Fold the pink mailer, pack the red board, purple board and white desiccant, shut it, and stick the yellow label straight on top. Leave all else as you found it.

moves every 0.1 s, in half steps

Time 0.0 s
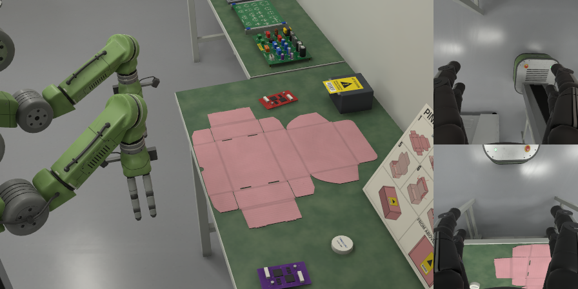C538 R435746522500600500478500598126t518426647i518574647m482574647r482426647e378711477 L419758618500600500522500402126t518574647i518426647m482426647r482574647e358714574

R499500498 L499498498
B502504500
B507513500
R498498501 B515526501
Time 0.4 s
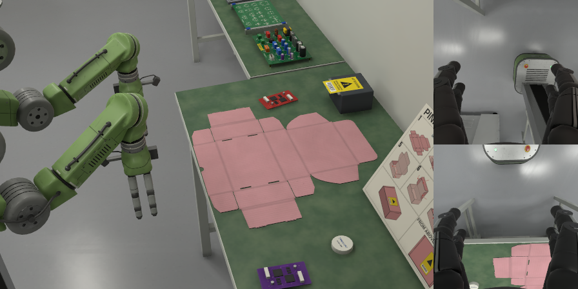C538 R436746524500600501478499598126t518426647i518574647m482574647r482426647e379711480 L419757621500600501522501402126t518574647i518426647m482426647r482574647e359714577

B522538501
B527547501
B529552501
B530553501
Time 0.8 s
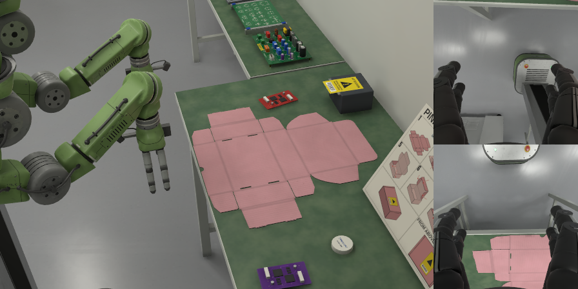C538 R443746549500600500478500598126t518426647i518574647m482574647r482426647e385711500 L426759645500600500522500402126t518574647i518426647m482426647r482574647e365714597

B528550501
B524543501
B518532501
B511520501
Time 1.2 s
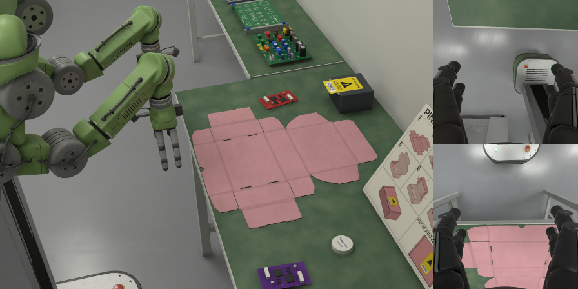C538 R448746567500600500478500598126t518426647i518574647m482574647r482426647e391711521 L431759663500600499522499403126t518574647i518426647m482426647r482574647e371714617

hold
hold
R498504486497496500500 L502494490503506500500t500499500i500501500m500501500r500499500 B500500500
R506534458486478502500 L531494490507532499500t500494500i500506500m500506500r500494500
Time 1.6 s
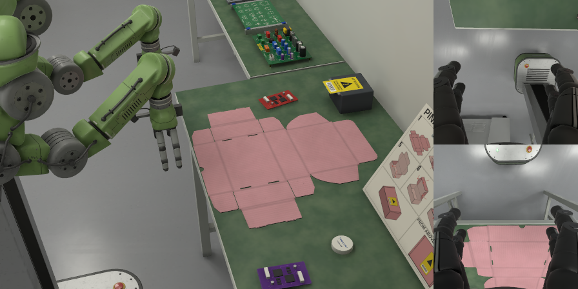C538 R448746566500600499477501597126t518426647i518574647m482574647r482426647e392711523 L432758663500600501521501402126t518574647i518426647m482426647r482574647e371714620

R517568430470456505500 L563496494513560500500t500488500i500512500m500512500r500488500
R528582403458444506500 L580490493517576499500t500489500i500512500m500511500r500489500
R536578381452440509500 L583480490518578500500t500491500i500511500m500511500r500489500
R540564364448440510500e495518491 L583466487518578500500t500494500i500504500m500504500r500496500e529502504
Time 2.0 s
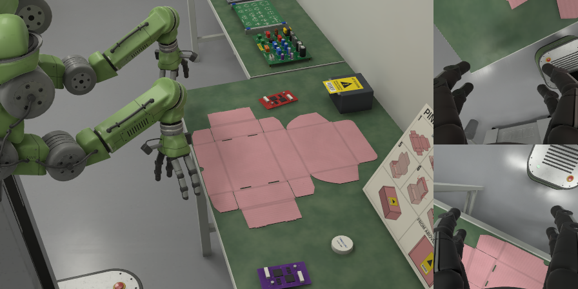C538 R454761547500596473443522579126t518426647i518574647m482574647r482426647e391713521 L447756663503599511471511405105t518561647i518440647m482440647r482560647e380717622

R547546358448442510500 L585456489519578497500t500495500i500504500m500504500r500496500
R556526359445444512500 L587448497519578497500t500502501i500507501m500507501r500493501
R564510362442444512500 L591444509517578499500t500489502i500527500m500527500r500473500
R575492371441446513500 L593444523517578499500t500499499i500500499m500500499r500500499
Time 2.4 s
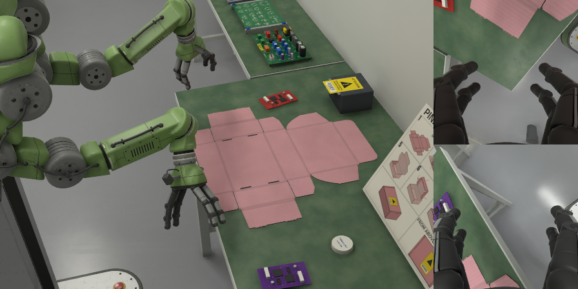C538 R468768513512576436413539530126t518426647i518574647m482574647r482426647e391716520 L469744663514597521420523444080t518553649i518457648m482456648r482544648e393714624

R583478378438448513500 L597448534519578497500t500489499i500510499m500510499r500490499
R590462390436450515500 L595464535517578496500t500504498i500487499m500487499r500513499
R597450397436450515500 L594480531517580496500
R604436412436450515500 L592504516517580496500
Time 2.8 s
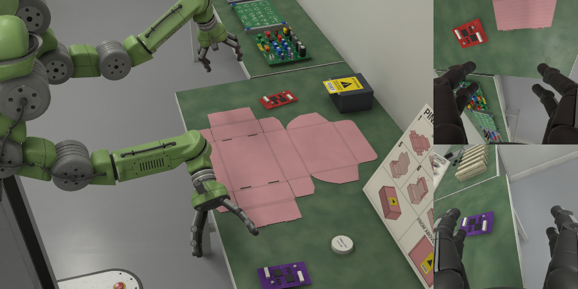C538 R489759490531545417406530481126t518426647i518574647m482574647r482426647e395719520 L491738670527594520404528500092t518554646i518447647m482447647r482553647e407710630

R610428425436450515500 L590524498517578496500
R617420440436450515500 L584542476519578497500t500501500
R622418455438452516500 L579554460519580497500i500499500
R623414472438452516500 L572562442519580497500
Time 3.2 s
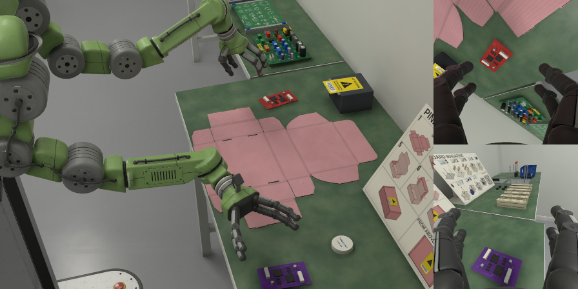C538 R515742478556513418418500443126t518426647i518574647m482574647r482426647e403720519 L509747664538592513421525556095t518556646i518444647m482444647r482556647e415711631

R620414487438450516500e542490488 L564564427517578499500
R616416504439450518500 L554566415517578499500
R614418517437450519500 L543564409516578497500
R607426530437452519500 L530558412515570496500
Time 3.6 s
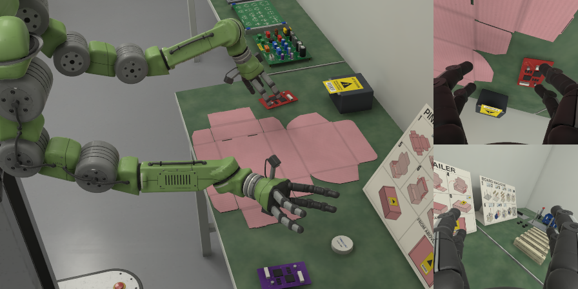C538 R541724480581491442444460428126t518426647i518574647m482574647r482426647e412718516 L521760646542591501464515592096t518556646i518444647m482444647r482556647e419712627

R599434542437452519500 L521546422513556497500
R587442557439452520500 L510528453506534498500
R578452568437452522500 L501510483
R566464578436454520500
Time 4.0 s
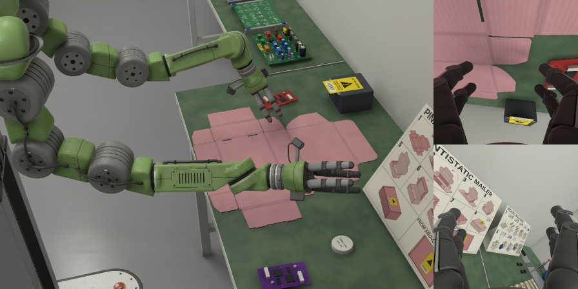C538 R560714493596486478475423442126t518426647i518574647m482574647r482426647e421716513 L524765637543590496484511598096t518556646i518444647m482444647r482556647e421713624

R555476584434456521500
R542490587436456523500
R533500592434456521500
R522514597436456520500
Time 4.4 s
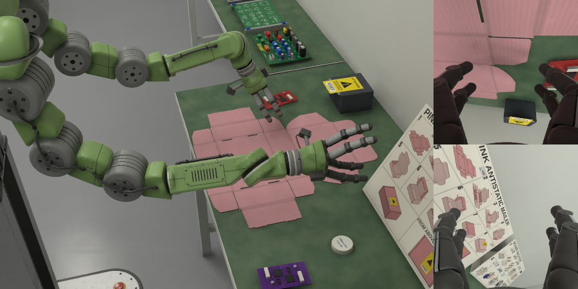C538 R569714513599499512501402481126t518426647i518574647m482574647r482426647e429722512 L524766637543590496484512598096t518556646i518444647m482444647r482556647e420714624

R512524597436456520500
R499536598435456519500
R489546596435456519500
R481556592435456519500
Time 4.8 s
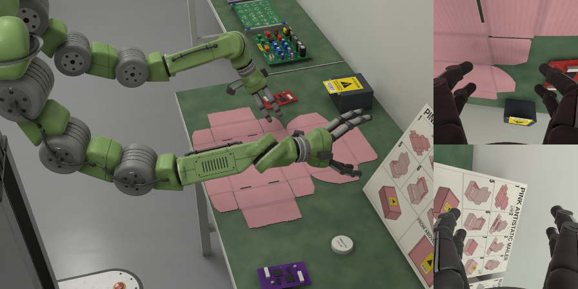C538 R569724534590525536513406531126t518426647i518574647m482574647r482426647e435719513 L524766637543590496484512598096t518556646i518444647m482444647r482556647e420714624

R473564586436456520500
R463572581436456520500
R456574572437456519500
R447578561437454519500
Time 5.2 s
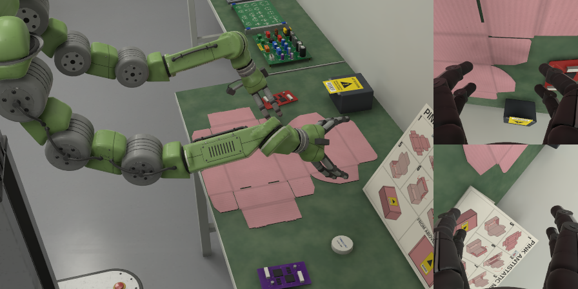C538 R563739549574552543509428569126t518426647i518574647m482574647r482426647e439715518 L524766638543590496484512598096t518556646i518444647m482444647r482556647e420714624

R441578555439454520500
R435580547437454522500
R430578538439456520500
R430570525442458521500
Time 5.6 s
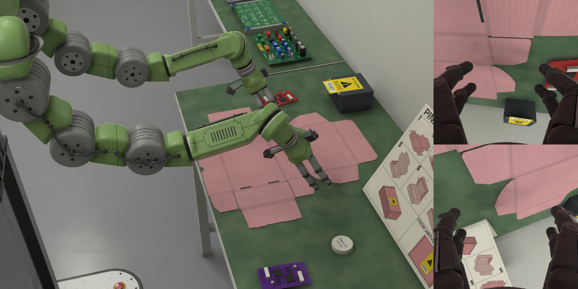C538 R547759559549582532486472595126t518426647i518574647m482574647r482426647e440713525 L524766638543590496484512598096t518556646i518444647m482444647r482556647e420714624

R436560515449462520500
R460534505469476513500
hold
hold
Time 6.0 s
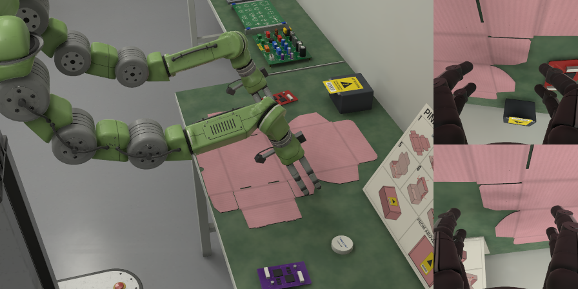C538 R540765560538590521473489596126t518426647i518574647m482574647r482426647e440712529 L524766638543590496484512598096t518556646i518444647m482444647r482556647e420714624

hold
R497498500
hold
hold
L494496500
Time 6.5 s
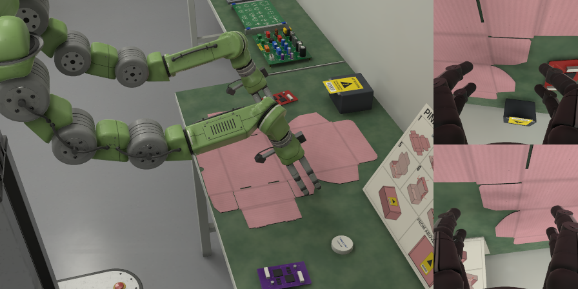C538 R540765560538590522474488596126t518426647i518574647m482574647r482426647e440712529 L524766638543590496484512598096t518556646i518444647m482444647r482556647e420714624

hold
hold
hold
R488520502 L490522503
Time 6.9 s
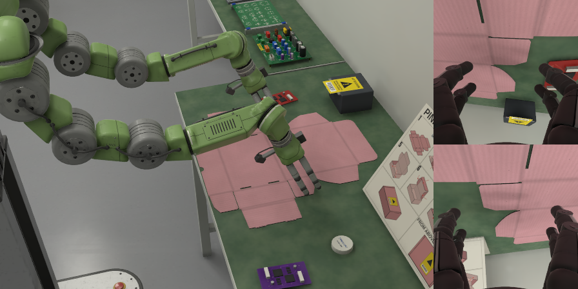C538 R540766560538590522474488596126t518426647i518574647m482574647r482426647e440712529 L523765638544590496484512598096t518556646i518444647m482444647r482556647e420714624

R481540503 L482542507503498500500
R481544503499498498500 L482544507
R488530502 L488530505
R494522500500500500500 L491526502
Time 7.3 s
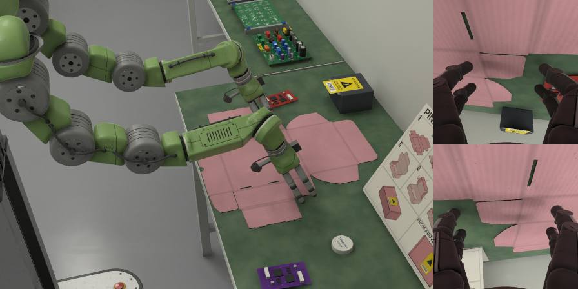C538 R537774561538590522473489596126t518426647i518574647m482574647r482426647e438716529 L520774639543590498483511598096t518556646i518444647m482444647r482556647e417717624

R496518498 L494520500
R489510496 L490510498
R481504496 L481504496
R468504493 L468502493
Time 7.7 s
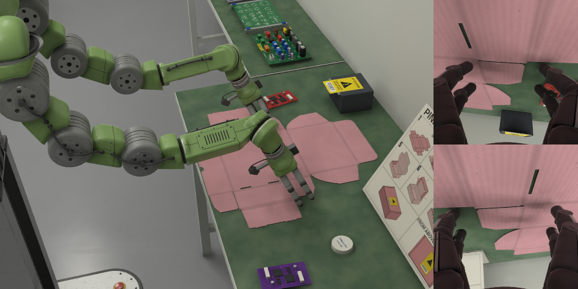C538 R535776560539590521473489596126t518425646i518574647m482574647r482426647e436717529 L518776639544590498483510598096t518556646i518444647m482444647r482556647e416719624

R458502491 L457502489
R446502488 L447502487
R440502488 L442502487t501500501
R439502486t502501501 L437502485
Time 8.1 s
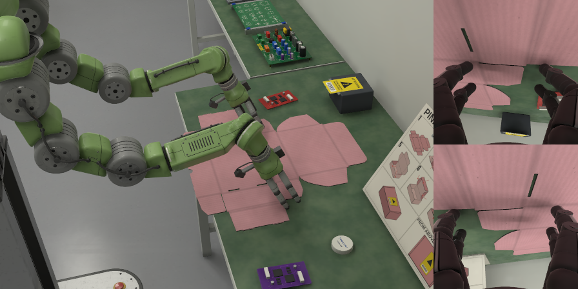C538 R525776558539590521473489596126t518425646i518574647m482574647r482426647e426723526 L508776636544590498483510598096t518556647i518444647m482444647r482556647e406725622

R439502486 L437502485
R439502486 L439504486t501500500
R442504487501500502500t502502500 L442504487
R450504490 L448504489
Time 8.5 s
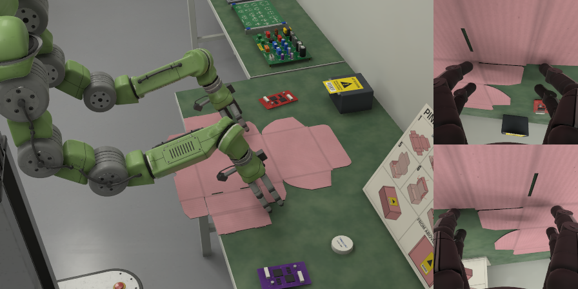C538 R514775556539590521473489596126t518426647i518574647m482574647r482426647e415728524 L497776634544590498484510598096t518556647i518444647m482444647r482556647e395731619

R461504491 L461504491
R478504495 L476504494
R490504498
hold
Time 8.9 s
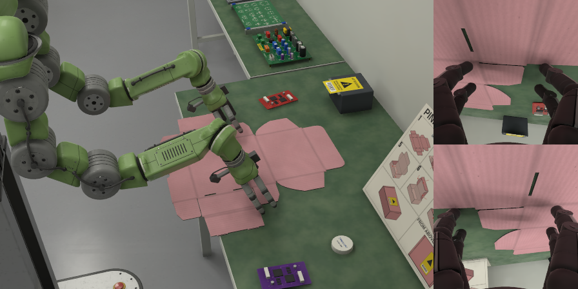C538 R509775554539590521473489596126t519426646i518574647m482574647r482426647e411729523 L492776633544590498484510598096t518556647i518444647m482444647r482556647e390732618

hold
R465484493499496498500 L493486467499498508500t501500500
R432466487496494495500 L489472434500498516500
R405470481498494491500t500500501 L484476406502498524500
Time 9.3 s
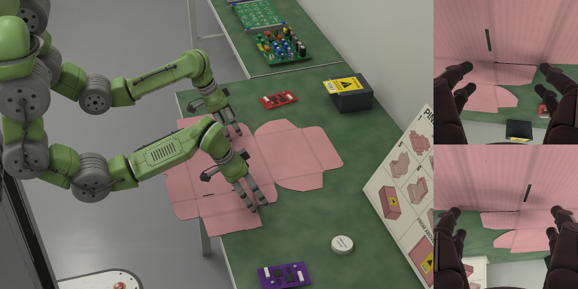C538 R501771553541589520470492595126t520427647i518574647m482574647r482426647e404730521 L491773624537593499482508598096t519557647i518444647m482444647r482556647e392731616

R388486476499496493500t499499500 L482492392503498531500t500499500
R382500474499498493500 L483500386503498534500
R384502475499498493500 L486502394503498531500t499500500
R386506476501500492500 L487506414502498524500
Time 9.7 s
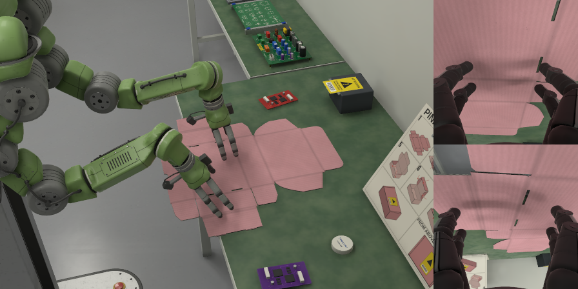C538 R477771547546587521468495595126t519426647i518574647m482574647r482426647e379733514 L487774601514599503479500598096t519556647i518444647m482444647r482556647e401724608

R386508476501500489500 L488510437499498517500
R383512476501502486500 L492518465498500510500
R383518476503504485500e365472439 L495524488e507496496
R389536481506508482500 L497522500
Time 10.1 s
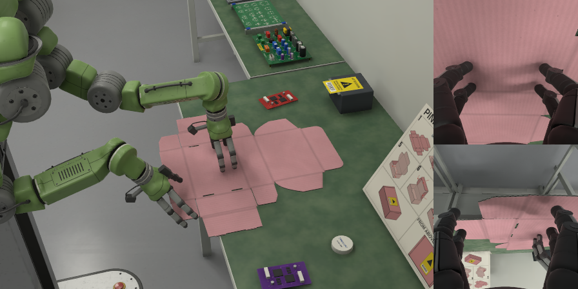C538 R453775542555581521470496595126t519426647i518574647m482574647r482426647e350728504 L486778595508600502479499598096t518556647i518444647m482444647r482556647e405722605

R402556483506512479500 L498514501
R428580490508514478500 L500512503
R460598500510514481500 L500516503
R501598510511516483500e525506455 L498516501e499516498
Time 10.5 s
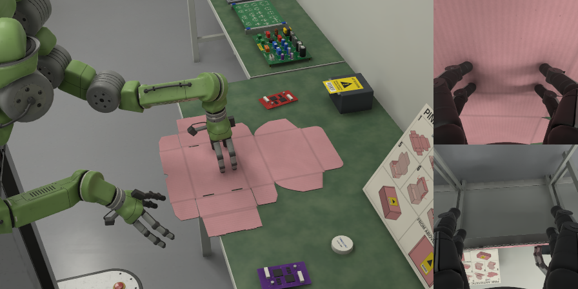C538 R441792541568571519479494598126t519426647i518574647m482574647r482426647e342722484 L486778594509600501479500598096t518557647i518444646m482444647r482556647e405722605

R535584517511518485500
R555550522506514492500 Lt500499500
R558514519 L498516504i500499501
R532484507 Lt500498500
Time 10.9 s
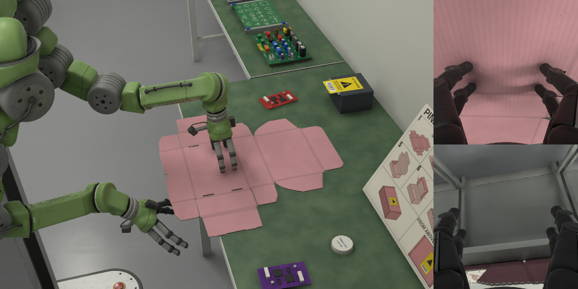C538 R451800544573567517486490599126t519426647i518574647m482574647r482426647e350729489 L486778595508600501479501598097t519556646i518444646m482444647r482556647e405723605

R500466500 Li500499501
R487460498
R488460495
R492458496 Lt500499501
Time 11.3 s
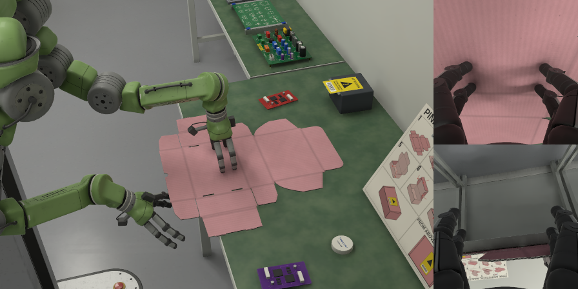C538 R449792543572567517486491599126t519426647i518574647m482574647r482426647e348727487 L486778595508600501479501598097t519556646i518444646m482444647r482556647e405723605

R494458500 Li500500501
R500456503 L498516501
R504454505
R508454504500502506500m500502499
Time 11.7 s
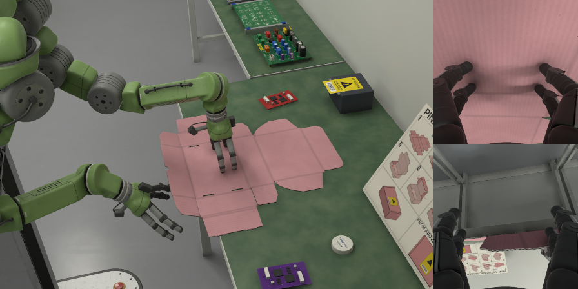C538 R448783543572567516486492599126t519426647i518574647m482572647r482426647e346724485 L486778595508600501479500598096t519556647i518444646m482444647r482556647e405723605

R514454504499502514500
R518456506497502524500m500503499
R522456508495500531500 Li500500501
R529462510494500536500m500503499 Li500500502
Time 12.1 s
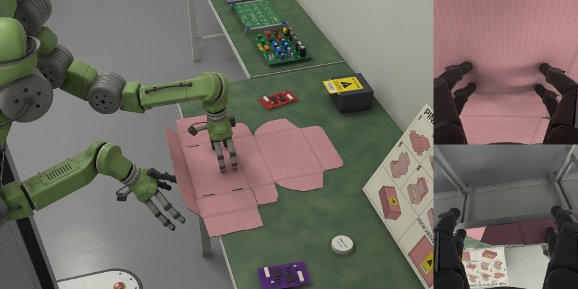C538 R451776544562578513488493599126t519426647i518574647m482572647r482426647e349724493 L486778595508600501479500598096t519556647i518444646m482444647r482556647e405723605

R533464511494500539500m500504498
R539468512494502539500
R542474512494502539500m500505498 Lt499499500i500500501
R544480512492502541500m500506497
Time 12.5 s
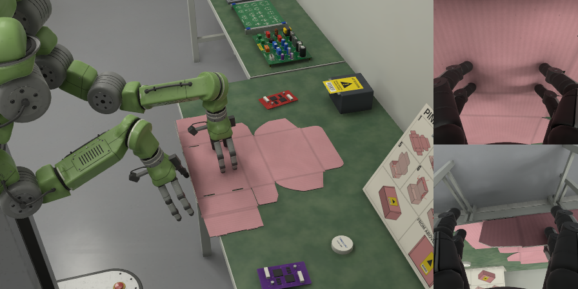C538 R458770546534594508488496599126t519426647i518574647m482571648r482426647e366727507 L486778595508600501479501598096t519556647i518444647m482444647r482556647e405723605

R546484511491504539500m500507497
R549490511487504534500m500507497
R550496513483504530500
R548506514484504527500m500505498 Li500500499
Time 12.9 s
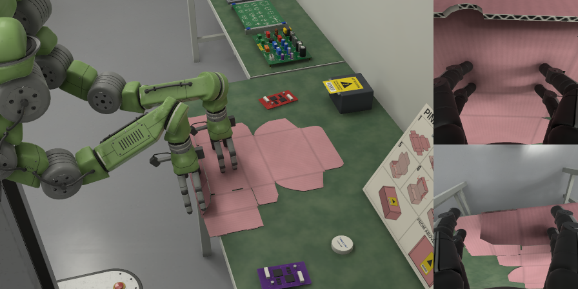C538 R466768548511599497489504599126t519426647i518574647m482575646r482426647e388723518 L486778595508600501478501598096t518556647i518444647m482444647r482556647e405723605

R544514512484504524500 Li500500499
R533520508487504516500
R525520508m500502500 Li500500501
R515522506m500501500
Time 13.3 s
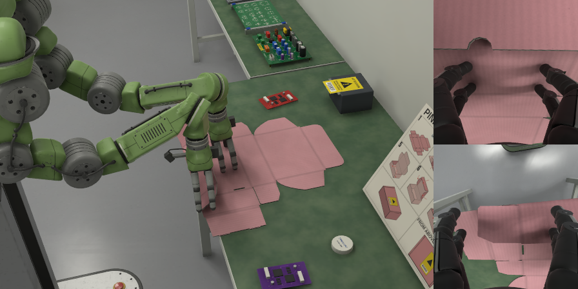C538 R471770549502600493487507599126t519426647i518574647m482577645r482426647e401720524 L486778594509600501478500598097t518557646i518444646m482444647r482556647e405723605

Rm500500501e517542511 Lt501497500
R508516504493508501500 Li500500501
Rm500499501
R503514503t500503500i500497500m500496501r500503500
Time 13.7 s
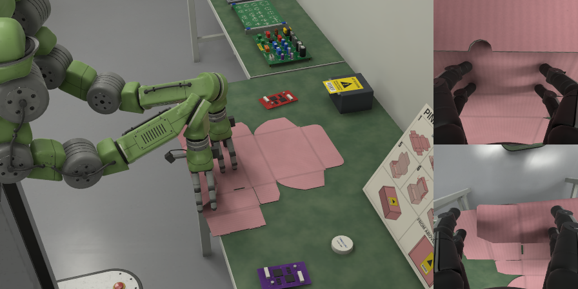C538 R472770549502600493486507599126t519426647i518574647m482576646r482426647e401720524 L486778595509600501479501598097t518556646i518443646m482444647r482556647e405723605

R486502496501508492500t500509500i500492500m500490500r500508500
R467488489509504482500t500512500i500488500m500486500r500512500 Lt501498501i500501501
R453480482512502474500t500510500i500489500m500486501r500511500
R449476483515502469500t500507500i500489500m500486501r500511500 L494512500t500498501
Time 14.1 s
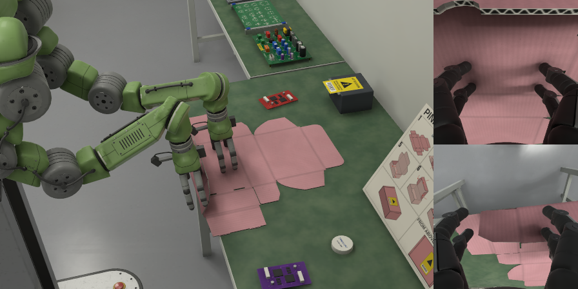C538 R465766547517599502487500599106t519439647i518560647m482563646r482440647e388723518 L486778595508600501479500598097t519555647i518442646m482444647r482556647e405723605

R450466484514502467500t500505500i500489500m500487501r500511500 L487496498503496500500i500503501
R467454489513502468500t500504500i500489500m500488500r500511500 L476480497
R523448499519508482500t500505500i500489500m500489500r500511500 L462478493501496502500t499500500i500502501
R580454508526514496500t500507500i500489500m500489500r500511500 L450486490498498504500t499502500i500500499
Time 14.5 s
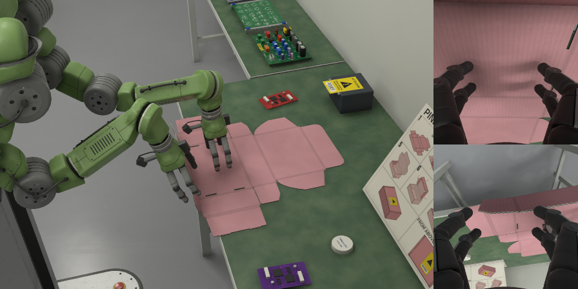C538 R465756546534593514491488599086t519445647i518547647m482548647r482453647e373724512 L480775593506600502476499597093t519554647i518445647m482444647r482556647e402723605

R614462508535516502500t500508500i500489500m500488500r500511500 L446498488498500507500
R622470499543516501500t500509500i500489500m500488500r500511500 L448502489499500508500
R623480490550516497500t500509500i500488500m500488500r500512500 L450502487499500508500i500499500
R621490485554518493500t500509500i500495500m500495500r500505500 L451504489498500507500
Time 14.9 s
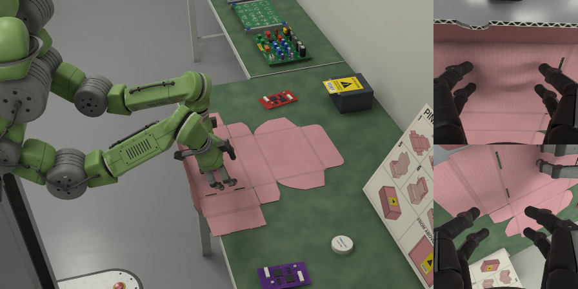C538 R492751546537584539502458591061t519457647i518534647m482535647r482466647e393723517 L469776591501600501477499597096t518556647i518444646m482444647r482556647e394725605

R618500484556516489500t500509500i500495500m500495500r500505500 L467512492
R616508486556516486500t500511500m500496500 L483520496
R617520490557514483500t500504499i500492498m500492498r500508498 L494518500500500494500
R618528494557512483500t500515496i500476493m500475493r500524493 L496512501504500486500
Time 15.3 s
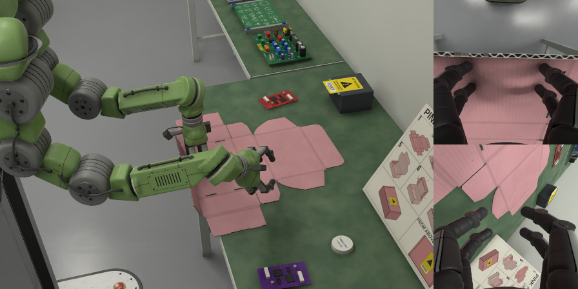C538 R514752545547563562504428569047t519467647i518530647m482530646r482470647e409725513 L466779590502600501477500597096t518556647i518444646m482444647r482556647e390727605

R616538501557510483500t500503500i500501500m500500501r500499500 L496506501506500482500
R611544508555510485500i500507502m500507502r500493502 L493506501506500482500
R598544511548508486500i500512503m500512503r500488503 L493508501506500482500
R580538511541506486500 L493508501506500482500t501500499
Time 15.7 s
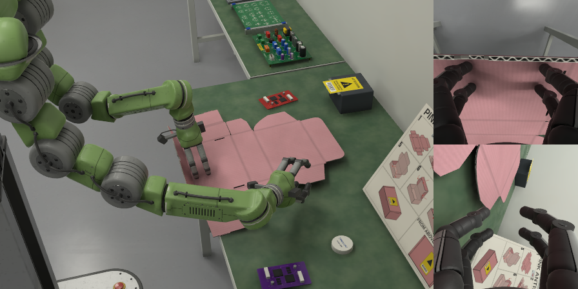C538 R540760546556526579497406533043t519470647i518529647m482529647r482471647e429724509 L466778590517598504477500597096t518556647i518444646m482444647r482556647e383730606

R546526508523506491500 L494508502507500481500
R514510504507504496500 L494508502506500479500i500500501
L493508501506498479500
L493508501507498481500
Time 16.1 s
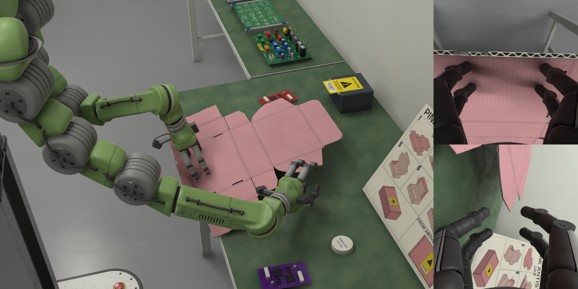C538 R544761547558518579495404526044t519470647i518530647m482530647r482470647e437721508 L465778589531595506477501597096t519556646i518444646m482444647r482556647e374734607

Lt499500501
R500502503 L498508501505500496500
Li500501501
hold
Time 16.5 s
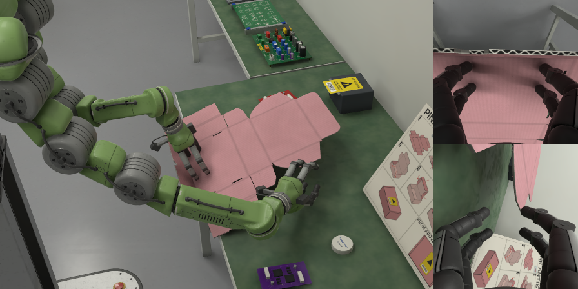C538 R544762547558519579495404526044t519470647i518530647m482530647r482470647e437721508 L465778589535594507477501597096t518556647i518444647m482444647r482556646e371735608

hold
hold
Lt501499499
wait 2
R491484523501496492500 Lt500501500
R483472545501492486500
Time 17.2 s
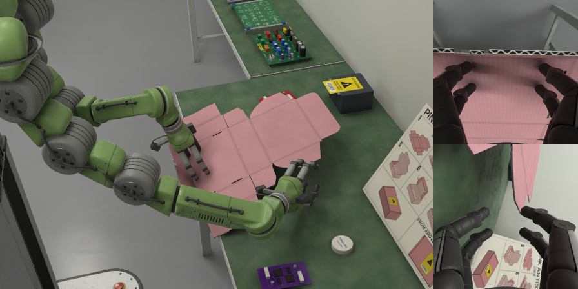C538 R544761549558517580493404526044t519470647i518530647m482530647r482470647e436722508 L465778589535594507477501597095t519555646i518444647m482444647r482557646e371735608

R481476561499488490500
R482486565496486495500
R483492567496486498500 Lr500499501
R483494564496486498500
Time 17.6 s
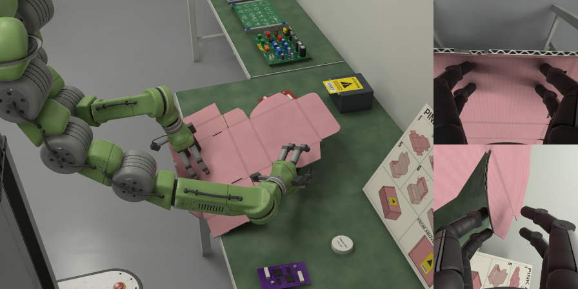C538 R540757562551516585486405527044t519470647i518530647m482530647r482470647e435723513 L465778589535594507477501597097t519556646i518444647m482444647r482556647e371735608

R482490557496488498500
R485486547496490498500 L500504503r500498500
R489494525499494498500 L501490504503498503500
R494504508500496494500 L505474503
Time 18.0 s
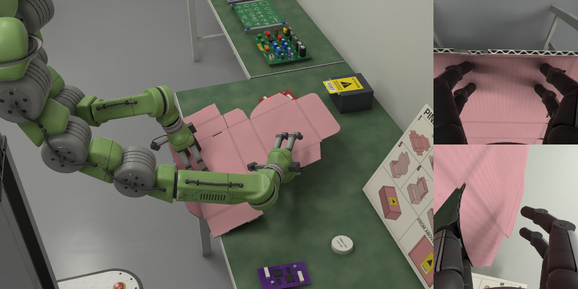C538 R537756572545518588483406528044t519470647i518530647m482530647r482470647e434723516 L465778590533594508477500597097t519556646i518444647m482444647r482555647e372734608

R493508498 L522468505501500504500r500501500
R492508496500500494500 L536476509501500504500
R492508496502500493500 L543480511500500503500i500500499
R493508498 L544482512500500503500
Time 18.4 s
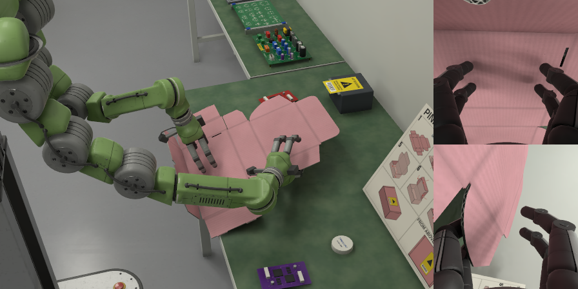C538 R536758571545515588478406527044t519470647i518530647m482530647r482470647e434724516 L472773591531595508476499597096t519557646i518445647m482444647r482556647e380732606

R494508500500500494500 L544482512498500504500
R493508501500498494500 L543486514498500504500
R493508501502498493500 L537502510498500510500
R493508498 L531522508496498514500
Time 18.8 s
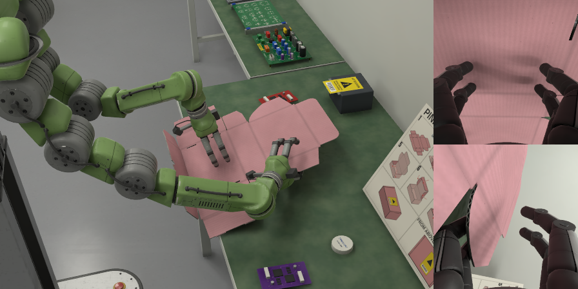C538 R535760571545512588474407526044t519470647i518530647m482530647r482470647e435724516 L481771594526596507476499597096t519557646i518444646m482444647r482556647e391728605

R493508498500500494500 L522534508496500514500
R493508498500500494500 L515538506496500514500
Rr500502499 L508534504
R496496501500500497500 L503530503i500500501
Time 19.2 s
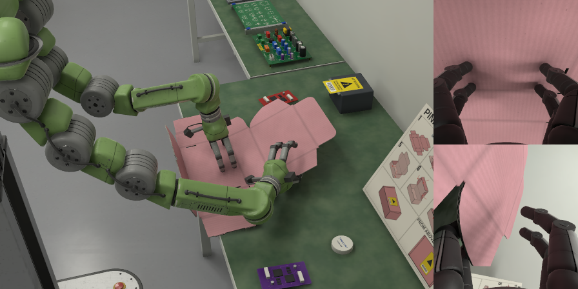C538 R534762571545511589472408526045t519469647i518530647m482530647r482468647e435725515 L485777594517598504476500597097t519557646i518444646m482444647r482556647e399725605

R490486501502496487500t500502499 L497524503503500500500
R483476499502492477500r500502500 Lt499499501
R479474497502490472500t499504499
R478474495501490470500 Lt499498501
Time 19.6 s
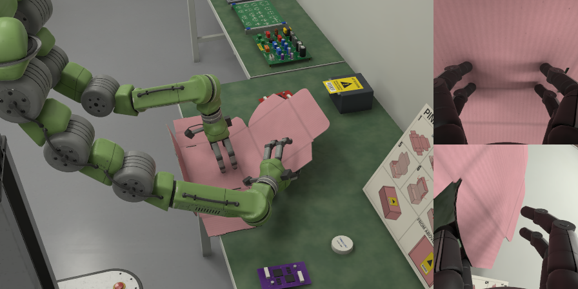C538 R531758570542503591458412523046t519468646i518530647m482530647r482470646e434726515 L486778594516599504476500597097t519557646i518444646m482444647r482556647e400725605

R475476495501490470500 Li500500502
R476478497501490473500t500503500 Lt499498501
R485486497500494482500t500503500
R494494500 Lt499498501
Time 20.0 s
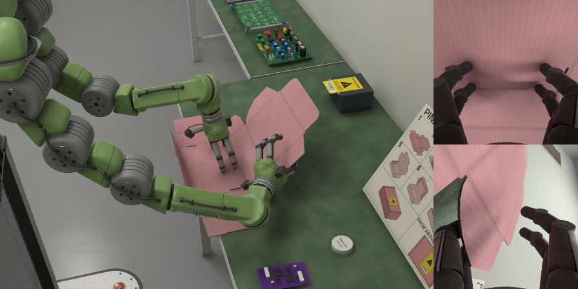C538 R526753569537496593441422520044t518470647i518530647m482530647r482470646e432727514 L486778594516599503477501597097t518557647i518444647m482444647r482556647e400725605

Rt501503500
hold
R496498501499496498500t500502500i500497500m500497500
R475488495494484481500t500501500i500491500m500491500r500499500
R457480489489470462500i500488500m500488500 Lt500497500
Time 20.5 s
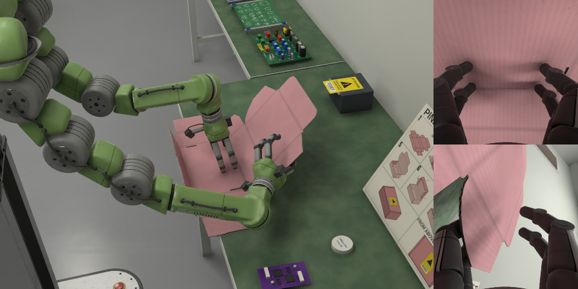C538 R524752569532495595435426518041t518470647i518527647m482527647r482470646e433726513 L486778594516599503477501597097t518557647i518444647m482444647r482556647e400725605

R457478486484462453500t500501499i500488500m500488500
R467478489481460453500t500503499i500497499m500498499r500502500
R473478489478460453500t500513497i500490495m500489495r500516496
R472478492475462455500t500522493i500479489m500478489r500530490
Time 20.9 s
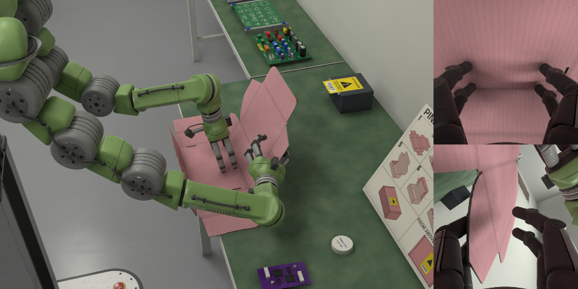C538 R516748567504501600411454504029t518472646i518516645m482516645r482472646e442719510 L486778594516599503477501597097t518556646i518444647m482444647r482556647e400725605

R471478493472466458500t500526490i500472484m500471484r500535485
R469480495472468461500t500517493i500480489m500480489r500523490 Li500501501
R469480495472474464500t500516494i500486494m500481491r500519493
R469480495472478466500m500482492
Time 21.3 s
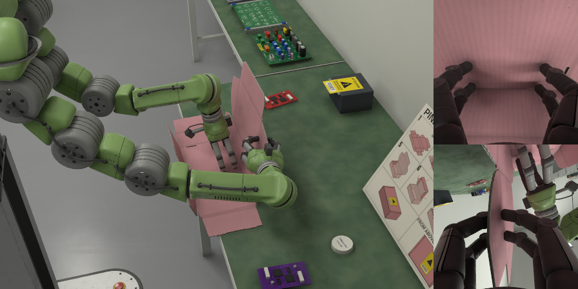C538 R509745565485523596402481489000t518486643i518500638m482502639r482489641e442717511 L486778594516599503477501597097t518557646i518444647m482444647r482556647e400725605

R469482497473480471500i500485493
R470484499475484474500i500484490r500520491 Lt500496501
R475484498485492479500i500483489
R479488500496496485500i500483488 Li500499501
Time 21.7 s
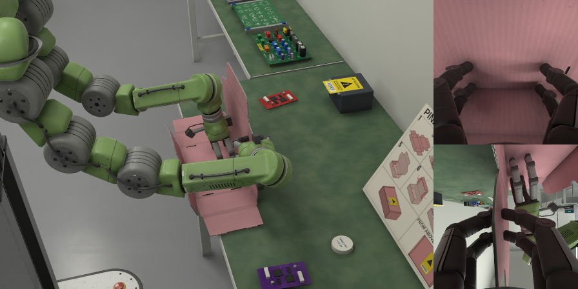C538 R503744563482542589402498481000t518486644i518500640m482501639r482488642e437720512 L486778594517599503477501597096t518557647i518445646m482444647r482556647e400725605

R487490503
R495492504 Lt500496501
R498494504500500500500t500515493i500482487m500482490r500520492
hold
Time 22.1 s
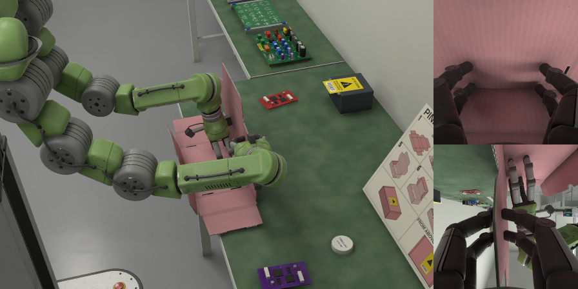C538 R501743563483542589402501480000t518486644i518500640m482501640r482488643e435722512 L486777594517599502477502597096t518556647i518444646m482444647r482556647e400725605

hold
R500494503i500482486 Lt500496500
R500496503499500498500
Li500499502
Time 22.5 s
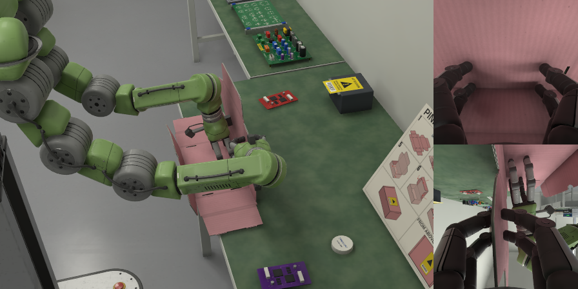C538 R501744562483542589402502480000t518486644i518499640m482501640r482488643e435722512 L486778595516599503477501597096t518556647i518444646m482444647r482556647e400725605

R498494504499498498500
Ri500481485r500520491
R498492504 Lt500496500
R498494501499500498500
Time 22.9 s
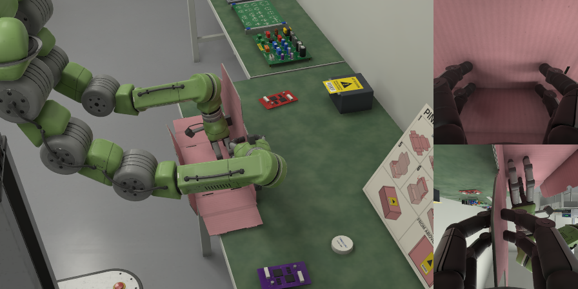C538 R501744562482542589402502480000t519486644i518499640m482501640r482488643e435722512 L486778595517599502477502597096t518556646i518444647m482444647r482556647e400725605

hold
R500498503 Lt500496501
R500502506t500515493i500480484m500482489r500519492 L494516500
R498506507 L493494501i500500501
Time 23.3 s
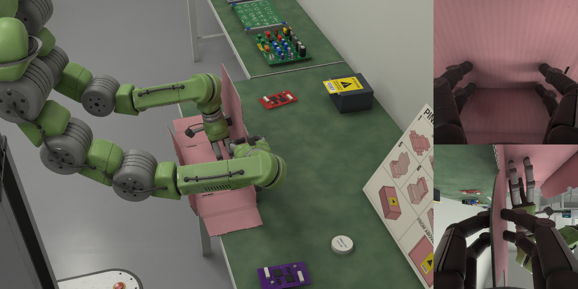C538 R501744562483542589402503480000t518486644i518499639m482501640r482488643e435722512 L486778595516599503477501597096t518556647i518444647m482444647r482556647e400725605

R496508508 L487464503
R495510510 L465436517503502495500t500501500
R492512509 L435428534501504492500t500503500i500500499e440512516
L412440548500504494500e423520521
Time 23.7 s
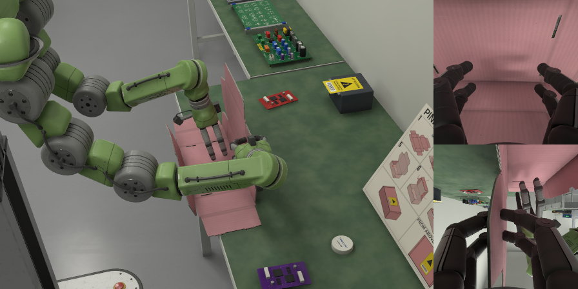C538 R502745562483541590402504480000t518486644i518498639m482500639r482487643e435722512 L477766599520598504479501598095t518554647i518444648m482444647r482556647e393726607

L402452551502502496500t500502500i500500499
L399464551502502496500
L396472551503502497500
Ri500480483m500484490 L392480549506502498500
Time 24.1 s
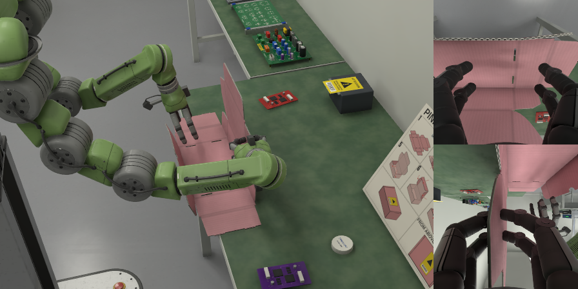C538 R502745563483541590402504480000t518486644i518499639m482500639r482487643e435722512 L456758609524597505480500598096t518555647i518444647m482444647r482556647e373728611

L391490548509502495500
L394506551515500493500
L399524554522500489500
L424552562534500484500
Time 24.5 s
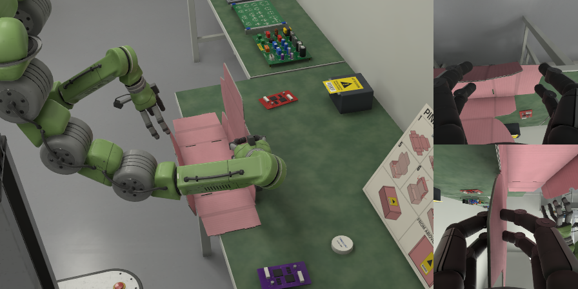C538 R501745563483541590402504480000t518486644i518498638m482500639r482487643e435722512 L435761620531594517480489597096t518556647i518444647m482444647r482556647e347731612

L452570567541498481500
Rt500514494i500479483r500519493 L478570563541500481500
L493558553537502485500
L499534533523500491500
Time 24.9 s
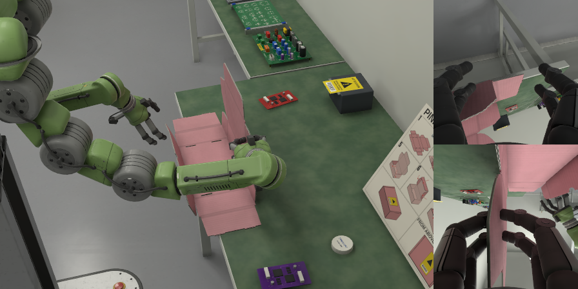C538 R501745563484541589402504480000t518486645i518498638m482499638r482487644e435722512 L431774633541582541478465591096t518556647i518444647m482444647r482556647e330733615

hold
hold
hold
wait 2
L500504503
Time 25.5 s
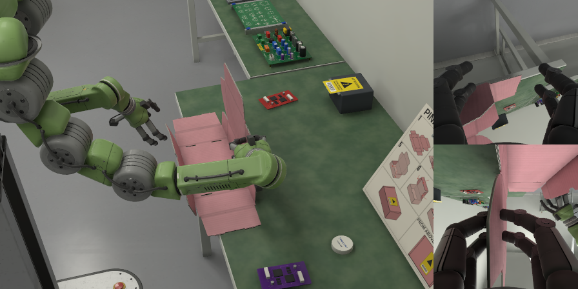C538 R502745563484542589402504480000t518486645i518498638m482499638r482487644e435722512 L431774633542580542477464590096t518556647i518444647m482444647r482556647e329733615

hold
hold
hold
R492516512 L513492515497500503500
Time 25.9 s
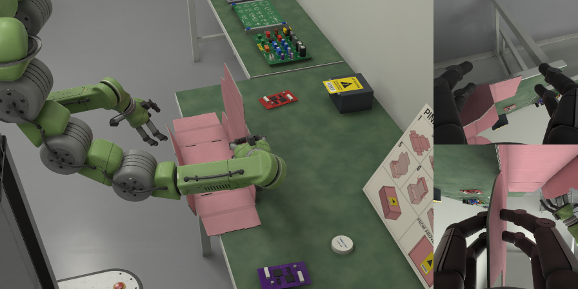C538 R502745563484542589402504480000t518486645i518498638m482499638r482487644e435722512 L431775633542580542477464590096t518556647i518444647m482444647r482556647e329733615

R490522513 L530486527497502505500
L542484528497502505500
Rt500517491i500487493m500486493r500525486 L544486521494504502500
R492522512498498504500 L547490512488504502500
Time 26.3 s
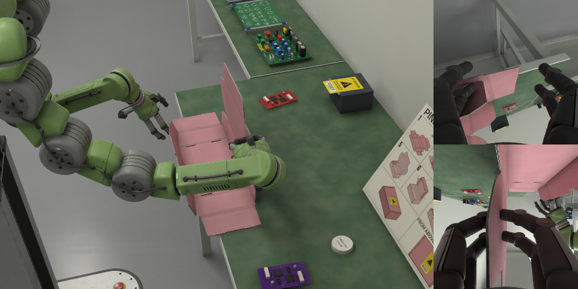C538 R501745563484542590402505480000t518486645i518498638m482499638r482487644e435722512 L439772638540583539480466592096t518556647i518444647m482444647r482556647e338736611

L551492504484502503500
L549496493478498508500
L547500484475496513500
L543502477472496516500
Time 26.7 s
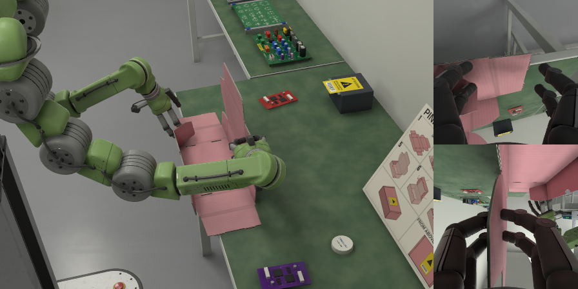C538 R501745563484541590402505480000t518486644i518499639m482500638r482487643e435722512 L449772636535590527481479596096t518556647i518444647m482445647r482556647e354737611

L541506474469496516500
L540510476472496513500
L540510476476494512500
L533508467479494510500
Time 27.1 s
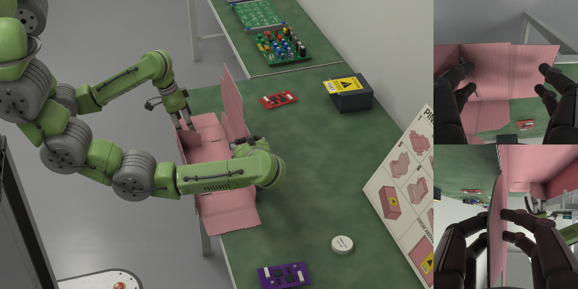C538 R502745563484542590402505480000t518486644i518499639m482500638r482487643e435722512 L456773631526596511480494598093t518556647i518447648m482445647r482556647e369735613

L525504458484494509500
L510502453i500496499
L500500453
L489502459i500497499
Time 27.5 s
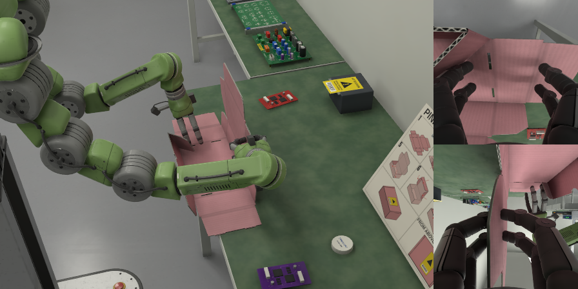C538 R502745563484541590402505480000t518486644i518499639m482500638r482487643e435722512 L460774620521598503477502597095t518556647i518444647m482444647r482556647e373733613

L488504473497500500500e492506496
Re498498504 L491500523493500504500i500498499e504508505
L498496575491502505500e520502514
R492520512 L506492600493502504500e529494522
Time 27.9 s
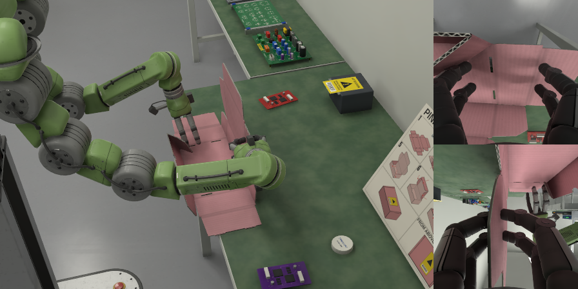C538 R501745563484541590402505480000t518486644i518499639m482500639r482487643e435721512 L458774620519598500477505597097t518556647i518443646m482444647r482556647e374734614

L508494603i500501500e532492525
L513492605i500502501
L518492602
L536492595
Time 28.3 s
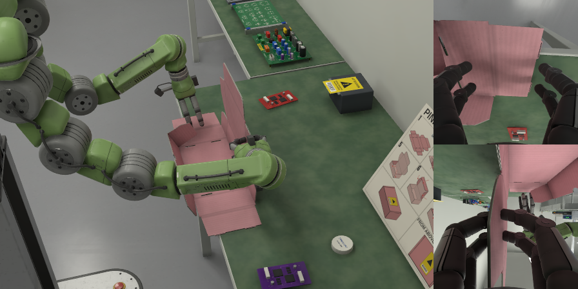C538 R502745563484542590402505480000t518486644i518499639m482500639r482487643e435721512 L462772644518598497478507597096t518556647i518444646m482444647r482556647e381732620

L555492587
L572494570
L584494552
L591496536
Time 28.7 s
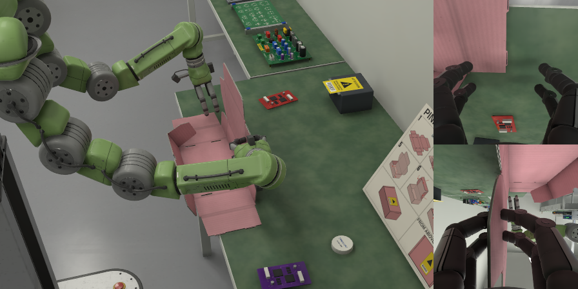C538 R502745563484542590402505480000t518486644i518499639m482500639r482487643e435721512 L476771659517598497478507597096t518556647i518444647m482444647r482556647e397726629

L590498523
L579500507
L562500492
L541502474
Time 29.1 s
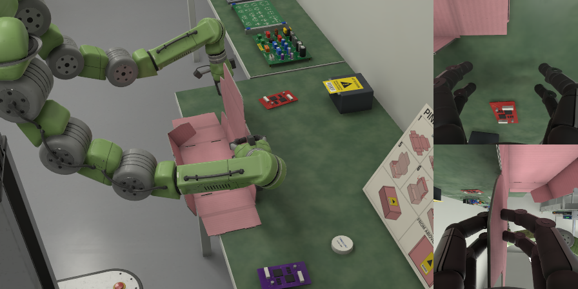C538 R502745563484542590402505480000t518486644i518499639m482500639r482487643e435721512 L492771662517598497478507597096t518556647i518444647m482444647r482556647e411718634

L520502462
L496504459
L477506464
L461510473494500505500
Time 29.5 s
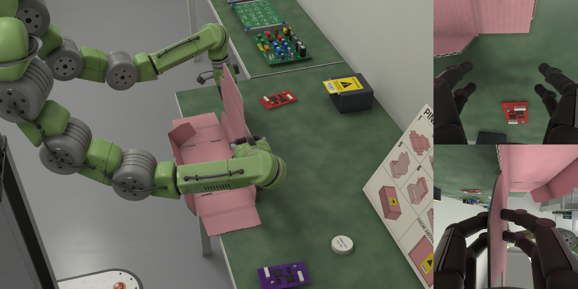C538 R502745563484542590402505480000t518486644i518499639m482500639r482487643e435721512 L493772653518598498478506597096t518556647i518444647m482444647r482556647e409720629

L453512482489502509500
L452510486491502511500
L453508482494500508500
L456504472498500507500
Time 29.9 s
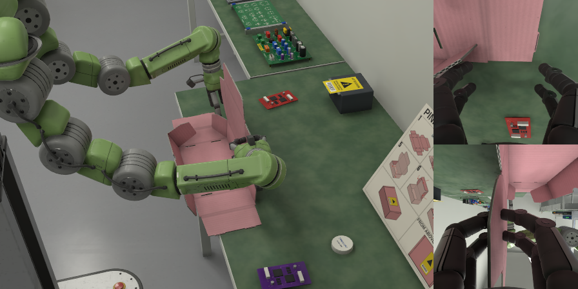C538 R502745563484542590402505480000t518486644i518499639m482500639r482487643e435721512 L483773649512599492478510597095t518556647i518444647m482444647r482556647e404723628

L459502464503500503500
L465500459504500499500
L473500455505500493500
L480502451505500490500
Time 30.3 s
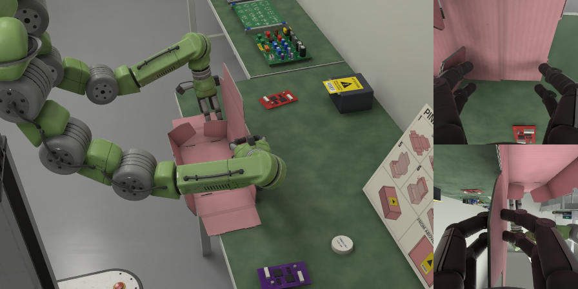C538 R502745563484542590402505480000t518486644i518499639m482500639r482487643e435721512 L476773641512599495478508597095t518556647i518445647m482444647r482556647e395727622

L483502449504500489500i500499499
L489502449504500486500
L496502449504500486500i500499500
L507504450502500490500
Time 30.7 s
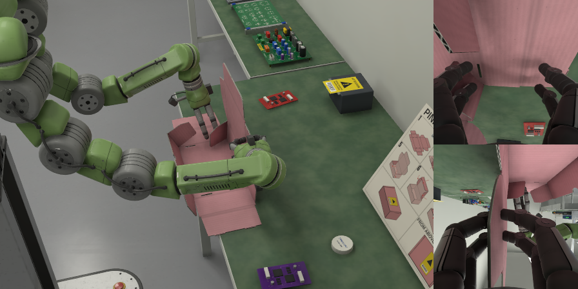C538 R502745563484542590402505480000t518486644i518499639m482500639r482487643e435721512 L473774629523597499478506597096t518556647i518444646m482446647r482556647e386731616

L517504452m500497499
L525502461e518502490
L525500471e523500493
L516502484499502498500e515500496
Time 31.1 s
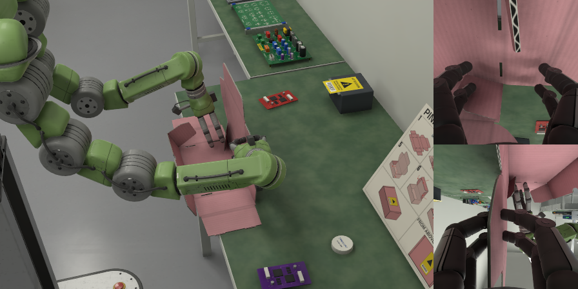C538 R502745563484542590402505480000t518486644i518499639m482500639r482487643e435722512 L478774620524597500478506597096t518556647i518443647m482444646r482556647e388732614

Lm500498500e504498499
hold
hold
L500500503
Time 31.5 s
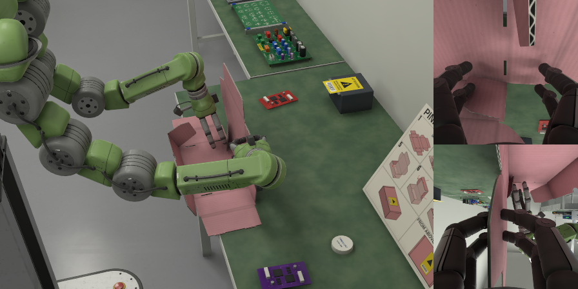C538 R502745563484542590402505480000t518486644i518499639m482500639r482487643e435722512 L479774619525597499479506598096t518556647i518443647m482443646r482556647e388731614

hold
L501500504m500500501
L501500504
hold
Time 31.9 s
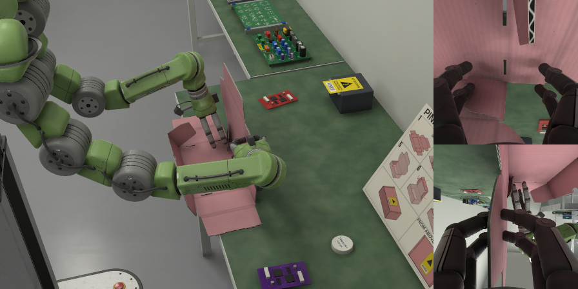C538 R502745563484542590402505480000t518486644i518499639m482500639r482487643e435722512 L479774619525597499479506598096t518556647i518443647m482442647r482556647e389731614

L500500503m500501500
hold
Lm500502500
L486500496501498507500t500495500i500505500m500504500r500496500
L465498483503496519500t500490500i500511500m500509500r500490500
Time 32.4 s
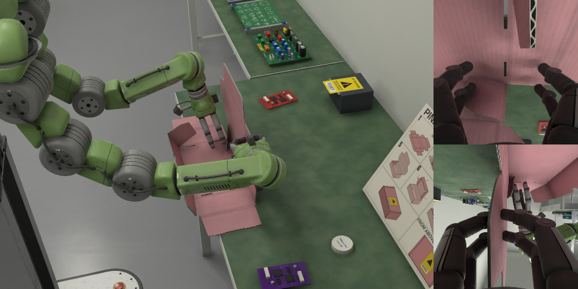C538 R502745563484542590402505480000t518486644i518499639m482500639r482487643e435722512 L477774618521598500478505597091t518553647i518446647m482446647r482554647e389731614

L451498476502496527500t500490500i500512500m500511500r500489500
L449496480502498530500t500493500i500512500m500511500r500489500
L463494490501500526500t500496500i500512500m500511500r500489500
L483498501500500516500t500496500i500512500m500512500r500489500
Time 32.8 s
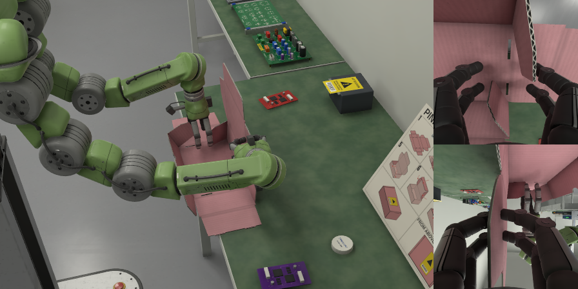C538 R502745563484541590402505480000t518486644i518499639m482500639r482487643e435722512 L468773614503600501476499597067t518544647i518461647m482459647r482540647e390727612

L498500510498500507500t500495500i500512500m500512500r500488500
L500502513498500504500t500493500i500512500m500512500r500488500
L502500514498500504500t500489500i500512500m500512500r500487500
L502500512500500506500t500488500i500512500m500513500r500487500
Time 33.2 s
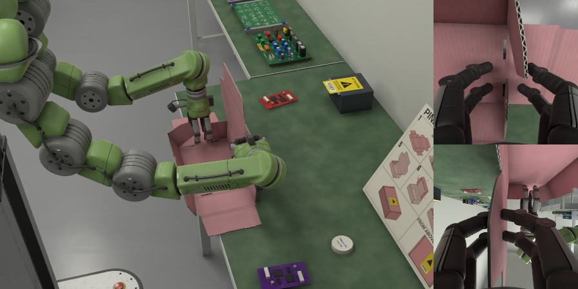C538 R502745563484542590402505480000t518486644i518499639m482500639r482487643e435722512 L468773617500600500476500597042t518533647i518475647m482474647r482525647e392726613

L502500512498500504500t500487500i500512500m500513500r500487500
L501500510498500504500t500486500i500511500m500512500r500489500
L501500510t500486499i500506499m500506499r500493499
Lt500496499i500504499m500505499r500495499
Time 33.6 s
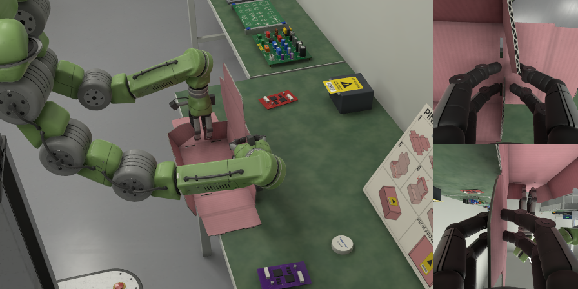C538 R502745563484542590402505480000t518486644i518499639m482500639r482487643e435722512 L468773618497600500476499597014t518517647i518486646m482486647r482514647e394725614

Lt500491496i500515494m500515494r500485494
Lt500496500i500501500m500502500r500499500
Lt500492498i500508497m500508497r500491497
Lt500487494i500515492m500517490r500482490
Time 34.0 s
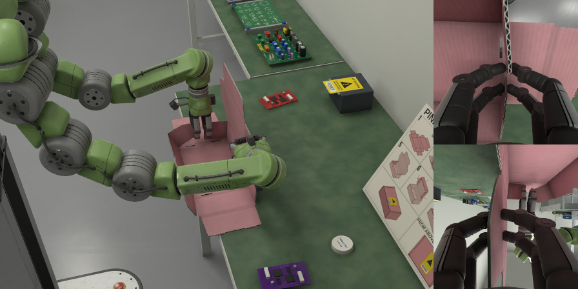C538 R502745563484542590402505480000t518486644i518499639m482500639r482487643e435722512 L468773618497600500476499597003t518511645i518493644m482491645r482508645e394725614

Lt500486492i500520488m500522487r500477487
Lt500491496i500513494m500516492r500484492
Lt500494497i500509495m500512494r500487493
Lt500495498i500508496m500511495r500488494
L497498503i500508497r500489495
Lt500495498i500507497m500511495r500490495
Lm500510495
Lt500496498i500506497m500509496r500491496
Lt500494497i500508496m500512494r500489494
Lt500487493i500517490m500521488r500479488
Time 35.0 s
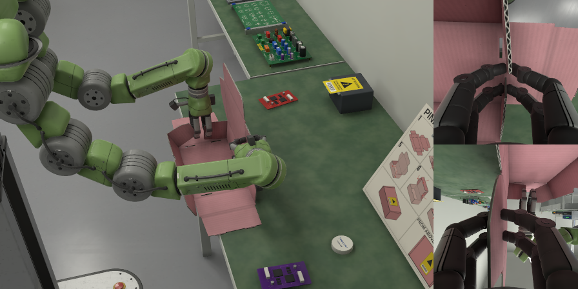C538 R502745563484542590402505480000t518486644i518499639m482500639r482487643e435722512 L468773618497600500476499597000t518509644i518495643m482492644r482507644e394725614

L496498501t500485492i500521487m500525485r500476485
Lr500476485
hold
L502500499502500493500
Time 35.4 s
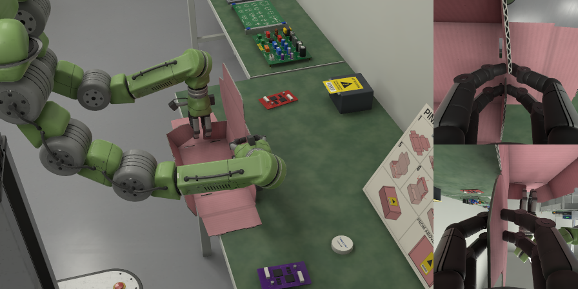C538 R502745563484542590402505480000t518486644i518499639m482500639r482487643e435722512 L468773618498600500476499597000t519509644i518495643m482493644r482506644e394725614

L505504493504500483500
L504506489505500478500i500520488
L504510486505500475500
L504514486505500475500
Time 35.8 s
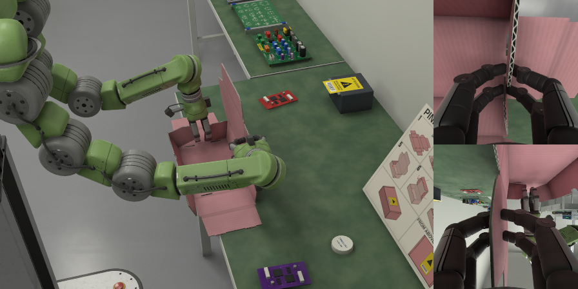C538 R501745563484542590402505480000t518486644i518499639m482500639r482487643e435722512 L469774615514599504476500597000t518509644i518495643m482493644r482506644e387730612

L502516487506500474500
L499516490506500476500
L499516496506500479500
L499516498504502483500
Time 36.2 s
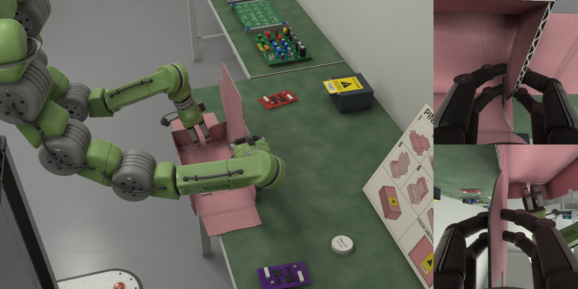C538 R501745563484541590402505480000t518486644i518499639m482500639r482487643e435722512 L470776613529595508476499597000t518509644i518495643m482493644r482506643e378734611

R493520511 L497514500502502487500
R501516510494498515500 L497518503
R508512509492498525500 L497520503
R513508510492498528500 L498522504
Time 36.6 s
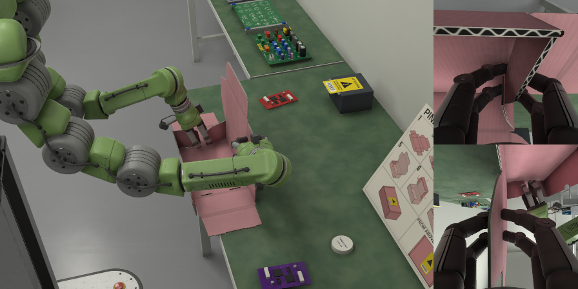C538 R503745563479542588402495479000t518487644i518499639m482500639r482487643e438719512 L470777612534594509476500597000t518509644i518495643m482492644r482505643e374736611

R515506508492500528500 L498524504
R516502507492500528500 Lr500478488
R515498506494500526500 L498520504500500503500
R511498504496500517500
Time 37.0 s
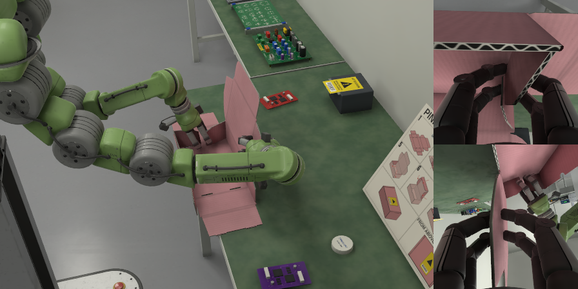C538 R505745564471541586405477479000t518486644i518499639m482501640r482488643e447711513 L470777613535593509476500597000t518509644i518495643m482492644r482505642e373736611

Ri500485491m500483490r500523488
hold
hold
R497502503500500494500t500508497i500492496m500491496r500512495
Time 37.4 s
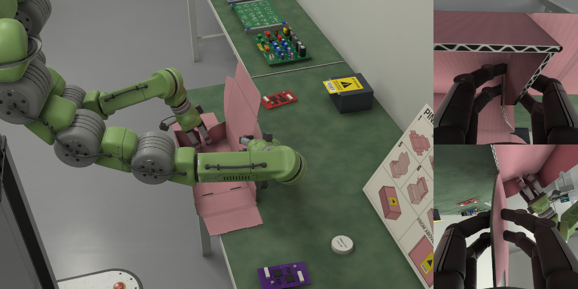C538 R506745564471541586405477480000t518486644i518499639m482501640r482488643e448710513 L470777613535593509476500597000t518509644i518495643m482492644r482505643e373736611

R493500501501500489500t500501500i500499500m500499500r500501500
R490500501502498487500t500499500i500501500m500501500r500499500
R490500501504498486500t500499499i500501500m500501500r500499499
R491500502503498485500t500498499i500502500m500502500r500499499
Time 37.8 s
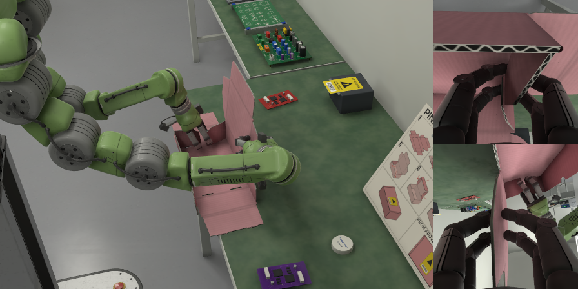C538 R504744564475542587403487479002t518484644i518501640m482503640r482486644e444714513 L470777612535593509476500597000t518509644i518495643m482492644r482505643e374736611

R491500502503498485500t500498500i500502500m500502500r500498500
Rt500490502i500518504m500518504r500490502
R499500498t500483502i500532505m500527505r500483502
R508500472t500479502i500535505m500529505r500478502
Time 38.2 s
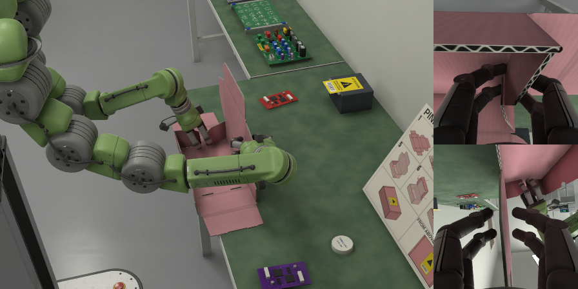C538 R503744563477542587403493478037t518471646i518523645m482522645r482474645e441716513 L470777612534593509476500597000t518509644i518495643m482492644r482505643e374736611

R516500445t501479501i500527503m500526503r500478502
R517500430t501481500i500520501m500522501r500479501
R517500430500502500500t500482500i500518500m500521500r500480500
R515500435493508501500i500513500 Lm500525486r500477487
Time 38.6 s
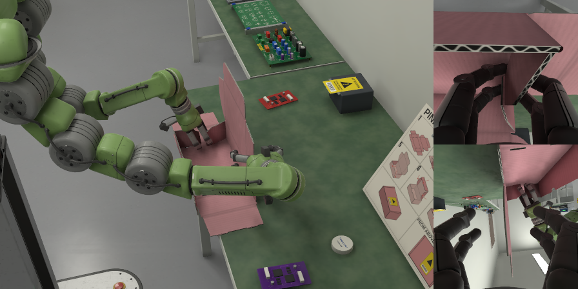C538 R507744548478542588403492479089t518446647i518551647m482550647r482448647e445712506 L470777612534593509476499597000t518509644i518495643m482492644r482505643e374736611

R512500443484514503500t500495500
R498498467474524506500
R485498492465532508500m500502500
R474498506460536508500i500501500
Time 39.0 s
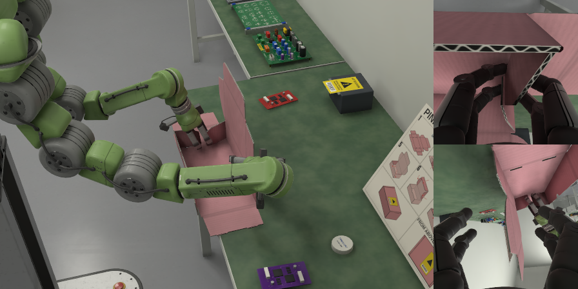C538 R507745541492559580401486501095t518444647i518555647m482555646r482444647e439716505 L470777612534594509476499597000t518509644i518495643m482492644r482505643e374736611

R467498510458536506500
R459500511460536505500
R454502510461534504500
R447504511461534504500
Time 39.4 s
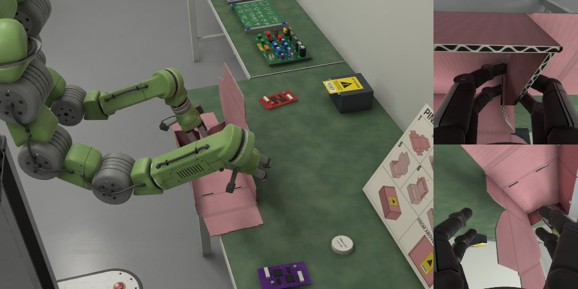C538 R498745542509580559406487531096t518444647i518556647m482556647r482444647e423723511 L470777612534594509476499597000t518509644i518495643m482492644r482505643e374736611

R439506512461534504500
R432510510460534502500
R426512508459536501500
R418518502460536500500 L495518504498500507500
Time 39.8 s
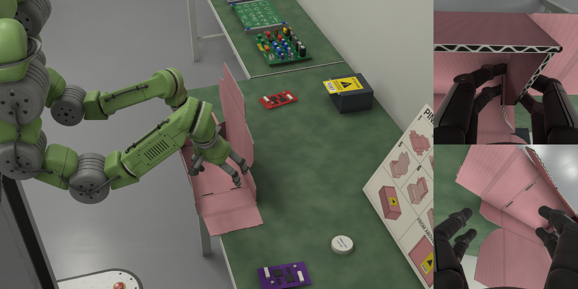C538 R483747543521593529418500558096t518444647i518556647m482556647r482444647e407727517 L470777612534594509476500597000t518509644i518495643m482492644r482505643e374736611

R412524495462536498500 L495518504496500514500
R411538484463538497500 L498516504496500517500
R413552471466540494500 L498516504496500517500
R427568457472544492500
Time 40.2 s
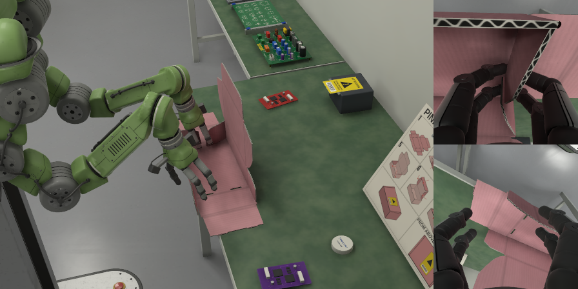C538 R467754538529596502436518575096t518444647i518556647m482556647r482444647e386732517 L470777612527596507476500597000t517509644i518495643m482492644r482505642e378734611

R449578446478546490500
R473576447484544487500
R489564457488538486500
R498538476492522491500
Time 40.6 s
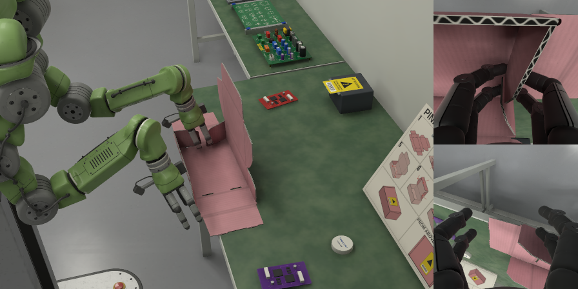C538 R460770526534591479467533588096t518444647i518556647m482556647r482444647e372737511 L470777612526596506476500597000t517509644i518495643m482492644r482505642e379734611

R499514493
hold
hold
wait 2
R503502503
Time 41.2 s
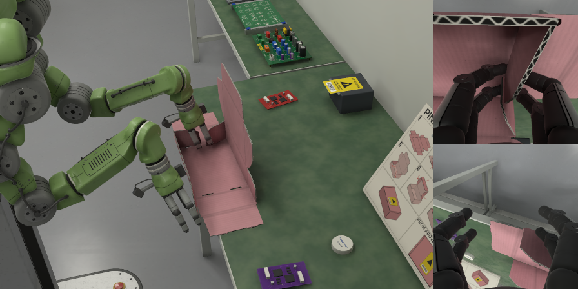C538 R460771526535591478468534588096t518444647i518556647m482556647r482444647e371737511 L470777612526596506476500597000t517509644i518495643m482492644r482505642e379734611

hold
R503502503
hold
hold
hold
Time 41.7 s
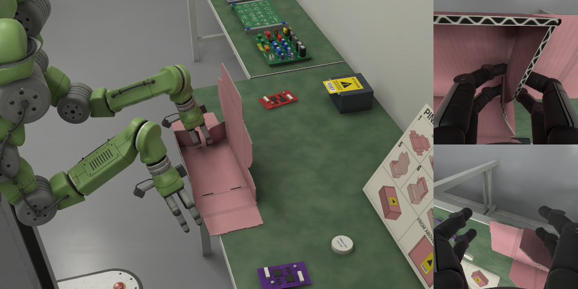C538 R460771526535591478468534588096t518444647i518556647m482556647r482444647e371737511 L470777612526596506476500597000t517509644i518495643m482492644r482505642e379734611

R521498500
R541498499
R552498503504500502500
R552500509505500503500
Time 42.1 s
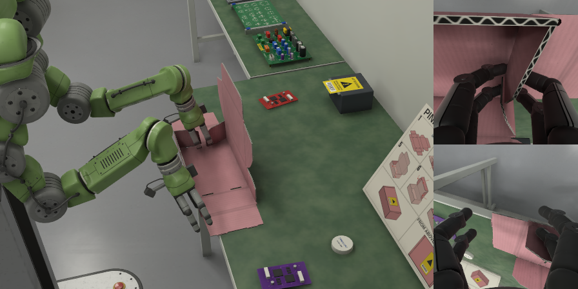C538 R468771526534592479467532589096t518444647i518556647m482556646r482444647e377738514 L470777612526596506476500597000t517509644i518495643m482492644r482505642e379734611

R548502517510500505500
R545504525512500505500
R537508531516504507500m500499500
R529512538518506509500
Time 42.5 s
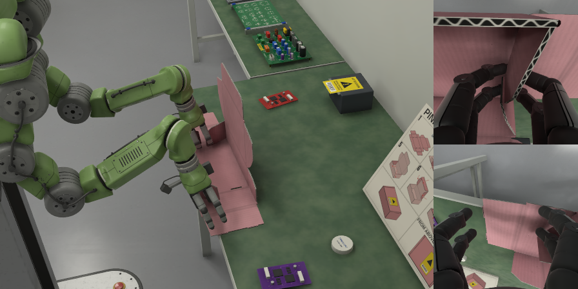C538 R477773531529595488467521592096t518444647i518556647m482556646r482444647e388737517 L470777612526596506476500597000t517509644i518495643m482492644r482505642e379734611

R521514543521508509500
R517514545523508509500 Lt501485492i500521487r500478488
R517512545522508510500
R517510545519508507500
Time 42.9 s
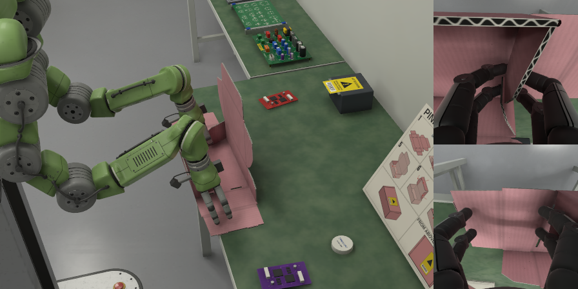C538 R480775540522597500471506595096t518444647i518555647m482555646r482444647e395736519 L470777612526596506476500597000t517509644i518495643m482492644r482505642e379734611

R512506548516506507500
R500504550512504505500
R486500548507502502500
R476498543i500502499
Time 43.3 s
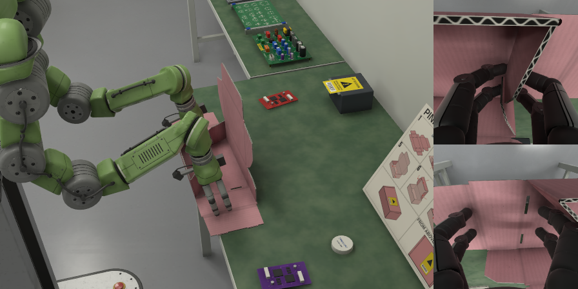C538 R480776551519598509474496597095t518444647i518555647m482555646r482444647e398735521 L470777612526596506476500597000t517509644i518495643m482492644r482505642e379734611

R473496536
R476496521
R498490479504500505500e502504496 Le503500500
R521486435505498509500
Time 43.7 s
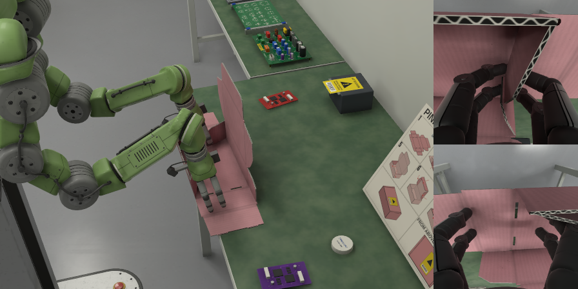C538 R477775550517598510474494596097t518444647i518557646m482555646r482444647e396735521 L470777613526596506476500597000t517509644i518495643m482492644r482505642e379734611

R544484416504498507500
R554488415
R559492418i500499500 L495516504503500497500
R563494423 L493518504504500489500
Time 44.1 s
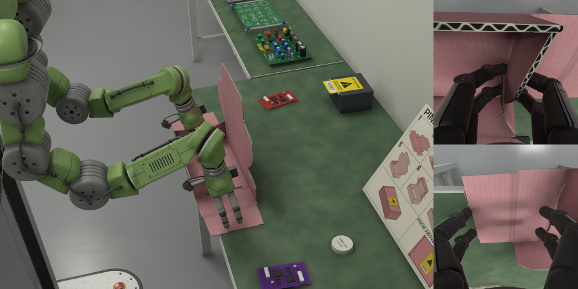C538 R489772532514598512473492596097t518444647i518556646m482555646r482444647e405733518 L470778612529595508475500597000t517509644i518495643m482492644r482505643e378734611

R575492437 L494516505504502483500
R588490455 L495516504506502482500
R597492478 L495518504506500482500
R601494499 L494518502506500482500
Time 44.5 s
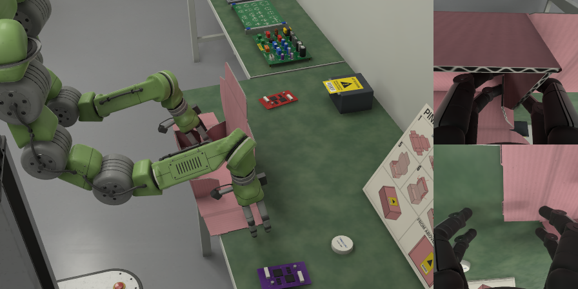C538 R507771524514598512473492596096t518444647i518556646m482555646r482444647e421728516 L470777613542590511476499597000t518507643i518495643m482492644r482506643e370737611

R598496514 L496520501504500481500
R592496525 L497520503504502481500
R572498533 L497520500502502487500
R552498540
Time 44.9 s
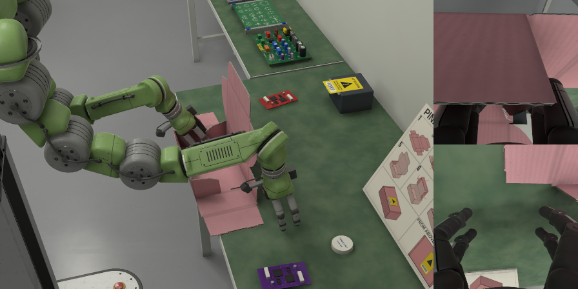C538 R525771529514598511474493596096t518444647i518556646m482555646r482444647e439718518 L470777613551585513476499597000t518507642i518495642m482493644r482506644e363738612

R524502547 Li500522489r500476486
R500504547
R476506536
R463504524
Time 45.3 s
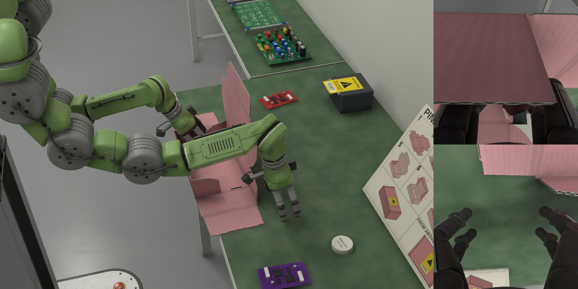C538 R523771537515598511474493596096t518444647i518556646m482555646r482444647e439718522 L470777613551585513476499597000t518507642i518495642m482493644r482506644e363738611

R454508507502500506500
R451512494505500512500
R450512493504500515500
R448512494502498512500
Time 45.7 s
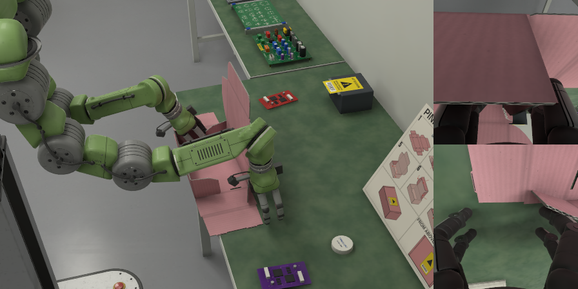C538 R513773537508599513474489596096t518444647i518556646m482555646r482444647e433722521 L470777613551585513476499597000t518507642i518495642m482493644r482506644e363738611

R447508503498498507500i500500501
R446506514497500503500
R450504524497500497500 L498520501
R452504530498500494500
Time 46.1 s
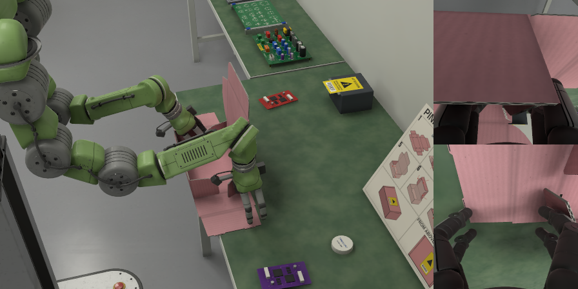C538 R502774540508599512474491596096t518444647i518555647m482555646r482444647e423726521 L470777613551585513476500597000t518507642i518495642m482493644r482506644e363738611

R457502536498500491500
R460500539500500487500
R465500542503500485500
R470500549503500485500i500501499m500502500
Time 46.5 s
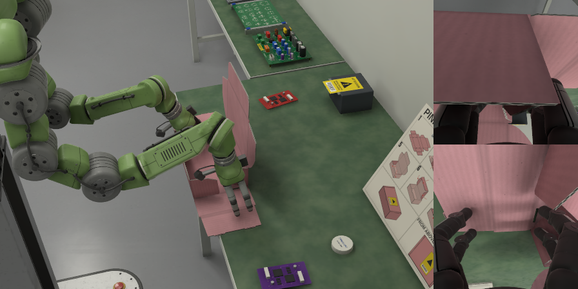C538 R494774548518598512474493596096t518444647i518556647m482554647r482444647e411731522 L470777613551585513476500597000t518507642i518495642m482493644r482506644e363738611

R483502554502500490500m500503500
R491502555502500496500
R503502550m500503500 L500520500502500499500
R509502542m500503499
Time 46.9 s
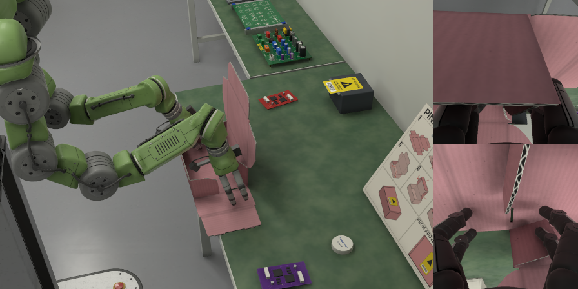C538 R492774558521597513474493596097t518444647i518556646m482555647r482444647e409732525 L470777613551585513476499597000t518507642i518495642m482493644r482506644e363738611

R508502525
R505500509m500503499
Rm500502500e500512500
hold
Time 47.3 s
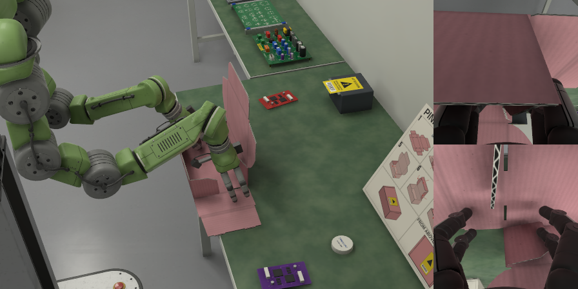C538 R493775561521597513474493596097t518444647i518556646m482557646r482444647e410732526 L470777613551585513476499597000t518507642i518495642m482493644r482506644e363738611

hold
R505498462498502510500
R509498424496502519500m500499500
R515498406494502518500
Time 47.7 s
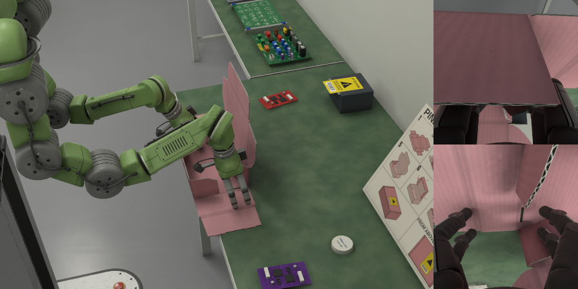C538 R494774551513599511475493597097t518444647i518556646m482558646r482444647e413731525 L470777613551585513476499597000t518507642i518495642m482493644r482506644e363738611

R518498406498502513500
R512496406501500510500
R502496407505500509500m500499500
R486494409508500509500e500502466 L498520501e493502501
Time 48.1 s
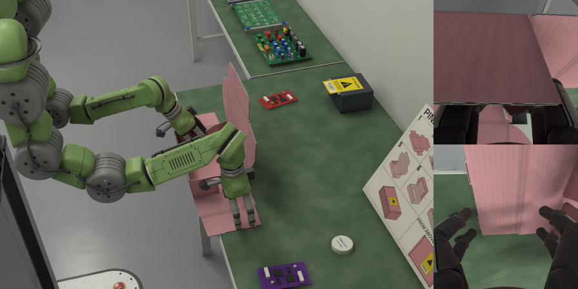C538 R495773531506599513476489596097t518444647i518556646m482557646r482444647e416729519 L470777613551585513476499597000t518507642i518495642m482493644r482506644e363738611

R472492414511502509500e490504467
R456494420512506511500 L498522501498500504500
R444496427513508510500 L498520501498500510500
R438502430516510510500 L498520501498500513500
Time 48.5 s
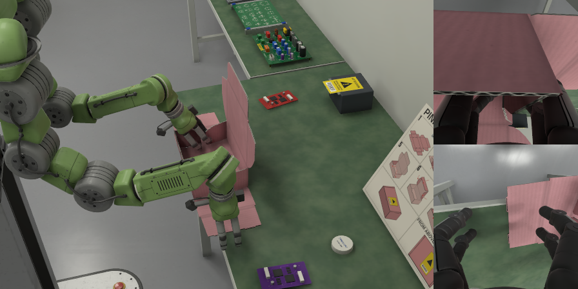C538 R485772514501597523481477596097t518444647i518556646m482556646r482444647e412729512 L470777613547587512476499597000t517508642i518495642m482493644r482506644e365737611

R439506431522510510500 L498520501498500513500
R443514433527512511500 L498520501496500514500
R450524438533512511500 L497518503496500514500
R473538452543508511500 L497518503498500510500
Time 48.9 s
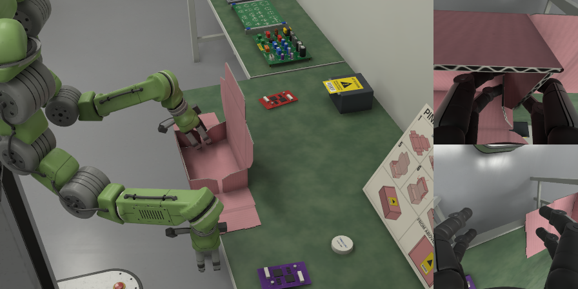C538 R473776501497589545491455589097t518444647i518556646m482556646r482444647e406728506 L470777613540591510476500597000t517508643i518495643m482493644r482506643e370736611

R500550472549504508500 L497518503500500506500
R509556489544504505500
R508558501535504502500
R506558510530502501500
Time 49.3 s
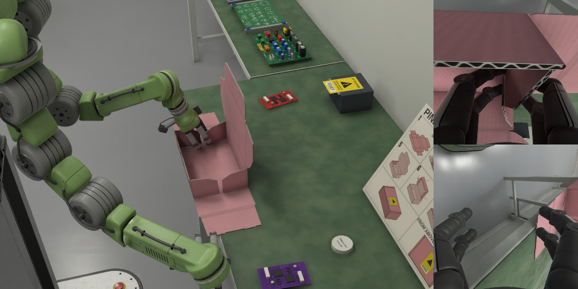C538 R474787499495571571495429570097t518444647i518556646m482556646r482444647e413728496 L470777613539591510476499597000t517508643i518495643m482493644r482506643e370736611

R503556516525502502500 Le506514500
R498548528517502501500 Lm500524486r500478487
R493536538510502499500
R487518550
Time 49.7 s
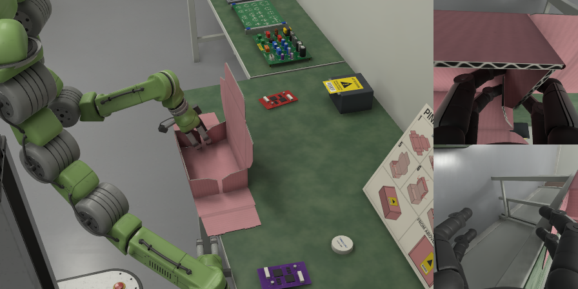C538 R474796505495561579496421561097t518444647i518556646m482556646r482444647e416731494 L470777613539591511476499597000t517508643i518495643m482493644r482506643e370737611

R487500553
R490476535496500501500
R494454518493500501500m500503500
R497444515489500499500m500506500 Lr500476487
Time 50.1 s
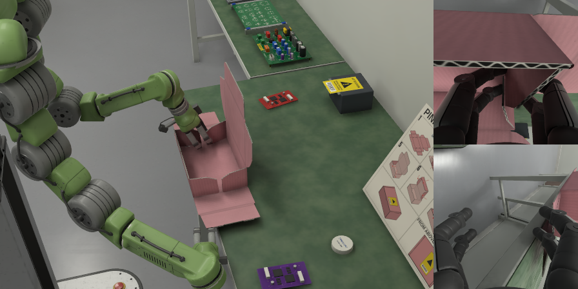C538 R472790510496563578497422563097t518444647i518556646m482552647r482444647e411732499 L470777613539591511476499597000t517509643i518496643m482493644r482506643e371737611

R497444515486498499500m500507500
R497444515484498500500
R502442514486498499500m500504499
R504442517486496499500
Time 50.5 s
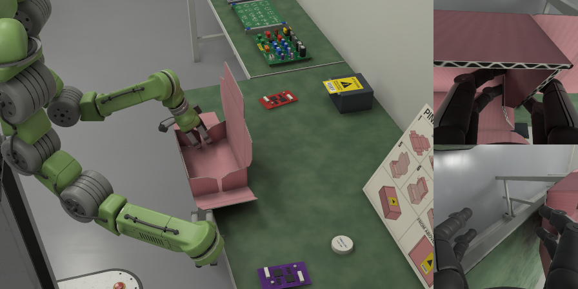C538 R472779513496570571496428570097t518444647i518556646m482556647r482444647e406729503 L470777613539591511476499597000t517509643i518496643m482493644r482506643e371737611

R507444520483492499500
R512448527484490500500
R519454531487490500500
R523458536489488499500e523466509 Le497504500
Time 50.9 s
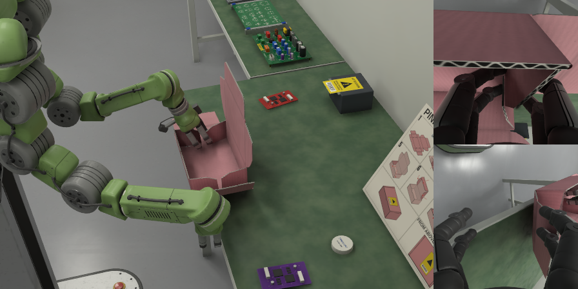C538 R475768518492578562490438578097t518444647i518556646m482557647r482444647e407724506 L470777613539591511476499597000t517509643i518496643m482493644r482506643e371737611

R524460537492486499500e526464509
R524464540493488498500m500501500e525466511 Le500508500
R526468543493490498500m500499500
R523472546494492500500
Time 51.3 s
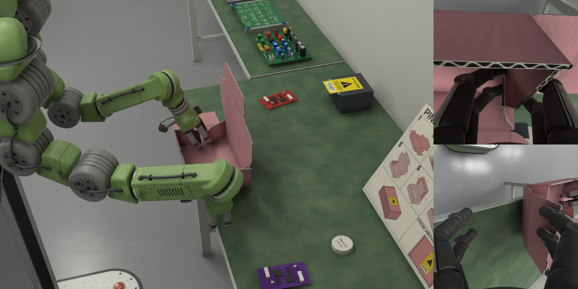C538 R480760527488582556482442580096t518444647i518556646m482557646r482444647e413717508 L470777613539591511476499597000t517509643i518496643m482493644r482506643e371738611

R522474544494494500500m500499500
R513486528
hold
hold
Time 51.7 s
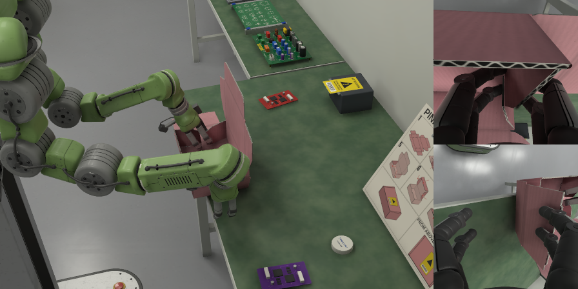C538 R482758531486583554481444581096t518444647i518556646m482556647r482444647e416715510 L470777613539591511476499597000t517509643i518496643m482493644r482506643e371738611

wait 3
R498498501i500500501
hold
hold
R500500500
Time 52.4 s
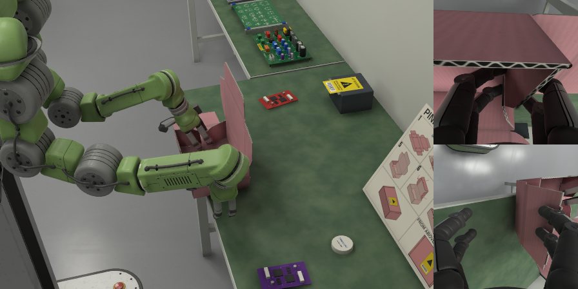C538 R482758531487583555481444581096t518444647i518556647m482556647r482444647e415715510 L470777613539591511476499597000t517509643i518496643m482493644r482506643e371738611

hold
R500498506t500503500i500499499m500497500r500503500
R503490531499500498500t500508500i500493499m500491500r500508500
R508482559496500498500t500512500i500490499m500488500r500512500
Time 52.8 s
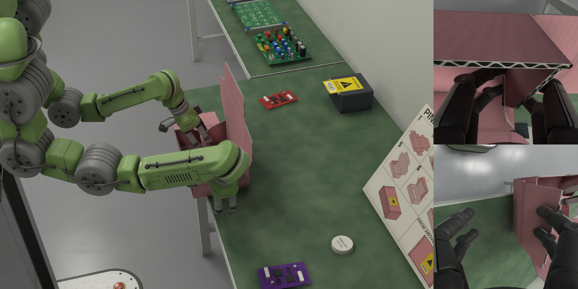C538 R483756535487583554481444581085t518449647i518550646m482550647r482449647e415715511 L470777613539591511476499597000t517509643i518496643m482493644r482506643e371738611

R508480569494500500500i500488500m500488500r500512500
R506484566494502500500t500506500i500488500m500488500r500512500
R502484558489502496500t500504500i500488500m500489500r500512500
R500484555485500494500t500505500i500495500m500495500r500505500
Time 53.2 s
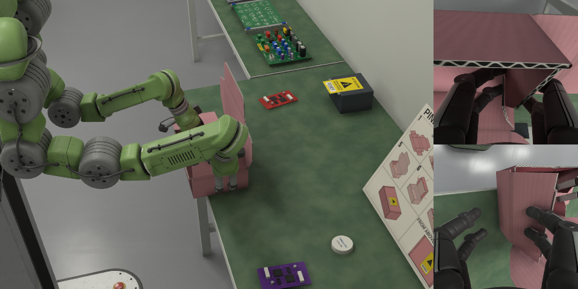C538 R484753548489587548480451585062t518458647i518536646m482536646r482463647e416714516 L470777613539592511476499597000t517509643i518496643m482493644r482506643e371738611

R497488555479500494500t500507500i500496500m500496500r500505500
R494496555475500495500t500505500r500503500 L497516500
R491504552469500495500t500505500 L498508501
R492510546464500491500i500497500m500497500r500504500 L500498503
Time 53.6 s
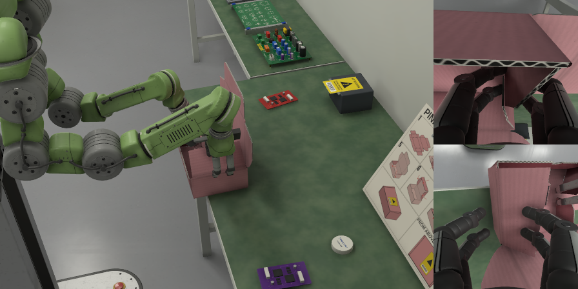C538 R483753558492594533479466592052t518464647i518532646m482531646r482466647e416713522 L470777613539592511476499597000t517509643i518496643m482493644r482506643e371738611

R490516540463500490500t500509498i500489498m500489498r500513497 L500496503
R489522533463500490500t500502500i500502501m500503501r500501500
R492530515467500489500i500506501m500507501r500497500
R496536501476500487500i500510502m500511502
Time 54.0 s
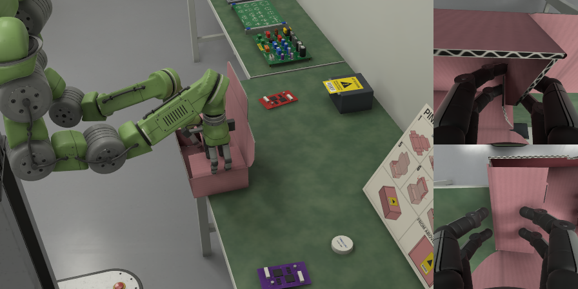C538 R482758564500600505477495597046t518468646i518529646m482530646r482469646e414715529 L470777614538592510476499597000t518509644i518496643m482493644r482506643e371737611

R497540497487500490500i500509501m500509501
R497542497i500507501
R497542500m500499500
R497542500i500505502e497526500 Le503498500
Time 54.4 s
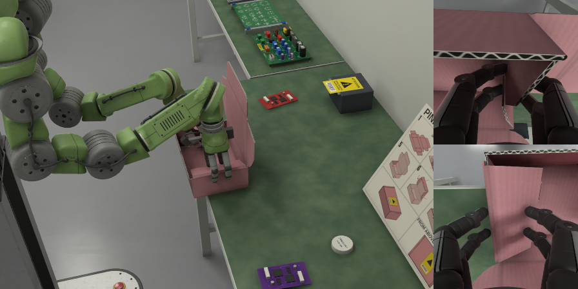C538 R482766564503600501477500597053t518468647i518536647m482535647r482468646e412720530 L470777614538592510476499597000t518509644i518496643m482493644r482506643e371737611

R497540500i500502501m500497500
R497538500i500499501
R497524500i500496500m500498500
Ri500496499
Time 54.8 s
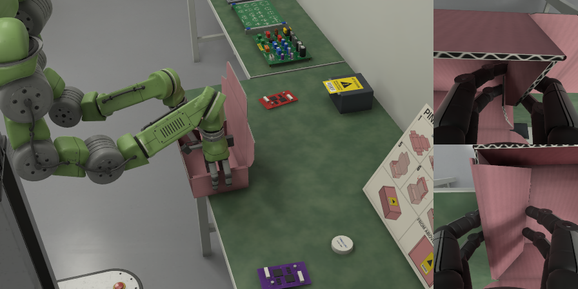C538 R482772564503600501477500597053t518467647i518536648m482534647r482467646e412724530 L470777614538592510476499597000t518509644i518496643m482493644r482506643e371737611

Ri500496499m500498500
Ri500496499
R499500498r500500501
Ri500499500r500502501
R500498494r500508500
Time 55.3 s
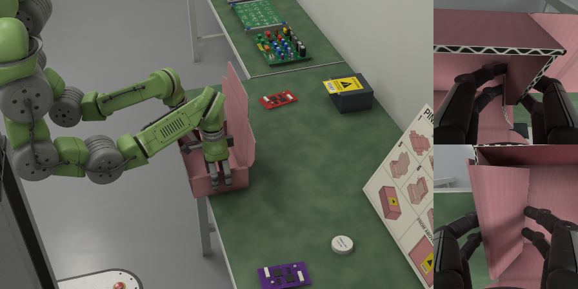C538 R482772564503600501477500597051t518467647i518534647m482533647r482467647e412724530 L470777614538592510476499597000t518509644i518496643m482493644r482506644e371737611

R502498490r500512500
R502498487t500507499i500490498m500490498r500509498
R504498486
R504496486t500508499i500488498m500488498r500506498
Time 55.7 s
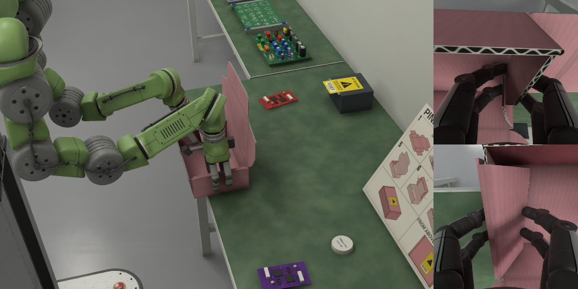C538 R483772562503600501477500597041t518472646i518529646m482529646r482475646e412724529 L470777614538592510476499597000t518509644i518496643m482493644r482506643e371737611

R502496487t500505499i500491499m500491499r500506499
R501498486t500505499i500492499m500492499r500505499
R501498486500498500500t500504500i500493499m500492499r500505499
Rt500503500
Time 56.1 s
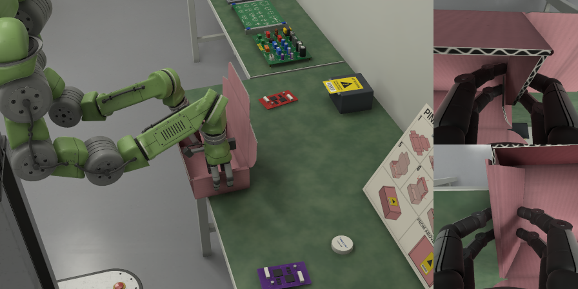C538 R483771560503600502477499597029t518478645i518523645m482523646r482481645e412724528 L470777613539592510476499597000t518509644i518496643m482493644r482506643e371737611

R500496494 Li501521487
hold
Ri500495499
hold
hold
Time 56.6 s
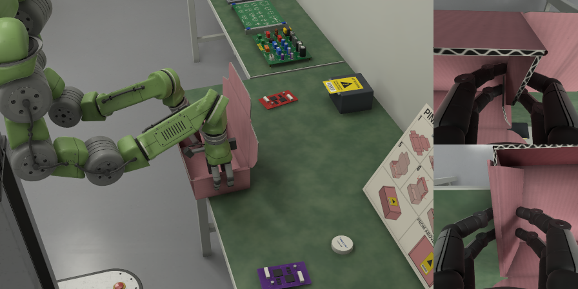C538 R484771559503600502476499597027t518480645i518522645m482522646r482481645e412723528 L470777613539592510476499597000t518509644i518496643m482493644r482506643e371737611

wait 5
R497498497
R495498497 Li501522486m501523487r501477487
hold
Rr500502500
R499498498t500502499i500495498m500493498r500504499
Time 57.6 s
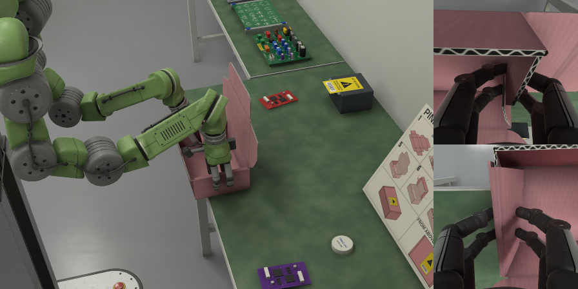C538 R483771559503600502476499597026t518480645i518522645m482521646r482481645e412723528 L470777613539592510476499597000t518509644i518496643m482493644r482506643e371737611

Rt500505499i500490498m500489497r500508498
R500496497t500506499i500489498m500488497r500509498
R502496499t500506499i500489497m500488496r500510497
Rt500505498i500489496m500488496r500510496
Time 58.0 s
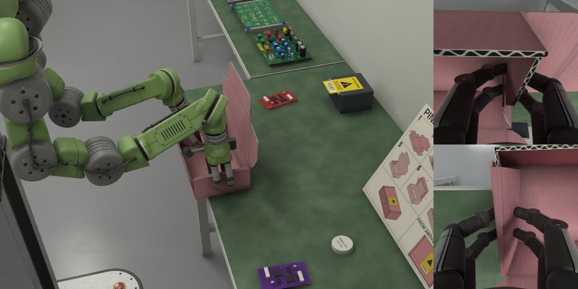C538 R484771559503600501476499597019t518483645i518518645m482518645r482484645e412723528 L470777613539592510476499597000t518509644i518496643m482493644r482506643e371737611

Rt500506498i500489496m500488496r500511496
Rt500507497i500488495m500487495r500512495
Rt500507497i500487495m500486495r500513495
Rt500508497i500486495m500485494r500514494
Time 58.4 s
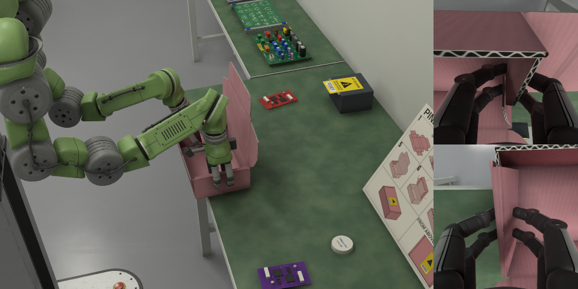C538 R484771559503600501476499597017t518484644i518517644m482517645r482485644e412723528 L470777613539592510476499597000t518509644i518496643m482493644r482506643e371737611

Rt500508497i500486495m500484494r500515494
R497498500t500509496i500485494m500484493r500517493 Li501522486m501523487r501477487
R496496501t500510496i500484493m500483492 Lt500484491i501522486m501523487r501477487
Rt500511496i500483493m500482492r500519492 Li501522486m501523487r501478487
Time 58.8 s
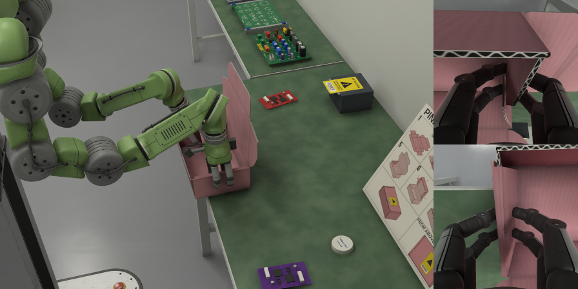C538 R483770559503600501476500597015t518485644i518516644m482516645r482485644e412723528 L470777613539592510476499597000t518509644i518496643m482493644r482506643e371737611

R498498501i500482491m500481491r500519491 Li501522485m501523487r501478487
Rt500512495i500480491m500480491r500520491 Li501522485m501523487r501477487
Ri500479490m500478490r500521490 Li501522486m501523487r501478487
Rt500513494m500477489r500522489 Li501522486m501523487r501478487
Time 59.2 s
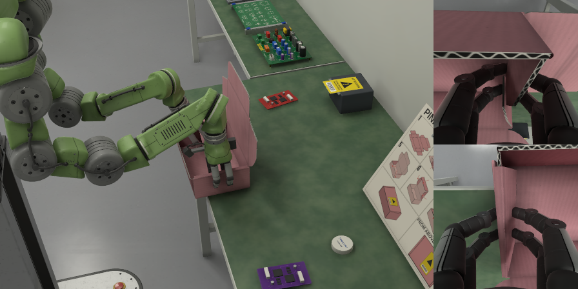C538 R483770559503600501476500597013t518486644i518515644m482515645r482486644e412723528 L470777613539592510476499597000t517509644i518496643m482493644r482506643e371737611

Rt500514494i500478489r500523489 Li501522486m501523487r501478487
R498496501t500514493i500477488m500476488r500524488 Li501522486m501523487r501478488
Rt500515493i500476487m500475487r500525487 Li501522486m501523487r501478488
Rt500515493i500475487m500474486r500526487 Li501522486m501523487r501478488
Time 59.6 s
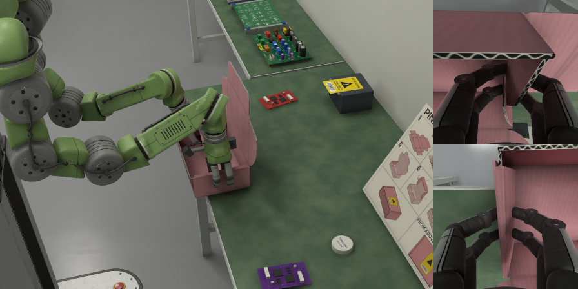C538 R484770559503600501476500597012t518487643i518515644m482515644r482487644e412723528 L470777613539592510476499597000t517509644i518496643m482493644r482506643e371737611

Rt500516492i500474486m500473485r500526486 Li501522486m501523487r501478488
R498496501t500517492i500473485m500472484r500527485 Li501522486m501523487r501478488
Rt500517491i500472484m500471483r500528484 Li501522486m501523487r501478488
Rt500518491i500471484m500470483r500529484 Li501522486m501523487r501478488
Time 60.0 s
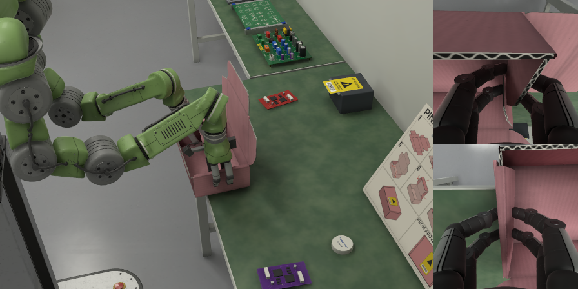C538 R484770559503600501476500597011t518487643i518514644m482514644r482487643e412723528 L470777613539592510476499597000t517509644i518496643m482493644r482506643e371737611

Ri500470482m500469482r500530483 Li501522486m501523487r501478488
Rt500519490i500469481m500468481 Li501522486m501523487r501478488
Rt500520489i500468480m500467480r500531481 Li501522486m501523487r501478488
Li501522486m501523487r501478488
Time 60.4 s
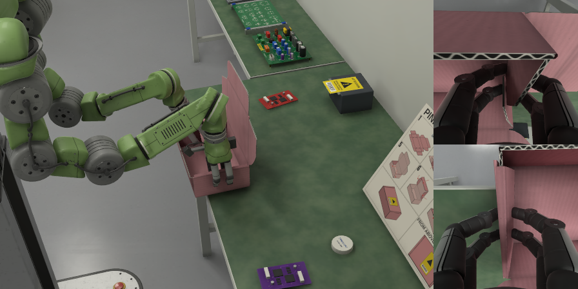C538 R484770559503600501476500597011t518487643i518514644m482514644r482488643e412723528 L470777613539592510476499597000t517509644i518496643m482493644r482506643e371737611

Rt500521489i500467479m500466479r500533480 Li501522486m501523487r501478488
Rt500521488i500466478m500465477r500534479 Li501522486m501523487r501478488
R497496500t500522487i500465477m500464476r500534478 Li501522486m501523487r501478488
Rt500523487i500464476m500463475r500535477 Li501522486m501523488r501478488
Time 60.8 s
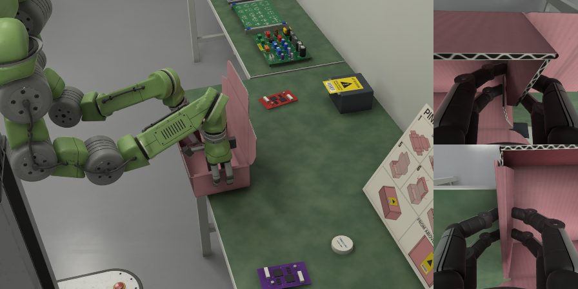C538 R483770559503600501476500597010t518488642i518514644m482513644r482488643e412723528 L470777613539592510476499597000t517509644i518496643m482493644r482506643e371737611

Li501522486m501523488r501478488
Li501522486m501523488r501478488
R500496500 Li501522486m501523487r501478488
Li501522486m501523487r501478488
Li501522486m501523487r501478488
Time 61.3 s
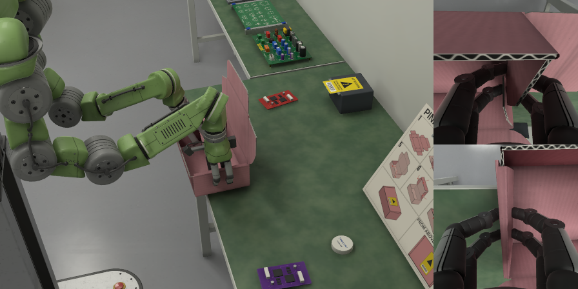C538 R483769559503600501476500597009t518488642i518514644m482513644r482489643e412723528 L470777613539592510476500597000t517509644i518496643m482493644r482506643e371737611

R497498500 Li501522486m501523487r501478488
Li501522486m501523488r501478488
Li501522486m502523488r501478488
Li501522486m502523488r502478488
Li501522486m502523487r502478488
Li501522486m502523487r502478488
R498496501t500522488i500463475r500534478 Li501522486m502523488r502478488
Li501522486m502523488r502478488
Li501522486m502523488r502478488
R499496498 Li501522486m502523488r502478488
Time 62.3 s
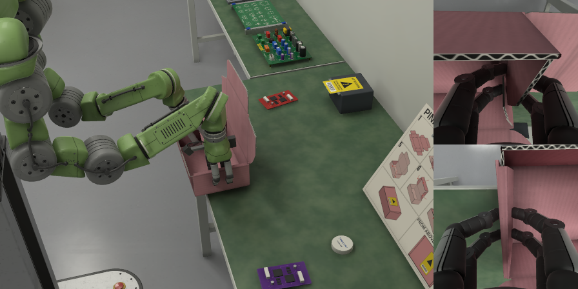C538 R483769559503600501476500597009t518488642i518513644m482513644r482488643e412723528 L470777613539592510476500597000t517509644i518496643m482493644r482506643e371737611

Li502522486m502523488r502478488
R499496498 Li502522486m502523488r502478488
Li502522486m502523488r502478488
Li502522486m502523488r502478488
Li502522486m502523488r502478488
Li502522486m502523488r502478489
Li502522486m502523488r502478489
R497500500t500516492i500469481m500468481r500527485 Li502522486m502523488r502478488
R497504500t500512495i500475486m500474486r500521490 Li502522486m502523488r502478488
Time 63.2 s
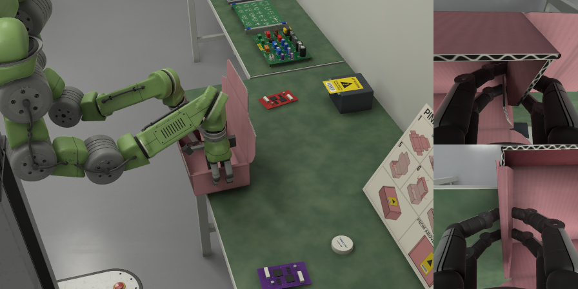C538 R483769559503600501476500597009t518488642i518514644m482513644r482489643e412722528 L470777613539592510476500597000t517509644i518496643m482493644r482506644e371737611

R499508498500500500500t500509497i500479489m500479489r500517493 Li502522486m502523488r502478488
R500510500t500507498i500482491m500482491r500514495 Lt500483491i502522486m502523488r502478488
R497510500t500506498i500485493m500484493r500513496 Li502522486m502523488r502478488
R497510500t500506498i500487494m500486494r500512496 Li502522486m502523488r502478488
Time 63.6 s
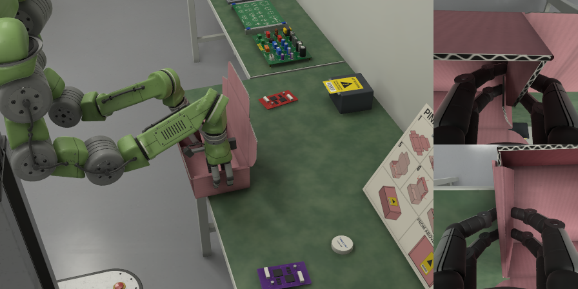C538 R483771559503600501477500597012t518486644i518513644m482513644r482487644e412723528 L470777613539592510476499597000t517509644i518496643m482493644r482506643e371737611

R498508501t500506497i500488494m500488494r500512495 Li502522486m502523488r502478488
R498510501t500505498i500489495m500489495r500511495 Li502522486m502523488r502478488
R498514501i500490495m500490496r500511496 Li502522486m502523488r502478488
R500518500t500504498r500510496 Li502522485m502523487r502478488
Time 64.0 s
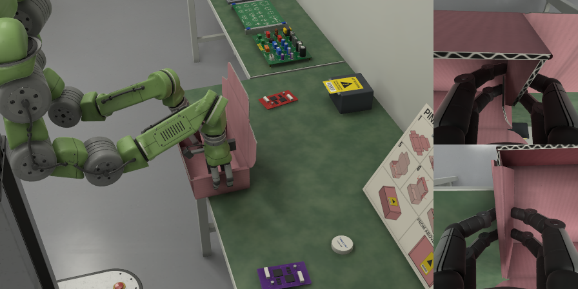C538 R483772559504600501476500597012t519486644i518513643m482513644r482486644e412724528 L470777613539592510476499597000t517509644i518496643m482493644r482506644e371737611

R499522498i500491497m500491497r500510497 Li502522485m502523487r502478488
R497524500i500492498 Li502522485m502523487r502478488
R499526498r500511496 Li502522485m502523487r502478488
R499528498i500493498 Li502522485m502523487r502478488
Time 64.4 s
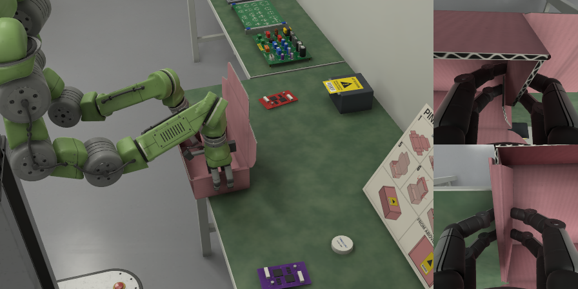C538 R484774559504600501476500597012t519485644i518513643m482513643r482485644e412724528 L470777613539592510476499597000t517509644i518496643m482493644r482506643e371737611

R496524498r500511496 Li501522485m502523487r502478488
R496520498 Li501522485m502523487r502478488
Li501522485m502523487r502478488
Li501522485m502523487r502478488
Li501523485m502523487r502478488
R496512498t500507498i500490497m500488496r500514495 Li501523485m502523488r501478488
R497502500500500500500t500508497i500489496m500488495r500515494 Li501523485m501523488r501478488
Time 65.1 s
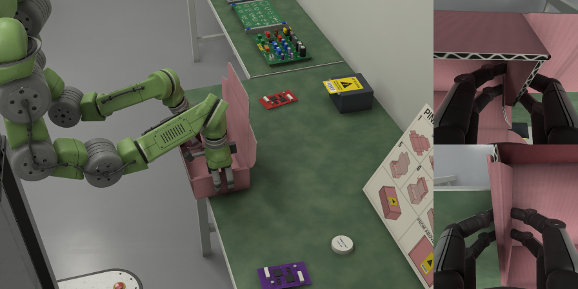C538 R484774559504600502476500597012t519485644i518513643m482513643r482485644e412725528 L470777613539592510476499597000t517509644i518496643m482493644r482506643e371737611

R498498501 Li501523485m501523487r501478488
Rt500507497r500514494 Li501522485m501523487r501478488
Rt500507498i500490497m500489496r500513495 Li501522485m501523488r501478488
Ri500491497m500490496 Li501523485m501523488r501478488
R497496500t500506498r500512495 Li501523485m501523488r501478488
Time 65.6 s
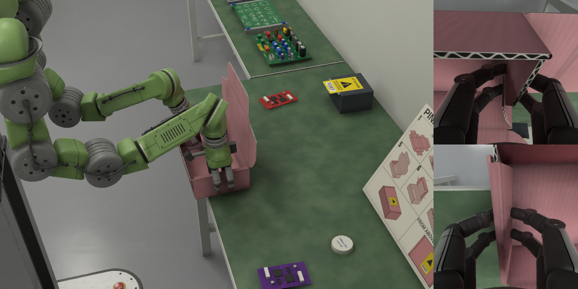C538 R484774559504600502476499597013t519485644i518513643m482513643r482485644e411725528 L470777613539592510476499597000t517509644i518496643m482493644r482506643e371737611

R497488500i500492498m500491497r500511496 Li501522485m501523487r501478488
R497482497t500504498i500494498m500493498r500509497 Li501522485m501523487r501478488
R497480497498500501500t500503499i500495498m500494498r500508497 Li501522485m501523488r501478488
R495482497500502494500t500502499i500495498m500494498r500506498 Li501522485m501522488r501478488
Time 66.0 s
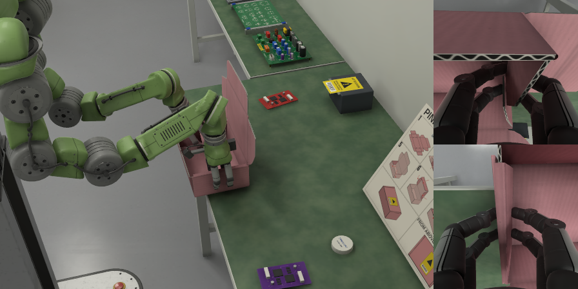C538 R483771559504600501476500597014t519485644i518514644m482514644r482485644e412723528 L470777614539592510476499597000t517509644i518496643m482493644r482506643e371737611

R495484497508502478500t500501499i500496498m500495498r500505498 Lt501483490i501522485m501522488r501478488
R493488495510504465500t500501500i500496499r500504499 Li501522485m501522488r501478488
R492488494510504463500 Li501522485m501522488r501478488
R492488494512504461500t500504499i500492497m500491496r500507497 Li501522485m501522488r501478488
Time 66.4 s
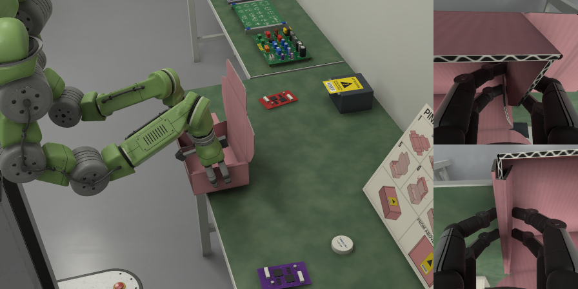C538 R483769559524597507479498598016t519484645i518515644m482515645r482486645e401729524 L470776613539592510476500597000t517508644i518495643m482493644r482506643e371737611

R493488495512504461500t500503499m500492497r500506498 Li501522485m501522488r501478488
R493488495510504460500t500502499i500494498m500494498r500503499 Li501523485m501522488r501478488
R493488495510506460500t500500499i500496499m500495498r500501500 Li501523485m501522488r501478488
R493490495513506460500i500497499m500496498r500499500 Li501522485m501522488r501478488
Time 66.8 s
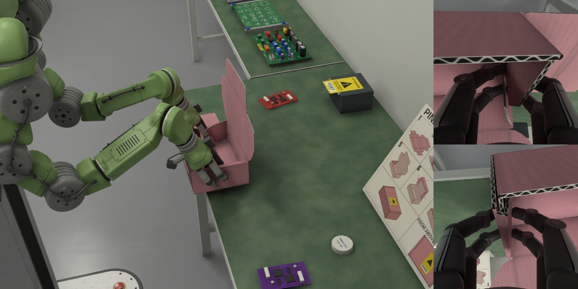C538 R482766559550586513481496598015t519484644i518515644m482515645r482487644e385734517 L470776613539592510476500597000t517508644i518495643m482493644r482506643e371737611

R493490495513504460500t499500500i500498499m500497499r500498501 Li501522485m501522488r501478488
R493488495510504460500t500503500i500494498m500494498r500504499 Li501522485m501522488r501478488
R493488495510504460500t500507498i500488495m500490496r500510496 Li501523485m501522488r501478488
R494492500510504468500 Li501523485m501522488r501478488
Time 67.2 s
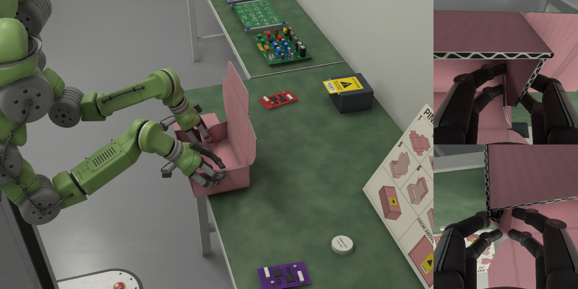C538 R482764558572567518483493598015t518484645i518515644m482510643r482488644e372736509 L470776613539592510476499597000t517508644i518495643m482493644r482506643e371737611

Rt500508498i500488496m500493498r500508497 Li501523485m501522488r501478488
Rt500503500i500495499m500499501r500498502 Li501523485m501522488r501478488
Rt500501500i500499500m500504502r500493503 Li501523485m501522488r501478488
Rt500501500i500500501m500505502r500493503 Li501523485m501522488r501478488
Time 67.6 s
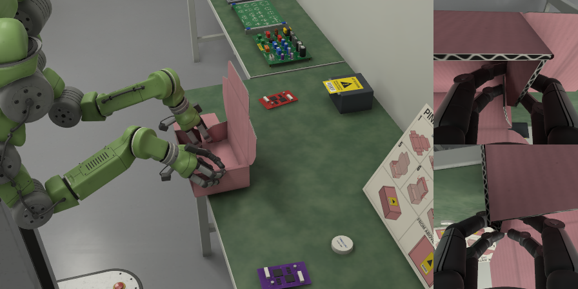C538 R482763558576562518483492598015t519484646i518514644m482510644r482489644e369736507 L470776613539592510476499597000t517508644i518495643m482493644r482506643e371737611

Rt500501500r500497501 Li501523485m501522488r501478488
Rt500501500i500500501m500503501r500499500 Li501523485m501522488r501478488
Rt500501500i500501500m500502501r500499500 Li501523485m501522488r501478488
Rt500501500m500502501 Li501523485m501522488r501478488
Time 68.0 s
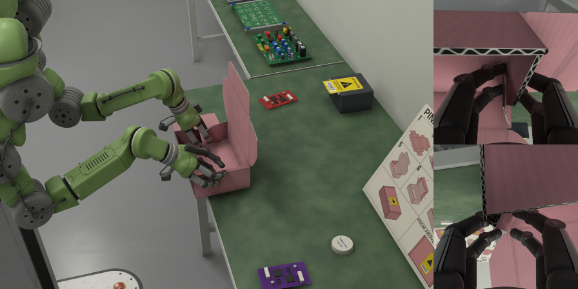C538 R482763558576562519483492598020t519482647i518517646m482514645r482485645e369736507 L470776613539592510476499597000t518508644i518495643m482493644r482506643e371737611

Rt500501500m500502501r500498501 Li501523485m501522488r501478488
Ri500499500 Li501523485m501522488r501478488
Rt500501499i500499500m500502500 Li501523486m502522489r501478489
Rr500499500 Li501523486m502522489r502478489
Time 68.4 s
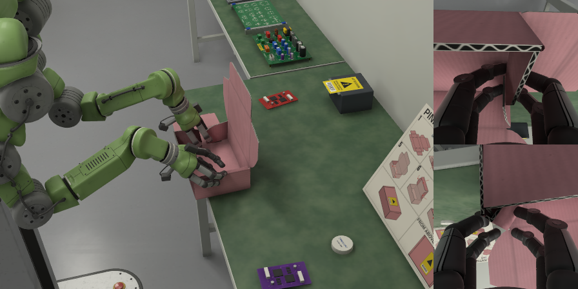C538 R482763558576562519483492598024t519480647i518519646m482516646r482484646e369736507 L470776613539592510476499597000t518508644i518495643m482493644r482506643e371737611

Ri500499500 Li501523485m502522488r502478488
Rr500499500 Li501523485m502523488r502478488
Rt500513499i500493500 Li501523485m502523488r502479488
Rt500518495i500487495 Li501523486m502523488r502479488
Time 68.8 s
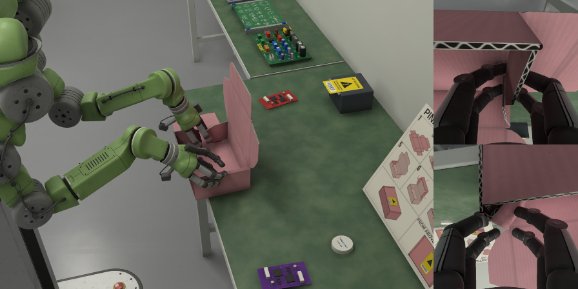C538 R482763558576562519483492598023t519481647i518520647m482517646r482483646e369736507 L470776613539592510476499597000t518508644i518495643m482493644r482506644e371737611

Ri500486495 Li501523486m502523488r502478488
Rt500513495i501486494 Li501523486m502523488r502479489
Ri501487495 Li501523486m502523488r502479489
Ri501487495 Li501523486m502523488r502479489
Ri501488495 Li502523485m502523488r502478488
Li502523485m502523488r502478488
Li502523486m502523488r502478488
Li502523486m502523488r502479488
Li502523486m502523488r502479488
Li502523485m502523487r502479488
Li502523485m502523487r502479488
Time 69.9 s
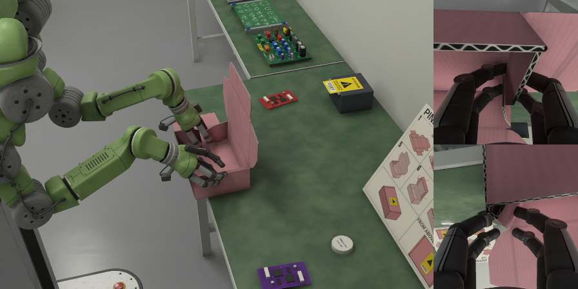C538 R482763558576562518483492598018t519485647i518519646m482517646r482483646e369736507 L470776613539592510476499597000t518508644i518495643m482493644r482506644e371737611

Rt500514496i500492500 Li502523486m502523488r502479489
Rt500520492i500487495 Li502523486m502523488r502479488
Li502523486m502523488r502478488
Ri500484493 Li502523486m502523488r502478488
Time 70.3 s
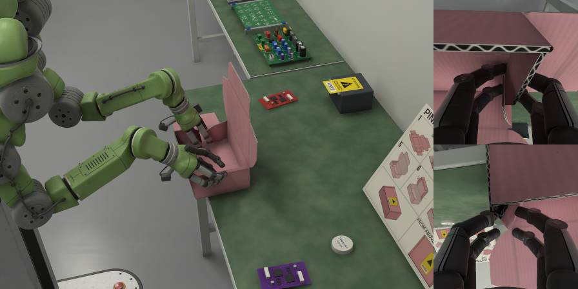C538 R482763558576562518483492598016t519488647i518521647m482517646r482483646e369736507 L470776613539592510476499597000t518508644i518495643m482493644r482506644e371737611

Rt500516493 Li502523485m502523487r502478488
Ri500483494 Li502523485m502523487r502478488
Li502523485m502523487r502478488
Li502523486m502523488r502478488
Li502523486m502523488r502478488
Li502523486m502523487r502478488
Li502523486m502523487r502478488
Li502523486m502523487r502478488
Li502523486m502523488r502478488
Ri500494501 Li502523486m502523487r502478488
Rt500520490i500488496 Li502523486m502523487r502478488
Ri500486496 Li502522486m502523488r502478488
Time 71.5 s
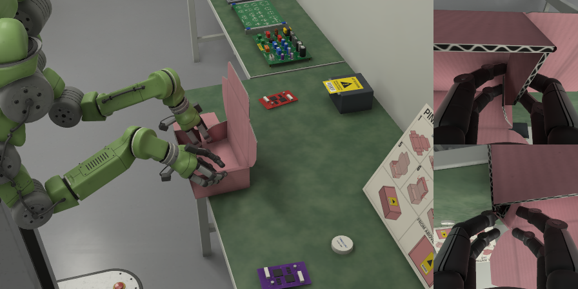C538 R482763558576562518483492598016t519490646i518522647m482517646r482483646e369736507 L470776613539592510476499597000t518508644i518495643m482493644r482506644e371737611

R497498503502500499500 Li502522486m502523488r502478488
Rt500518491 Li502522486m502523488r502478488
Li502522486m502523487r502478488
R500500503i500485495 Li502522486m502523487r502478488
Li502522486m502523487r502478488
Li502522486m502523487r502478487
Li502522486m502523487r502478487
Li502522486m502523487r502478487
Li502522486m502523487r502478487
Li502522486m502523487r502478487
Rm500493500 Li502522486m502523487r502478487
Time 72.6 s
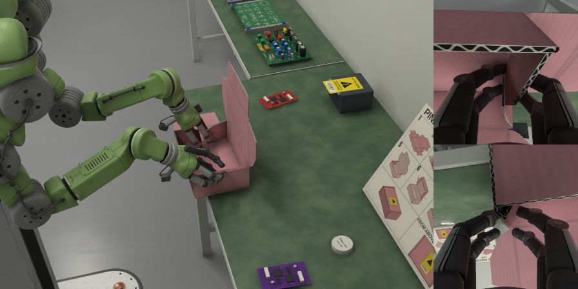C538 R482763558576562519483491598016t519491646i518522647m482517646r482483646e368736507 L470777614538592510476499597000t518508644i518495643m482493644r482506644e371737611

Li502522486m502523487r502478487
Rm500493500 Li502522486m502523487r502478488
Rm500493499 Li502522486m502523487r502478488
Li502522486m502523487r502478487
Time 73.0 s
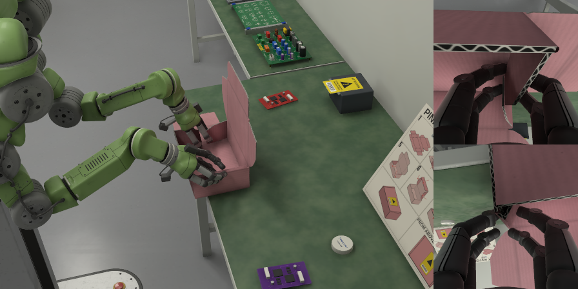C538 R482763558576562519483491598016t519491646i518522647m482509646r482483646e368736507 L470777614538592510476499597000t518508644i518495643m482493644r482506644e371737611

Li502522486m502523487r502478487
Li502522486m502523487r502478487
Li502522487m502523487r502478488
Li502522487m502523487r502478488
Li502522487m502523487r502478488
Li502522487m502523487r502478488
Li502522487m502523487r502478488
Li502522487m502523487r502478488
R498498504497498500500 Li502522487m502523487r502478488
R500498506490492498500 Li502522487m502523487r502478488
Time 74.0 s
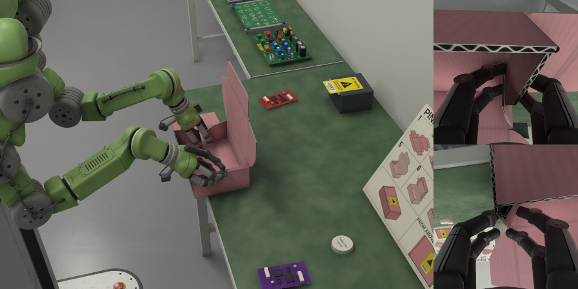C538 R482763558576562519481493598016t519491646i518522647m482507645r482483646e368736507 L470776614538592510476499597000t518508644i518495643m482493644r482506644e371737611

R498498507486488496500 Lt500484491i502522487m502523487r502478488
R498498507483486496500 Li502522487m502523487r502478488
R498500507483488496500 Li502522487m502523487r502478488
R498500504490492498500 Li502522487m502523487r502478488
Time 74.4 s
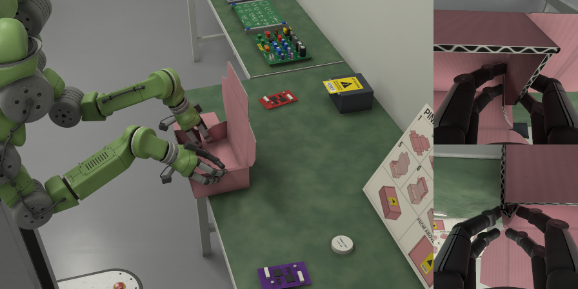C538 R482763559576562519474503596016t520491646i518522647m482506645r482483646e369736507 L470777614538592510476499597000t517508644i518495643m482493644r482506644e371737611

Li502522487m502523487r502478488
Li502522487m502523487r502478488
Li502522487m502523487r502478488
R500502503497500503500 Li502522487m502523487r502478488
R503506503494500515500 Li502522487m502523487r502478488
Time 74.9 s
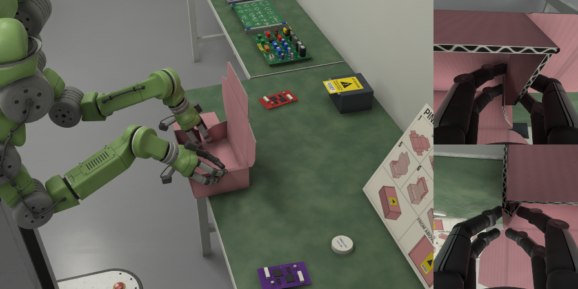C538 R482763559576562519472505596016t520491646i518523647m482506645r482483646e369736508 L470777614538592510476499597000t517508644i518495643m482493644r482506644e371737611

R504508505492500525500 Li502522487m502523487r502478488
R504510505492500528500 Li502522487m502523487r502478487
R504514505492498525500 Li502522487m502523487r502478487
R503516503492498522500 Li502522487m502523487r502478488
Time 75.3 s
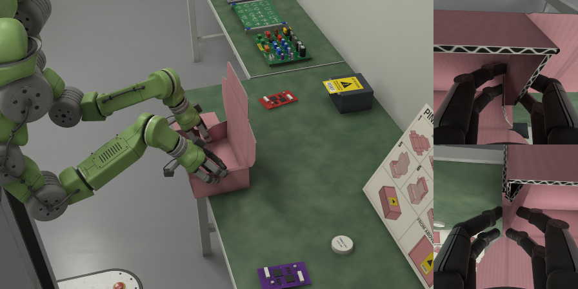C538 R483764559564575516471504596016t520491646i518523647m482507645r482483646e377736513 L470777613538592510476499597000t517508644i518495643m482493644r482506644e372737611

R501520504492500522500 Li502522487m502523487r502478488
R501522504493500519500i500487496m500498500 Li502522487m502523487r502478487
R500524503494500515500m500496499 Li502522487m502523487r502478487
Rm500494499 Li502522487m502523487r502478487
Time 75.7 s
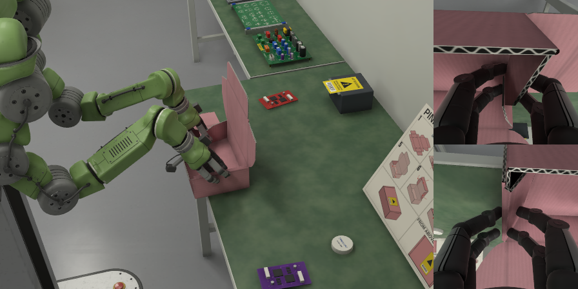C538 R483765559554583514471504596016t519491646i518522647m482509646r482483646e384735516 L470777614539592510476499597000t517508644i518495643m482493644r482506644e372737611

R498522501m500491498 Li502522487m502523487r502478487
Li502522487m502524487r502478487
Li502522487m502524487r502477487
R498522501498500504500 Li502522487m502523487r502477487
R498524501496500508500 Li502522487m502523487r502477487
R500526503496502511500 Li502522487m502523487r502477487
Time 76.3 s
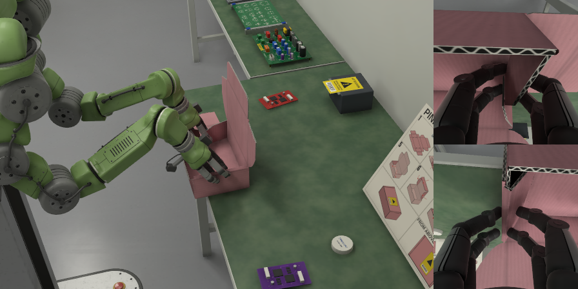C538 R483765559553584513470504595016t519490646i518522647m482509647r482483646e385734517 L470777614539592510476499597000t517508644i518495643m482493644r482506644e372737611

R501528502496502514500 Li502522487m502523487r502477487
R500530500496500511500 Li502522487m502524487r502477487
R500528500496500508500m500492498 Li502522487m502524487r502477487
Li502522487m502524487r502477487
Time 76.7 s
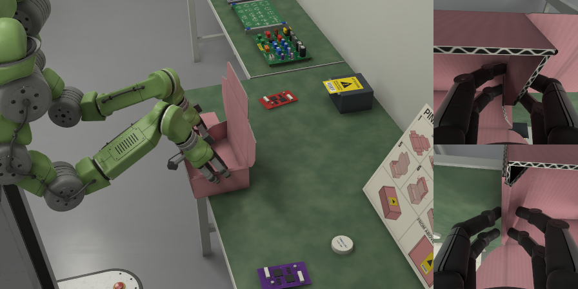C538 R483765559549586512469504595016t519490646i518522646m482509647r482483646e388734518 L470777614539592510476499597000t517508644i518495643m482493644r482506644e372737611

Li502522487m502524486r502477487
R497528500498502504500 Li502522487m502524486r502477487
Li502522487m502524486r502477487
R497526500500502500500 Li502522487m502524486r502477487
R494522500502502487500 Li502522487m502524486r502477487
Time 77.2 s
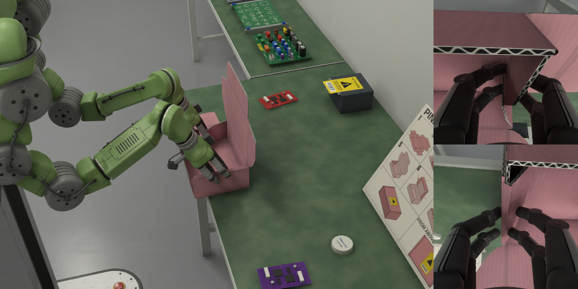C538 R483765559549586513470503595016t519490646i518522646m482510648r482483646e387734518 L470777614539592510476499597000t517508644i518495643m482493644r482506644e372737611

R492514499505502475500 Li502522487m502524486r502477487
R489508499507500468500 Li502522487m502524486r502477487
R492502499509500464500i500489497 Li502522487m502524486r502477487
R492498499509500464500m500494498 Li502522487m502524486r502477487
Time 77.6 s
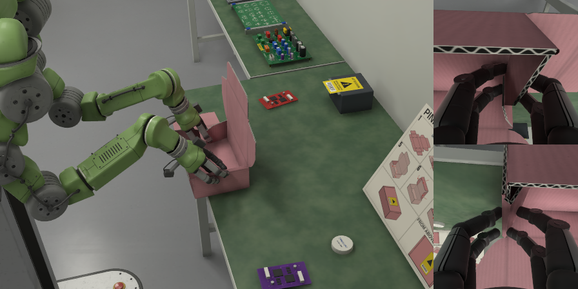C538 R482764559566573517471504596016t519491646i518523646m482508648r482483646e376736512 L470777614538592510476499597000t517508644i518495643m482493644r482506644e371737611

R490494501507500468500 Li502522487m502524486r502477487
R494494502504500481500i500488497m500497500 Li502522487m502524486r502477487
Ri500487497m501498500 Li502521487m502524486r502477487
Li502521487m502524486r502477487
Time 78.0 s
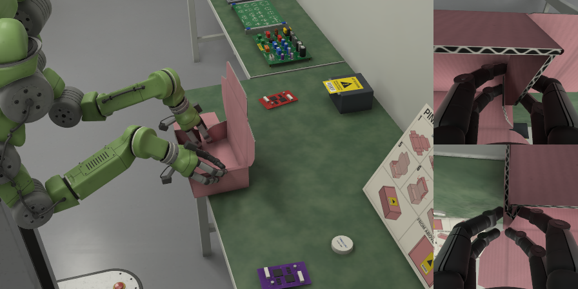C538 R482763559576562519472505596016t519492646i518523647m482506648r482483646e369736507 L470777614538592510476499597000t517508644i518495643m482493644r482506644e372737611

Li502521487m502524486r502477487
Rt499512494i500494501m500497499 Li502521487m502524486r502477487
Rt499516492i500490499m500496499 Li502521487m502524486r502477487
Rm500495498 Li502521487m502524486r502477487
Li502521487m502524486r502477487
Rm500494498 Li502521487m502524486r502477487
Rt499515492 Li502521487m502524486r502477486
Li502521488m502524486r502477487
Li502521488m502524486r502477487
Li502521488m502524486r502477487
Li502521487m502524486r502477486
Li502521487m502524486r502477486
Li502521488m502524486r502477487
Li502521488m502524486r502477487
Li502521488m502524486r502477487
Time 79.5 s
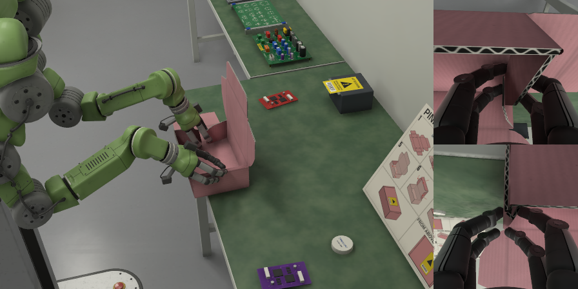C538 R482763559576562519471505596016t519492646i518524648m482505648r482483646e369736507 L470777614538592510476499597000t517508644i518495643m482493644r482506644e372737611

R498498504496498498500 Li501521488m502524486r502477487
R498498504493496498500 Li501521488m502524486r501477487
R498498504493494498500 Li501521488m501524486r501477487
R498498504493494498500 Li501521488m501524486r501477487
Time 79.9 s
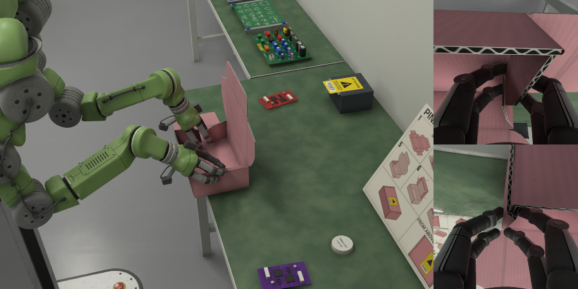C538 R482763559576562519469509595016t519492646i518524648m482504648r482483646e369736507 L470777614538592510476499597000t517508644i518495643m482493644r482506644e372737611

Li501521488m501524486r501477487
R500500503499500498500 Li501521488m501524486r501477487
Rm500497499 Li501521488m501524486r501477487
R500498503 Li501521488m501524486r501477486
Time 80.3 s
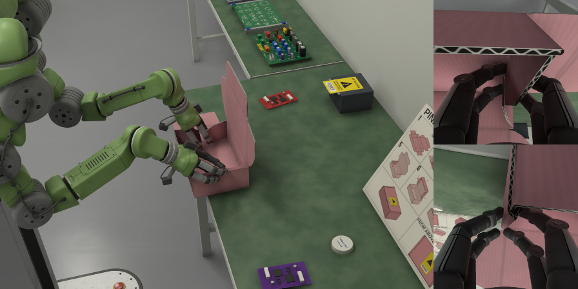C538 R482763559576562519468511594016t519492646i518524648m482503648r482483646e369736507 L470777614538592510476499597000t517508644i518495643m482493644r482506644e372737611

R500500503498500504500 Li501521488m501524486r501477486
R503504503494500515500 Li501521488m501524486r501477486
R507506505494500524500 Li501521488m501524486r501477486
R505508506494500526500e546504529 Li501521487m501524485r501477486
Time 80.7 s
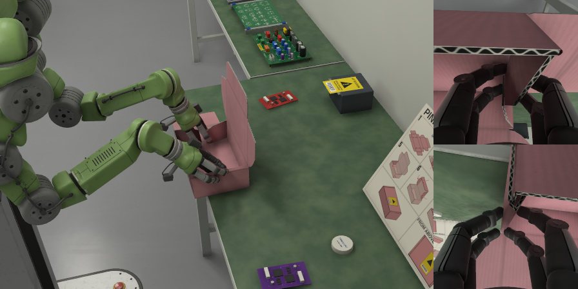C538 R482764559570569517467510594016t519492646i518523648m482504648r482483646e373736510 L470777614538592510476499597000t517508644i518495643m482493644r482506644e372737611

R504512505494500526500 Li501521487m501524485r501477486
R503516503494500524500i500491498m500495498 Li501521488m501524486r501477486
R504518502494500521500i500492499m500493498 Li501521488m501524486r501477486
R503520503494502518500m499491497 Li501521488m501524486r501477486
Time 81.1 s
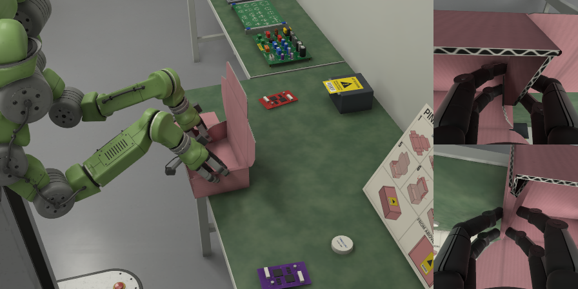C538 R483764559558580515465509593016t519491646i518523648m482506648r482483646e381736515 L470777614538592510476499597000t517508644i518495643m482493644r482506644e372738611

R503522503496502517500i500493499m499490496 Li501521488m501524486r501476486
R501522502 Li501521488m501524486r501476486
Li501521488m501524486r501476486
Li501521488m501524486r501476486
Li501521488m501524486r501476486
R500522500497502505500 Li501521488m501524486r501476486
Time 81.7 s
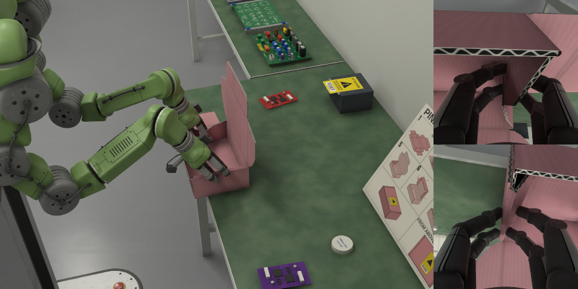C538 R483765560554583514464508593016t518491646i518522648m482506648r482483646e384735516 L470777614538592510476499597000t517508644i518495643m482493644r482506644e372738611

R501524502496502508500 Li501521488m501524486r501476486
R501526502496500511500 Li501521488m501524486r501476486
R503528500498500513500 Li501521488m501524486r501476486
R503528500498502513500
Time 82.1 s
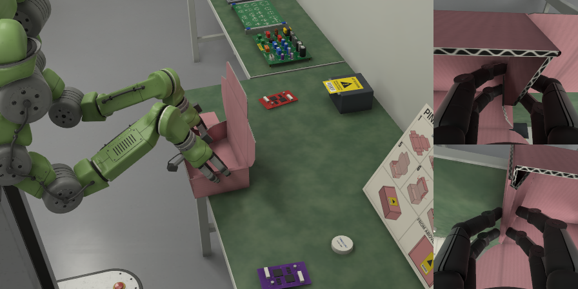C538 R483765560551585513463508593015t518491646i518522648m482507648r482483646e387735518 L470777614539592510476499597000t517508644i518495643m482493644r482506644e372738611

hold
R500528500
hold
hold
R497522500502502490500
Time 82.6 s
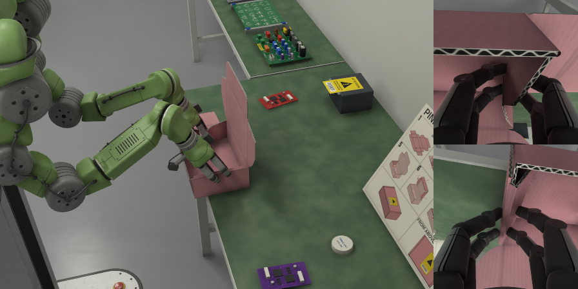C538 R483765560549586512463508593015t518491646i518522648m482507648r482482646e388734518 L470777614539592510476499597000t517508644i518495643m482493644r482506644e372738611

R493516498506502476500
R490508498508502469500
R492502499508502467500
R492496499509502464500m500490496
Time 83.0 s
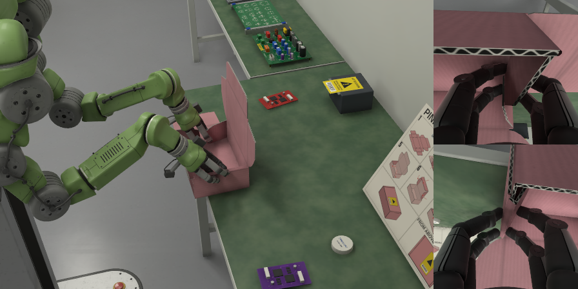C538 R482764559565574516466510593016t518491645i518523648m482506649r482483646e377737512 L470777614538592510476499597000t517508644i518495643m482493644r482506644e372738611

R492492499508500467500m500492497
R493492501506500476500i500491498m500494498
Ri500489498m501496499
Rm501497499
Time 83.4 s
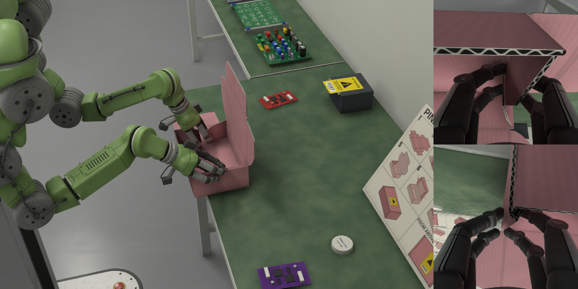C538 R482763559576562519467511594016t518493645i518524649m482504648r482483646e369737507 L470777614538592510476499597000t517508644i518495643m482493644r482506644e372738611

hold
Rt500508497i500492498
Rt500515493i500488497m500495498
hold
Ri500488498
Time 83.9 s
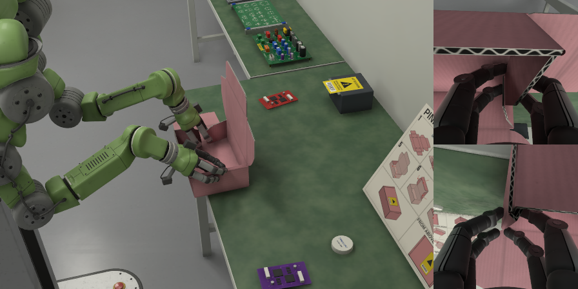C538 R482763559576562519468511594016t519493646i518524649m482504648r482483646e369737507 L470777614538592510476499597000t517508644i518495643m482493644r482506644e372738611

Rm500495498
hold
Rm500494498
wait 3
Lt500511500i500491502m500516492r500485492
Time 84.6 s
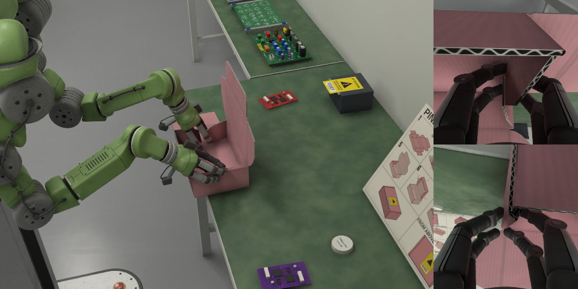C538 R482763559576562519467512594015t519493646i518524649m482503648r482483646e369737507 L470777614538592510476499597000t517509644i518495643m482493644r482506644e372738611

Lt500509499
Lt500509498i500490503
Lt500504500i500490502
Lt500499501i500496501
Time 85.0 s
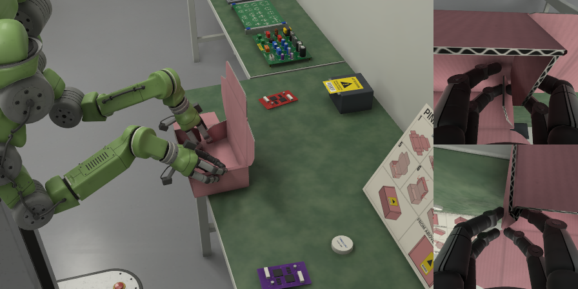C538 R482763559576562519467511594015t519493646i518524649m482503648r482483646e369737507 L470777613538592510476499597018t517519643i518485645m482493644r482507644e372738611

Lt500497502m500511495r500489495
hold
hold
hold
hold
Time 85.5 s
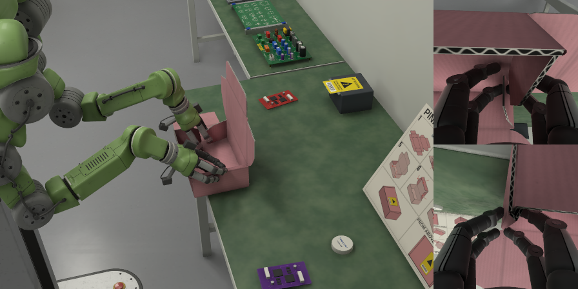C538 R482763559576562519467511594015t519493646i518524649m482503648r482483646e369737507 L470777613538592510476499597015t517516644i518485645m482493644r482507644e372738611

L500500500498500510500
L500498500496500517500
L500496500496500519500t500499500i500501500
L500496500496500519500
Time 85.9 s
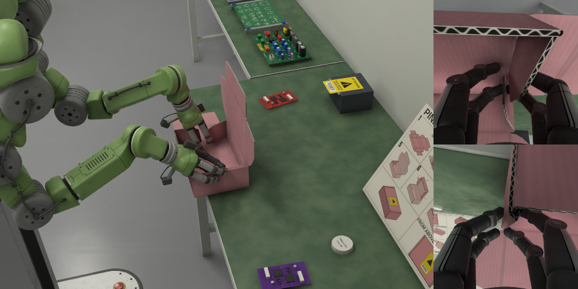C538 R482763559576562519467511594015t519493646i518524649m482503648r482483646e369737507 L470776613530595508476499597016t517516644i518484646m482493644r482507644e377736611

L500496500494502521500
L500496500496502519500
L498498501498500513500
hold
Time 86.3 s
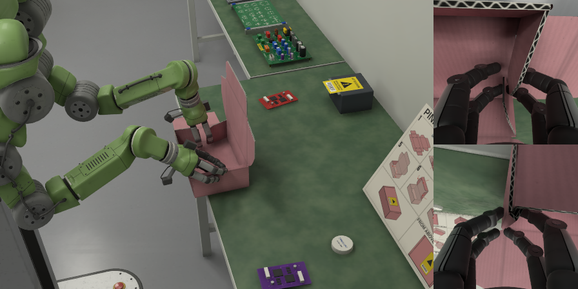C538 R482763559576562519467511594015t519493646i518524649m482503648r482483646e369737507 L470776613517598505476499597014t517515644i518485645m482493644r482507644e384733611

hold
hold
Lt501488499i500512495
Lt501486497
Lt501485496i500512495
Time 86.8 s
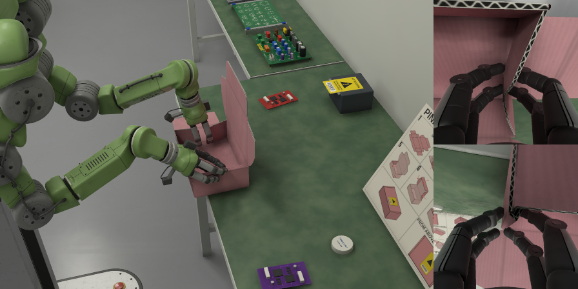C538 R482763559576562519467511594015t519493646i518524649m482504648r482483646e369737507 L470776614517598505476499597000t518507644i518492643m482493644r482507644e385733611

Lt501483493i500511495
Lt502483492i500511494
Li500512494
Lt501487493i500512495
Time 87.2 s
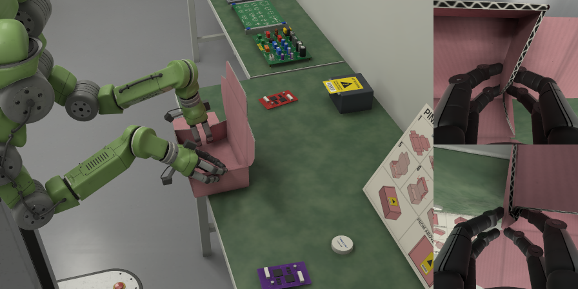C538 R482763559576562519467512594015t519493646i518524649m482503648r482483646e369737507 L470776614517598505476499597000t519503644i518489643m482493644r482507644e385733611

hold
hold
L499502498500500494500
L497504497502500487500
L497506497503500485500
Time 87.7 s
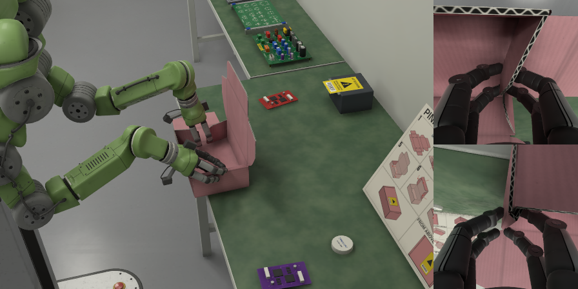C538 R482763559576562519467512594015t519493646i518524649m482503648r482483646e369737507 L470776614521598506476499597000t519503644i518489643m482493644r482507644e382734611

L499506498503500485500
L499508498503500485500
L497510497504500483500
Ri500491498 L499508498504498483500
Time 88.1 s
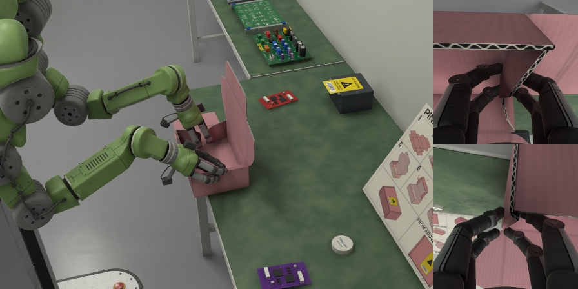C538 R482763559577562519467512594011t519493646i518520649m482504649r482483646e369737507 L470776613531595508476499597000t519503644i518489644m482493644r482507644e376736611

Rm500493497 L497504500503500485500
Rm500492497 L499504498502500490500
Ri501493499
Ri501493499m500491497 L500502500
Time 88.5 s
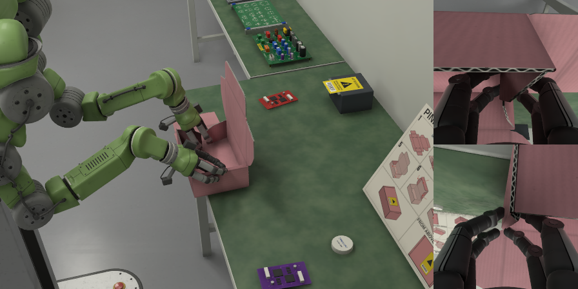C538 R482763559577561519467512594011t519493646i518520649m482504649r482483646e369737507 L470777613537592510476499597000t519503644i518489644m482493644r482507644e372737611

Ri501492498m500491496
hold
hold
hold
Rt500510495
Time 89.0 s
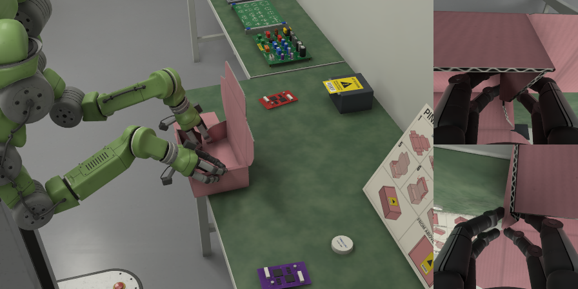C538 R482763559577561519467512594010t519493646i518519649m482503649r482483646e369737507 L470777613537592510476499597000t519503644i518489644m482493644r482507644e372737611

Rt500514492i500486495
Rm500492497
Ri500488496
Ri500492498
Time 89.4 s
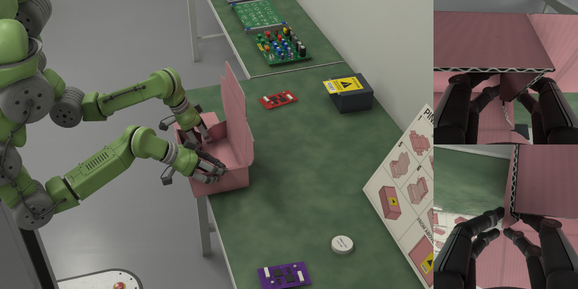C538 R482763559577561519467512594006t519493645i518515648m482503649r482483646e369737507 L470777613537592510476499597000t519503644i518489644m482493644r482507644e372737611

hold
Rm500491496
hold
hold
Rt499513493i500487495
Rt499514493
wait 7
R498498501504504502500
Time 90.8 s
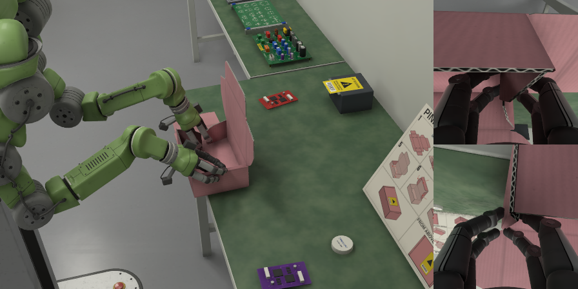C538 R482763559577561519467512594006t519493645i518515648m482503649r482483646e369737507 L470777613537592510476499597000t519503644i518489644m482493644r482507644e372737611

R498498501507506502500
R500498500508506501500
R500500500508506504500
R503504500502506514500
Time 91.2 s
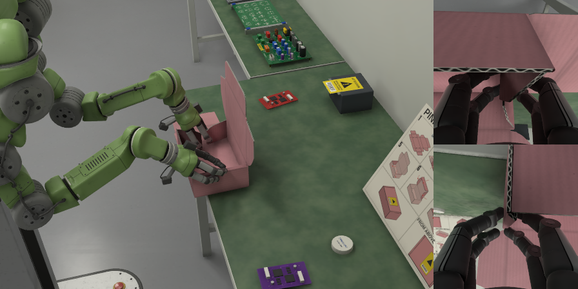C538 R482763559576562519471507595006t518493646i518514648m482504649r482483646e369737507 L470777613537592510476499597000t519503644i518489644m482493644r482507644e372737611

R505506503496504527500
R505506503495502528500
R505512503494500526500i500490496
R504516502494500524500t499517491i500493497m500494498
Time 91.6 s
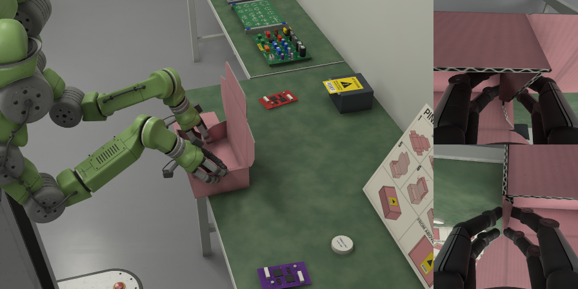C538 R482764559567573517471505595005t519491647i518511647m482503648r482483646e377736512 L470777613538592510476499597000t519503644i518489644m482493645r482507644e372737611

R506520500494502524500m500495499
R506524500495502522500i500493497
R504524499496502519500t500518491i500489495m500494498
R504526499
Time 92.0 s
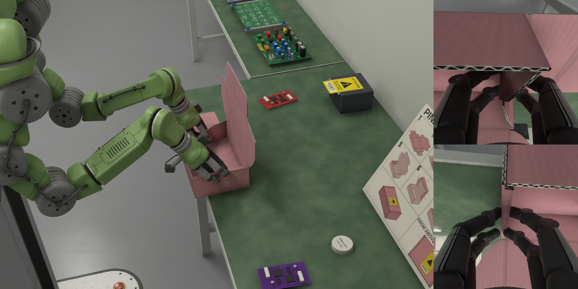C538 R483764560556581514469504595005t518489647i518510647m482503647r482483646e383735516 L470777614538592510476499597000t519503644i518488644m482493645r482507644e372737611

hold
hold
R502520496504506499500t500514494i500493497m500496500
R499516496509510492500t500505498i500497499m500498500
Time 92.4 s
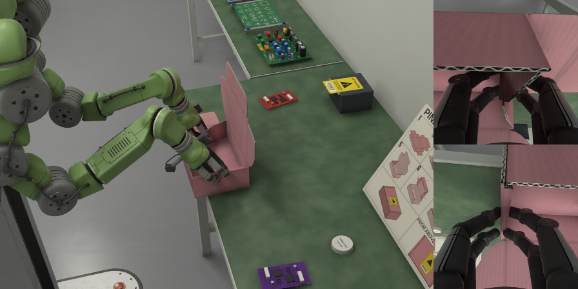C538 R483764560557581515470504595005t519489647i518510646m482503647r482483646e382735516 L470777614538592510476499597000t519503644i518488644m482493645r482507644e372737611

R499512496512512487500t500499500i500501500m500500499r500499500
R497508497513510484500t500499500i500501500m500501499r500498500
R496504495514510483500t500498500i500502500m500501499r500497500
R495498497514510483500t500498500i500503500m500501500r500497500
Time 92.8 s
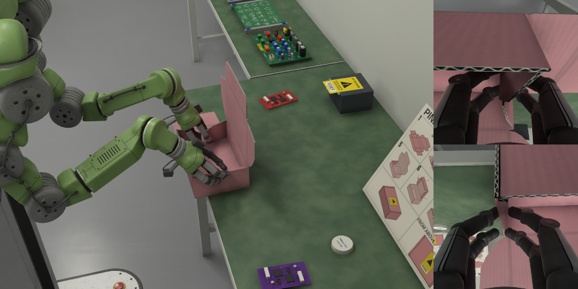C538 R483764559567572518477498597009t518486648i518511646m482506647r482481646e375737511 L470777614537592510476499597000t519503644i518488644m482493644r482507644e372737611

R495494497513510481500t500495499i500506500m500506500r500494500
R495492497513508481500t500490499i500511500m500518500r500489500
R496492498508504488500t500487499i500514500m500522500r500486500
R497498500503502495500t500491500m500516500r500490500
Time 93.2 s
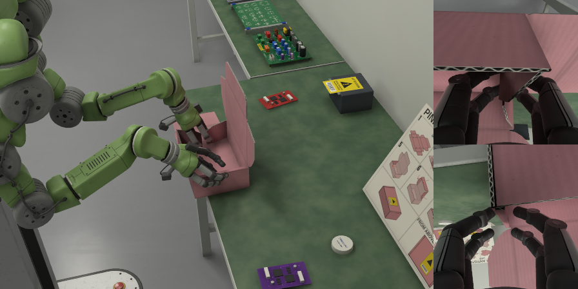C538 R482763559576562520482492598029t518476647i518521646m482520647r482471646e369737508 L470777613538592510476499597000t519503644i518488644m482493645r482507644e372737611

Ri500507500r500496500
Rm500503500r500501500
Rr500503500
R499500498500500503500r500504500
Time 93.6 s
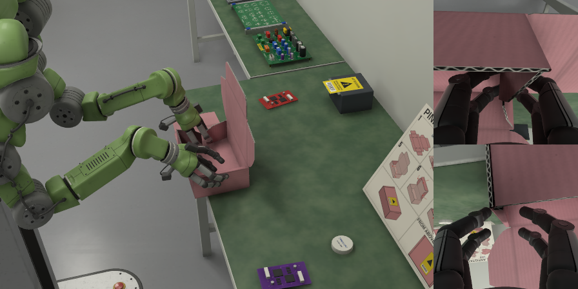C538 R482763559576562520482491598040t518472647i518528646m482528647r482468646e369737508 L470777613537592510476499597000t519503644i518488644m482493645r482507644e372737611

R502504499494498515500r500504500
R504508502490498529500
R505508503488496536500
R504508502488496539500
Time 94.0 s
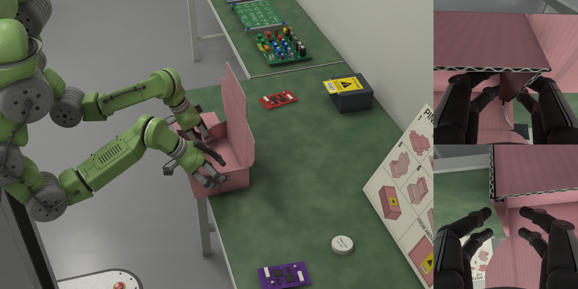C538 R483765559562577516481494598040t518472647i518528646m482528647r482471646e377736512 L470777613537592510476499597000t519503644i518488644m482493644r482507644e372737611

R504510502488496539500
R504510502488496539500
R504510502488494539500
R504510502488496539500
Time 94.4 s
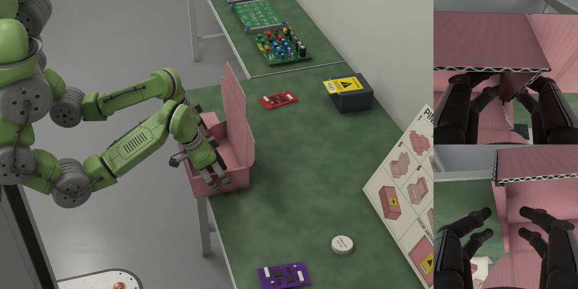C538 R483768559537592511479497598040t518472647i518528646m482528647r482471646e391733520 L470777613537592510476499597000t519503644i518488644m482493644r482507644e372737611

R504510502488496539500
R504510502487496537500e577474532 Le500498500
R506510500487496537500
R506510500488496536500
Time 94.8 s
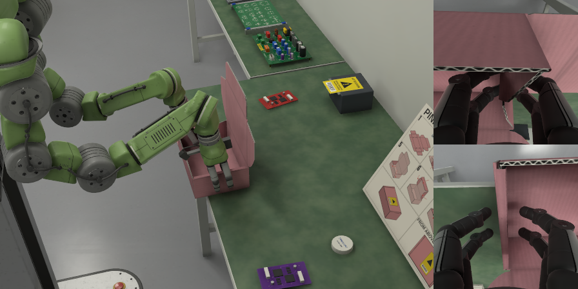C538 R484771560510599503477499597040t518472647i518528646m482528647r482471646e407727526 L470777613537592510476499597000t519503644i518488644m482493644r482507644e372737611

R503504500494496524500
hold
hold
R497500500
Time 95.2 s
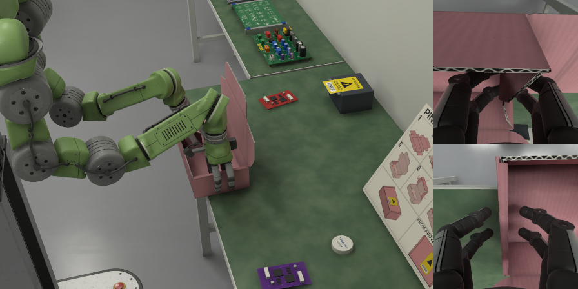C538 R484771559503600501476500597040t518472647i518528646m482528647r482471646e412724529 L470777613538592510476499597000t519503644i518488644m482493644r482507644e372737611

Rt500497500i500503500m500503500r500498500 Lt500491495i500510496m500509496r500491496
R498504504497500500500t500495500i500505500m500505500r500496500 L499498498t500497499i500504499m500503499r500497499
R498506507494500500500r500496500 L499496498t500501500i500499500m500499500r500501500
R496506508 L500494500t500501500i500499500m500499500r500501500
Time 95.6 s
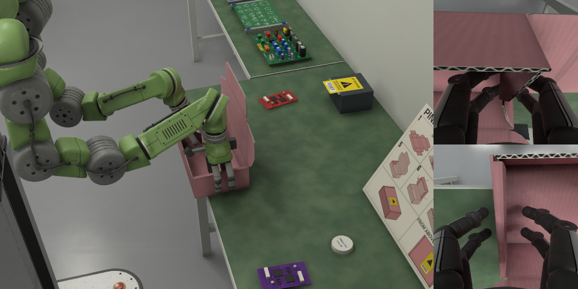C538 R484772560503600499475501597048t518468647i518532646m482532647r482469646e413724529 L470777613537592510476499597001t519504644i518488645m482492645r482508645e372737611

R495506507496502498500 L500492500t500502500i500498500m500498500r500501500
R495506507496502498500 L499490498i500498500m500498500r500502500
R496506508494500500500 L497486500t500508500i500494500m500494500r500506500
R496508508494500500500 L497462500t500515501i500487501m500487501r500513501
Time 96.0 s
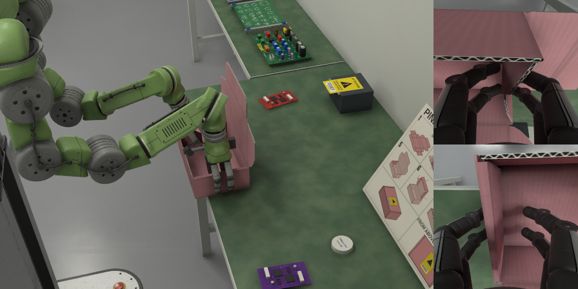C538 R483774562504600495476505597050t518467647i518533646m482533647r482468646e413724531 L470774613538592510476499597011t519510645i518483645m482487645r482512645e372737611

R496508508494500500500 L497436503t500520502i500482502m500482502r500518502
R496508508 L489418517493500501500t500521502i500479502m500480502r500521502
R495506507497500500500 L477420541483500504500t500520501i500479501m500480501r500521501
R495510504 L459454572472500508500t500519500i500480500m500480500r500520500
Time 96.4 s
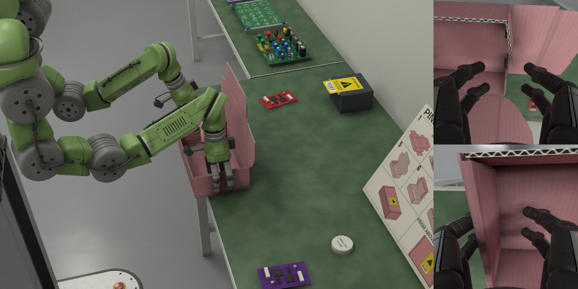C538 R483776564504600493476508597050t518467647i518533646m482533647r482468646e413724532 L468760617537593505476505597056t519533647i518462647m482467647r482533647e374733612

R498514501 L442498596464500510500t500519500i500481500m500481500r500520500
R498516501 L433528604458498512500t500517500i500484500m500483500r500517500
R498516501e500502500 L433540604455498512500i500491500e499498533
R499520498m500501500e500510500 L432548599457498511500i500497499m500494499e505500522
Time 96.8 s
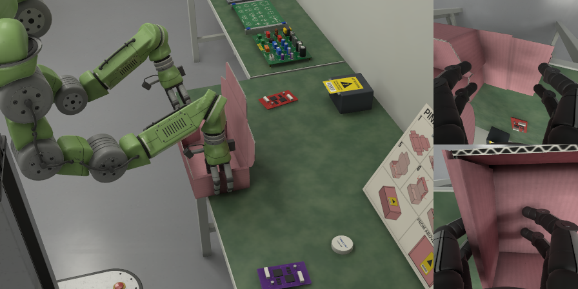C538 R483778564504600493476508597049t518467647i518531645m482531646r482466646e413725532 L453764640529592473474535590098t519556647i518442647m482445647r482555647e372731618

R497526497i500502501 L434554595459498511500i500502499m500498499e515492545
Ri500503502m500503501 L437558593462498511500e518490553
R499524496 L438556591468498509500e518490561
Ri500504503m500505502 L442552583477498507500e513492559
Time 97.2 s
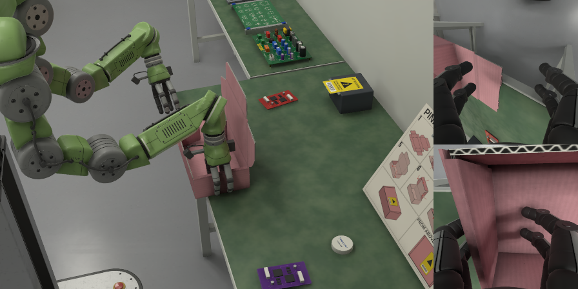C538 R483778564504600494476506597049t518466647i518530645m482530645r482466646e413725532 L439776659525583450470556577096t519556647i518444646m482444646r482556647e375729629

Ri500505503r500502500 L450548571480498504500e512494558
Rm500506502e496506501 L474550540477498498500e510504549
Rt500502499i500506504m500507502r500503500 L498556513475498492500
Ri500507504 L510558497475498489500
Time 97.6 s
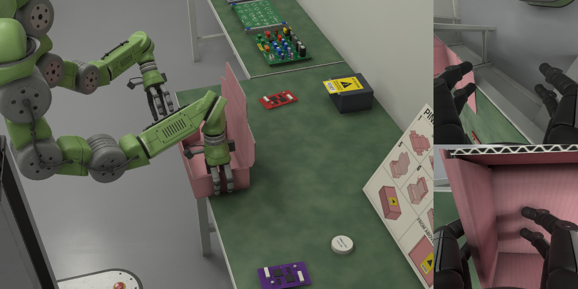C538 R483778564504600495476506597049t518466647i518530645m482530646r482466647e413725532 L434787666528571435472570565096t519556647i518444646m482444646r482556647e378730640

Rm500508502 L514556488475498489500
Ri500508504m500508502r500503500 L513548476484498493500
Rt500502500i500508504m500509503 L513536463492498496500
Ri500509505r500503500 L514520452
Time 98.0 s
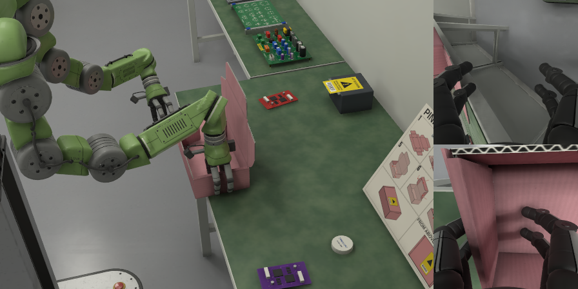C538 R483778564503600494476506597048t518466646i518531645m482530646r482466647e414724532 L436795661531562428475579557096t519556647i518444646m482444646r482556647e379732644

Rm500510502 L514502449
Rt500502500i500510504m500510502r500503500 L510474465504500502500
L507454484505500503500
Ri500512503m500510501 L506448485510502505500m500492500
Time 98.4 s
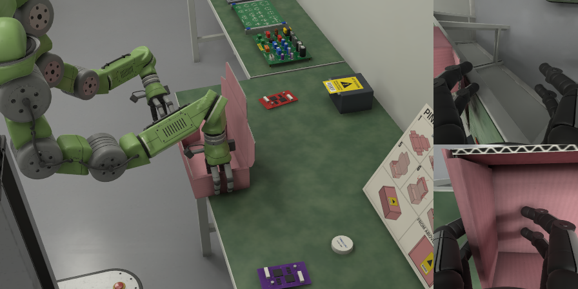C538 R483778564503600494476506597048t518466647i518530646m482532647r482466647e414724532 L437789656532563430474577558096t519556647i518444646m482448647r482556647e377733637

Rr500504499 L507444484512502505500m500492500
Rt500503499i500513503m500510501r500504499 L507444484514502507500
Rm500510501 L510444484514504507500m500496500
Rt500502500i500512503 L514444486516506507500m500497499
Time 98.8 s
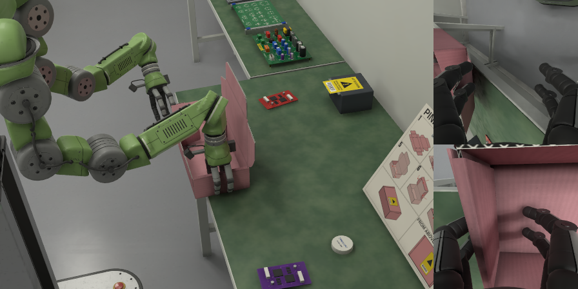C538 R483778564503600495476506597048t518468646i518532646m482534647r482468647e414724532 L438778652528571436472570565096t519556647i518444646m482443647r482556647e375730632

Ri500512503 L520446486516506507500
Rt500501500m500508501 L527450482514508507500
L533454480511512507500m500498499
Rt499500500 L540458479510514505500e525468505
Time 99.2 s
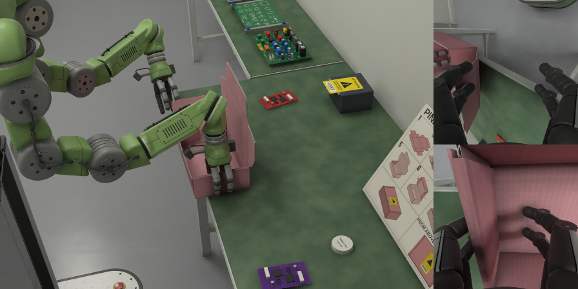C538 R483778564503600495476506597048t518468646i518532646m482534647r482468647e414724532 L443767649521579442474562574096t519556647i518444646m482443646r482556647e377725630

Ri500513503r500501499e494514502 L542462478508514504500e527462504
Rm500507501 L543466477507512502500m500499500e525464502
L543472474507508502500
Rt501500500r500501500 L545472473507506502500m500501500
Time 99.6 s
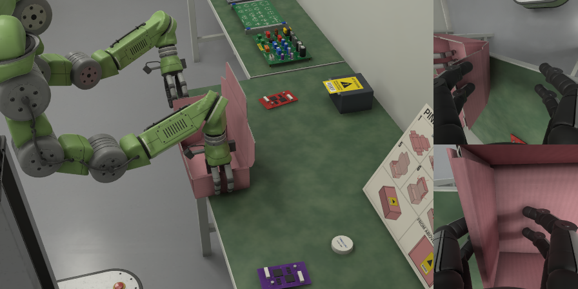C538 R483778564503600495476506597049t518468647i518532646m482534647r482468646e414724532 L452760644515582445479557579096t519556647i518444646m482443646r482556647e383718630

Rt501499500 L542476472504506502500
Ri500514503 L530486483503504500500
hold
Rm500506501 L503500500
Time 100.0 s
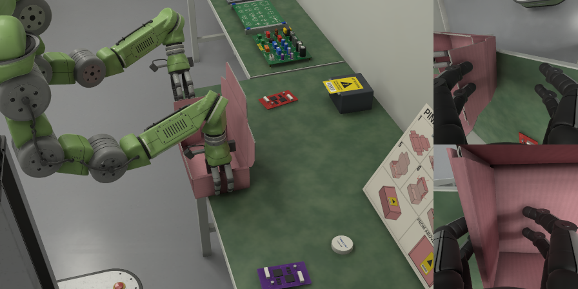C538 R483778564503600495475506597049t519467647i518532646m482534647r482467646e414724532 L456757641513583446480555581096t519556647i518444646m482444646r482556647e386716630

hold
Ri500515503
Rr500501501 L506500498t500497500i500504501m500503500r500498500
L522492479501500502500t500492500i500510501m500509501r500492500
L537484461504500502500t500489500i500513500m500513500r500489500
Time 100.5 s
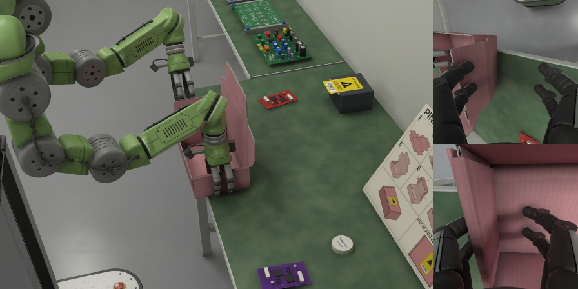C538 R483778564503600495476506597049t519467647i518532646m482534647r482467647e414724532 L457757639513583446480555581089t519553647i518448647m482448647r482554647e387716630

Ri500516503m500505501 L541482450504500502500t500491500i500511500m500512500r500489500
Rr500500499 L535486449505500503500t500494500i500511500m500511500r500489500
L531486450510500502500t500496500i500510500m500511500r500488500
L528486450515500503500t500495500i500505500m500505500r500490500
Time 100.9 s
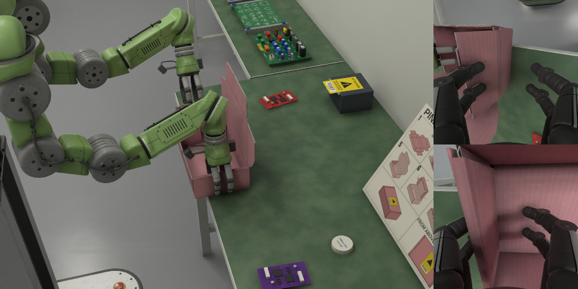C538 R483778564503600495475506597049t519467647i518532646m482534647r482467647e414724532 L465753629512586451479551584064t519543647i518463647m482463647r482540647e390715627

Ri500517502 L526490450522500505500t500493500i500504500m500504500r500495500
L523496449526500506500t500499500m500502500
L520504452531500508500t500494499i500511498m500511498r500489498
Rm500504501 L517512455535500510500t500485497i500521494m500521494r500476494
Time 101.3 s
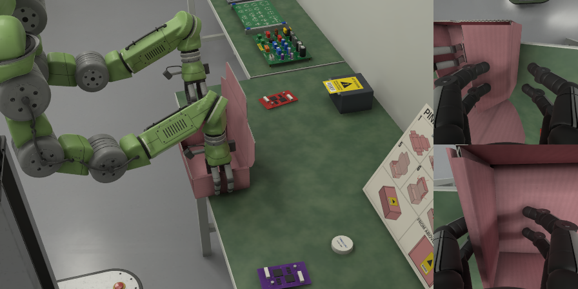C538 R483778564503600495475506597049t519467647i518532646m482534647r482467646e414725532 L469752619508594468478533592052t519538647i518470646m482470646r482533647e393714620

L515520461537500510500t500476494i500530490m500530490r500467489
Ri500518503 L510528468539500509500t500500501i500489503m500489503r500509502
L506532485535498504500i500476506m500476506
L502536499526498499500i500468506m500468506
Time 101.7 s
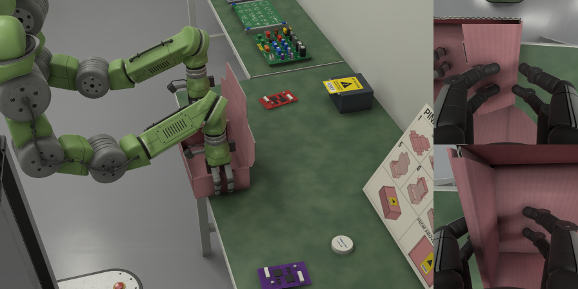C538 R483778564503600495475506597050t519467647i518532646m482534646r482467646e414725532 L470756613502600492476509597025t519525645i518484643m482484643r482518644e395715613

L501540502514500498500i500476502m500477502r500509501
Ri500518503m500503501 L502544499i500483501m500490501
L503542497m500504500
Ri500519503 L502542499i500496500m500509499
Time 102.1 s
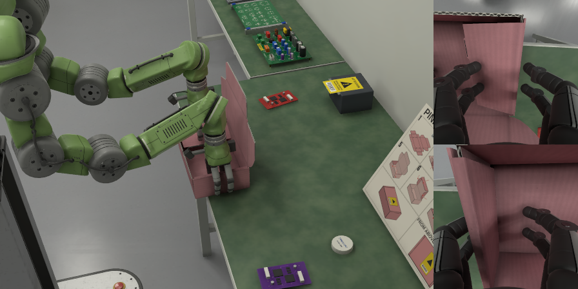C538 R483778564503600495475506597050t519467647i518532646m482534647r482467646e414725532 L470765613503600501476500597061t519532647i518455647m482458647r482533647e394720612

L503540500i500504500m500509499
Rm500502501 L503538500i500511500m500507500
L503526500i500511500m500505500
Li500508499
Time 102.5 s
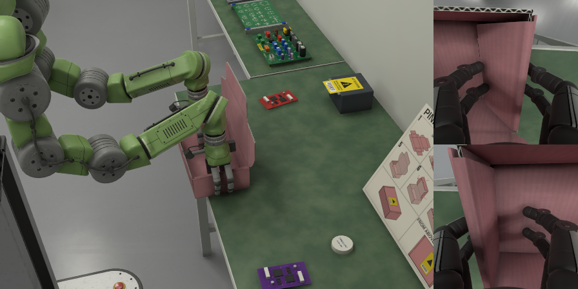C538 R483778564503600495475506597050t519467647i518533646m482534647r482467646e414725532 L470772613503600501476500597054t519533647i518463647m482467647r482533647e393723612

Ri500519503 Lm500503500
hold
Rm500501501 Lt500497500i500501500m500501500r500497500
Ri500520503 L501502507t500491500i500499500m500500501r500491500
L499500511t500488500m500499500r500488500
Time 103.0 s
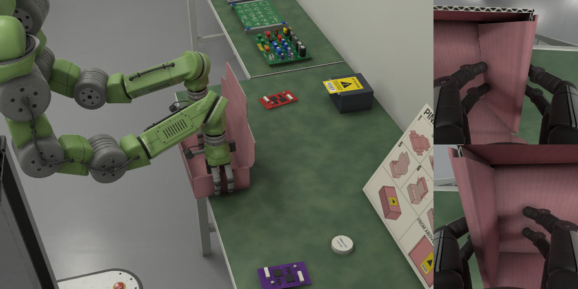C538 R483778564503600495475506597050t519467647i518533646m482534647r482467646e414724532 L470772613503600501476500597048t519529647i518465647m482467647r482530647e393723612

Rm500500501 L500500513t500487500r500488500
L500500513t500502500r500487500
L499500511t500489495i500522495m500523494r500484494
L499500511t500478489i500537488m500538487r500470484
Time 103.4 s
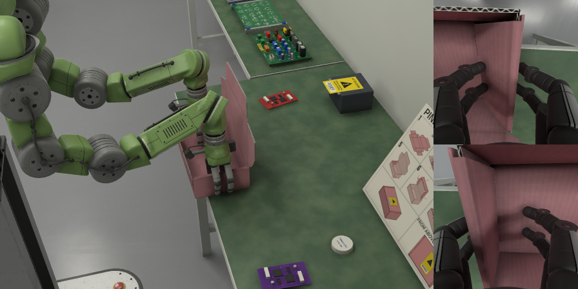C538 R483778564503600495475506597050t519467647i518532646m482534647r482467646e414725532 L470771615503600501476500597039t519521646i518466646m482467646r482518647e393723613

Rm500500501 L500500513i500533489m500534488r500474485
Ri500521503 L501496510t500481492i500523492m500524491r500472485
Rm500500501 Lt500482493m500523492r500473486
L502494506t500482492i500523491m500525490r500473485
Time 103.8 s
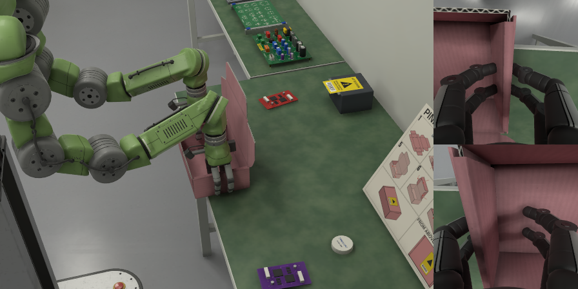C538 R483778564503600495475506597050t519467647i518533647m482534647r482467646e414724532 L469772617503600500476500597014t519511644i518481643m482481643r482511644e392723613

Rm500499501 Lt500482491i500525490m500527488r500473484
Ri500521502 Lt500481490i500527489m500529487r500472483
Lt500481489i500528487m500530486r500471482
Lt500480488i500529486m500531485r500470481
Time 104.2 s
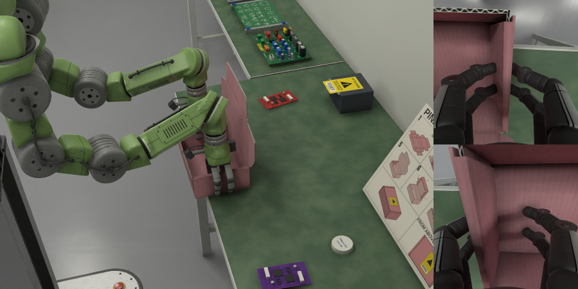C538 R483778564503600495475506597050t519467647i518533647m482534647r482467646e414724532 L469771617503600500476501597014t519510644i518481644m482481644r482510644e392723613

hold
Ri500522502m500498500 Lt500478487i500531485m500533483r500468479
hold
Lt500477486i500533483m500535481r500467477
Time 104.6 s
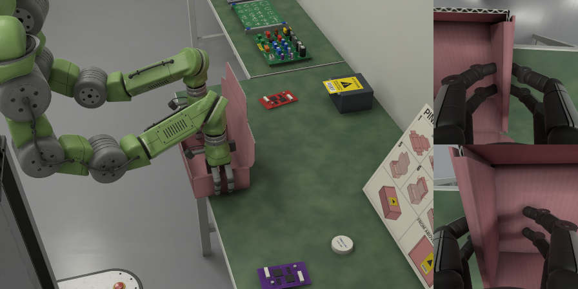C538 R483778564503600495475506597050t519467647i518533647m482534647r482467646e414724532 L469771617503600500476501597013t519510644i518481643m482481644r482510644e392723613

Lm500535481r500466477
L500496503t500476485i500532483r500465476
Rm500498500 L499494498i500526486m500528484r500468476
Ri500523502 Lt500478485i500527485m500529483r500467475
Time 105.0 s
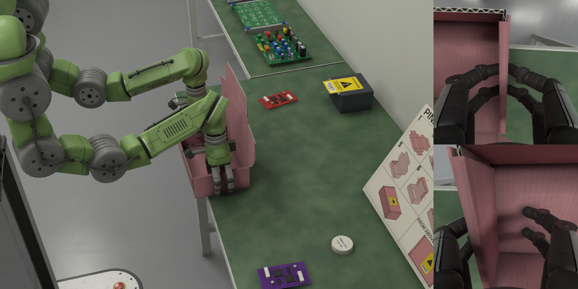C538 R483778564503600495475506597049t519467647i518532646m482533647r482467646e414724532 L469771618503600501476500597003t519507642i518488642m482488642r482507643e392723613

L502494499
Rr500500501
Ri500524502 L503494500
L504494499
Rm500498501r500501500
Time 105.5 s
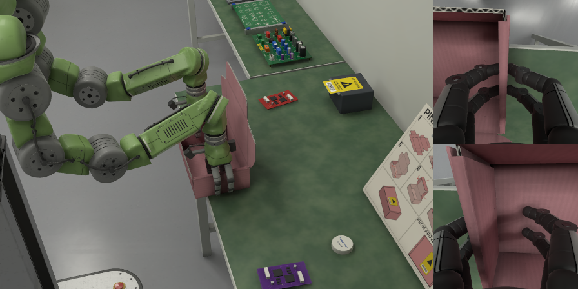C538 R483778564503600495475506597049t519467647i518532646m482533646r482466647e414724532 L469771618503600501476500597003t519507642i518488642m482488642r482507643e392723613

hold
Ri500525502m500497501
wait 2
L502500499t499480488i500524488m500526486r500471480
L502504499t499485492i500516493m500519492r500478487
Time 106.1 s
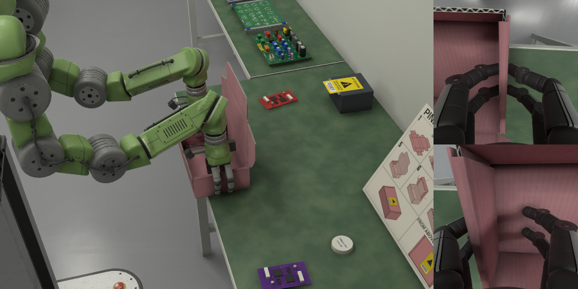C538 R483778564503600495475506597049t519467647i518532646m482533647r482467647e414724532 L469771618503600501476500597003t518507642i518488642m482488642r482507643e392723613

Rm500497500 L502506499t500489494i500511496m500514495r500482490
Ri500526501 L502508499t500491495i500508497m500510496r500486492
L502510499t500493496i500505499m500508497r500488494
L502514499i500503499m500506498r500489494
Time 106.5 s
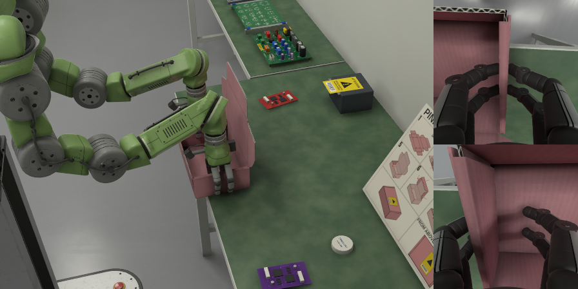C538 R483778564503600495475506597050t519467647i518532646m482533647r482467647e414724532 L469772618504600501476500597005t518507643i518487642m482487643r482507643e392723613

L502516499t500494497i500502500m500505499r500490495
Ri500526502 L502520499t500495498i500502500m500504499r500492496
L500522497t500496499i500502500r500493497
R496526498494502500500 L500524497t500497499r500494498
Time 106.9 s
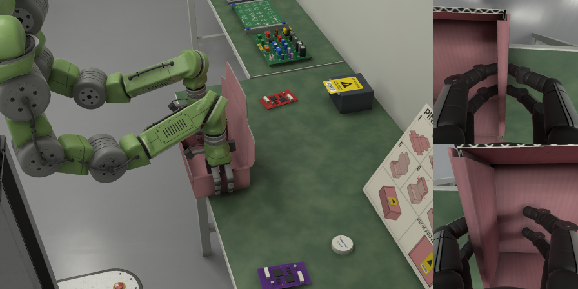C538 R483778564503600495475506597050t519467647i518533646m482533647r482467647e414725532 L470774618504600501476500597006t519507643i518485643m482486643r482507642e392724613

L500524497i500502499r500495498
L500522497
Lm500504498r500495498
Li500501500m500504499
Lm500503499
Lr500495499
R494524500t500497500i500529501m500499500r500497500 Lt500495497i500505498m500507498r500492497
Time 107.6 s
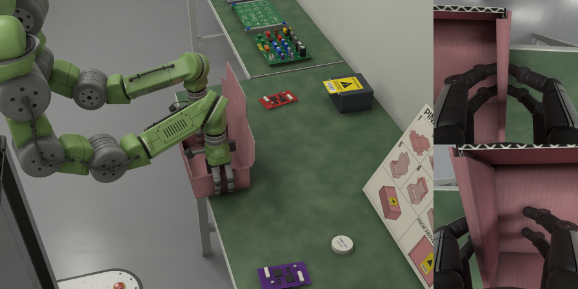C538 R483778564503600494475506597050t519467647i518533646m482533647r482467647e414724532 L470775618504600501476500597006t519507643i518485643m482486643r482507643e392724613

R496512501496502498500t500492500i500536499m500506500r500492500 L500506500501500502500t500489494i500514494m500516493r500484492
R497498500497500500500t500487500i500543496m500514500r500486500 L500502503t500488494i500515494m500517493r500483491
R497486503500500500500t500484500i500547492m500519500r500483500 L498500501500500500500t500484493i500518492m500521491r500479490
R498468501t500483500i500532490m500520500r500482500 L498500501
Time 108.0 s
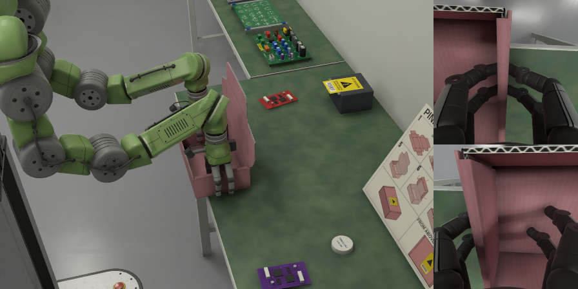C538 R483777564502600494475506597101t519454647i518571645m482545647r482454647e414724532 L470775618504600501476499597004t519506642i518486643m482486643r482506642e392725613

R497428500t500486500i500497501m500515500r500486500 Li500519492
R496400498500502497500i500483505r500491499 Li500520491m500523490r500481490
R497404490502512499500i500480506 Lm500523489
R498428476501524502500
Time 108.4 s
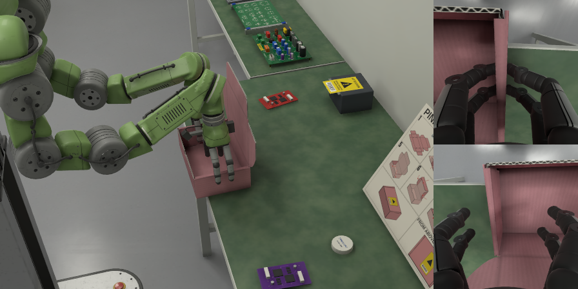C538 R483759563504600495479506598109t519440647i518565646m482559647r482441647e414717532 L470775618504600501476500597004t519505643i518485643m482486644r482505643e391724613

R500464445501538502500
R500494413501550502500
R498512392501554502500
R498516386502554499500i500499500
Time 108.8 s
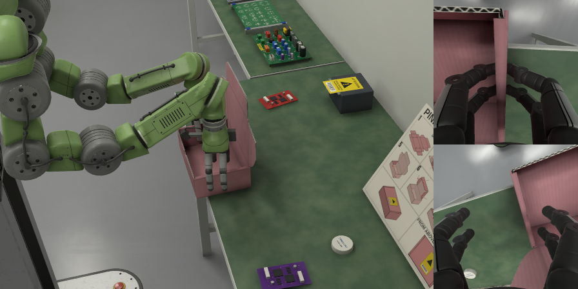C538 R483756547501600496512504599105t519440647i518561647m482559647r482440647e412714526 L470775618504600501476500597004t519505643i518485643m482486644r482505643e391724613

R497520385502554499500
R495522386500554500500
R498522389500556500500
R498522392500556500500
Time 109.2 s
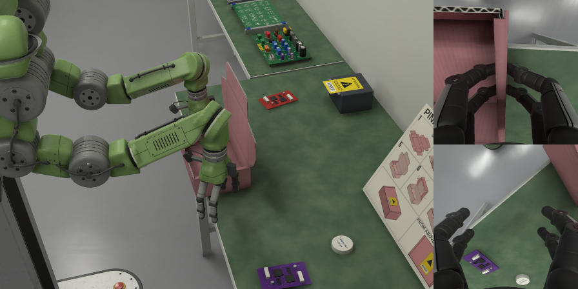C538 R483760526500600497545502589104t519440647i518560647m482559647r482440646e408716518 L470775618504600501476500597004t519505643i518485643m482486644r482505643e391724613

R498522392502554499500
R498522392500554497500
R496522393499554498500
R496522393500554500500
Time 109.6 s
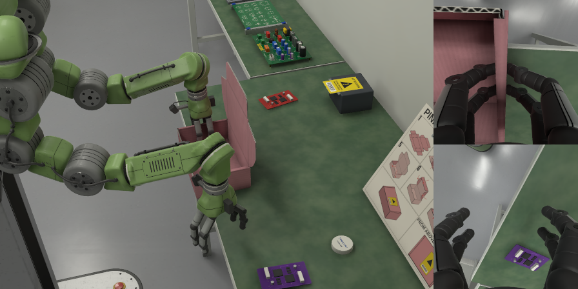C538 R483765500500600499580501560104t519440647i518560647m482559647r482440646e408717512 L470775618504600501476500597004t519505643i518485643m482486644r482505643e391724613

R496522393502554499500
R497522395500552497500
R497520403499548498500e517508467 Li500521490r500482491
R498514420499540498500e518506472
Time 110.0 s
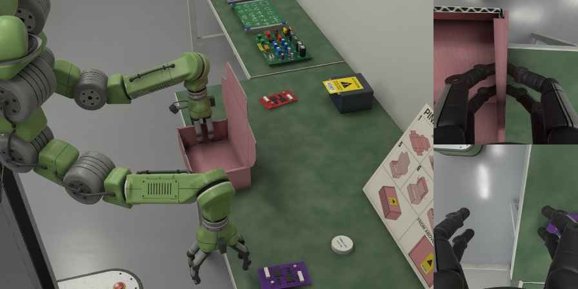C538 R482770478500600500597500525104t519440647i518560647m482559647r482440646e411717505 L470775618504600501476500597004t519505643i518485643m482486643r482505643e391725613

R498508454499522498500
R498500486
hold
R498498504500500500500
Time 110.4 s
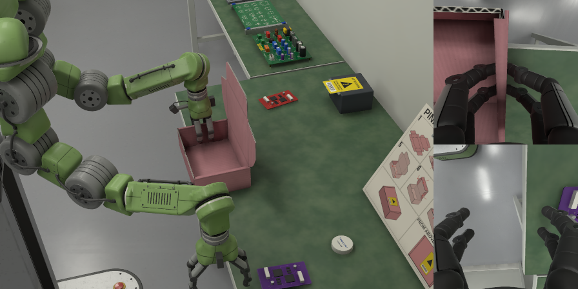C538 R482771472500600500599500516104t519440647i518560647m482559647r482440646e412717503 L470775618504600502476499597004t519505643i518486643m482486643r482505643e391725613

hold
hold
hold
B506500500
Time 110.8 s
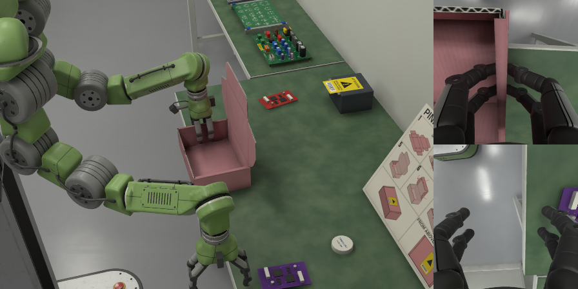C538 R482771472500600500599500515104t519440647i518560647m482559647r482440646e412717502 L470775618504600502476499597004t519505643i518486643m482486643r482505643e391725613

R498498501 B517500500
B529500500
R508502504498500501500 B539500500
B546500500
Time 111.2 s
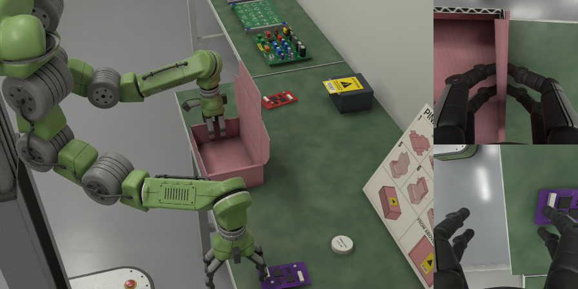C538 R494771475500600500599500515104t519440647i518560647m482559647r482440646e422717505 L482775621504600502476499597004t519505643i518486643m482486643r482505644e402725616

B549500500
B549500500
B546500500
B539500500
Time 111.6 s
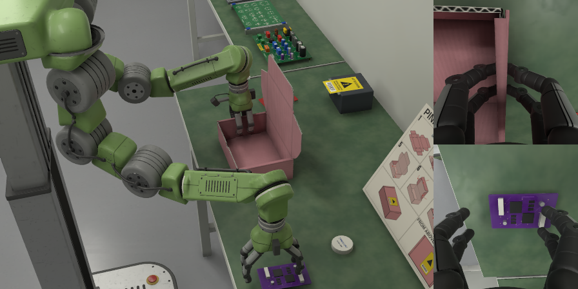C538 R515771479500600500599500515104t519440647i518560647m482559647r482440646e442717509 L503775626504600501476499597004t519505643i518486643m482486643r482505644e422725620

B530500500
B519500500
hold
hold
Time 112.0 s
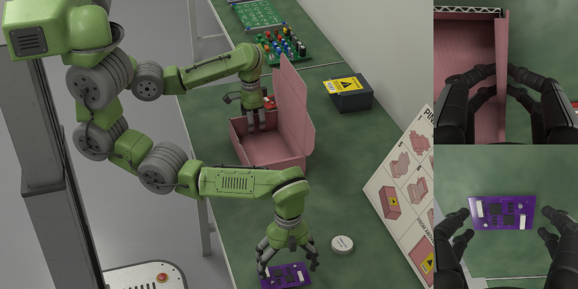C538 R522772481500600500599500516104t519440647i518560647m482559647r482440646e451717512 L510775627504600501476499597004t519505643i518486643m482486643r482505644e430725622

R493498501 L493496501t500487493i500520490r500483492 B500500500
R492510499 L493496501t500494497i500510496m500511496r500492497
R493524498 Lt500501500i500501500m500499500r500499500
R496528498 L501502502i500499500r500500499
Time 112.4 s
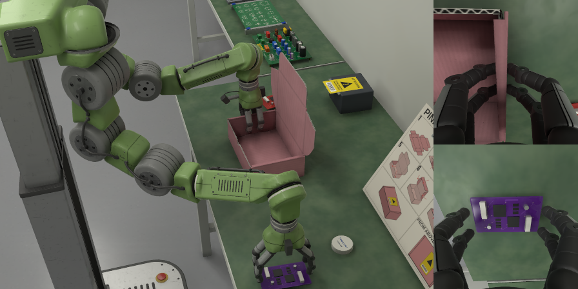C538 R520775480500600500599500516104t519440647i518560647m482559647r482440646e450719512 L509775627504600502476499597007t519507643i518484644m482484644r482507645e431725622

R496524498 L500496500t500501500i500499500m500499500r500501500
R494516500 L497476500t500502500i500498500m500499500r500502500
R494508500 L498452501t500503500i500497500m500497500r500503500
R496504501 L498422501t500514502i500489501m500488501r500515501
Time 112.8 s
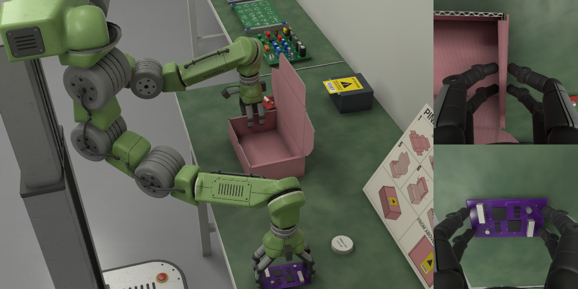C538 R520778480500600500599500515104t519440647i518560647m482560647r482440646e450720512 L509768627504600501476499597013t519510644i518481644m482482644r482510644e431723622

L498406507499496498500t500520503i500483502m500482502r500521502
L491428526494480500500t500523502i500479502m500479502r500524502
Rm500500499 L484464553490460498500t500522501i500479501m500479501r500523501
L481492579489448499500t500520500i500480500m500480500r500521500
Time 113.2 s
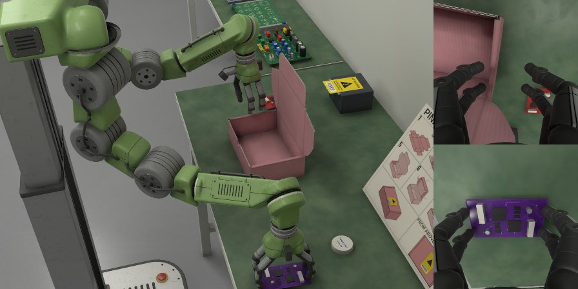C538 R520778480500600500599500516105t519440647i518560647m482560647r482440646e450720512 L507756634506600498458504591064t519538646i518458647m482458647r482537647e431716625

L483504598492446499500t500519500i500480500m500481500r500520500
L493512597494444502500t500518500i500481500m500481500r500519500
L505514590495444504500t500513500m500488500r500514500
L519512578497444503500i500495500m500495500
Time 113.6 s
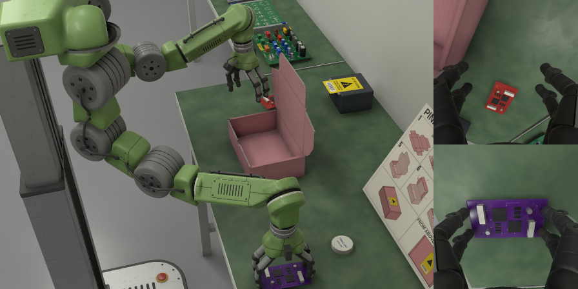C538 R520778480500600500599500515105t519440647i518560647m482560646r482440646e450720512 L507758654505600495425507566106t519559647i518437647m482438647r482558647e432714632

L530510569498444504500i500501500m500501500
Rm500500501e502498499 L538510557500444503500i500503500m500503500e548488532
L546508548500444503500e550484528
Re503498500 L551506538501444504500m500501500e556478526
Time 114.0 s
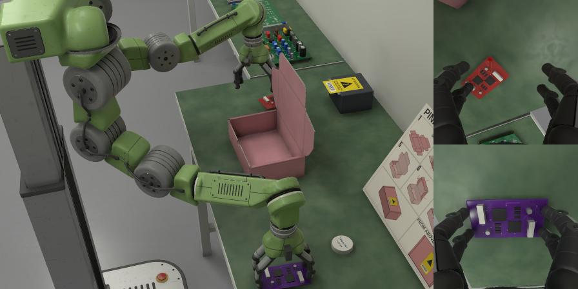C538 R520778480500600500599500515105t519440647i518560647m482560647r482440646e449720512 L516761666504600495405505529105t519560646i518439647m482440647r482560647e442711639

L556504532503444503500
L556508523503444503500
L555510516503444503500
L547514510505444503500
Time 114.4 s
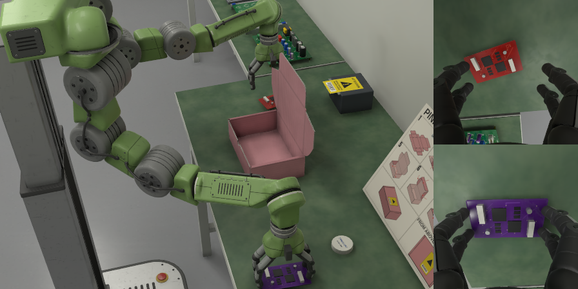C538 R520778480500600500599500515105t519440647i518560647m482560647r482440646e449720512 L528763671501600497401501488105t519560646i518440647m482440647r482560647e454704643

L538520505505448503500
Rm500500499 L526532499504456502500
L513538497504468499500
L503526497503482497500
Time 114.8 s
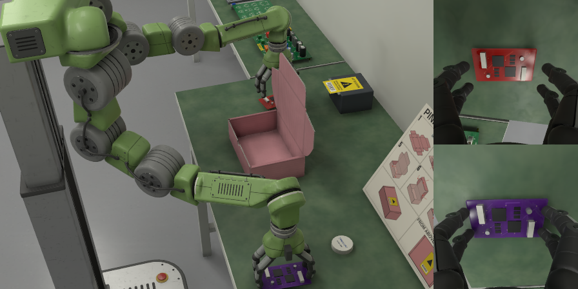C538 R520778480500600500599500516105t519440647i518560647m482560646r482440646e449720512 L533770672500600500408500460105t519560646i518440647m482440647r482560647e461701644

L499508498502494499500
hold
Rm500500501
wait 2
L497500497
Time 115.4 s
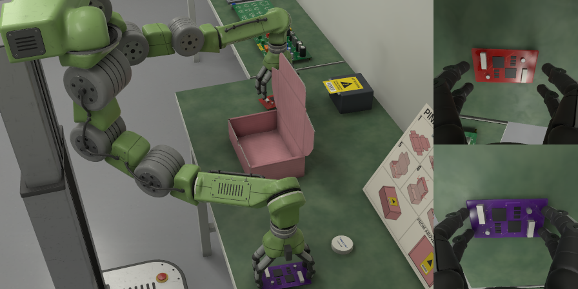C538 R520778480500600500599500515105t519440647i518560647m482560647r482440646e449720512 L533770672500600500409500459105t519560646i518440647m482440647r482560647e460702644

hold
L497498497
hold
L497498500
hold
Rt500505500i500495500m500496500r500505500 L498508501
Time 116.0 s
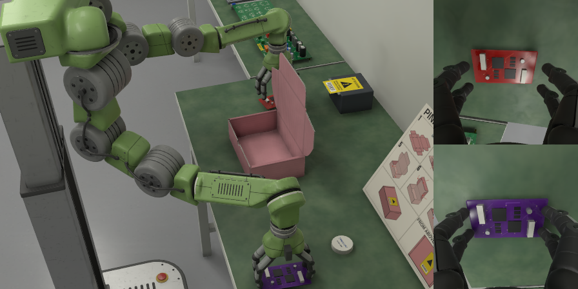C538 R520778480500600500599500515105t519440647i518560647m482560647r482440646e449720512 L533770671500600500409500459105t519560646i518440647m482440647r482560647e460702644

R498500501 L500524503
R498500504i500495500m500496500r500506500 L498534504
Rt500502500i500501500m500495500r500506500 L500530503
Rt500502500m500495500r500501500 L498520501
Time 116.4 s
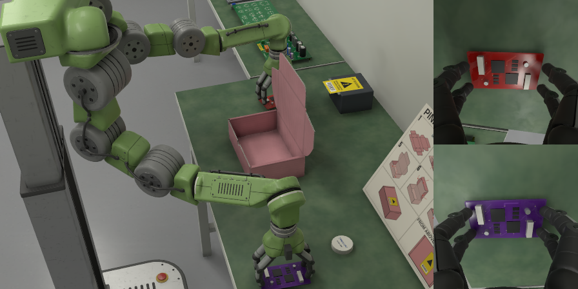C538 R520778481500600500599500515097t519444647i518557646m482557647r482443646e449720512 L533776672500600500409500459105t519560646i518440647m482440647r482560647e461703644

Rt500502500m500499500 L497514500
Rt500503500 L497506500
Rt500502500i500494501m500494501r500507501
Rt500508501i500485501m500485501r500515501 L497502500
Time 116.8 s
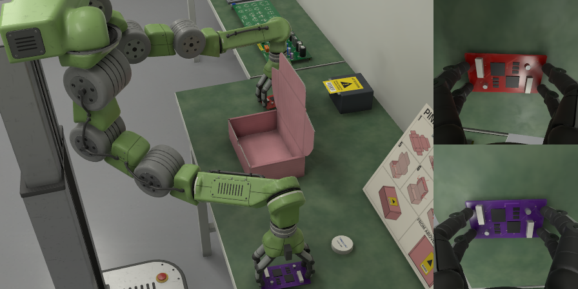C538 R520778481500600500599500515096t519445647i518557647m482557646r482444646e449720512 L533778672500600500409500459105t519560646i518440647m482440647r482560647e461704644

Rt500513500i500477500m500476500r500524500
Rt500515500i500475500m500474500r500525500 L497500500
hold
R497494500
R497486497
R501466507 Li500501500
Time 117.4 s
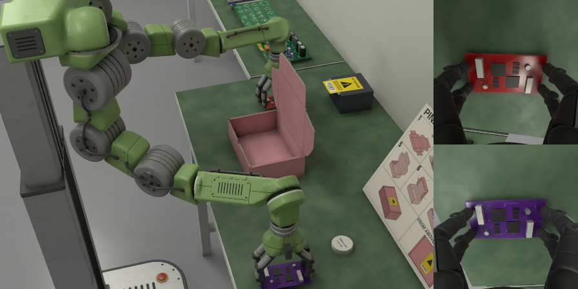C538 R520776480500600500599500515096t519445647i518557647m482557647r482444646e449719512 L533778672500600501409500459105t519560646i518440647m482440647r482560647e461704644

R502440530500498500500
R505434561500496500500
R508452593500494500500
R508470611e493490532 Lt499499501
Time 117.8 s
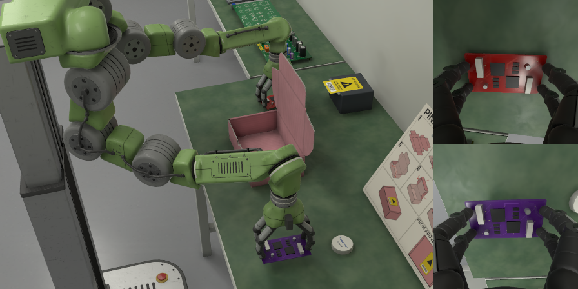C538 R521766495500600500598500518096t519445647i518557647m482557647r482444646e448715516 L533778672500600501409500459104t519560646i518440647m482440647r482560647e461704644

R509476616500496500500e496492532
R510476614500496500500e502490530 Lt499500500m500501499
R510476617
R509476616503496500500
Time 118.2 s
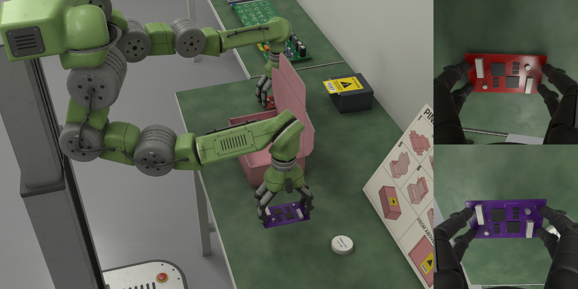C538 R524761520500600499598500520096t519445647i518557647m482557647r482444646e447713523 L533778672500600500409500459104t518560647i518440647m482441646r482560647e462703644

R507476614503494500500
R506476610 Lt500499500m500499501
R507478601502496499500 Lt501499500
R504484573
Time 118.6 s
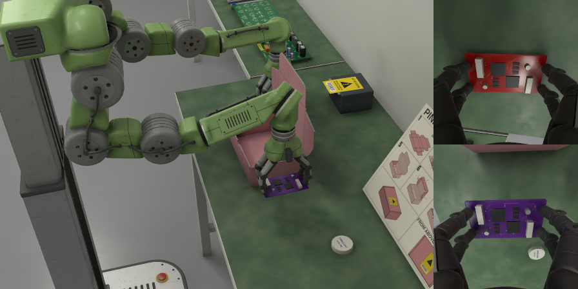C538 R525757542500600499597500524096t519445647i518557647m482557647r482444646e450709529 L533778672500600500409500459104t518560647i518440647m482440647r482560647e462703644

R503490534 Lr500500499
hold
hold
hold
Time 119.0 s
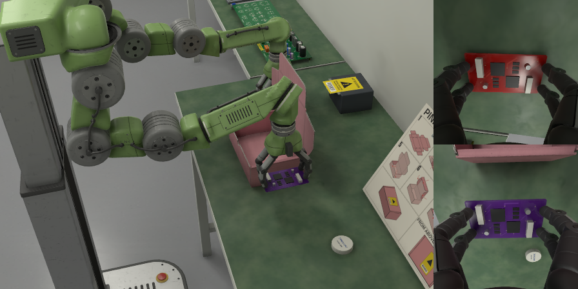C538 R526756544500600500597500524096t519445647i518557647m482557647r482444646e451708530 L533778672500600500409500459104t519560647i518440647m482440647r482560646e461703644

Lr500500501
Lt500497500i500503500m500502500r500495501
R497498500 L499500498t500495500i500505500m500504500r500493501
L499500496i500505500m500504500r500494500
Li500506500m500505500r500495500
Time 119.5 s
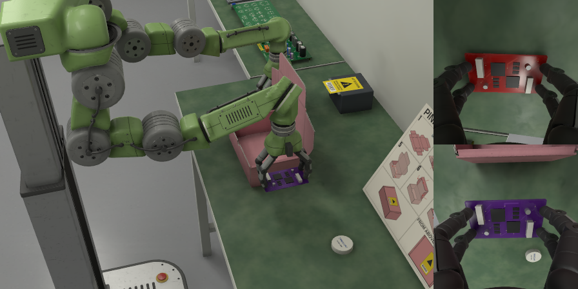C538 R526756544500600500597500524096t519445647i518557647m482557647r482444646e451708530 L533778672500600500409500459097t519556646i518443646m482442647r482556646e462703644

Lt500498500i500501500m500505500r500499500
Lt500498500m500501500
Lt500497500r500499500
Lt500499501i500505501m500504501r500495501
Lt500493501i500514501m500513501r500487501
Lt500487501i500523501m500522501r500478501
Lt500485500i500526500m500525500r500475500
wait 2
L497492500
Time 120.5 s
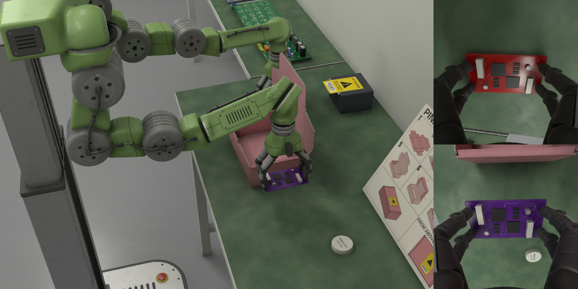C538 R526756544500600500597500524096t519445647i518557647m482557647r482444646e451708530 L533778672500600501409500459096t519555647i518443646m482443647r482557646e462703644

L493478501497502500500
Re503502500 L476446497493504495500e470508499
L451422489489506491500
L420430473488508489500
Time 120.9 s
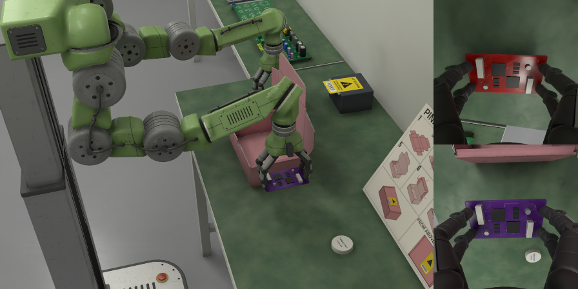C538 R526756544500600500597500524096t519445647i518557647m482557647r482444646e451708530 L530771671502600497408501461096t519555647i518443646m482443647r482557646e454705643

L400448456489508491500
L400452438493506495500
L417446424494504500500
L442442407496504501500
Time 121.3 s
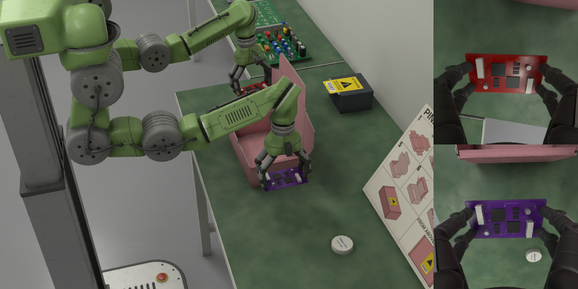C538 R525756544500600500597500524096t519445647i518557647m482557647r482444646e451708530 L509758659509599491406505465096t519555647i518443646m482443647r482557646e434709635

L465444396500506503500e462490459
L485458387504506505500e485496460
L503480380505508506500
L517508378506508508500
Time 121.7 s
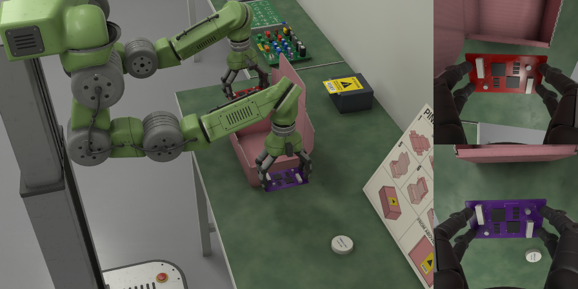C538 R526756544500600500597500524096t519445647i518557647m482557647r482444646e451708530 L506750636507600494405504470096t519555647i518443646m482443647r482557646e428708626

L525530384508508509500
L525542403508508509500
L522542424507508505500
L512526458504506502500
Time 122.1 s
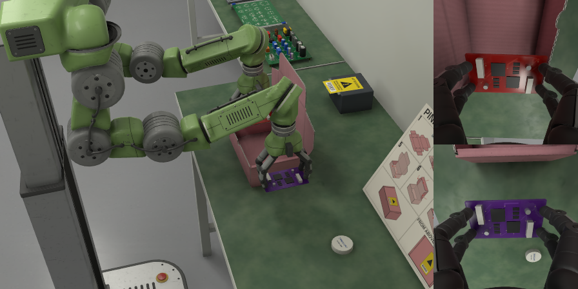C538 R526756544500600500597500524096t519445647i518557647m482557647r482444646e451708530 L511758615500600500403500475096t519555647i518443646m482443647r482557646e435708619

L501508486500502500500
hold
hold
hold
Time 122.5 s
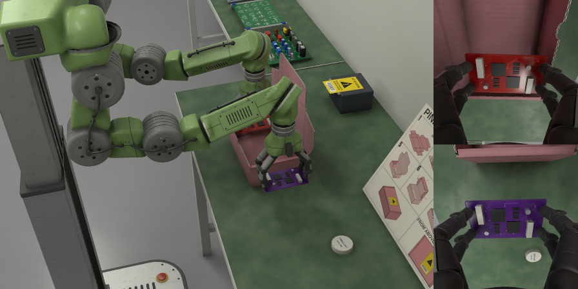C538 R526756544501600500597499524096t519445647i518557647m482557647r482444646e451708530 L511759613500600500403500476096t519555647i518443646m482443647r482557646e435709618

hold
L501522502
L503544500
L501554502
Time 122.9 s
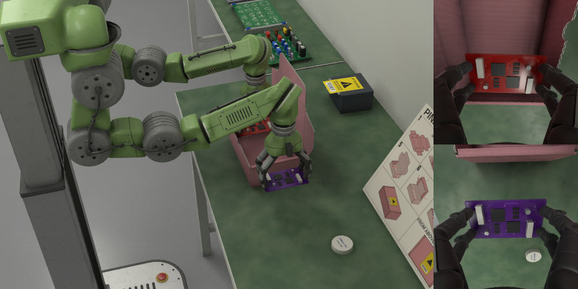C538 R526756544500600500597500524096t519445647i518557647m482557647r482444646e451708530 L512764613500600500403499476096t519555647i518443646m482443647r482557646e435711618

L501552502
L501548502
L500540500
L498530501
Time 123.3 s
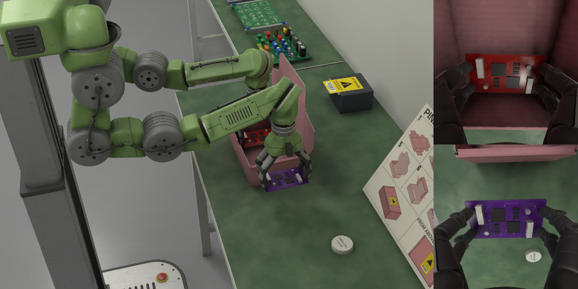C538 R526756544500600500597500524096t519445647i518557647m482557647r482444646e451708530 L513775614500600500403500476096t519555647i518443646m482443647r482557646e436715618

L497520500
L497510500
hold
hold
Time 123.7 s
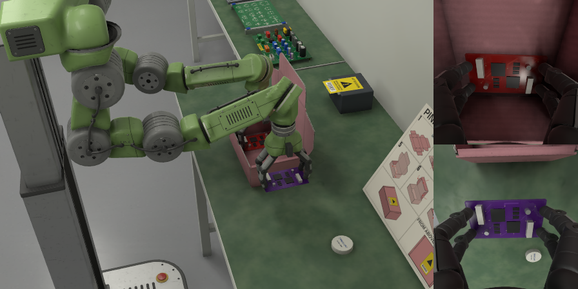C538 R526756544500600500597500524096t519445647i518557647m482557647r482444646e451708530 L513777614500600500403500476096t519555647i518443646m482443647r482557646e435716618

L499500498i500525500
L499498498t500490501i500518501m500518501r500481501
L497492500t500498500i500506501m500506501r500494501
L497480503t500504500i500498500m500498500r500502500
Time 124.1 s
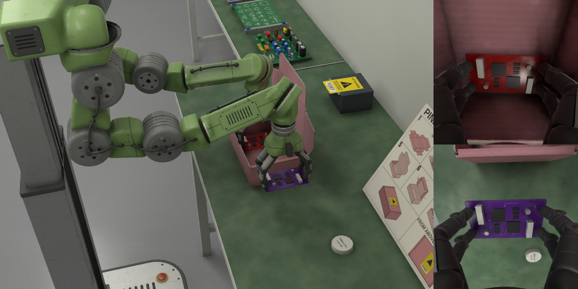C538 R526756544500600500597500524096t519445647i518557647m482557647r482444646e451708530 L513777613500600500403500476096t519556647i518444647m482444647r482557647e435716618

L497458503t500505500i500496500m500496500r500503500
R496498508 L494438500
R487496550 L492424499
R479492596 L491418502497500500500
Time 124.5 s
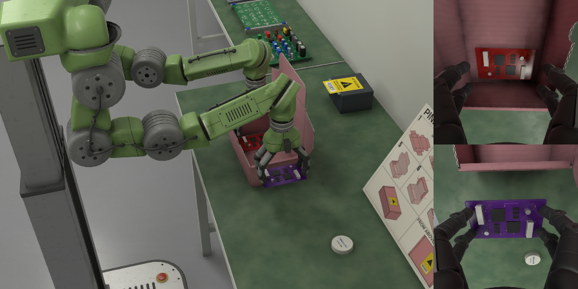C538 R525756551500600500597500524096t519445647i518557647m482557647r482444646e451708531 L512763613501600500403500476104t519560647i518440647m482440647r482560647e435711618

R474492618 L487418519478500495500
R474496621 L483420535458498491500
R476510614e507490523 L481418545450498487500e476490543
R482526599e514510538 L482416547449498486500t500499500e485498544
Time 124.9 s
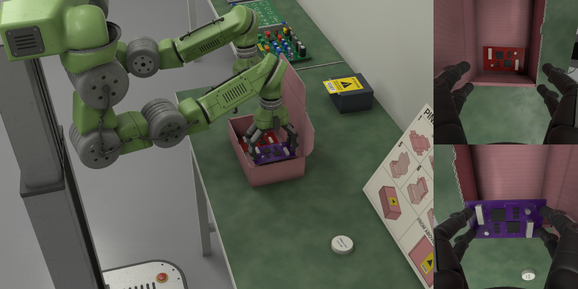C538 R520757576501600500597500524096t519445647i518557647m482557647r482444646e451705539 L509746620508596472403501475105t519561647i518440647m482440647r482560647e430706624

R491542557e510514521 L485412547447498487500e495492546
R500550518e504504507 L490408550447498487500e504482551
R503552497 L503408553446500486500e515466555
R502554496 L514418551446500486500
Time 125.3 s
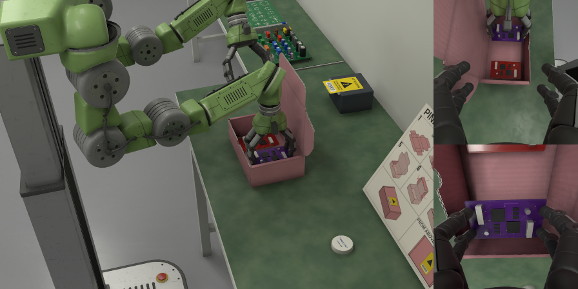C538 R520768581500600500597500524096t519445647i518557647m482557647r482444646e453707542 L509726630518576438403501474104t519560647i518440647m482440647r482560647e430702635

R502548499 L533430551447500487500
R502542499 L547446549447502487500
R502530499 L557464543447502487500
R499522498 L561480535447500487500e560498562
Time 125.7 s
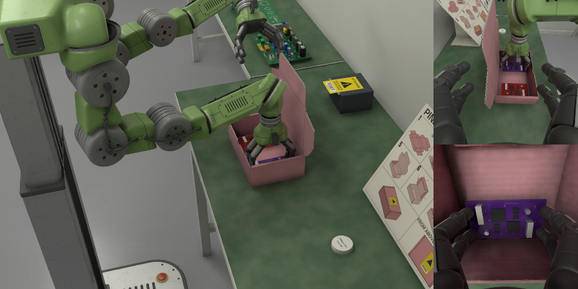C538 R520776581500600500597500524096t519445647i518557647m482557647r482444646e453710542 L518716638522549416403500475104t519560647i518440647m482440647r482560647e440695648

R497510497 L555492522447500490500
L544498505450500490500
L532500476465500493500
L518504453482500494500
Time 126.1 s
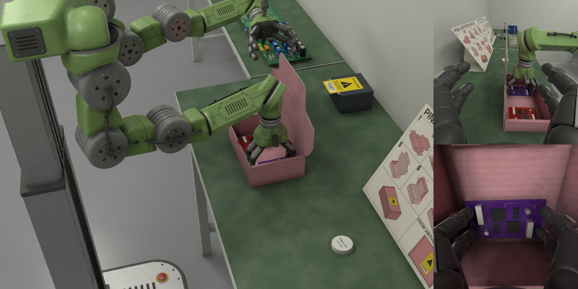C538 R520777581500600500597500524096t518445647i518557647m482557647r482444646e453712542 L528714640523517404403497476104t519560647i518440647m482440647r482560647e450696656

L506500461
L500500482
L498498494
hold
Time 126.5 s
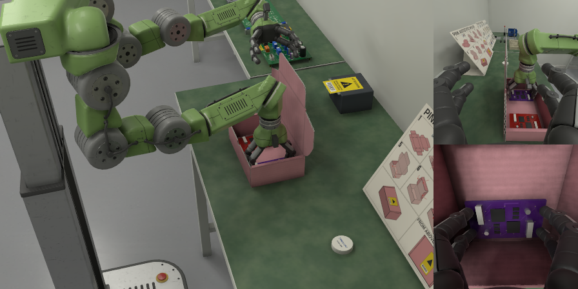C538 R520777581500600500597500524096t518445647i518557647m482557647r482444646e453712542 L529714635523514404403499476104t519560647i518440647m482440647r482560647e450698653

hold
hold
hold
R499498496 L496498495
L496498495
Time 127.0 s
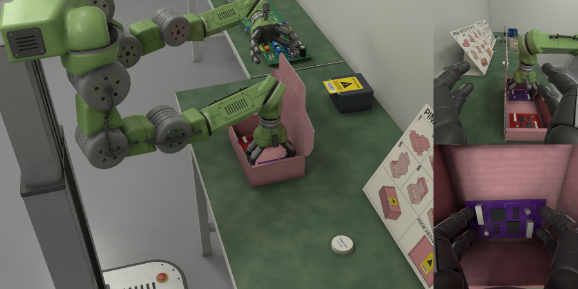C538 R520777581500600500597500524096t519445647i518557647m482557647r482444646e453712542 L529715635523514404403498476104t519560647i518440647m482440647r482560647e450698653

R497498497
R497498497
L497498497
hold
Rt500513500i500478500m500477500r500523500
R498498501t500506500i500488501m500488501r500513501
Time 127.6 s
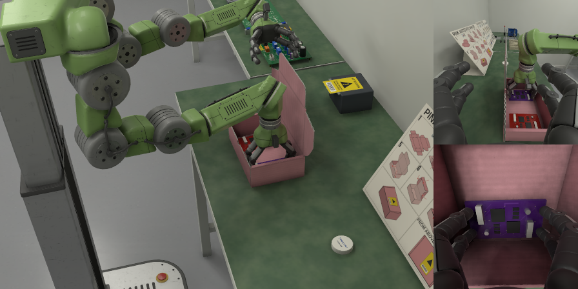C538 R520777580500600500597500524096t519445647i518557647m482557647r482444646e453712542 L529715634523514404403498476104t519560647i518440647m482440647r482560647e449698653

R498494501t500498501i500499501m500499501r500501501
R499486498t500495500i500503500m500503500r500496500
R498470494t500494500i500504500m500504500
R496448495t500496499
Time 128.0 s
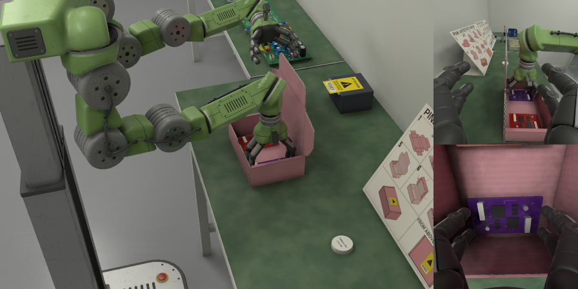C538 R520773580501600500597499524104t519440647i518559647m482559647r482441647e452711542 L529715634523514404403498476104t519560647i518440647m482440647r482560647e449698653

R493430495t500499500m500501500
R492420496
R498432473e502484493 Le503498500
R509456430e502500477
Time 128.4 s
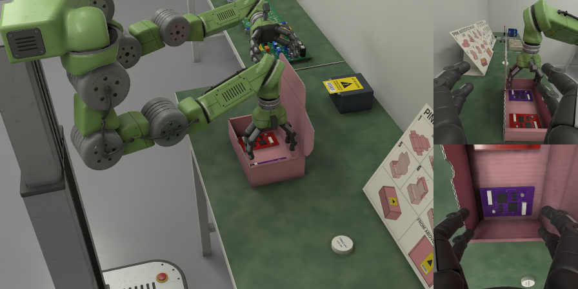C538 R520758577501600500597499524105t519440647i518560647m482560647r482440646e452706541 L529715635523514404403498476104t519560647i518440647m482440647r482560647e449698653

R520476397
R527486386 L499496496500500500500
R531494388
R536500391
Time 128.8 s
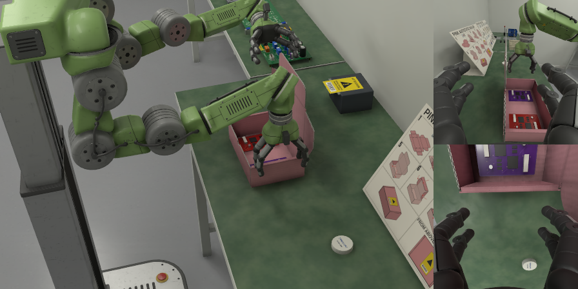C538 R526756553500600501597499524105t519440647i518560647m482560647r482440646e452706534 L529714634523514404403498476104t519560647i518440647m482440647r482560647e450698653

R544510394
R551516399
R558522404
R562524406
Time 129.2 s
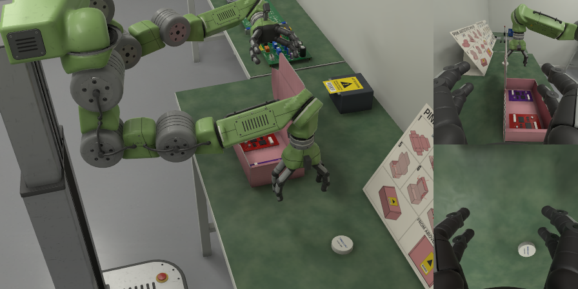C538 R538760532500600501597500524105t519440647i518560647m482560647r482440646e459707528 L529714634523514404403498476104t519560647i518440647m482440647r482560647e450698653

R564526409
R566526410
R566524410499502498500
R566520410
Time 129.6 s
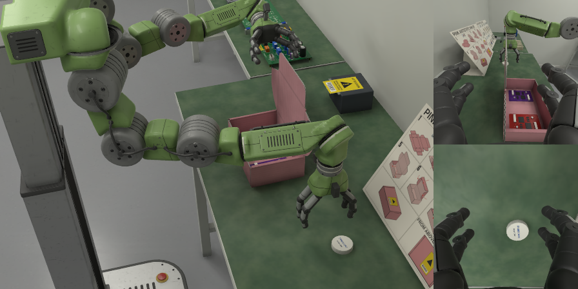C538 R552765513499600501597501523105t519440647i518560647m482560647r482440646e473706521 L529714634523514404403498476104t519560647i518440647m482440647r482560647e449698653

R555524425
R537532451497502497500
R518530475
R505514490
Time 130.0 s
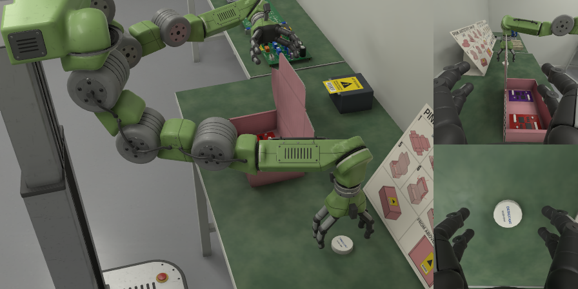C538 R559771503499600500597501522105t519440647i518560647m482560647r482440646e482704515 L529714634523514404403498476104t519560647i518440647m482440647r482560647e449698653

R500502500500500497500
R497498503
hold
R498506501t500506500i500495500m500495500r500506500
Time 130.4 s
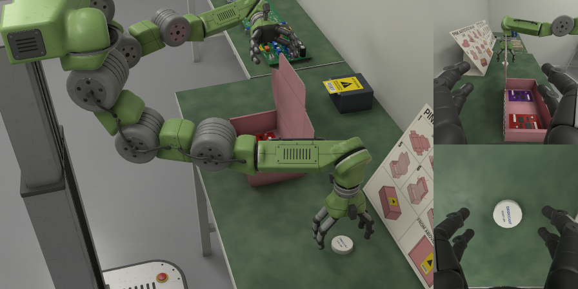C538 R559772503500600500598500522104t519440647i518560647m482560647r482440646e482704515 L529714634523514404403498476104t519560647i518440647m482440647r482560647e449698653

R500520500t500512500i500490500m500489500r500512500
R498530501t500511500i500489500m500489500r500513500
R497532500t500507500i500489500m500489500r500513501
R497522500t500504500i500489500m500488500r500512501
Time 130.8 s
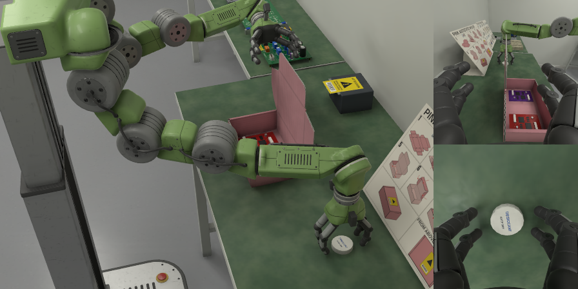C538 R559778503500600500597500522080t518452647i518547647m482547647r482455647e483706515 L529714634523514404403498476104t519560647i518440647m482440647r482560647e449698653

Rt500503500i500489500m500488500r500512500
Rt500505500i500488500m500488500r500512500
Rt500508500i500488500m500488500r500512500
Rt500508500i500488500m500488500r500512500
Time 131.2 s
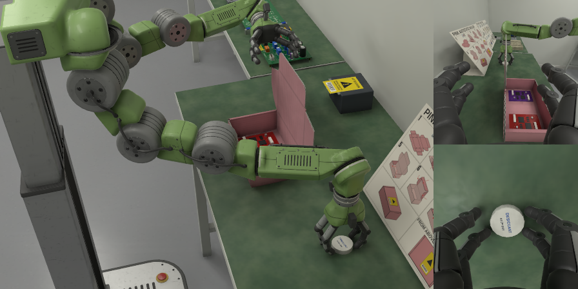C538 R559778503500600500597500522058t518459647i518533647m482532647r482469647e483707515 L529714634523514404403498476104t519560647i518440647m482440647r482560647e449698653

Rt500511500i500488500m500488500r500512500
Rt500512500i500488500m500493500r500506500
Rt500513499i500500499m500500499r500500499
Rt500509500i500497499m500498499r500504499
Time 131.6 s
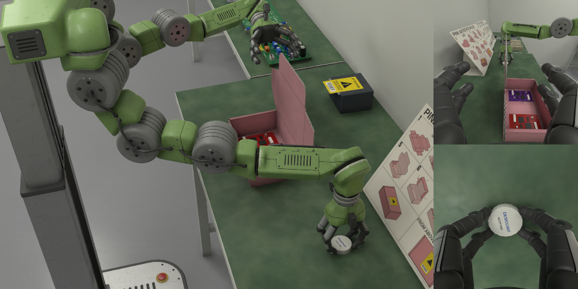C538 R559778503500600500597500522040t519473647i518528647m482527647r482473647e483707515 L529714634523514404403498476104t519560647i518440647m482440647r482560647e449698653

Rt500502499i500491497m500491498r500511497
Rt500505498i500480495m500481495r500518495
Rt500510496i500474492m500475492r500524492
R497494500t500512496i500477493m500478493
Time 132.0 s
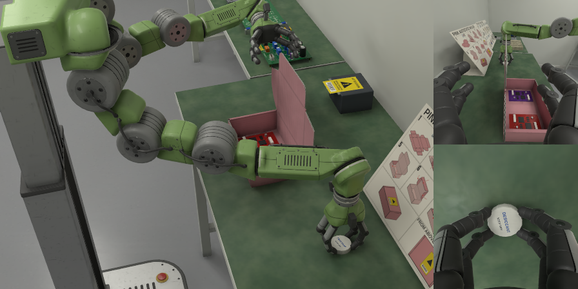C538 R559778503500600500597500522036t519473646i518525647m482524646r482473647e483707515 L529714634523514404403498476104t519560647i518440647m482440647r482560647e449698653

R497486500i500479493m500480493
R491466511
R478438529
R461432554
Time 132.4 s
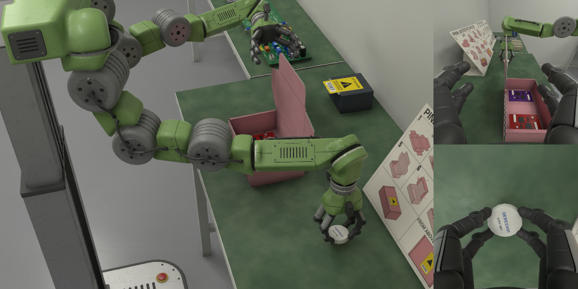C538 R556769507501600500597499522036t519473646i518525647m482524646r482474647e480706516 L529714634523514404403498476104t519560647i518440647m482440647r482560647e449698653

R444450579500498500500
R431470595
R428476600
R431476601
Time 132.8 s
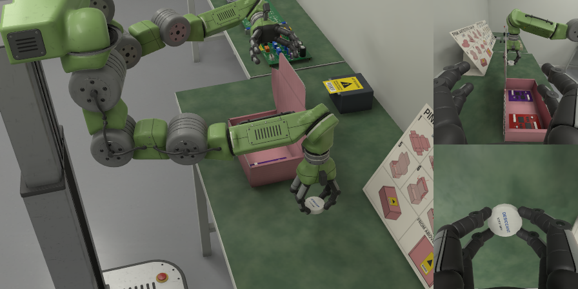C538 R543763527502600500597499523036t519473646i518525647m482524646r482474647e466707524 L529714634523514404403498477104t519560647i518440647m482440647r482560647e449698653

R435476600
R437476603
R440478606501498502500
R445482609
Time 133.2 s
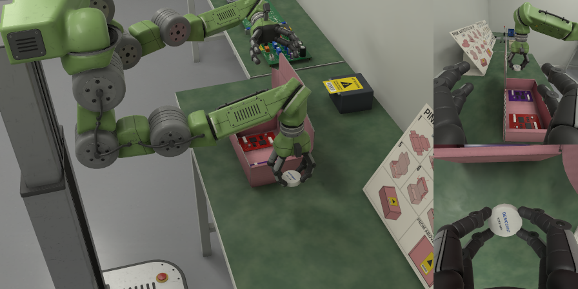C538 R530758549502600500597499524036t519473646i518525647m482524646r482474647e455705531 L529714634523514404403498477104t519560647i518440647m482440647r482560647e450698653

R451486612
R455490614
R458496614
R462502616
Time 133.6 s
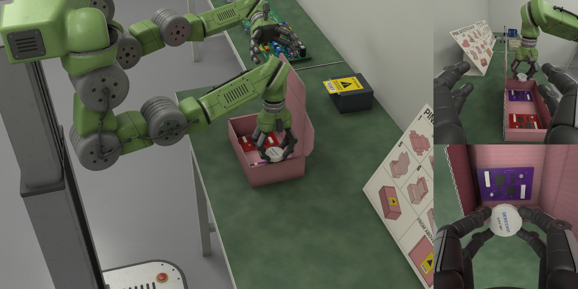C538 R521756573501600499597499524036t519473646i518525647m482524646r482474647e452703538 L529714634523514404403498476104t519560647i518440647m482440647r482560647e450698653

R465506616501500502500
R467510607
R474512593
R482510562
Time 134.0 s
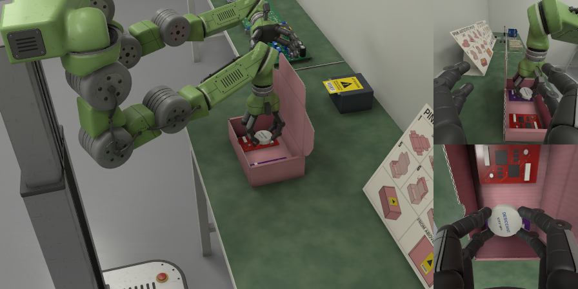C538 R516759595500600499597500524036t519473646i518525647m482524646r482474647e453701548 L529715635523514404403498476104t519560647i518440647m482440647r482560647e450698653

R489502527
R495498504
hold
hold
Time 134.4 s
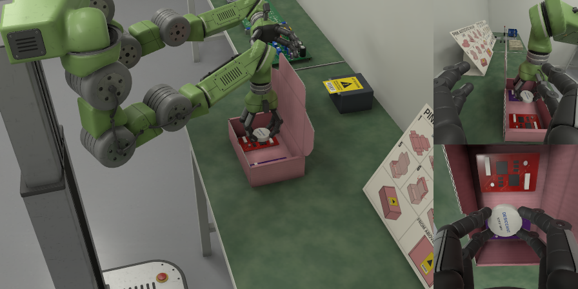C538 R515759597500600500597500524036t519473646i518525647m482524646r482474647e454701549 L529714634523514404403498476104t519560647i518440647m482440647r482560647e449698653

hold
R502522499
R502546499
R503556497
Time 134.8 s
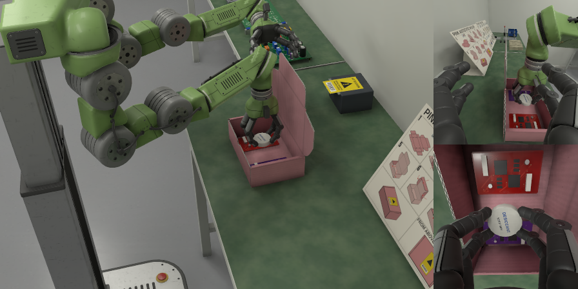C538 R515764597500600500597500524036t519473646i518525647m482524646r482474647e454703550 L529714635523514404403498476104t519560647i518440647m482440647r482560647e450698653

R503554497
R503548497
R500540497
R499530498
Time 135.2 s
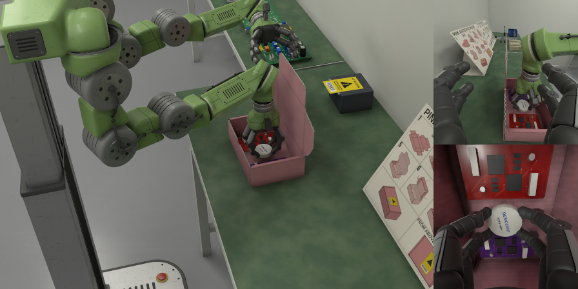C538 R516775597500600500597500524036t519473646i518525647m482524646r482474647e455707550 L529714634523514404403498476104t519560647i518440647m482440647r482560647e449698653

R499522498
R499510498
R497502497
hold
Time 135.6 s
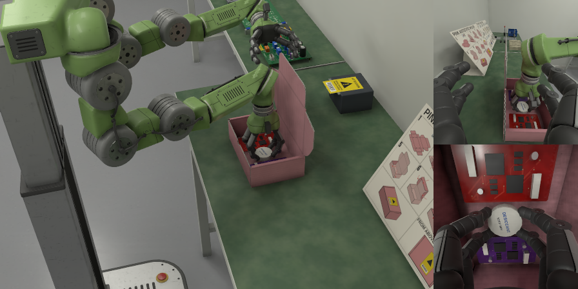C538 R516778597500600500597500524036t519473646i518525647m482524646r482474647e455709550 L529714634523514404403498476104t519560647i518440647m482440647r482560647e449698653

hold
R497498500t499508497i501484495m501485495r501519494
R498498501t500503499i500494499m500495499r500507499
R499492498t500499500i500501500m500501500r500499500
R499480496t500499500i500501500m500501500r500499500
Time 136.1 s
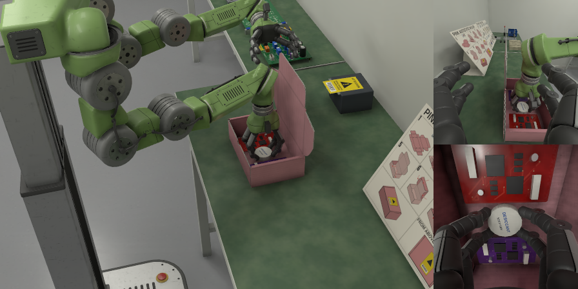C538 R516777597500600500597500524039t519472646i518526647m482525647r482472647e455708550 L529714634523514404403498476104t519560647i518440647m482440647r482560647e450698653

R496458495t500498500i500502500m500501500r500499500
R493438495t500498500i500502500m500502500r500498500
R492424496t500495500i500507499m500507499r500494499
R494420490500496500500t500494500i500507499m500509499r500493499
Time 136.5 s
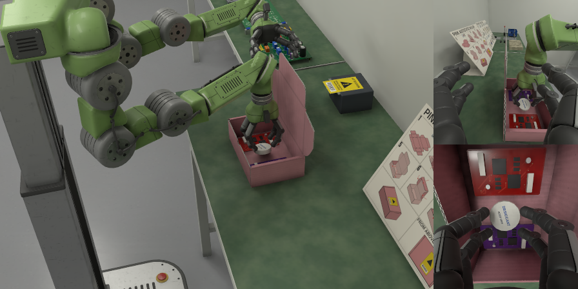C538 R516768597501600500597499524043t519470646i518528647m482527647r482470647e453704549 L529714634523514404403498476104t519560647i518440647m482440647r482560647e450698653

R498440452502478499500t500496500i500506500m500507500
R503464411503458497500r500498500
R508476389503448495500
R513478385503446495500
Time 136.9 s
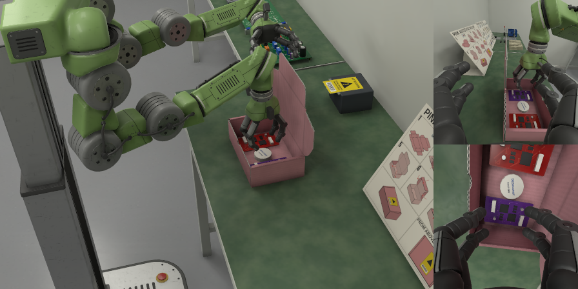C538 R516756582503600503588496548054t519465646i518535647m482535647r482465647e448703540 L529714635523514404403498477104t519560647i518440647m482440647r482560647e450698653

R521478388502446496500
R529480392500444494500
R541482397500444494500
R551484402500446494500
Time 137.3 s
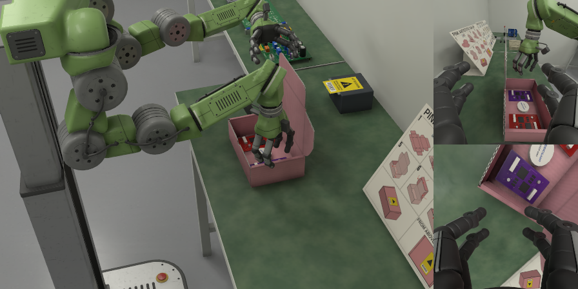C538 R523751559506600507561491578055t519465646i518535647m482535647r482465647e447705532 L529714634523514404403498476104t519560647i518440647m482440647r482560647e450698653

R564484409500446494500 L499500498
R575488418499446493500
R588490434499446493500
R595494451498446494500
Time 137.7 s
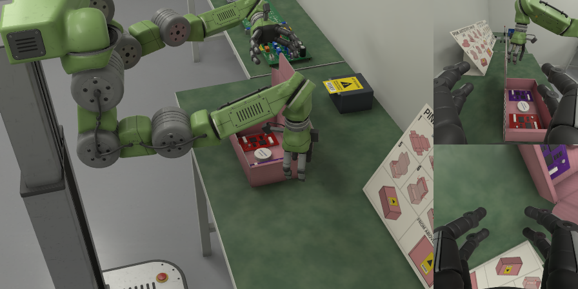C538 R536749544506599510531489595055t519465646i518535647m482535647r482465647e460704528 L529715634523514404403498476104t519560647i518440647m482440647r482560647e450698653

R594498481499446496500
R589502509499446496500
R568504537497450497500
R547506552495456497500
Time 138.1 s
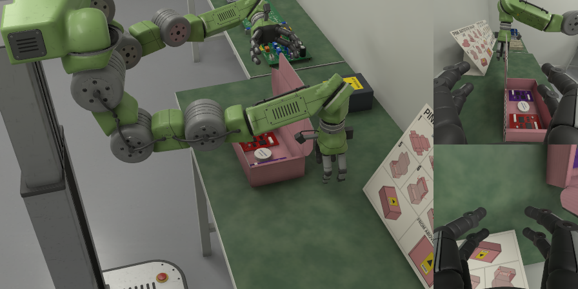C538 R557749542503599511487489599055t519465646i518535647m482535647r482465647e479700529 L529715634523514404403498476104t519560647i518440647m482440647r482560647e449698653

R522504539497474497500
R504500517
hold
hold
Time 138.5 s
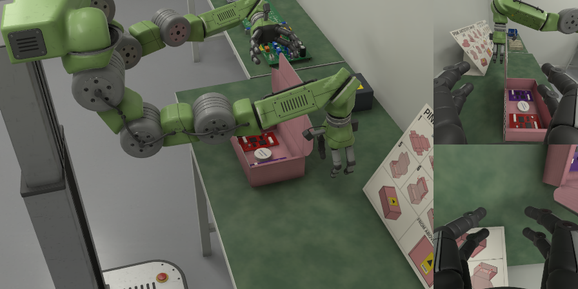C538 R560750547503599510476491597055t519465646i518535647m482535647r482465647e482698532 L529715634523514404403498476104t519560647i518440647m482440647r482560647e449698653

hold
hold
R498500501
R497500503
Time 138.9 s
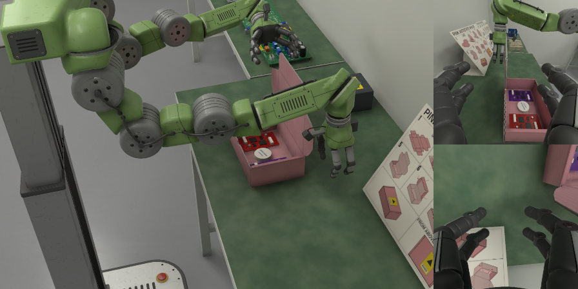C538 R560750547503599510476491597055t519465646i518535647m482535647r482465647e482699532 L529715634523514404403498476104t519560647i518440647m482440647r482560647e449698653

R497500503
hold
R499498498500498500500
hold
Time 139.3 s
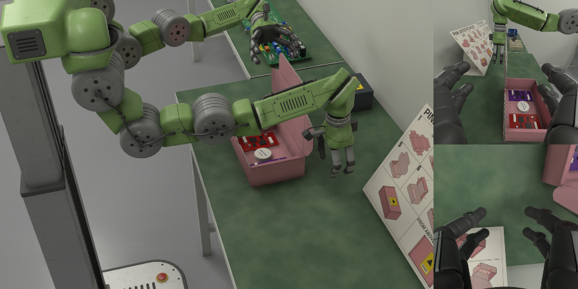C538 R560750548503599510476491597055t519465646i518535647m482535647r482465647e482699532 L529715634523514404403498476104t519560647i518440647m482440647r482560647e449698653

R496498498t500494500i500506500m500506500r500494500 Lt500495500i500505500m500505500r500494500
Rt500489500i500511500m500512500r500489500 L496496498502498499500t500489500i500511500m500511500r500489500
R494498500t500484500i500516500m500516500r500484500 L493496498t500489500i500512500m500511500r500488500e496510498
Rt500483501i500518500m500518500r500482500 Li500512500m500511500r500488500e500508500
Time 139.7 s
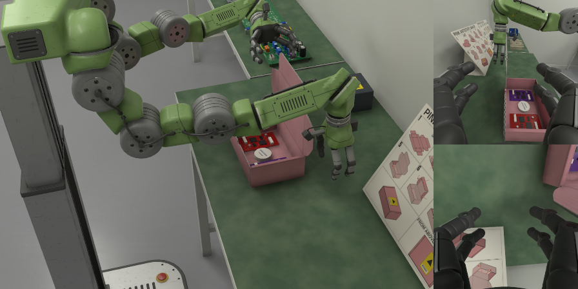C538 R560750548503599510475491596075t519454646i518545647m482545647r482455647e482699532 L529714634524514404403499476085t519550647i518449647m482449647r482550647e448699652

R496500498t500483501i500518500m500518500r500482500 L496498498t500496500i500512500m500512500r500488500
Rt500483500i500518500m500518500r500482500 L499496498499500498500t500496500i500512500m500512500r500488500
Rt499485500i500517499m500518499r500483499 Lt500494500i500512500m500512500r500488500
Lt500492500i500512500m500512500r500488500
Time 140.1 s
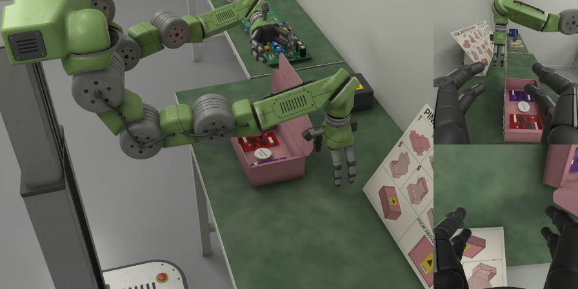C538 R560750548503599510475491596115t519434647i518566647m482565647r482435647e482699532 L529714634524514404403499475068t519546647i518461647m482461647r482538647e448699652

Rt500493499 Lt500492500i500512500m500512500r500489500
Rt500497499m500501500 Lt500489500i500505500m500505500r500495500
Lt500488500i500505500m500506500r500495500
Lt500498500m500503500r500498500
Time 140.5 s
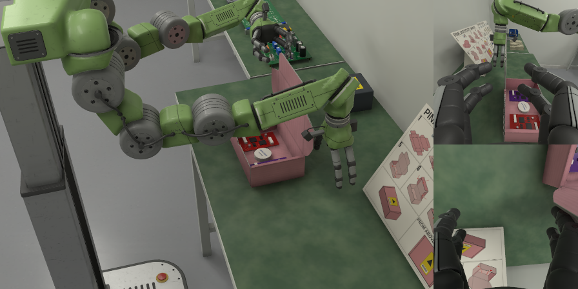C538 R560750548503599510475491596126t518426646i518574646m482574646r482426646e482699532 L529714634524514404403499476043t519532647i518473647m482472647r482527647e448699652

Lt500496499i500510498m500510498r500490498
Lt500496500i500501500m500501500r500499500
Lt500495499i500503499m500504499r500497499
Lt500491498i500509498m500509498r500491498
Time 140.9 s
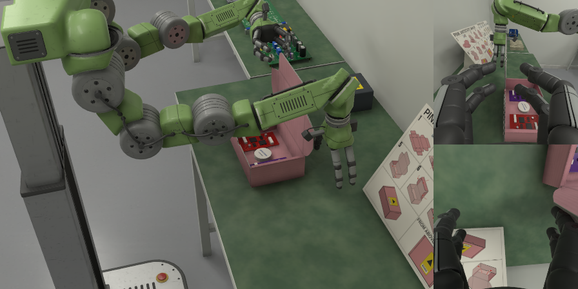C538 R560751548503599510475491596126t518426646i518574646m482574646r482426646e482699532 L529714634524514404403499476033t519527647i518478646m482477646r482522646e448699652

R496498498 Lt500498500i500497501m500498501r500503501
R496496498 L497498500i500495501m500495501r500505501
R496496498
hold
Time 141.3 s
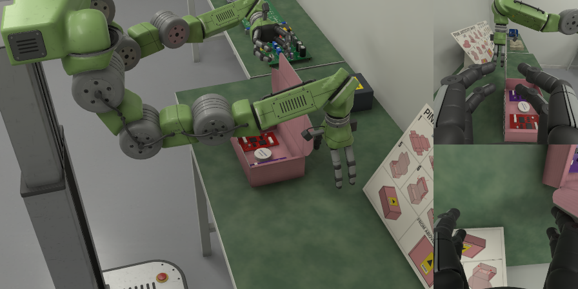C538 R560750548503599510475491596126t518426646i518574646m482574646r482426646e482699532 L529714634524514404403499476033t519524647i518476646m482476647r482524646e449699653

hold
hold
L500500484t500495500i500505500m500505500r500495500
L505500469
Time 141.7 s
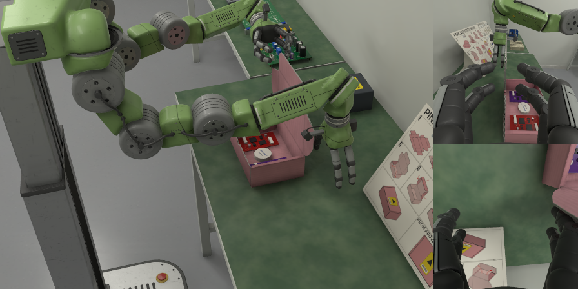C538 R560750548503599510475491596126t518426646i518574646m482574646r482426646e482699532 L529715632524514404403499476029t519522647i518477647m482477647r482523646e448700652

L507500462t500495500i500505500m500505500
L506498464t500495500i500505500m500505500r500495500
L502500475t500495500i500505500m500505500r500496500
L498498488t500495500i500505500m500505500r500495500
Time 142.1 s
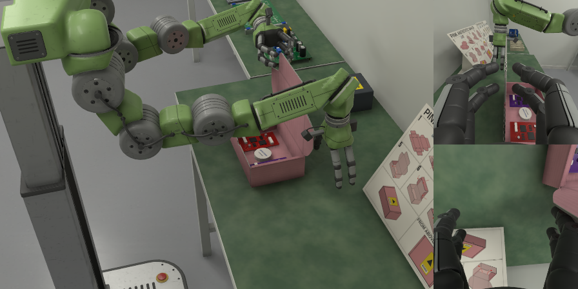C538 R560750548503599510475491596126t518426646i518574646m482574646r482426646e482699532 L531715626524514404403499476017t519516647i518483647m482483647r482518646e448702649

L497498497t500495500i500505500m500505500r500495500
L497500500t500495500i500505500m500505500r500495500
L494504500504502492500t500495500i500505500m500505500r500495500
L489508496506502482500t500495500i500505500m500505500r500495500
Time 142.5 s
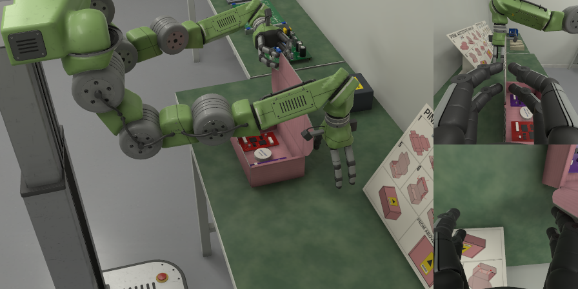C538 R560750548503599510475491596126t518426646i518574646m482574646r482426646e482699532 L530715626524514404403503476005t519509647i518489647m482489647r482512647e448702648

L485506494507500471500t500495500i500505500m500505500r500495500
L482502494509500461500t500495500i500505500m500506500r500495500
L479502494512500453500t500499499i500502499m500502499r500498499
L476506494513500447500t500491495i500518491m500515492r500484492
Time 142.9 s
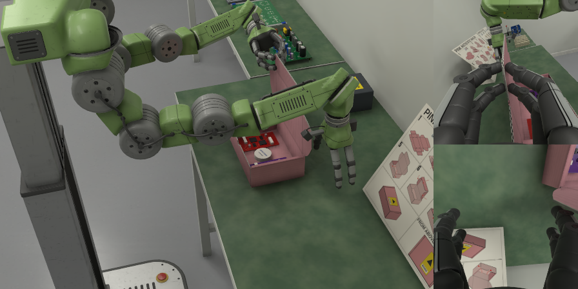C538 R559750548503599510475491596126t518426646i518574646m482574646r482426646e482699532 L527716625528514405409533477001t519505646i518489648m482494646r482511647e443707646

L475510492513500442500t500481488i500531481m500527482r500470482
L476514494515500437500t500476484i500540472m500533476r500461473
R496500498 L478518495515500437500t500478486m500531478
R493500498 L481522496515502437500
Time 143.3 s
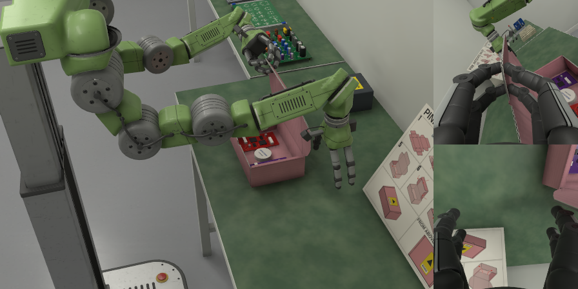C538 R559750547503599510475491596126t518426646i518574646m482574646r482426646e481699532 L522718624534509406433572483000t519502644i518490647m482497644r482509646e436715643

R493498498 L485526497517502436500i500539473r500463475
R493498498 L486528499518500438500
R493500498 L487532498516500439500
R492500496 L490534498516500439500
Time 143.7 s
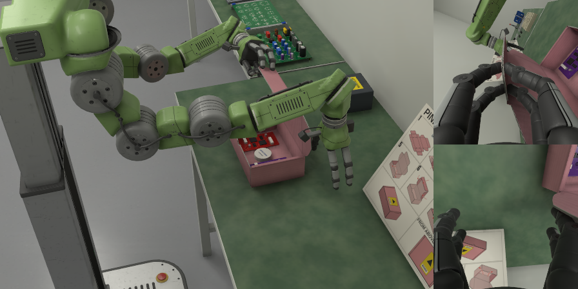C538 R557750547503599510475491596126t518426646i518574646m482574646r482426646e480700532 L520722623537504407472596493000t519502644i518490646m482495645r482507646e432721641

R484498493 L494534500516500439500t499479487r500466477
R473498489 L496534501515500440500
R465500490 L498532501515500443500
R465500496 L500530500514500449500
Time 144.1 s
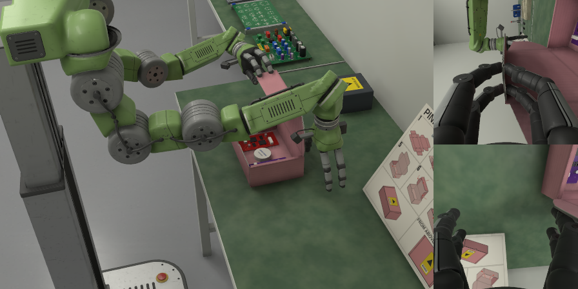C538 R552750545503599510476491597126t518426646i518574646m482574646r482426646e475702530 L519727623537497407517599504000t518503644i518490646m482494645r482506645e431725640

R464500501 L501528502514500457500
R463500505 L501524502510500465500i500538474m500535476r500469478
R464500510i500501500 L500518500506500482500
R466500516i500502500 L500512500502498496500
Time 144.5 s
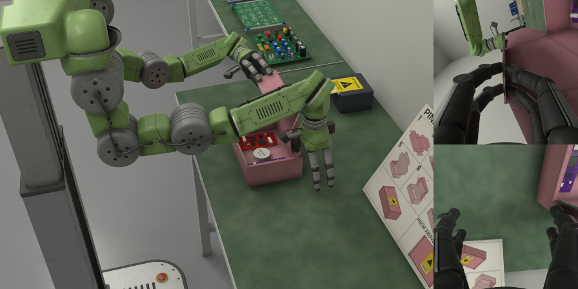C538 R546750546503599510476491597126t518425646i518572647m482574646r482426646e469704530 L520729624536494407538592509000t518503645i518490646m482493645r482505645e432727641

R470500520i500503500 Lr500470479
R473500523
R478500527
R481502527498500501500i500505498
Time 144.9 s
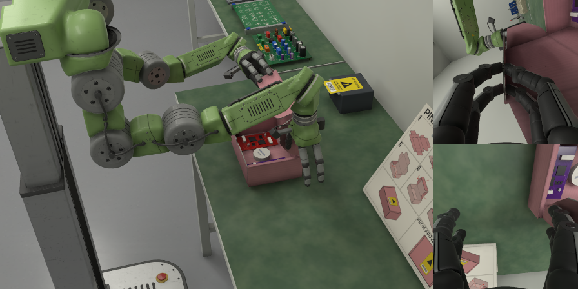C538 R540750552503599510476491597126t518425646i518571649m482574646r482426646e464705532 L520729624536494407538592509000t518503645i518490646m482493645r482505645e432727641

R483514517495500504500i500506497
R484528506491500508500i500507497
R487538500491498511500i500506497m500503499
R492540499494498508500m500504499
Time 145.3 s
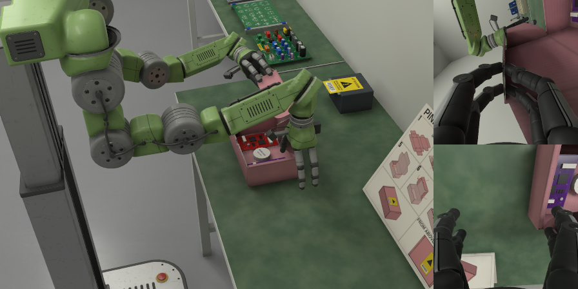C538 R537756552498600505476495597126t518425646i518575646m482571647r482426646e464706533 L520729624536494407538592509000t518503645i518490646m482493645r482505645e432727641

R494540500495500504500
R496538498m500505498 Lt500479486m500536474r500471480
R499534498i500499501m500506498
R500530497i500497501m500507497
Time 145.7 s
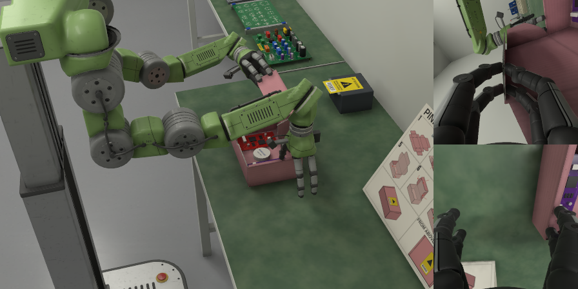C538 R536762552497600504476495597126t518425646i518578645m482573647r482426646e464709533 L519729624536494407538592509000t518503644i518491646m482493645r482505645e432727641

R499526498
Ri500495502
hold
Ri500493503
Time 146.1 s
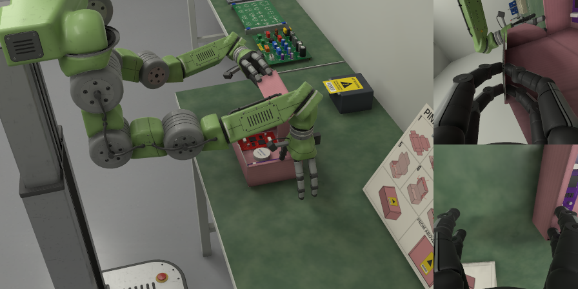C538 R537763551497600507476493597126t518425646i518578645m482575646r482426646e464710533 L519729624536494407538592509000t518503644i518491646m482493645r482505645e432727641

Ri500492503m500502500 Lt500484490i500530482m500529482r500477486
Ri500491503 L503506500t500494497i500511495m500511495r500492496
L501502504t500501500i500499500m500500501r500501500
Ri500491504m500502500 L499498511t500501500i500499500m500499500r500501500
L495494522t500502500i500499500m500499500r500501500
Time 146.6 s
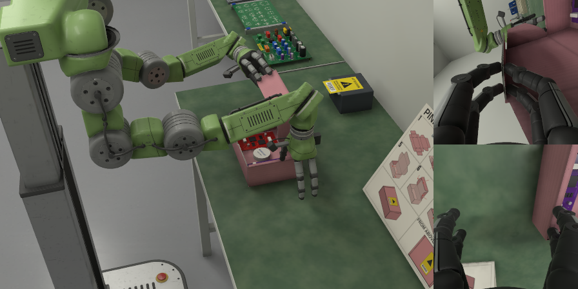C538 R537763551497600507476492597126t518425646i518576645m482575646r482426646e464710533 L519729624537495407537592509002t518504645i518487647m482491647r482508646e432727641

L492492543t500503500i500500499m500499499r500501499
Ri500491503m500501500 L489492562500500503500t500507501i500498499m500495500r500505500
L489496567502498512500t500513501i500492498m500488500r500512500
Ri500491503 L491498560505494525500t500518502i500486500m500483501r500517501
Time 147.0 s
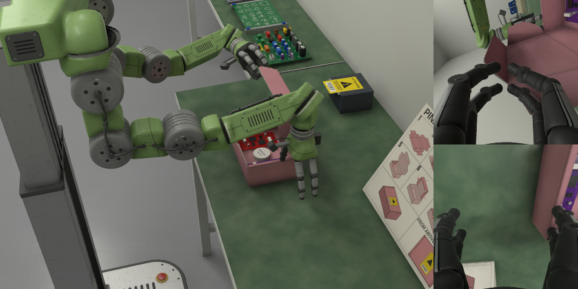C538 R537762551497600507476492597126t518425646i518575646m482575647r482426646e464710533 L517728635537497407534594510013t518512645i518483646m482486646r482513646e433725647

Ri500491503m500501499 L498502544508490538500t500520501i500483500m500481501r500520501
Rm500501499 L506506526510486546500t500515500i500488500
R496520501 L517512520513484552500t500508500i500494500
Rm500501500 L525518521513484552500r500504500
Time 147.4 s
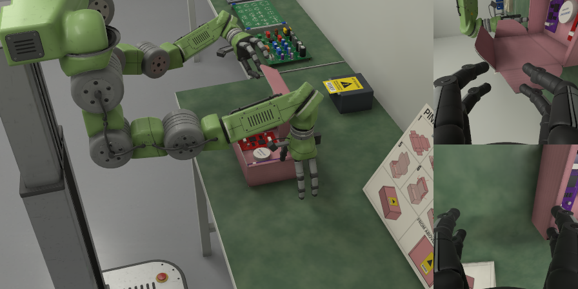C538 R537762552497600507476492597126t518425646i518574646m482574646r482426646e464710533 L518730643544516412501598518049t518532646i518467646m482468647r482531647e432722648

L535522523513484552500
L541528523513484552500
L546530521514482551500
L548532517515482552500
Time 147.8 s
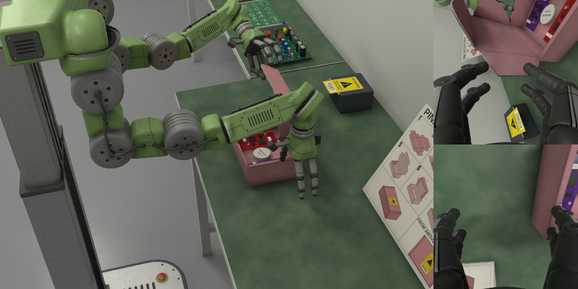C538 R537762552497600507476492597126t518426646i518574646m482574646r482426646e464709533 L527736648543541419462589525050t518533647i518467646m482467647r482533647e439716651

L548532514515480552500
L547530510516480550500
L539530503516480550500
L533528498516480550500
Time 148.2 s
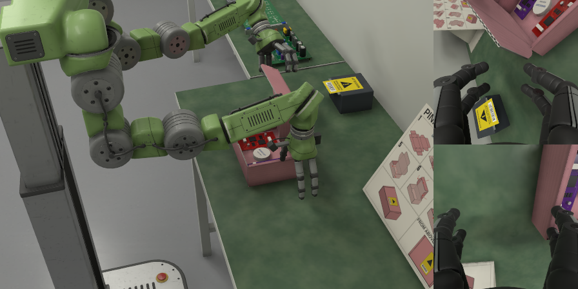C538 R537762552497600508476492597126t518426646i518574646m482574646r482426646e464710533 L536743650533563430429565525050t518533647i518467646m482467647r482533647e450707653

L526526494516478550500
L522522492516478550500
L515520490514478551500
L511520488514478551500
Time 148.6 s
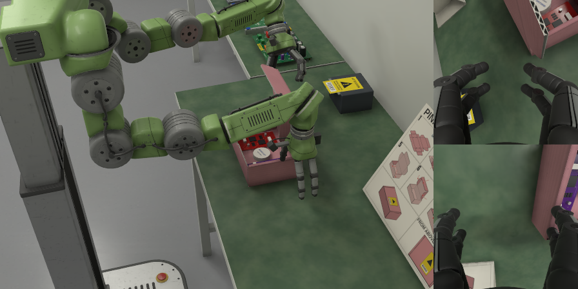C538 R537762552497600508476492597126t518426646i518574646m482574646r482426646e464710533 L540749649516579441407532518050t518533647i518467646m482467647r482533647e461697651

Ri500492504 L510522487516478550500
L505518488515480545500
Rm500500501 L491510492509488529500
L475502498
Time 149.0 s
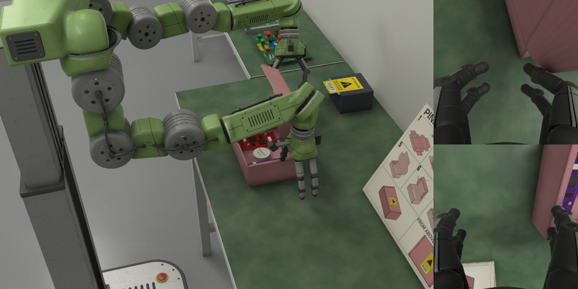C538 R537762551497600508475492597126t518426646i518575647m482575646r482426646e464709533 L540753647497586450400500506050t518533647i518467646m482467647r482533647e471686650

Ri500491503 L465502498501502502500
L465502496500504500500
Rm500499500 L467502492t500501500
L468504487500504500500
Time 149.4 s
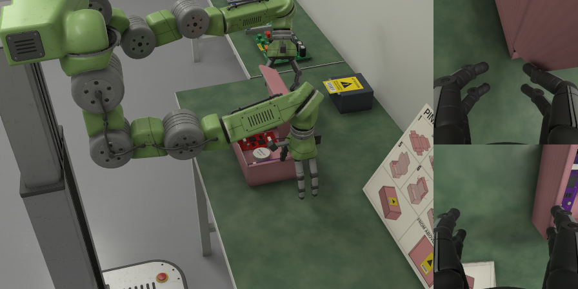C538 R537762552497600508476492597126t518426646i518574647m482574647r482426646e464709533 L533753646496587450400500507048t518531646i518467646m482467647r482533647e465690648

Ri500492502 L470504483500506500500
L475504479498506501500t500504501
L477502475498506501500
L480500473500506500500t501504501
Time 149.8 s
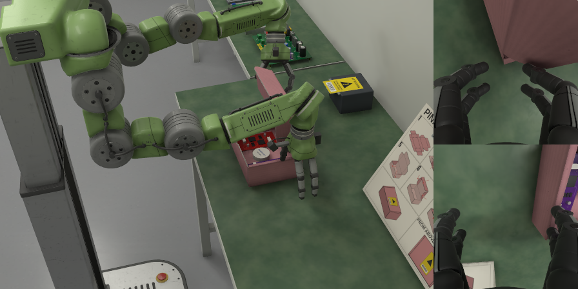C538 R537762552497600508475492597126t518426646i518574647m482574647r482426646e464709533 L528754642494587450401500511048t518531646i518467646m482467647r482533647e460692645

L483498470500504500500t501504501
L487494469498504501500t501504500
L491490468498506501500t501504500
L495488470
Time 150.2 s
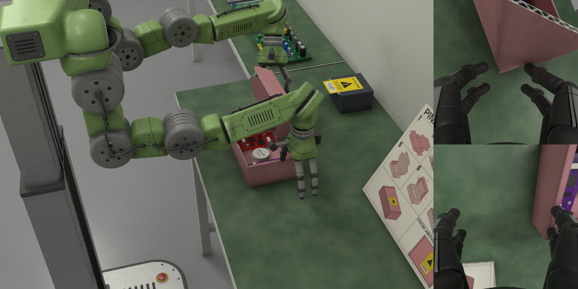C538 R537762552497600508476492597126t518426646i518574647m482574646r482426646e464709533 L525752636492587451401500515051t518534647i518467646m482467647r482533647e457692641

L500488472500504500500
L501486473500504500500
L500474482499504498500t500499500
L498462491
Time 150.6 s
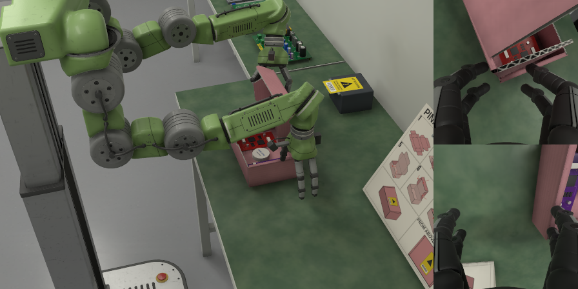C538 R537762552497600508476492597126t518426646i518574646m482575646r482426646e464709533 L525749630491587451402501518053t519536647i518467646m482467647r482533647e456691638

Ri500493503 L496456498500500497500t500498500
L495456497t500498500
Rm500498501 L493454498t500497500
L494458500500500500500
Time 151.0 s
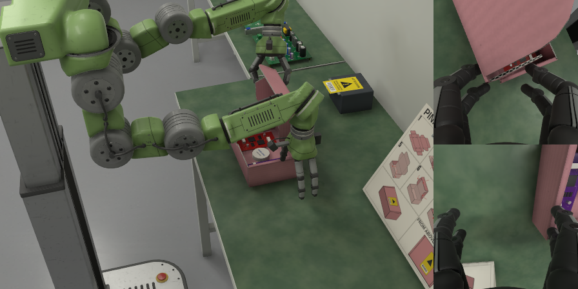C538 R537762552497600507476492597126t518426646i518574647m482575646r482426646e464709533 L524739630493587451402502518052t518535647i518467647m482467647r482533647e454687638

L497474500t500497500
hold
hold
hold
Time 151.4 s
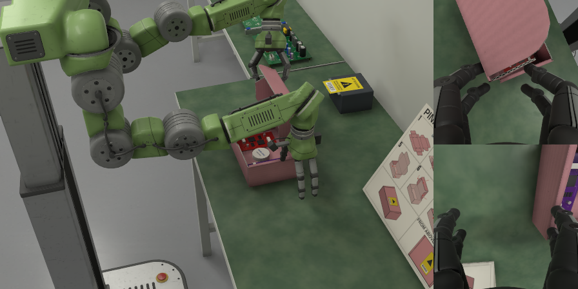C538 R537762552497600507476492597126t518426646i518574647m482575646r482426646e464709533 L523736630493587451402502518052t518534647i518466647m482467647r482533647e454686638

R490502495 Lt501498499
R488486489490502501500 L497500500i500502500e500510500
R484470484492502494500 Lt501497499e500514500
R483458486498500486500i500501499
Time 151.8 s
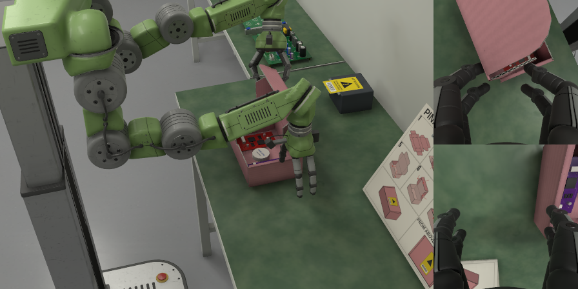C538 R535759550499600505477495597126t518426646i518567649m482570648r482426646e461709532 L524736630493587451402502518051t519533646i518467647m482467647r482533647e454687638

R480456486504500481500i500505498m500502499 L492496496
R479458484509500479500i500506497m500504498e476504494 L492496496499498498500t500498500e500512500
R480460486509500479500m500504498
R483460489509500479500m500505498 L497502500500498500500t499498500i500502500
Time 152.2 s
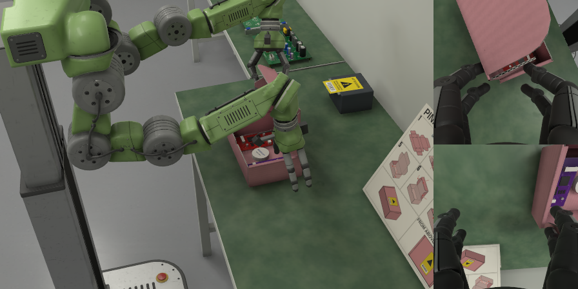C538 R532750547515598510476493597126t518426646i518573646m482571647r482426646e451711529 L523736630493587451402503518050t519533646i518466647m482467647r482533647e453689638

R485458494505500488500i500501500m500505498
R486458502 L496500498
R486458509500498500500m500504498 L496498498500498500500t500499500i500503499
R483462514m500504498 L494498500
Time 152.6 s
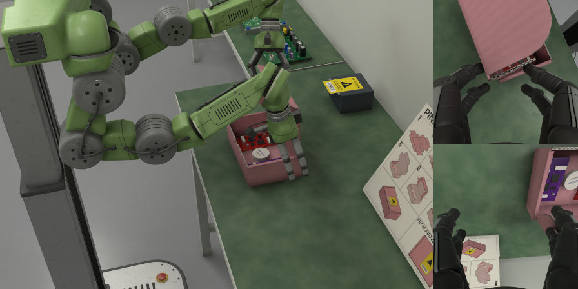C538 R529741548518598512475493597126t518425646i518574647m482573647r482426646e447709529 L523736630494587451401502517050t518533647i518467647m482467647r482533647e453689638

R483472520m500504498
R481484521m500505498 L493500498
R480502514500500503500 L486508496502500496500
R479514502500500506500 L481516496502500493500t501499500
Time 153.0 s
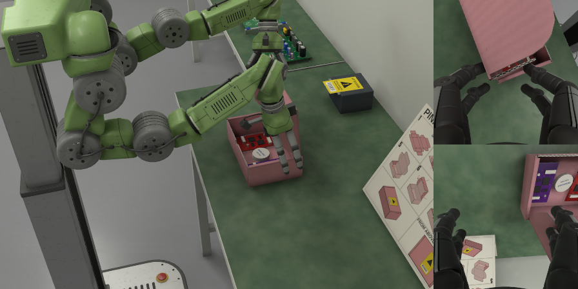C538 R526739551517598511476493597126t518425646i518574647m482573646r482426646e445707529 L521737630496587451401504517050t518533647i518467646m482467647r482533647e451690637

R478520495500500506500 L476522494502502493500
R479522494500500506500m500505499 L478524492502502493500
R482524497498500507500 L481524493502502493500i500502500
R485524497498500507500m500503499 L482526494502502493500
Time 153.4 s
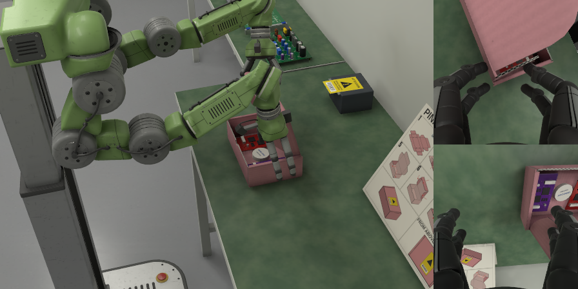C538 R521744550513599511476493597126t518425646i518574647m482576646r482426646e443709529 L517742629500588453402509518050t519533647i518467646m482467647r482533647e445696635

R486524496497500505500 L483526496502504493500
R486524496498500504500 L483528496503504495500
R487524498500500506500m500502499 L485528494503502495500t499500500
R489526499500500506500 L486528493502502493500i500504500
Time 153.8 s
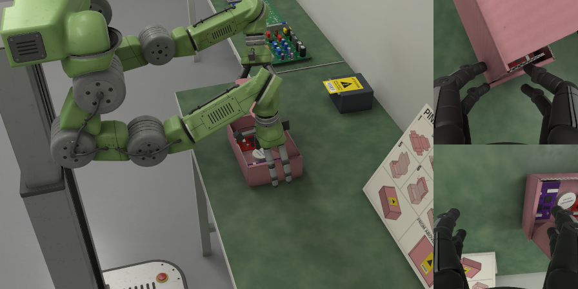C538 R519749550509599510476492597126t518425646i518574647m482575646r482426646e441710529 L515747628503589454403514520052t518533647i518465646m482467647r482533647e440702634

R492526499498500507500m500502499 L488528495502502493500
R492526499 L490530498503504495500t500499500i500505501
R494524500498500504500m500502499 L493530498503504495500t501499500
R497524500498500507500m500502499 L495530497502502493500i500506500
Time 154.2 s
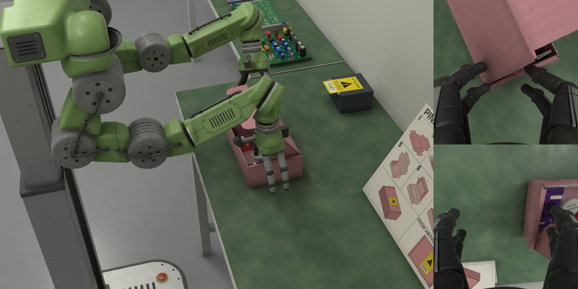C538 R518755549504600509477493597126t518425646i518574647m482574647r482426646e442712529 L513753627507589455404519523053t518534647i518465647m482467647r482533647e437707633

R499524498498500507500 L495532497502502493500
R500522500498500504500 L497530497503502495500t500498500i500507500
R498514501 L497522497503502497500i500507500
Lt500497500
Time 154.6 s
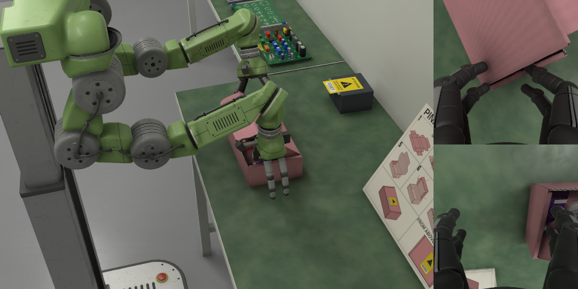C538 R518759549501600508477493597126t518425646i518574647m482573647r482426646e443713529 L514756627511589456406523524053t518535647i518466647m482467647r482533647e434711632

L496508498
Rm500504498 Lt500496499i500507499
R500496497502502499500t500504501i500497500m500500499r500504501
R507486481506512498500t500510500i500492500m500493499r500509500e503504495 Lm500500499
R514470467509526495500t500513500i500488500m500489499r500513500
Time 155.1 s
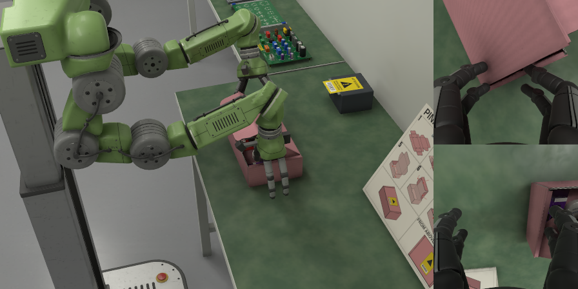C538 R518758548503600509480492598123t518430647i518569647m482570647r482431647e443713528 L514756627511589456406523524051t518533647i518466647m482467647r482533647e434711632

R516444484512538492500t500510500i500489500m500489500r500511500
R511420517514546491500t500507500i500489500m500488500r500511500
R499416543515550493500t500506500i500489500m500488500r500512500 Lt501497499i500507499
R490420556515550493500t500505500i500489500m500488500r500512500 Lm500500501
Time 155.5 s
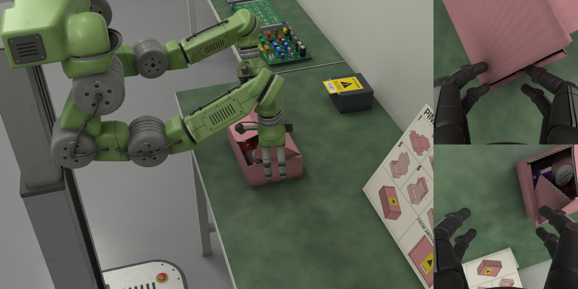C538 R521743550513598516511482598097t518442647i518555647m482554647r482446647e442710528 L514757627511589456406523524051t518533646i518466646m482467646r482533647e434712632

R477436566515550493500t500506500i500489500m500488500r500512500 Li500508500
R468448574516552494500t500507500i500489500m500488500r500512500
R459462579516552494500t500508500i500489500m500488500r500512500 Lt500498500
R453472584516550494500t500509500i500489500m500489500r500510500
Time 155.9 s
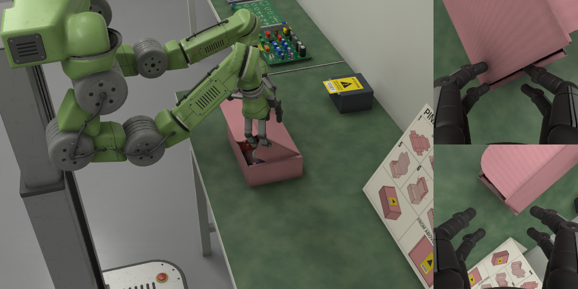C538 R517732563523595520541472587078t518449647i518543647m482542647r482458647e438711530 L514756627511589456406523524050t519532646i518466647m482467647r482533647e434712632

R447482592516550494500t500509500i500495500m500495500r500505500
R445490596516550494500t500509500i500495500m500496500r500504500 Lt500498500i500509499
R442498599516550494500t500510500r500502500
R442502599515550496500t500506499i500488498m500488498r500511498
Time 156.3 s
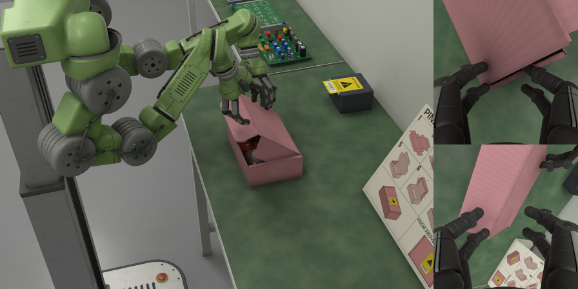C538 R505729586536591519570460559057t518462647i518535647m482534647r482466647e431713533 L514756627511589456406523524050t519532646i518466647m482467647r482533647e434712632

R447508595515552496500t500501500i500498500m500499500r500501500
R453512587515550496500t500504499i500496499m500497499r500503499
R469520560513540497500t500502501i500504501m500505501r500496501 Lt500499500
R483524533509530498500t500502500i500503500
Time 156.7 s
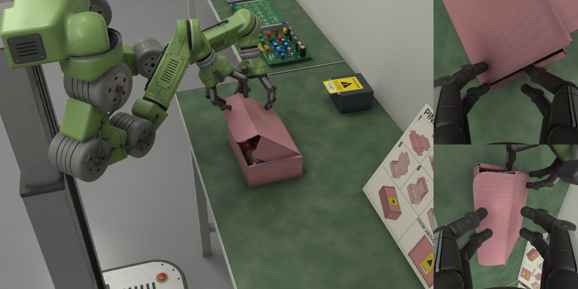C538 R496732604545589512584454528047t518467646i518530646m482530646r482470646e431712538 L514757627511589456406523524050t519533647i518466647m482467647r482533647e434712632

R493518511504518499500 Lm500501499
R497506500
Rr500499500 Li500509499
hold
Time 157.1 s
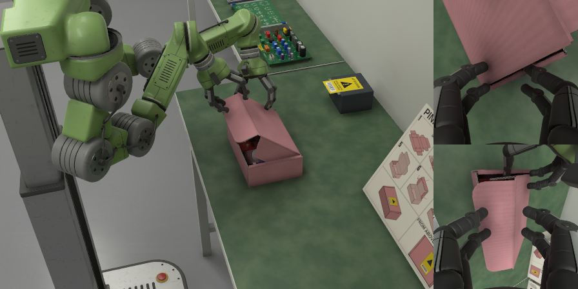C538 R495734605546588510586453520050t518467646i518533646m482533647r482468647e430712539 L514757627511589456406523524050t518533647i518467647m482468646r482533647e434712632

R499500498 Lm500500501
R499506498
R497512497 L500504500501500504500
R497514497 L515502511503504513500
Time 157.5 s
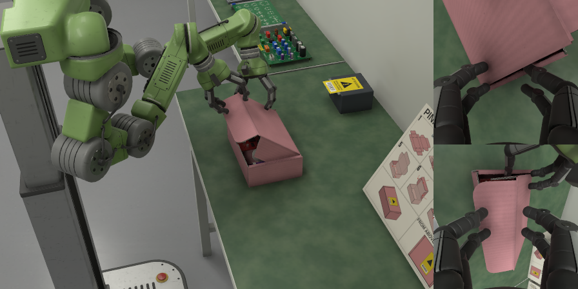C538 R495735605546588510586453521050t518467646i518533646m482533647r482467647e430713539 L514757627510589456405522524050t518533647i518467647m482467647r482533647e435711632

R497514500 L532500523505508522500
L544496531505510527500i500507499
R502506499 L546494529505510527500t499500500i500501500
R506510500 L535506520506506519500t500501500i500494501
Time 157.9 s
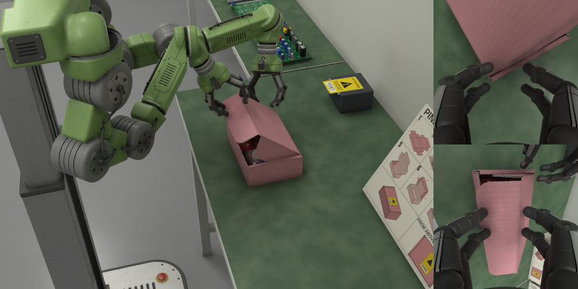C538 R495737605546588510586453521050t518467646i518533646m482533647r482467647e430714538 L521757633490590458405504531041t518532647i518475646m482467647r482533647e453701637

R508520501 L523526509i500493501
R513522502 L513540502503500500500
R515522503 L504544499i500497500
R521520503 L499538496
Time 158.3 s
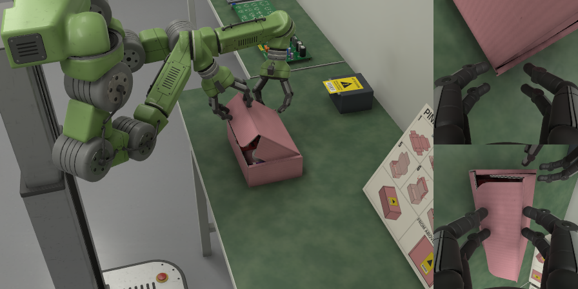C538 R498742606546588510586453521050t518467646i518533646m482533647r482467647e431715539 L525764635486590460405500532049t518533647i518468647m482467647r482533647e460702638

R524520503 L495528494
R525518505 L493516495
R524516503 L495506497500500500500
R514520501501500502500
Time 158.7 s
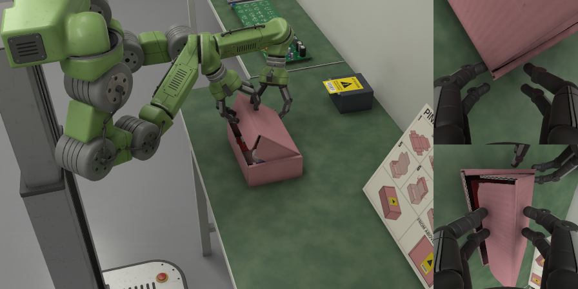C538 R503745607545588510586453521051t518467646i518533646m482533647r482466647e433716541 L524768634487591460405500532050t518533647i518467647m482467647r482533647e459704638

R503526500500500503500
R496530498500500506500
R492530496498500507500r500502500
R489530496498500510500
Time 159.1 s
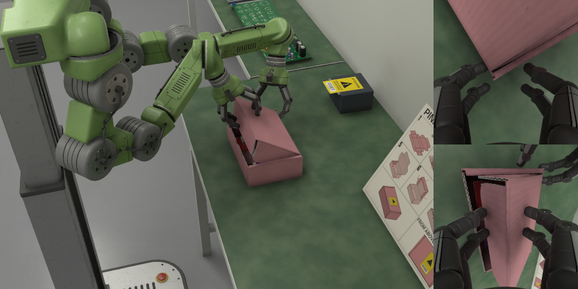C538 R503751607542590510588457521053t518466647i518534646m482534647r482465647e433717541 L524768634487591460405500532050t518533647i518467647m482467647r482533647e459704638

R489528496498500513500i500498500m500498499
R492520496t500506499i500491499m500491498r500509498
Rt500507499i500491499m500490499r500510498
Rm500491499
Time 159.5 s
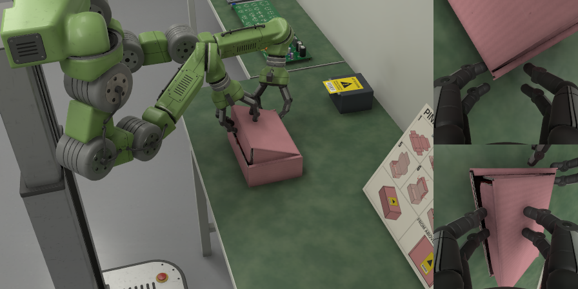C538 R501754607537592509590462521050t518467646i518533646m482533646r482467646e434717541 L524768634487591460405500532050t518533647i518466647m482467647r482533647e459704638

Ri500492499 L499498498i500501500
hold
hold
R489508496498500504500t500503499i500494499m500494499r500505499 L506492510t500497500i500503500m500503500r500497500
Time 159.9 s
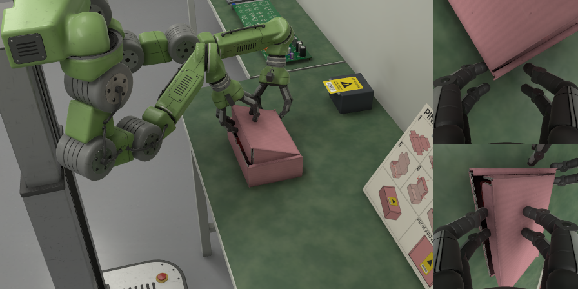C538 R501754607537592509590462521049t518468646i518533646m482532646r482468646e434717541 L524768634486591460405500532050t518533647i518467647m482467647r482533647e459704638

R481514493496500508500t500501500i500498500m500498500r500502500 L515484524t500492500i500509500m500509500r500492500
R478516492t500499500i500501500m500501500r500499500 L518470534t500490500i500511500m500506500r500489500
R476516494500498506500t500498500i500501500m500502500r500498500 L514462535t500495500i500505500m500506500r500495500
R476518494t500497500i500501500m500501500r500497500 L507470523m500502500
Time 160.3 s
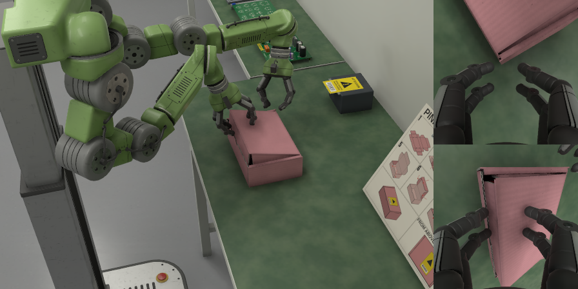C538 R498757606534594508591465522052t518468646i518536647m482535646r482468646e433718540 L528763641486590459405500532032t518524647i518476647m482474647r482524647e463699642

R479520494498500504500t500497500r500497500 Lt500493498i500510497m500512497r500491497
R485524494m500499500 Lt500498500i500503500m500503500r500498500
R489526496500500503500 Lt500494499i500509498m500509498r500491498
R492524496 Lt500502501i500497501m500497501r500502501
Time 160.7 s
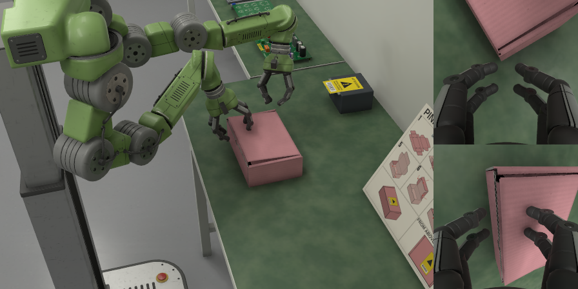C538 R495762605532594507592467522057t518465646i518538647m482537646r482466646e431719539 L528762642487591460405500532023t518520646i518481646m482481646r482520646e464698642

R495518497i500497499m500498499
R497510497i500496499m500497499
R497502497 L502496493502498496500
R499488498i500496500 L521482466504490481500
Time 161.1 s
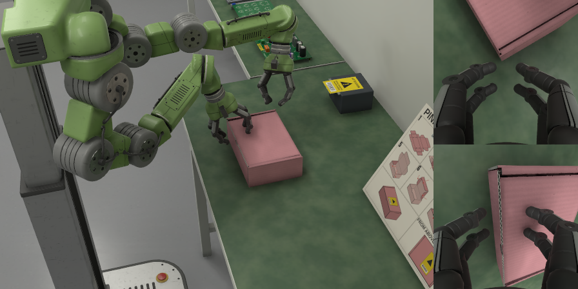C538 R495764605532594508592467522056t518465646i518537646m482536646r482466646e431720538 L528762642487591460405500532027t518522647i518479646m482479646r482521646e463698642

R499472498m500498500 L542468438507482462500
R499450498i500499500r500499500 L546464430510478453500
R501440492i500501500m500501501 L539468435510476453500
R520446462 L536474441508476451500
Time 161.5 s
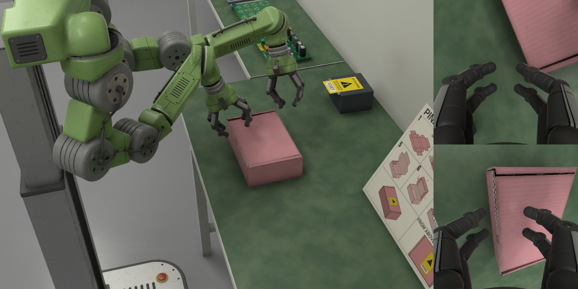C538 R495755605532594508592467522053t518465646i518534646m482534646r482465646e432716539 L539756629521592467406528518028t518522647i518478646m482478647r482521646e451709632

R539458428i500502501 L534478448508476451500
R547466410 L532482452508476451500
R550466408 L532484452508476451500
R550466408 L530486451510476450500
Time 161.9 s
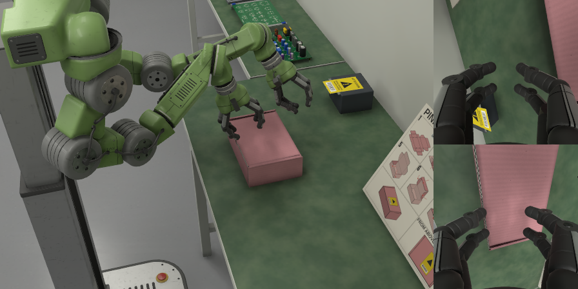C538 R505747588532595508592467522055t518465646i518536647m482535646r482465646e431714533 L547751619557580479419559505028t518522647i518478646m482478647r482522646e437721624

R549466409 L529486454510476450500
R547466410 L529488454508476451500
R549466409 L531488453508476451500
R549466412 L532490452510476450500
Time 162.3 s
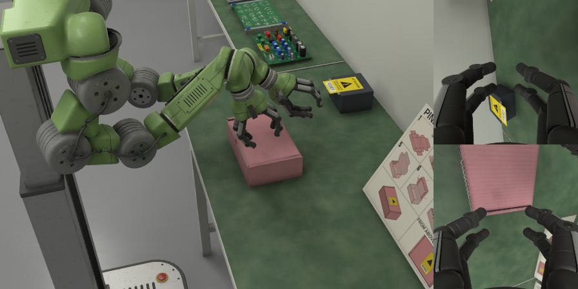C538 R515740568532595508592467522055t518465646i518536647m482535646r482465646e433712530 L555747609583555497444583498028t518522647i518478646m482478647r482522646e428730618

R543470421 L537490451510476450500
R526482450 L537490448508476451500
Re529536507 L536488446507478452500e527538467
L523492462504488468500
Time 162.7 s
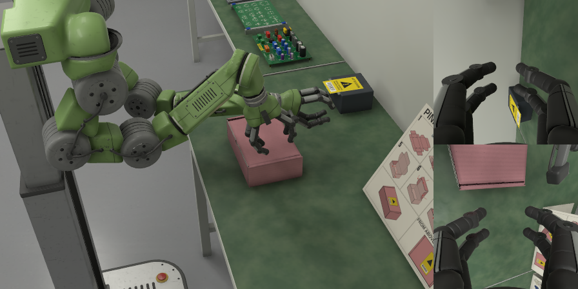C538 R522736557532595508592467522055t518465646i518536647m482535646r482465646e436712530 L563744599596523515477597497028t518522647i518478646m482478647r482522646e429736612

R497498503 L508494485501496486500
hold
hold
hold
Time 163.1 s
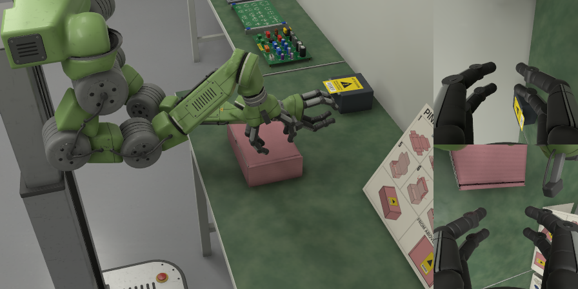C538 R522736557532594508592467522055t518465646i518536647m482535646r482465646e436712530 L564743597597517516483598497028t518522647i518478646m482478647r482522646e430738611

hold
R500500500 L500500503
R500500503 L501500504
L500500503
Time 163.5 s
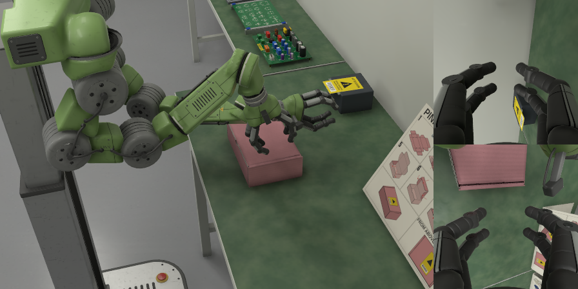C538 R522736557532594508592467522055t518465646i518536647m482535646r482465646e437712530 L565744598597517517483598497028t518522647i518478646m482478647r482522646e430738611

hold
R497498500
hold
B500502500
B501510500
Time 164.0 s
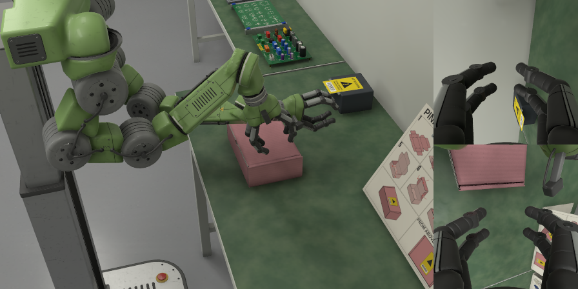C538 R522736557532594508592467522055t518465646i518536647m482535646r482465646e437712530 L565744598597517517483598497028t518522647i518478646m482478647r482522646e430738611

B503523500
B505536499
B506546499
B506554500
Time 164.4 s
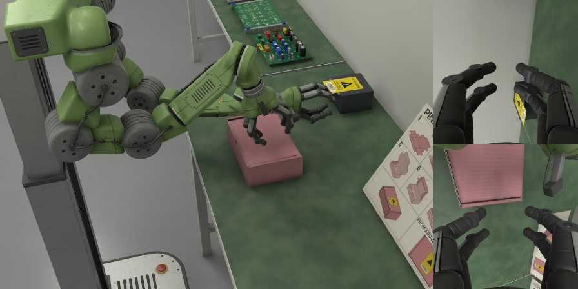C538 R521736570532594508592467522055t518465646i518536647m482535646r482465646e435712544 L564744610597517517483598497028t518522647i518478646m482478647r482522646e429738625

L497498505500500500500 B507560500
B507562499
B507561499
B507557500
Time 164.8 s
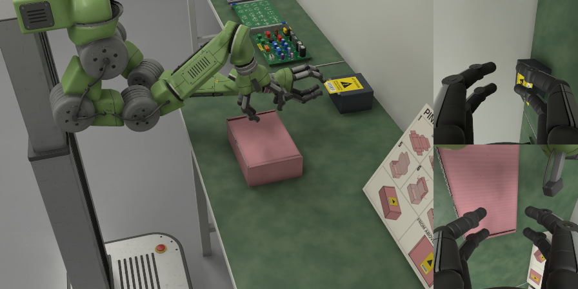C538 R518736594532594507592467522055t518465646i518536647m482535646r482465646e432712569 L561744634597518516483598497028t518522647i518478646m482478647r482522646e426738650

B507550500
B505542499
B504531499
B502519500
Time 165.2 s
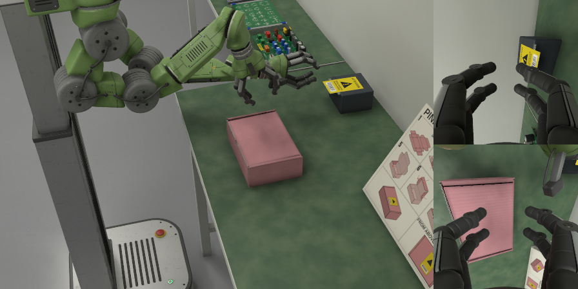C538 R516736615532595507592467522055t518465646i518536647m482535646r482465646e430712588 L559744655597518516483598497028t518522647i518478646m482478647r482522646e425738669

hold
hold
hold
hold
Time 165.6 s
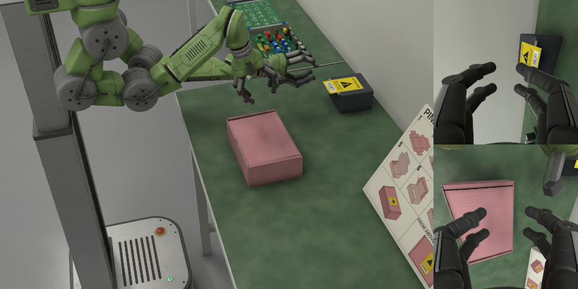C538 R515736616532594508592467522055t518465646i518536647m482535646r482465646e430712589 L558744656597517516483598498028t518522647i518478646m482478647r482522646e424738670

hold
hold
hold
hold
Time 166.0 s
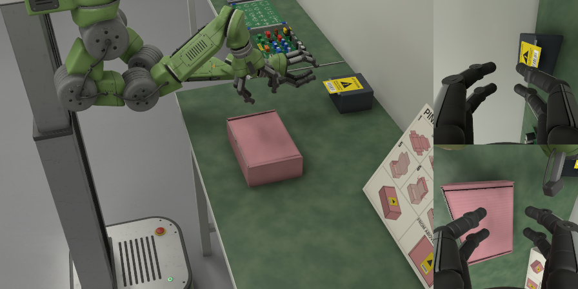C538 R516736617532594507592467522055t518465646i518536647m482535646r482465646e430712589 L559744657597518516483598497028t518522647i518478646m482478647r482522646e424738670

hold
hold
L504548502
L512592505
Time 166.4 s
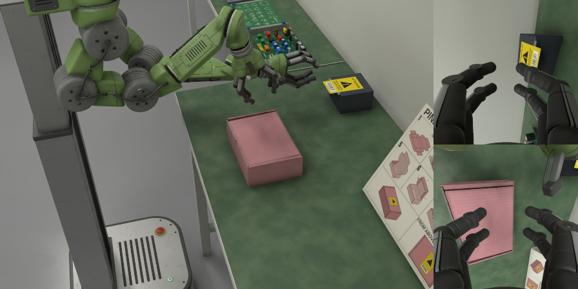C538 R515736616532594508592467522055t518465646i518536647m482535646r482465646e430712589 L559747657597517516483598497028t518522647i518478646m482478647r482522646e425738670

L521592509
L526560506
L517532504
hold
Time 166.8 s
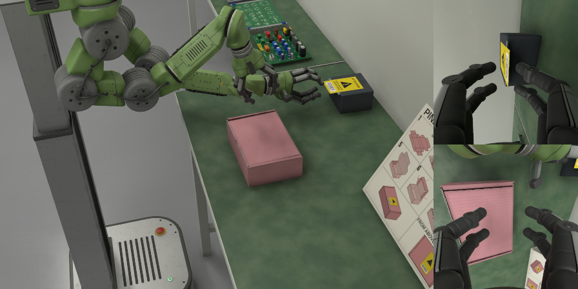C538 R516736617532594507592467522055t518465646i518536647m482535646r482465646e430712589 L564762658597517516483598497028t518522647i518478646m482478647r482522646e430738670

L497498500
hold
L501498502t500497500i500502500m500503500r500498500
L515502506t500495500i500504500m500505500r500496500
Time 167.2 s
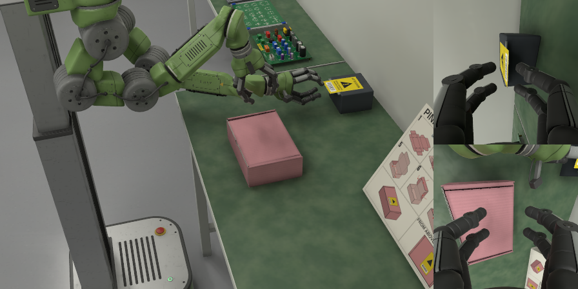C538 R515736617532594507592467522055t518465646i518536647m482535646r482465646e430712589 L564762658597517516483598497027t518521647i518478646m482479647r482521646e430738670

L529506507t500495500i500504500m500505500
L536506506t500495500i500504500m500505500r500496500
L534506506t500495500i500504500m500505500r500496500
L521502503t500495500i500504500m500505500r500496500
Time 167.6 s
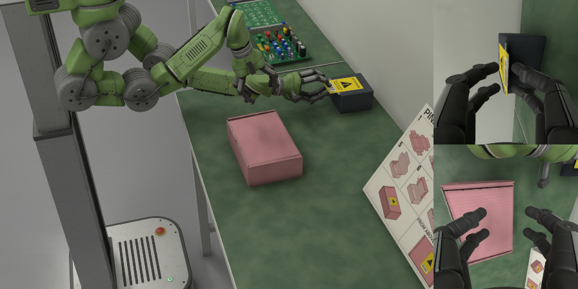C538 R516736617532594507592467522055t518465646i518536647m482535646r482465646e430712589 L571763659597517516483598497015t518514647i518483646m482485647r482517646e437735669

L510500502t500495500i500505500m500505500r500496500
Lt500495500i500505500m500505500r500496500
L500498503500498500500t500495500i500505500m500505500r500496500
Lt500495500i500505500m500505500r500496500
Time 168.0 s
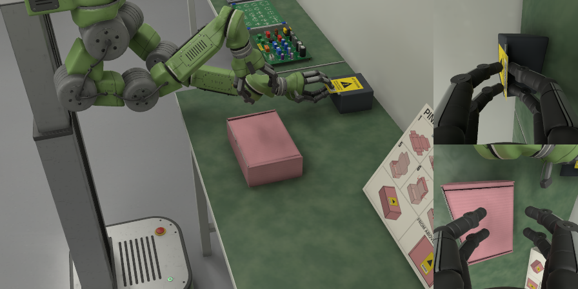C538 R515736617532594507592467522055t518465646i518536647m482535646r482465646e430712589 L573764660597517517483598497004t518508647i518489646m482491647r482512646e439734668

Lt500496500i500505500m500505500r500496500
L497498500i500505500r500496500
Li500500499m500501500r500496501
Lt500499499i500499499m500500499r500496500
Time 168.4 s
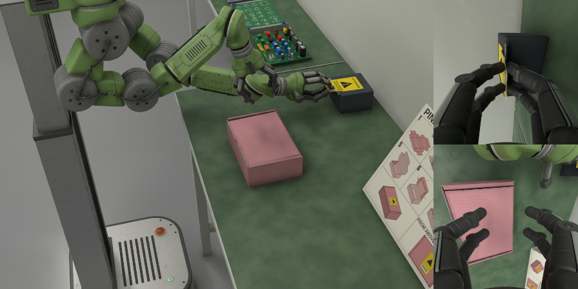C538 R515736617532594507592467522055t518465646i518536647m482535646r482465646e430712589 L573764660597518517483598497000t518506647i518491647m482493648r482508647e439734668

Lt500494497i500507497m500508496r500495497
Lt500491495i500514494m500515493r500490494
Lt500488494i500519492m500520490r500486492
L497492500i500517492m500519491
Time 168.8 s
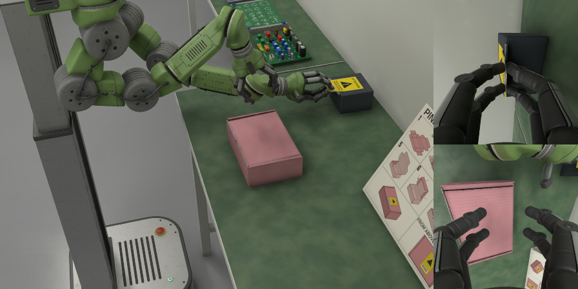C538 R516736617532594507592467522055t518465646i518536647m482535646r482465646e430712589 L573764660597517517483598497000t518505646i518493646m482494647r482506646e440734668

L497486500t500488494i500516493
L496478501i500515493
L494470500
L490460498m500517492
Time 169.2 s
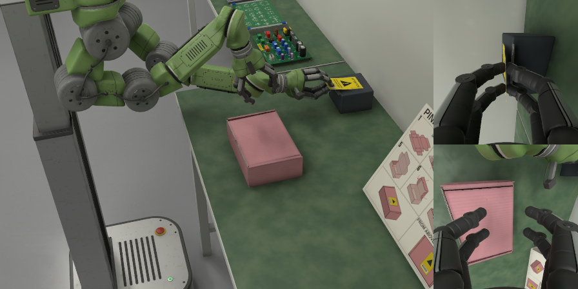C538 R516736617532594507592467522055t518465646i518536647m482535646r482465646e430712589 L573760660597518517483598497000t518505646i518494646m482495646r482507646e439734668

L480454498m500516492
L452462502
L423478505499498498500
L407486505500498497500
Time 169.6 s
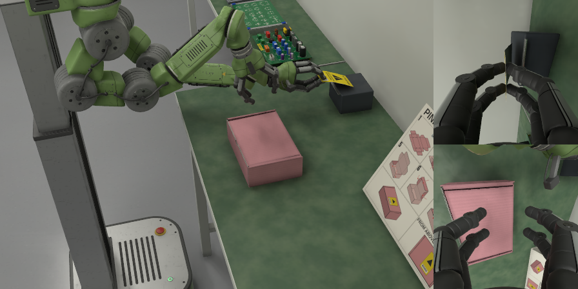C538 R516736616532595508592467522055t518465646i518536647m482535646r482465646e430712589 L564753660597518517482598497000t518505646i518494646m482495646r482507646e429737670

L406484506
L404486508500498497500
L406486506500496497500
L406488506
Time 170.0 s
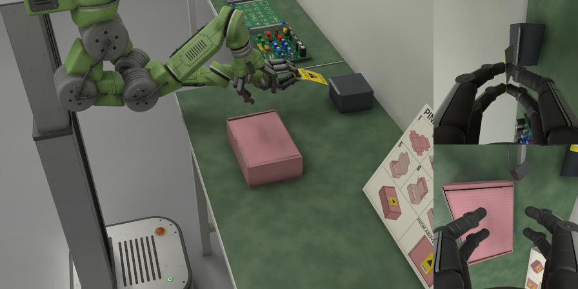C538 R515736617532594508592467522055t518465646i518536647m482535646r482465646e430712589 L544750661597517519483599497000t518505646i518494646m482495646r482507646e410743675

L407488505500496497500
L406486506
R500500506 L406486506
R510508536501500502500 L406486506500498497500
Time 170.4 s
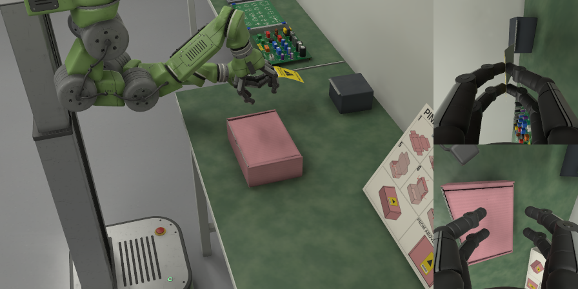C538 R516736617532594508592467522055t518465646i518536647m482535646r482465646e431712590 L524747662597516520484599497000t518505646i518494646m482495646r482507646e393744681

R523518567502498506500 L406488506502496496500
R529524583504498507500 L406488506
R530524585504498507500 L407488508500496497500
R529522583504498507500 L407488505
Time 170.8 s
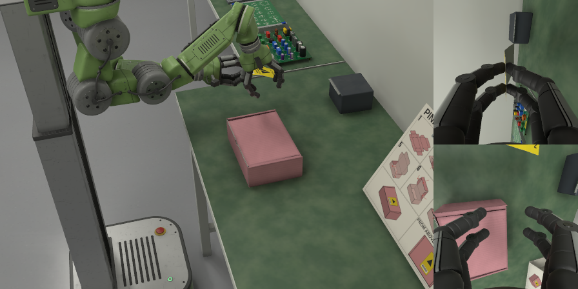C538 R521741633527596509593472522055t518465646i518536647m482535646r482465646e440710596 L504745663596515522485599497000t518505646i518494646m482495646r482507646e378742690

R524520574 L413488505
R512512545503500503500 L443490504500498497500
R503504516
Re505524503
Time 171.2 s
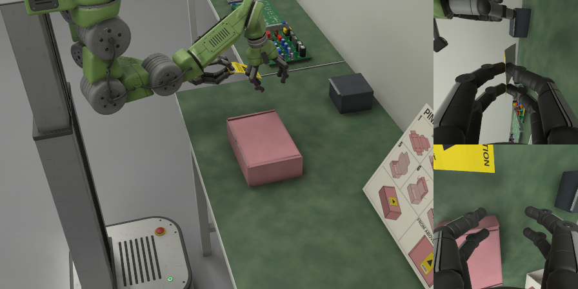C538 R525744643523597510594475522055t518465646i518536647m482535646r482465646e446708601 L492743664596514523486599496000t518505646i518494646m482495646r482507646e372739698

hold
R499498498
Re501514502 Lt500489495i500516492r500485492
hold
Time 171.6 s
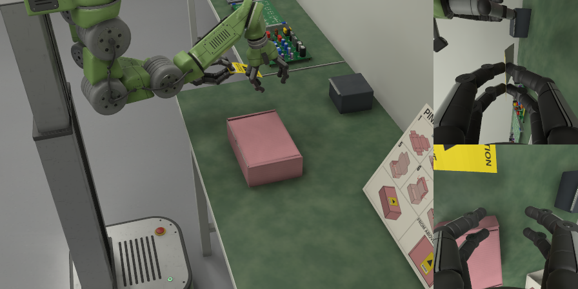C538 R525744643524597511594474522055t518465646i518536647m482535646r482465646e446710601 L493743664596514523486599496000t518505646i518494646m482495646r482507646e372740698

L496500498
hold
L497498497
hold
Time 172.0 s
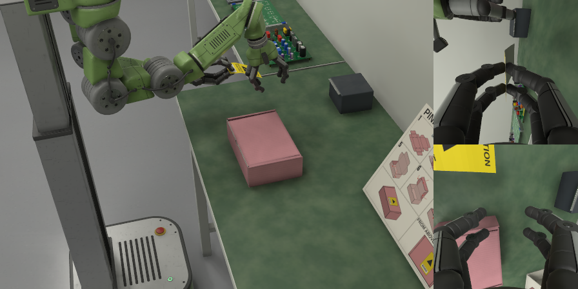C538 R525744643524597511594474522055t518465646i518536647m482535646r482465646e447711601 L492743664596514523486599496000t518505646i518494646m482495646r482507646e372740698

hold
hold
B500498500
B500490500
B500478500
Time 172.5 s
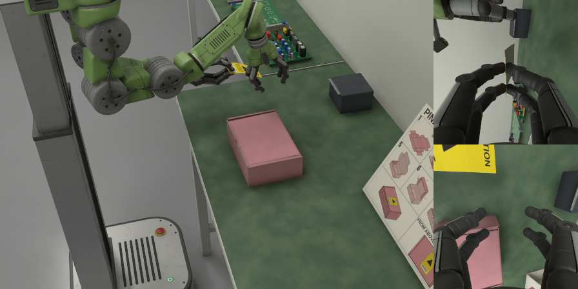C538 R525744643524597511594474522055t518465646i518536647m482535646r482465646e447711600 L492743663596514523487599496000t518505646i518494646m482495646r482507646e373740697

B500467501
B500457501
B500449501
B500443500
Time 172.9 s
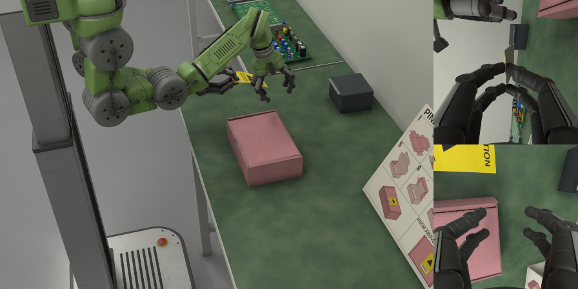C538 R529744625524597511594474522055t518465646i518536647m482535646r482465646e451711583 L496743646596514523487599496000t518505646i518494646m482495646r482507646e377740680

B500439500
B500438501
B501438501
B501441501
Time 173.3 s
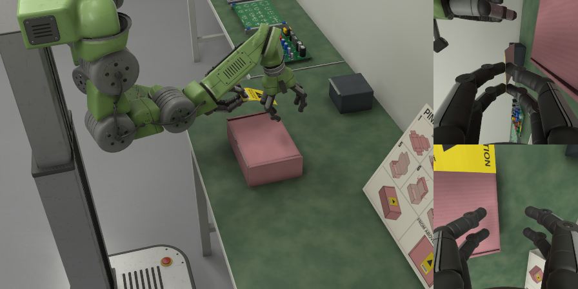C538 R534744603524597511594474522055t518465646i518536647m482535646r482465646e457711558 L501743623596514523486599496000t518505646i518494646m482495646r482507646e382740654

B500446501
B500452501
B500461500
B500471500
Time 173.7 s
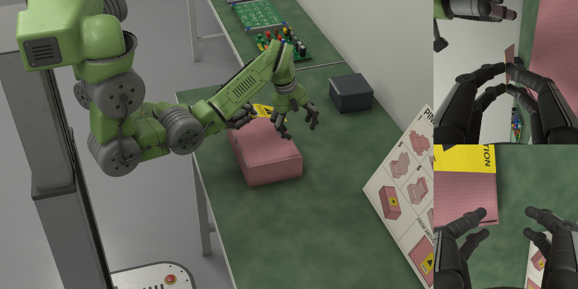C538 R540744579524597511594474522055t518465646i518536647m482535646r482465646e461711538 L507743599596514524486599497000t518505646i518494646m482495646r482507646e387740634

B500483500
B500493500
hold
hold
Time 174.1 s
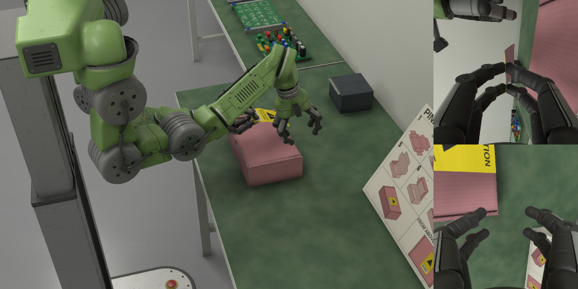C538 R540744575524597511594474523055t518465646i518536647m482535646r482465646e462711534 L508743596596514524486599496000t518505646i518494646m482495646r482507646e388739629

hold
hold
Li500517491m500515493
hold
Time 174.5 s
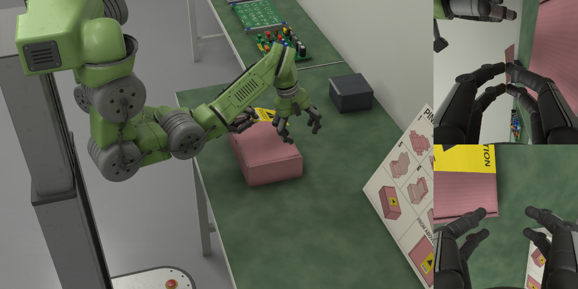C538 R540744576524597511594474522055t518465646i518536647m482535646r482465646e462711534 L508743596596514523487599496000t518505646i518494646m482495646r482507646e388740630

hold
hold
L498504501
L497524500500500503500
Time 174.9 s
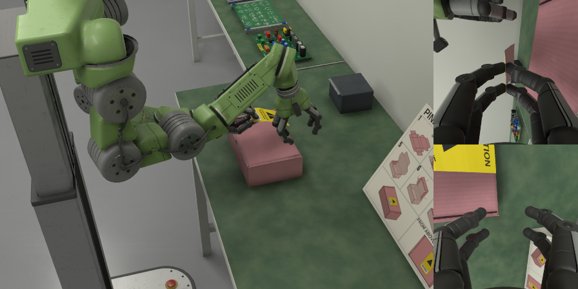C538 R540744576524597511594474523055t518465646i518536647m482535646r482465646e462711533 L508743596596514523486599496000t518505646i518494646m482495647r482506646e388740629

R497498503 L496544498499498508500
R492498525 L493540495496498514500
R487498553 L492524496494500521500
R483498567 L490514498495500525500
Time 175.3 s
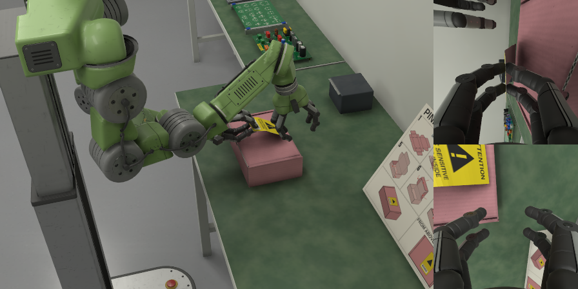C538 R539744581524597511594474522055t518465646i518536647m482535646r482465646e463710536 L507751595594524524477597494000t518505646i518494646m482495647r482506646e388740629

R483498570500498500500 L489512499494500526500
R482500568 L490508498492500528500
R480506564 L493504498494500526500
R477522553502500499500 L495502497494500521500
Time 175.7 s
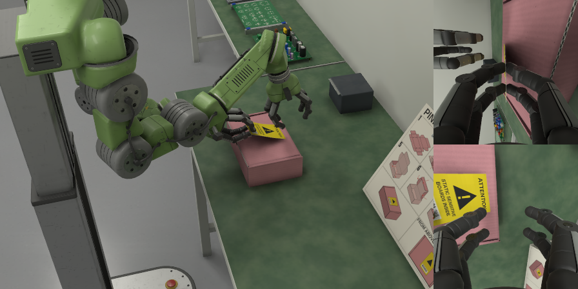C538 R536745596523597511594475523055t518465646i518536647m482535646r482465646e464708543 L505754595588543522459590489000t518505646i518494646m482495647r482506646e389739627

R477538541 L496500495496502514500
R478544521
R481544506
R489538496
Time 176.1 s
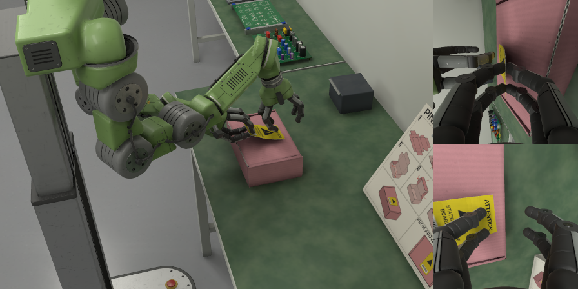C538 R532753602524597511594474523055t518465646i518536647m482535646r482465646e461712544 L505754595585548520453588488000t518505646i518494646m482495647r482506646e390738626

R495530497
R499522498
R499520498
R499522498r500499501
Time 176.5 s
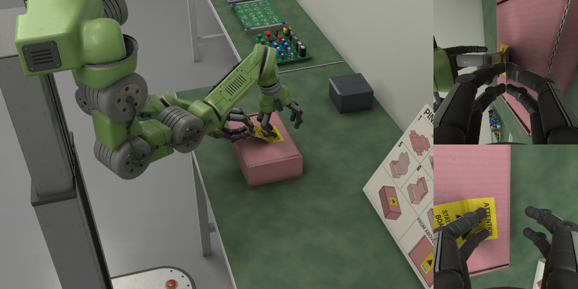C538 R531758602524596511594474523055t518465646i518536647m482535646r482466645e461714543 L505754595585548521453588488000t518505647i518494646m482495647r482506646e390738626

R499526498
Rr500498503
Rt500498501r500497503
hold
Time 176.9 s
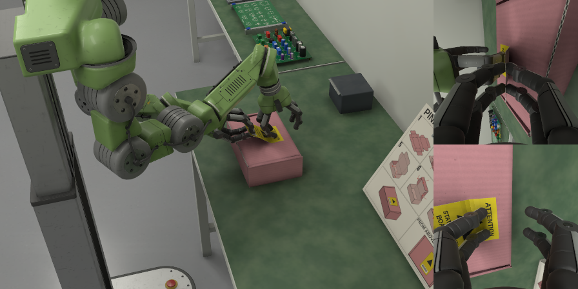C538 R531759601523597511594475523054t518466646i518536647m482535646r482467645e461713544 L505754595585548521453588488000t518505647i518494646m482495647r482506645e390739626

Rt500497501r500495504
Rt500497501 L503500500
Rr500494504
Rt500496501 Li500517491r500486494
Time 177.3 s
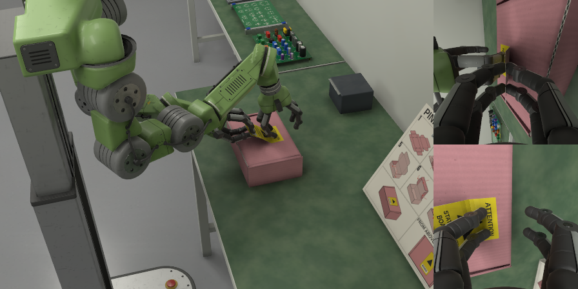C538 R531758601523597511594475523054t518466646i518536647m482535646r482467645e461713544 L505754595585548521453588488000t518505647i518494646m482495647r482506645e390739625

Rr500493504
Rr500492504 Lt500490496i500515493m500513494r500488495
Lt500496498i500506497m500506498r500495498
Rr500491503 Lt500501500i500499500m500499500r500500499
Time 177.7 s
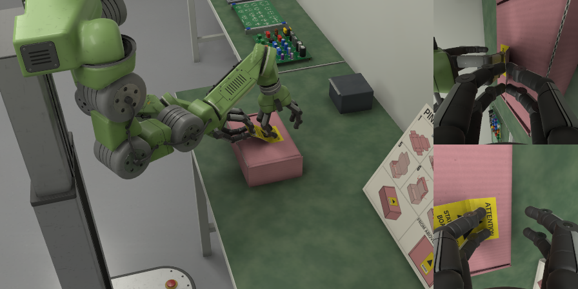C538 R531758601523597510594475523056t518464647i518536647m482535646r482467646e461713544 L505754595585548521453588488000t518506647i518494646m482495647r482507646e390739625

Lt500502500i500498500m500498500r500502500
Rr500490503 Lt500502500i500498500m500498500r500502500
Lt500502500i500498500m500498500r500502500
Rr500489503 Lt500505500i500496500m500495500r500505500
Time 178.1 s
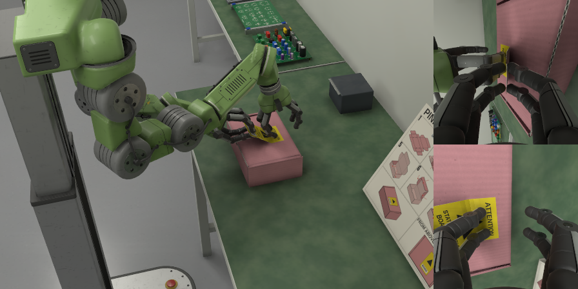C538 R531758602523597510594475523056t518464647i518536647m482535646r482467646e461713544 L505754595585548521453588488001t518508647i518491646m482492647r482509646e390739626

Lt500512499i500490500m500489499r500512500
Rr500488503 Lt500518499i500485500m500485500r500520500
Lt500518499r500521500
Rr500487503 Lt500512498m500492500r500517500
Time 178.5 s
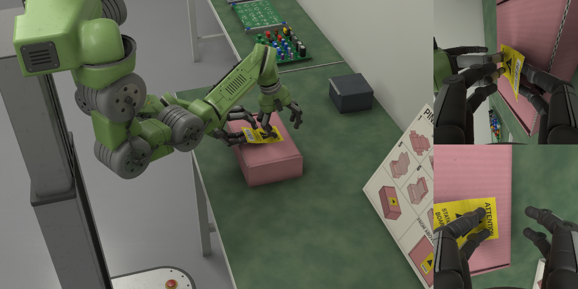C538 R531758602523597510594475523056t518464647i518536647m482535646r482467646e461713544 L505754595585548521453588488032t518526646i518479646m482479647r482526646e390739625

Rr500487503 Lt500506499r500511500
Rr500487503 Lt500499499i500503499m500505498r500502500
Rr500486503 Lt500491499i500511497m500513497r500491499
Lt500486498i500516495m500518495r500484497
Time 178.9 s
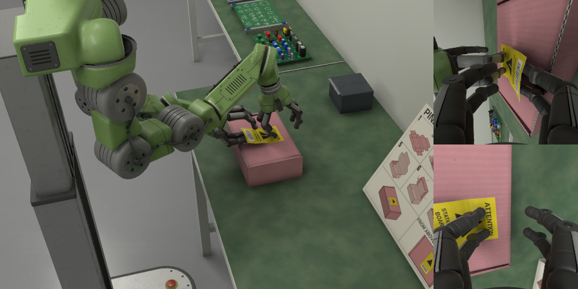C538 R531758602523597510594475523057t518464647i518536647m482535646r482466646e461713544 L505754595585548521453588488033t518529645i518480645m482482645r482528645e390739625

Rt501499500 Lt500488498i500514496m500515495r500484497
Rr500485503 Lt500491498i500510497m500510496r500488497
Lt500496500i500503500m500503500r500495499
Rt500500499r500485503 L499500498t500499501i500499502m500498503r500500501
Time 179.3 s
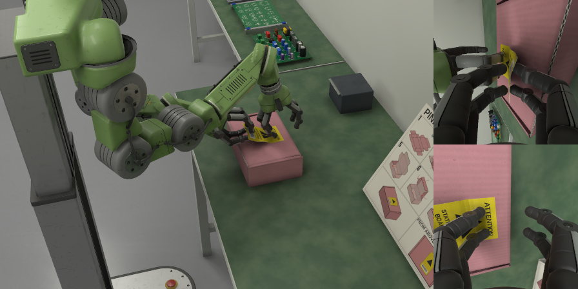C538 R531758602523597510594475523057t519463647i518536647m482535646r482466646e461713544 L505754595585548521453588488007t518516644i518493642m482496641r482514644e390739625

Lt500501502i500496503m500496504r500502502
Rt499501500r500484503 Lt500502502i500496503r500503502
Lt500501501m500498502
hold
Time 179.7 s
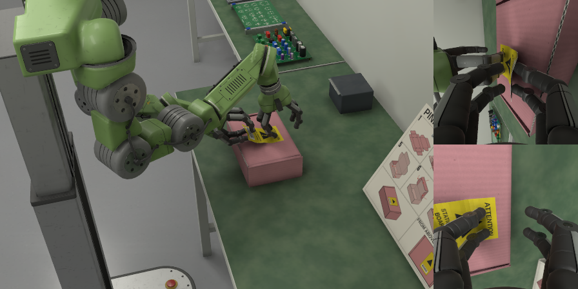C538 R531758602523597510594475524056t518464647i518536647m482535646r482466646e461713544 L505754595585548521453588488013t518518646i518489645m482492645r482517646e390739626

Rr500483502 Li500499501m500499501
L506502500
Rr500482502 L508502501
Lm500499500r500501500
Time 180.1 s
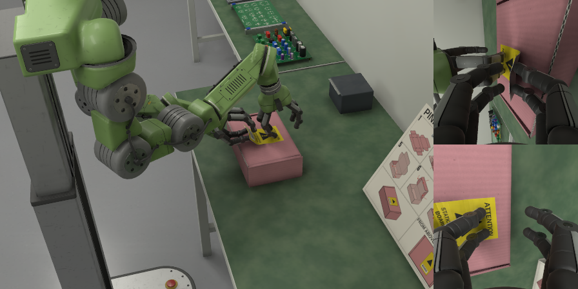C538 R531758602523597510594475524056t518464647i518536647m482535646r482466646e461713544 L505754595585548521453588488014t518518646i518488646m482491646r482517646e390739625

Rr500482503 Li500499500
Rr500481503
hold
L496500498501498502500
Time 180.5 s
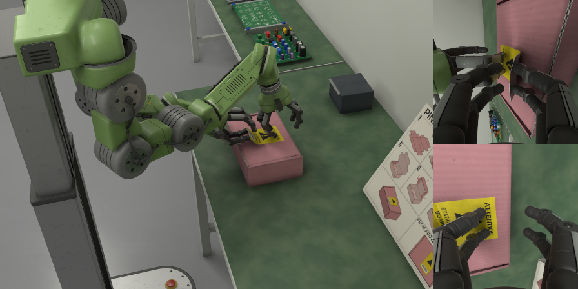C538 R531758602524597510594475524056t518464647i518536647m482535646r482466646e461713544 L505754595585548521453588488015t518518646i518488646m482490646r482518646e390739625

L487498498
Rr500480502 L485498497t500501501
L485500497t500505500i500493501m500493501r500504500
L485500494t500504501i500490501m500488501r500504501
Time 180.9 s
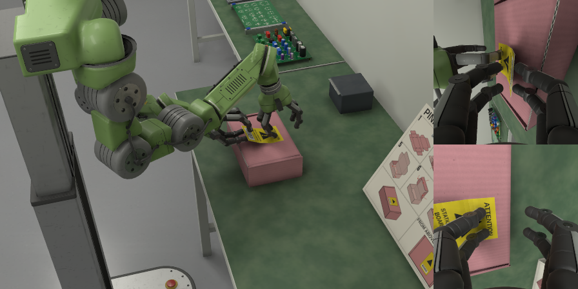C538 R531758602523597510594475524056t518464647i518536647m482535646r482465646e461713544 L502754594585548522453587488018t518520646i518486646m482489646r482519646e390738627

Rr500480502 L483500496t500504500i500490501m500487501r500505501
L479500494
L478500492
Rr500479502 L478498492
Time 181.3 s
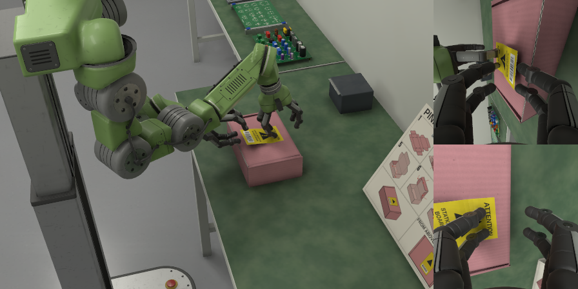C538 R531758602524597510594475524056t518464647i518536647m482535646r482465646e461713544 L497754593585548521453587488031t518524646i518477647m482476647r482523647e389737631

L479498494
L487500498
hold
hold
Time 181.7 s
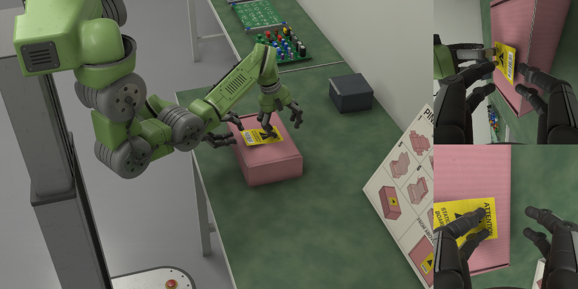C538 R531758602524597510594475524056t518464647i518536647m482535646r482465646e461713544 L494754592585548522453588488031t518524646i518477647m482476647r482523647e389737633

Rr500478502
L502500499
hold
Rr500478501 L500500503500498500500t500502500i500498500m500498500r500502500
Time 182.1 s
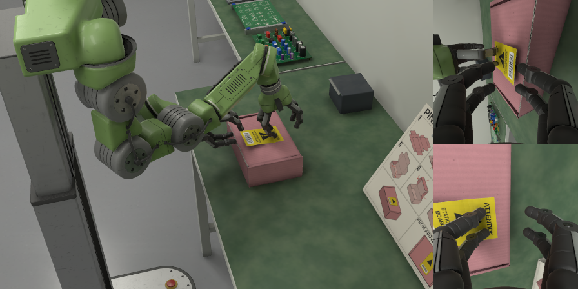C538 R531758602524597510594475524056t518464647i518536647m482535646r482465646e461713544 L494754592585548522453587488031t518524646i518476647m482476647r482523647e389737633

R503524497 L491490526500488500500t500508500i500492500m500493500r500508500
R508522501 L480478554500476500500t500509500i500491500m500491500r500509500
R514520501r500479501 L473472570500470500500
R514520501 L471472571500468500500
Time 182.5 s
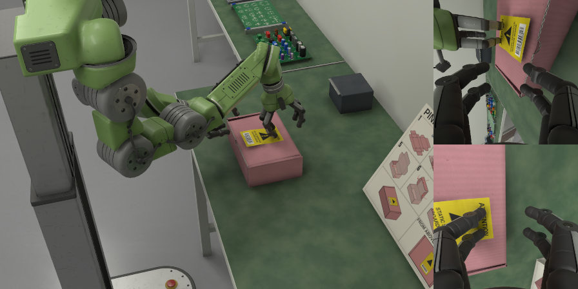C538 R533757602523597510594475524056t518464647i518536647m482535646r482457646e463712545 L489749604580548535456587480049t518533647i518468647m482468647r482532647e387735635

Rr500486502 L473472573500468500500
R500522497r500490502 L473470573500468500500
R488524495503500497500r500493502 L474464569500472500500
R477524491r500495502 L478456563501476502500
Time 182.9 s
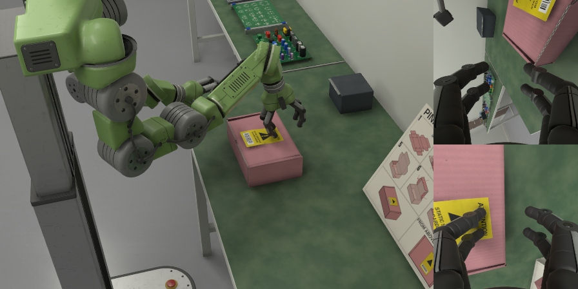C538 R533757602523597510594475524056t518464647i518536647m482535646r482459647e463712545 L483742619571549550461587471050t518533647i518467647m482467647r482533647e382733635

R464524488r500494502 L483444554
R458520488r500491502 L488432544502494499500
R454518486 L490428537
R453516485r500482502 L490430535
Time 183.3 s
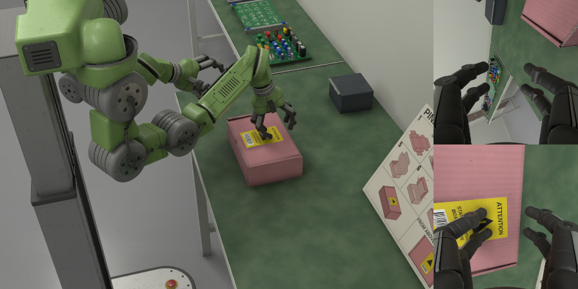C538 R525758600524596511594474524054t518466646i518536647m482535646r482470647e457715541 L481728629569549554462587470050t518533647i518467647m482467647r482533647e378730632

R452516483r500480502 L490440529
R453516485r500479502 L492454522
R454516486r500477501 L498474513
R457516486t501498500r500476501
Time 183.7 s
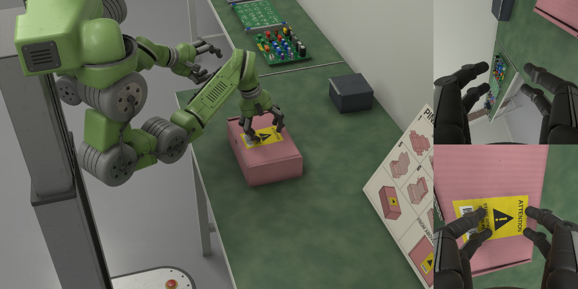C538 R516758598525596511593473523056t518465647i518536647m482535646r482469647e451716537 L480720634569549554462587470050t518533646i518467647m482467647r482533647e377729627

R461514488t500499500r500475501 Le515518496
R468514490r500476501
R479510491t500501500r500476501 L499500498
R488504495r500476500 Le507508496
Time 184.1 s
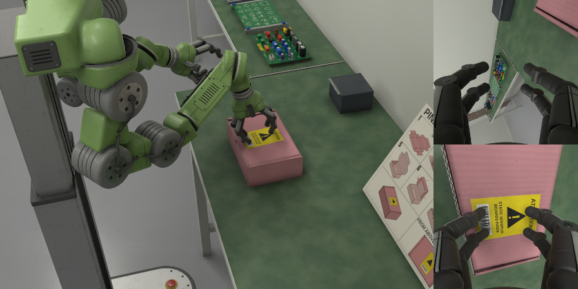C538 R512758597524596511594474524056t518464647i518536647m482535646r482463647e447717534 L479720634569548554462588470050t518533646i518467647m482467647r482533647e377730627

R495488497
R499470496
R507450481r500497500
R513438463r500514500
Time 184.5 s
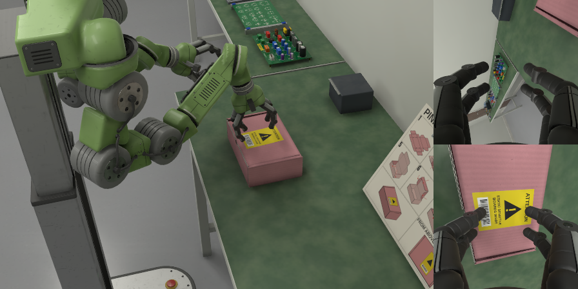C538 R512751594524596511594474523056t519465647i518536647m482535646r482446647e447714534 L480720634569548554462587470050t518533646i518467647m482467647r482533647e378731627

R521450435r500518500
R526470413r500515499
R530482402
R531484400
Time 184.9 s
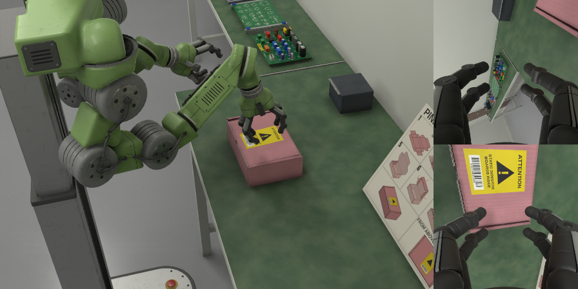C538 R518744576524596512594474523056t519465647i518536647m482535646r482463646e446712527 L480720633569548554462588470050t518533646i518467647m482467647r482533647e377731627

R531484403
R529484407
R518490440
R506496476
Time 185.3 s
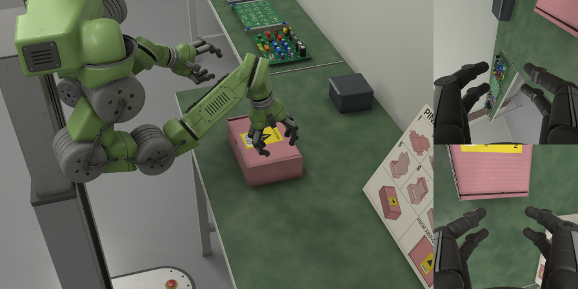C538 R523742561524596512594474523056t519465647i518536647m482535646r482464646e445712523 L480720633569548554462588470050t518533646i518467647m482467647r482533647e377731627

hold
hold
hold
hold
L497498497
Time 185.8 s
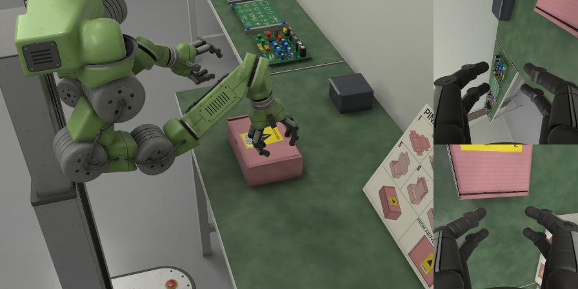C538 R523742561524596511594474523056t519465647i518536647m482535646r482464646e445712523 L480720634569548554462587470050t518533646i518467647m482467647r482533647e378731627

hold
L496498498
hold
hold
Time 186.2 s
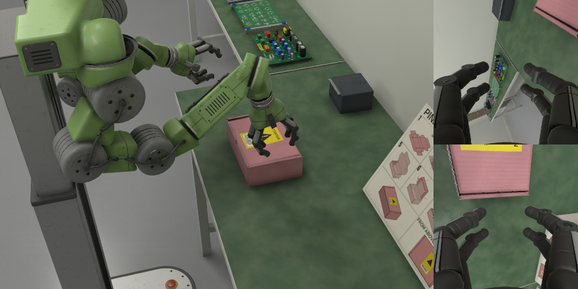C538 R523742561524596511594474523056t519465647i518536647m482535646r482464646e445712523 L479720633569548554462587470050t518533646i518467647m482467647r482533647e377731627

hold
hold
hold
hold
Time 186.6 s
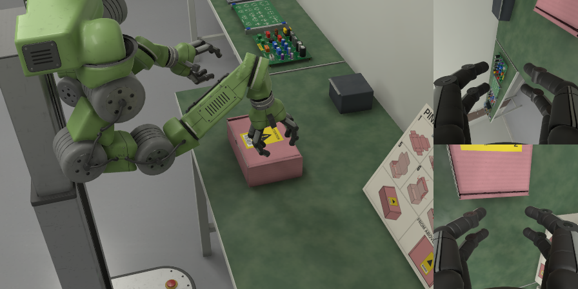C538 R523742561524596511594474523056t519465647i518536647m482535646r482464646e445712523 L479720633569548554462587470050t518533646i518467647m482467647r482533647e377731627

hold
hold
hold
hold
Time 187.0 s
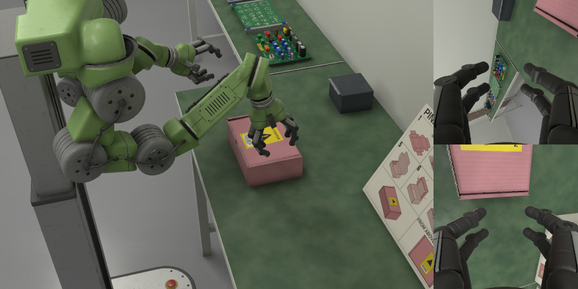C538 R523742561524596511594474523056t519465647i518536647m482535646r482464646e445712523 L479720633569548554462587470050t518533646i518467647m482467647r482533647e377731627

done
